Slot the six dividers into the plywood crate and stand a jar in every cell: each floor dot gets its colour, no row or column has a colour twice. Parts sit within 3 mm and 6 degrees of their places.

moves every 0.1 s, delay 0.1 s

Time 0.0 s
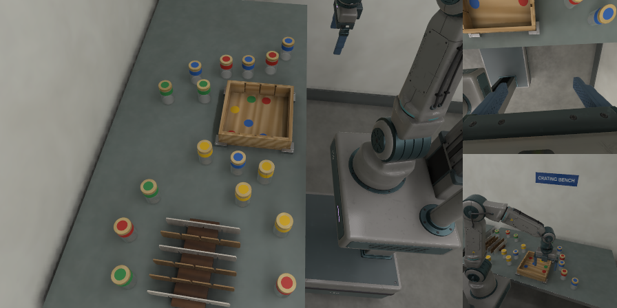C559 R580678461500600499507501600110e604583386

hold
R496501495
R490503488500500500493
R481505477
R474507467500500500489
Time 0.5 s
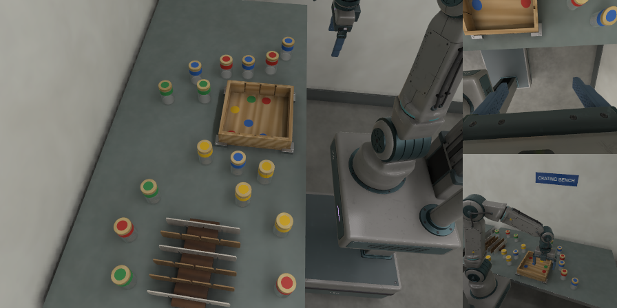C559 R577679458500600499507501600103e604583384

R468509460500501500500
R465510457500501500494
R465511456
R465510456500500501495
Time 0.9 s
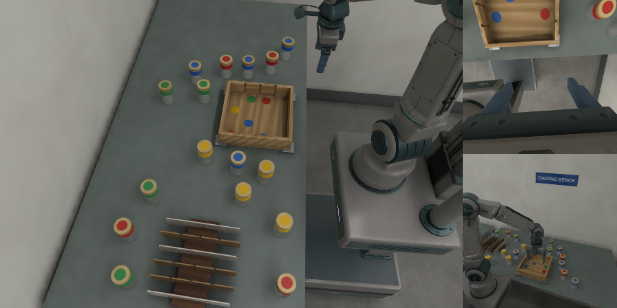C559 R565683442501600500508500600091e604582377

R465510456
R465510456499501500494
R464511456499501500500
R464510456499501501495
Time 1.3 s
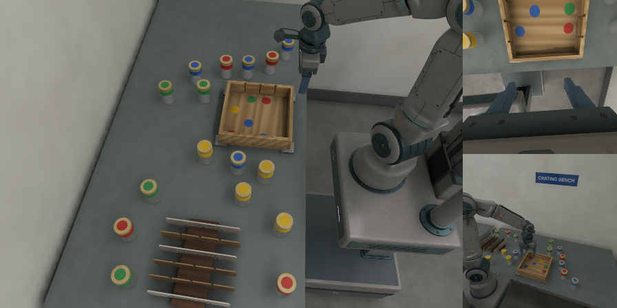C559 R551687424501600500509500600080e603582371

R465510456
R465510456500500501495
R465511456500500500500
R464510456499501500494
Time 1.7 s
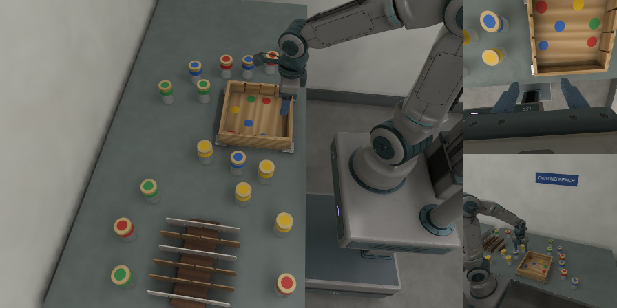C559 R537692406500600500510500600070e601582372

R465510456
R465510457499500501495
R465510456e474506520
R465510456500501501494
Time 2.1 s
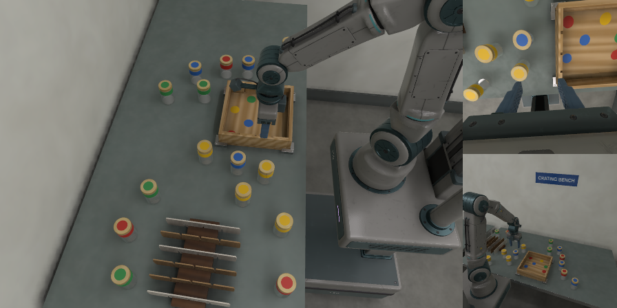C559 R521696385500600500510500599059e590584380

R465511456
R464511455499501500495
R464510456
R465510457499501501494
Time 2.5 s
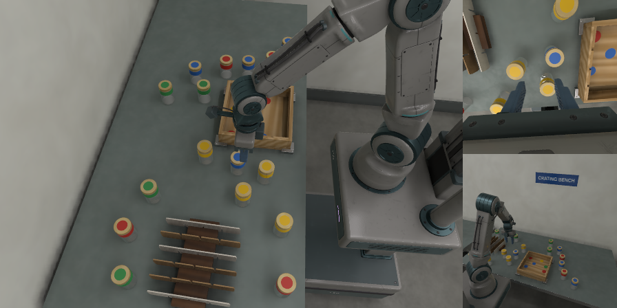C559 R508700369501600500512500599048e579587385

R466510456
R465510456500501501495
R465510457
R465511457500500500494
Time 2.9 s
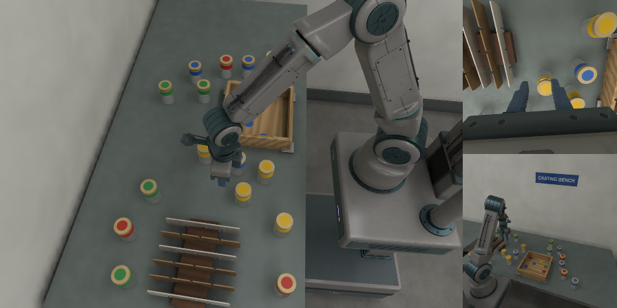C559 R493705349500600500513500599037e558597382

R466511456e461526485
R465511456500501500496
R467512459
R470514462
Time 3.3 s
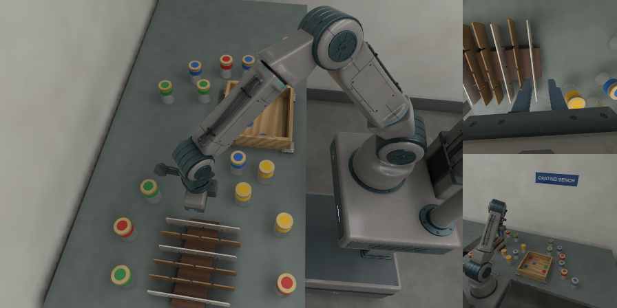C559 R479710331501600500514500599027e542608374

R477516471
R486515482
R494511493
hold
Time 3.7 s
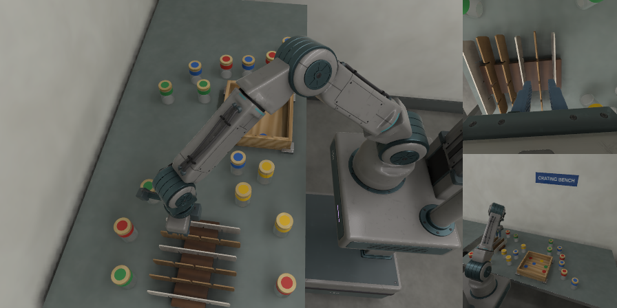C559 R472716322501600500514499599027e535615368

R499501500
hold
hold
R501506500
R501515500
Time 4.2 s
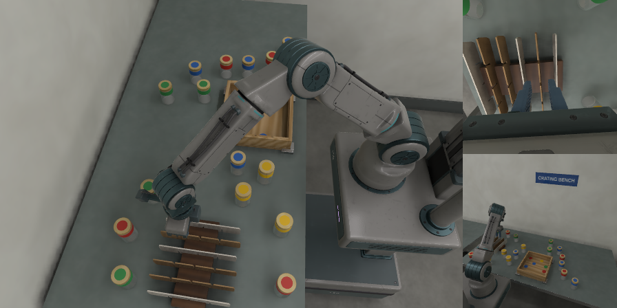C559 R472716322500600500514500599027e535616368

R502528499
R502539498499500501500
R502542499e486519498
R501537500e487519499
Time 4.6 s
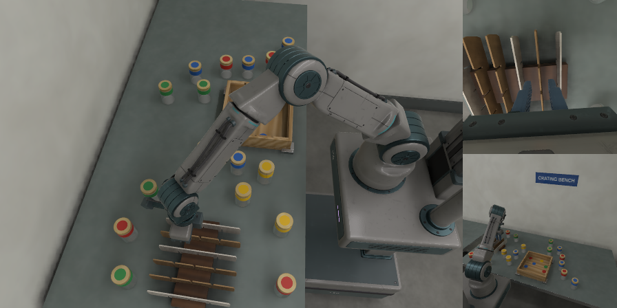C559 R473728322500600500514500599027e532619367

R500525500
R500515500500500500500
R500507500
hold
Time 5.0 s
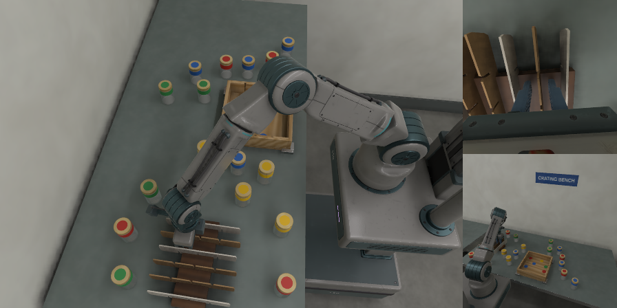C559 R473738322500600500514501599027e527626366

hold
R500499500500500500473
hold
hold
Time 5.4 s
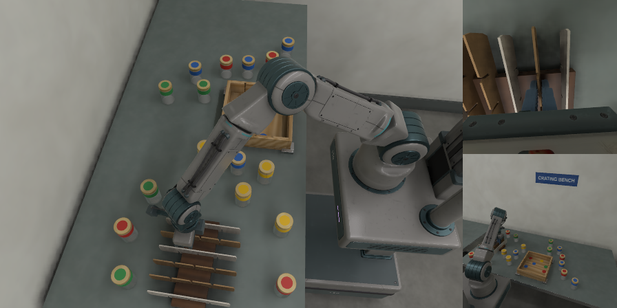C559 R473738322500600500514501599002e527626366

hold
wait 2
R500490500
R500477501
R501461502500501500500
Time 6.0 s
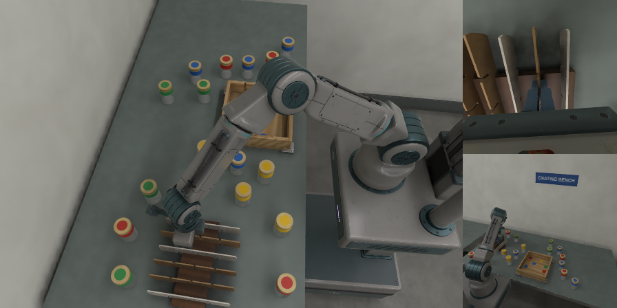C559 R473737322500600500514500599002e528625366

R503452506500502500500
R506450516500506500500
R510455529500511500500
R514467543500515499500e527472523
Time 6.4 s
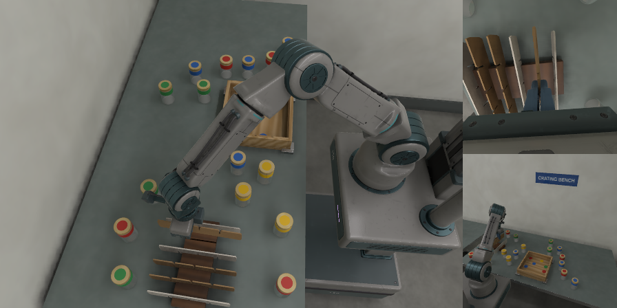C559 R474717326499600500520501598002e539612371

R516478550500518499500e527475525
R518490554500520499500
R518496555500520500500
R519499556500520500500
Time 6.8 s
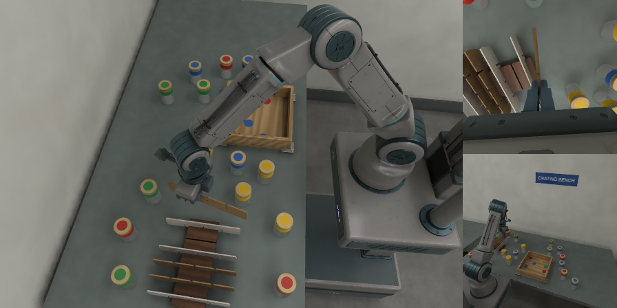C559 R480709344499600499541501591002e547604378

R518500556500520499500
R519500555500520499500
R519500555501520499500
R519500556501520500500e519492516
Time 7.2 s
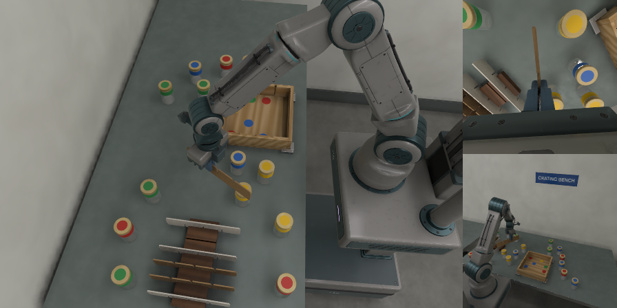C559 R487709366500600499565501576002e556598385

R518500556500520500500
R518500556500520500500
R518500555500520500500
R519500555500520499500
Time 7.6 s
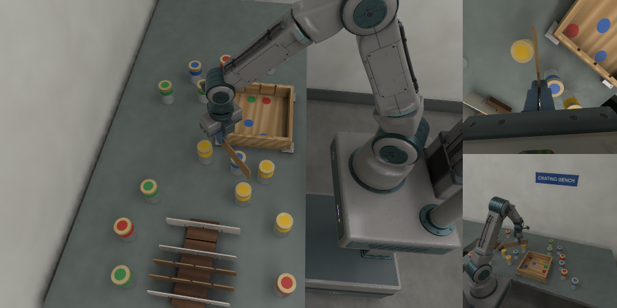C559 R495709392499600500586501551002e565595392

R519500556500520499500
R519500556500520500500
R519500555501520500500
R519501556501521500500
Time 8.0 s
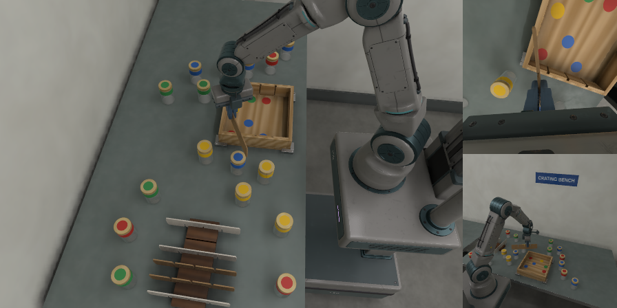C559 R502709412500600499596500528002e568595397

R518502555500520500500e506505520
R517506552500519500500
R516511546500517500500
R510516531501511500500
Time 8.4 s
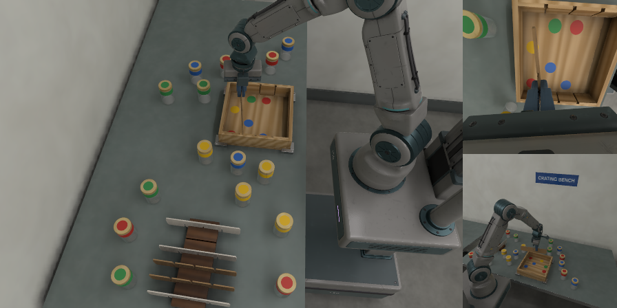C559 R509710434500600500600500500002e570596404

R505516516501506500500
R502510506
hold
hold
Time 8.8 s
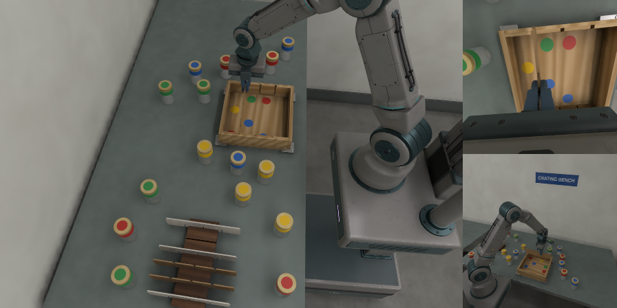C559 R511716443500600500599500488002e568599408

hold
R497509499500500499500
R494518499
R494523499
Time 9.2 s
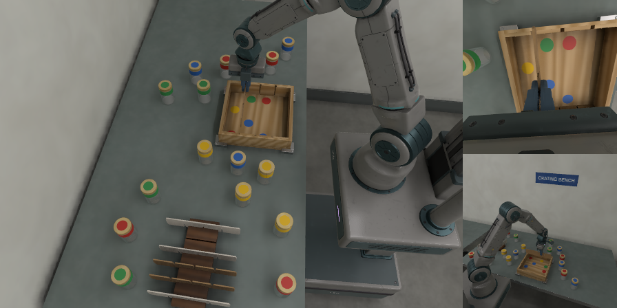C559 R511717443500600501599500488002e568600409

R497520500
R500516500500500500500
R500515500
R500515500
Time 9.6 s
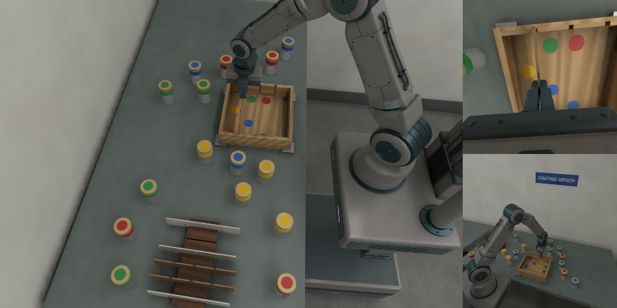C559 R510725443501600500599499488002e563604412

R500515499
R500514500
R500514500
R500514500
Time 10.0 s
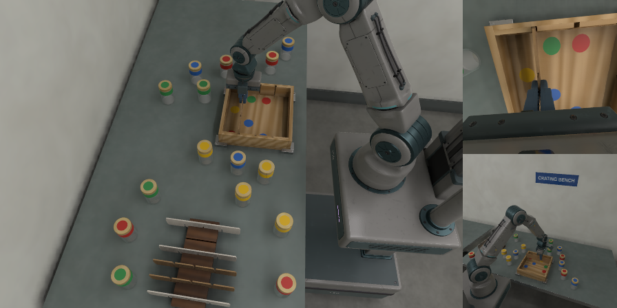C559 R510731443501600500599499488002e560607413

R500512500
R500510500
R500508500
hold
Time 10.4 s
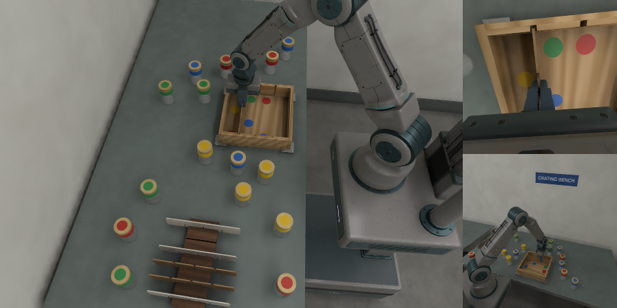C559 R510737443501600500599499488002e557610415

hold
R500502500500500500514
hold
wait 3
R501502500
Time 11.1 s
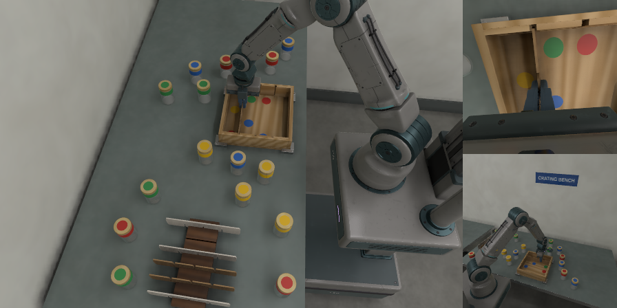C559 R510737443501600501599499488014e557610415

R500498500
R500489500
R500479500e512489497
R500465499
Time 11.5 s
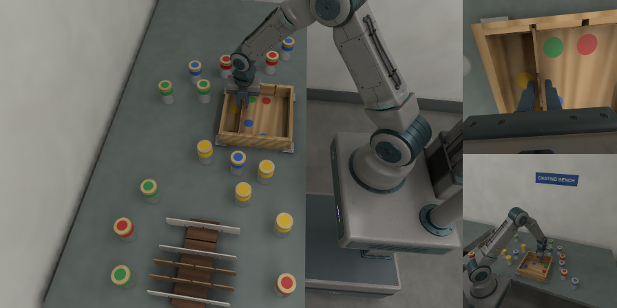C559 R510736443501600500599499488016e558610415

R499456496500499500500
R495454484500495500500
R491460471500491500500
R488473458499487500500
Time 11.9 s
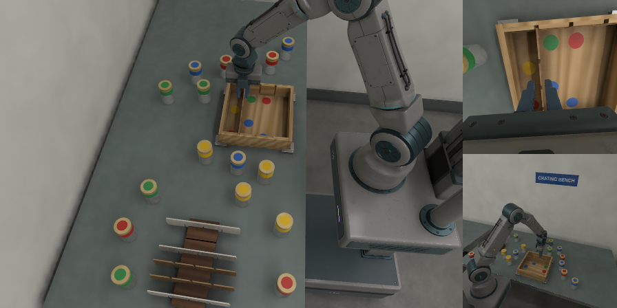C559 R509720440501600501600499491016e565601409

R485485450499484500503
R484494446500483499500
R483498445500483500500
R484500446500483500500
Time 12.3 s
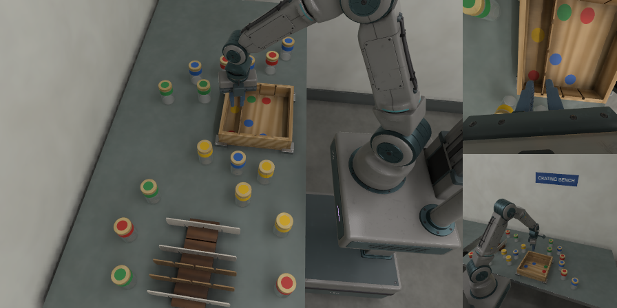C559 R503712419501600501599499515019e566596398

R484500447500483500500e493500488
R484500446499483500500
R484500446499483500500
R484500445500483500500
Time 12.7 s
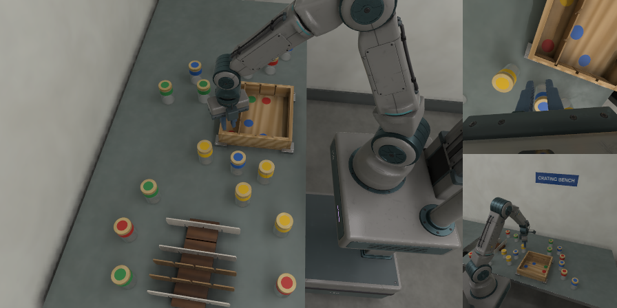C559 R497712396501600500592499538019e562596392

R484500445500483500503
R484500445499483500500
R484500447499483500500
R484500446500483500500
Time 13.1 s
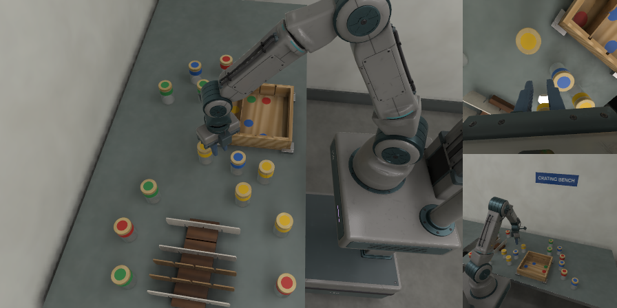C559 R491712377501600501582499557022e558597387

R484500446500483501500
R484500446500483501500e482511486
R484500446499483500500
R484500446499483500500
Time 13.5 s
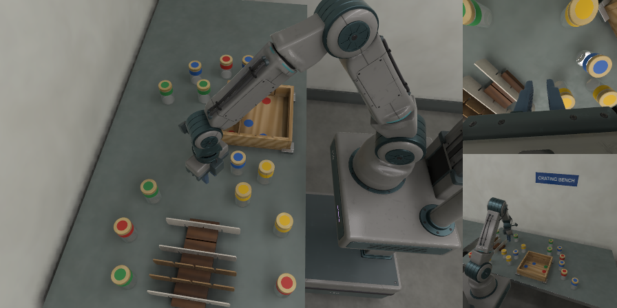C559 R485712355500600501566499575022e551601380

R484500446500483500503
R485499446500484501500
R484500447500484501500
R484500447499483500500
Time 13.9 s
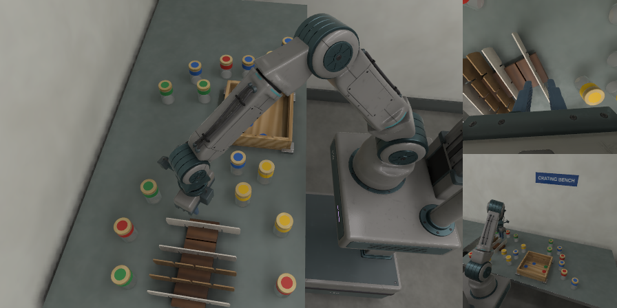C559 R479712332500600501546499589025e543607372

R484501447499483500500e478524477
R485503450500484501500e480525477
R487507455500486501500e482524476
R492510468500490500500
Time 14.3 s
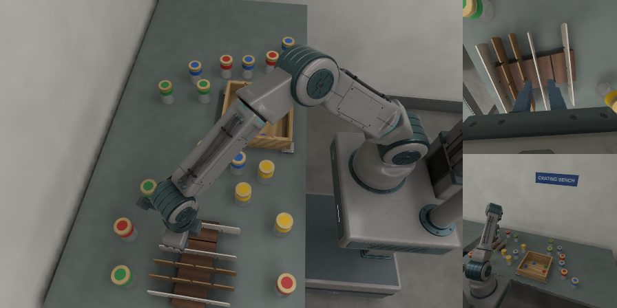C559 R472713308500600500521500598025e533619359

R495511483500495500500
R498508494
R499503498499499501500
R500500500
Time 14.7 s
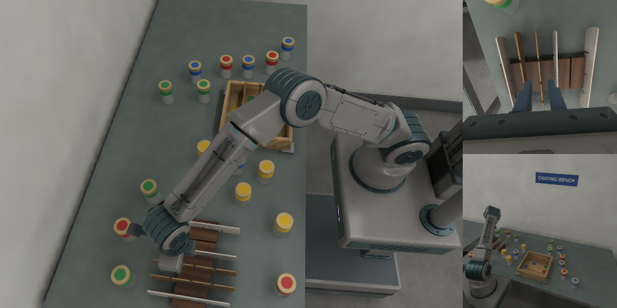C559 R470717302500600500514500599025e530623356

hold
hold
hold
R500509500
R500520501501501499500
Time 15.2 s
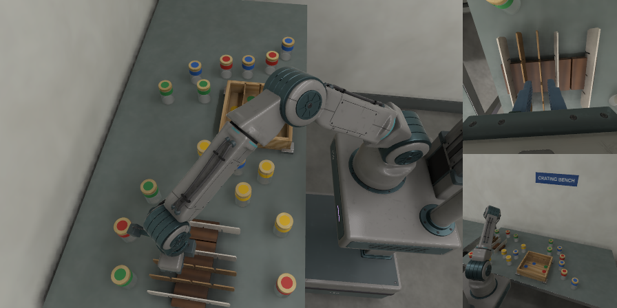C559 R470717302500600500514500599025e530623356

R500533501
R499540500
R500539500
R500531500
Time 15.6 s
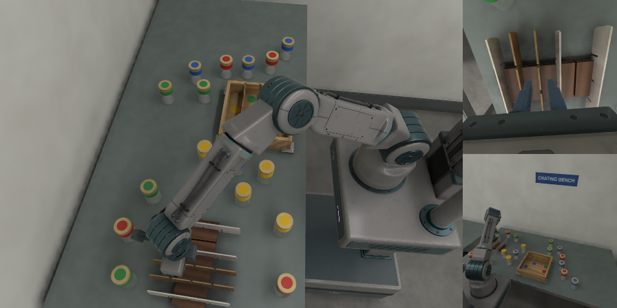C559 R470728302501600501514499599025e527628354

R501520500
R500511500
R500505500
hold
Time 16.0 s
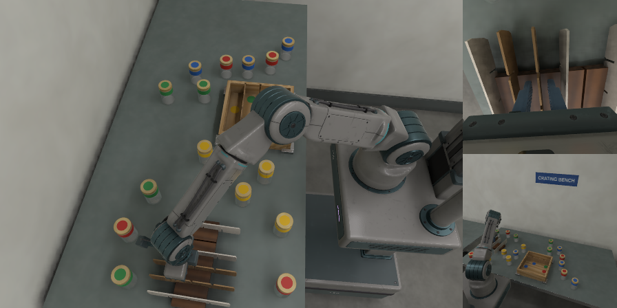C559 R470738302501600501514499599025e525633353

hold
R500499500500500500475
hold
hold
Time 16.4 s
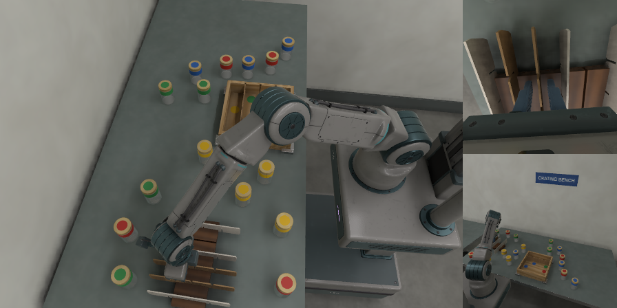C559 R470738302501600501514499599011e525633353

hold
hold
hold
R500490500
R500478501e505490505
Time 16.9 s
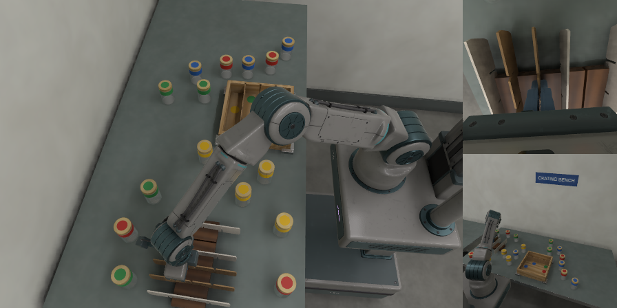C559 R470738302501600501514499599002e525633353

R501462502e509482508
R503453506501501500500e513476510
R506449515500505500500
R511455526500509499500
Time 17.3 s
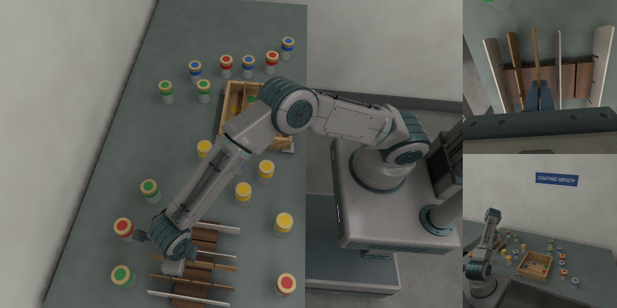C559 R470725303500600501515499599002e528626356

R515466539500512499500
R519477547500514499500
R521488552500516500500
R522495554500517500500
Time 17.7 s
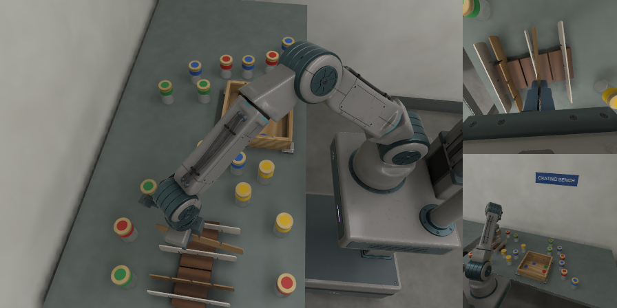C559 R476710317501600501530499595002e538612365

R522499554500517499500
R521500554500517499500
R521500554500517500500e524483521
R522500554501518500500e524485520
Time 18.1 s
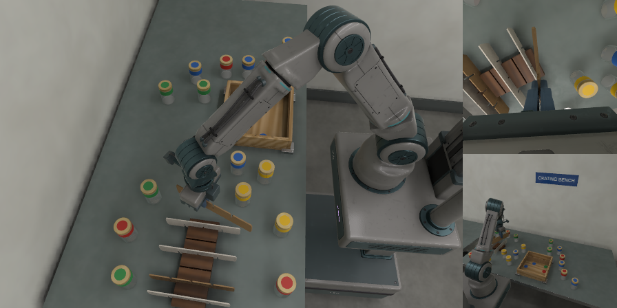C559 R484709339501600500552499585002e549602374

R522500554501518499500
R521500554500517499500
R521500554500517500500
R522500555500517500500
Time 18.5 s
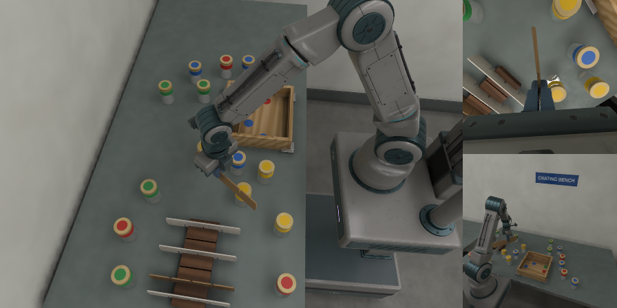C559 R494709364501600500574499567002e561595383

R522500554500517500500
R522500554500517499500
R521500554501517499500
R521500554501517500500
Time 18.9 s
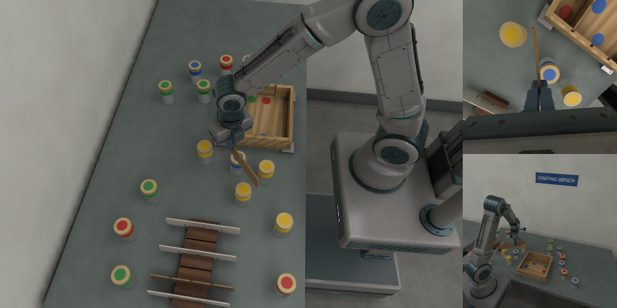C559 R502709384501600500587499550002e567592387

R522500554500517500500
R522500554500517500500
R522500554500517500500e511500517
R521500554500517500500
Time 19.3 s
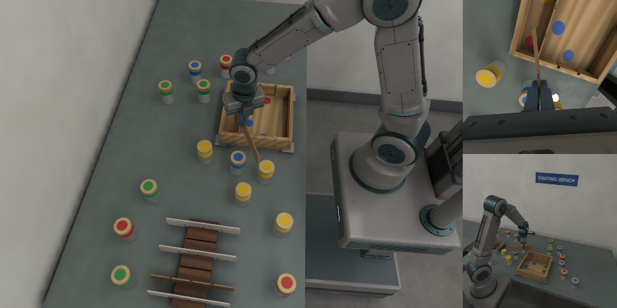C559 R510709406501600499596499527002e573591392

R522501555500517500500
R522502554501517499500
R520506550501516499500
R518511544500514500500
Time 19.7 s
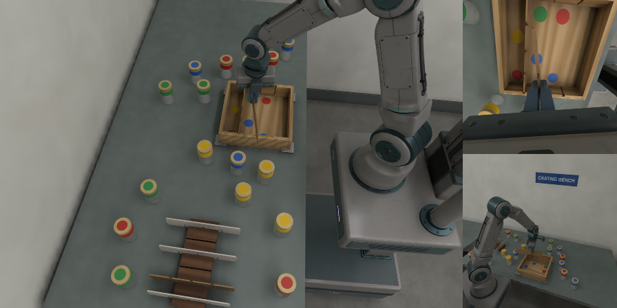C559 R519709428501600499600499503002e576592399

R512516530500509500500
R506516515501505500500
R501510504501502500500
hold
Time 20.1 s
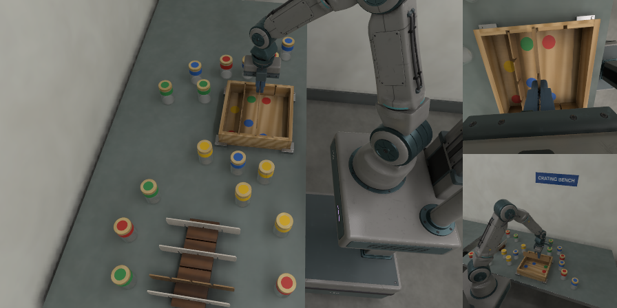C559 R524715441501600499599499489002e575595405

R500500500
hold
R500502500
R500509500
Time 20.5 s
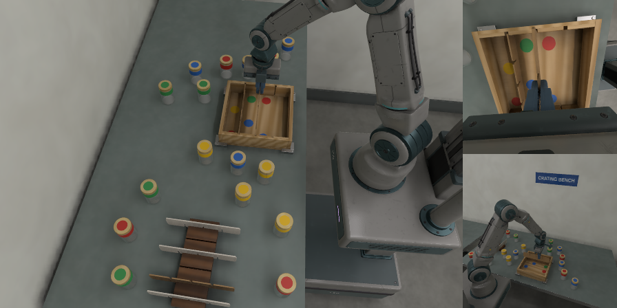C559 R524716441501600500599499488002e574595406

R501518500
R500522500
R500520501
R500517501
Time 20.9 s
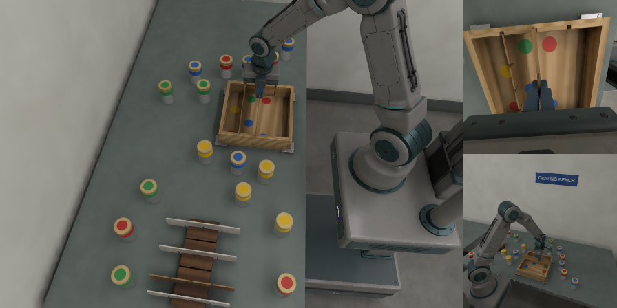C559 R524724441501600499599499488002e570599409

R500515500
R500515500
R500514500
R500514500e496507509
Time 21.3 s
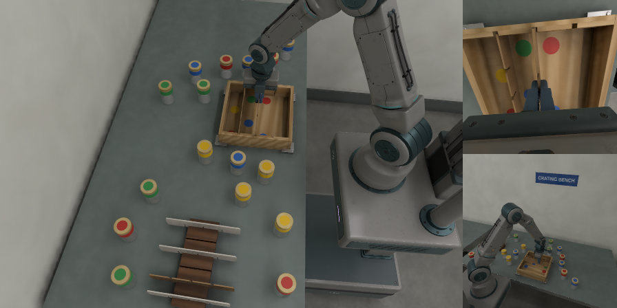C559 R524730442501600499599499488002e567601412

R500514499
R500514500
R500513500
R500510500
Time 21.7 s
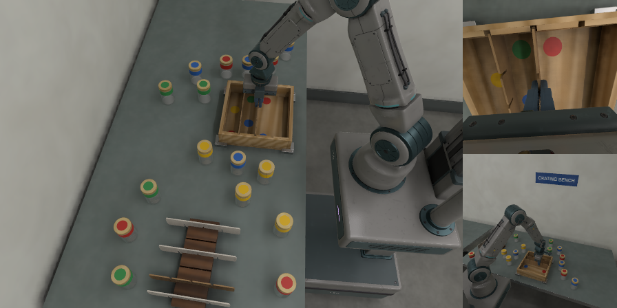C559 R524735441501600499599499488002e566604414

R500507500
R500504500
R500502500
hold
hold
R500500500
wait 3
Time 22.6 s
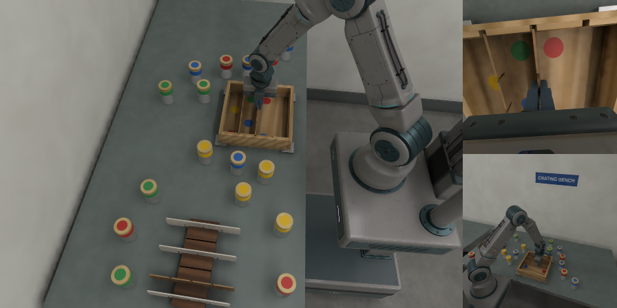C559 R524737441501600500599499488002e564605415

R500500500500500500514
hold
hold
hold
R500497500
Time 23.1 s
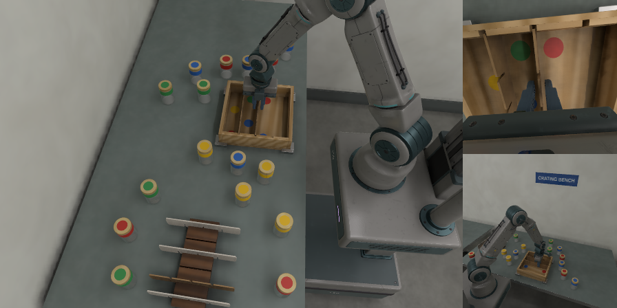C559 R524737441501600500599499488016e564605415

R500489500
R500476499
R500462499
R498454493500498500500
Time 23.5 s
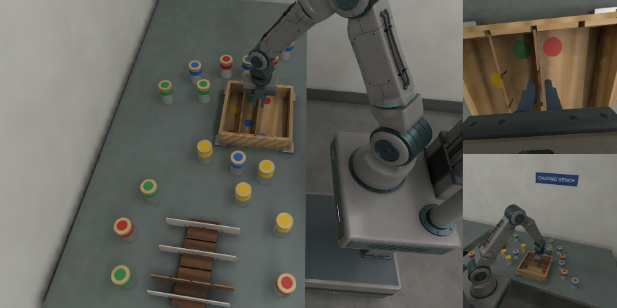C559 R524733441501600500599499488016e567603413

R493455481500494500500
R487464467500490500500
R483477456500487500500
R481488450499485500500
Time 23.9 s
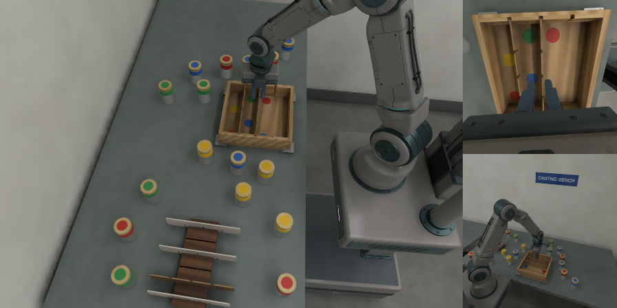C559 R520714432501600500600499498016e574593400

R480496447499484500500
R479499446500484500503e494498487
R479500447500484500500
R479500447500485500500
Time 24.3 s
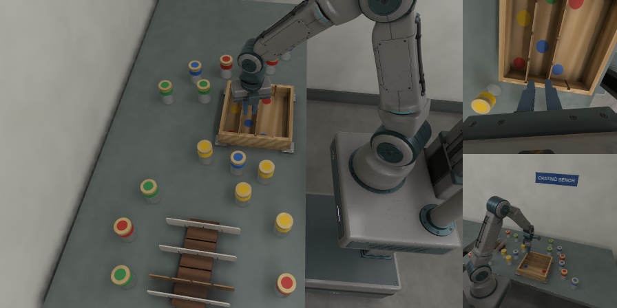C559 R514712413501600500598499518019e573592395

R480500447499485500500
R480500446499484500500
R480500447499484501500
R479500447500484501500
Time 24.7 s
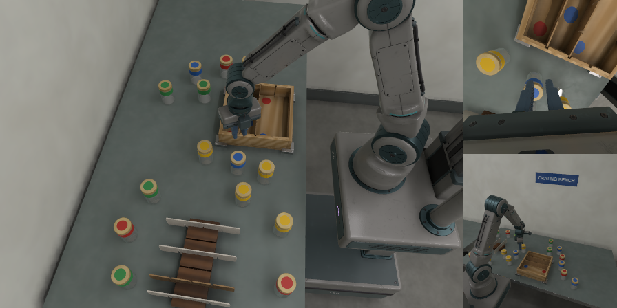C559 R506712391501600500592499539019e568592389

R480500447500484500500
R480499447500485500503
R480500447499485500500e481509489
R480500447499484501500e479511489
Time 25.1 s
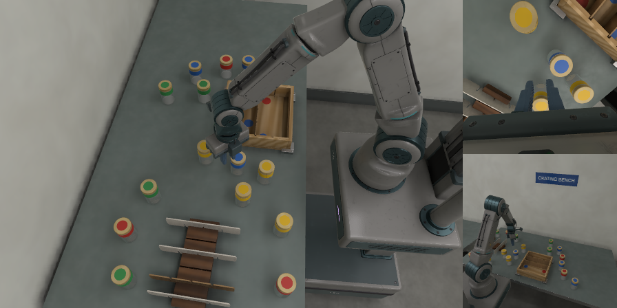C559 R498712370501600500581499559022e561595383

R480500448500484500500e478512487
R479499447500484500500
R480500446500485500500
R480500447500485501500
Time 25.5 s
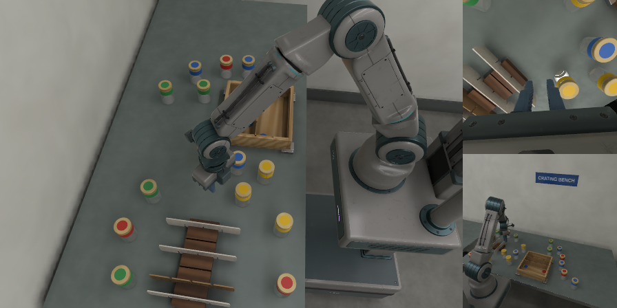C559 R489712348501600500566499575022e552600377

R480500447500484501500
R480500448499484501503
R480500448499484500500
R480500448500485500500e477525478
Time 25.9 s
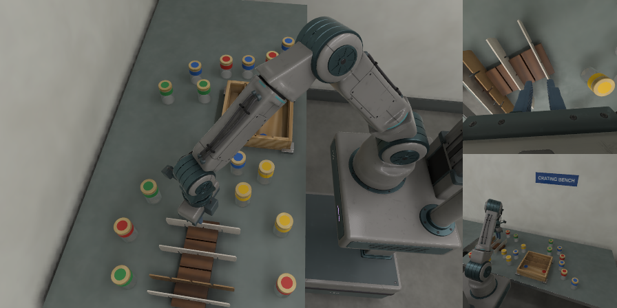C559 R481712326500600500547500588025e543607368

R480500447500485501500
R480502449500485501500
R482504452500485501500
R485508460500488500500
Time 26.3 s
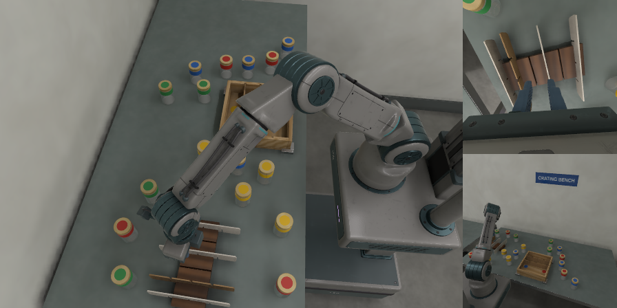C559 R473712304500600500527500596025e534617358

R490510473499492500500
R494510487499496501500
R498506495
hold
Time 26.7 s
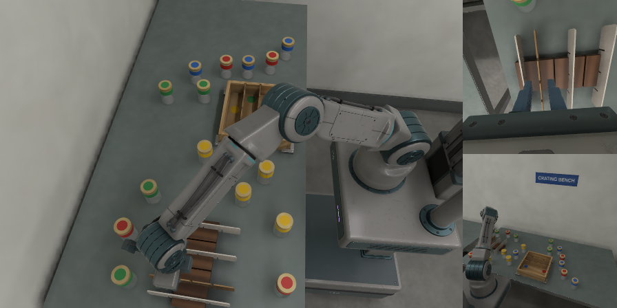C559 R469716292500600500514500599025e529627349

R500500500500500500500
hold
hold
R500509501
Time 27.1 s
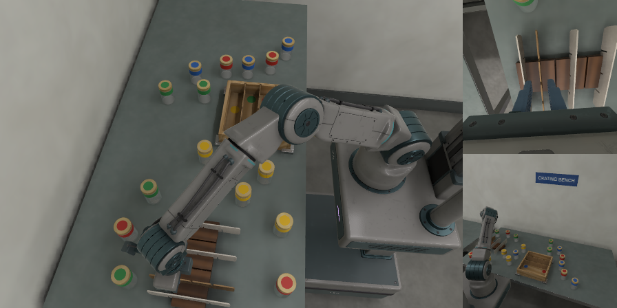C559 R469717292500600500514500599025e529627349

R500520501
R499534501501500499500
R499540500e489522496
R500539500e489521498
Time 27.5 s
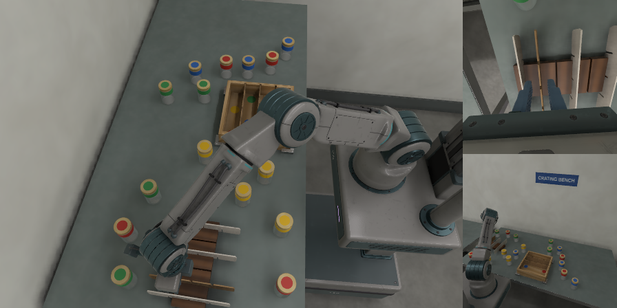C559 R469724292500600500514500599025e527630348

R500531500
R500520501
R500511500
R501504500
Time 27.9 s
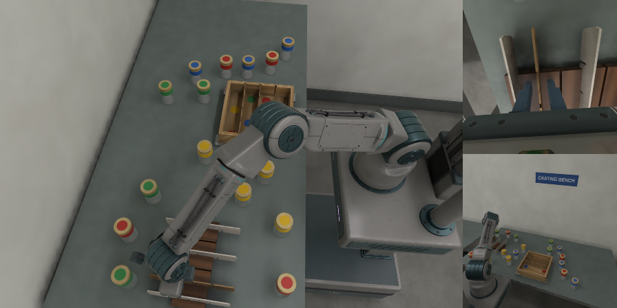C559 R469738292501600501514499599025e524638347

hold
R500500500
R500500500500500500475
R500500500
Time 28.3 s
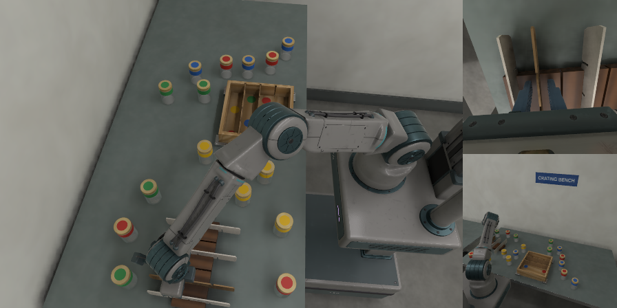C559 R469738292501600501514499599025e524638347

hold
hold
hold
hold
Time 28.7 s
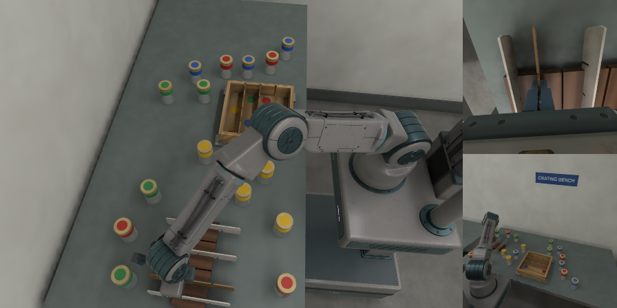C559 R469738292501600501514499599002e524638347

R500490500
R500478501
R501461502
R503452505500501500500
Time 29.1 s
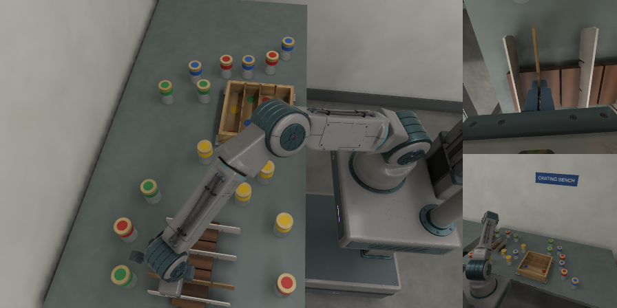C559 R469733292501600501514499599002e524636347

R507449515500505500500
R513454526500508500500
R518466538500511500500
R522477546500514499500e524464532
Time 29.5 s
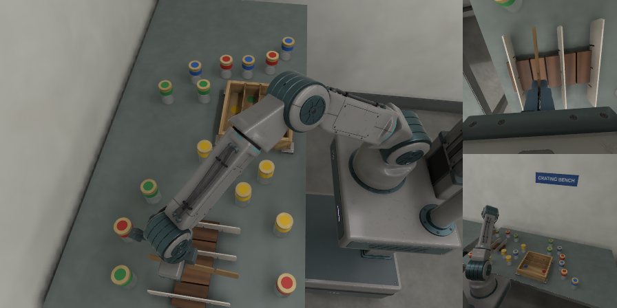C559 R473712302500600500524500597002e534618356

R525489551500516499500e524468533
R525495553500516499500
R526499552500515499500
R525500552500515499500
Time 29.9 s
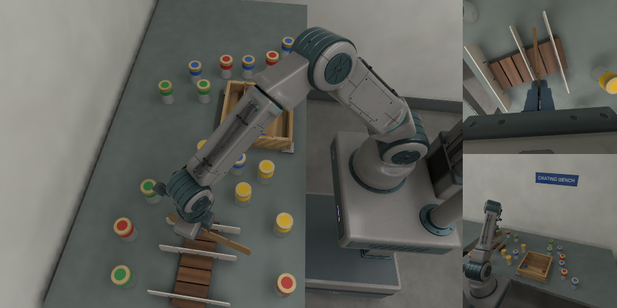C559 R483709323501600500545500589002e544605368

R525500553500516500500
R525500553501516500500
R526500553501516500500
R526500553500516499500
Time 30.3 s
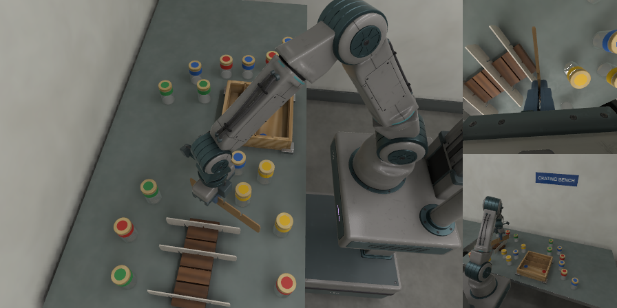C559 R492709342500600500562500579002e553598374

R525500553500516499500
R525500553500516499500
R525500552500516500500e525490514
R525500553500516500500e525491514
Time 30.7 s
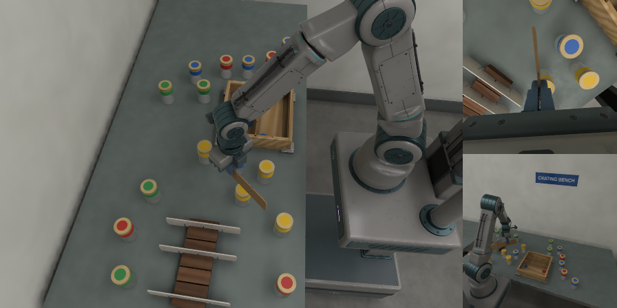C559 R504709366501600500580500560002e567591381

R526500554501516500500e523492511
R526500553501516499500
R526500553500515499500
R525500553500516500500
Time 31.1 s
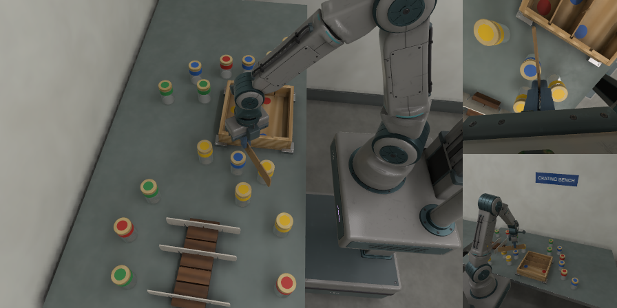C559 R513709386501600500590499543002e574589385

R525500553500516500500
R526499552501516500500
R526500553501516499500
R526500554500516500500
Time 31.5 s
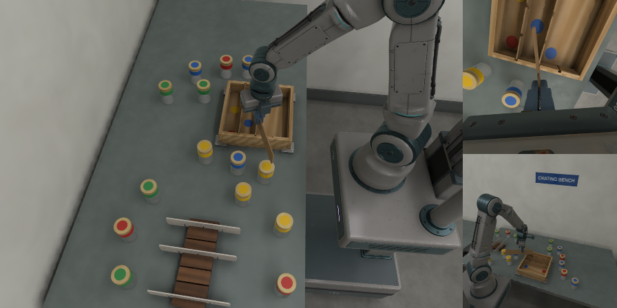C559 R523709407501600500598499522002e580587388

R525501554500516500500
R525502553501515500500
R524506549501514499500
R521511543500513499500
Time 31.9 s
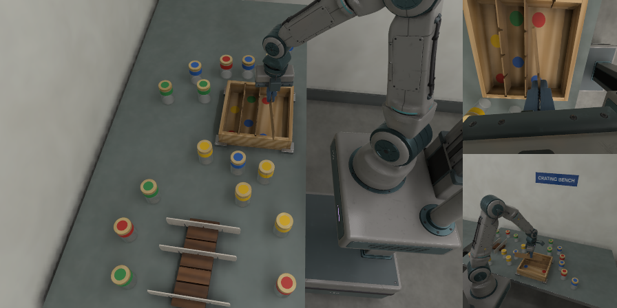C559 R533709429501600499600499500002e583588394

R514515529500509500500
R507516515501505500500e497507516
R503511505e498504510
R501504501
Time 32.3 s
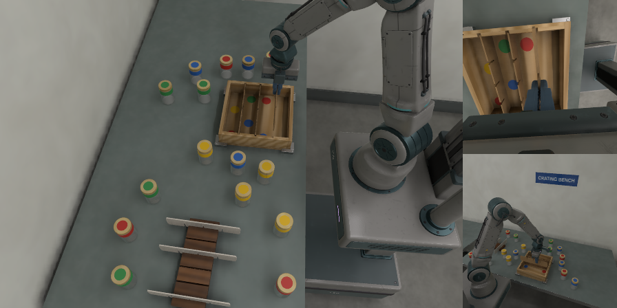C559 R538716440501600500599499488002e582591402

hold
hold
R500509500499500500500
R499519500
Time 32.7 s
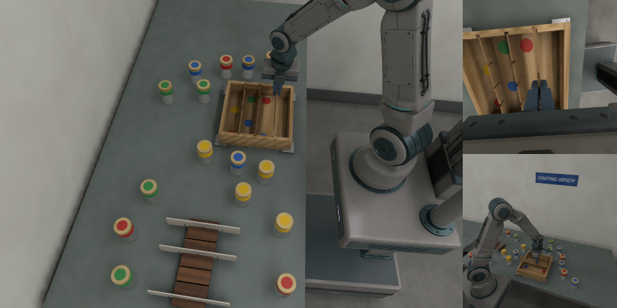C559 R538716440501600500599499488002e582591402

R499523500
R500520500
R500516500
R500515500
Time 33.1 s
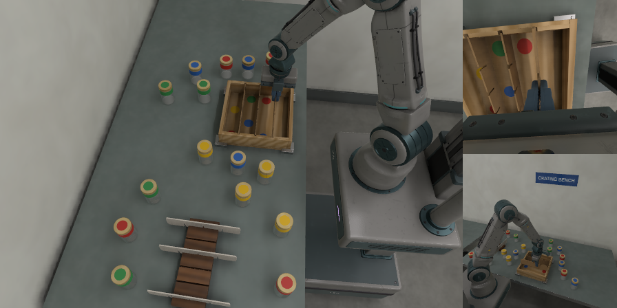C559 R538724440501600499599499488002e578594407

R500514500
R500514500
R500515500
R499515500
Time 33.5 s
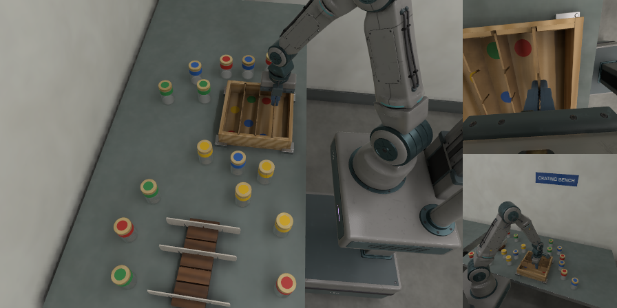C559 R538731440501600499599499488002e574598411

R500514500
R500512500
R500510500
R500508500
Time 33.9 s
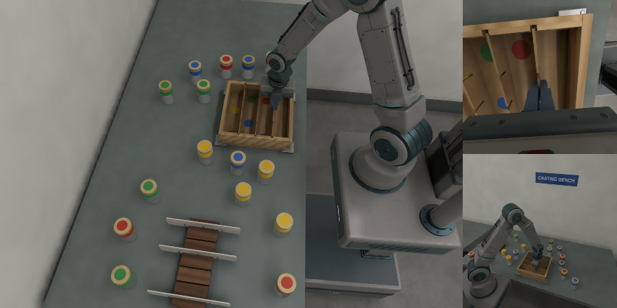C559 R538736440501600499599499488002e571600413

hold
hold
hold
R500500500500500500500
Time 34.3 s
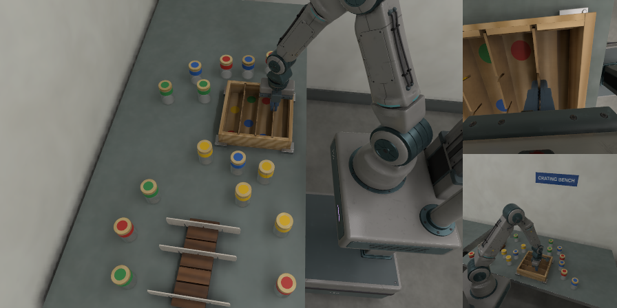C559 R538737440501600500599499488002e570601414

hold
hold
hold
R500500500500500500514
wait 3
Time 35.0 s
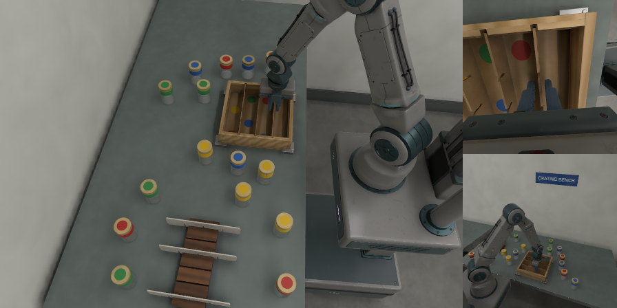C559 R538737440501600500599499488016e570601413

hold
R500492500
R500482500499500501500
R500467499
R499455497500499500500
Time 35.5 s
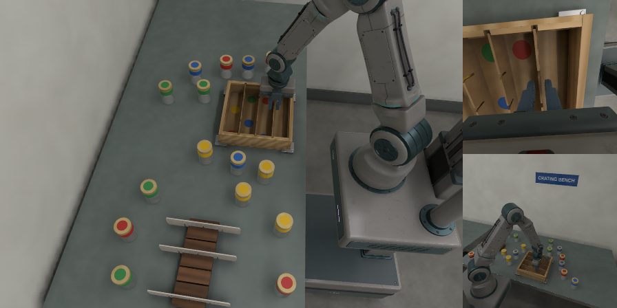C559 R538732440500600499599499488016e574597410

R492452487500494500500
R484457474500489500500
R477471463500485500500
R473484455500482500503
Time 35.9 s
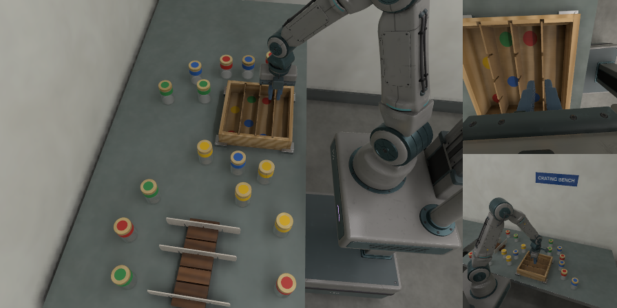C559 R535716435500600499600500496016e581591400

R471494452500480499500
R471498451499480500500
R471500451499480500500
R471501451500480500500
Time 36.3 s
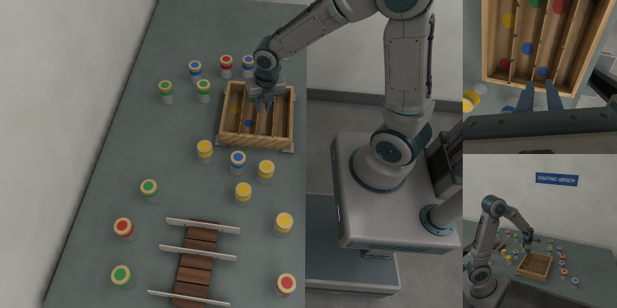C559 R522711413501600499597500526019e578589391

R470500451500480500500e486504495
R470500451500480501500
R471500453499480501503
R471500452499480500500
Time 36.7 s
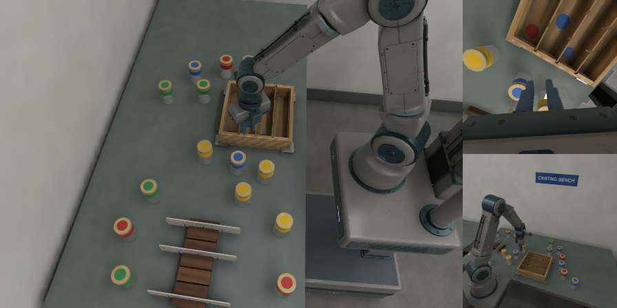C559 R512712396501600500587499549019e573590389

R471500451500480500500
R471500451500480501500
R471500451500480501500
R471499452500480500500
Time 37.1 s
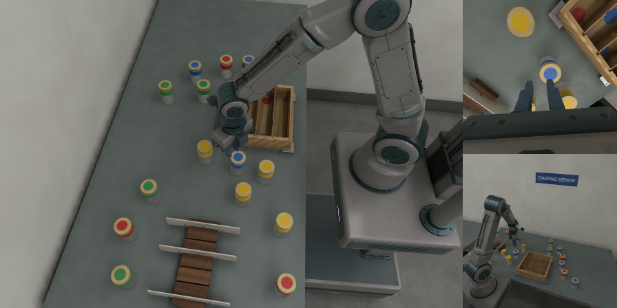C559 R499712373500600500567500574022e562595385

R471499452500481500500
R471500452499480501503
R471500452499480501500e472518491
R472501452500480500500e471520489
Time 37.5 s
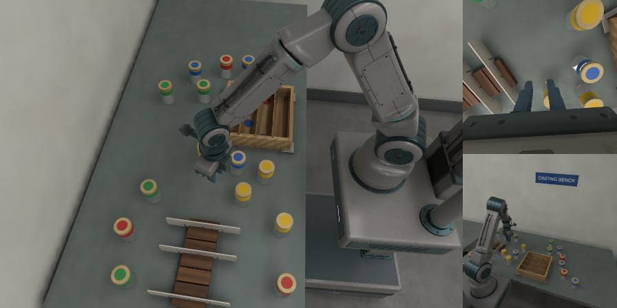C559 R489711356500600500547500588025e554599381

R473503454500481500500e472521486
R475506457500483501500e473522484
R481509469500487501500
R488511481500492501500
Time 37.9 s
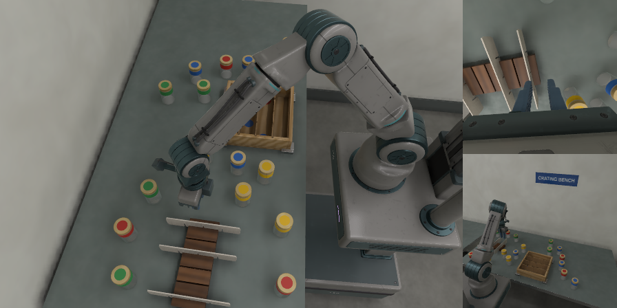C559 R478713337501600500521500598025e542608376

R495509492
hold
hold
hold
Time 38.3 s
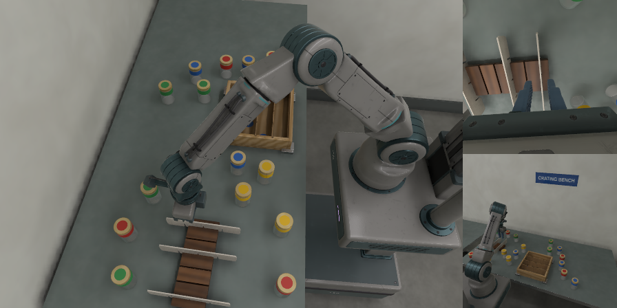C559 R475716331500600500514500599025e538612373

R499509500
R499520500
R499535501500500499500
R499542501
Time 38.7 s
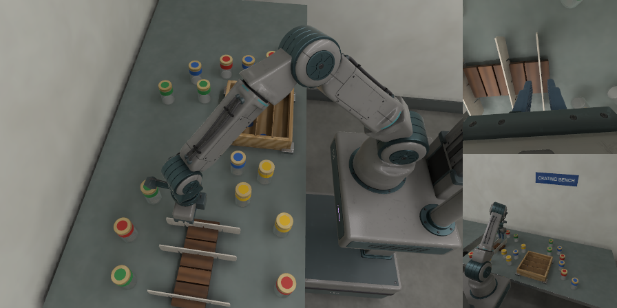C559 R474721331500600500514500599025e535615372

R499540501
R499532500
R500520500
R500512500
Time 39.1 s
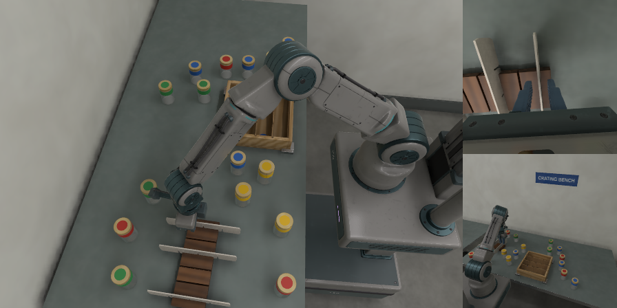C559 R474736332501600500514500599025e530622371

hold
hold
hold
R500500500500500500475
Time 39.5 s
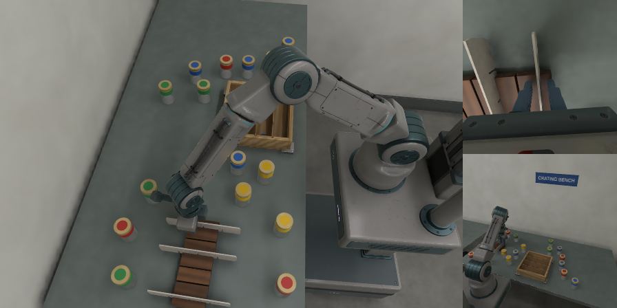C559 R474738332500600500514500599025e529623370

R500500500
hold
hold
hold
hold
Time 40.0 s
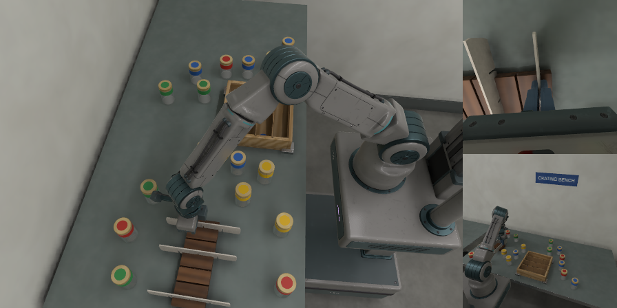C559 R474738332500600500514500599002e529623370

R500489500
R500478500
R501463502e514482508
R502454506
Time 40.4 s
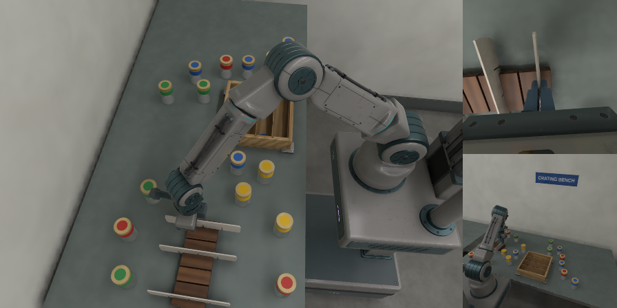C559 R474733332500600500514500599002e531620371

R506450516
R511454526
R515466539
R518478547500499499500
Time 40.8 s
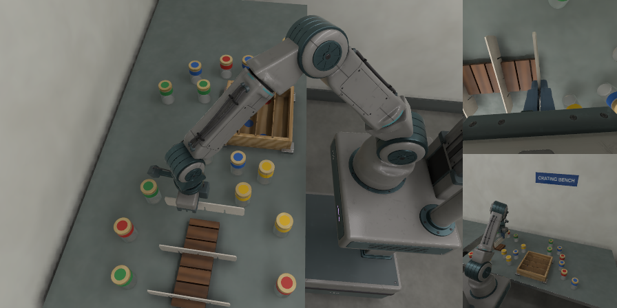C559 R478712342500600500514500599002e543607378

R520489552
R521495554e525486526
R521499554e524488525
R521500554e523490522
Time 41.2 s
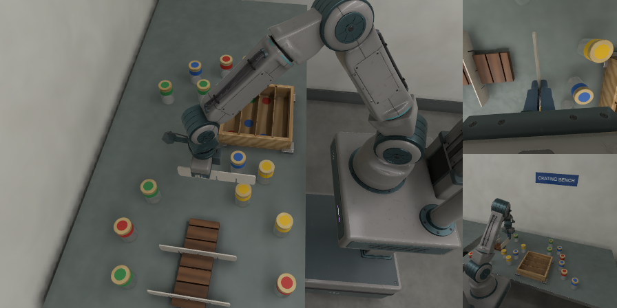C559 R485709361501600500513500599002e552602386

R521500554e522490520
R521501554e522492519
R521500555e521493518
R520500554500499500500e521495518
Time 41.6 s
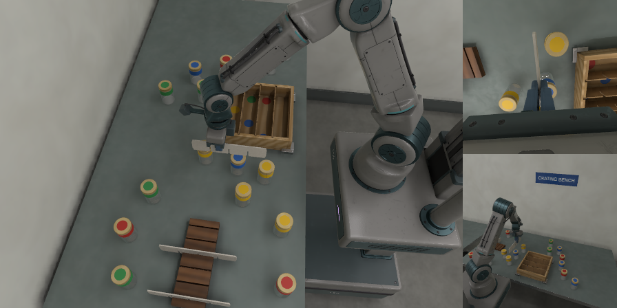C559 R494709386501600499513500599002e563597397

R520499554e520496518
R521501554e519498517
R521500554e518499517
R521500554e517500517
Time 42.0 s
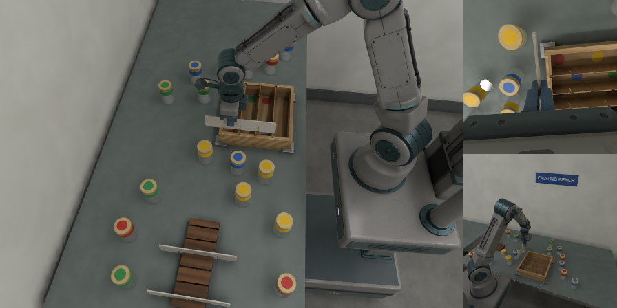C559 R501709405501600499513501599002e569596402

R521500555501500500500e516501517
R521500555e515502518
R521500554
R521502553
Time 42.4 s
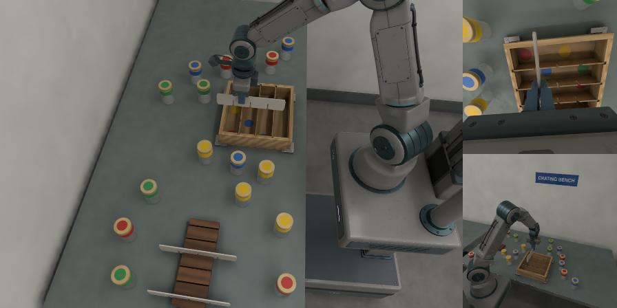C559 R509709427501600499512501599002e576596410

R520507550
R517512544
R511515529500499500500
R505516515
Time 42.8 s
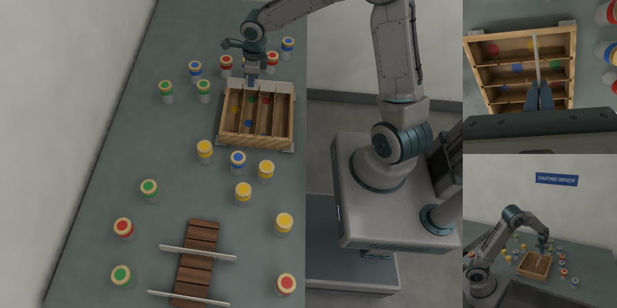C559 R517713447501600499512501599002e580599418

R502510505
hold
hold
R500500499
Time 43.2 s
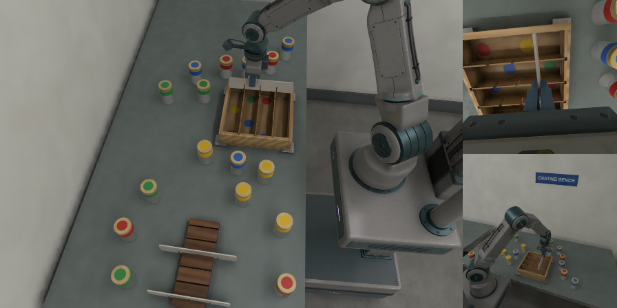C559 R518716449501600499512501599002e580602421

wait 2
R500509500
R499518499501500500500
R499523499
R500520499
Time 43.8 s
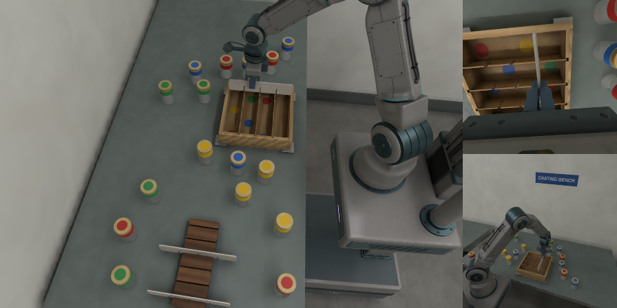C559 R517721449501600500512500599002e577604423

R501517500
R500515500
R499514500e496508508
R500514500
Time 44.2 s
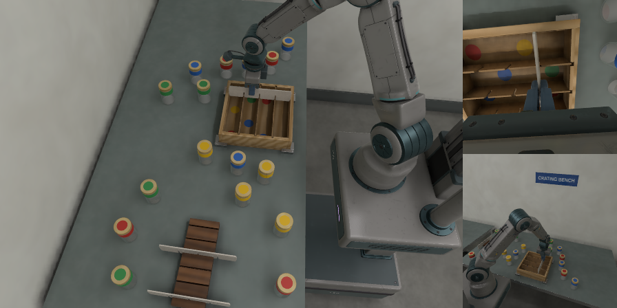C559 R517728449501600500512500599002e574607425

R500514500
R500514500
R500514500
R500513500
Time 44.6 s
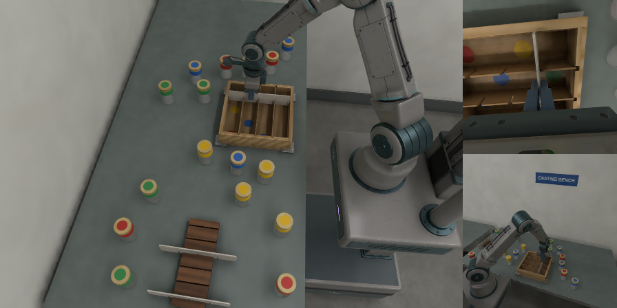C559 R517733449501600500511500599002e573609427

R500511500
R500507500
R500504500
hold
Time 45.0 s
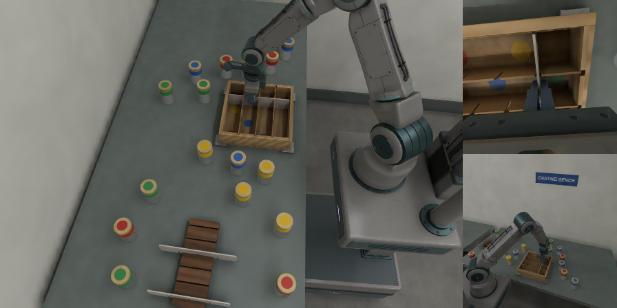C559 R517737449501600500512500599002e571612429

hold
R500500500
hold
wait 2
R500500500500500500514
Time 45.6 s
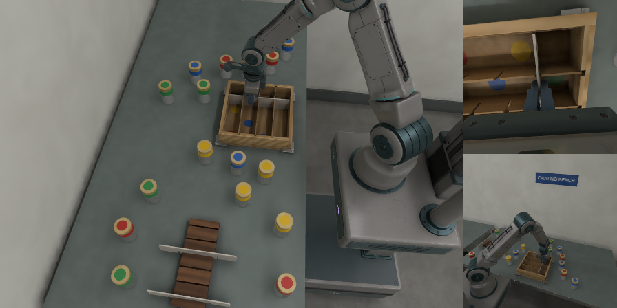C559 R517737449501600500512500599002e571612429

hold
hold
hold
R500496500
R500487500
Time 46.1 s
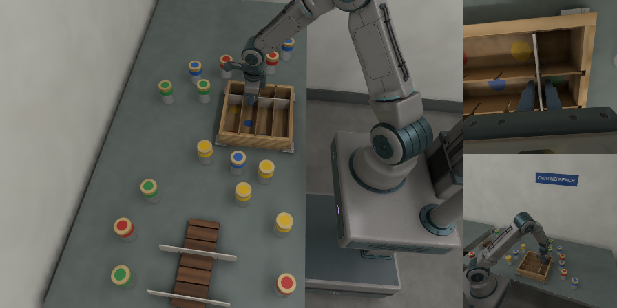C559 R517737449501600500512500599016e571612429

R500474499
R499459498
R497452491
R492455477
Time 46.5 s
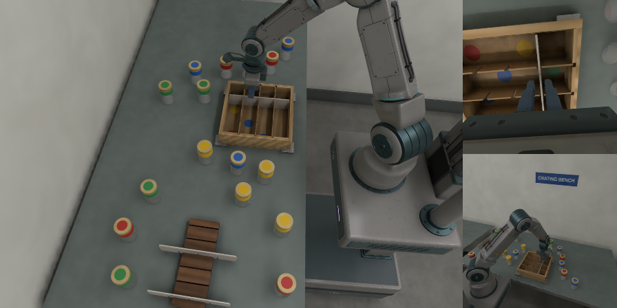C559 R517725448501600500512500599016e575606425

R487466461
R482480451
R481491446499501500503
R480497444e488495481
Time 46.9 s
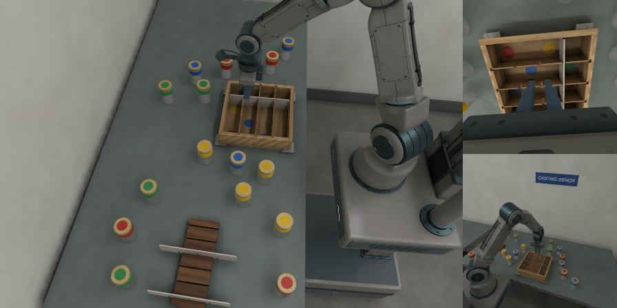C559 R512713432501600500512500599018e577598413

R480499444e487497483
R480500444e485498482
R480500443e483499481
R480500443e483500481
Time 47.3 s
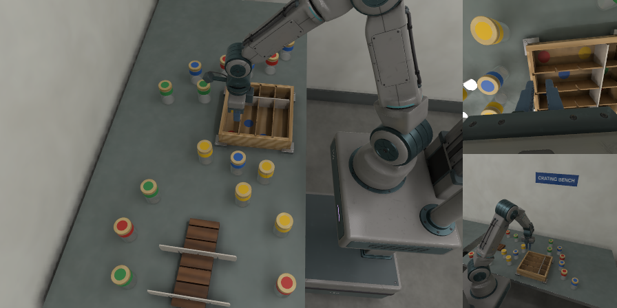C559 R504712409501600500513500599019e571596405

R481500444e482502482
R480500444
R480500444500500500503
R480500444
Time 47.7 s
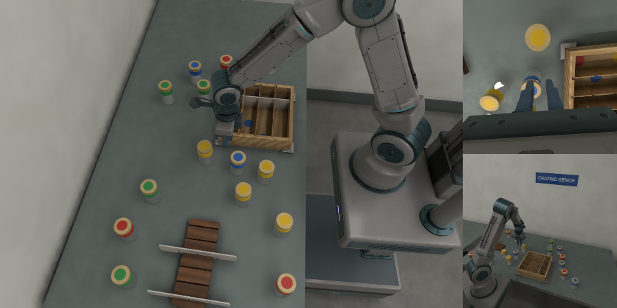C559 R496712386501600500513500599019e564597397

R481500444
R481499444499501501500
R481500444
R481500444e478512480
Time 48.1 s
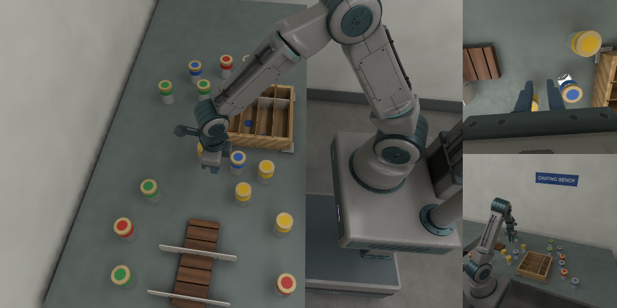C559 R488712360500600500514500599022e553600386

R480500444500500500503
R480499444
R480500444
R481500444
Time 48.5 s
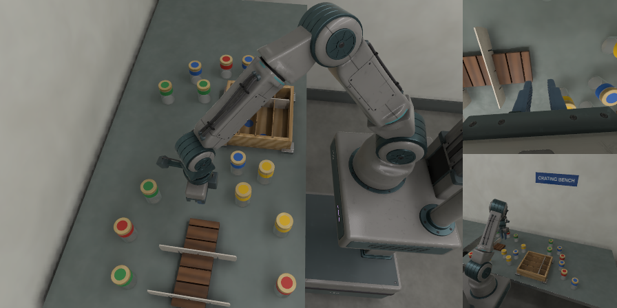C559 R481712340500600501514499599025e546605378

R481501446
R482504448
R485508456e481522477
R490511471
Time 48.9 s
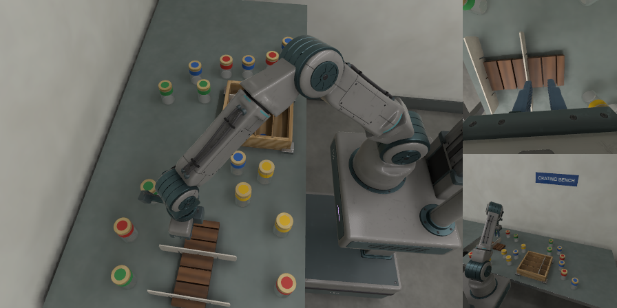C559 R474713318500600501514499599025e537613366

R494511486
R498506494
hold
hold
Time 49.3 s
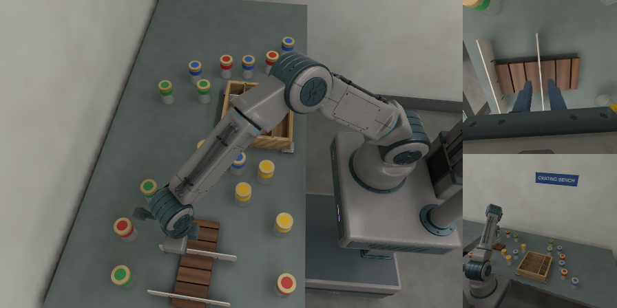C559 R472717311500600501514499599025e533618361

R500500501499500500500
hold
hold
R500509500
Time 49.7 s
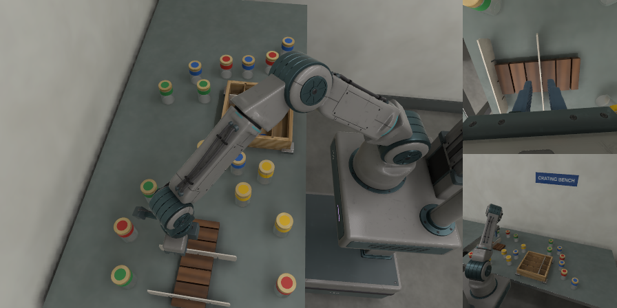C559 R471717312500600500514500599025e533618362

R500520500501501500500
R500534501
R500541500
R500539500
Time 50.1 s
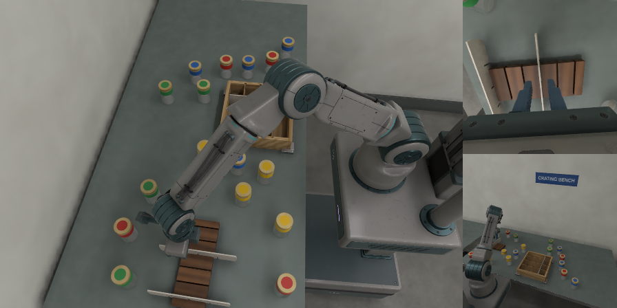C559 R471726312500600501514499599025e531621360

R500531500500500500500
R500519500
R500511501
R499504500
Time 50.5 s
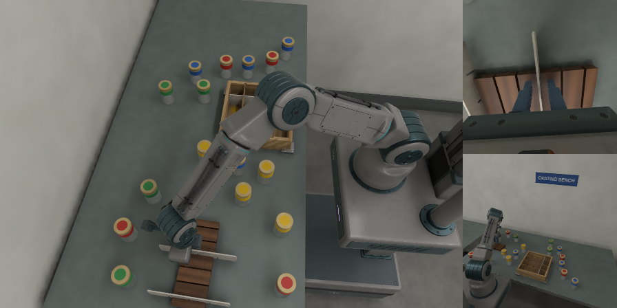C559 R471738312500600501514499599025e526628358

hold
hold
R501500500500500500475
hold
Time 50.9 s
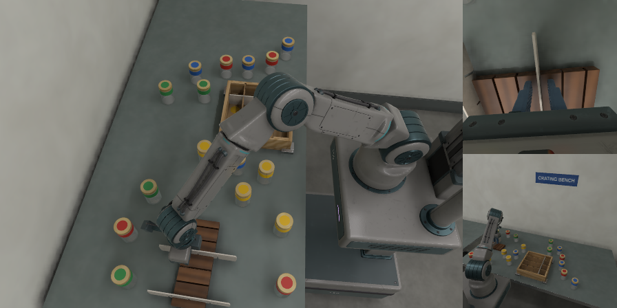C559 R471739312500600501514499599024e526628358

hold
hold
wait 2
R500490500
R500479500
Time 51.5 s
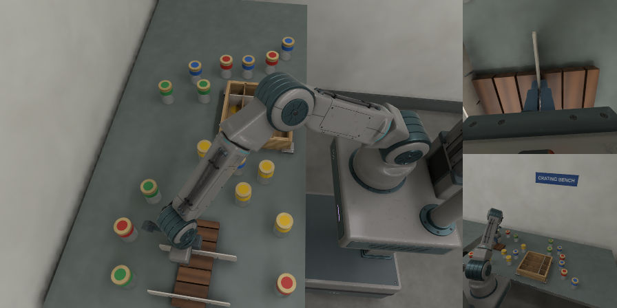C559 R472739312500600501514499599002e526628358

R500464501
R502455505e513478510
R505451513e518473516
R509455524
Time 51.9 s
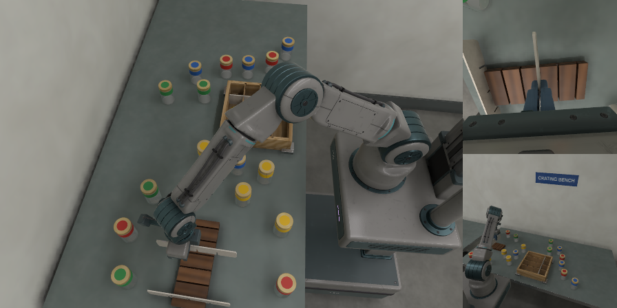C559 R472726312500600501514499599002e530622360

R513465536
R517475544500499499500
R519486550
R520494551
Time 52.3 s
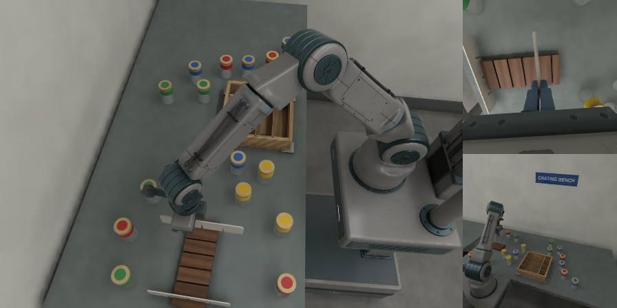C559 R477710328500600500514499599002e543607372

R519499552
R519500552e522485527
R520500553
R520500553
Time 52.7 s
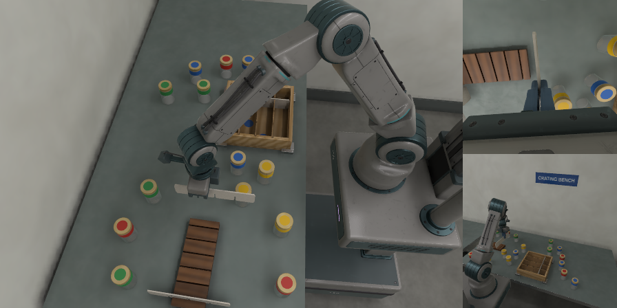C559 R484709347501600500514500599002e549602380

R520500552500499500500
R520500552
R520500553
R520500552
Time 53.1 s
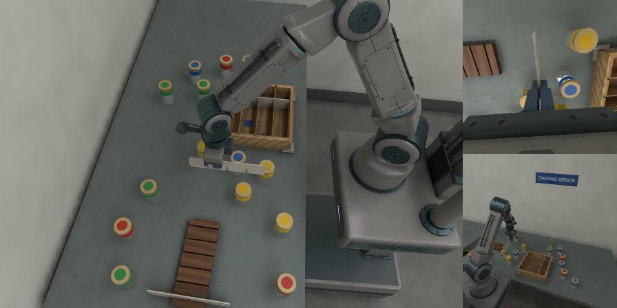C559 R492709369500600500513500599002e559597389

R519500552
R519499553e519496519
R520500553e519498519
R521500553e518498517
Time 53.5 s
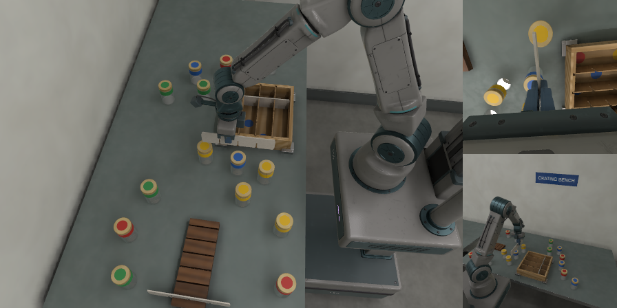C559 R500709390500600500513500599002e567594396

R520500552e516499516
R519500552501499500500e515500516
R520501553
R520502552
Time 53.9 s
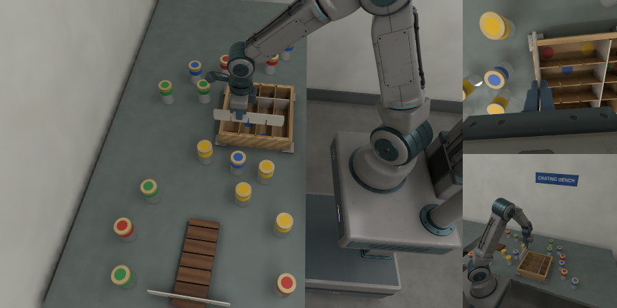C559 R509709414501600500512500599002e576594405

R518506548
R516512541
R510516527
R505515514
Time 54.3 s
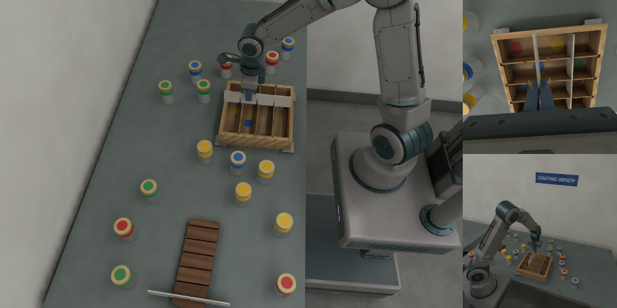C559 R515712431501600500512500599002e578596411

R501510505
hold
R500500500
hold
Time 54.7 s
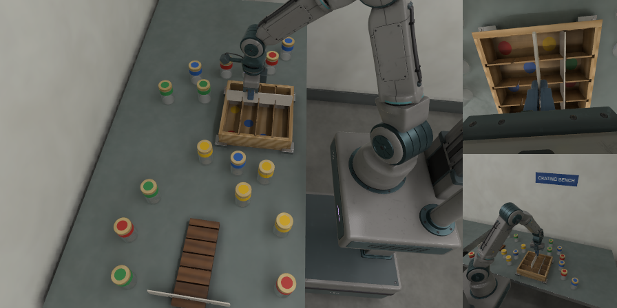C559 R516716435501600500512500599002e577598414

R500501499
R501509500
R501518500
R501521500
R500519500
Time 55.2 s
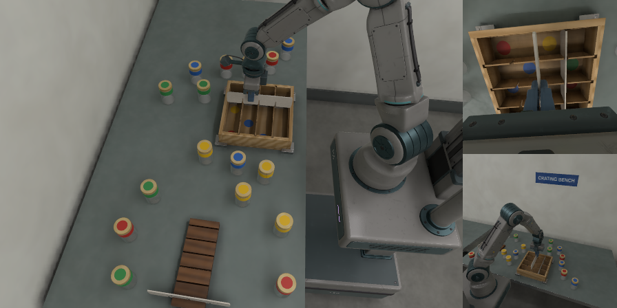C559 R516721435501600500512500599002e575600416

R500517500
R500516500
R500514499
R501514500
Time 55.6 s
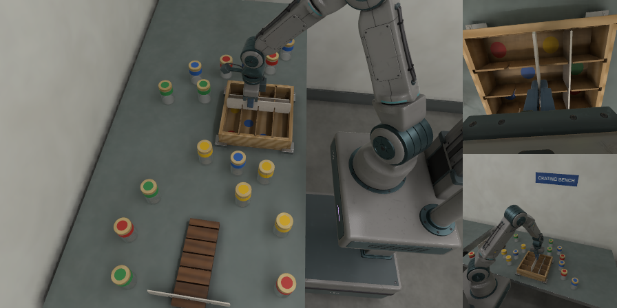C559 R516727435501600500512500599002e572602418

R500514500e495509509
R500515500e495509509
R500513500e494508506
R500512500e493507504
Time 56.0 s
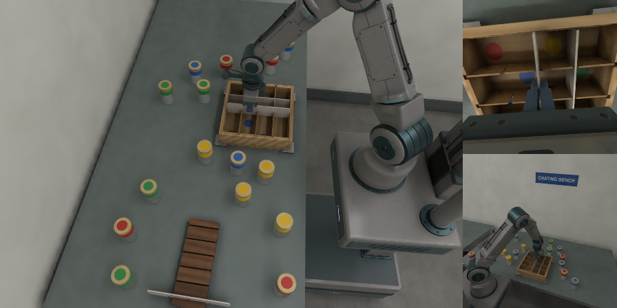C559 R516733435501600500512500599002e570606421

R500510500e494506503
R500508500
hold
hold
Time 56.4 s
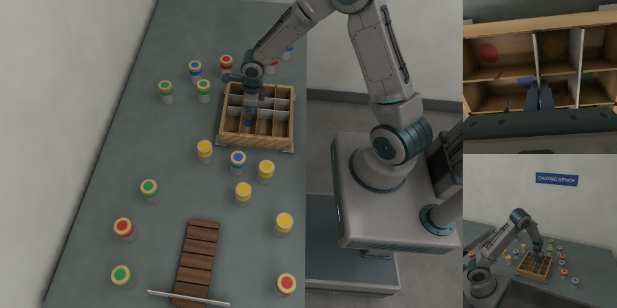C559 R516737435501600500512500599002e567608422

R500501500
hold
R500501500499500500514
hold
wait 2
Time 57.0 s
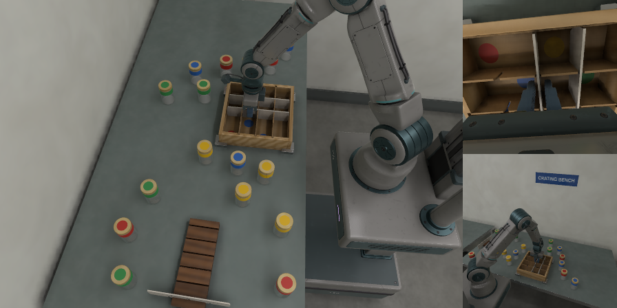C559 R516738435501600499512501599016e568608423

R500498500
R500490500
R500479500
R500464499
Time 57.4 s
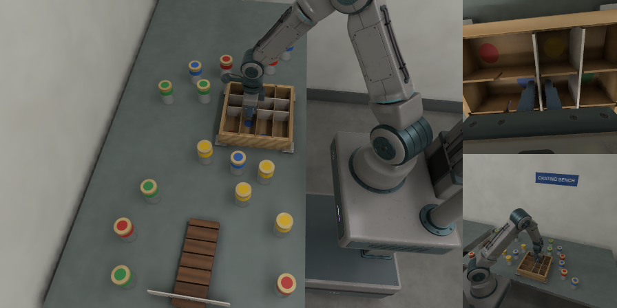C559 R516736435501600499512501599016e568608422

R499454496
R495454483
R490461469
R485475456500500499500
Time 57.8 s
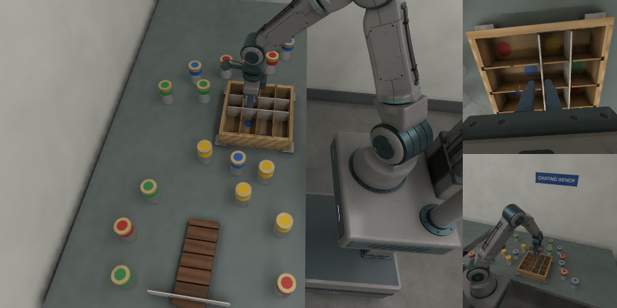C559 R516720432500600500512500599016e576599415

R482486450
R481495446
R482499446500500500503
R482500446e486500485
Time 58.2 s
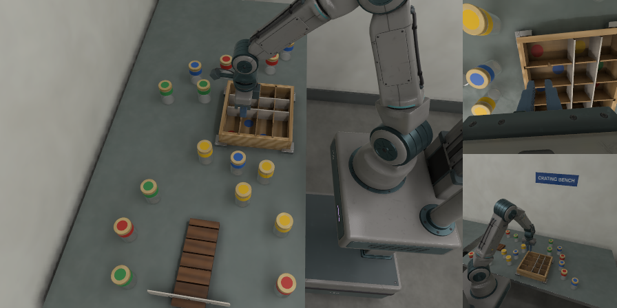C559 R508713410501600500512500599017e572594402

R482500446
R482500446
R482500445499501500500
R482500445
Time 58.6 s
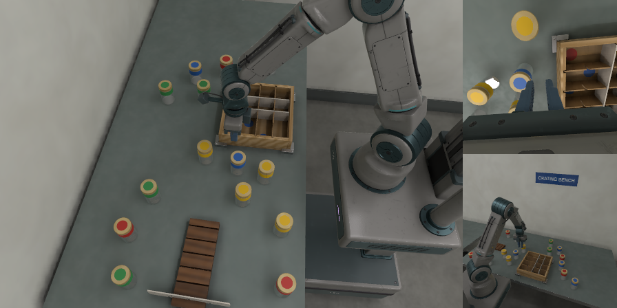C559 R502713391501600500512499599019e567595397

R482500446
R482500446
R482500446500500501503
R482500446
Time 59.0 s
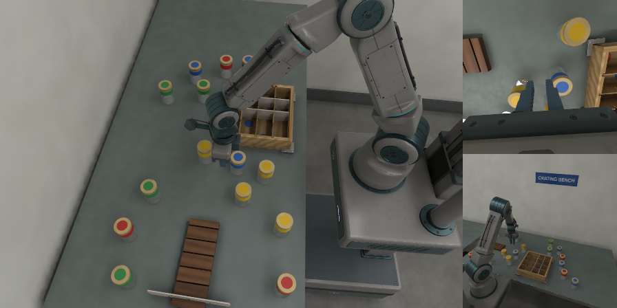C559 R495713368501600500513500599019e559597389

R482499446e478511482
R482500446499500500500e478513482
R482500447e478514478
R482500446e479515474
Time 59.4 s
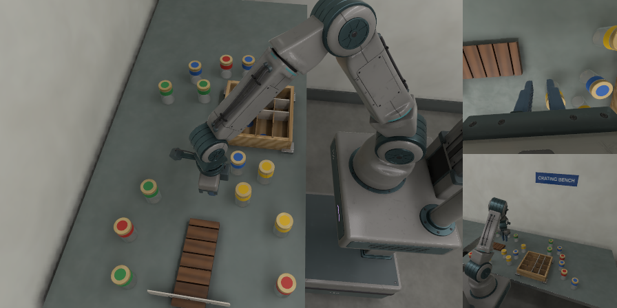C559 R487713343501600500513500599022e548603378

R482499446e479516473
R482500446e480518473
R482500446500501501503e480520471
R482500446
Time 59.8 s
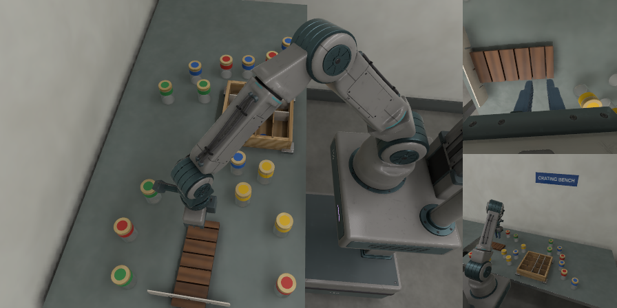C559 R480713321501600500513500599022e539610366

R482500447
R482500447499500500500
R482501447
R483504450
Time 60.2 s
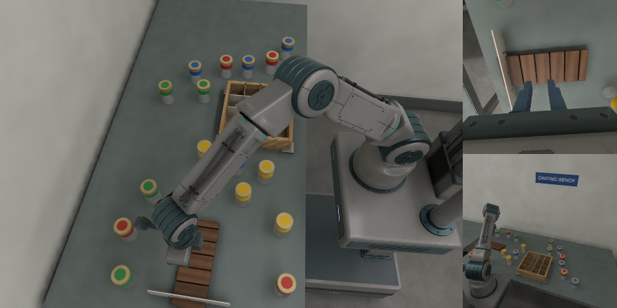C559 R473712299501600500514500599025e532621352

R485507455
R490510469
R494511483
R497507494
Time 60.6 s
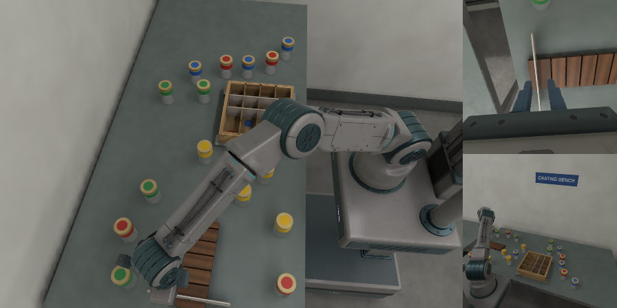C559 R468715283501600500514500599025e529630342

R499503498
hold
hold
R500509501
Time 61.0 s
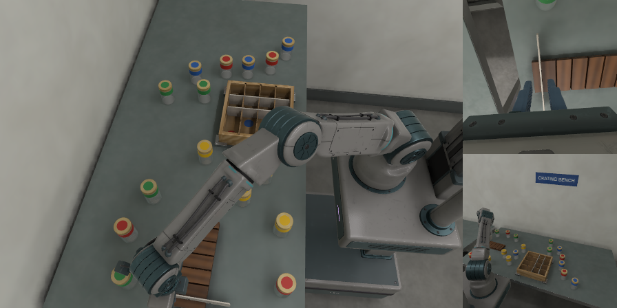C559 R467717282500600500514500599025e528632340

R500520501501500500500
R500533501
R500540500
R501539500e491519498
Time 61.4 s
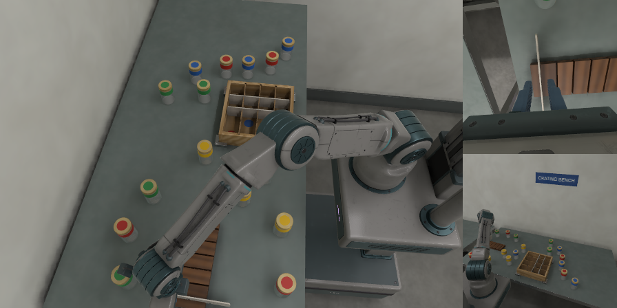C559 R467726282500600501514499599025e526638339

R500531500e493517499
R500519500e496510499
R500511500e498506499
hold
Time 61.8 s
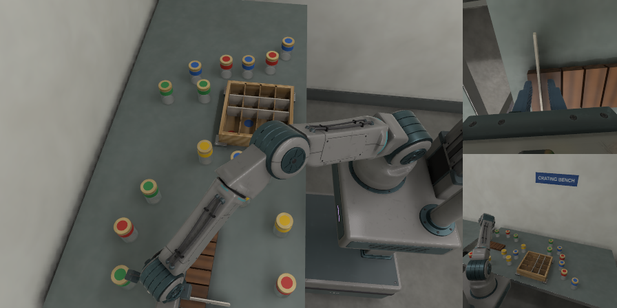C559 R467737282500600501514499599025e524642338

hold
hold
R500500501500500500475
hold
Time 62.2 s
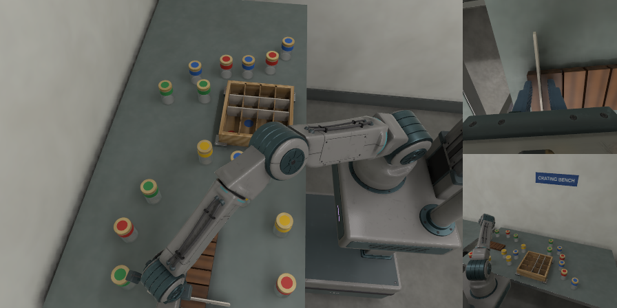C559 R467738282500600501514499599025e524643338

hold
hold
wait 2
R500490500
R500478500
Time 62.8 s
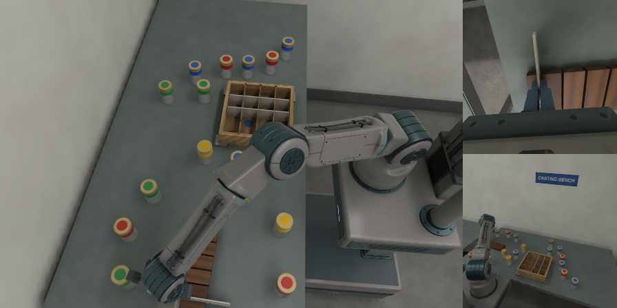C559 R467738282500600501514499599002e524642339

R501462501
R502453505
R505450514
R509454526
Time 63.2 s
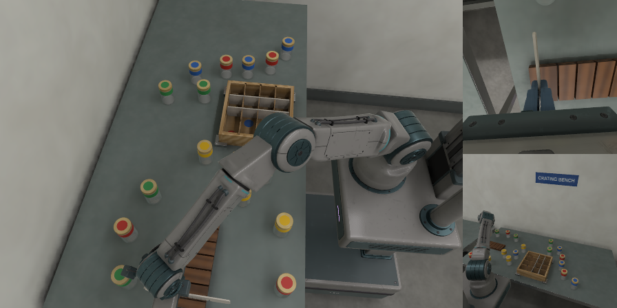C559 R468725283500600501514499599002e527635340

R514465538
R517476546e516463537
R518488551
R519494554
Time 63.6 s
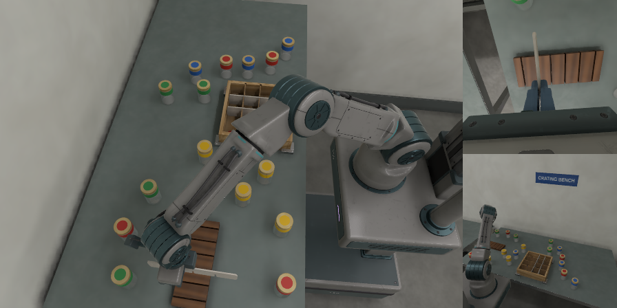C559 R473710299500600501514499599002e535616356

R519498554
R519499554
R519500554
R519500554500499500500
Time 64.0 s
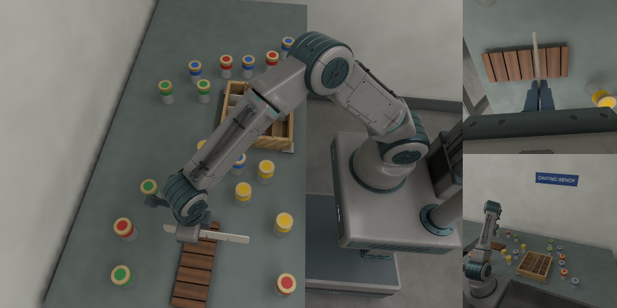C559 R480709319500600500514500599002e541608366

R519500554e521483529
R519500554e521486528
R519500554
R519500554
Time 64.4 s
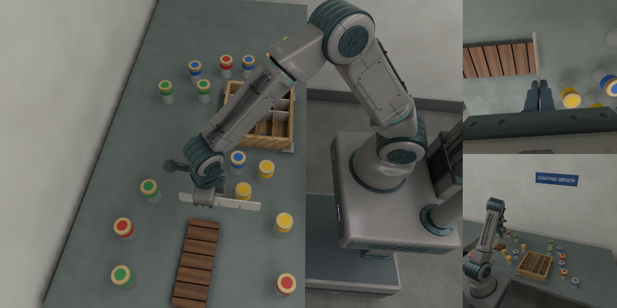C559 R487709341500600500513500599002e551601378

R519500554
R519500554501499499500
R519500554
R519500554
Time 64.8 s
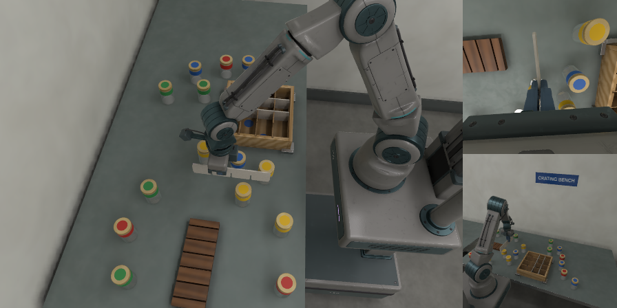C559 R495709363500600500513500599002e560596386

R519500555
R520500555e520495519
R519500554
R519500554
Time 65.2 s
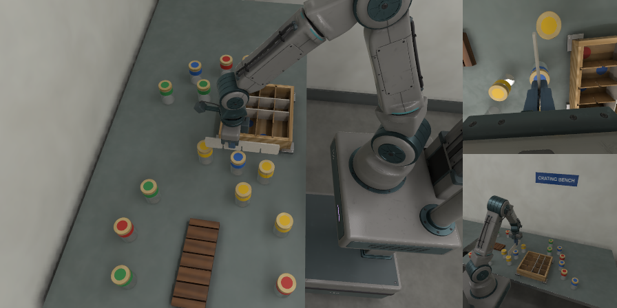C559 R503709385501600500512500599002e569593393

R519500554
R519502554
R518507551
R516512544500499500500
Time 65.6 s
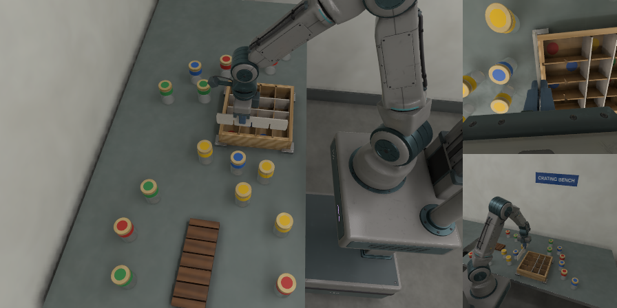C559 R511710410501600500512500599002e576593402

R510515529
R505515515
R501510504
hold
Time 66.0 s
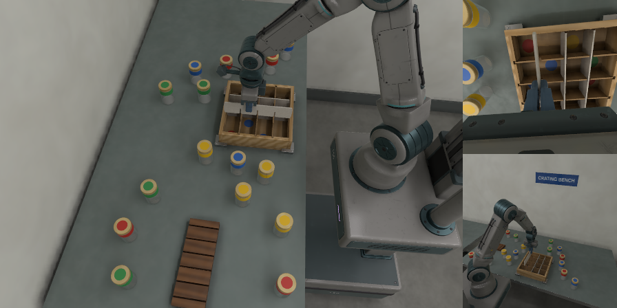C559 R514715421501600500511500599002e576595406

hold
R500500500
R500502500
R501509501
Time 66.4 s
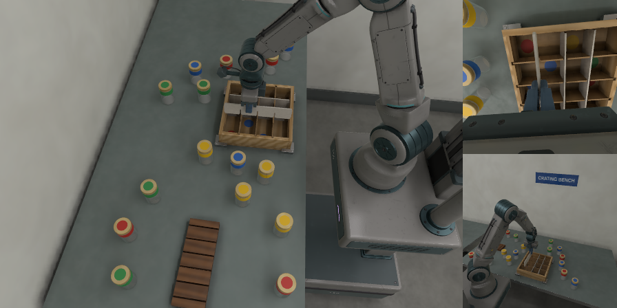C559 R514716421501600500511500599002e575595407

R502517501e493508510
R501521501
R500520500
R500517499
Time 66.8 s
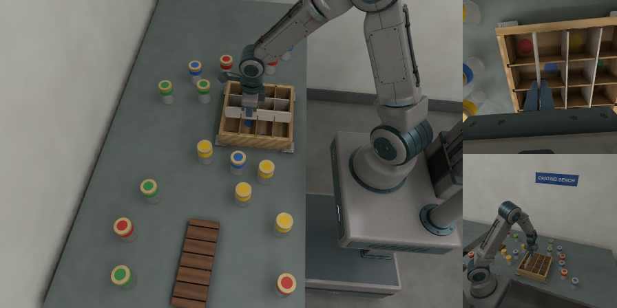C559 R515724421501600500511500599002e571598411

R500515500
R500514500
R500514500
R500515500
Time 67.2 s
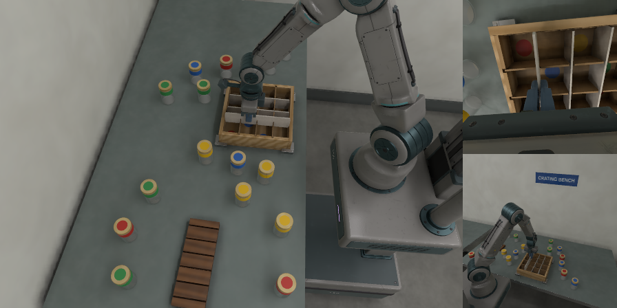C559 R515729421501600500511500599002e569601412

R500514500
R500514500
R500512500
R500510500
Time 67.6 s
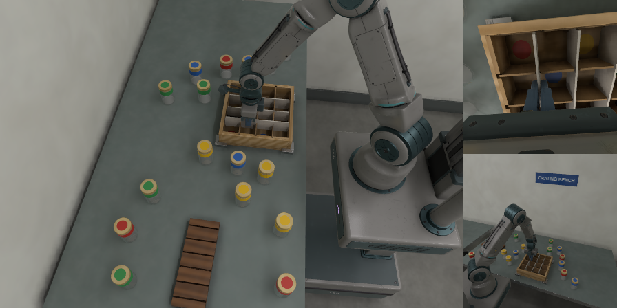C559 R515735421501600500511500599002e565604414

R500508500
hold
hold
R500501500
hold
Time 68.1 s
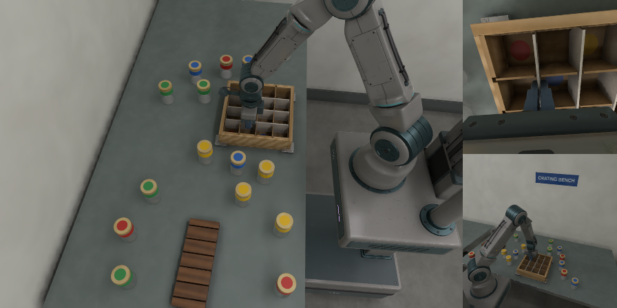C559 R515737421501600500511500599002e563605415

R500500500
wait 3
R500500500500500500515
R500500500500500500514
hold
hold
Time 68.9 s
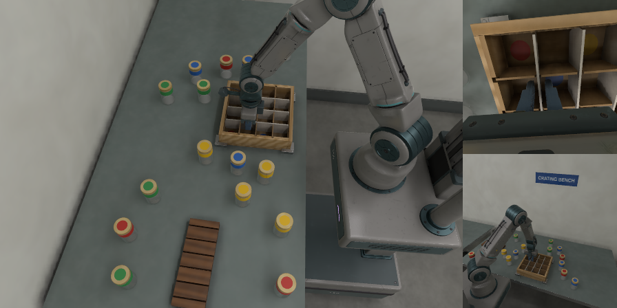C559 R515737421501600500511500599016e563605415

R500499500
R500492500
R500481500
R500466500
R499454500500501500505
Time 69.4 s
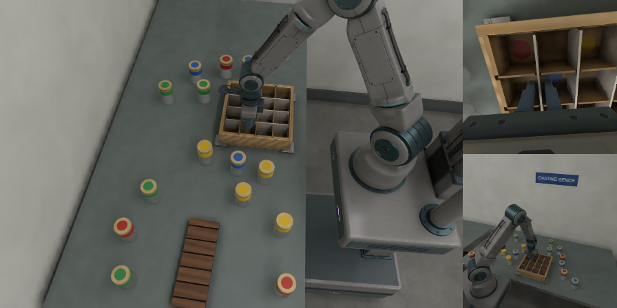C559 R515732421501600500511500599016e567601412

R490452505
R477458512500502501512
R461473519501504503500
R452487524501505504520
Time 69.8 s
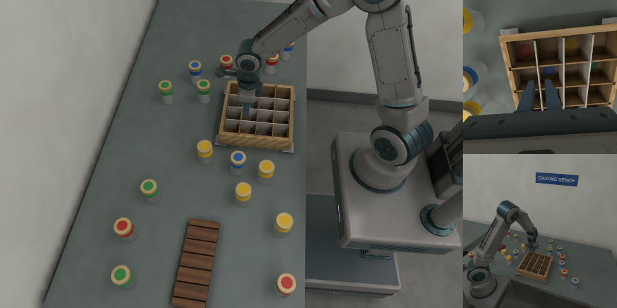C559 R511716423500600500513500599016e573597409

R447497526501505505500
R446500528501506505508
R447500527501506505500e473528517
R446500526501506505508e472530516
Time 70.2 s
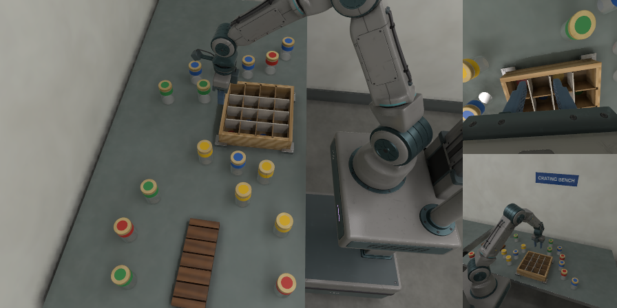C559 R487712435493600502522500598044e561607415

R447500527502506505500e471531513
R446500527502505505508
R447501527502505505500
R447502528502505505506
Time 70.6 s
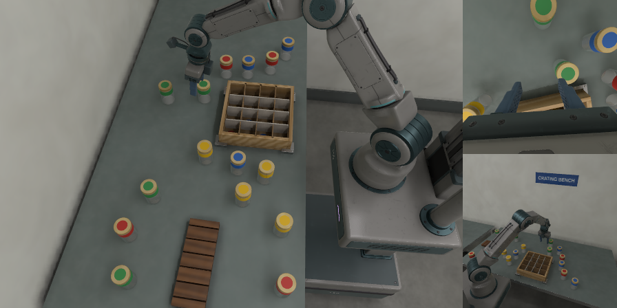C559 R468712444488599504528500596060e552617419

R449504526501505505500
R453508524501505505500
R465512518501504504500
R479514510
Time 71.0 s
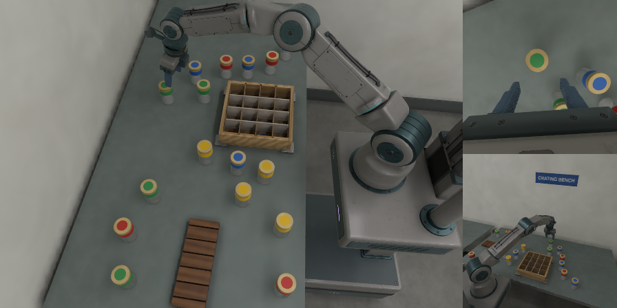C559 R447714454483598506535501594066e538637421

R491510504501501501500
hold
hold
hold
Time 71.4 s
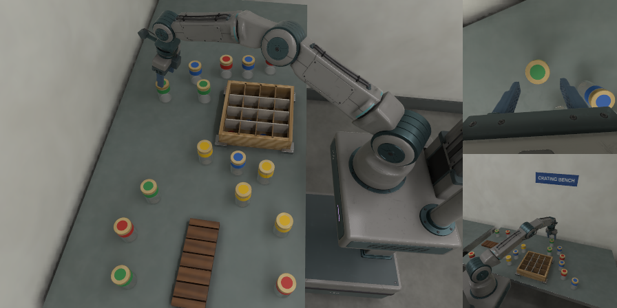C559 R441718456481598507537500593066e533645420

hold
R505494500500501500500
R513487500499503498500
R528486501498506496500
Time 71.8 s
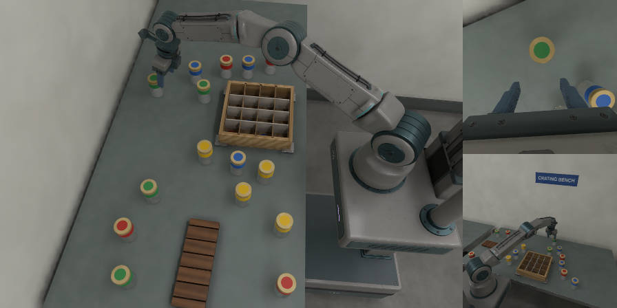C559 R442717456481598507537500593066e534644421

R542491501496509494500
R551495501495511492500
R554498501495511492500
R550505500495511492500e524477507
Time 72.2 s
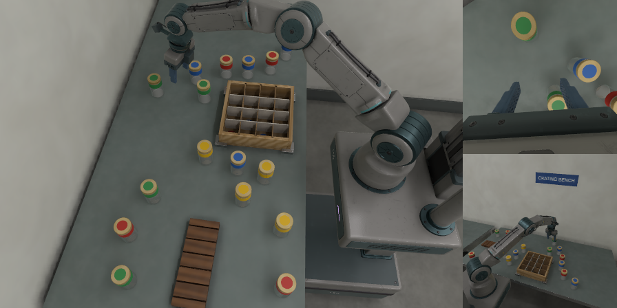C559 R457713457489599505548501588066e542631422

R545510501496510493500
R530513500497506495500
R516512500498503497500
R505509500
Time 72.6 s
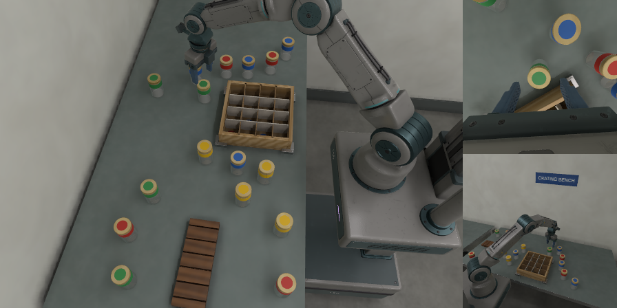C559 R475716458498600501559500581066e550624424

R502504500
R500500500
hold
R499502500
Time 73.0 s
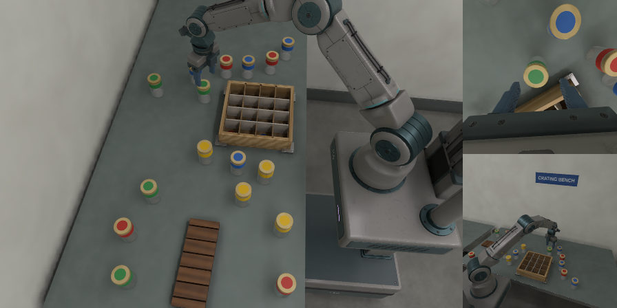C559 R476718458500600500560500580066e550624425

R497509499500500499500
R494517498
R494525498
R496528498
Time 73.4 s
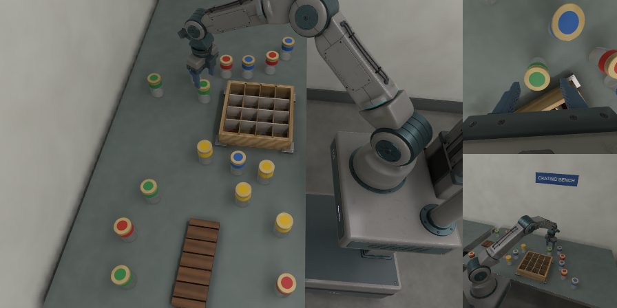C559 R475722457501600500560500580066e548627425

R498522499
R499514500
R500505501501500500500
hold
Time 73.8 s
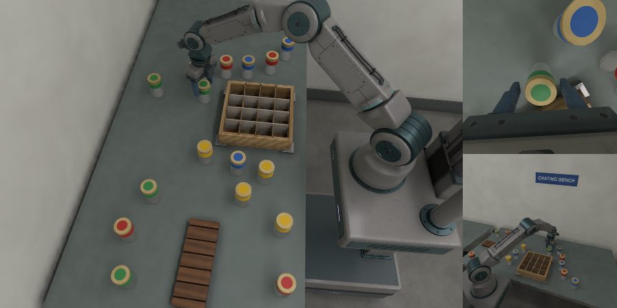C559 R474731457501600500560500580066e545632426

hold
R500500500500500500472
hold
hold
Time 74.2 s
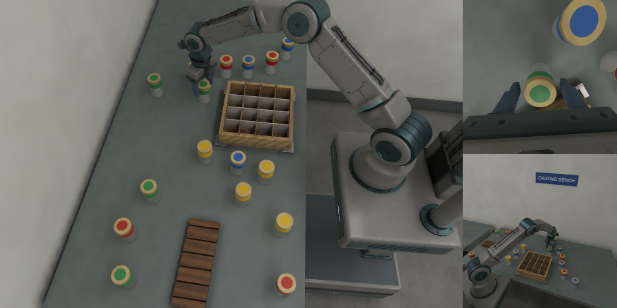C559 R474731457501600500560499580058e545632426

hold
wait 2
R500490499
R500479499
R500464500
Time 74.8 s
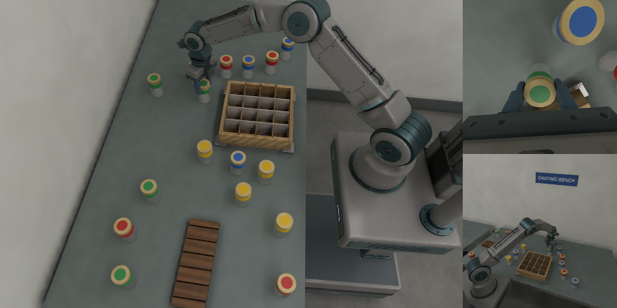C559 R474729457501600500560499580047e545631426

R502455500
R508449498500501500500
R517451495500502500500
R530459491500504500500e529464490
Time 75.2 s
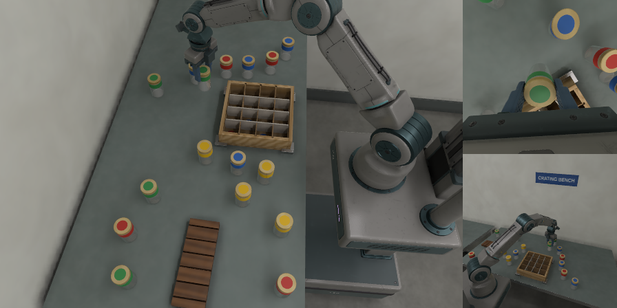C559 R476711456500600501560499580047e550622423

R540470487499505499500e535462489
R548483485499506500500e537463486
R551492484499507500500e536465482
R553498483500507500500e535469480
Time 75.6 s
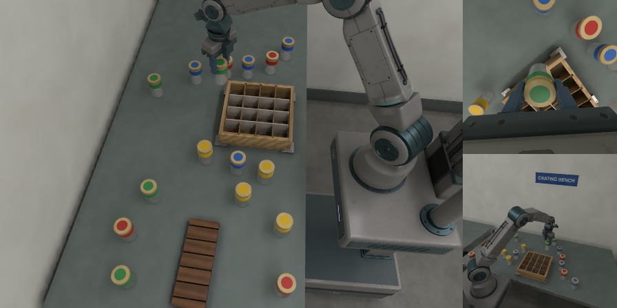C559 R493700452500600500566500575047e563607417

R553499483500507500500
R553500483500507500500
R552500484499507499500
R549503485499506499500
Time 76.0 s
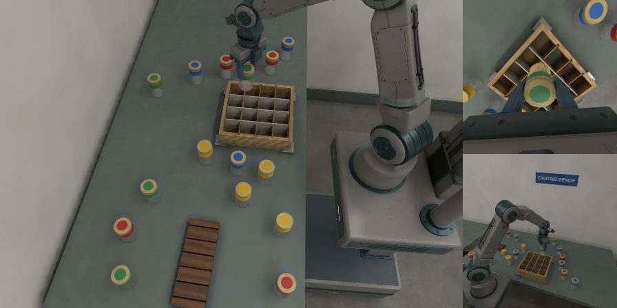C559 R514700445500600500574500568047e577595408

R543506487500506500500
R531508491500504500500
R518509495
R507507498
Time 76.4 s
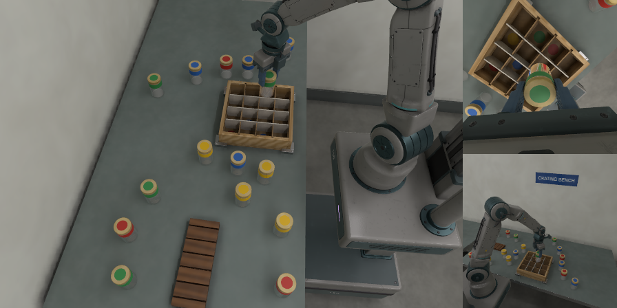C559 R531703440500600500578500562047e586589401

R502503500500501500500
hold
hold
R498509500500500499500
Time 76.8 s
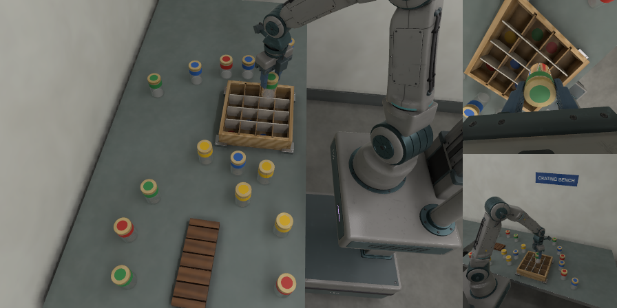C559 R531704440500600500579500562047e586589401

R498520500
R498530501
R500533501
R500532500
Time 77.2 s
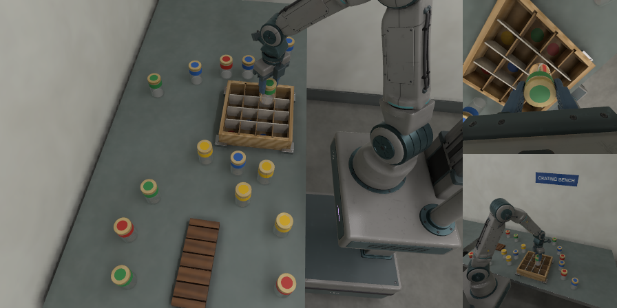C559 R531713441501600500579500562047e583591405

R500530499e488512518
R500526499e490512516
R500522500
R500516500
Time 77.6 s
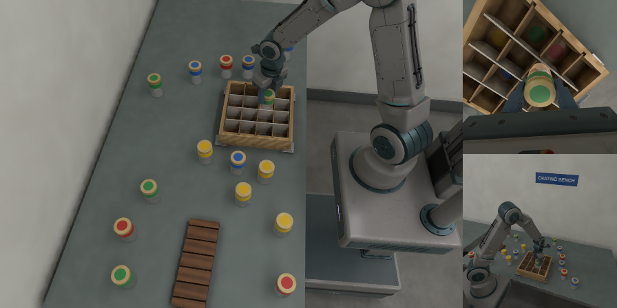C559 R531725440501600500579500562047e578596412

R500511500
hold
hold
hold
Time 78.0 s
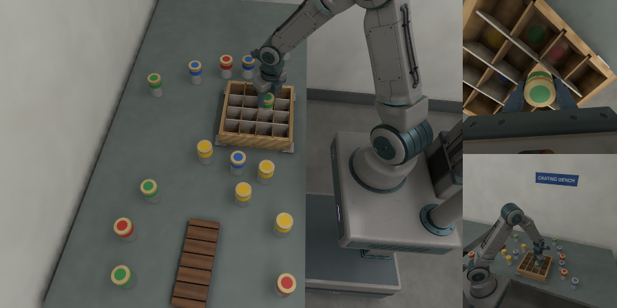C559 R531729440501600500579499562047e575599414

R500501500500500500515
R500501500500500500511
hold
hold
R500494500
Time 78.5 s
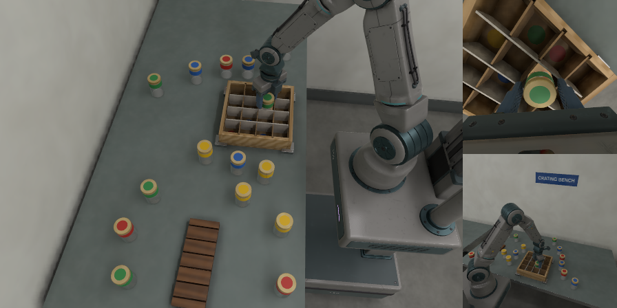C559 R531729440501600500579499562058e575599414

R500484500
R498473496
R495464488
R489466475500500500503
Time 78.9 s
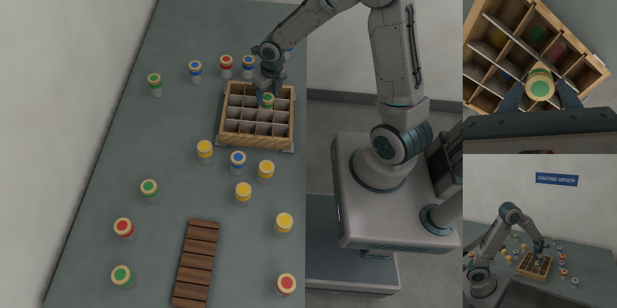C559 R530721439501600500579500562058e579594408

R483477460
R479490450
R478497447
R478500446499500500503
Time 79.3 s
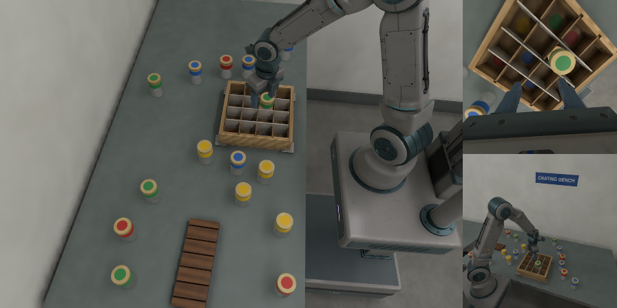C559 R523713423501600500579499562061e578590398

R477500446
R477500446e488500486
R477500446e487501487
R478503449500500501504e485503488
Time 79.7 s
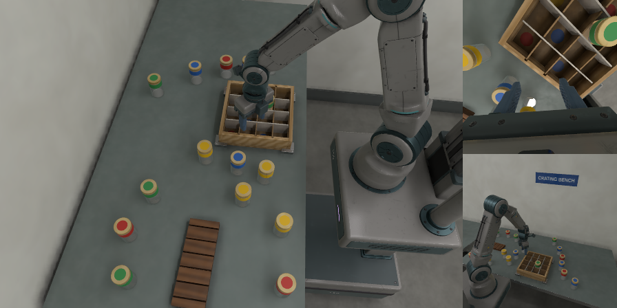C559 R516713403501600500579499562064e575590393

R480507452
R484511462
R490513476
R495511489
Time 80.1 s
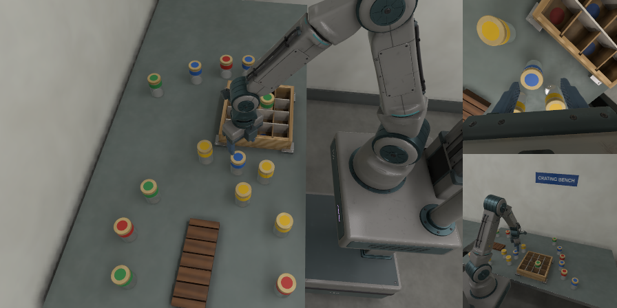C559 R508715384500600501579499562068e568592388

hold
hold
R500500500
hold
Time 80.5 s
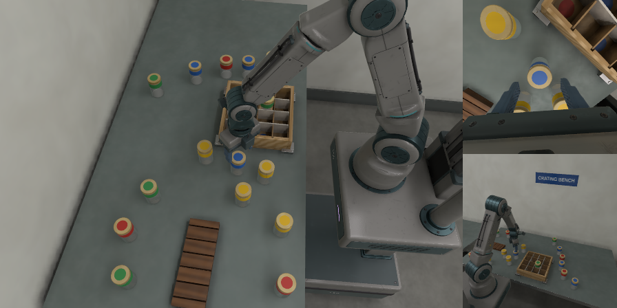C559 R507718381500600500579500562068e565593387

R499505501
R499514502
R498523502499500499500
R498528501
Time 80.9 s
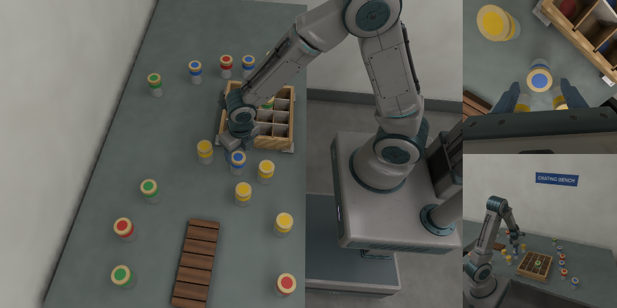C559 R506723382500600500579500562068e561596388

R499525501
R500518501
R501509500
R500503500
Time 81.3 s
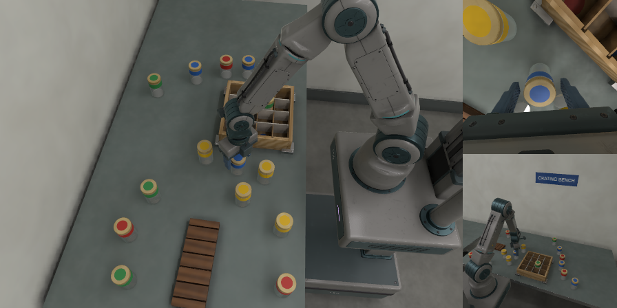C559 R506731382501600500579500562068e555599390

hold
hold
R500500500500499500470
hold
hold
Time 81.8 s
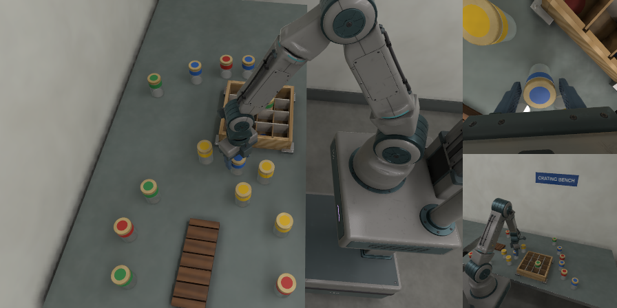C559 R506731382501600500578500562048e555600390

hold
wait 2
R500491500
R500480500
R500465501
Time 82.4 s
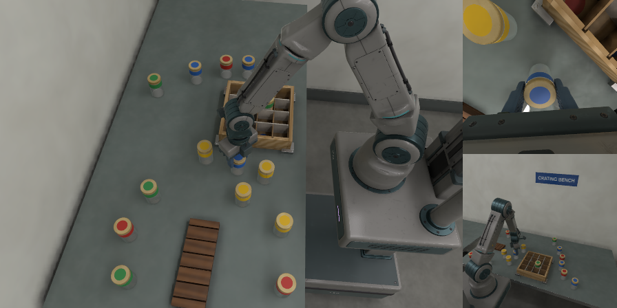C559 R506728382501600500578500562047e557598389

R501456502
R505451506
R510452513
R517460524
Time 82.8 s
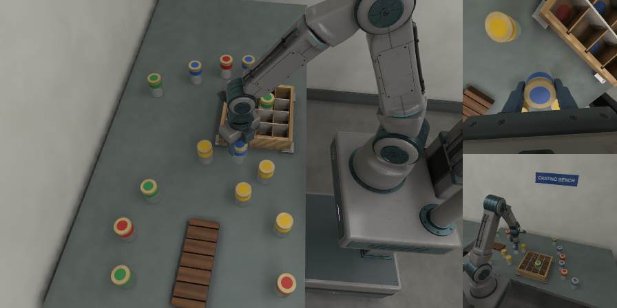C559 R507711384500600500578500562047e568592387

R523469533
R528482540
R530491543501501500500
R531498544
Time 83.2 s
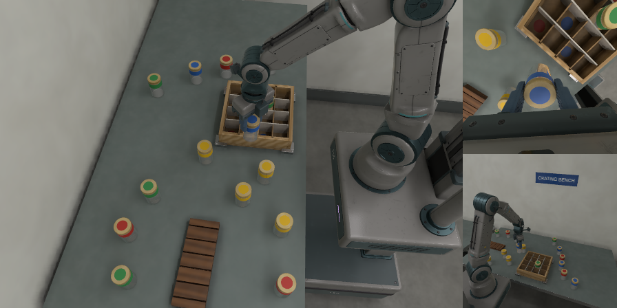C559 R517700398500600499578500562047e582586385

R531499545
R531500545
R531500545
R531500544
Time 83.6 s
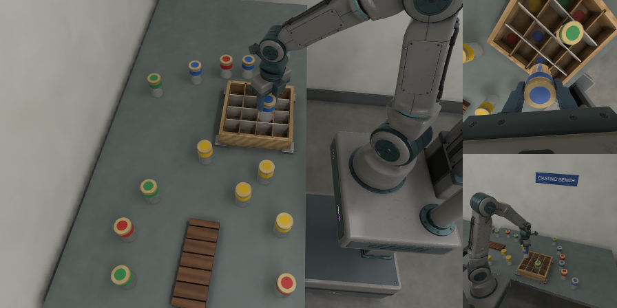C559 R529700416500600499579500562047e589585386

R531501544
R529503541
R526506536
R518508525e503503515
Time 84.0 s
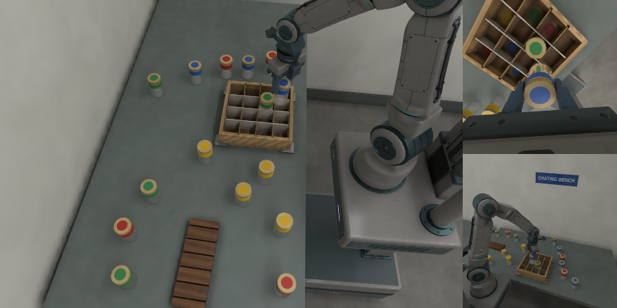C559 R542701435500600499579501562047e592585391

R510510514
R504507506
hold
hold
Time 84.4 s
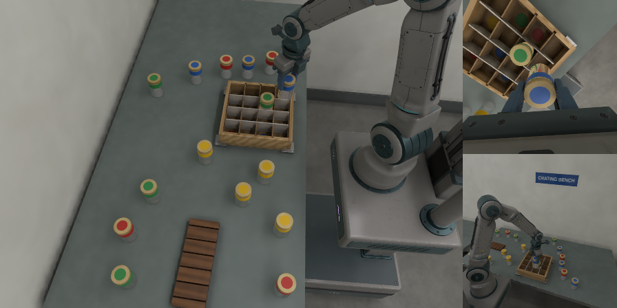C559 R545704439500600500579500562047e592586395

hold
R500509501
R499520501
R499530501
R499533500
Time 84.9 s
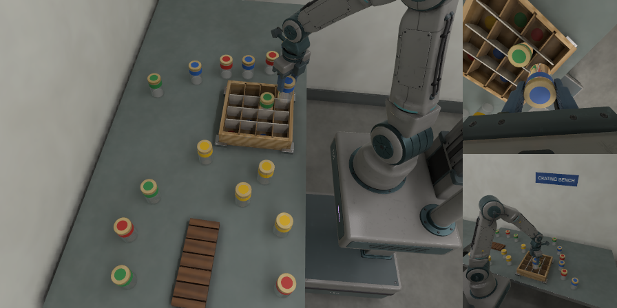C559 R545710439500600499579500562047e589588399

R500533500
R500530500
R500526500
R500521500
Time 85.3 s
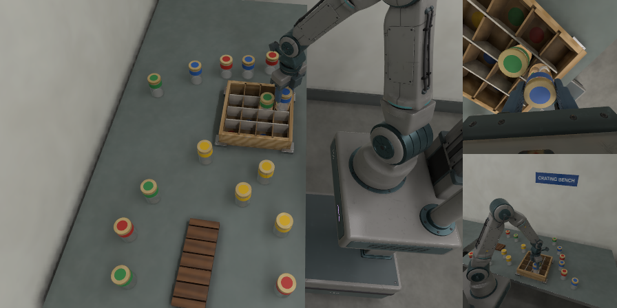C559 R545723439500600499579500562047e583593407

R500516500
R500511500
hold
R500501500
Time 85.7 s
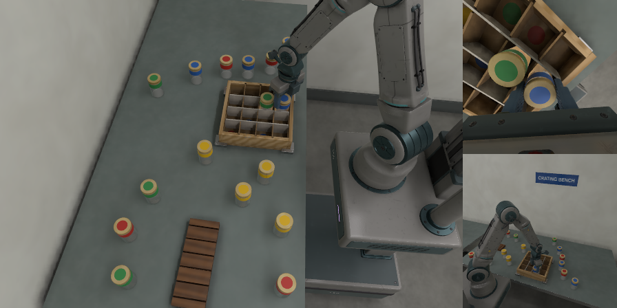C559 R544729439500600500579500562047e580595410

hold
hold
R500500500
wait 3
R500500500500500500514
R500500500500500500511
hold
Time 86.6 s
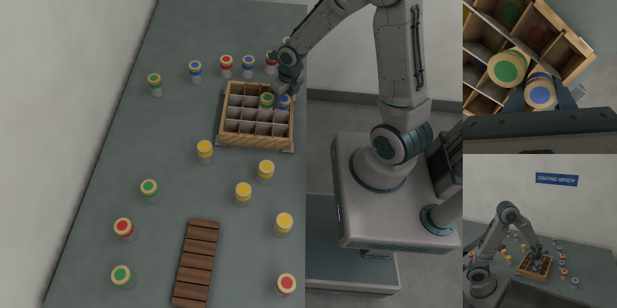C559 R544729439500600500579500562049e580595410

hold
R500497500
R500489500
R499478502
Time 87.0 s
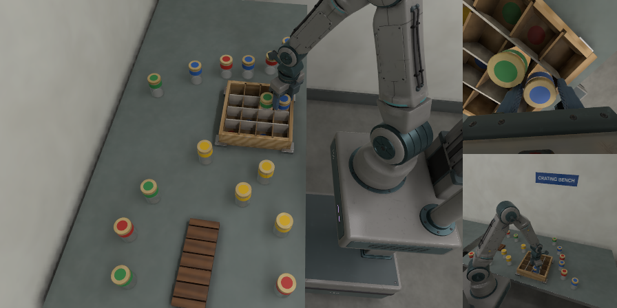C559 R545729439500600500579500562058e580595410

R497467506
R492465515500500500503
R485473529
R478485541500500500504
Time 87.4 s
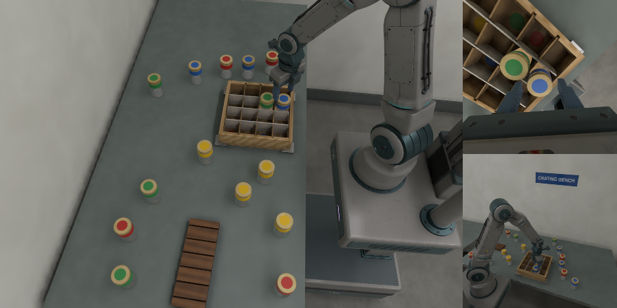C559 R543717442500600500579500562058e585591405

R475495547
R475498548
R475500548
R475501547500500500504
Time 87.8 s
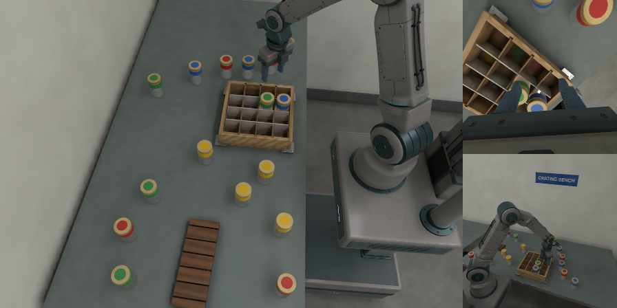C559 R533713460500600499579500562062e581596414

R475502547
R476503546
R477506543501500501500e487530528
R481510534e489527524
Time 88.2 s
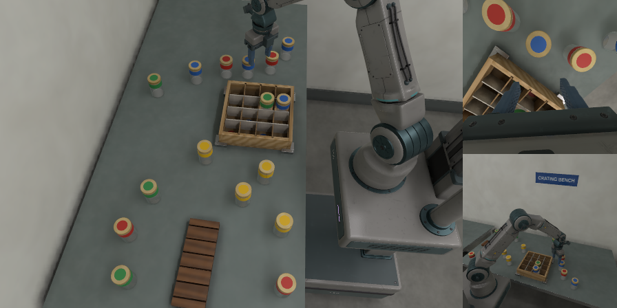C559 R523714479501600499579500562066e573607426

R489513522
R494511510
R498506503
hold
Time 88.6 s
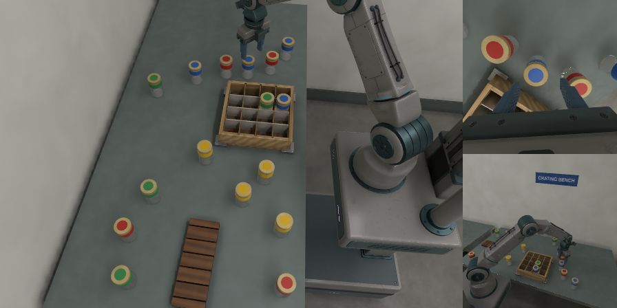C559 R517718489500600499579500562066e570616433

R500500500
hold
R499503500
R496511500
R494520500500500499500
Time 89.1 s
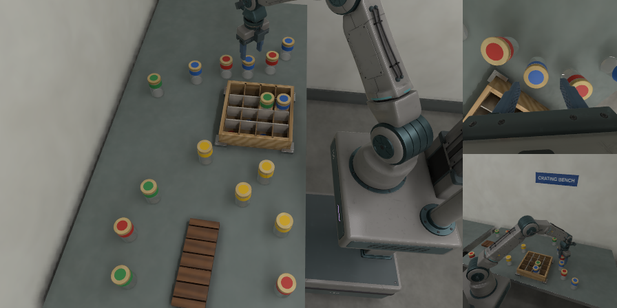C559 R517719489500600500579500562066e569617433

R494527500
R496527500
R499520500
R500511500
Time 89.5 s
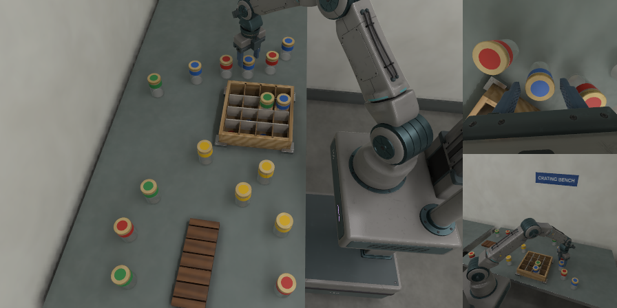C559 R514728489501600500579500562066e566622436

R500504500
hold
hold
R500500500500500500472
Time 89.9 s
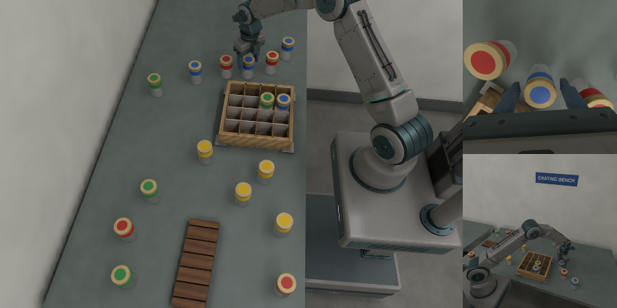C559 R514731489501600500579500562066e565624437

hold
hold
hold
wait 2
R501491500
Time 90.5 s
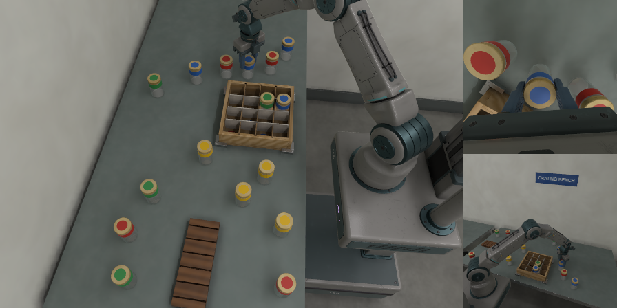C559 R514731489501600500579500562047e565624437

R501480500
R500466500
R499458499
R498452494
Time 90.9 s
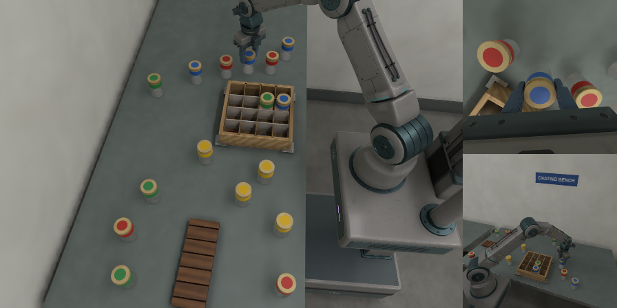C559 R514722489501600500579500562047e567620435

R496452487
R492458476
R488468465
R485482456e503480476
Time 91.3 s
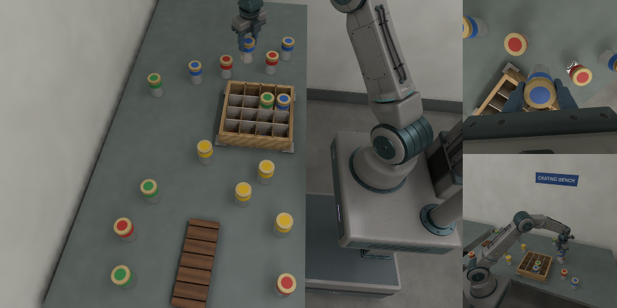C559 R512704482500600500579500562047e569611427

R484492453
R485501455
R486505460
R491509471499500501500
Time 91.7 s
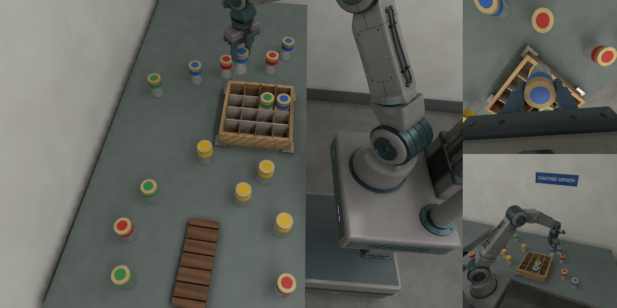C559 R507702464501600500579499562047e569604417

R495509484
R498507494
hold
hold
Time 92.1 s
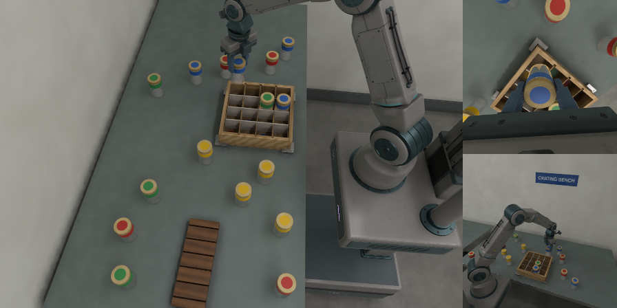C559 R505705458500600499579501562047e568602415

hold
R500509500501500500500
R499520499501500499500
R499529499
R499532500
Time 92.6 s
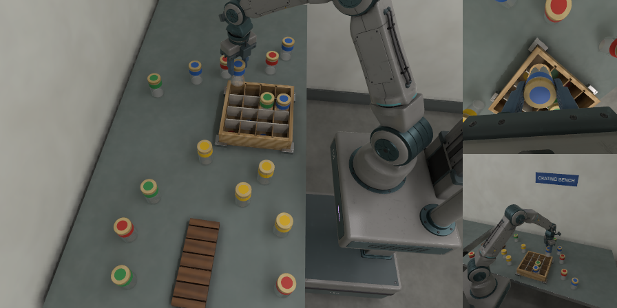C559 R504709457500600500579500562047e566604415

R500532500
R500530500
R500525500
R500521500
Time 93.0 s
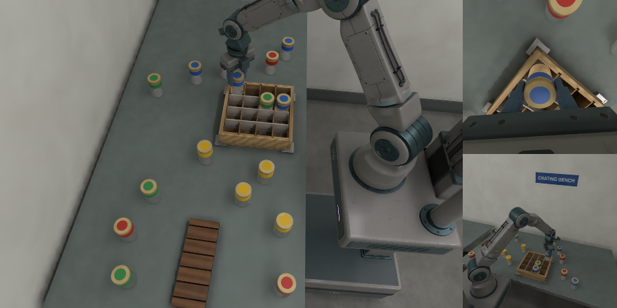C559 R504723457501600500579499562047e561610420

R500516500
R501511500
R501505500
hold
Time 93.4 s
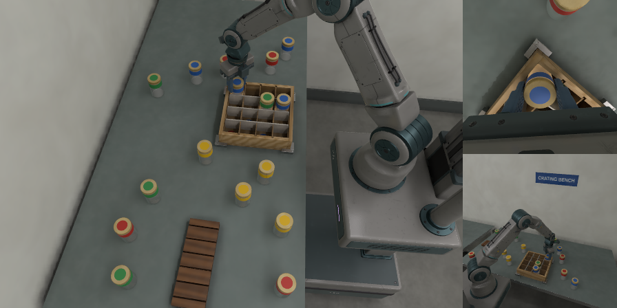C559 R504729458501600500579499562047e560612421

hold
R500501500500500500514
R500501500500500500511
hold
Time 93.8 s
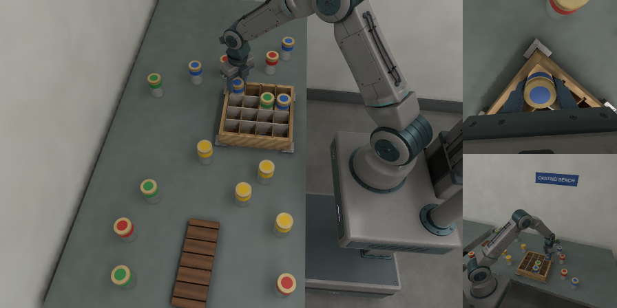C559 R504729457501600500579499562061e560612421

hold
R500498500
R500490500
R500479499
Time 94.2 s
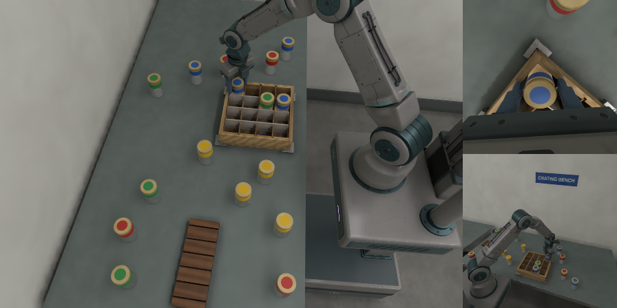C559 R504728458501600500579499562058e560612421

R502467492
R505461482500500500503
R509469466
R512483452e517475473
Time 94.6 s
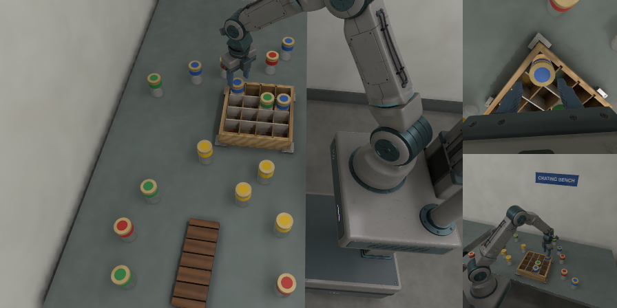C559 R506714451500600501579499562061e566603413

R514495445
R515498444
R515500444
R514500443499499500503
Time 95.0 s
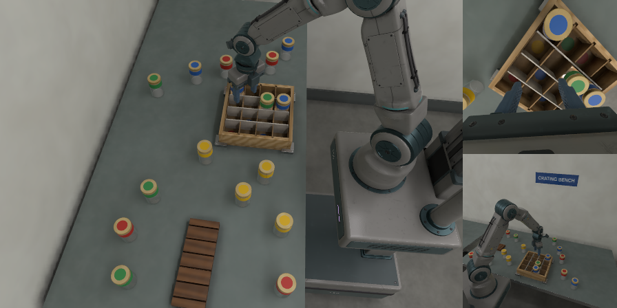C559 R513713428500600501579499562061e571594401

R514500444
R515500444
R515500444
R515500443500500500503
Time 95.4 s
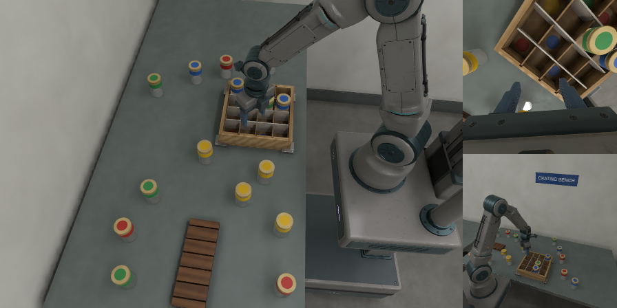C559 R518713408500600500578500562064e575590392

R515500443
R514501444499500500500
R514505448
R512509453
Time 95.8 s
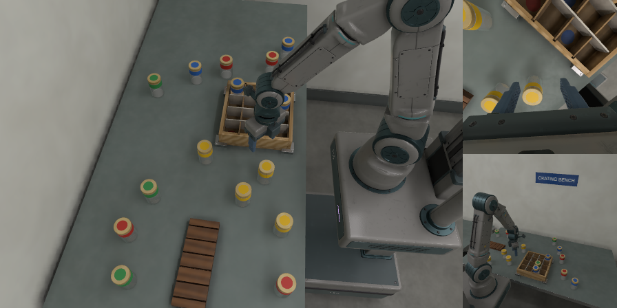C559 R525713385500600500578500562067e579586382

R509512467
R505513482
R502509494
hold
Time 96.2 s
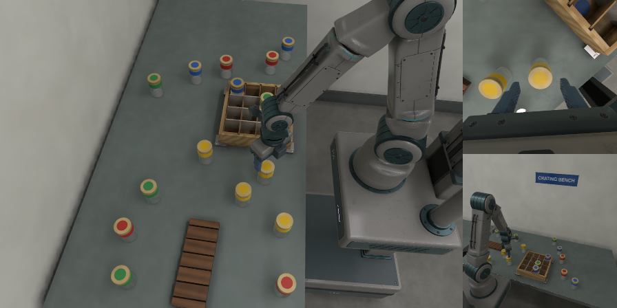C559 R528719373500600500578500562067e577587377

hold
hold
R499509501
R499518502
R499526503500500499500
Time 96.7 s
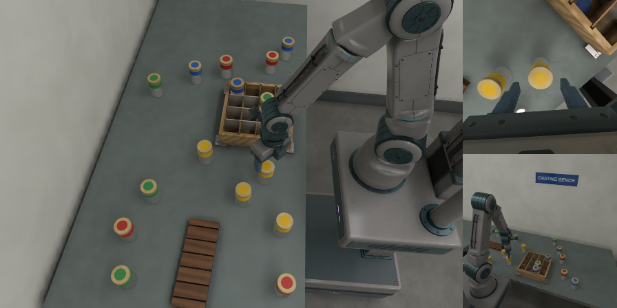C559 R528721373500600500578500562067e573588378

R499527502e471513508
R500522501e477511506
R500513500
R500505500
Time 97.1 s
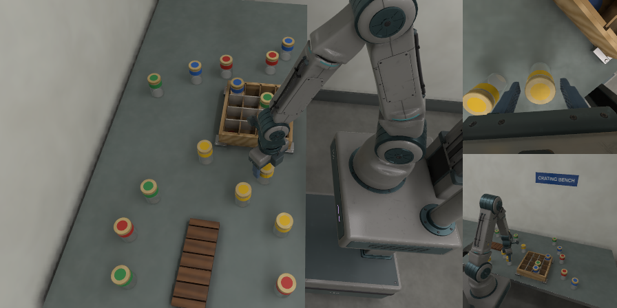C559 R528730374501600500578499562067e565592381

hold
hold
R500500500500500500471
hold
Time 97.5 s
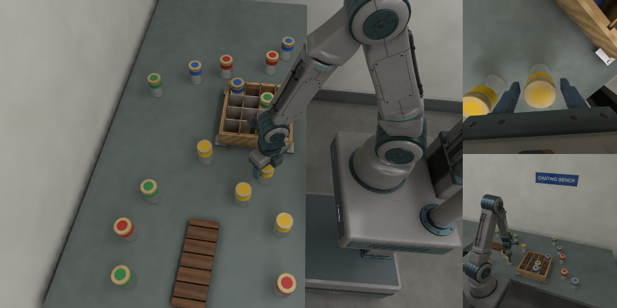C559 R528731374501600500578499562067e564592381

hold
hold
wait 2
R500489500
R500477500
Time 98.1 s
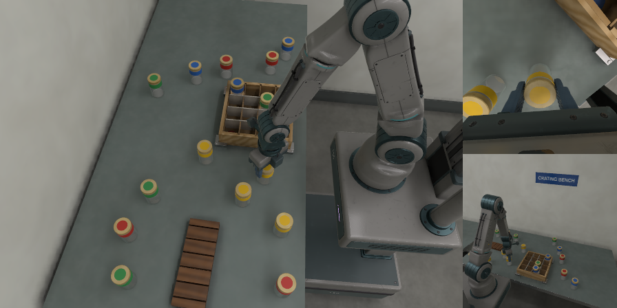C559 R528731374501600500578499562047e565592380

R501461501
R501450503
R503446512
R506450523
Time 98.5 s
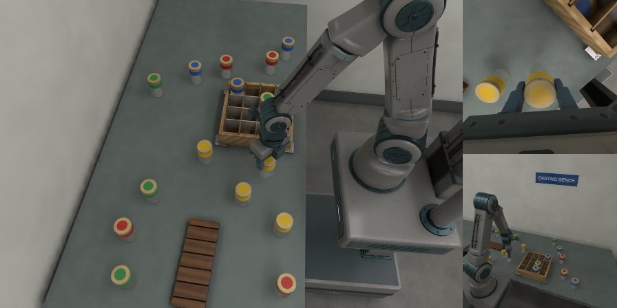C559 R528717375501600500578500562047e578586379

R509462538
R512475550
R514488557
R515496558501500500500
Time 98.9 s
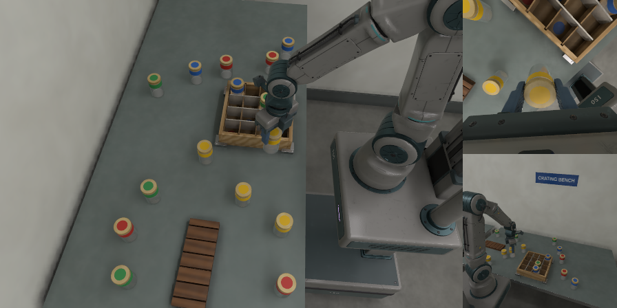C559 R531701388500600499578500562047e594582375

R515499559
R514500559
R514500559
R515501559
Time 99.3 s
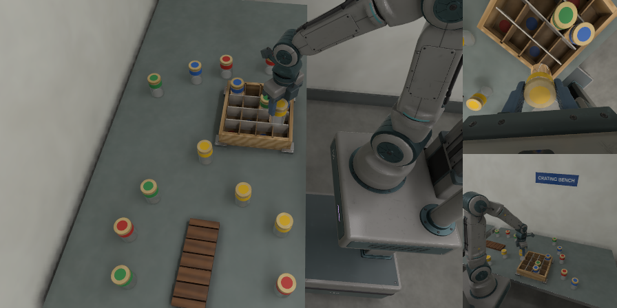C559 R537700412500600499578500562047e594583380

R515500559
R515501558
R514503555
R513506550
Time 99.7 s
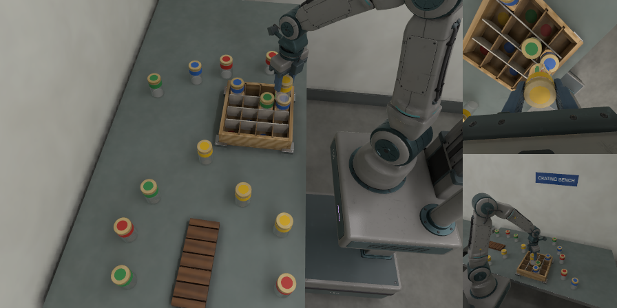C559 R543700439500600499578500562047e589586392

R509509536
R505510521
R502507508
hold
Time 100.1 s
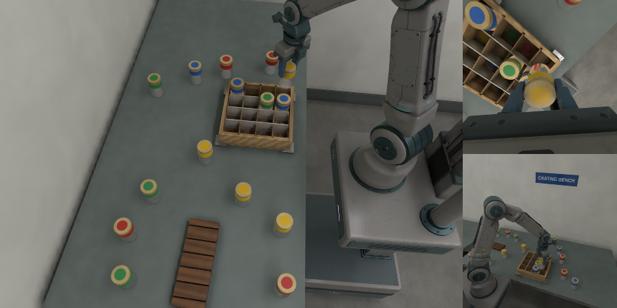C559 R546703452500600499578500562047e587588398

hold
hold
hold
hold
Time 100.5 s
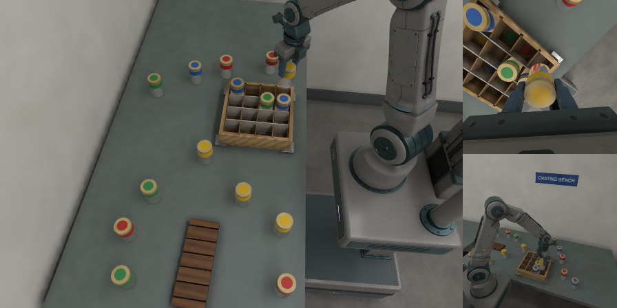C559 R546704452500600500578500562047e587588399

R500510501
R500520503e495507515
R500530502
R500533501
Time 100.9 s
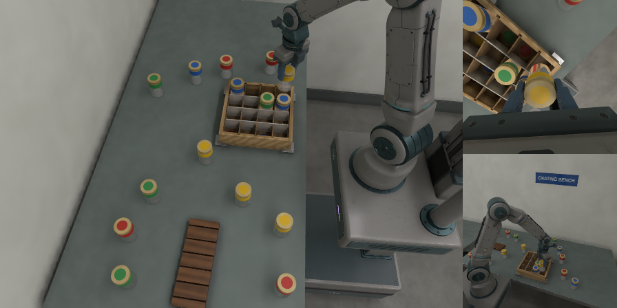C559 R546711453500600500578500562047e584591404

R500533499
R500531500
R500526500
R500522500
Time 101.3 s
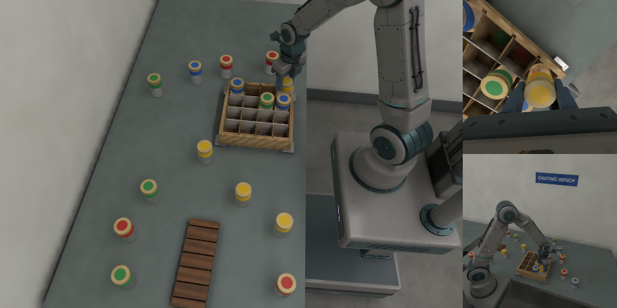C559 R546723453500600500578500562047e580594410

R500516500
R500511500
R500505500
hold
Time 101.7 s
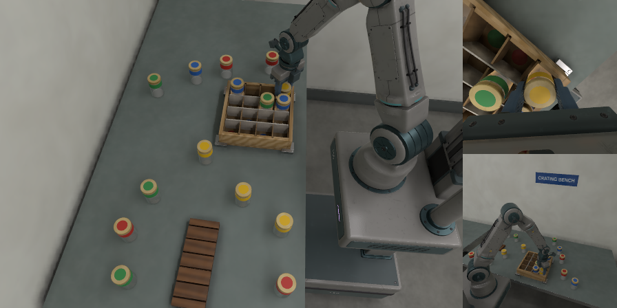C559 R546729453500600500578500562047e577598414

hold
R500501500500500500514
R500501499500500500511
hold
hold
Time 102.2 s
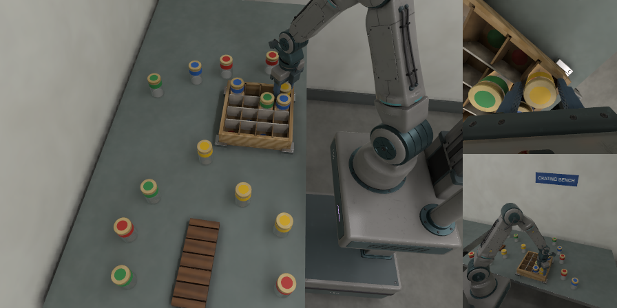C559 R546729453500600500578500562058e577598414

R500494500
R500484500
R497472497
R490463491
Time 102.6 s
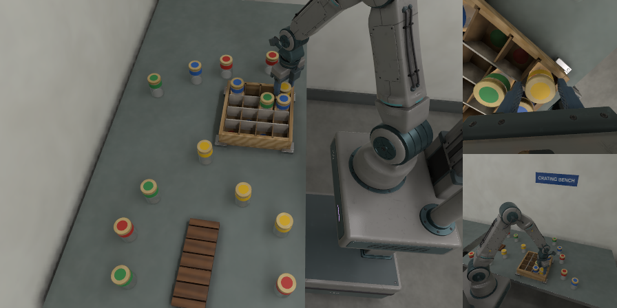C559 R546723452500600500578500562058e579595410

R478466481
R466478470
R458491463500500500503
R455497460
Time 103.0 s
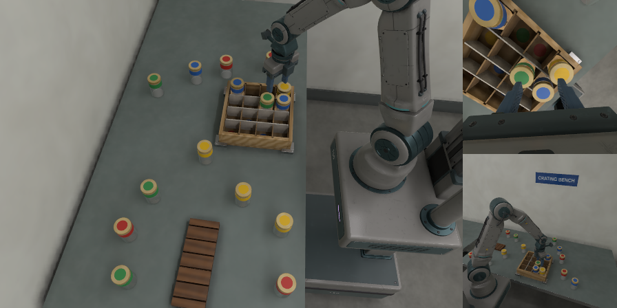C559 R533713442500600500578500562061e578591400

R456499460
R456500460499500500500
R456500460499500500503
R456500460
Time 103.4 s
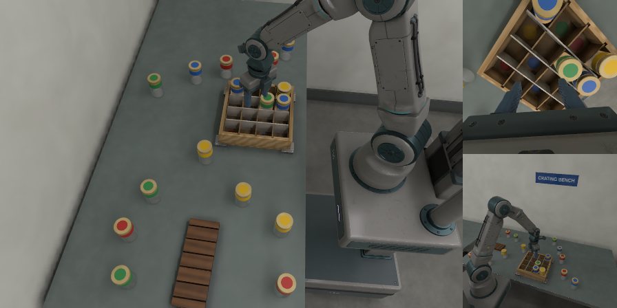C559 R518713427500600500579500562064e572592396

R456500460
R456500461500500501500
R456501460e478510491
R456501460
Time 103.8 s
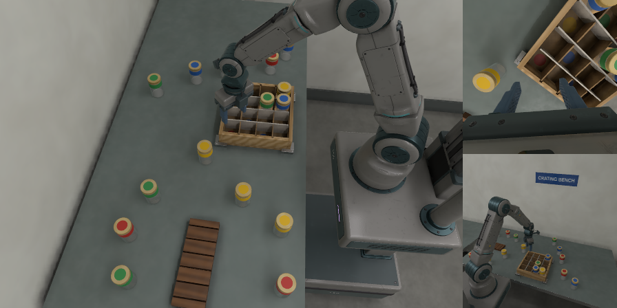C559 R498713409500600500579500562064e561596390

R457503462500500500504
R460506464
R468510471
R480513482499500501500
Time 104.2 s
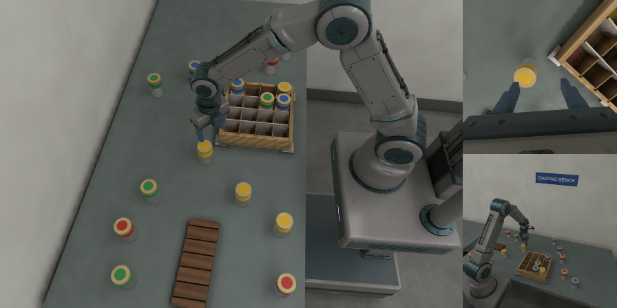C559 R483715395501600501578499562068e553601387

R491512492
R497506498
hold
hold
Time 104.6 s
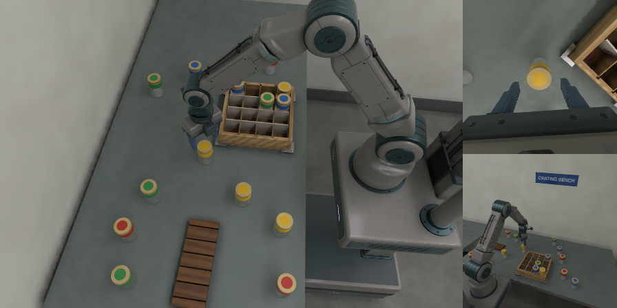C559 R479719392500600500578500562068e547604385

hold
R499509500
R499519500500500499500
R498527501
R499527501
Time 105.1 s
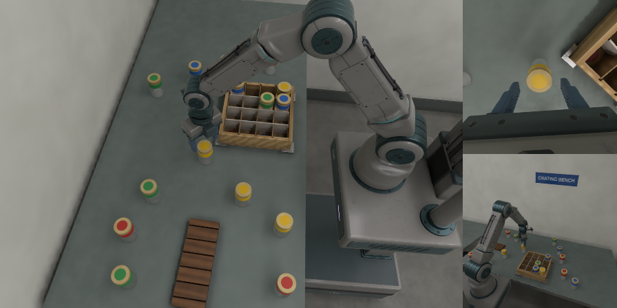C559 R479722392500600500578500562068e545606386

R500521500
R500513499
R499505500
R500502500
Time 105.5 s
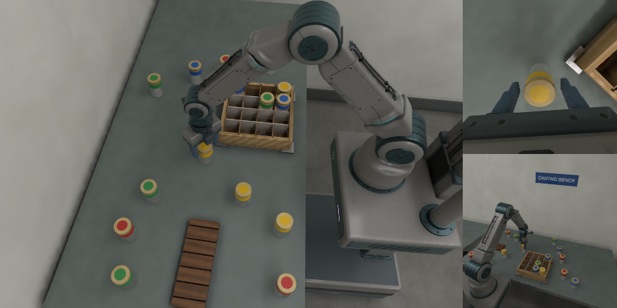C559 R479731392501600500578499562068e541610386

hold
R501500500501500500470
hold
R500500500500500500500
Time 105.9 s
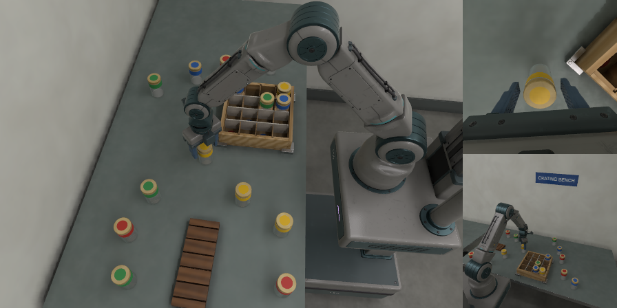C559 R479731392501600500578499562066e541611386

R500500500
hold
hold
R500490500
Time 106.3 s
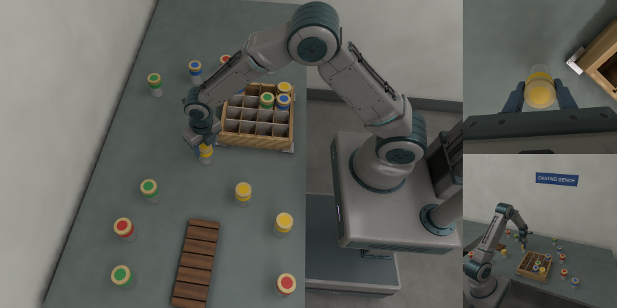C559 R479731392501600500578499562047e541611386

R500479500
R500464501
R502454501
R507449505
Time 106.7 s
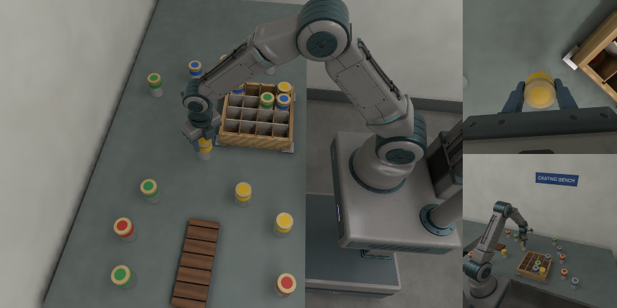C559 R479719392501600500579499562047e547605385

R516451510
R527460518
R536471525
R542484529
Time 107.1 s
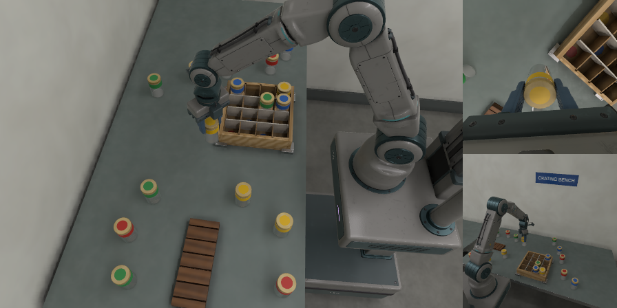C559 R489702399500600500578500562047e561595385

R545493531
R546498531
R546499531
R546500531
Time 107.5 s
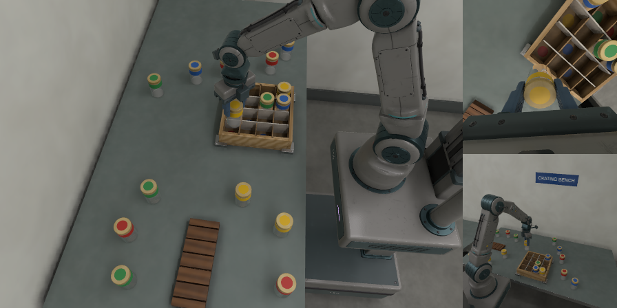C559 R507700412500600500578500562047e573589386

R546501531500500500500
R544503530
R539505527
R527508518
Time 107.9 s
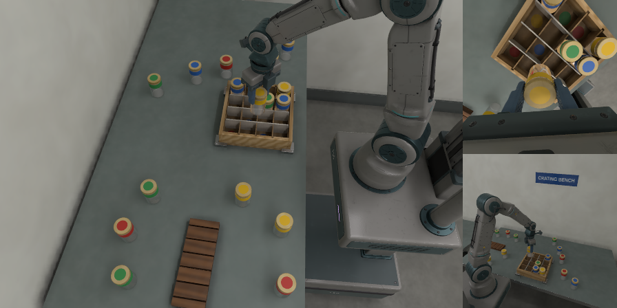C559 R525701424500600499578501562047e582587388

R515510510
R506507504
hold
hold
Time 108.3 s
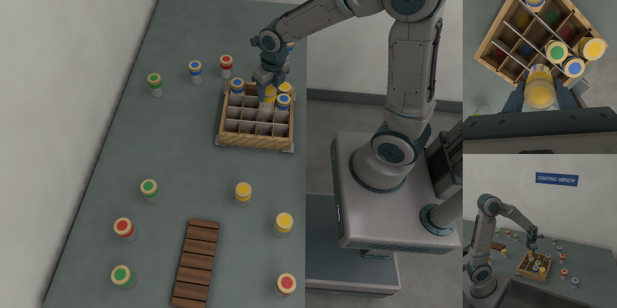C559 R529704426500600499578500562047e582587389

hold
R500510501501500500500
R501521501
R501530501
R501533500
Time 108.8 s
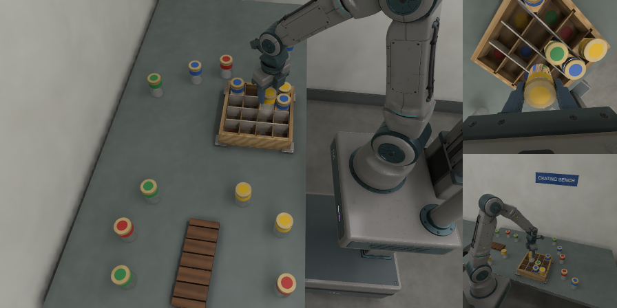C559 R529710427500600500579500562047e578589392

R501533500e483511518
R500530500
R500526500
R500521499
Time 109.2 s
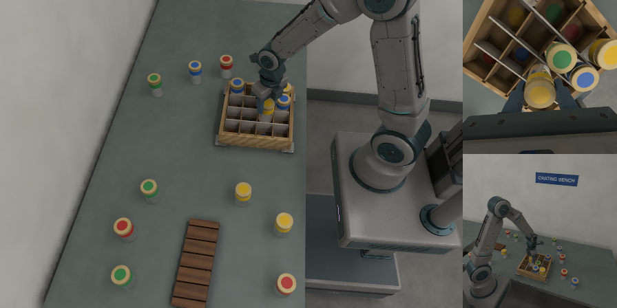C559 R529723427500600500579499562047e571593398

R500516499
R500511500
hold
hold
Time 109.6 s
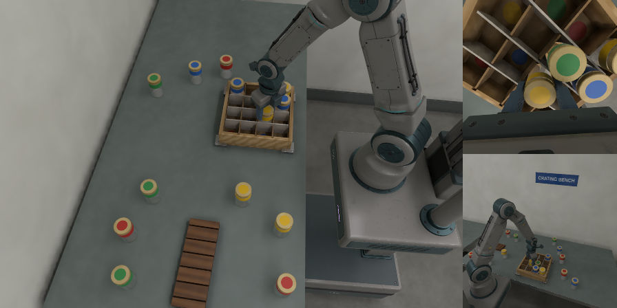C559 R529729427500600500578499562047e568595400

R500501500500500500514
R500501500500500500511
hold
hold
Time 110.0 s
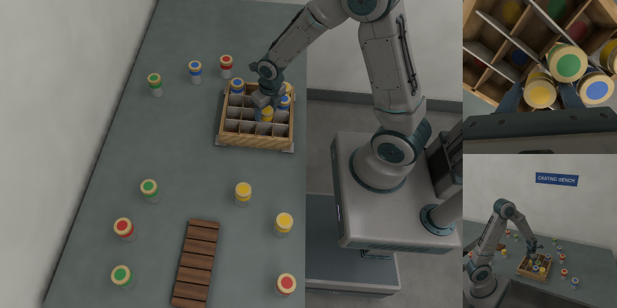C559 R529729427500600500578499562058e568596401

R500499500
R500491500
R500480501
R497468506
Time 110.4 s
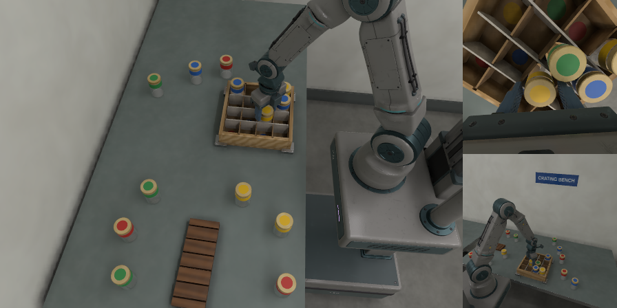C559 R529727427500600500578499562058e568595400

R493463514500500500503
R485470528
R479482541
R476494548
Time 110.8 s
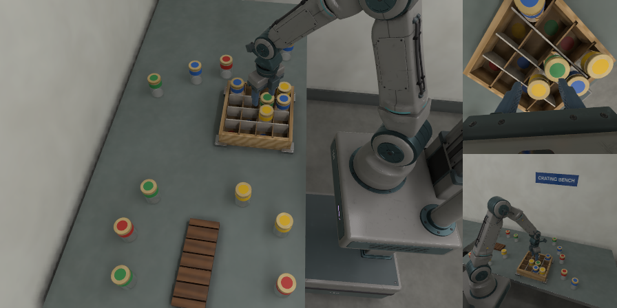C559 R524713437500600500578500562061e573593399

R475499550
R475500549
R474500549500500501504
R475500549
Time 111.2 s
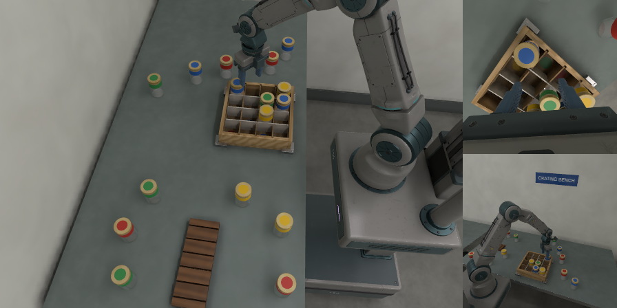C559 R513713457500600500578500562065e565602410

R475500549
R474501549
R474502549500500500503
R477506546
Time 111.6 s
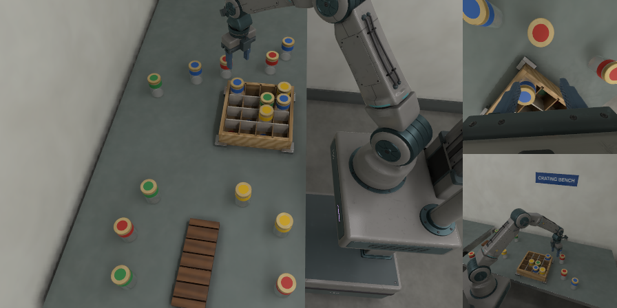C559 R503713475500600500578500562068e560611419

R480509540
R486512527
R491512515501500501500
R497508505
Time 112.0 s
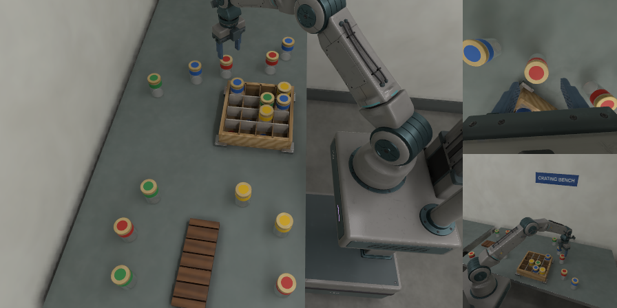C559 R496717489501600499578500562068e553626429

R499503501
R500500500
hold
R500501500
R497508499
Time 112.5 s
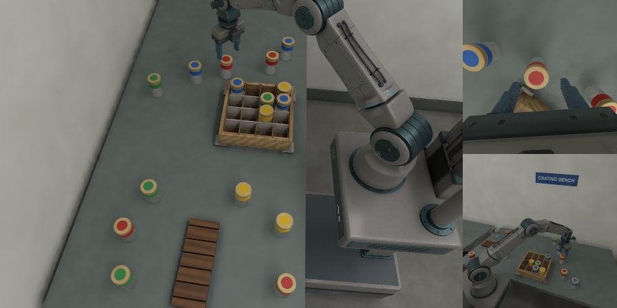C559 R495719490500600500578500562068e552628430

R495517499500500499500
R494525499
R496528500
R498522500
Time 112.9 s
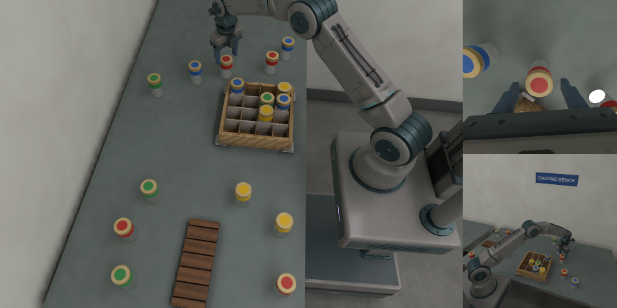C559 R493726489501600500578499562068e550632431

R500513500
R500505500
hold
hold
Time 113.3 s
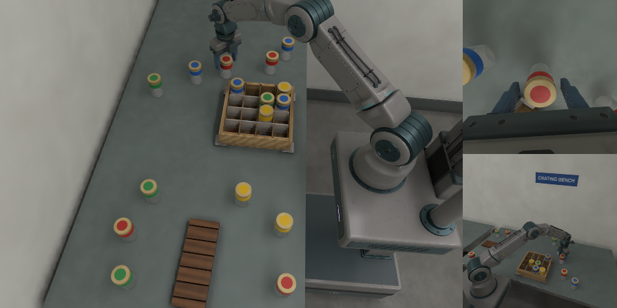C559 R493731489501600500578499562068e549635432

R500500500500500500470
hold
hold
hold
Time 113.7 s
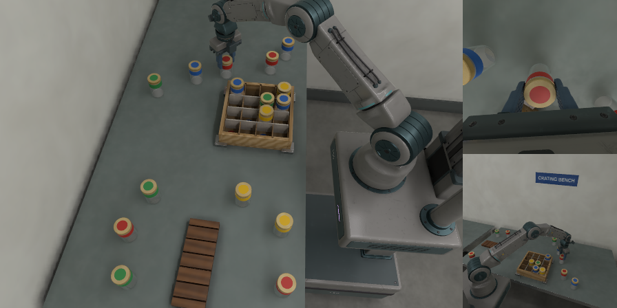C559 R493731489501600500578500562047e549636432

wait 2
R500491500
R500480500
R500464500
R501455498
R505450493
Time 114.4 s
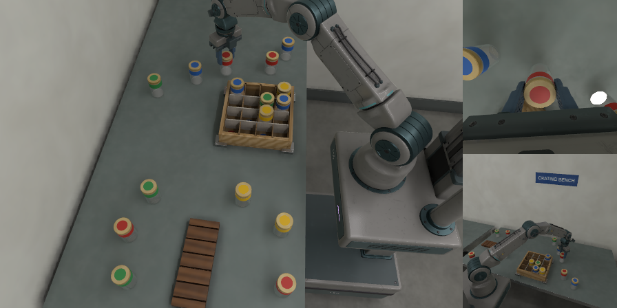C559 R493721489501600500578499562047e551630430

R511451486
R519460476e522459480
R525470467
R530483460
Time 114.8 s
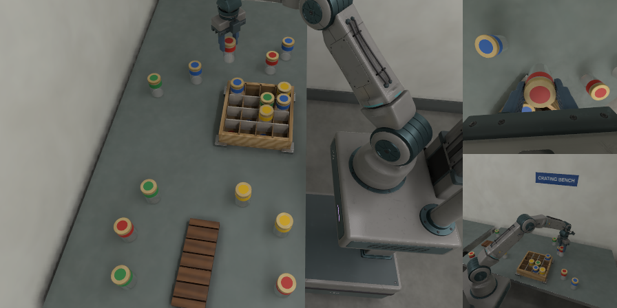C559 R497705484500600500578500562047e556618425

R532491457
R533498456
R533499457
R532499456
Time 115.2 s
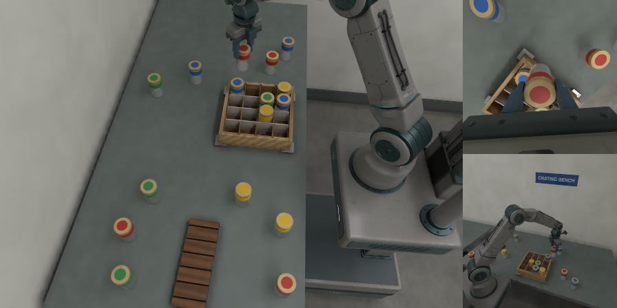C559 R510700467500600500578500562047e567602413

R532499456
R533500456
R533500457
R533500457
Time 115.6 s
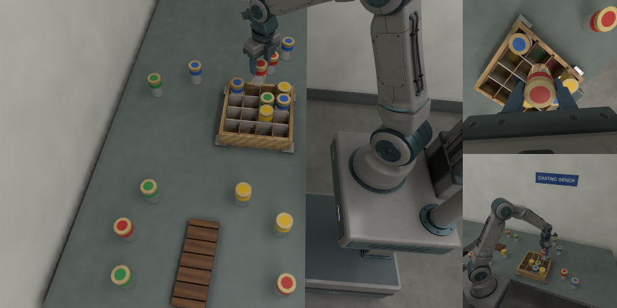C559 R526701447500600500578500562047e580590397

R532500457
R530502459500500500500
R527505464
R519509475
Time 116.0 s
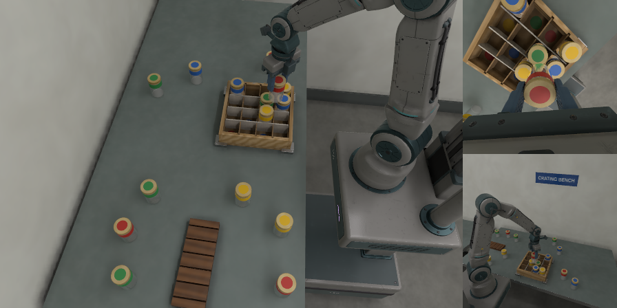C559 R539701430500600501578500562047e590584386

R511510486
R504507495
hold
hold
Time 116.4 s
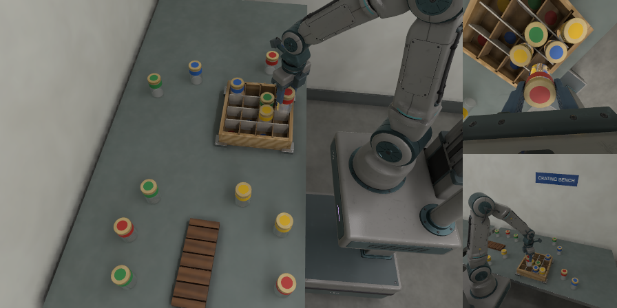C559 R543704425500600500578500562047e591584384

hold
R500509500
R500520501499500500500
R499529501
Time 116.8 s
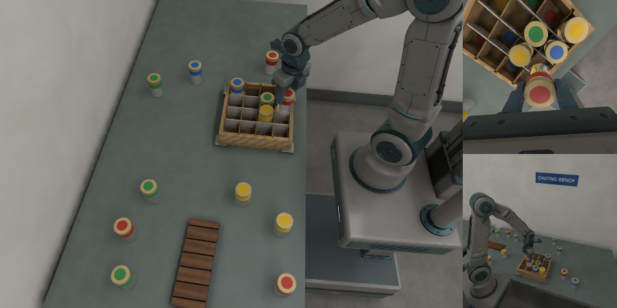C559 R543707425500600500578500562047e590584385

R500532501
R500532499
R500530500
R500526500
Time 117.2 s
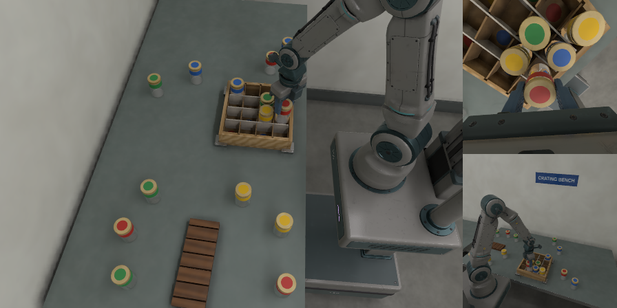C559 R543721425500600499578500562047e580589395

R500521500
R500515499
R500511500
R500506500
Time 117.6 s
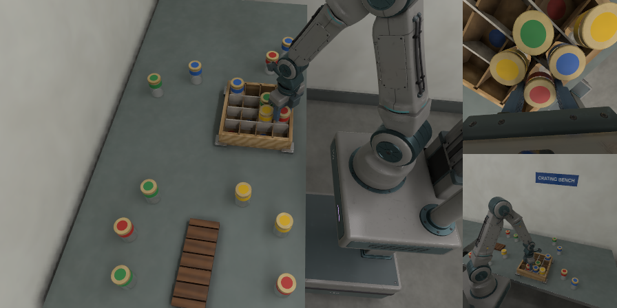C559 R543728425500600499578500562047e575592399

hold
hold
R500500500
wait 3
R500500500500500500515
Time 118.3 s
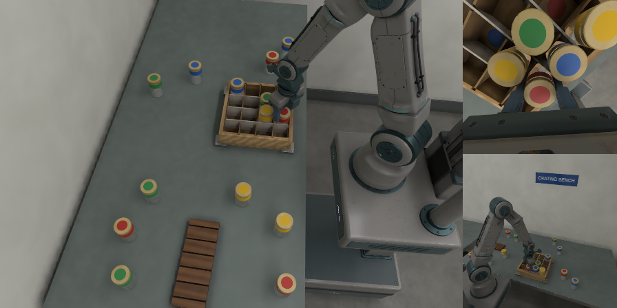C559 R543729425500600499578500562047e575592399

R500500500500500500511
hold
hold
R500497500
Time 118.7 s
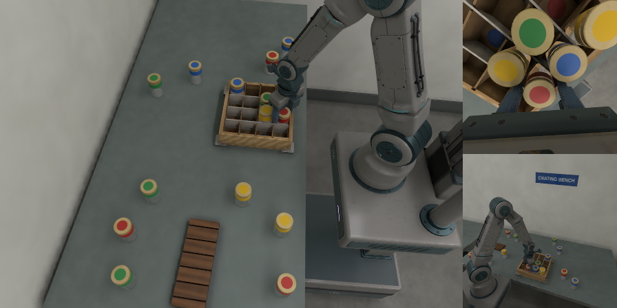C559 R543729425500600499578500562058e575592399

R500489500
R499478503
R500467508
R500465519500500500503
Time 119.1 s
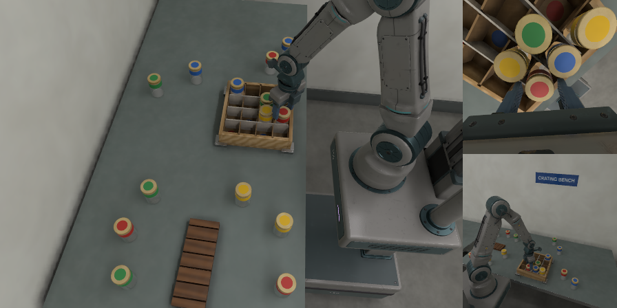C559 R543723426500600500578500562058e578590397

R499474535
R498486549
R498496555
R498499555
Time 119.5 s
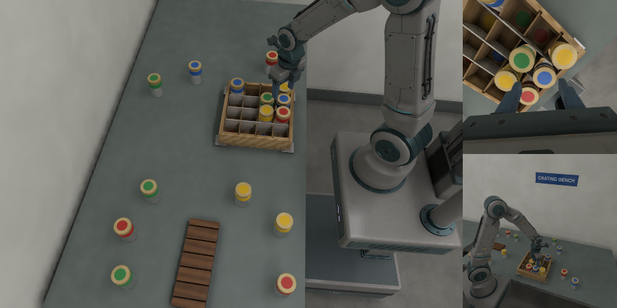C559 R542713441500600499578500562061e582589397

R498500555
R497500555501500500504
R498500555
R498500554
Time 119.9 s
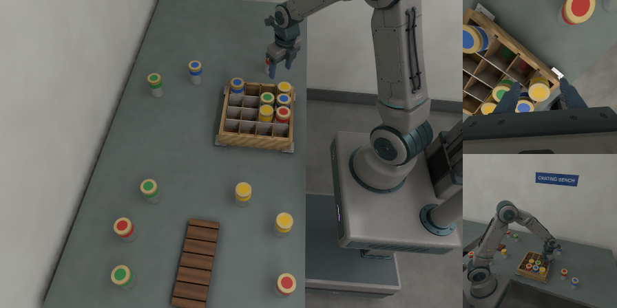C559 R541713463500600499578500562065e579595409

R498501554
R498504553501500500503
R498507549
R499510540
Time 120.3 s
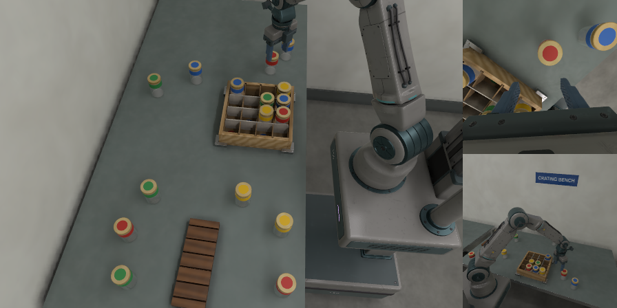C559 R540714486501600500578500562068e575603422

R499512525500500501500
R499511512
R499506504
hold
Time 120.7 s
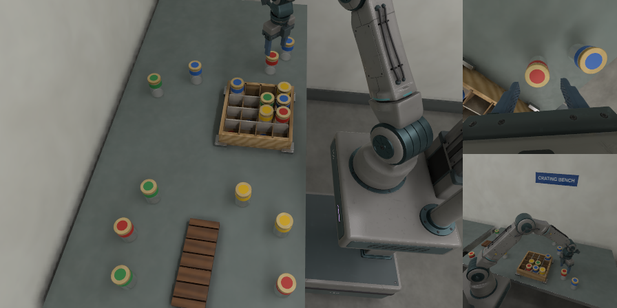C559 R539719495500600499578501562068e574611430

R500500500
hold
R499503500
R497511500
R495520501500501499500
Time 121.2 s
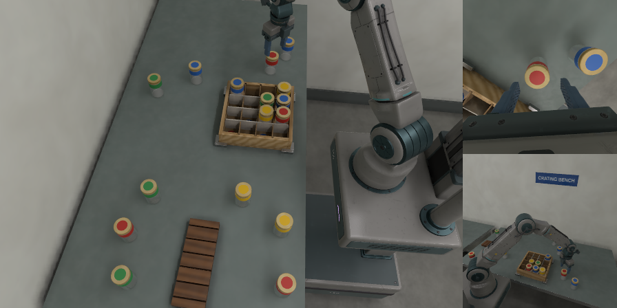C559 R539719495500600500578500562068e573612431

R495527501
R497526501
R499519500
R500510500
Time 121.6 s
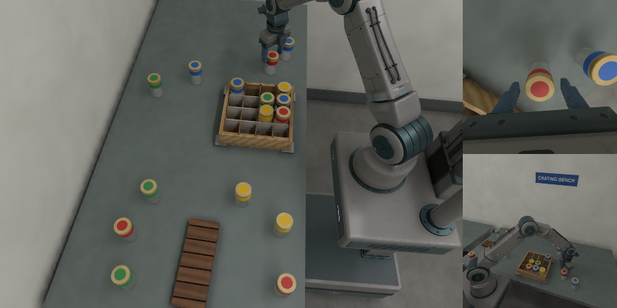C559 R537729495501600499579500561068e570617434

hold
R500501500
R500500500500500500470
hold
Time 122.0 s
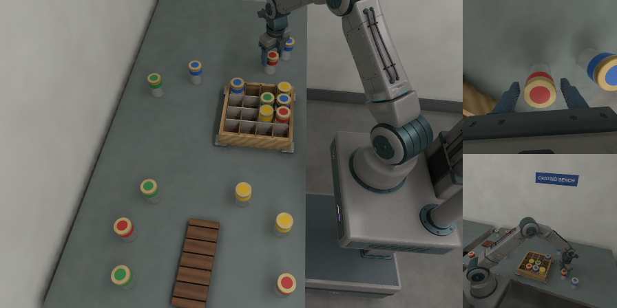C559 R537731495501600500579500561063e570618435

hold
hold
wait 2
R500489500
R500477500
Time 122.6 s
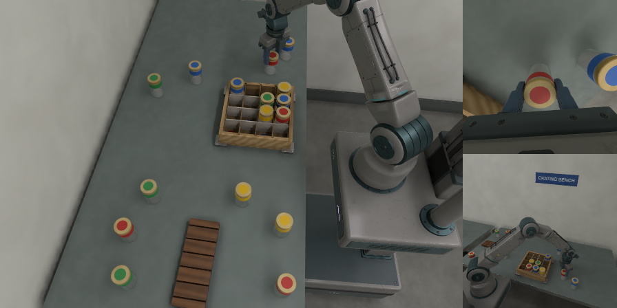C559 R537731495501600499579500561047e570618434

R500462499
R500453497
R499448489
R498450478e513471474
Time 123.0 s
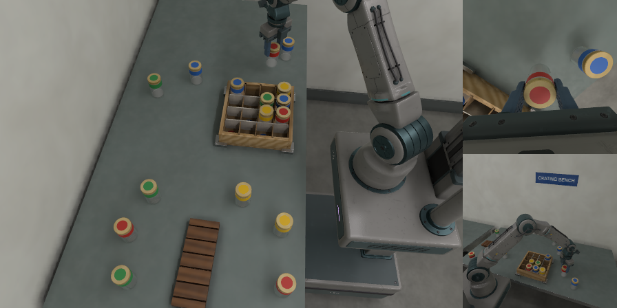C559 R537718495501600500579500561047e572612430

R495462464
R494474453
R492487445500499500500
R493495444
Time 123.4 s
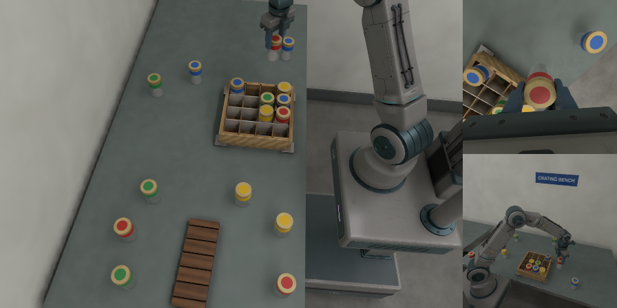C559 R536702482501600500579500561047e577600417

R493502446
R494505452
R495509465
R497510480
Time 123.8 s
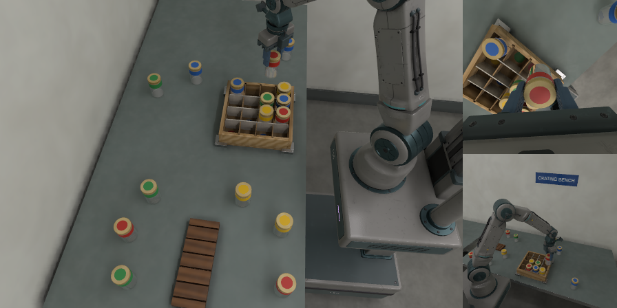C559 R533702460500600500578499562047e579592404

R499507492
R500502497
R500500499500500501500
hold
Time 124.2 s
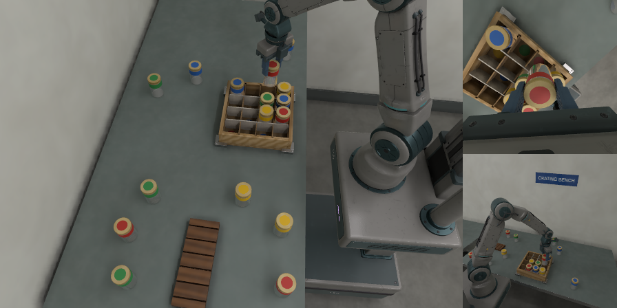C559 R533704454501600500579500562047e579592402

hold
R499509501500500499500
R497520501499500499500
R497529501
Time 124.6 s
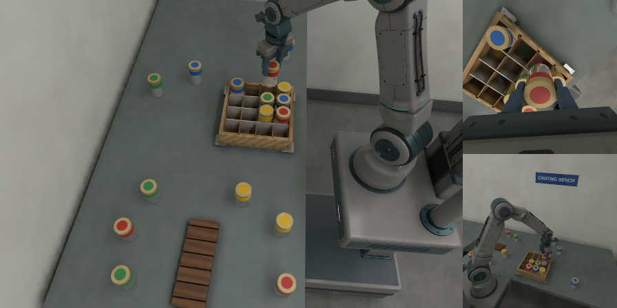C559 R533707455500600500579500562047e577593405

R499532500
R501532499
R500531499
R500526500
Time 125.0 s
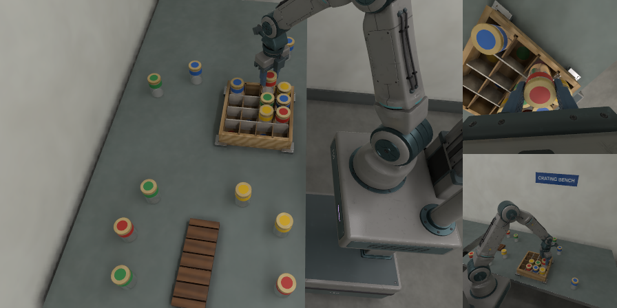C559 R532718455501600499579500562047e573597409

R500521500
R500515500
R500511500
R500506500
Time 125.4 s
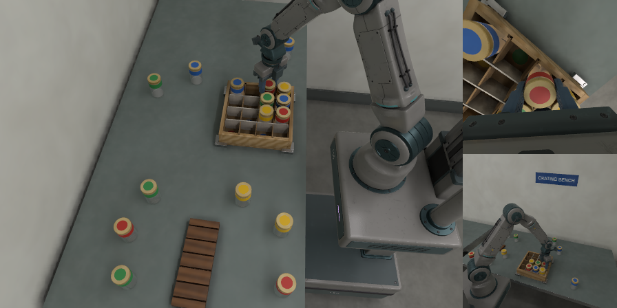C559 R532728455501600499578500562047e568602414

hold
R500501500
hold
R500500500
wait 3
R500500500500500500514
R500500500500500500511
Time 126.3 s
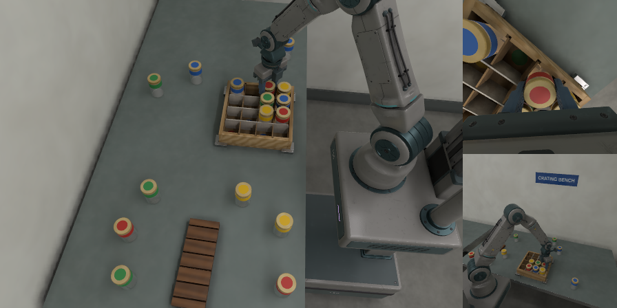C559 R532729455501600499578500562047e568602414

hold
hold
R500499500
R500492500
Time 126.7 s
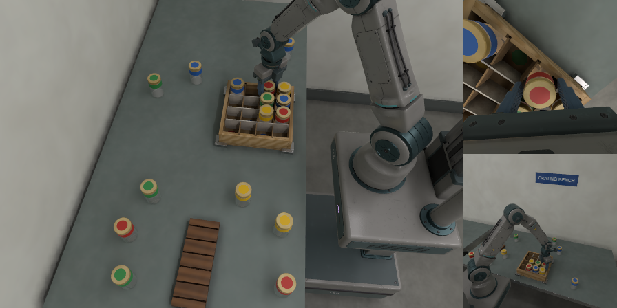C559 R532729455501600499578500562058e568602414

R500481499
R498469492
R496462482
R492469466
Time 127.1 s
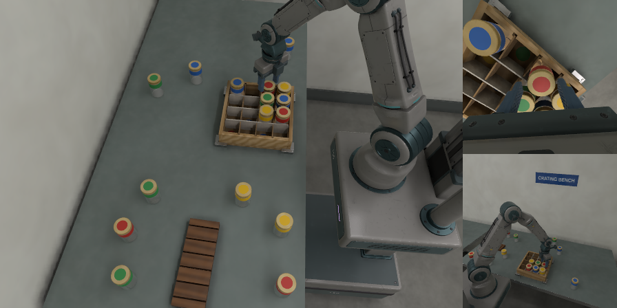C559 R531720453500600499579500562058e571598410

R488482452500500500503
R486494444
R486498442500500500503
R486500442
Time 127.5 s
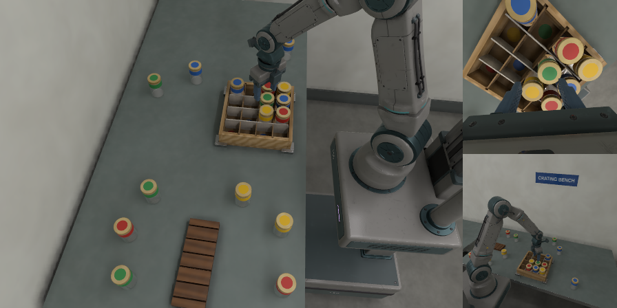C559 R527713433500600500579500562062e575591397

R486500442
R486500442
R486500442
R486500441
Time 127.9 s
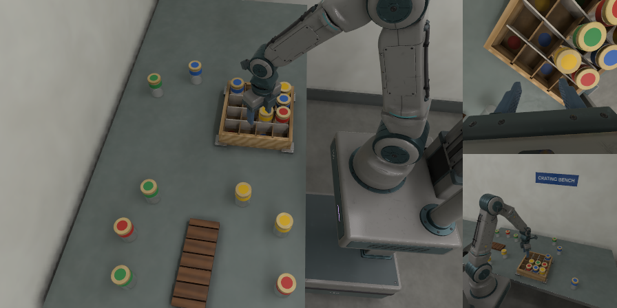C559 R522713409500600500579499562062e575589387

R486500441499500500503
R486500442
R486499442
R486500442
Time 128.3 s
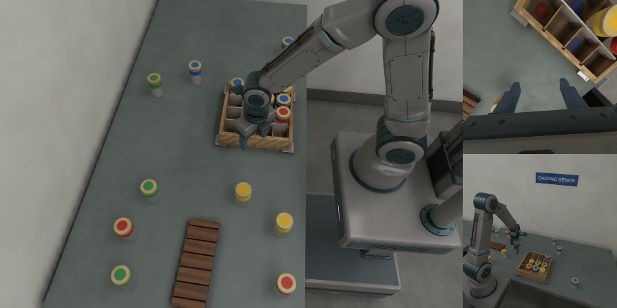C559 R516713383501600500579499562065e573588376

R486501442
R487504444
R488507448499500501503
R491511462
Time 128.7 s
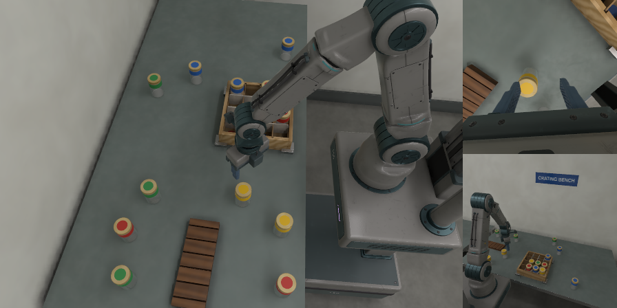C559 R511715360500600500579500562068e568590368

R495514478
R497511491500500500500
hold
hold
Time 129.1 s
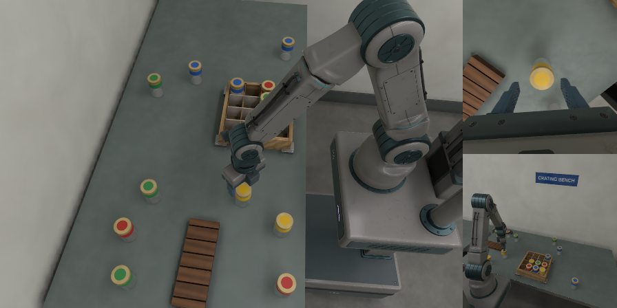C559 R509719354500600500579500562068e564592366

hold
hold
hold
R501508502e493503504
R502518503
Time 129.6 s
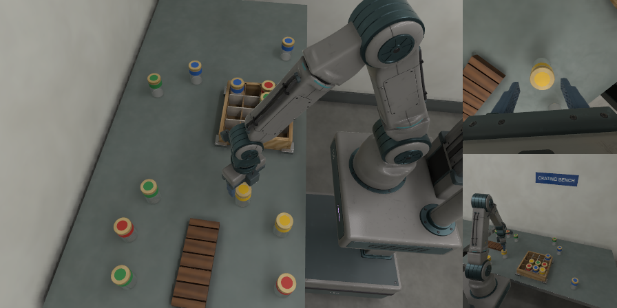C559 R509719354500600500579500562068e564592366

R502527503500500499500
R501528502
R501522501
R501513501
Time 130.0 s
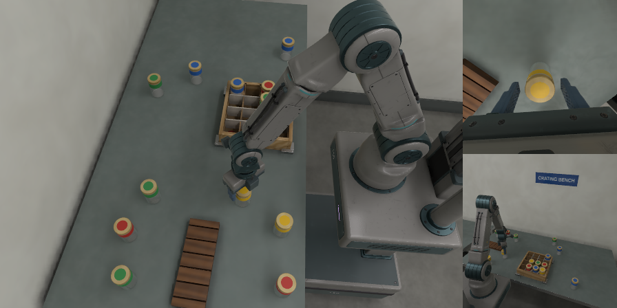C559 R510730355501600500579499562068e555597366

R501505500
hold
hold
R500500500500499500470
hold
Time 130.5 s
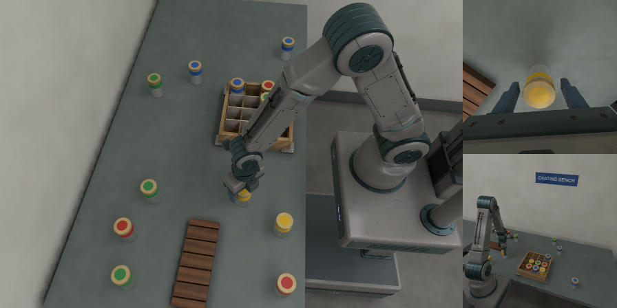C559 R510731355501600500579499562068e554597366

hold
hold
hold
hold
R500489500
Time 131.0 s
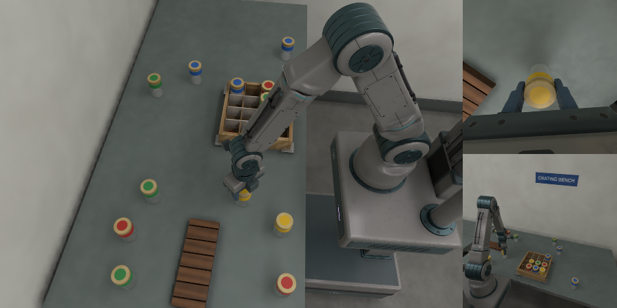C559 R510731355501600500578499562047e554597366

R500477500
R500462501
R500453503
R499448512
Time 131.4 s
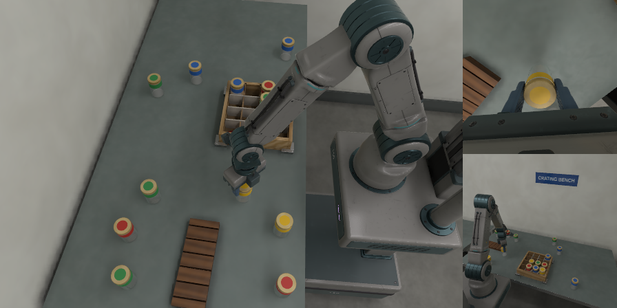C559 R510720355500600500578500562047e561593367

R498450523
R497462537
R497475548
R496487555
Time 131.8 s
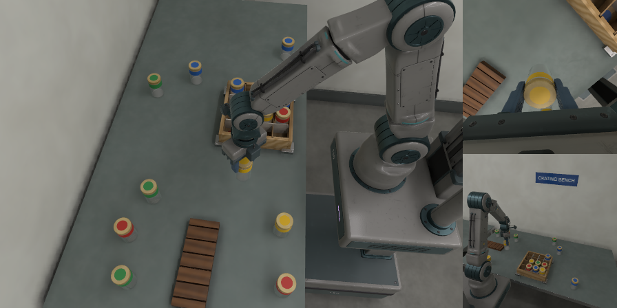C559 R509703366500600500578500562047e575587370

R496494558
R496499558501501500500
R496501558
R496500558
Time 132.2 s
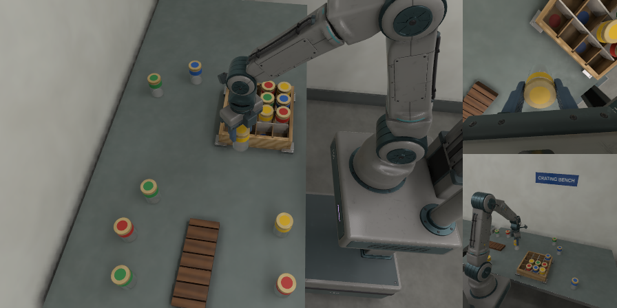C559 R507700389501600500579500562047e575587376

R496500559
R496500559
R496500558
R496500558
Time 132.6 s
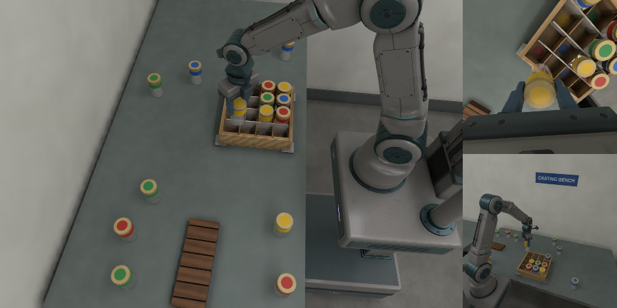C559 R505700413501600500579500562047e571589384

R496500557
R496503555
R497505549500500501500
R498509535
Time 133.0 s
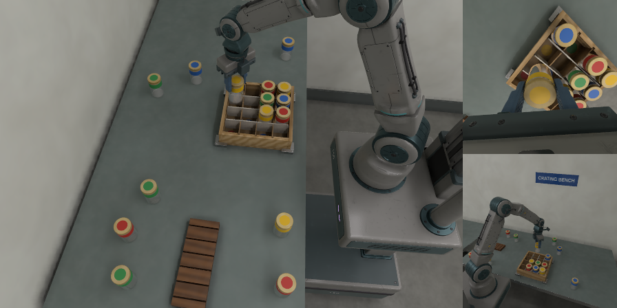C559 R503701436501600500579500562047e565594394

R499510520
R499507507
R500502502
hold
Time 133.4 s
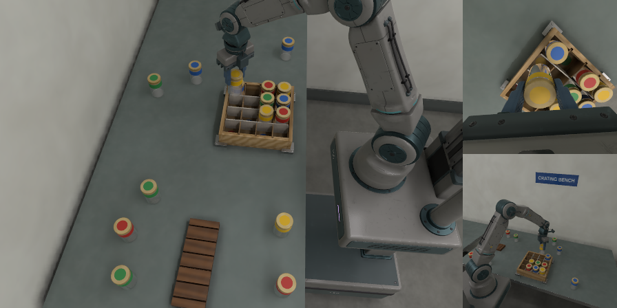C559 R502704444500600499579501562047e562598400

hold
R501510500
R501520500500500499500
R501529500e490511510
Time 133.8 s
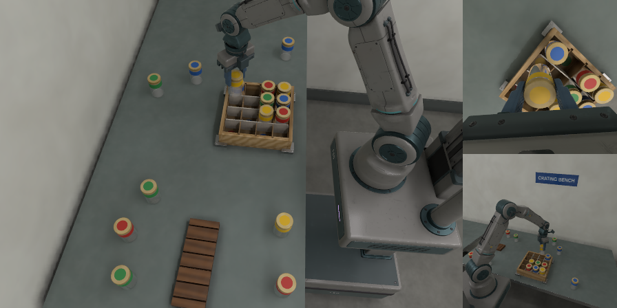C559 R503708444500600499579500562047e561599401

R500532500e490512511
R501533500
R500530500
R500526499
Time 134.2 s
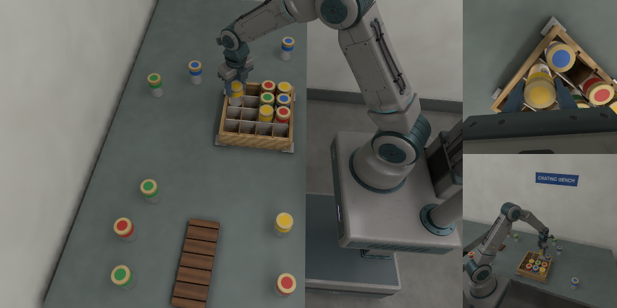C559 R503720444501600500579500562047e557603405

R500521499
R500515500
R500511500
hold
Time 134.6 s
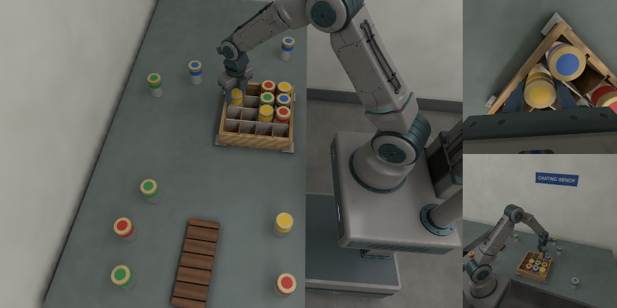C559 R503728444501600500579500562047e554607407

hold
R500501500
hold
R500501500500500500514
R500501500500500500511
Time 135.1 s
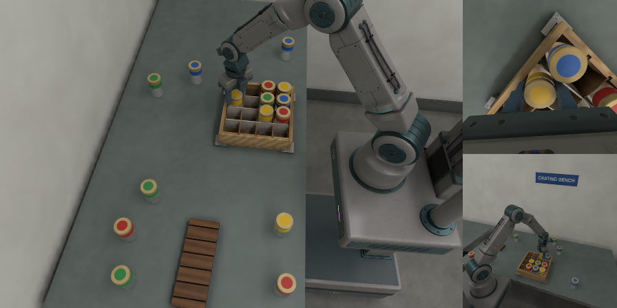C559 R503729444501600500579500562048e553608408

hold
hold
R500498500
R500489500
R501478501
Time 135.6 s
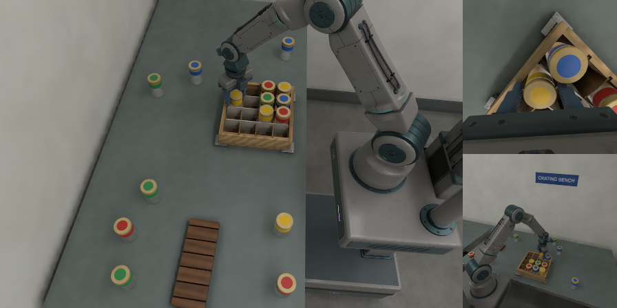C559 R503729444501600500579500562058e553608408

R506467507
R512463516500500500503
R522471530
R531484540
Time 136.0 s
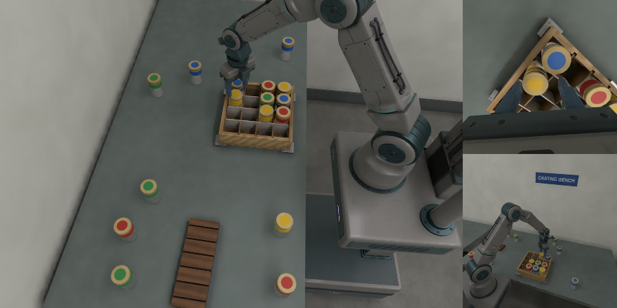C559 R506716448500600500578500562061e561602406

R536495546
R536498547
R536500547501500500500
R536501547501500500503
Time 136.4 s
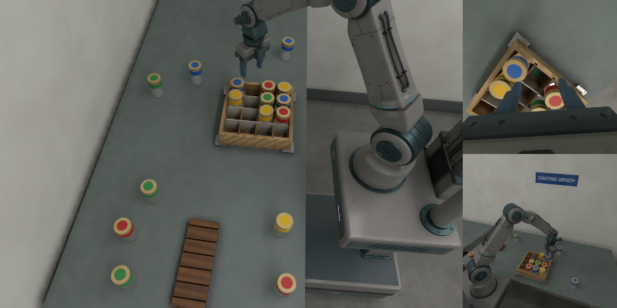C559 R520713467500600499579500562061e567603415

R536500547
R536500546
R536500546
R536500546
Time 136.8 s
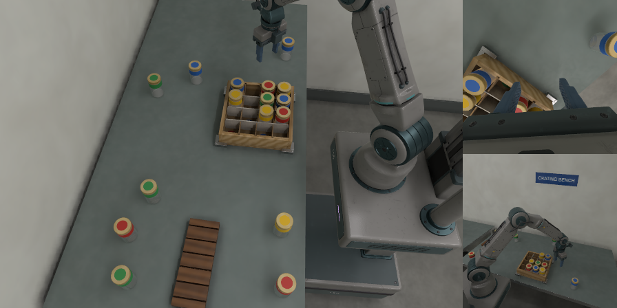C559 R533713484500600500578500562064e571605422

R536501547
R535502546500500500504
R533505544
R530508539
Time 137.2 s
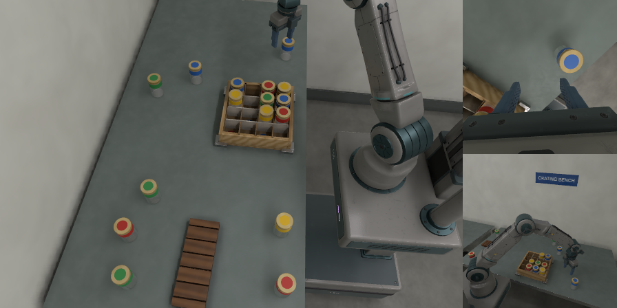C559 R547713503500600500578500562068e577612433

R522512527
R512513515
R504509505
hold
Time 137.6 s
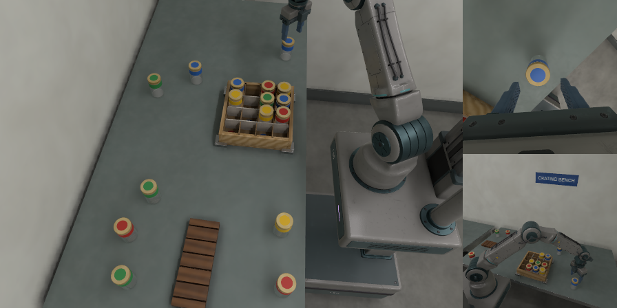C559 R556718515500600499578500562068e580620441

hold
hold
R496509500
R493518501
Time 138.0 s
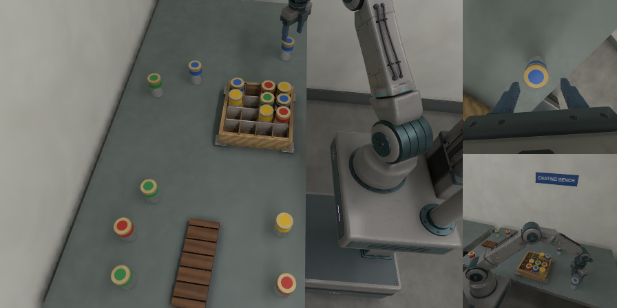C559 R556719515500600500578500562068e580620441

R493526501
R496527501
R498521500
R499513500
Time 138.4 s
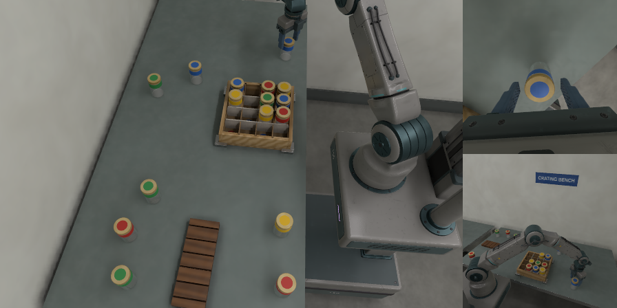C559 R554729515500600500578500562068e578625444

R500505500500500500500
hold
hold
R500500500500500500470
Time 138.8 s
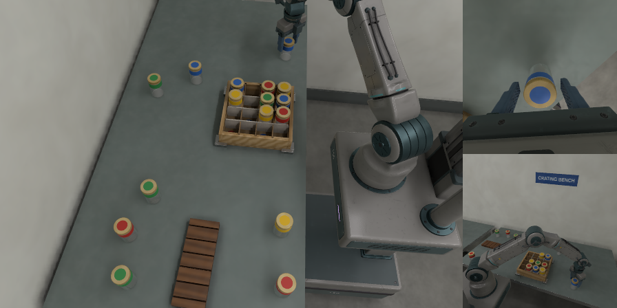C559 R554731515500600499578500562068e578626445

hold
hold
hold
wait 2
R500490499
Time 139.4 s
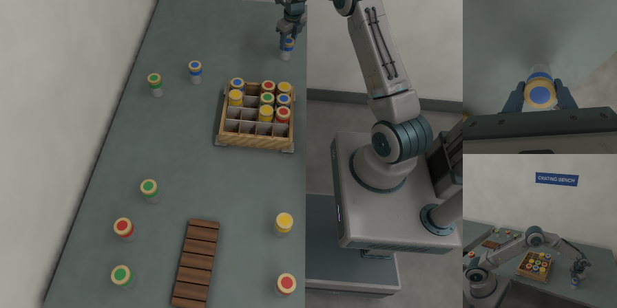C559 R554731516500600499578500562047e578626445

R500479499
R500463500
R499454498
R496448492
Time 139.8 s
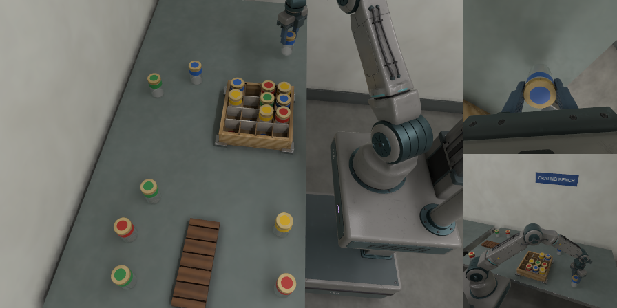C559 R554719515500600500579500562047e579620441

R492450483
R486460470
R481472460
R478484452e499472468
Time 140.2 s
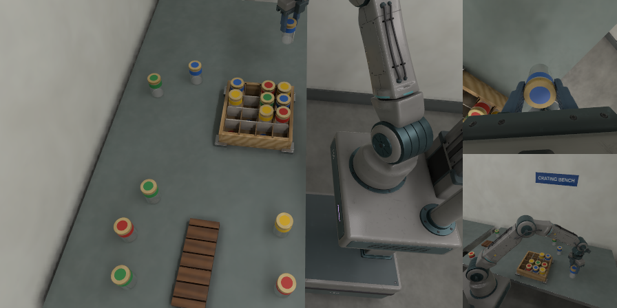C559 R549702504500600500579500562047e579608430

R477492450
R477498449
R476499449
R476499449
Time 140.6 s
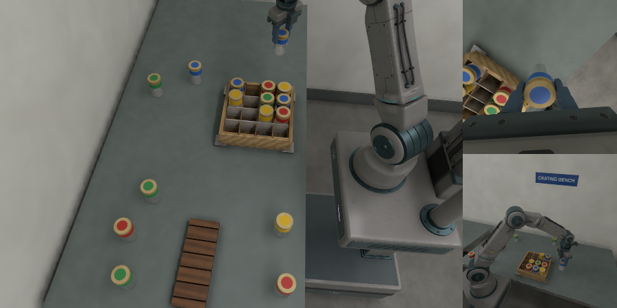C559 R541700486500600500579500562047e578601420

R477499449
R477500449
R477500449
R476499449
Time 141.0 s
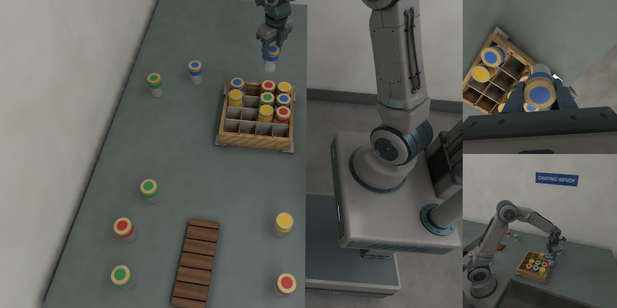C559 R532700465500600500579500562047e577595408

R476499449
R477499449
R477501450
R478502452500500501500
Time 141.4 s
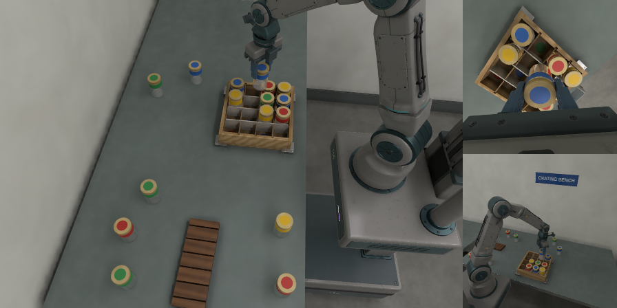C559 R522700444500600500579500562047e576591398

R480505457
R487508470
R492510483
R497507493
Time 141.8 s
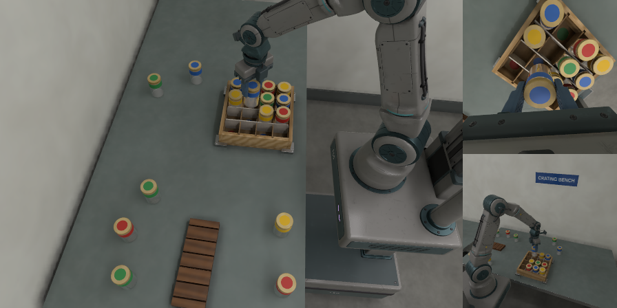C559 R516703428500600500579500562047e574590392

hold
R500500500
hold
R500502500
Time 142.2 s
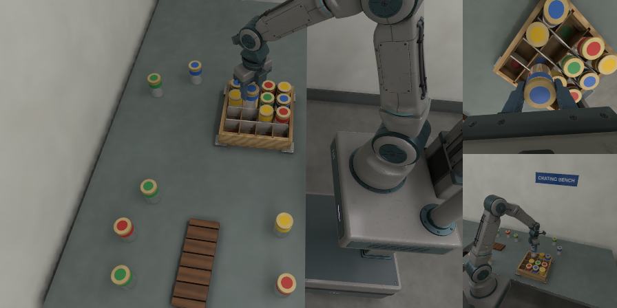C559 R515704428500600500579500562047e574590392

R500509501
R500519502500500499500
R500529502
R500534500
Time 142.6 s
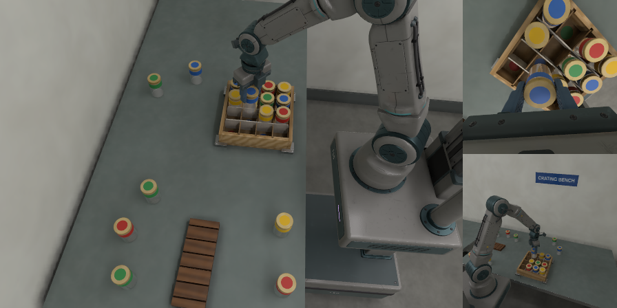C559 R515709428501600500579500562047e571591393

R501534500
R500531500
R500526500
R500521500
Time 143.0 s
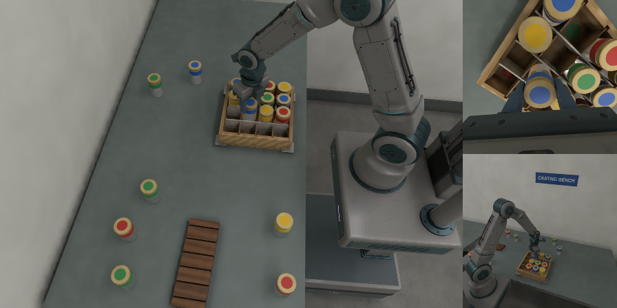C559 R515723428501600500579499562047e564596398

R500516500e494508510
R500511500e496506508
R500505500
R500501500
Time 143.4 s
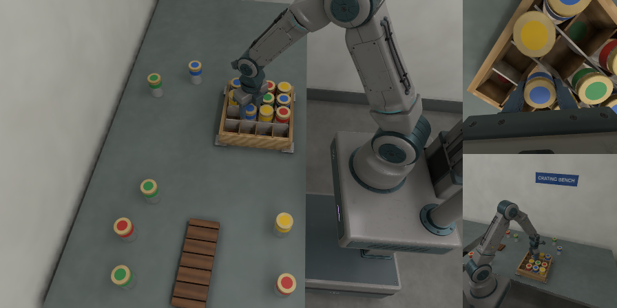C559 R515729428501600500579499562047e561600401

hold
hold
R500500500
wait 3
R500500500500500500514
R500500500500500500511
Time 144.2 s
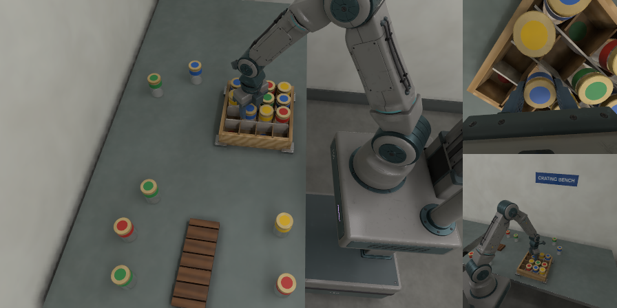C559 R515729428501600500579499562052e560600401

hold
hold
R500496500
R500487500
R501476497
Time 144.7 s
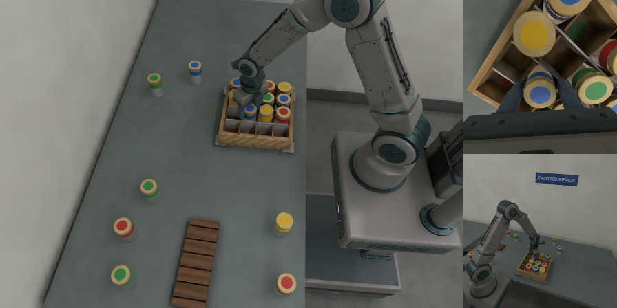C559 R515728428501600500579499562058e561600401

R503465489
R505464476
R508475460
R511488448499500500503
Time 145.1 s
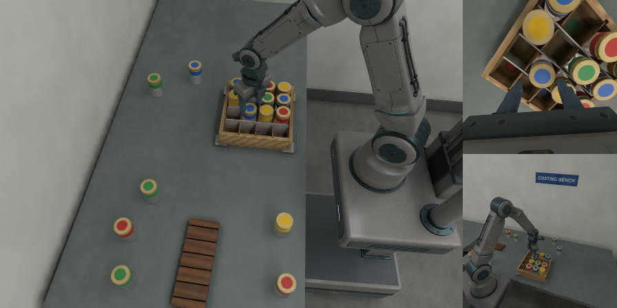C559 R517715422500600500579500562058e571591391

R512496443
R512499443
R512500442
R512500442
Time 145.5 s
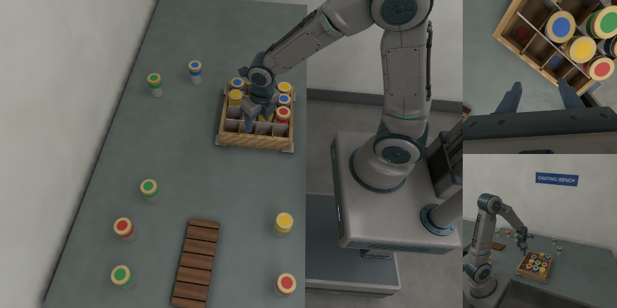C559 R521713402500600500579500562061e575588383

R513500442
R512500443500500500503
R512500443
R512500442499499500503
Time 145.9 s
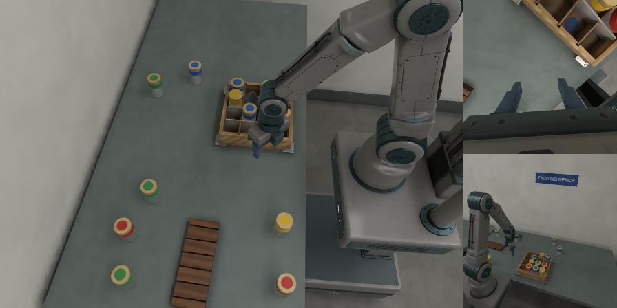C559 R527713376500600500579500561064e582585373

R512500442
R513500442499500500500
R513500443
R512502444
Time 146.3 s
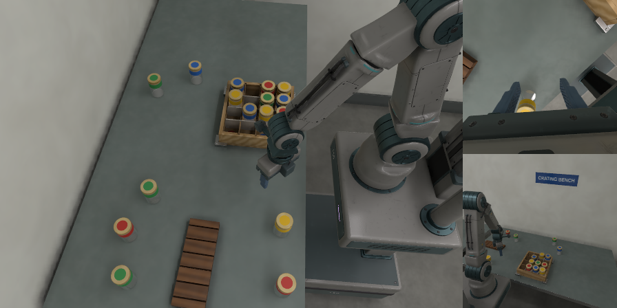C559 R533713352500600500579500562065e584584366

R511506447
R509510455499500500503
R507513470
R503512485
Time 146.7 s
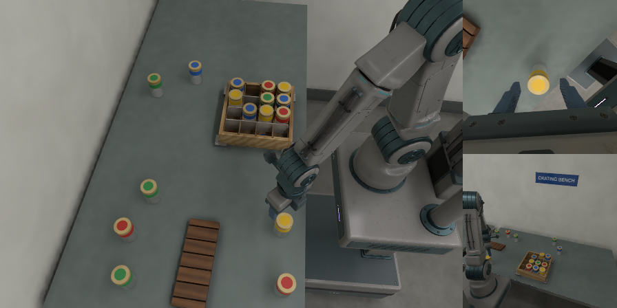C559 R537715334500600500579500562067e581585361

R501507495
hold
hold
hold
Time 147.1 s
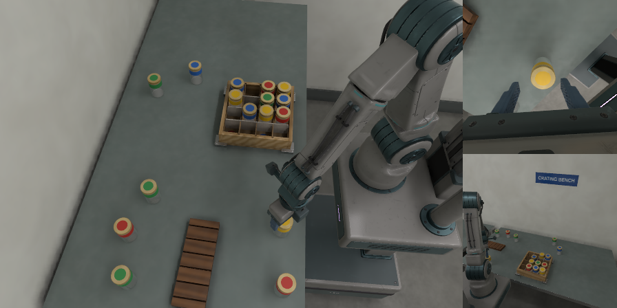C559 R538719330500600500579500562068e578586359

hold
hold
R501509503
R502518504501500499500
R502526504
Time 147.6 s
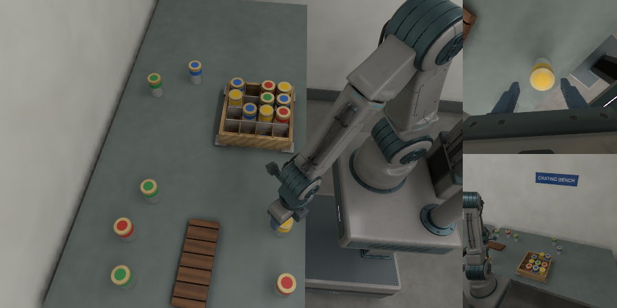C559 R538722331500600500579500562068e575588358

R501528502e473512491
R501522502
R500513501
R500505500
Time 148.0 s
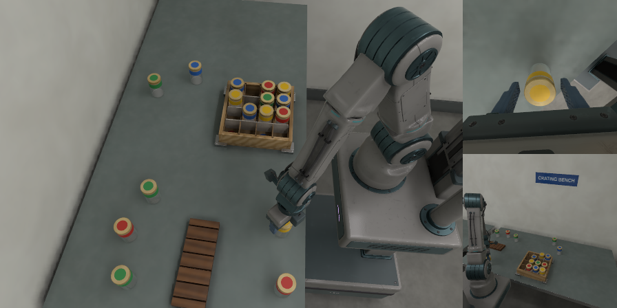C559 R539730332501600501579499562068e567591355

hold
R500500500
R501500500500500500470
hold
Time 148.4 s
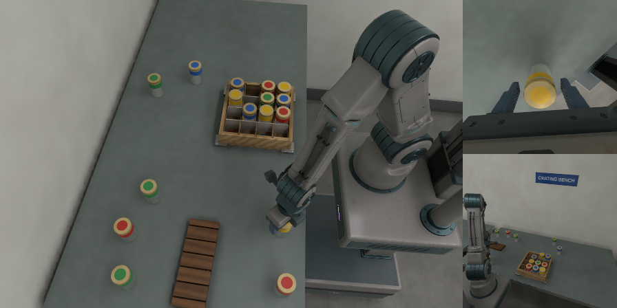C559 R539731332500600501579499562067e566592354

R500500500
hold
hold
hold
R500490500
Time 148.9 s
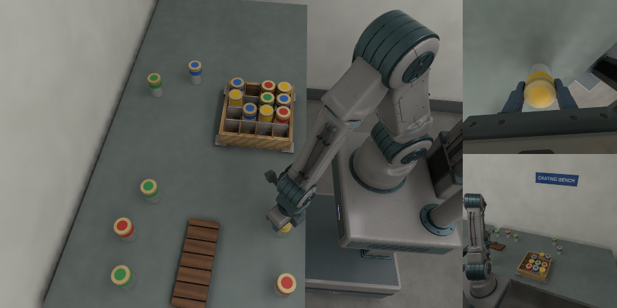C559 R539731332501600501579499562047e566592354

R500478500
R500463501
R500453503
R497448510
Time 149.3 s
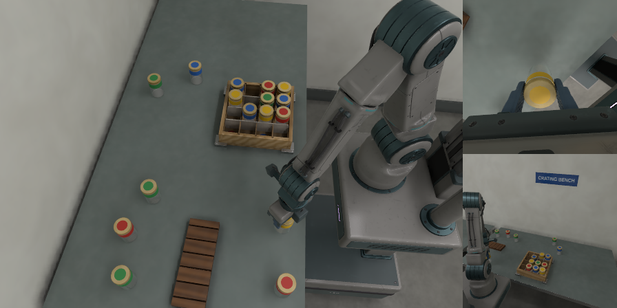C559 R539721332500600501579499562047e573588358

R495450519
R491461533
R487473544
R485486552
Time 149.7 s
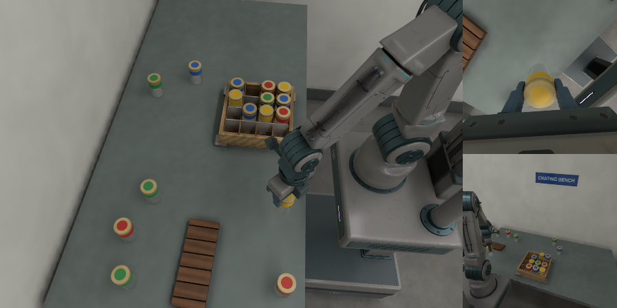C559 R536703341500600500579500562047e592582365

R484494554
R484498555
R484499555
R484500556501500501500
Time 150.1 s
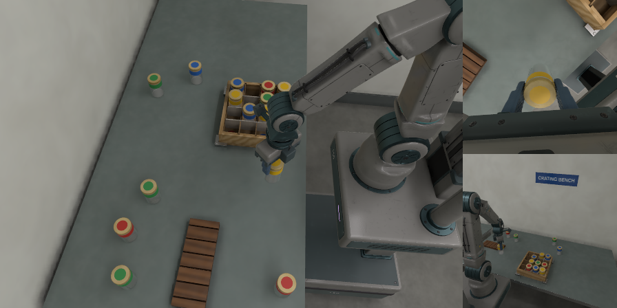C559 R529700363501600500579500562047e594582369

R484501556
R484500556
R484500555
R485500555
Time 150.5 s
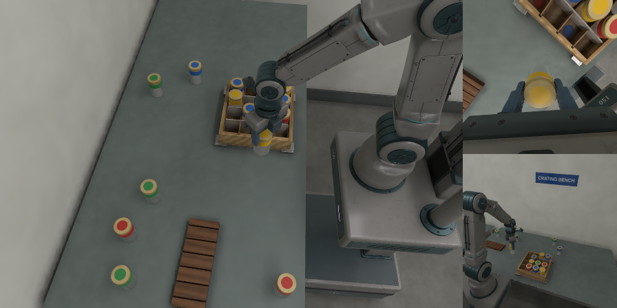C559 R522700386500600500579500562047e588583373

R485501554
R486503552
R487506546
R491509533
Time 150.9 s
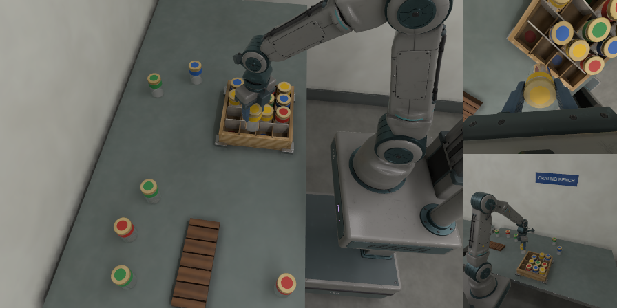C559 R515701409500600500579500562047e577587382

R494510519
R498507507
hold
R500500500
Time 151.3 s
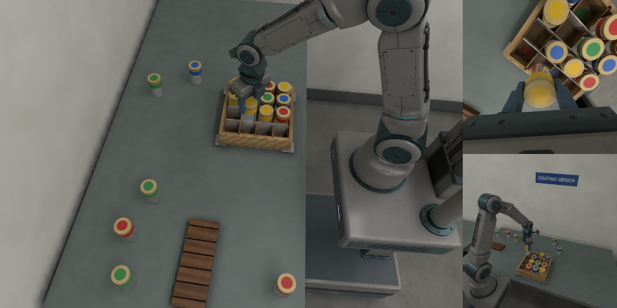C559 R514704414500600500579500562047e574588384

R500499500
R500501500
R501510500
R501520501500500499500
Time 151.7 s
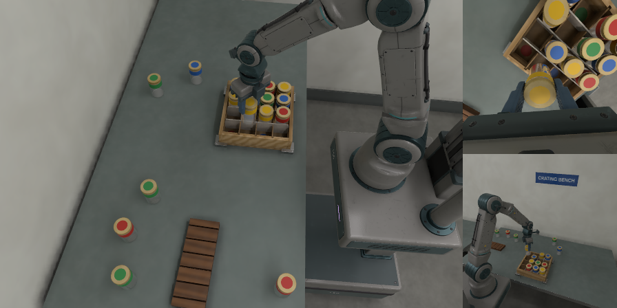C559 R514705414500600500579500562047e573589385

R500529501
R500532500
R500532500
R500530500
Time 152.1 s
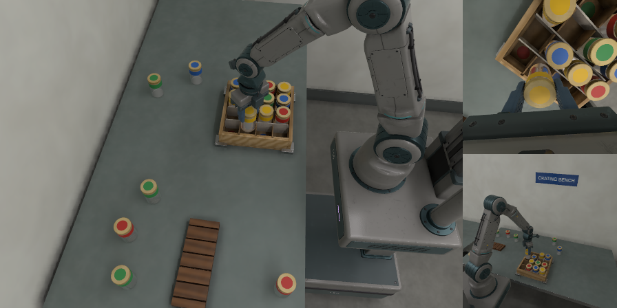C559 R514718414501600500579499562047e565593388

R500526500
R500522500
R500516500
R500511500
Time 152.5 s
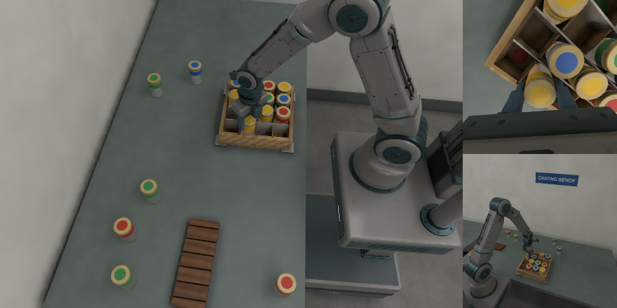C559 R514727414501600500579499562047e560596390

hold
R500501500
hold
hold
R500501500500500500514
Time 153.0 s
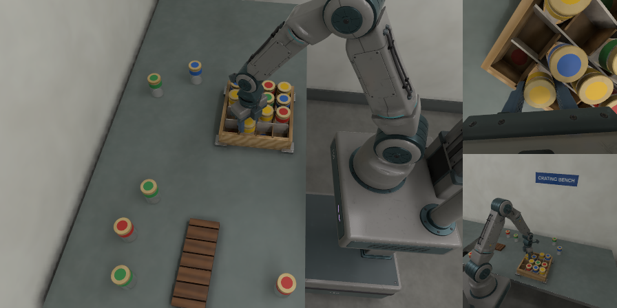C559 R514729414501600500579499562047e558598391

R500501500500500500511
hold
hold
R501494500
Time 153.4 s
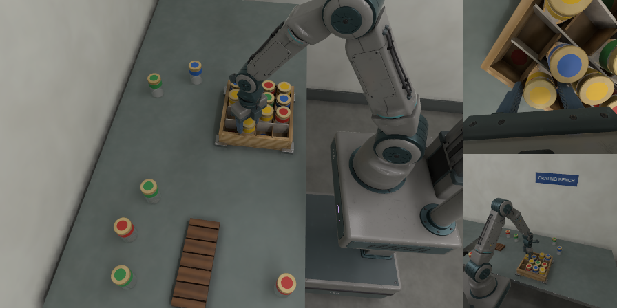C559 R514729414501600500579499562058e558598391

R501485500
R497474498
R491465494
R481466486
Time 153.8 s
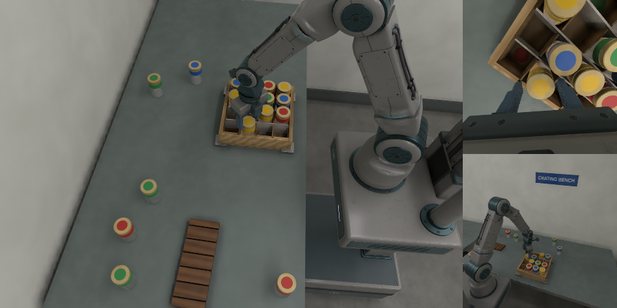C559 R513720413501600500579499562058e563594388

R469476476
R459489469500500500503
R455496466
R455499466
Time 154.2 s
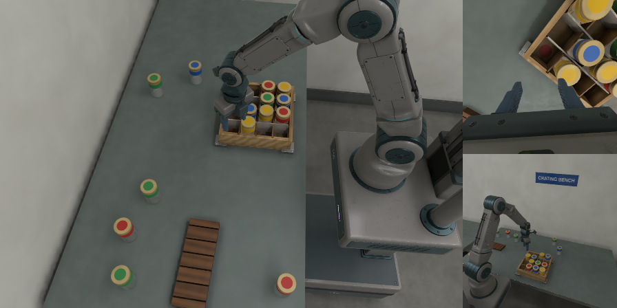C559 R498713402501600500579499562061e559595382

R455500466
R456501466e475516492
R456500466e476517492
R456500467499500501503e475519489
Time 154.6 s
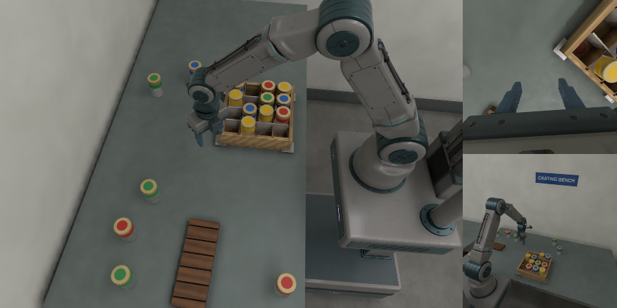C559 R482713389501600501579499562061e551600379

R455500466
R455500466500500501505
R456500467
R456500467
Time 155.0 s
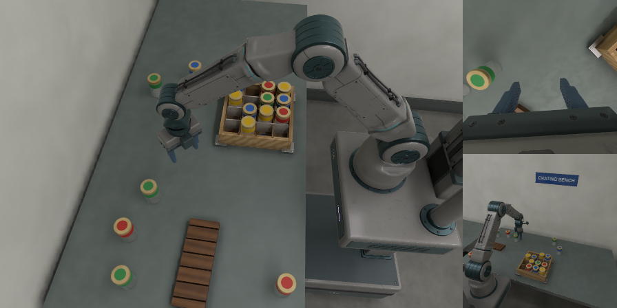C559 R462713374500600500579499562066e538611371

R456501467
R457504468
R461507471
R469511477499500501500
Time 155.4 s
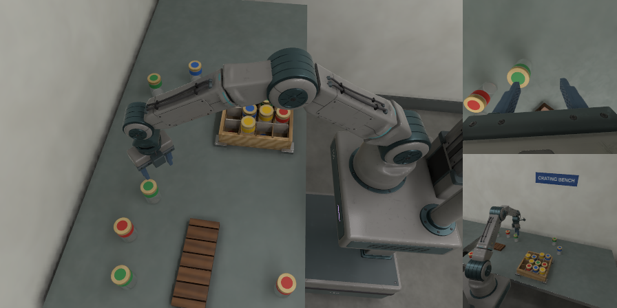C559 R446714362500600501579499562066e529622367

R481513486
R492511494
R498505498
hold
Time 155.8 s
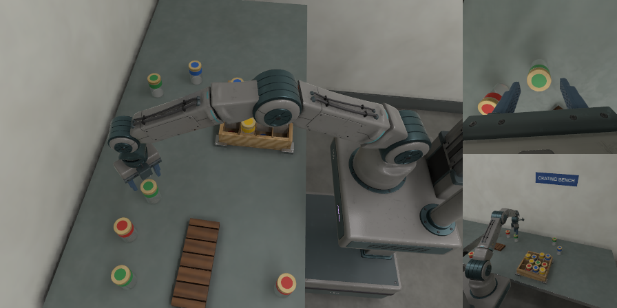C559 R439719356500600500579500562066e523633364

hold
hold
R500509500
R500518499501500499500
R500526498
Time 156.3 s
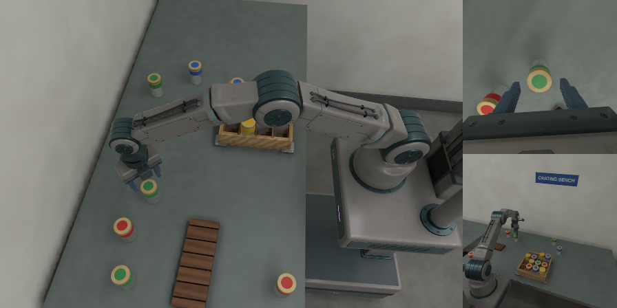C559 R440721356500600500579500562066e523633363

R500527498
R500522499
R500513500
R500505500
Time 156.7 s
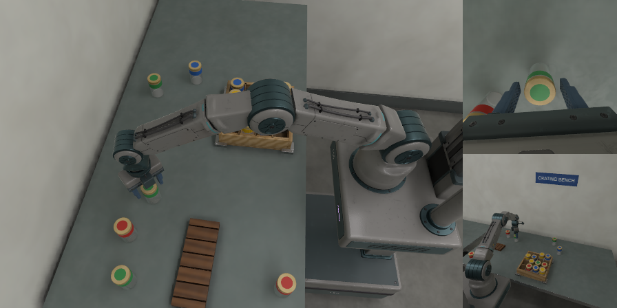C559 R439730356501600501579499562066e520638363

hold
hold
R500500500500500500472
hold
hold
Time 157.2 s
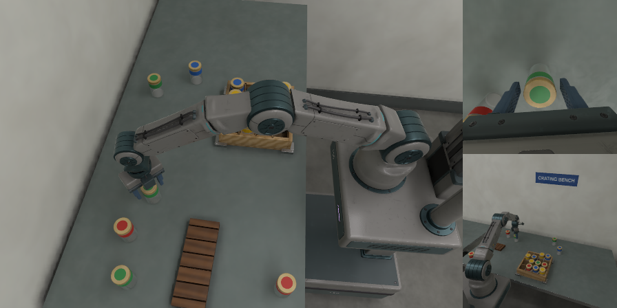C559 R439731356501600501579499562054e520639363

hold
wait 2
R500489500
R500476500
R500460500
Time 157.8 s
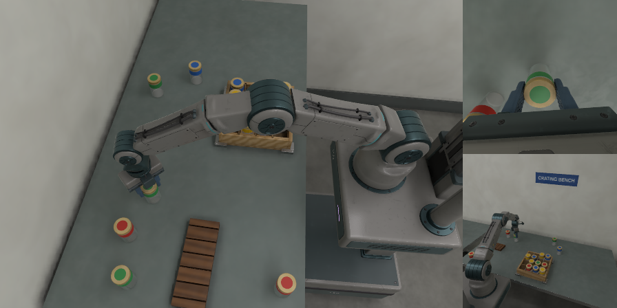C559 R439729356501600501579499562047e520639363

R503451502
R511446506
R522449511
R534461518
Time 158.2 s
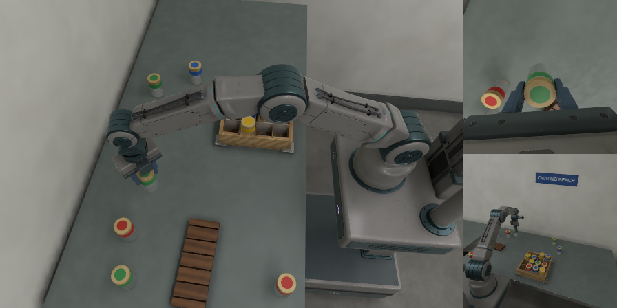C559 R442709357500600501579499562047e525629363

R544474523
R550487527
R553494527
R553499527
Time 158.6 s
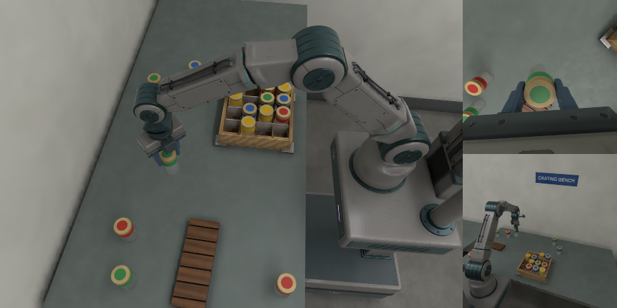C559 R460700367500600500579500562047e539610367

R553500527
R552500528
R553499528
R553499528
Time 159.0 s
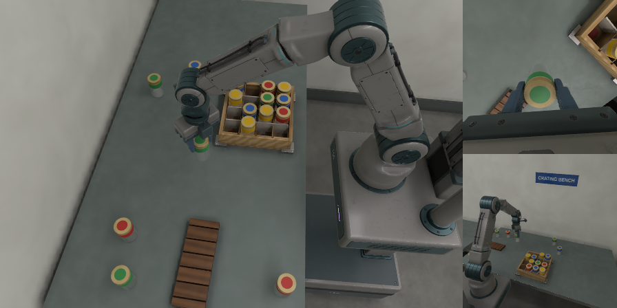C559 R484700380500600500579500562047e559595373

R553499527
R552500527
R552500528500500500500
R553500528
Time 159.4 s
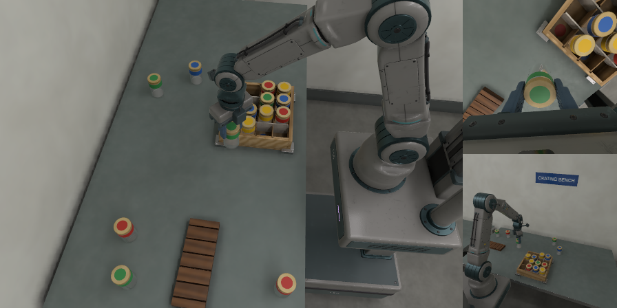C559 R503700390500600500579500562047e570589375

R553499528
R553499528
R552500527
R550503526
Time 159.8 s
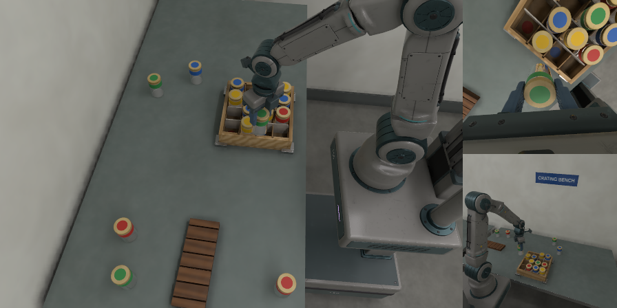C559 R525700402500600500579501562047e585584376

R545505524
R533508518
R520510510
R508508504
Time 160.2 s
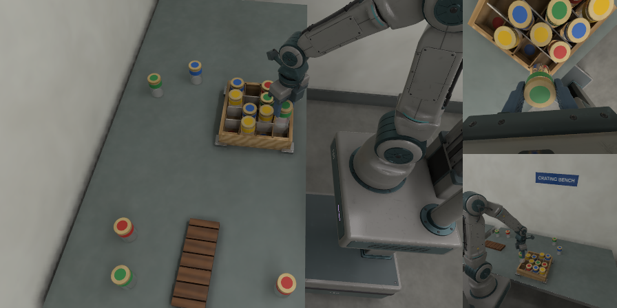C559 R541702410500600499579501562047e594582377

hold
hold
hold
R499509501
R499520502
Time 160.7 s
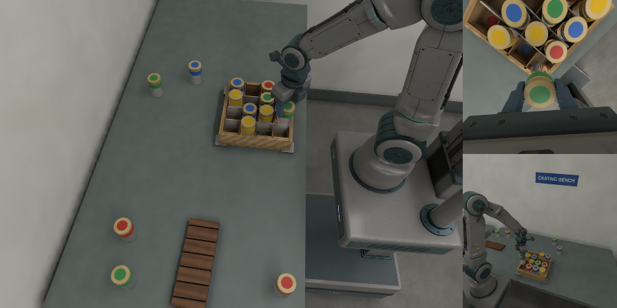C559 R542704411500600500579500562047e593582377

R500530502
R500533501
R500533500
R500531500
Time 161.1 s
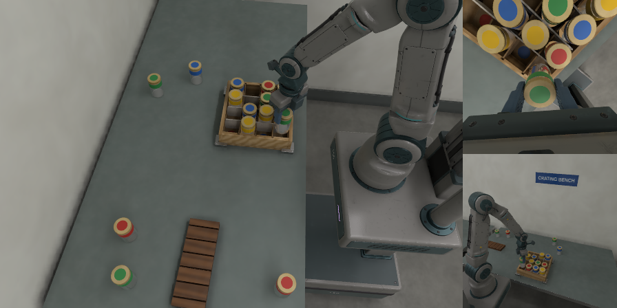C559 R542716411500600500579500562047e581586383

R500526500
R500521500
R500515500
R500511499
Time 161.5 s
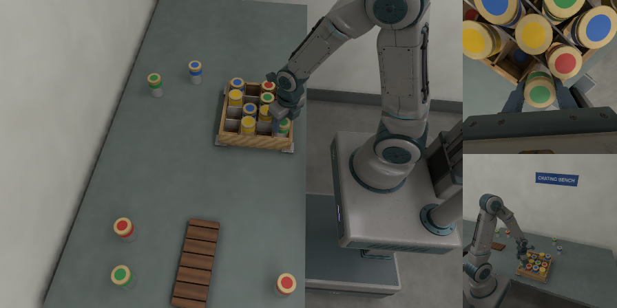C559 R542727411500600500579500562047e572590387

R500506500
hold
hold
R500500500
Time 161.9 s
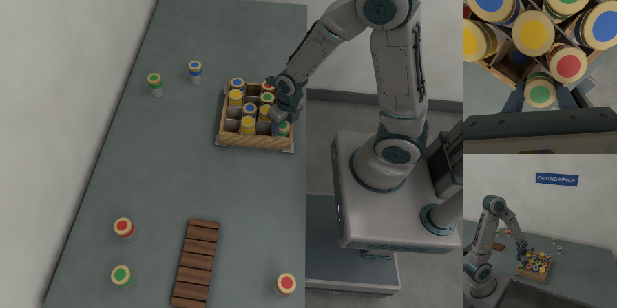C559 R542728411500600500579500562047e571590388

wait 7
R500500500500500500514
R500500500500500500511
hold
hold
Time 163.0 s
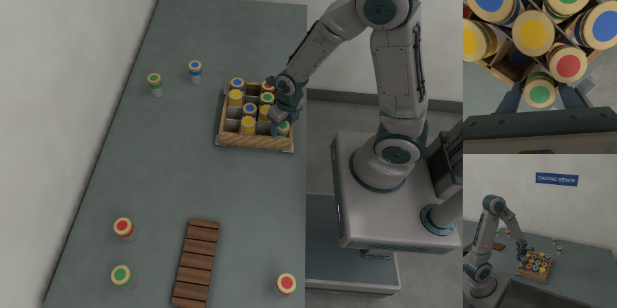C559 R542728411500600500579500562058e571590388

R500498500
R500489500
R500478498
R497467491
R493464480
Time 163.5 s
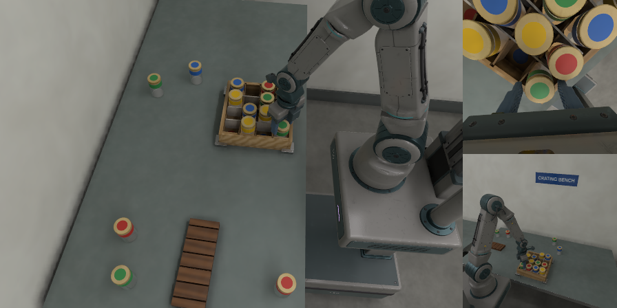C559 R542723411500600500579500562058e578587383

R487473465
R483486452
R482496445
R484499443
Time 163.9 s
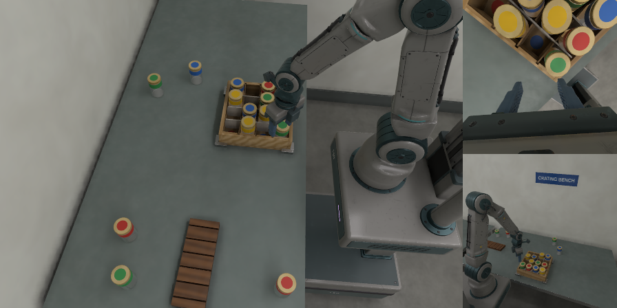C559 R536713395500600500579500562058e585584375

R489500442
R493500442
R497500441
R500500441
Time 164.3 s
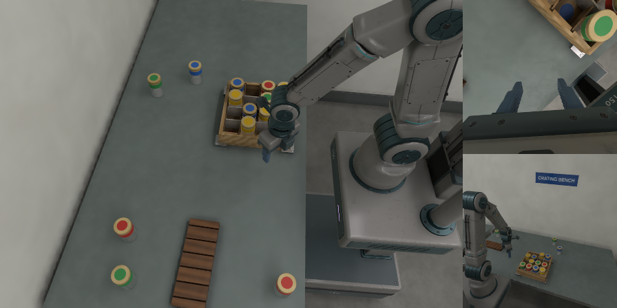C559 R533713375500600501579499562058e585584370

R502500441
R502500442499500500503
R502500442
R502500441
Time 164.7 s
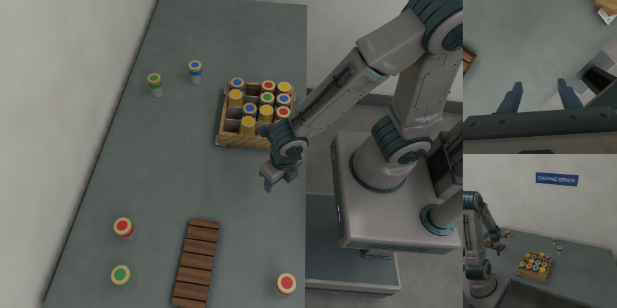C559 R534713348500600501579499562061e584584362

R503500441
R503500441499500500503
R502500442
R502500442
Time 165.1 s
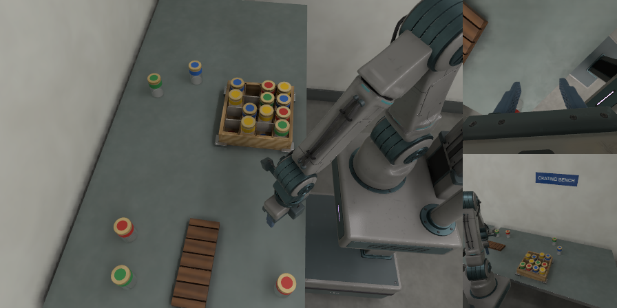C559 R535713327500600501579499562064e581586356

R502500442
R503501442499500500504
R502505446
R502509453
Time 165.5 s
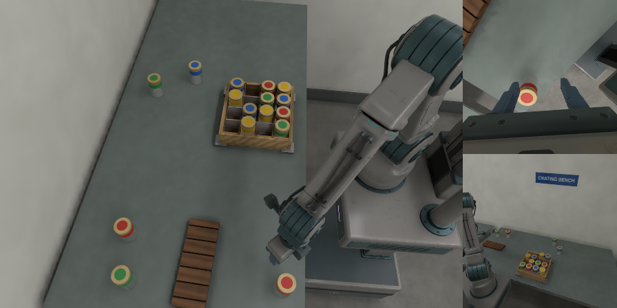C559 R536713303500600501579499562068e577589346

R501512468
R501513483
R500508494
hold
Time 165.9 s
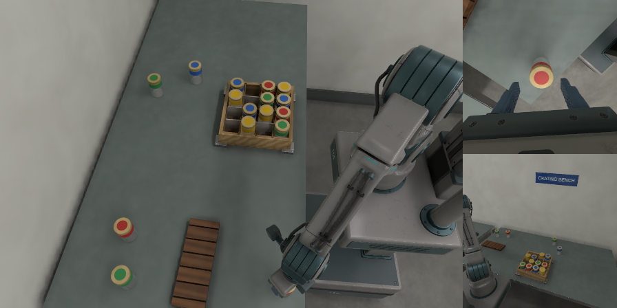C559 R537718289500600501579500562068e572594336

hold
R500500501
hold
hold
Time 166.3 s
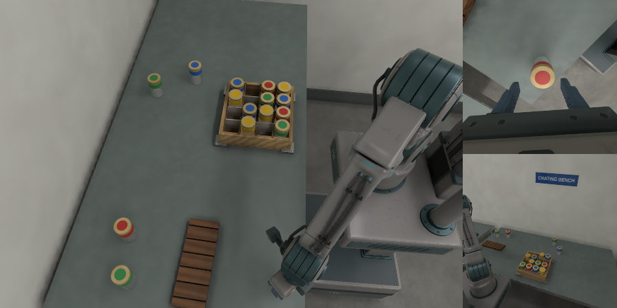C559 R537719289500600500579500562068e572594336

R500500501
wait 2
R500501501
R501509502
R501517504
R501525504
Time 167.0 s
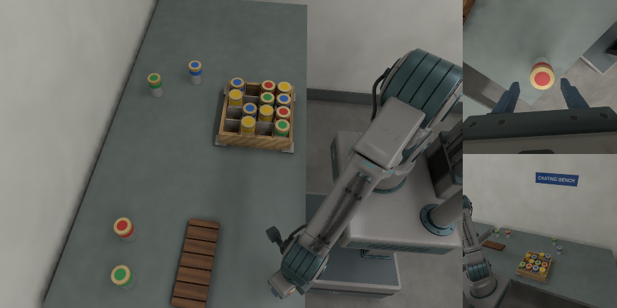C559 R537720289500600500579500562068e572595335

R501527503
R501522501501499500500
R501513500
R500505500500500500500
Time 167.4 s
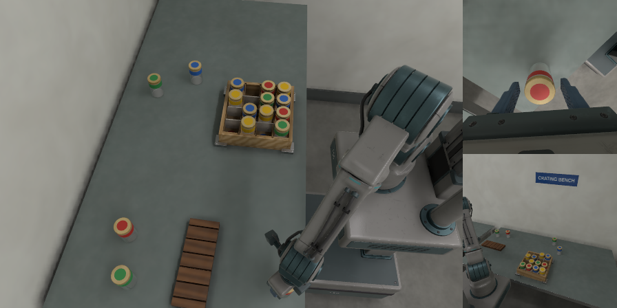C559 R537730291500600501579499562068e567599331

hold
hold
R500500500500500500470
hold
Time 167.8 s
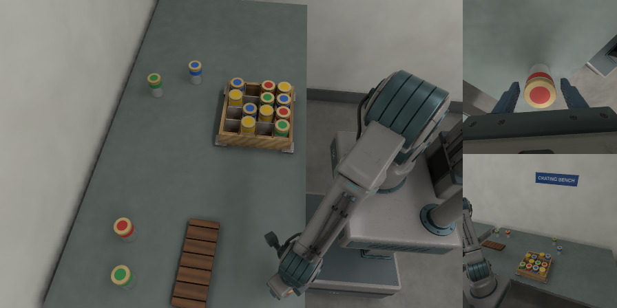C559 R537731291500600501579499562068e567600330

R500500500
hold
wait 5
R501500499
hold
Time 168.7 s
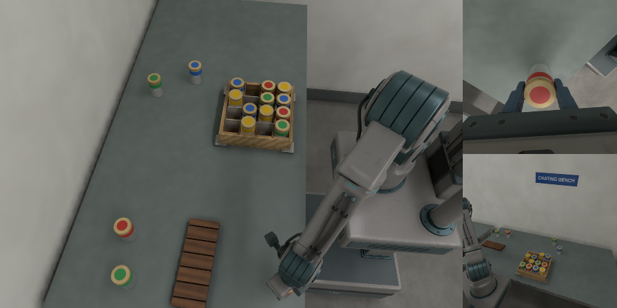C559 R537731290500600501579499562047e567600330

hold
hold
R500489501
R500476501
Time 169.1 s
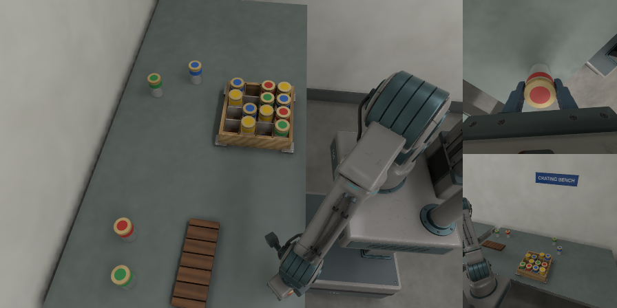C559 R537731290500600501579499562047e567600330

R500460501
R499451503
R498447513
R497451526
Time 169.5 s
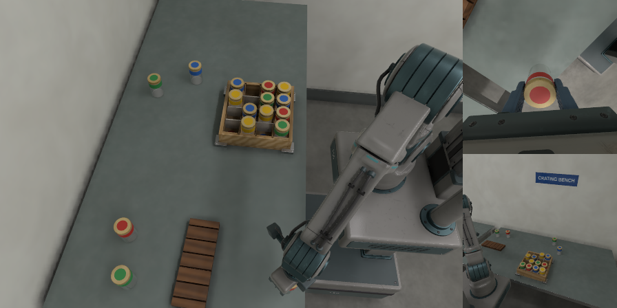C559 R537712292500600501579500562047e576591341

R495463540
R494476550
R493489557
R493496559
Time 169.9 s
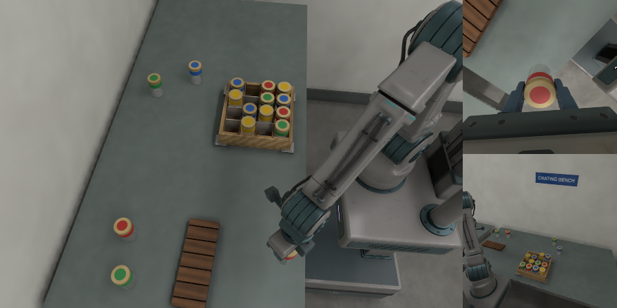C559 R535701308500600500579500562047e584586351

R493499560
R493500559
R493500560
R493500559
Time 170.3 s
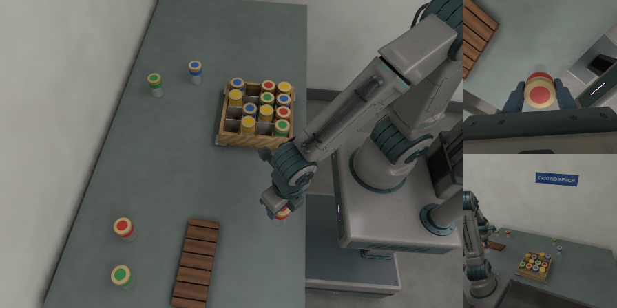C559 R532700332501600500579500562047e590583360

R493500559
R493499560501500501500
R493500560
R493500560
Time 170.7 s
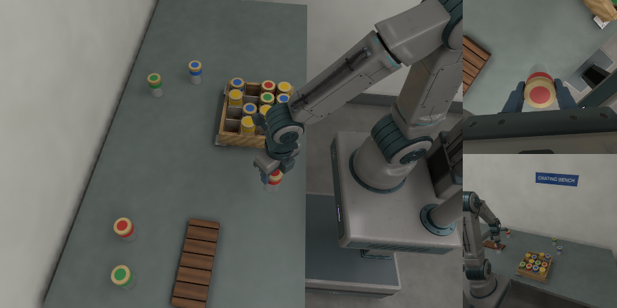C559 R529700356500600500579500562047e592582366

R493500559
R493499559
R493499560
R493500560
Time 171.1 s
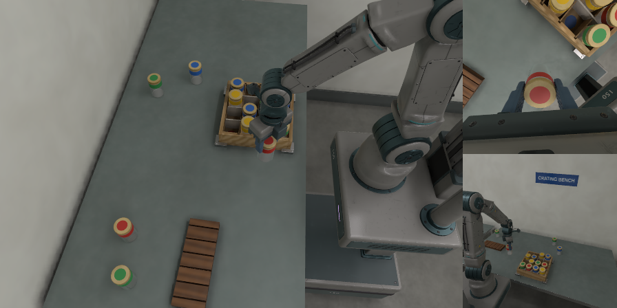C559 R526700380500600500579500562047e591582370

R493500560
R494500559
R494500559
R493500559
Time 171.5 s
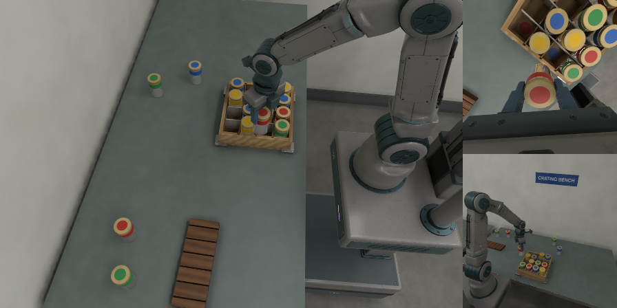C559 R523700405500600500579500562047e584584375

R493500559
R493500559
R494503556
R495506551
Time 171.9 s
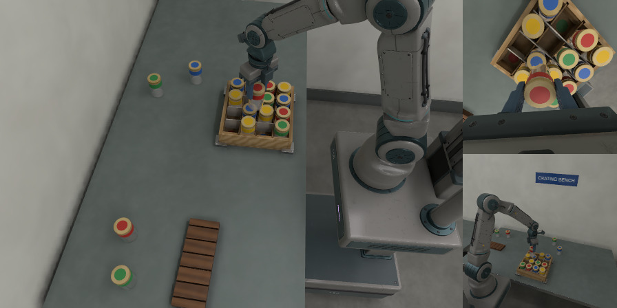C559 R519701432500600499579500562047e571589385

R496509536
R498510521
R499507508
hold
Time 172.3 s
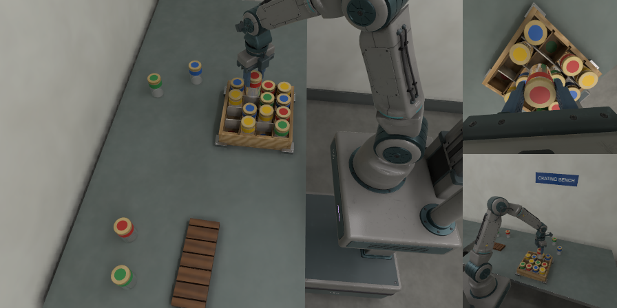C559 R518704442500600500579500562047e566593391

hold
hold
hold
R498509500500500499500
R497519500
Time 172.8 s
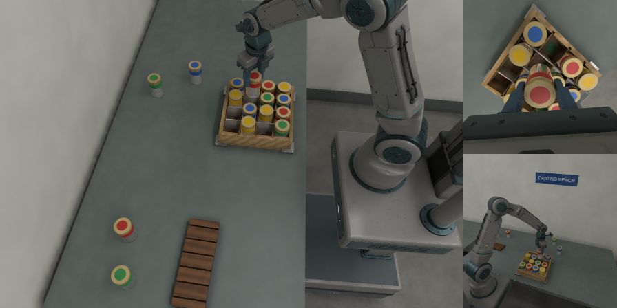C559 R518705442500600500579500562047e566593391

R497529500
R499532500
R500532500
R500530500
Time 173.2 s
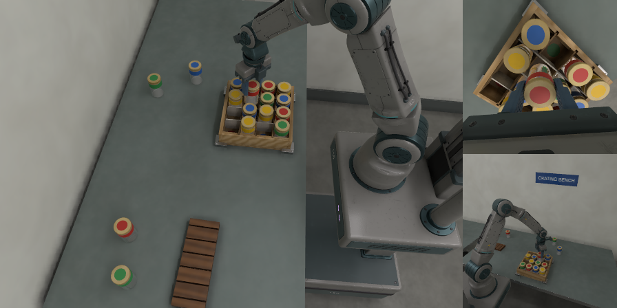C559 R517718442501600500579500562047e558599395

R500526500
R500521500
R500515500
R500511500
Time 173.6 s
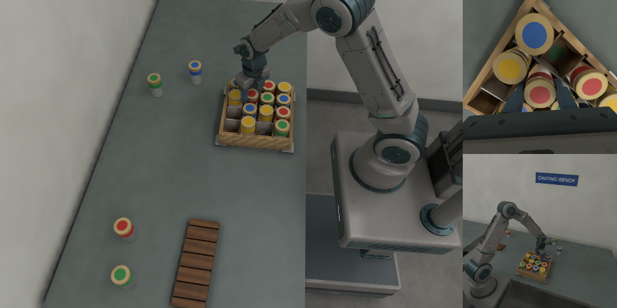C559 R517727442501600500579499562047e555602398

hold
R500502500
hold
hold
R500500500
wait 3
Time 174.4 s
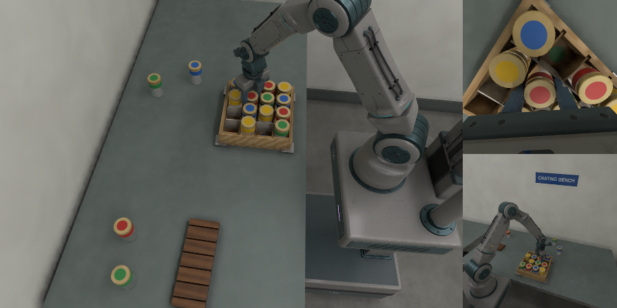C559 R517728442500600500579500562047e554603399

R500500500500500500514
R500500500500500500511
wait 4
R500499500
R500494500e500494500
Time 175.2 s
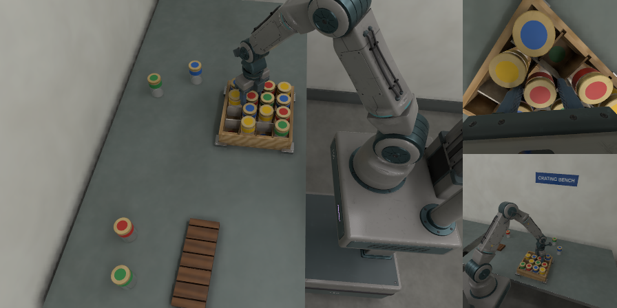C559 R517729442500600500579500562058e554603399

R500486500e500486500
R500478500e501479500
R500473500e502476498
R500474500e501477499
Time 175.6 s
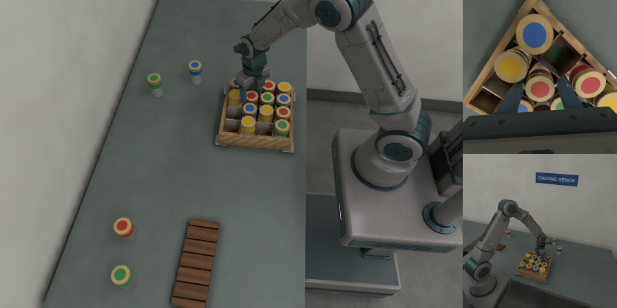C559 R517722442500600500579500562058e554596398

R500477500e500478500
R500479500e500478501
R500478500e500478500
R500478500e500478500
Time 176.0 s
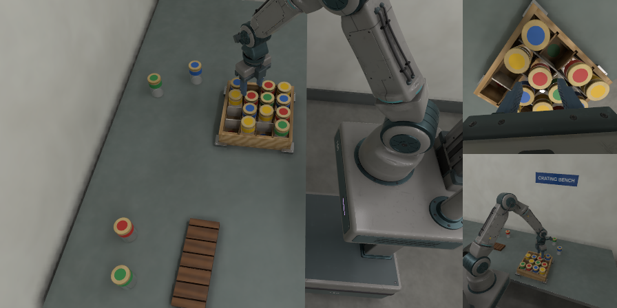C559 R517713442500600500579500562058e554589398

R500480500e499479501
R500485500e497481503
R500492500
hold
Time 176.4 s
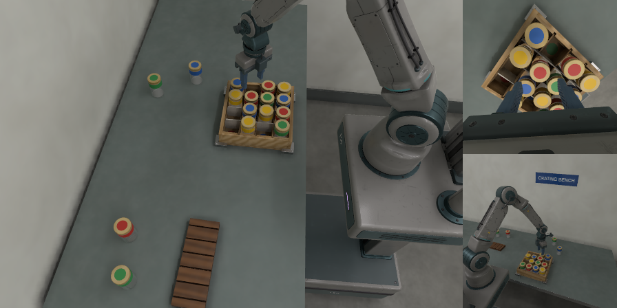C559 R517705442500600500579500562058e554580399

hold
R500499500
hold
hold
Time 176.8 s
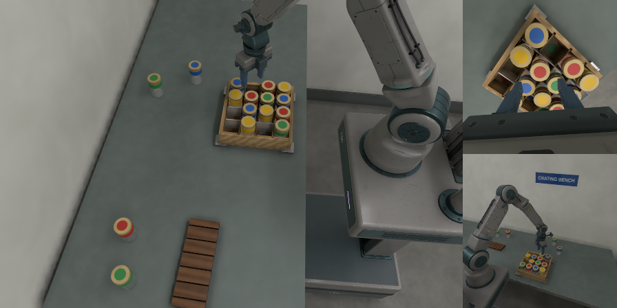C559 R517705442500600500579500562058e554580399

B501500506
B503500518
B505500534
R499500499 B507500548
B508500559
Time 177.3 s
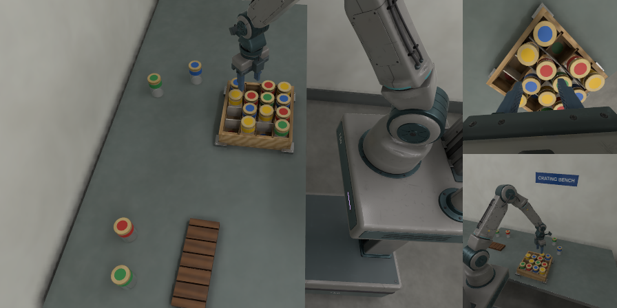C559 R513705438500600500576500565058e551580396

R499500499 B510501568
B511501575
R500500499 B512501580
B512501581
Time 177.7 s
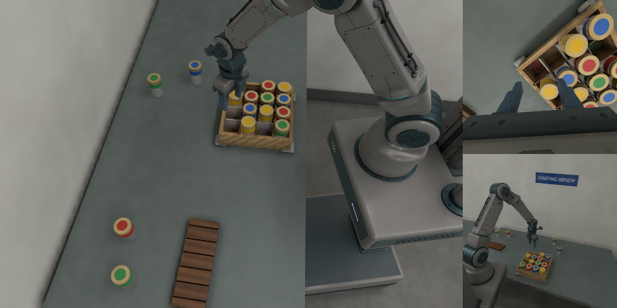C559 R498705416500600500563500578058e544580382

B512501579
B511501574
B510501567
B509501558
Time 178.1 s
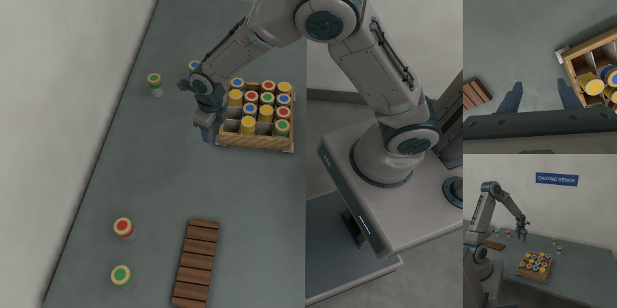C559 R486705387501600500544500590058e538580364

B507500546
B505500532
R500499501 B503500517
R500499502 B505500504
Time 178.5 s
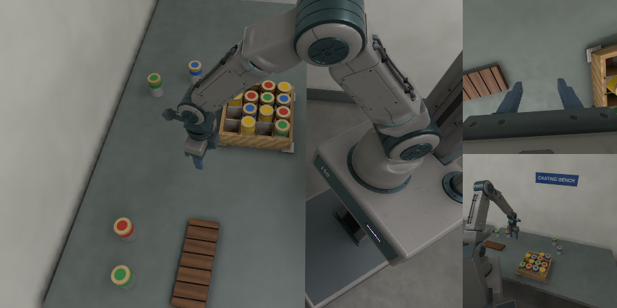C559 R481705368500600500531499595058e536580353

B515500494
B531500488
B547499483
B556499481
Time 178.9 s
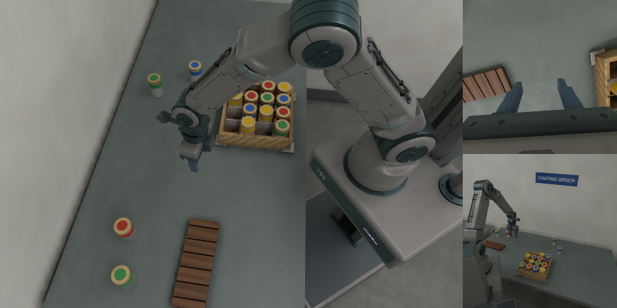C559 R474704366500600500532500595058e526579348

B557499481
B552499484
B541500487
B526500492
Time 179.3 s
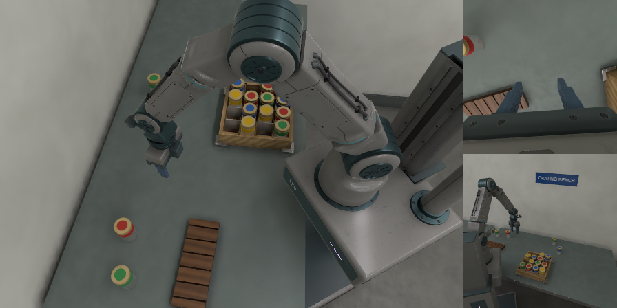C559 R454705362501600500537500593058e507579342

hold
hold
hold
hold
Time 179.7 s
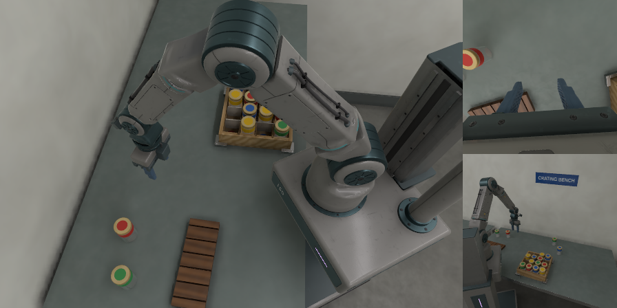C559 R451704361501600500538500593058e504580342

hold
hold
R502500510500501500500
R503502522500503500500
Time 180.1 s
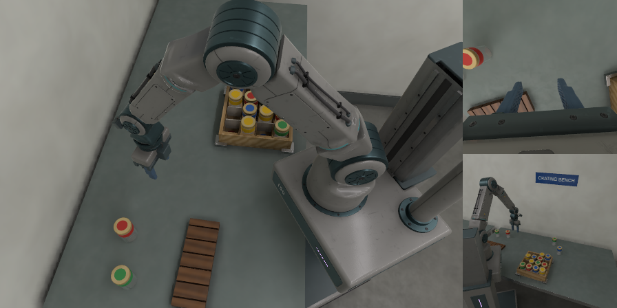C559 R451704361500600500538500593058e505580342

R505503537500505500500
R507503547500506500503
R508503554500506500500
R508504557500506500500
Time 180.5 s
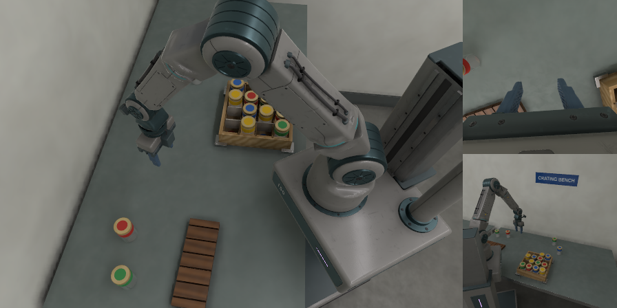C559 R453705374500600500543500590058e504581348

R508504557500507500500
R509504557500507500500
R508504557500507500500
R508504557500507500500
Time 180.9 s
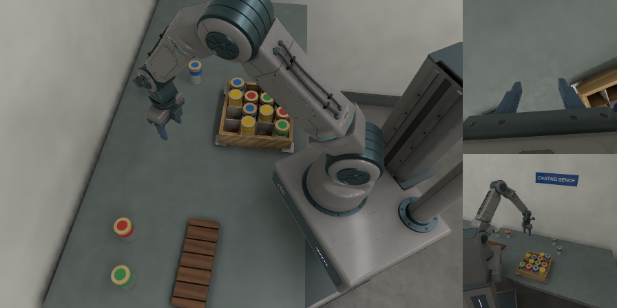C559 R456707397501600500552500586061e502584361

R508504557501507500503
R509504557501507501500
R509504557501507501500
R509504557500507500500
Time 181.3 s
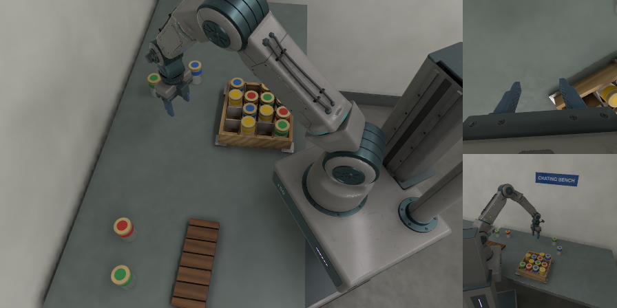C559 R459709424500600500561500579064e501592377

R508504557500507500500
R508504556500507500500
R509504556500507500503
R509504556500507500500
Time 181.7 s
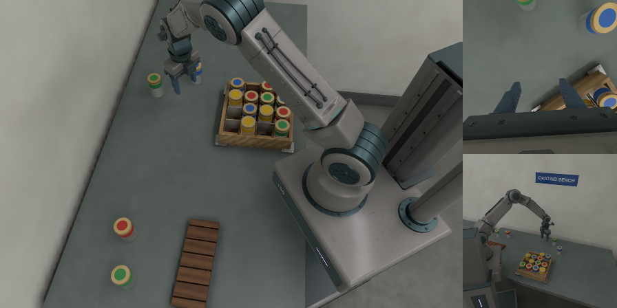C559 R461710444500600500568500574064e501599387

R509504557501507501500
R508505556501507501500
R508509553501507500500
R507513547500506500500
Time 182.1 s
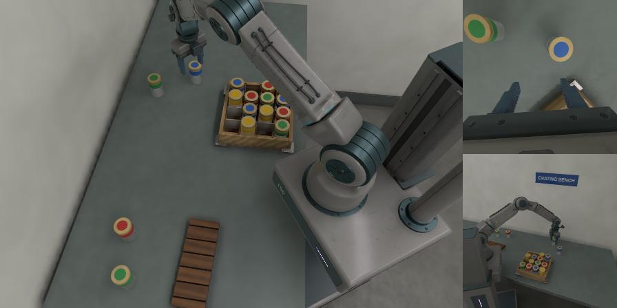C559 R465712467500600500575500567067e503611401

R505515532500504501500
R502514517
R500508505
R500503501
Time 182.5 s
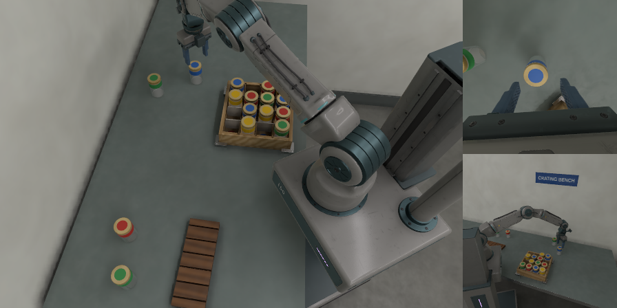C559 R466718482500600500578500562067e505625411

hold
hold
hold
R500500500
R498504500
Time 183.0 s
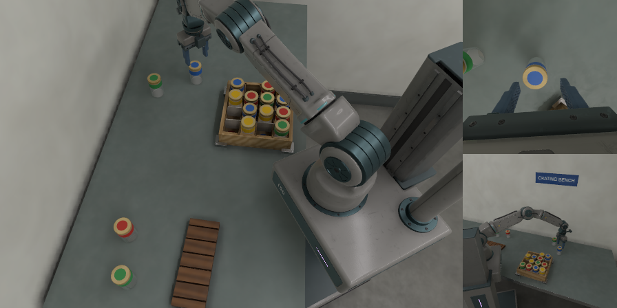C559 R466719482500600500578500562067e505625411

R495512499500501499500
R493521498
R494528498500500499500
R497526499
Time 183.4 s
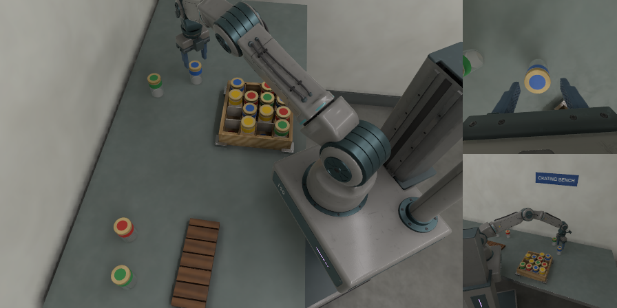C559 R465723482501600500579500561067e504629412

R499518500
R500508500
R500503500
hold
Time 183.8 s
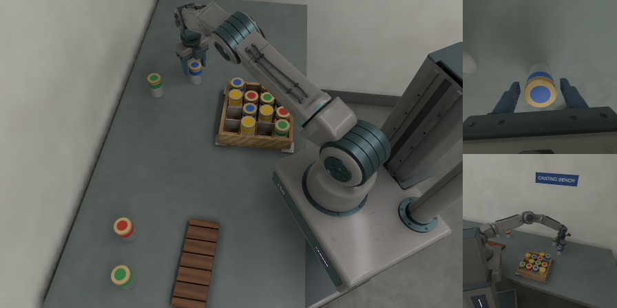C559 R464731481501600500579499562067e503635413

hold
R500499500500500500471
hold
hold
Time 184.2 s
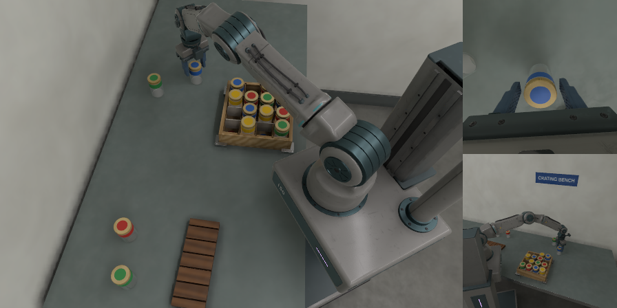C559 R464731481501600500579499562049e503635413

hold
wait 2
R500490500
R500479500
R500464500
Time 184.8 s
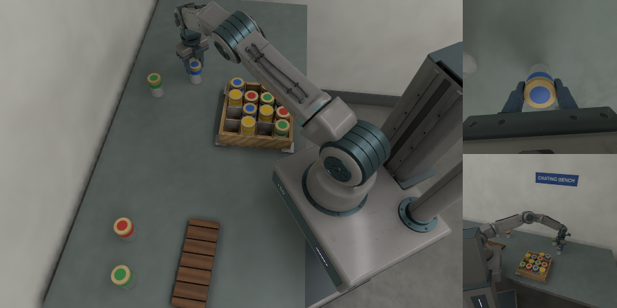C559 R464729482501600500579499562047e503635413

R502455498
R506449493
R512451487
R520459477
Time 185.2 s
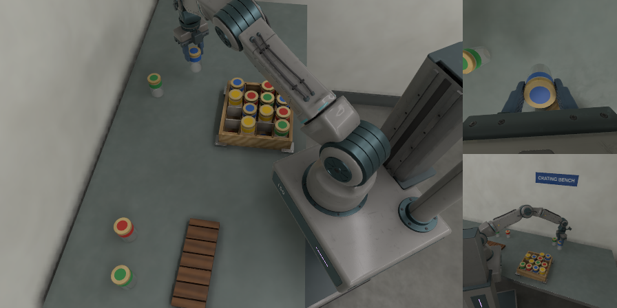C559 R465711480501600500579499562047e505622410

R527470468
R533483462e509451470
R536492460
R537497459
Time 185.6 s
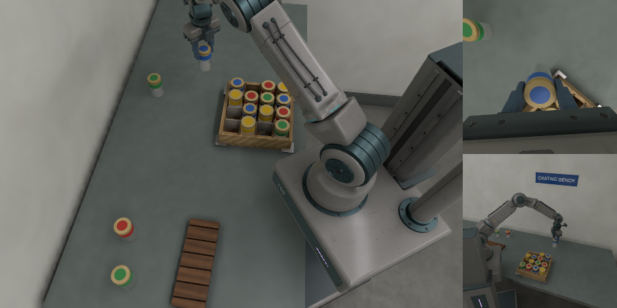C559 R477700467500600500579500562047e509601399

R537499459
R537499459
R537500459
R537500459
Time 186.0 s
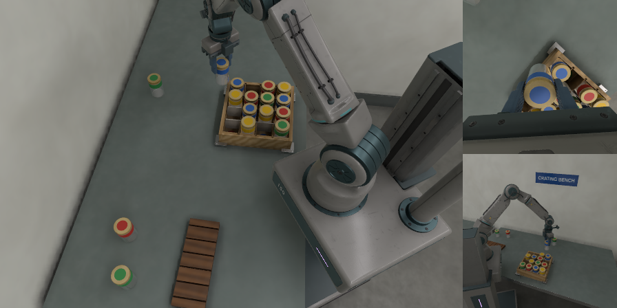C559 R492700450500600500579500562047e515586389

R537500459
R537499459
R537499459
R537500459
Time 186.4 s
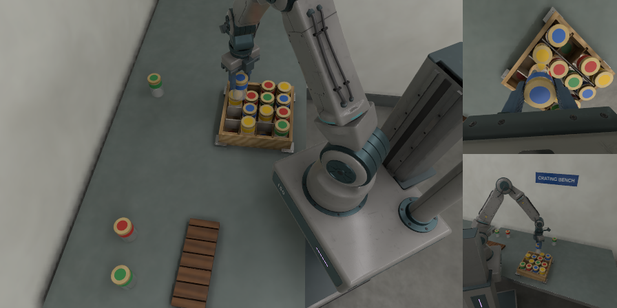C559 R510700432500600500579500562047e527573378

R536500460
R534503462500500500500
R530505466
R521509476
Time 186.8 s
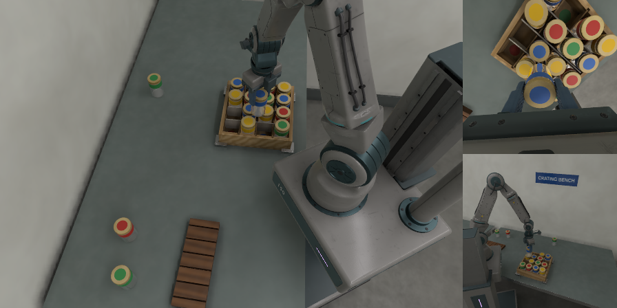C559 R524701416500600500579500562047e536567372

R512510487
R505507495
hold
hold
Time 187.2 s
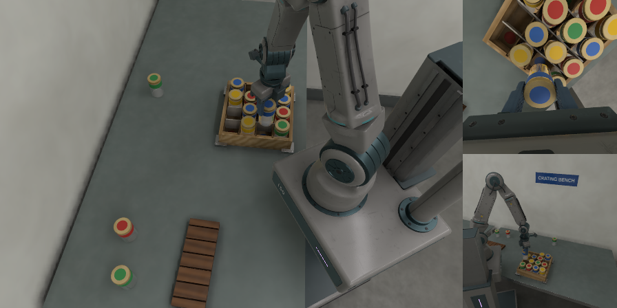C559 R527704413500600500579500562047e536567373

hold
R500510501
R500521501499500500500
R500530501
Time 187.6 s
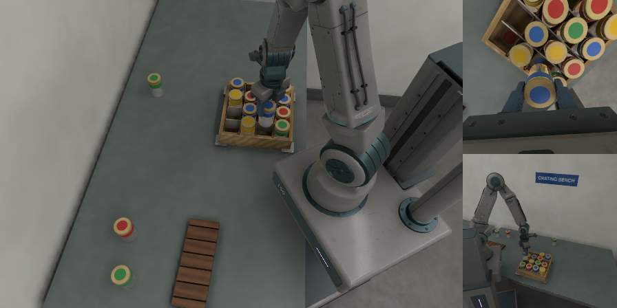C559 R527708413500600500579500562047e534569377

R500532501
R500532500
R500530500
R500526500
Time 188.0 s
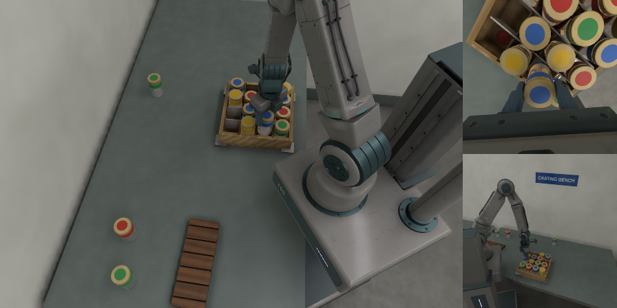C559 R527719413500600499579500562047e532575388

R500522499
R500516499
R500511500
R500505500
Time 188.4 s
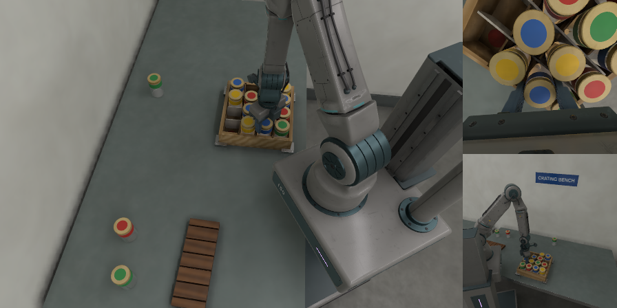C559 R527728413500600499579500562047e532582398

hold
hold
R500500500
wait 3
R500500500500500500514
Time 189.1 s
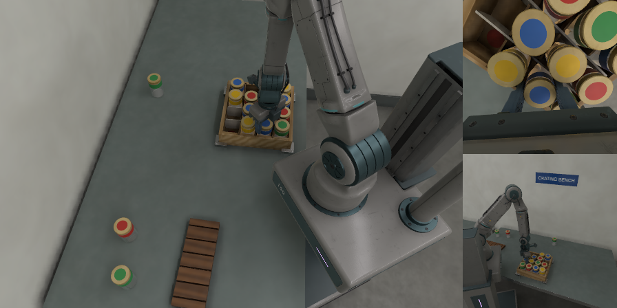C559 R527728413500600499579500562047e532583399

R500500500500500500511
hold
R500492500
R500482500
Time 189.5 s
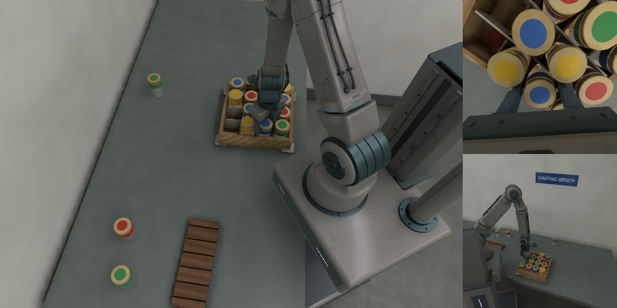C559 R527728413500600499579500562058e532583399

R495470495
R488464489
R475469479
R464482470500500500503
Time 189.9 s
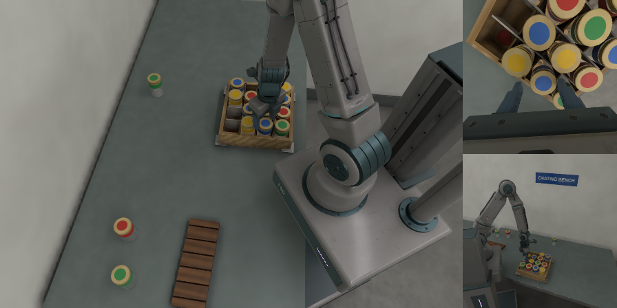C559 R525718411500600499579500562058e531575386

R457493465
R455498463
R455500463
R455500462
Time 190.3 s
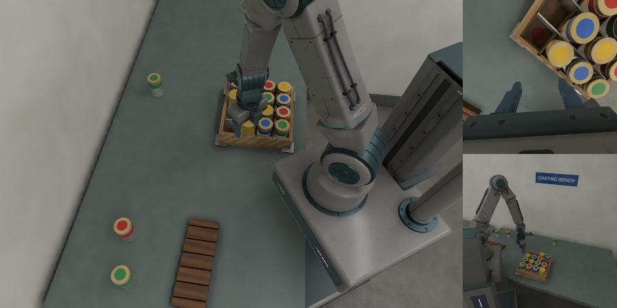C559 R509713398500600500579500562061e523572370

R455500463
R455500463
R455500463
R456500463500500501503
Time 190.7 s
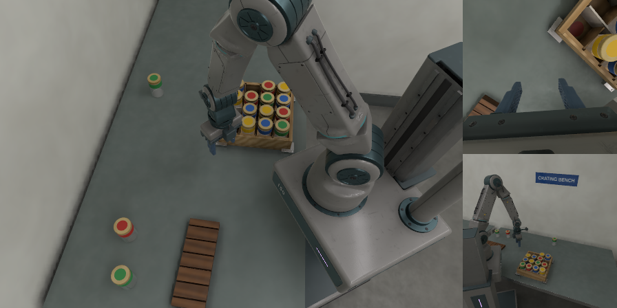C559 R489713380501600500579500562061e512575352

R456500463
R456500463
R456500463
R456500463
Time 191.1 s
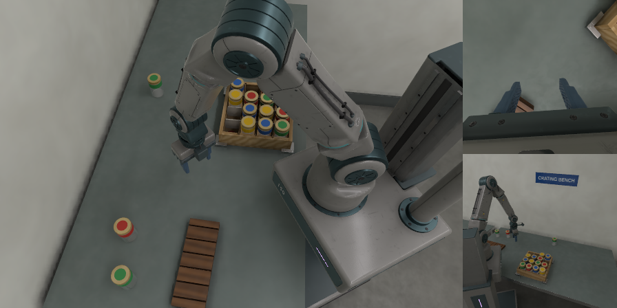C559 R473713367500600500579500562064e507577342

R456500464
R456500464499500500503
R455500463
R455500463
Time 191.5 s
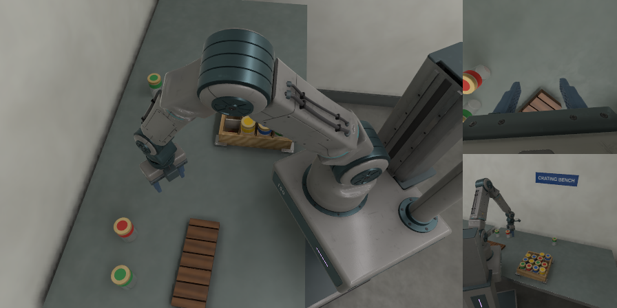C559 R453713350500600500579500562067e500585327

R456501463
R457501464
R458504466
R461508469
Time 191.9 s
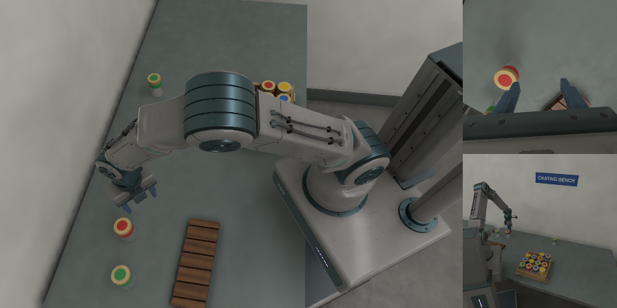C559 R438713337501600500579500562067e496592320

R472512477
R484513486
R494509495
R498504499
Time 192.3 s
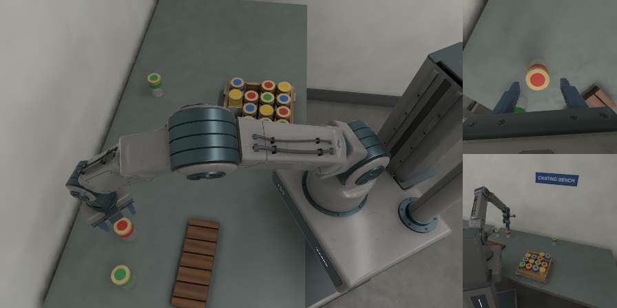C559 R425718326501600500579500562067e490602315

hold
hold
R501509500
R502518499
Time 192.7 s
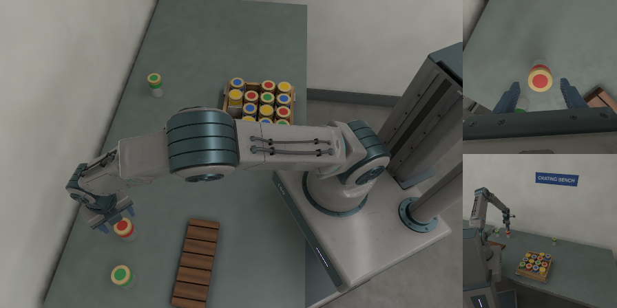C559 R425719326500600500579500562067e490602315

R502526499
R500526499
R500521500500500499500
R500512500
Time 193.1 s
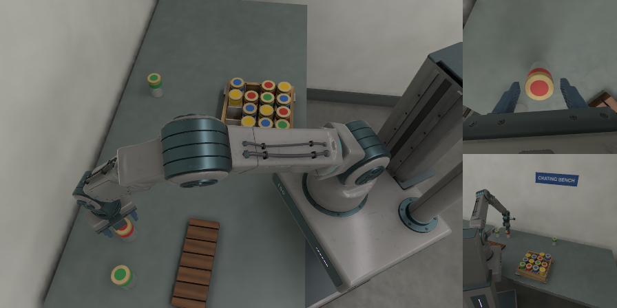C559 R426728326500600500579500562067e487607315

R500505500
hold
hold
R500500499500500500471
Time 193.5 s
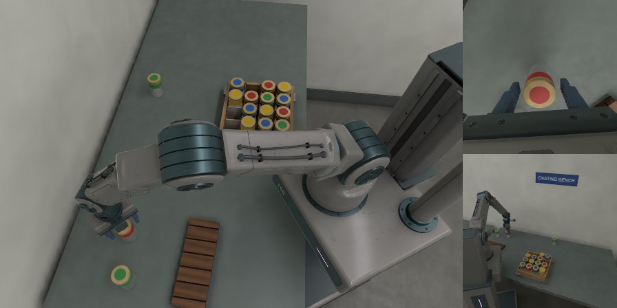C559 R426731326501600500579499562067e485610315

hold
hold
hold
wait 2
R500489500
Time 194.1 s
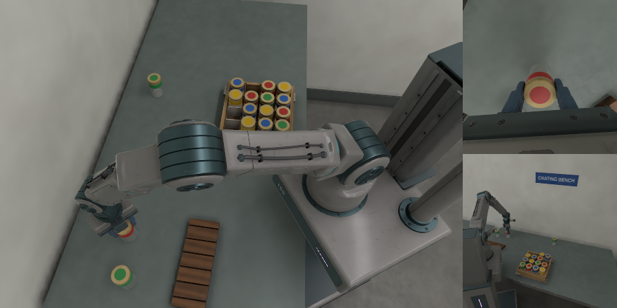C559 R426731326501600500579499562047e485610315

R500477501
R501460501e515476496
R503450503
R508446509
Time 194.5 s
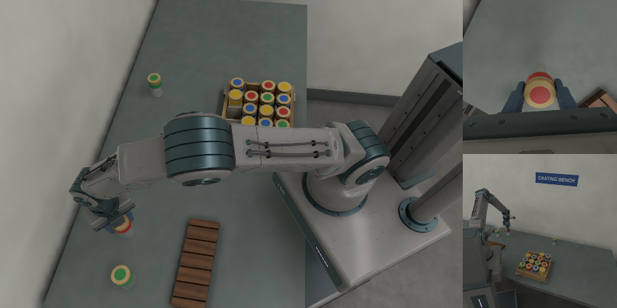C559 R426717326501600500579500562047e491601314

R516451519501500500500
R525462531
R532475539
R536488545
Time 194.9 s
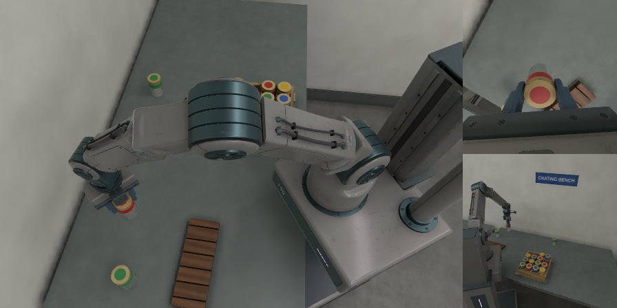C559 R435701337500600501579499562047e500587320

R537496546
R539499545
R539499545
R539499546500500500500
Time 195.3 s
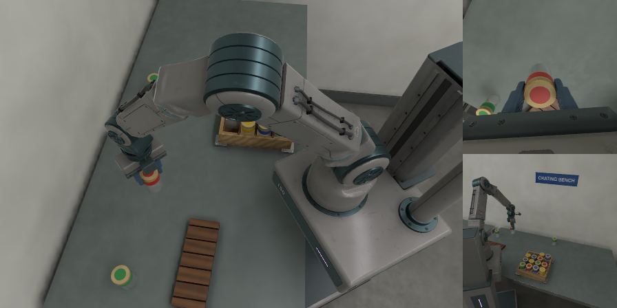C559 R449700354500600500579500562047e505581327

R538500546
R538500546
R538500546
R539500546
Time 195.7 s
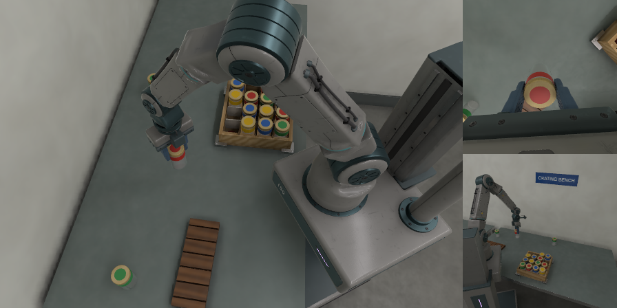C559 R466700375500600500579500562047e511574341

R538499546
R539499545
R538499546
R539500546
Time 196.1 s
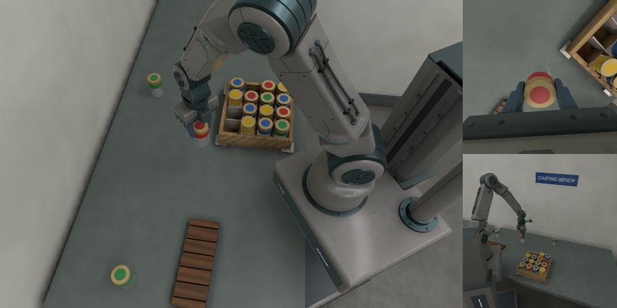C559 R480700392500600500579500562047e515572350

R538501545
R537502543
R533505539
R524508529
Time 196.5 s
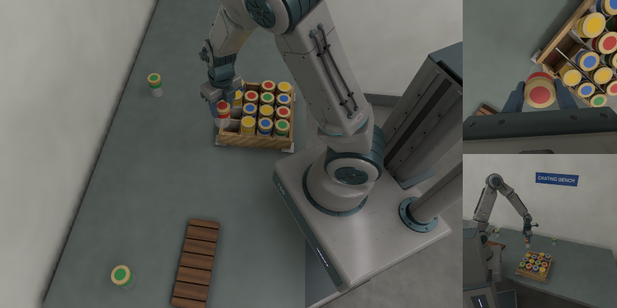C559 R495701410500600500579500562047e519572362

R514511517
R506507507
hold
hold
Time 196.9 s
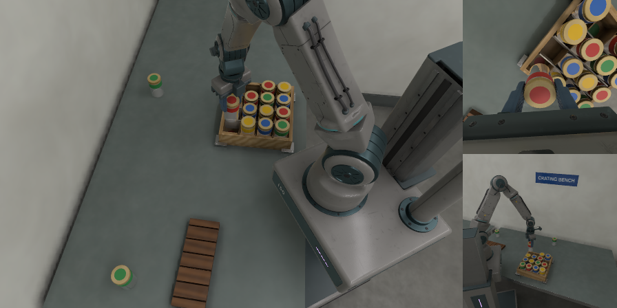C559 R500704416500600500579500562047e519574369

R500500499
R500502499
R500510499e492507502
R500519499e487512508
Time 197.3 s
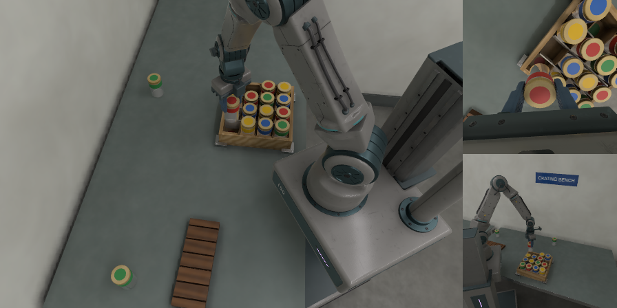C559 R500704416500600500579500562047e519574369

R499528499e485516515
R500532500e486518521
R500533500500500500500e488519523
R500530500e491519522
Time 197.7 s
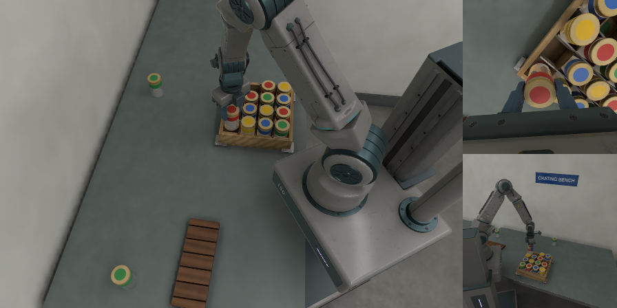C559 R500716416501600500579500562047e513580375

R500526500
R500521500
R500515500500500500500
R500511500
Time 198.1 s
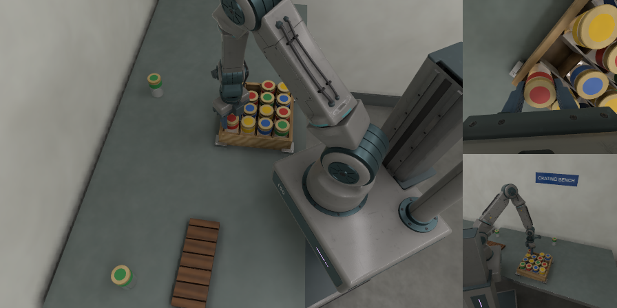C559 R500727416501600500579500562047e509588384

hold
hold
hold
R500501500500500500514
R500501500500500500511
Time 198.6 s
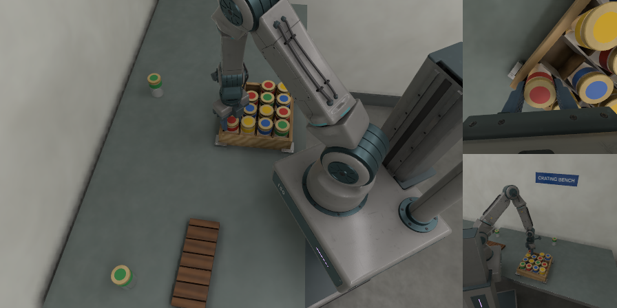C559 R500728416501600500579500562047e509589385

hold
hold
R500495499
R500485499
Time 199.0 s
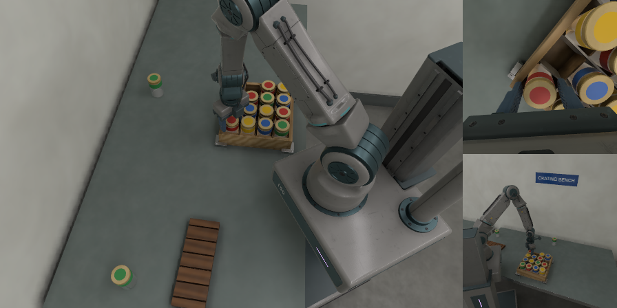C559 R500729416501600500579500562058e509589385

R498474496
R494464491
R488466479
R480477465
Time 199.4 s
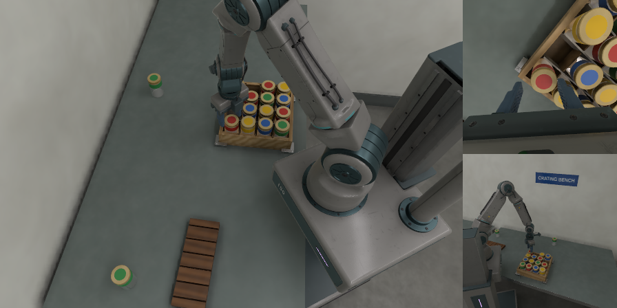C559 R497716412500600500579500562058e512580373

R474490455500500500503
R471497452
R471499452
R471500451
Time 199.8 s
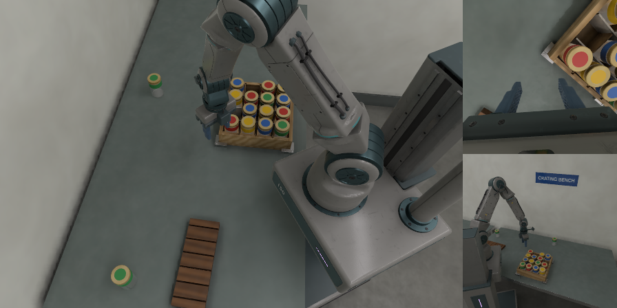C559 R488713396500600500579500562061e510577361

R472500451
R472500451
R472500452
R471500452
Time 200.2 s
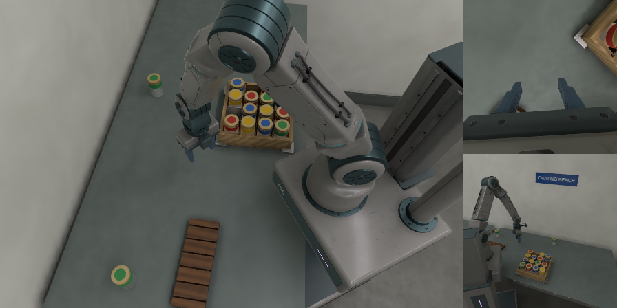C559 R475713373501600500579499562061e506578343

R471500451499500500503
R471500451
R472500452
R472500452
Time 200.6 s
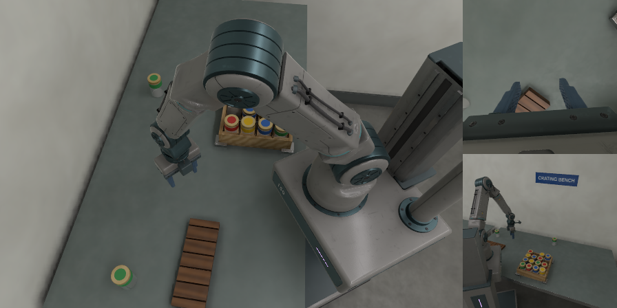C559 R465713356501600500579499562064e505580333

R472500452
R472500452
R471500451
R472500451
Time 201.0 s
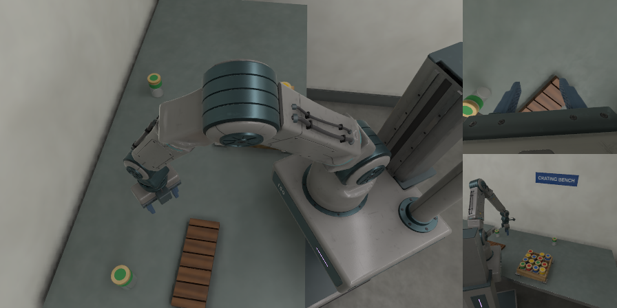C559 R454713336501600500579499562064e504584319

R472500452500500501503
R472500452
R472501452
R472501452
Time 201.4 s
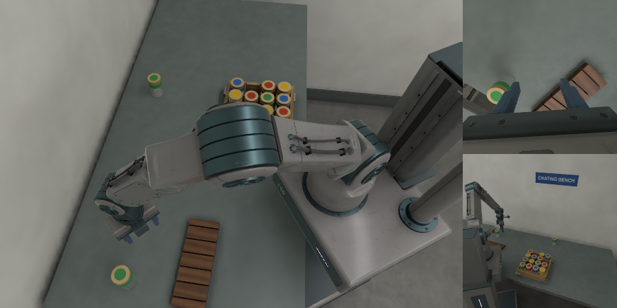C559 R441713313500600500579500562067e502593305

R473503454e494524475
R474507458e493526478
R480511466
R488513480
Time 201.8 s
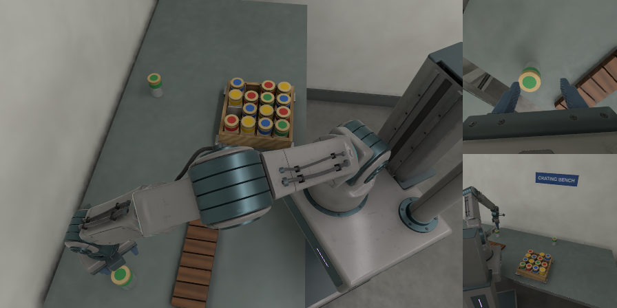C559 R431716296500600501579499562067e499603296

R495511491
hold
hold
hold
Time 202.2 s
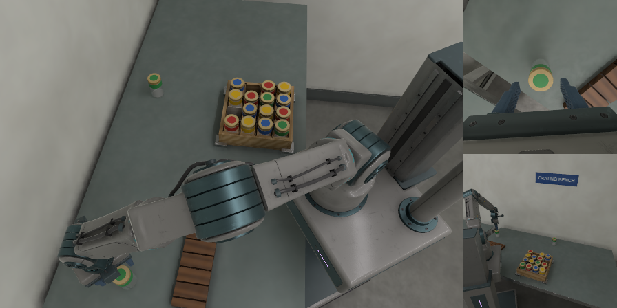C559 R430719294500600500579500562067e498606295

hold
hold
R500509500
R501518500
R501525500500500499500
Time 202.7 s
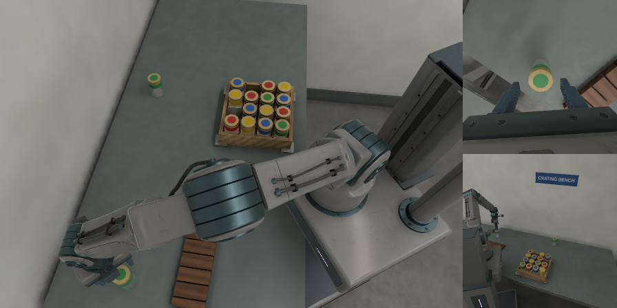C559 R430719294500600500579500562067e498606295

R501526500
R501521500
R501513500
hold
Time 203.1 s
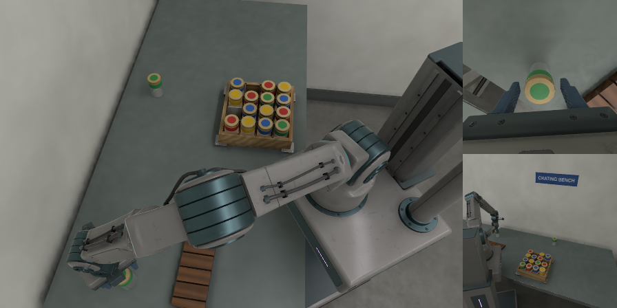C559 R430730294501600500579499562067e495612294

R500501500
hold
R500500500500500500471
hold
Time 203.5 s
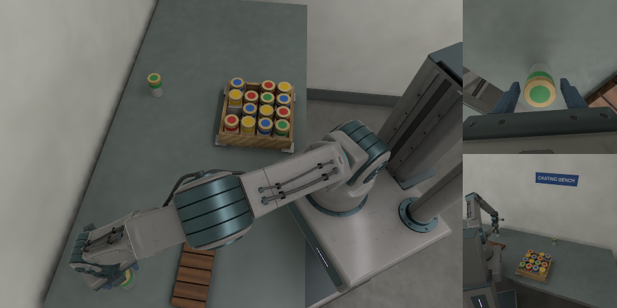C559 R430731293501600500579499562067e494613294

hold
hold
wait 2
R500489500
R500477500
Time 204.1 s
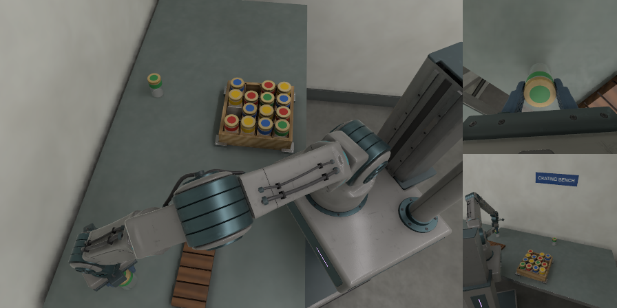C559 R430730293501600500579499562047e495612294

R500460501
R502450504
R506446512
R512450522
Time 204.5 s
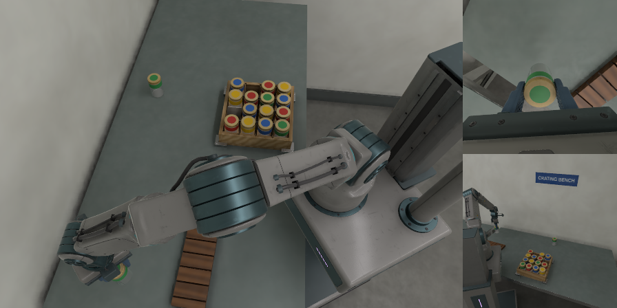C559 R431714294500600500579500562047e499604296

R519463535
R524476545e517470518
R527489551e513475520
R527496552501500500500
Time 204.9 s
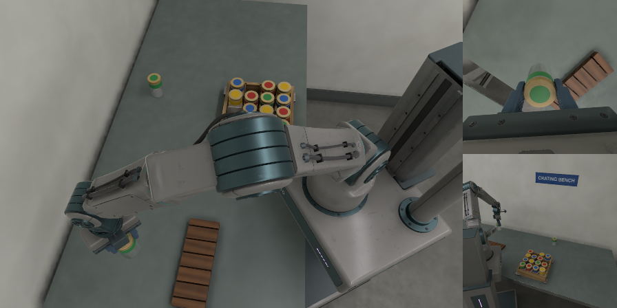C559 R440700312500600500579500562047e508587305

R528499553
R528499553
R528499553
R528500553
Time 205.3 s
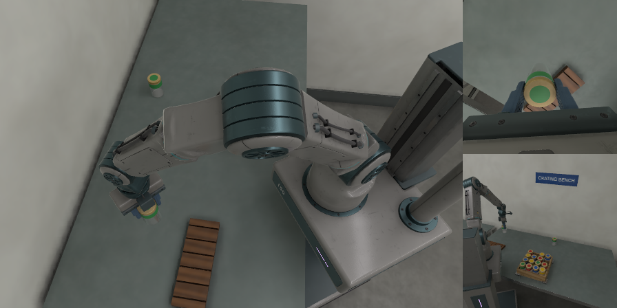C559 R450700331500600500579500562047e510581313

R528500553
R529499552
R529499552
R528499553
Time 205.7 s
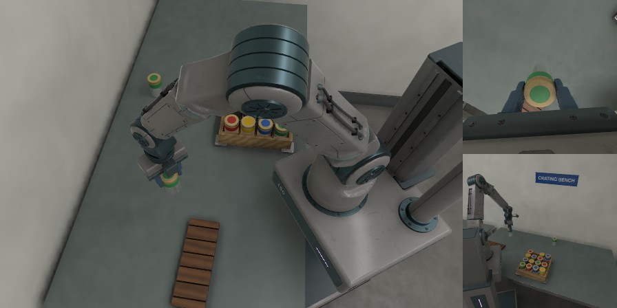C559 R461700353500600500579500562047e512576325

R528500553
R528500553
R529500553
R528499553
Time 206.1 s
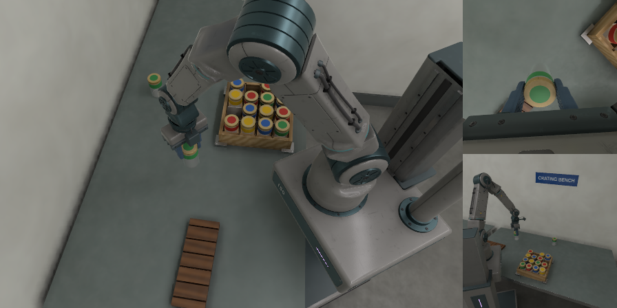C559 R474700377500600500579500562047e514572341

R529499553
R529500553
R529500553
R528500553
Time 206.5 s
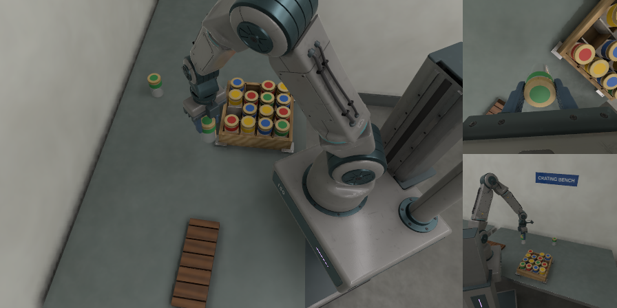C559 R484700396500600500579500562047e515572350

R528499552
R528500552
R527502550e500509530
R525505545e498511529
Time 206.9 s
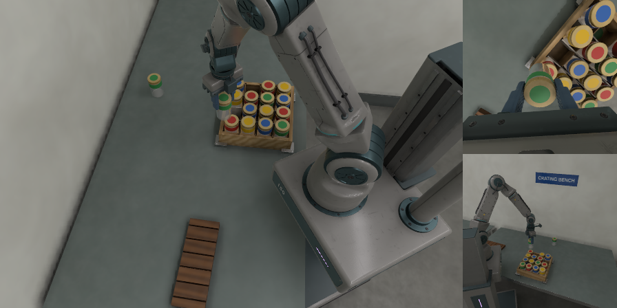C559 R496700420500600500579500562047e516575367

R518508532
R511510519
R504508508
R501503502
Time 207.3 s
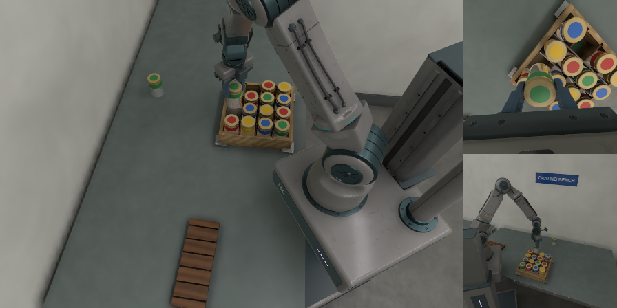C559 R502703430500600500579500562047e515578374

hold
hold
hold
R499510499
R498520499
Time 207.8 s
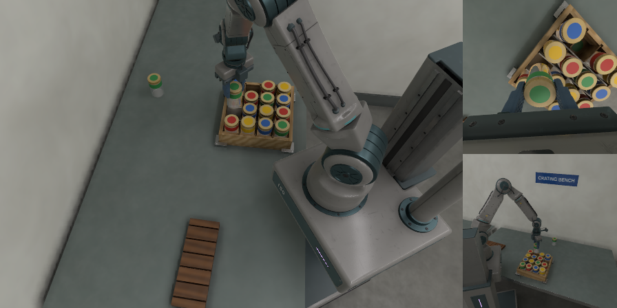C559 R502704430500600500579500562047e515578375

R499529500
R499532500499500500500
R500533500
R500530500
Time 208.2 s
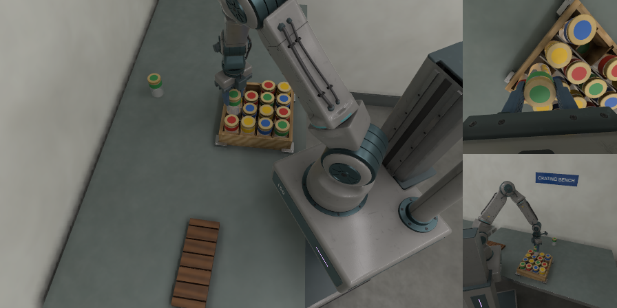C559 R501714430501600499579500562047e511584381

R500525500
R500521500
R500516500
R500511500
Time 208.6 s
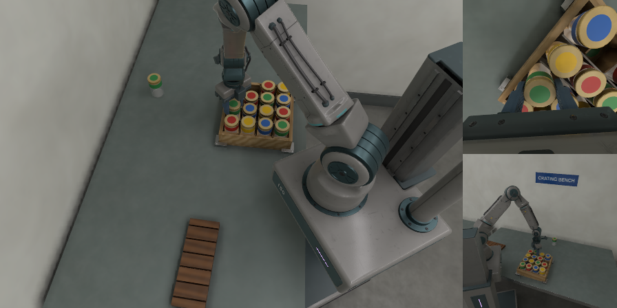C559 R501725430501600499579500562047e508591387

R500505499
hold
hold
R500501500500500500515
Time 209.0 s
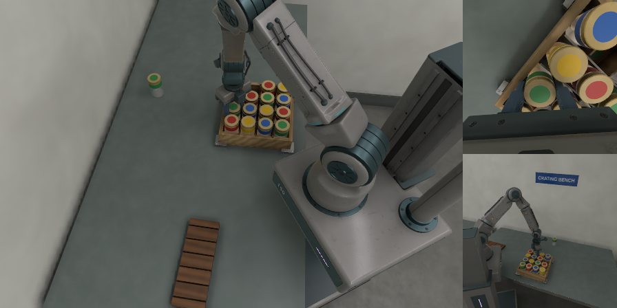C559 R501728430500600500579500562047e508593389

R500501500500500500511
hold
hold
R501498500
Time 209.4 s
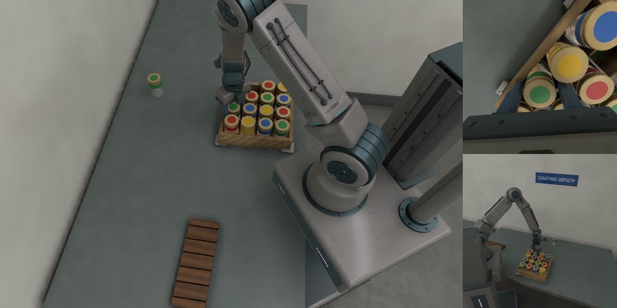C559 R501729430501600499579500562058e508593389

R500489500
R499478500
R491467504
R481463509501500501503
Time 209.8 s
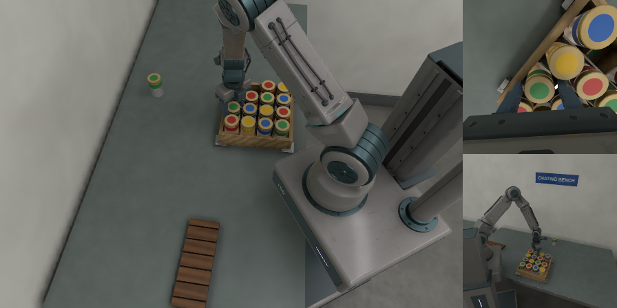C559 R501723430500600499579500562058e509588384

R465471517
R454485522501500501500
R447495525502500501500
R446499525502500501500
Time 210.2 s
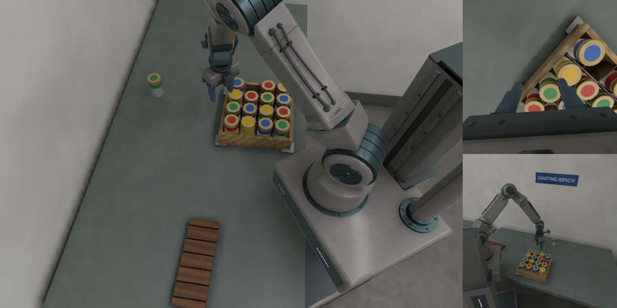C559 R488713436499600501579500562061e506588380

R446500525502500502500
R446501525502500502504e478531505
R446500526502500502500e479534506
R446500525502500502500
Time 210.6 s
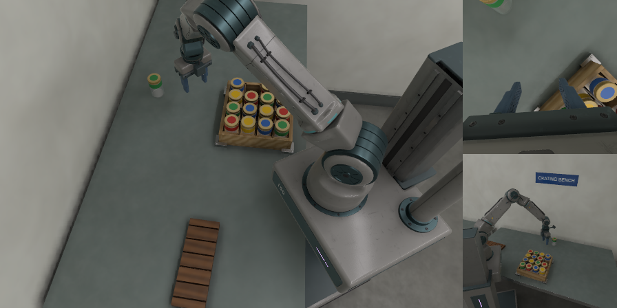C559 R466713446498600503579500562065e497600382

R446500526502500502500
R447502526503500502503
R449505525503500502500
R454509522502500502500
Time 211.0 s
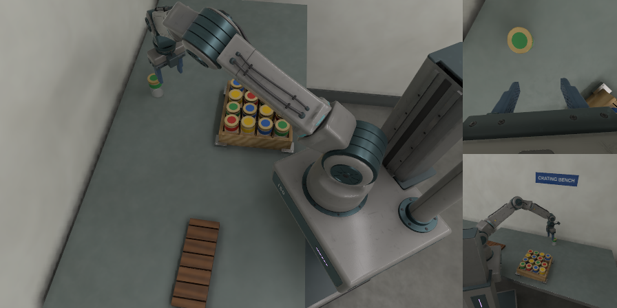C559 R444713456496600506579499562068e490616387

R469512516501500502500
R483514510
R494509504
R498504501
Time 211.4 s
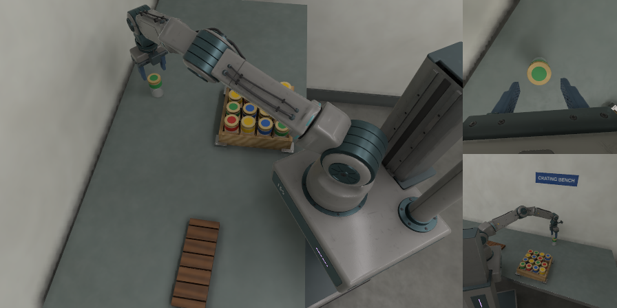C559 R429718463494600508579500562068e488635395

hold
hold
R499508503
R497517505
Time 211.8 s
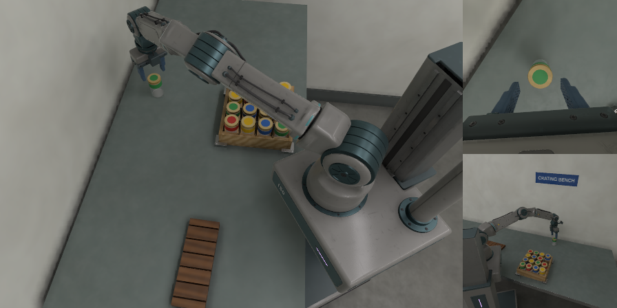C559 R429718463494599508579500562068e488635395

R497526506
R497527504
R499522502
R499513501
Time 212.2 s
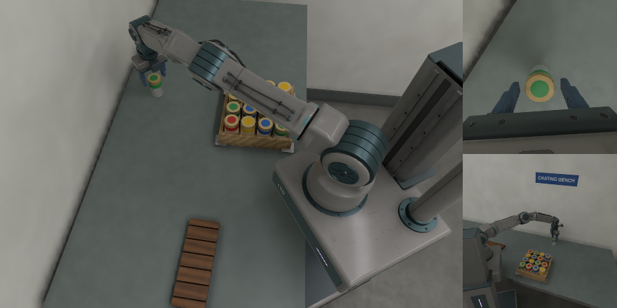C559 R428729465494600508579500562068e489646399

R500505501
hold
hold
R500500500500500500470
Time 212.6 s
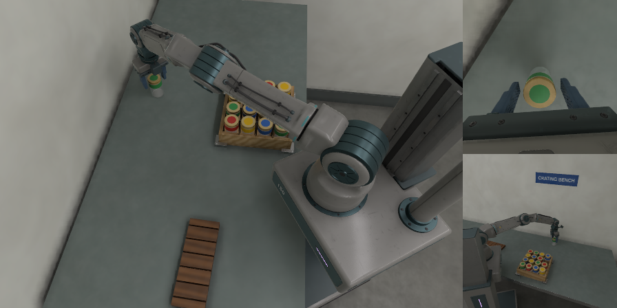C559 R428731465494599508579500562068e489648399

hold
hold
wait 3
R500489500
R500477500
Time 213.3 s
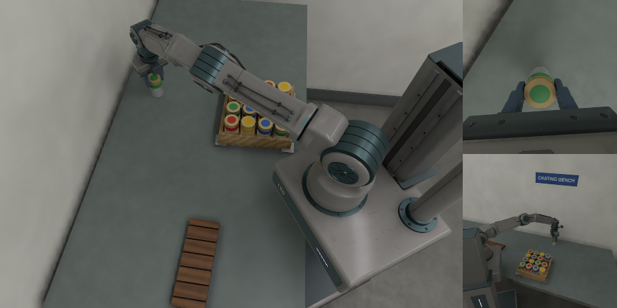C559 R428731465494599508579500562047e489648399

R501460499
R503451499
R512446498
R523450497
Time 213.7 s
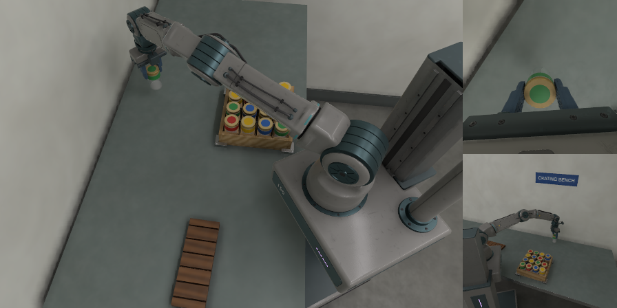C559 R428714465494599508579500562047e490632396

R537460496e507443480
R549474495
R556487493
R558495493500500499500
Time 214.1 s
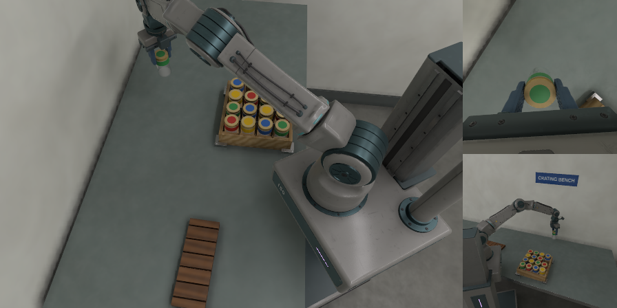C559 R442701464493599508579500562047e492615390

R559499493
R559500493
R559499494
R559499494
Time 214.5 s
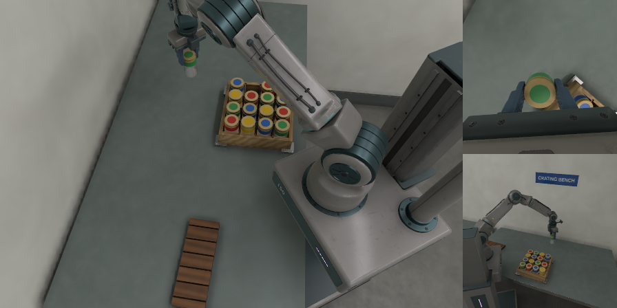C559 R469700461494599508579500562047e503595387

R558500494
R559500494
R559499494
R558500494
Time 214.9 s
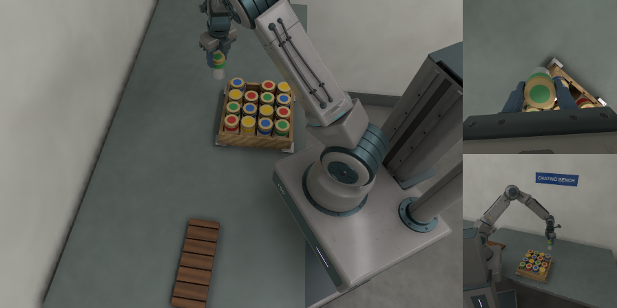C559 R493700459494599508579500562047e514586388

R555502494
R550505494
R536508496
R521510498
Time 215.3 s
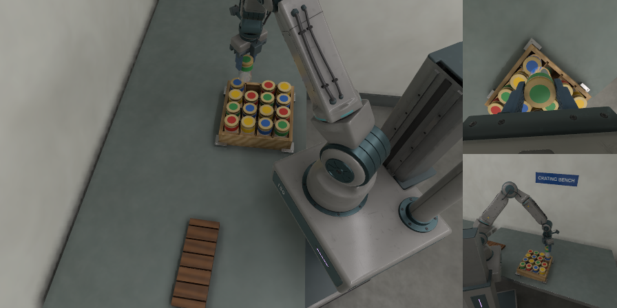C559 R515701457494599508579500562047e524581390

R508508499
hold
hold
R501499500
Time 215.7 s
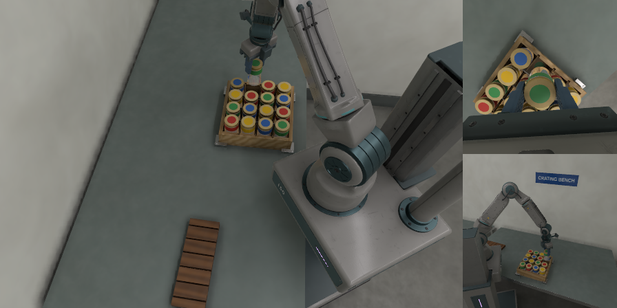C559 R518704456494599508579500562047e525582392

R500501500
R499509500
R498520501e494511510
R498529501e493516515
R499533501e495518518
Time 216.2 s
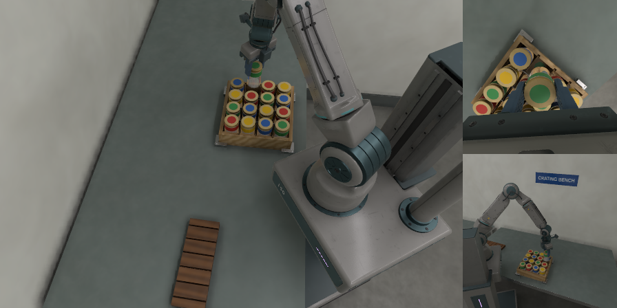C559 R518707456494600508579500562047e524584394

R500532500e498517519
R500530500e499516518
R500525500e500515515
R500521500e500513512
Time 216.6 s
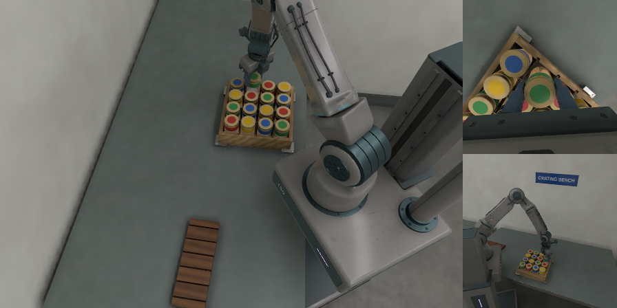C559 R518722457494600508579500562047e522593403

R500515500e500509509
R500511499e500506507
Re501504504
R500502499
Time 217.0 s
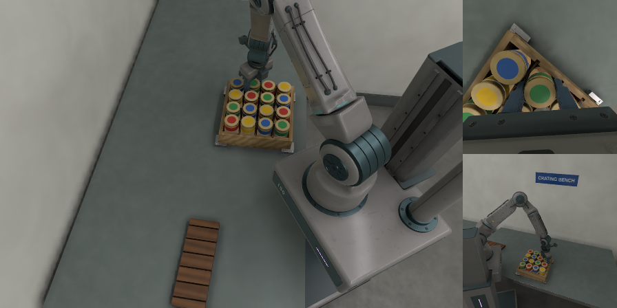C559 R518728457494600508579500562047e522595405

hold
hold
R500501500500500500514
R500501500500500500511
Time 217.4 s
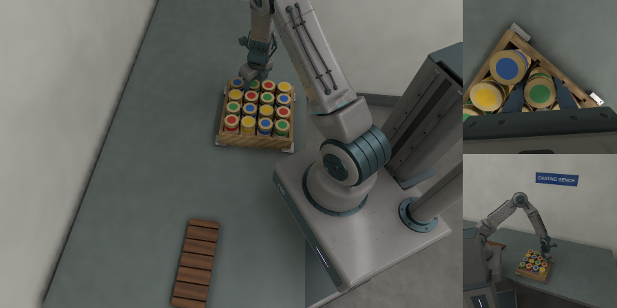C559 R518728457494599508579500562047e522595406

hold
hold
R500498500
R500490500
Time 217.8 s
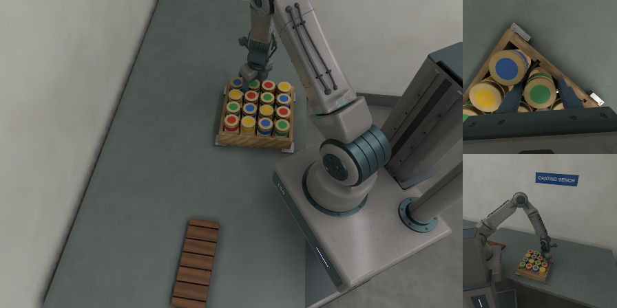C559 R518728457494599508579500562058e522595406

R500480500500500500504
R500467499
R501457498500500500522
R503451494
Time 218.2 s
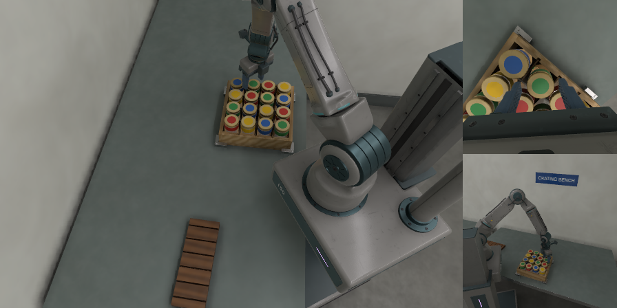C559 R518719457494599508579500562077e522591401

R504449491500500500520
R504452489
R505457490500500500508
R504468492e506484477
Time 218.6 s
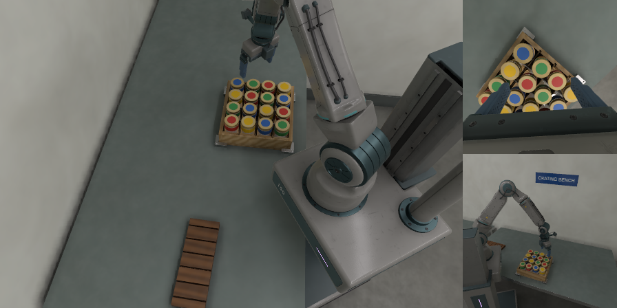C559 R519699453493599508579500562110e526579388

R502478495
R500490497
hold
hold
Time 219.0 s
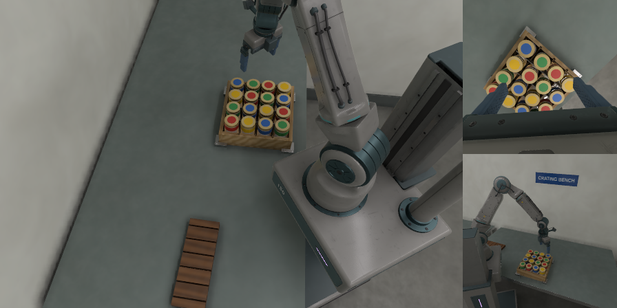C559 R520691451493599508579500562110e528574381

hold
hold
hold
hold
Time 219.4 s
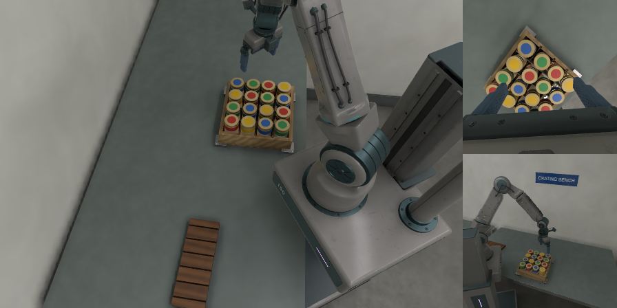C559 R520691451493599508579500562110e528574381

hold
hold
hold
hold
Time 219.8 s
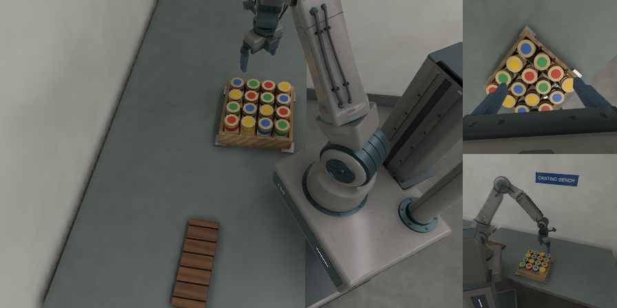C559 R520691451493599508579500562110e528574381

done
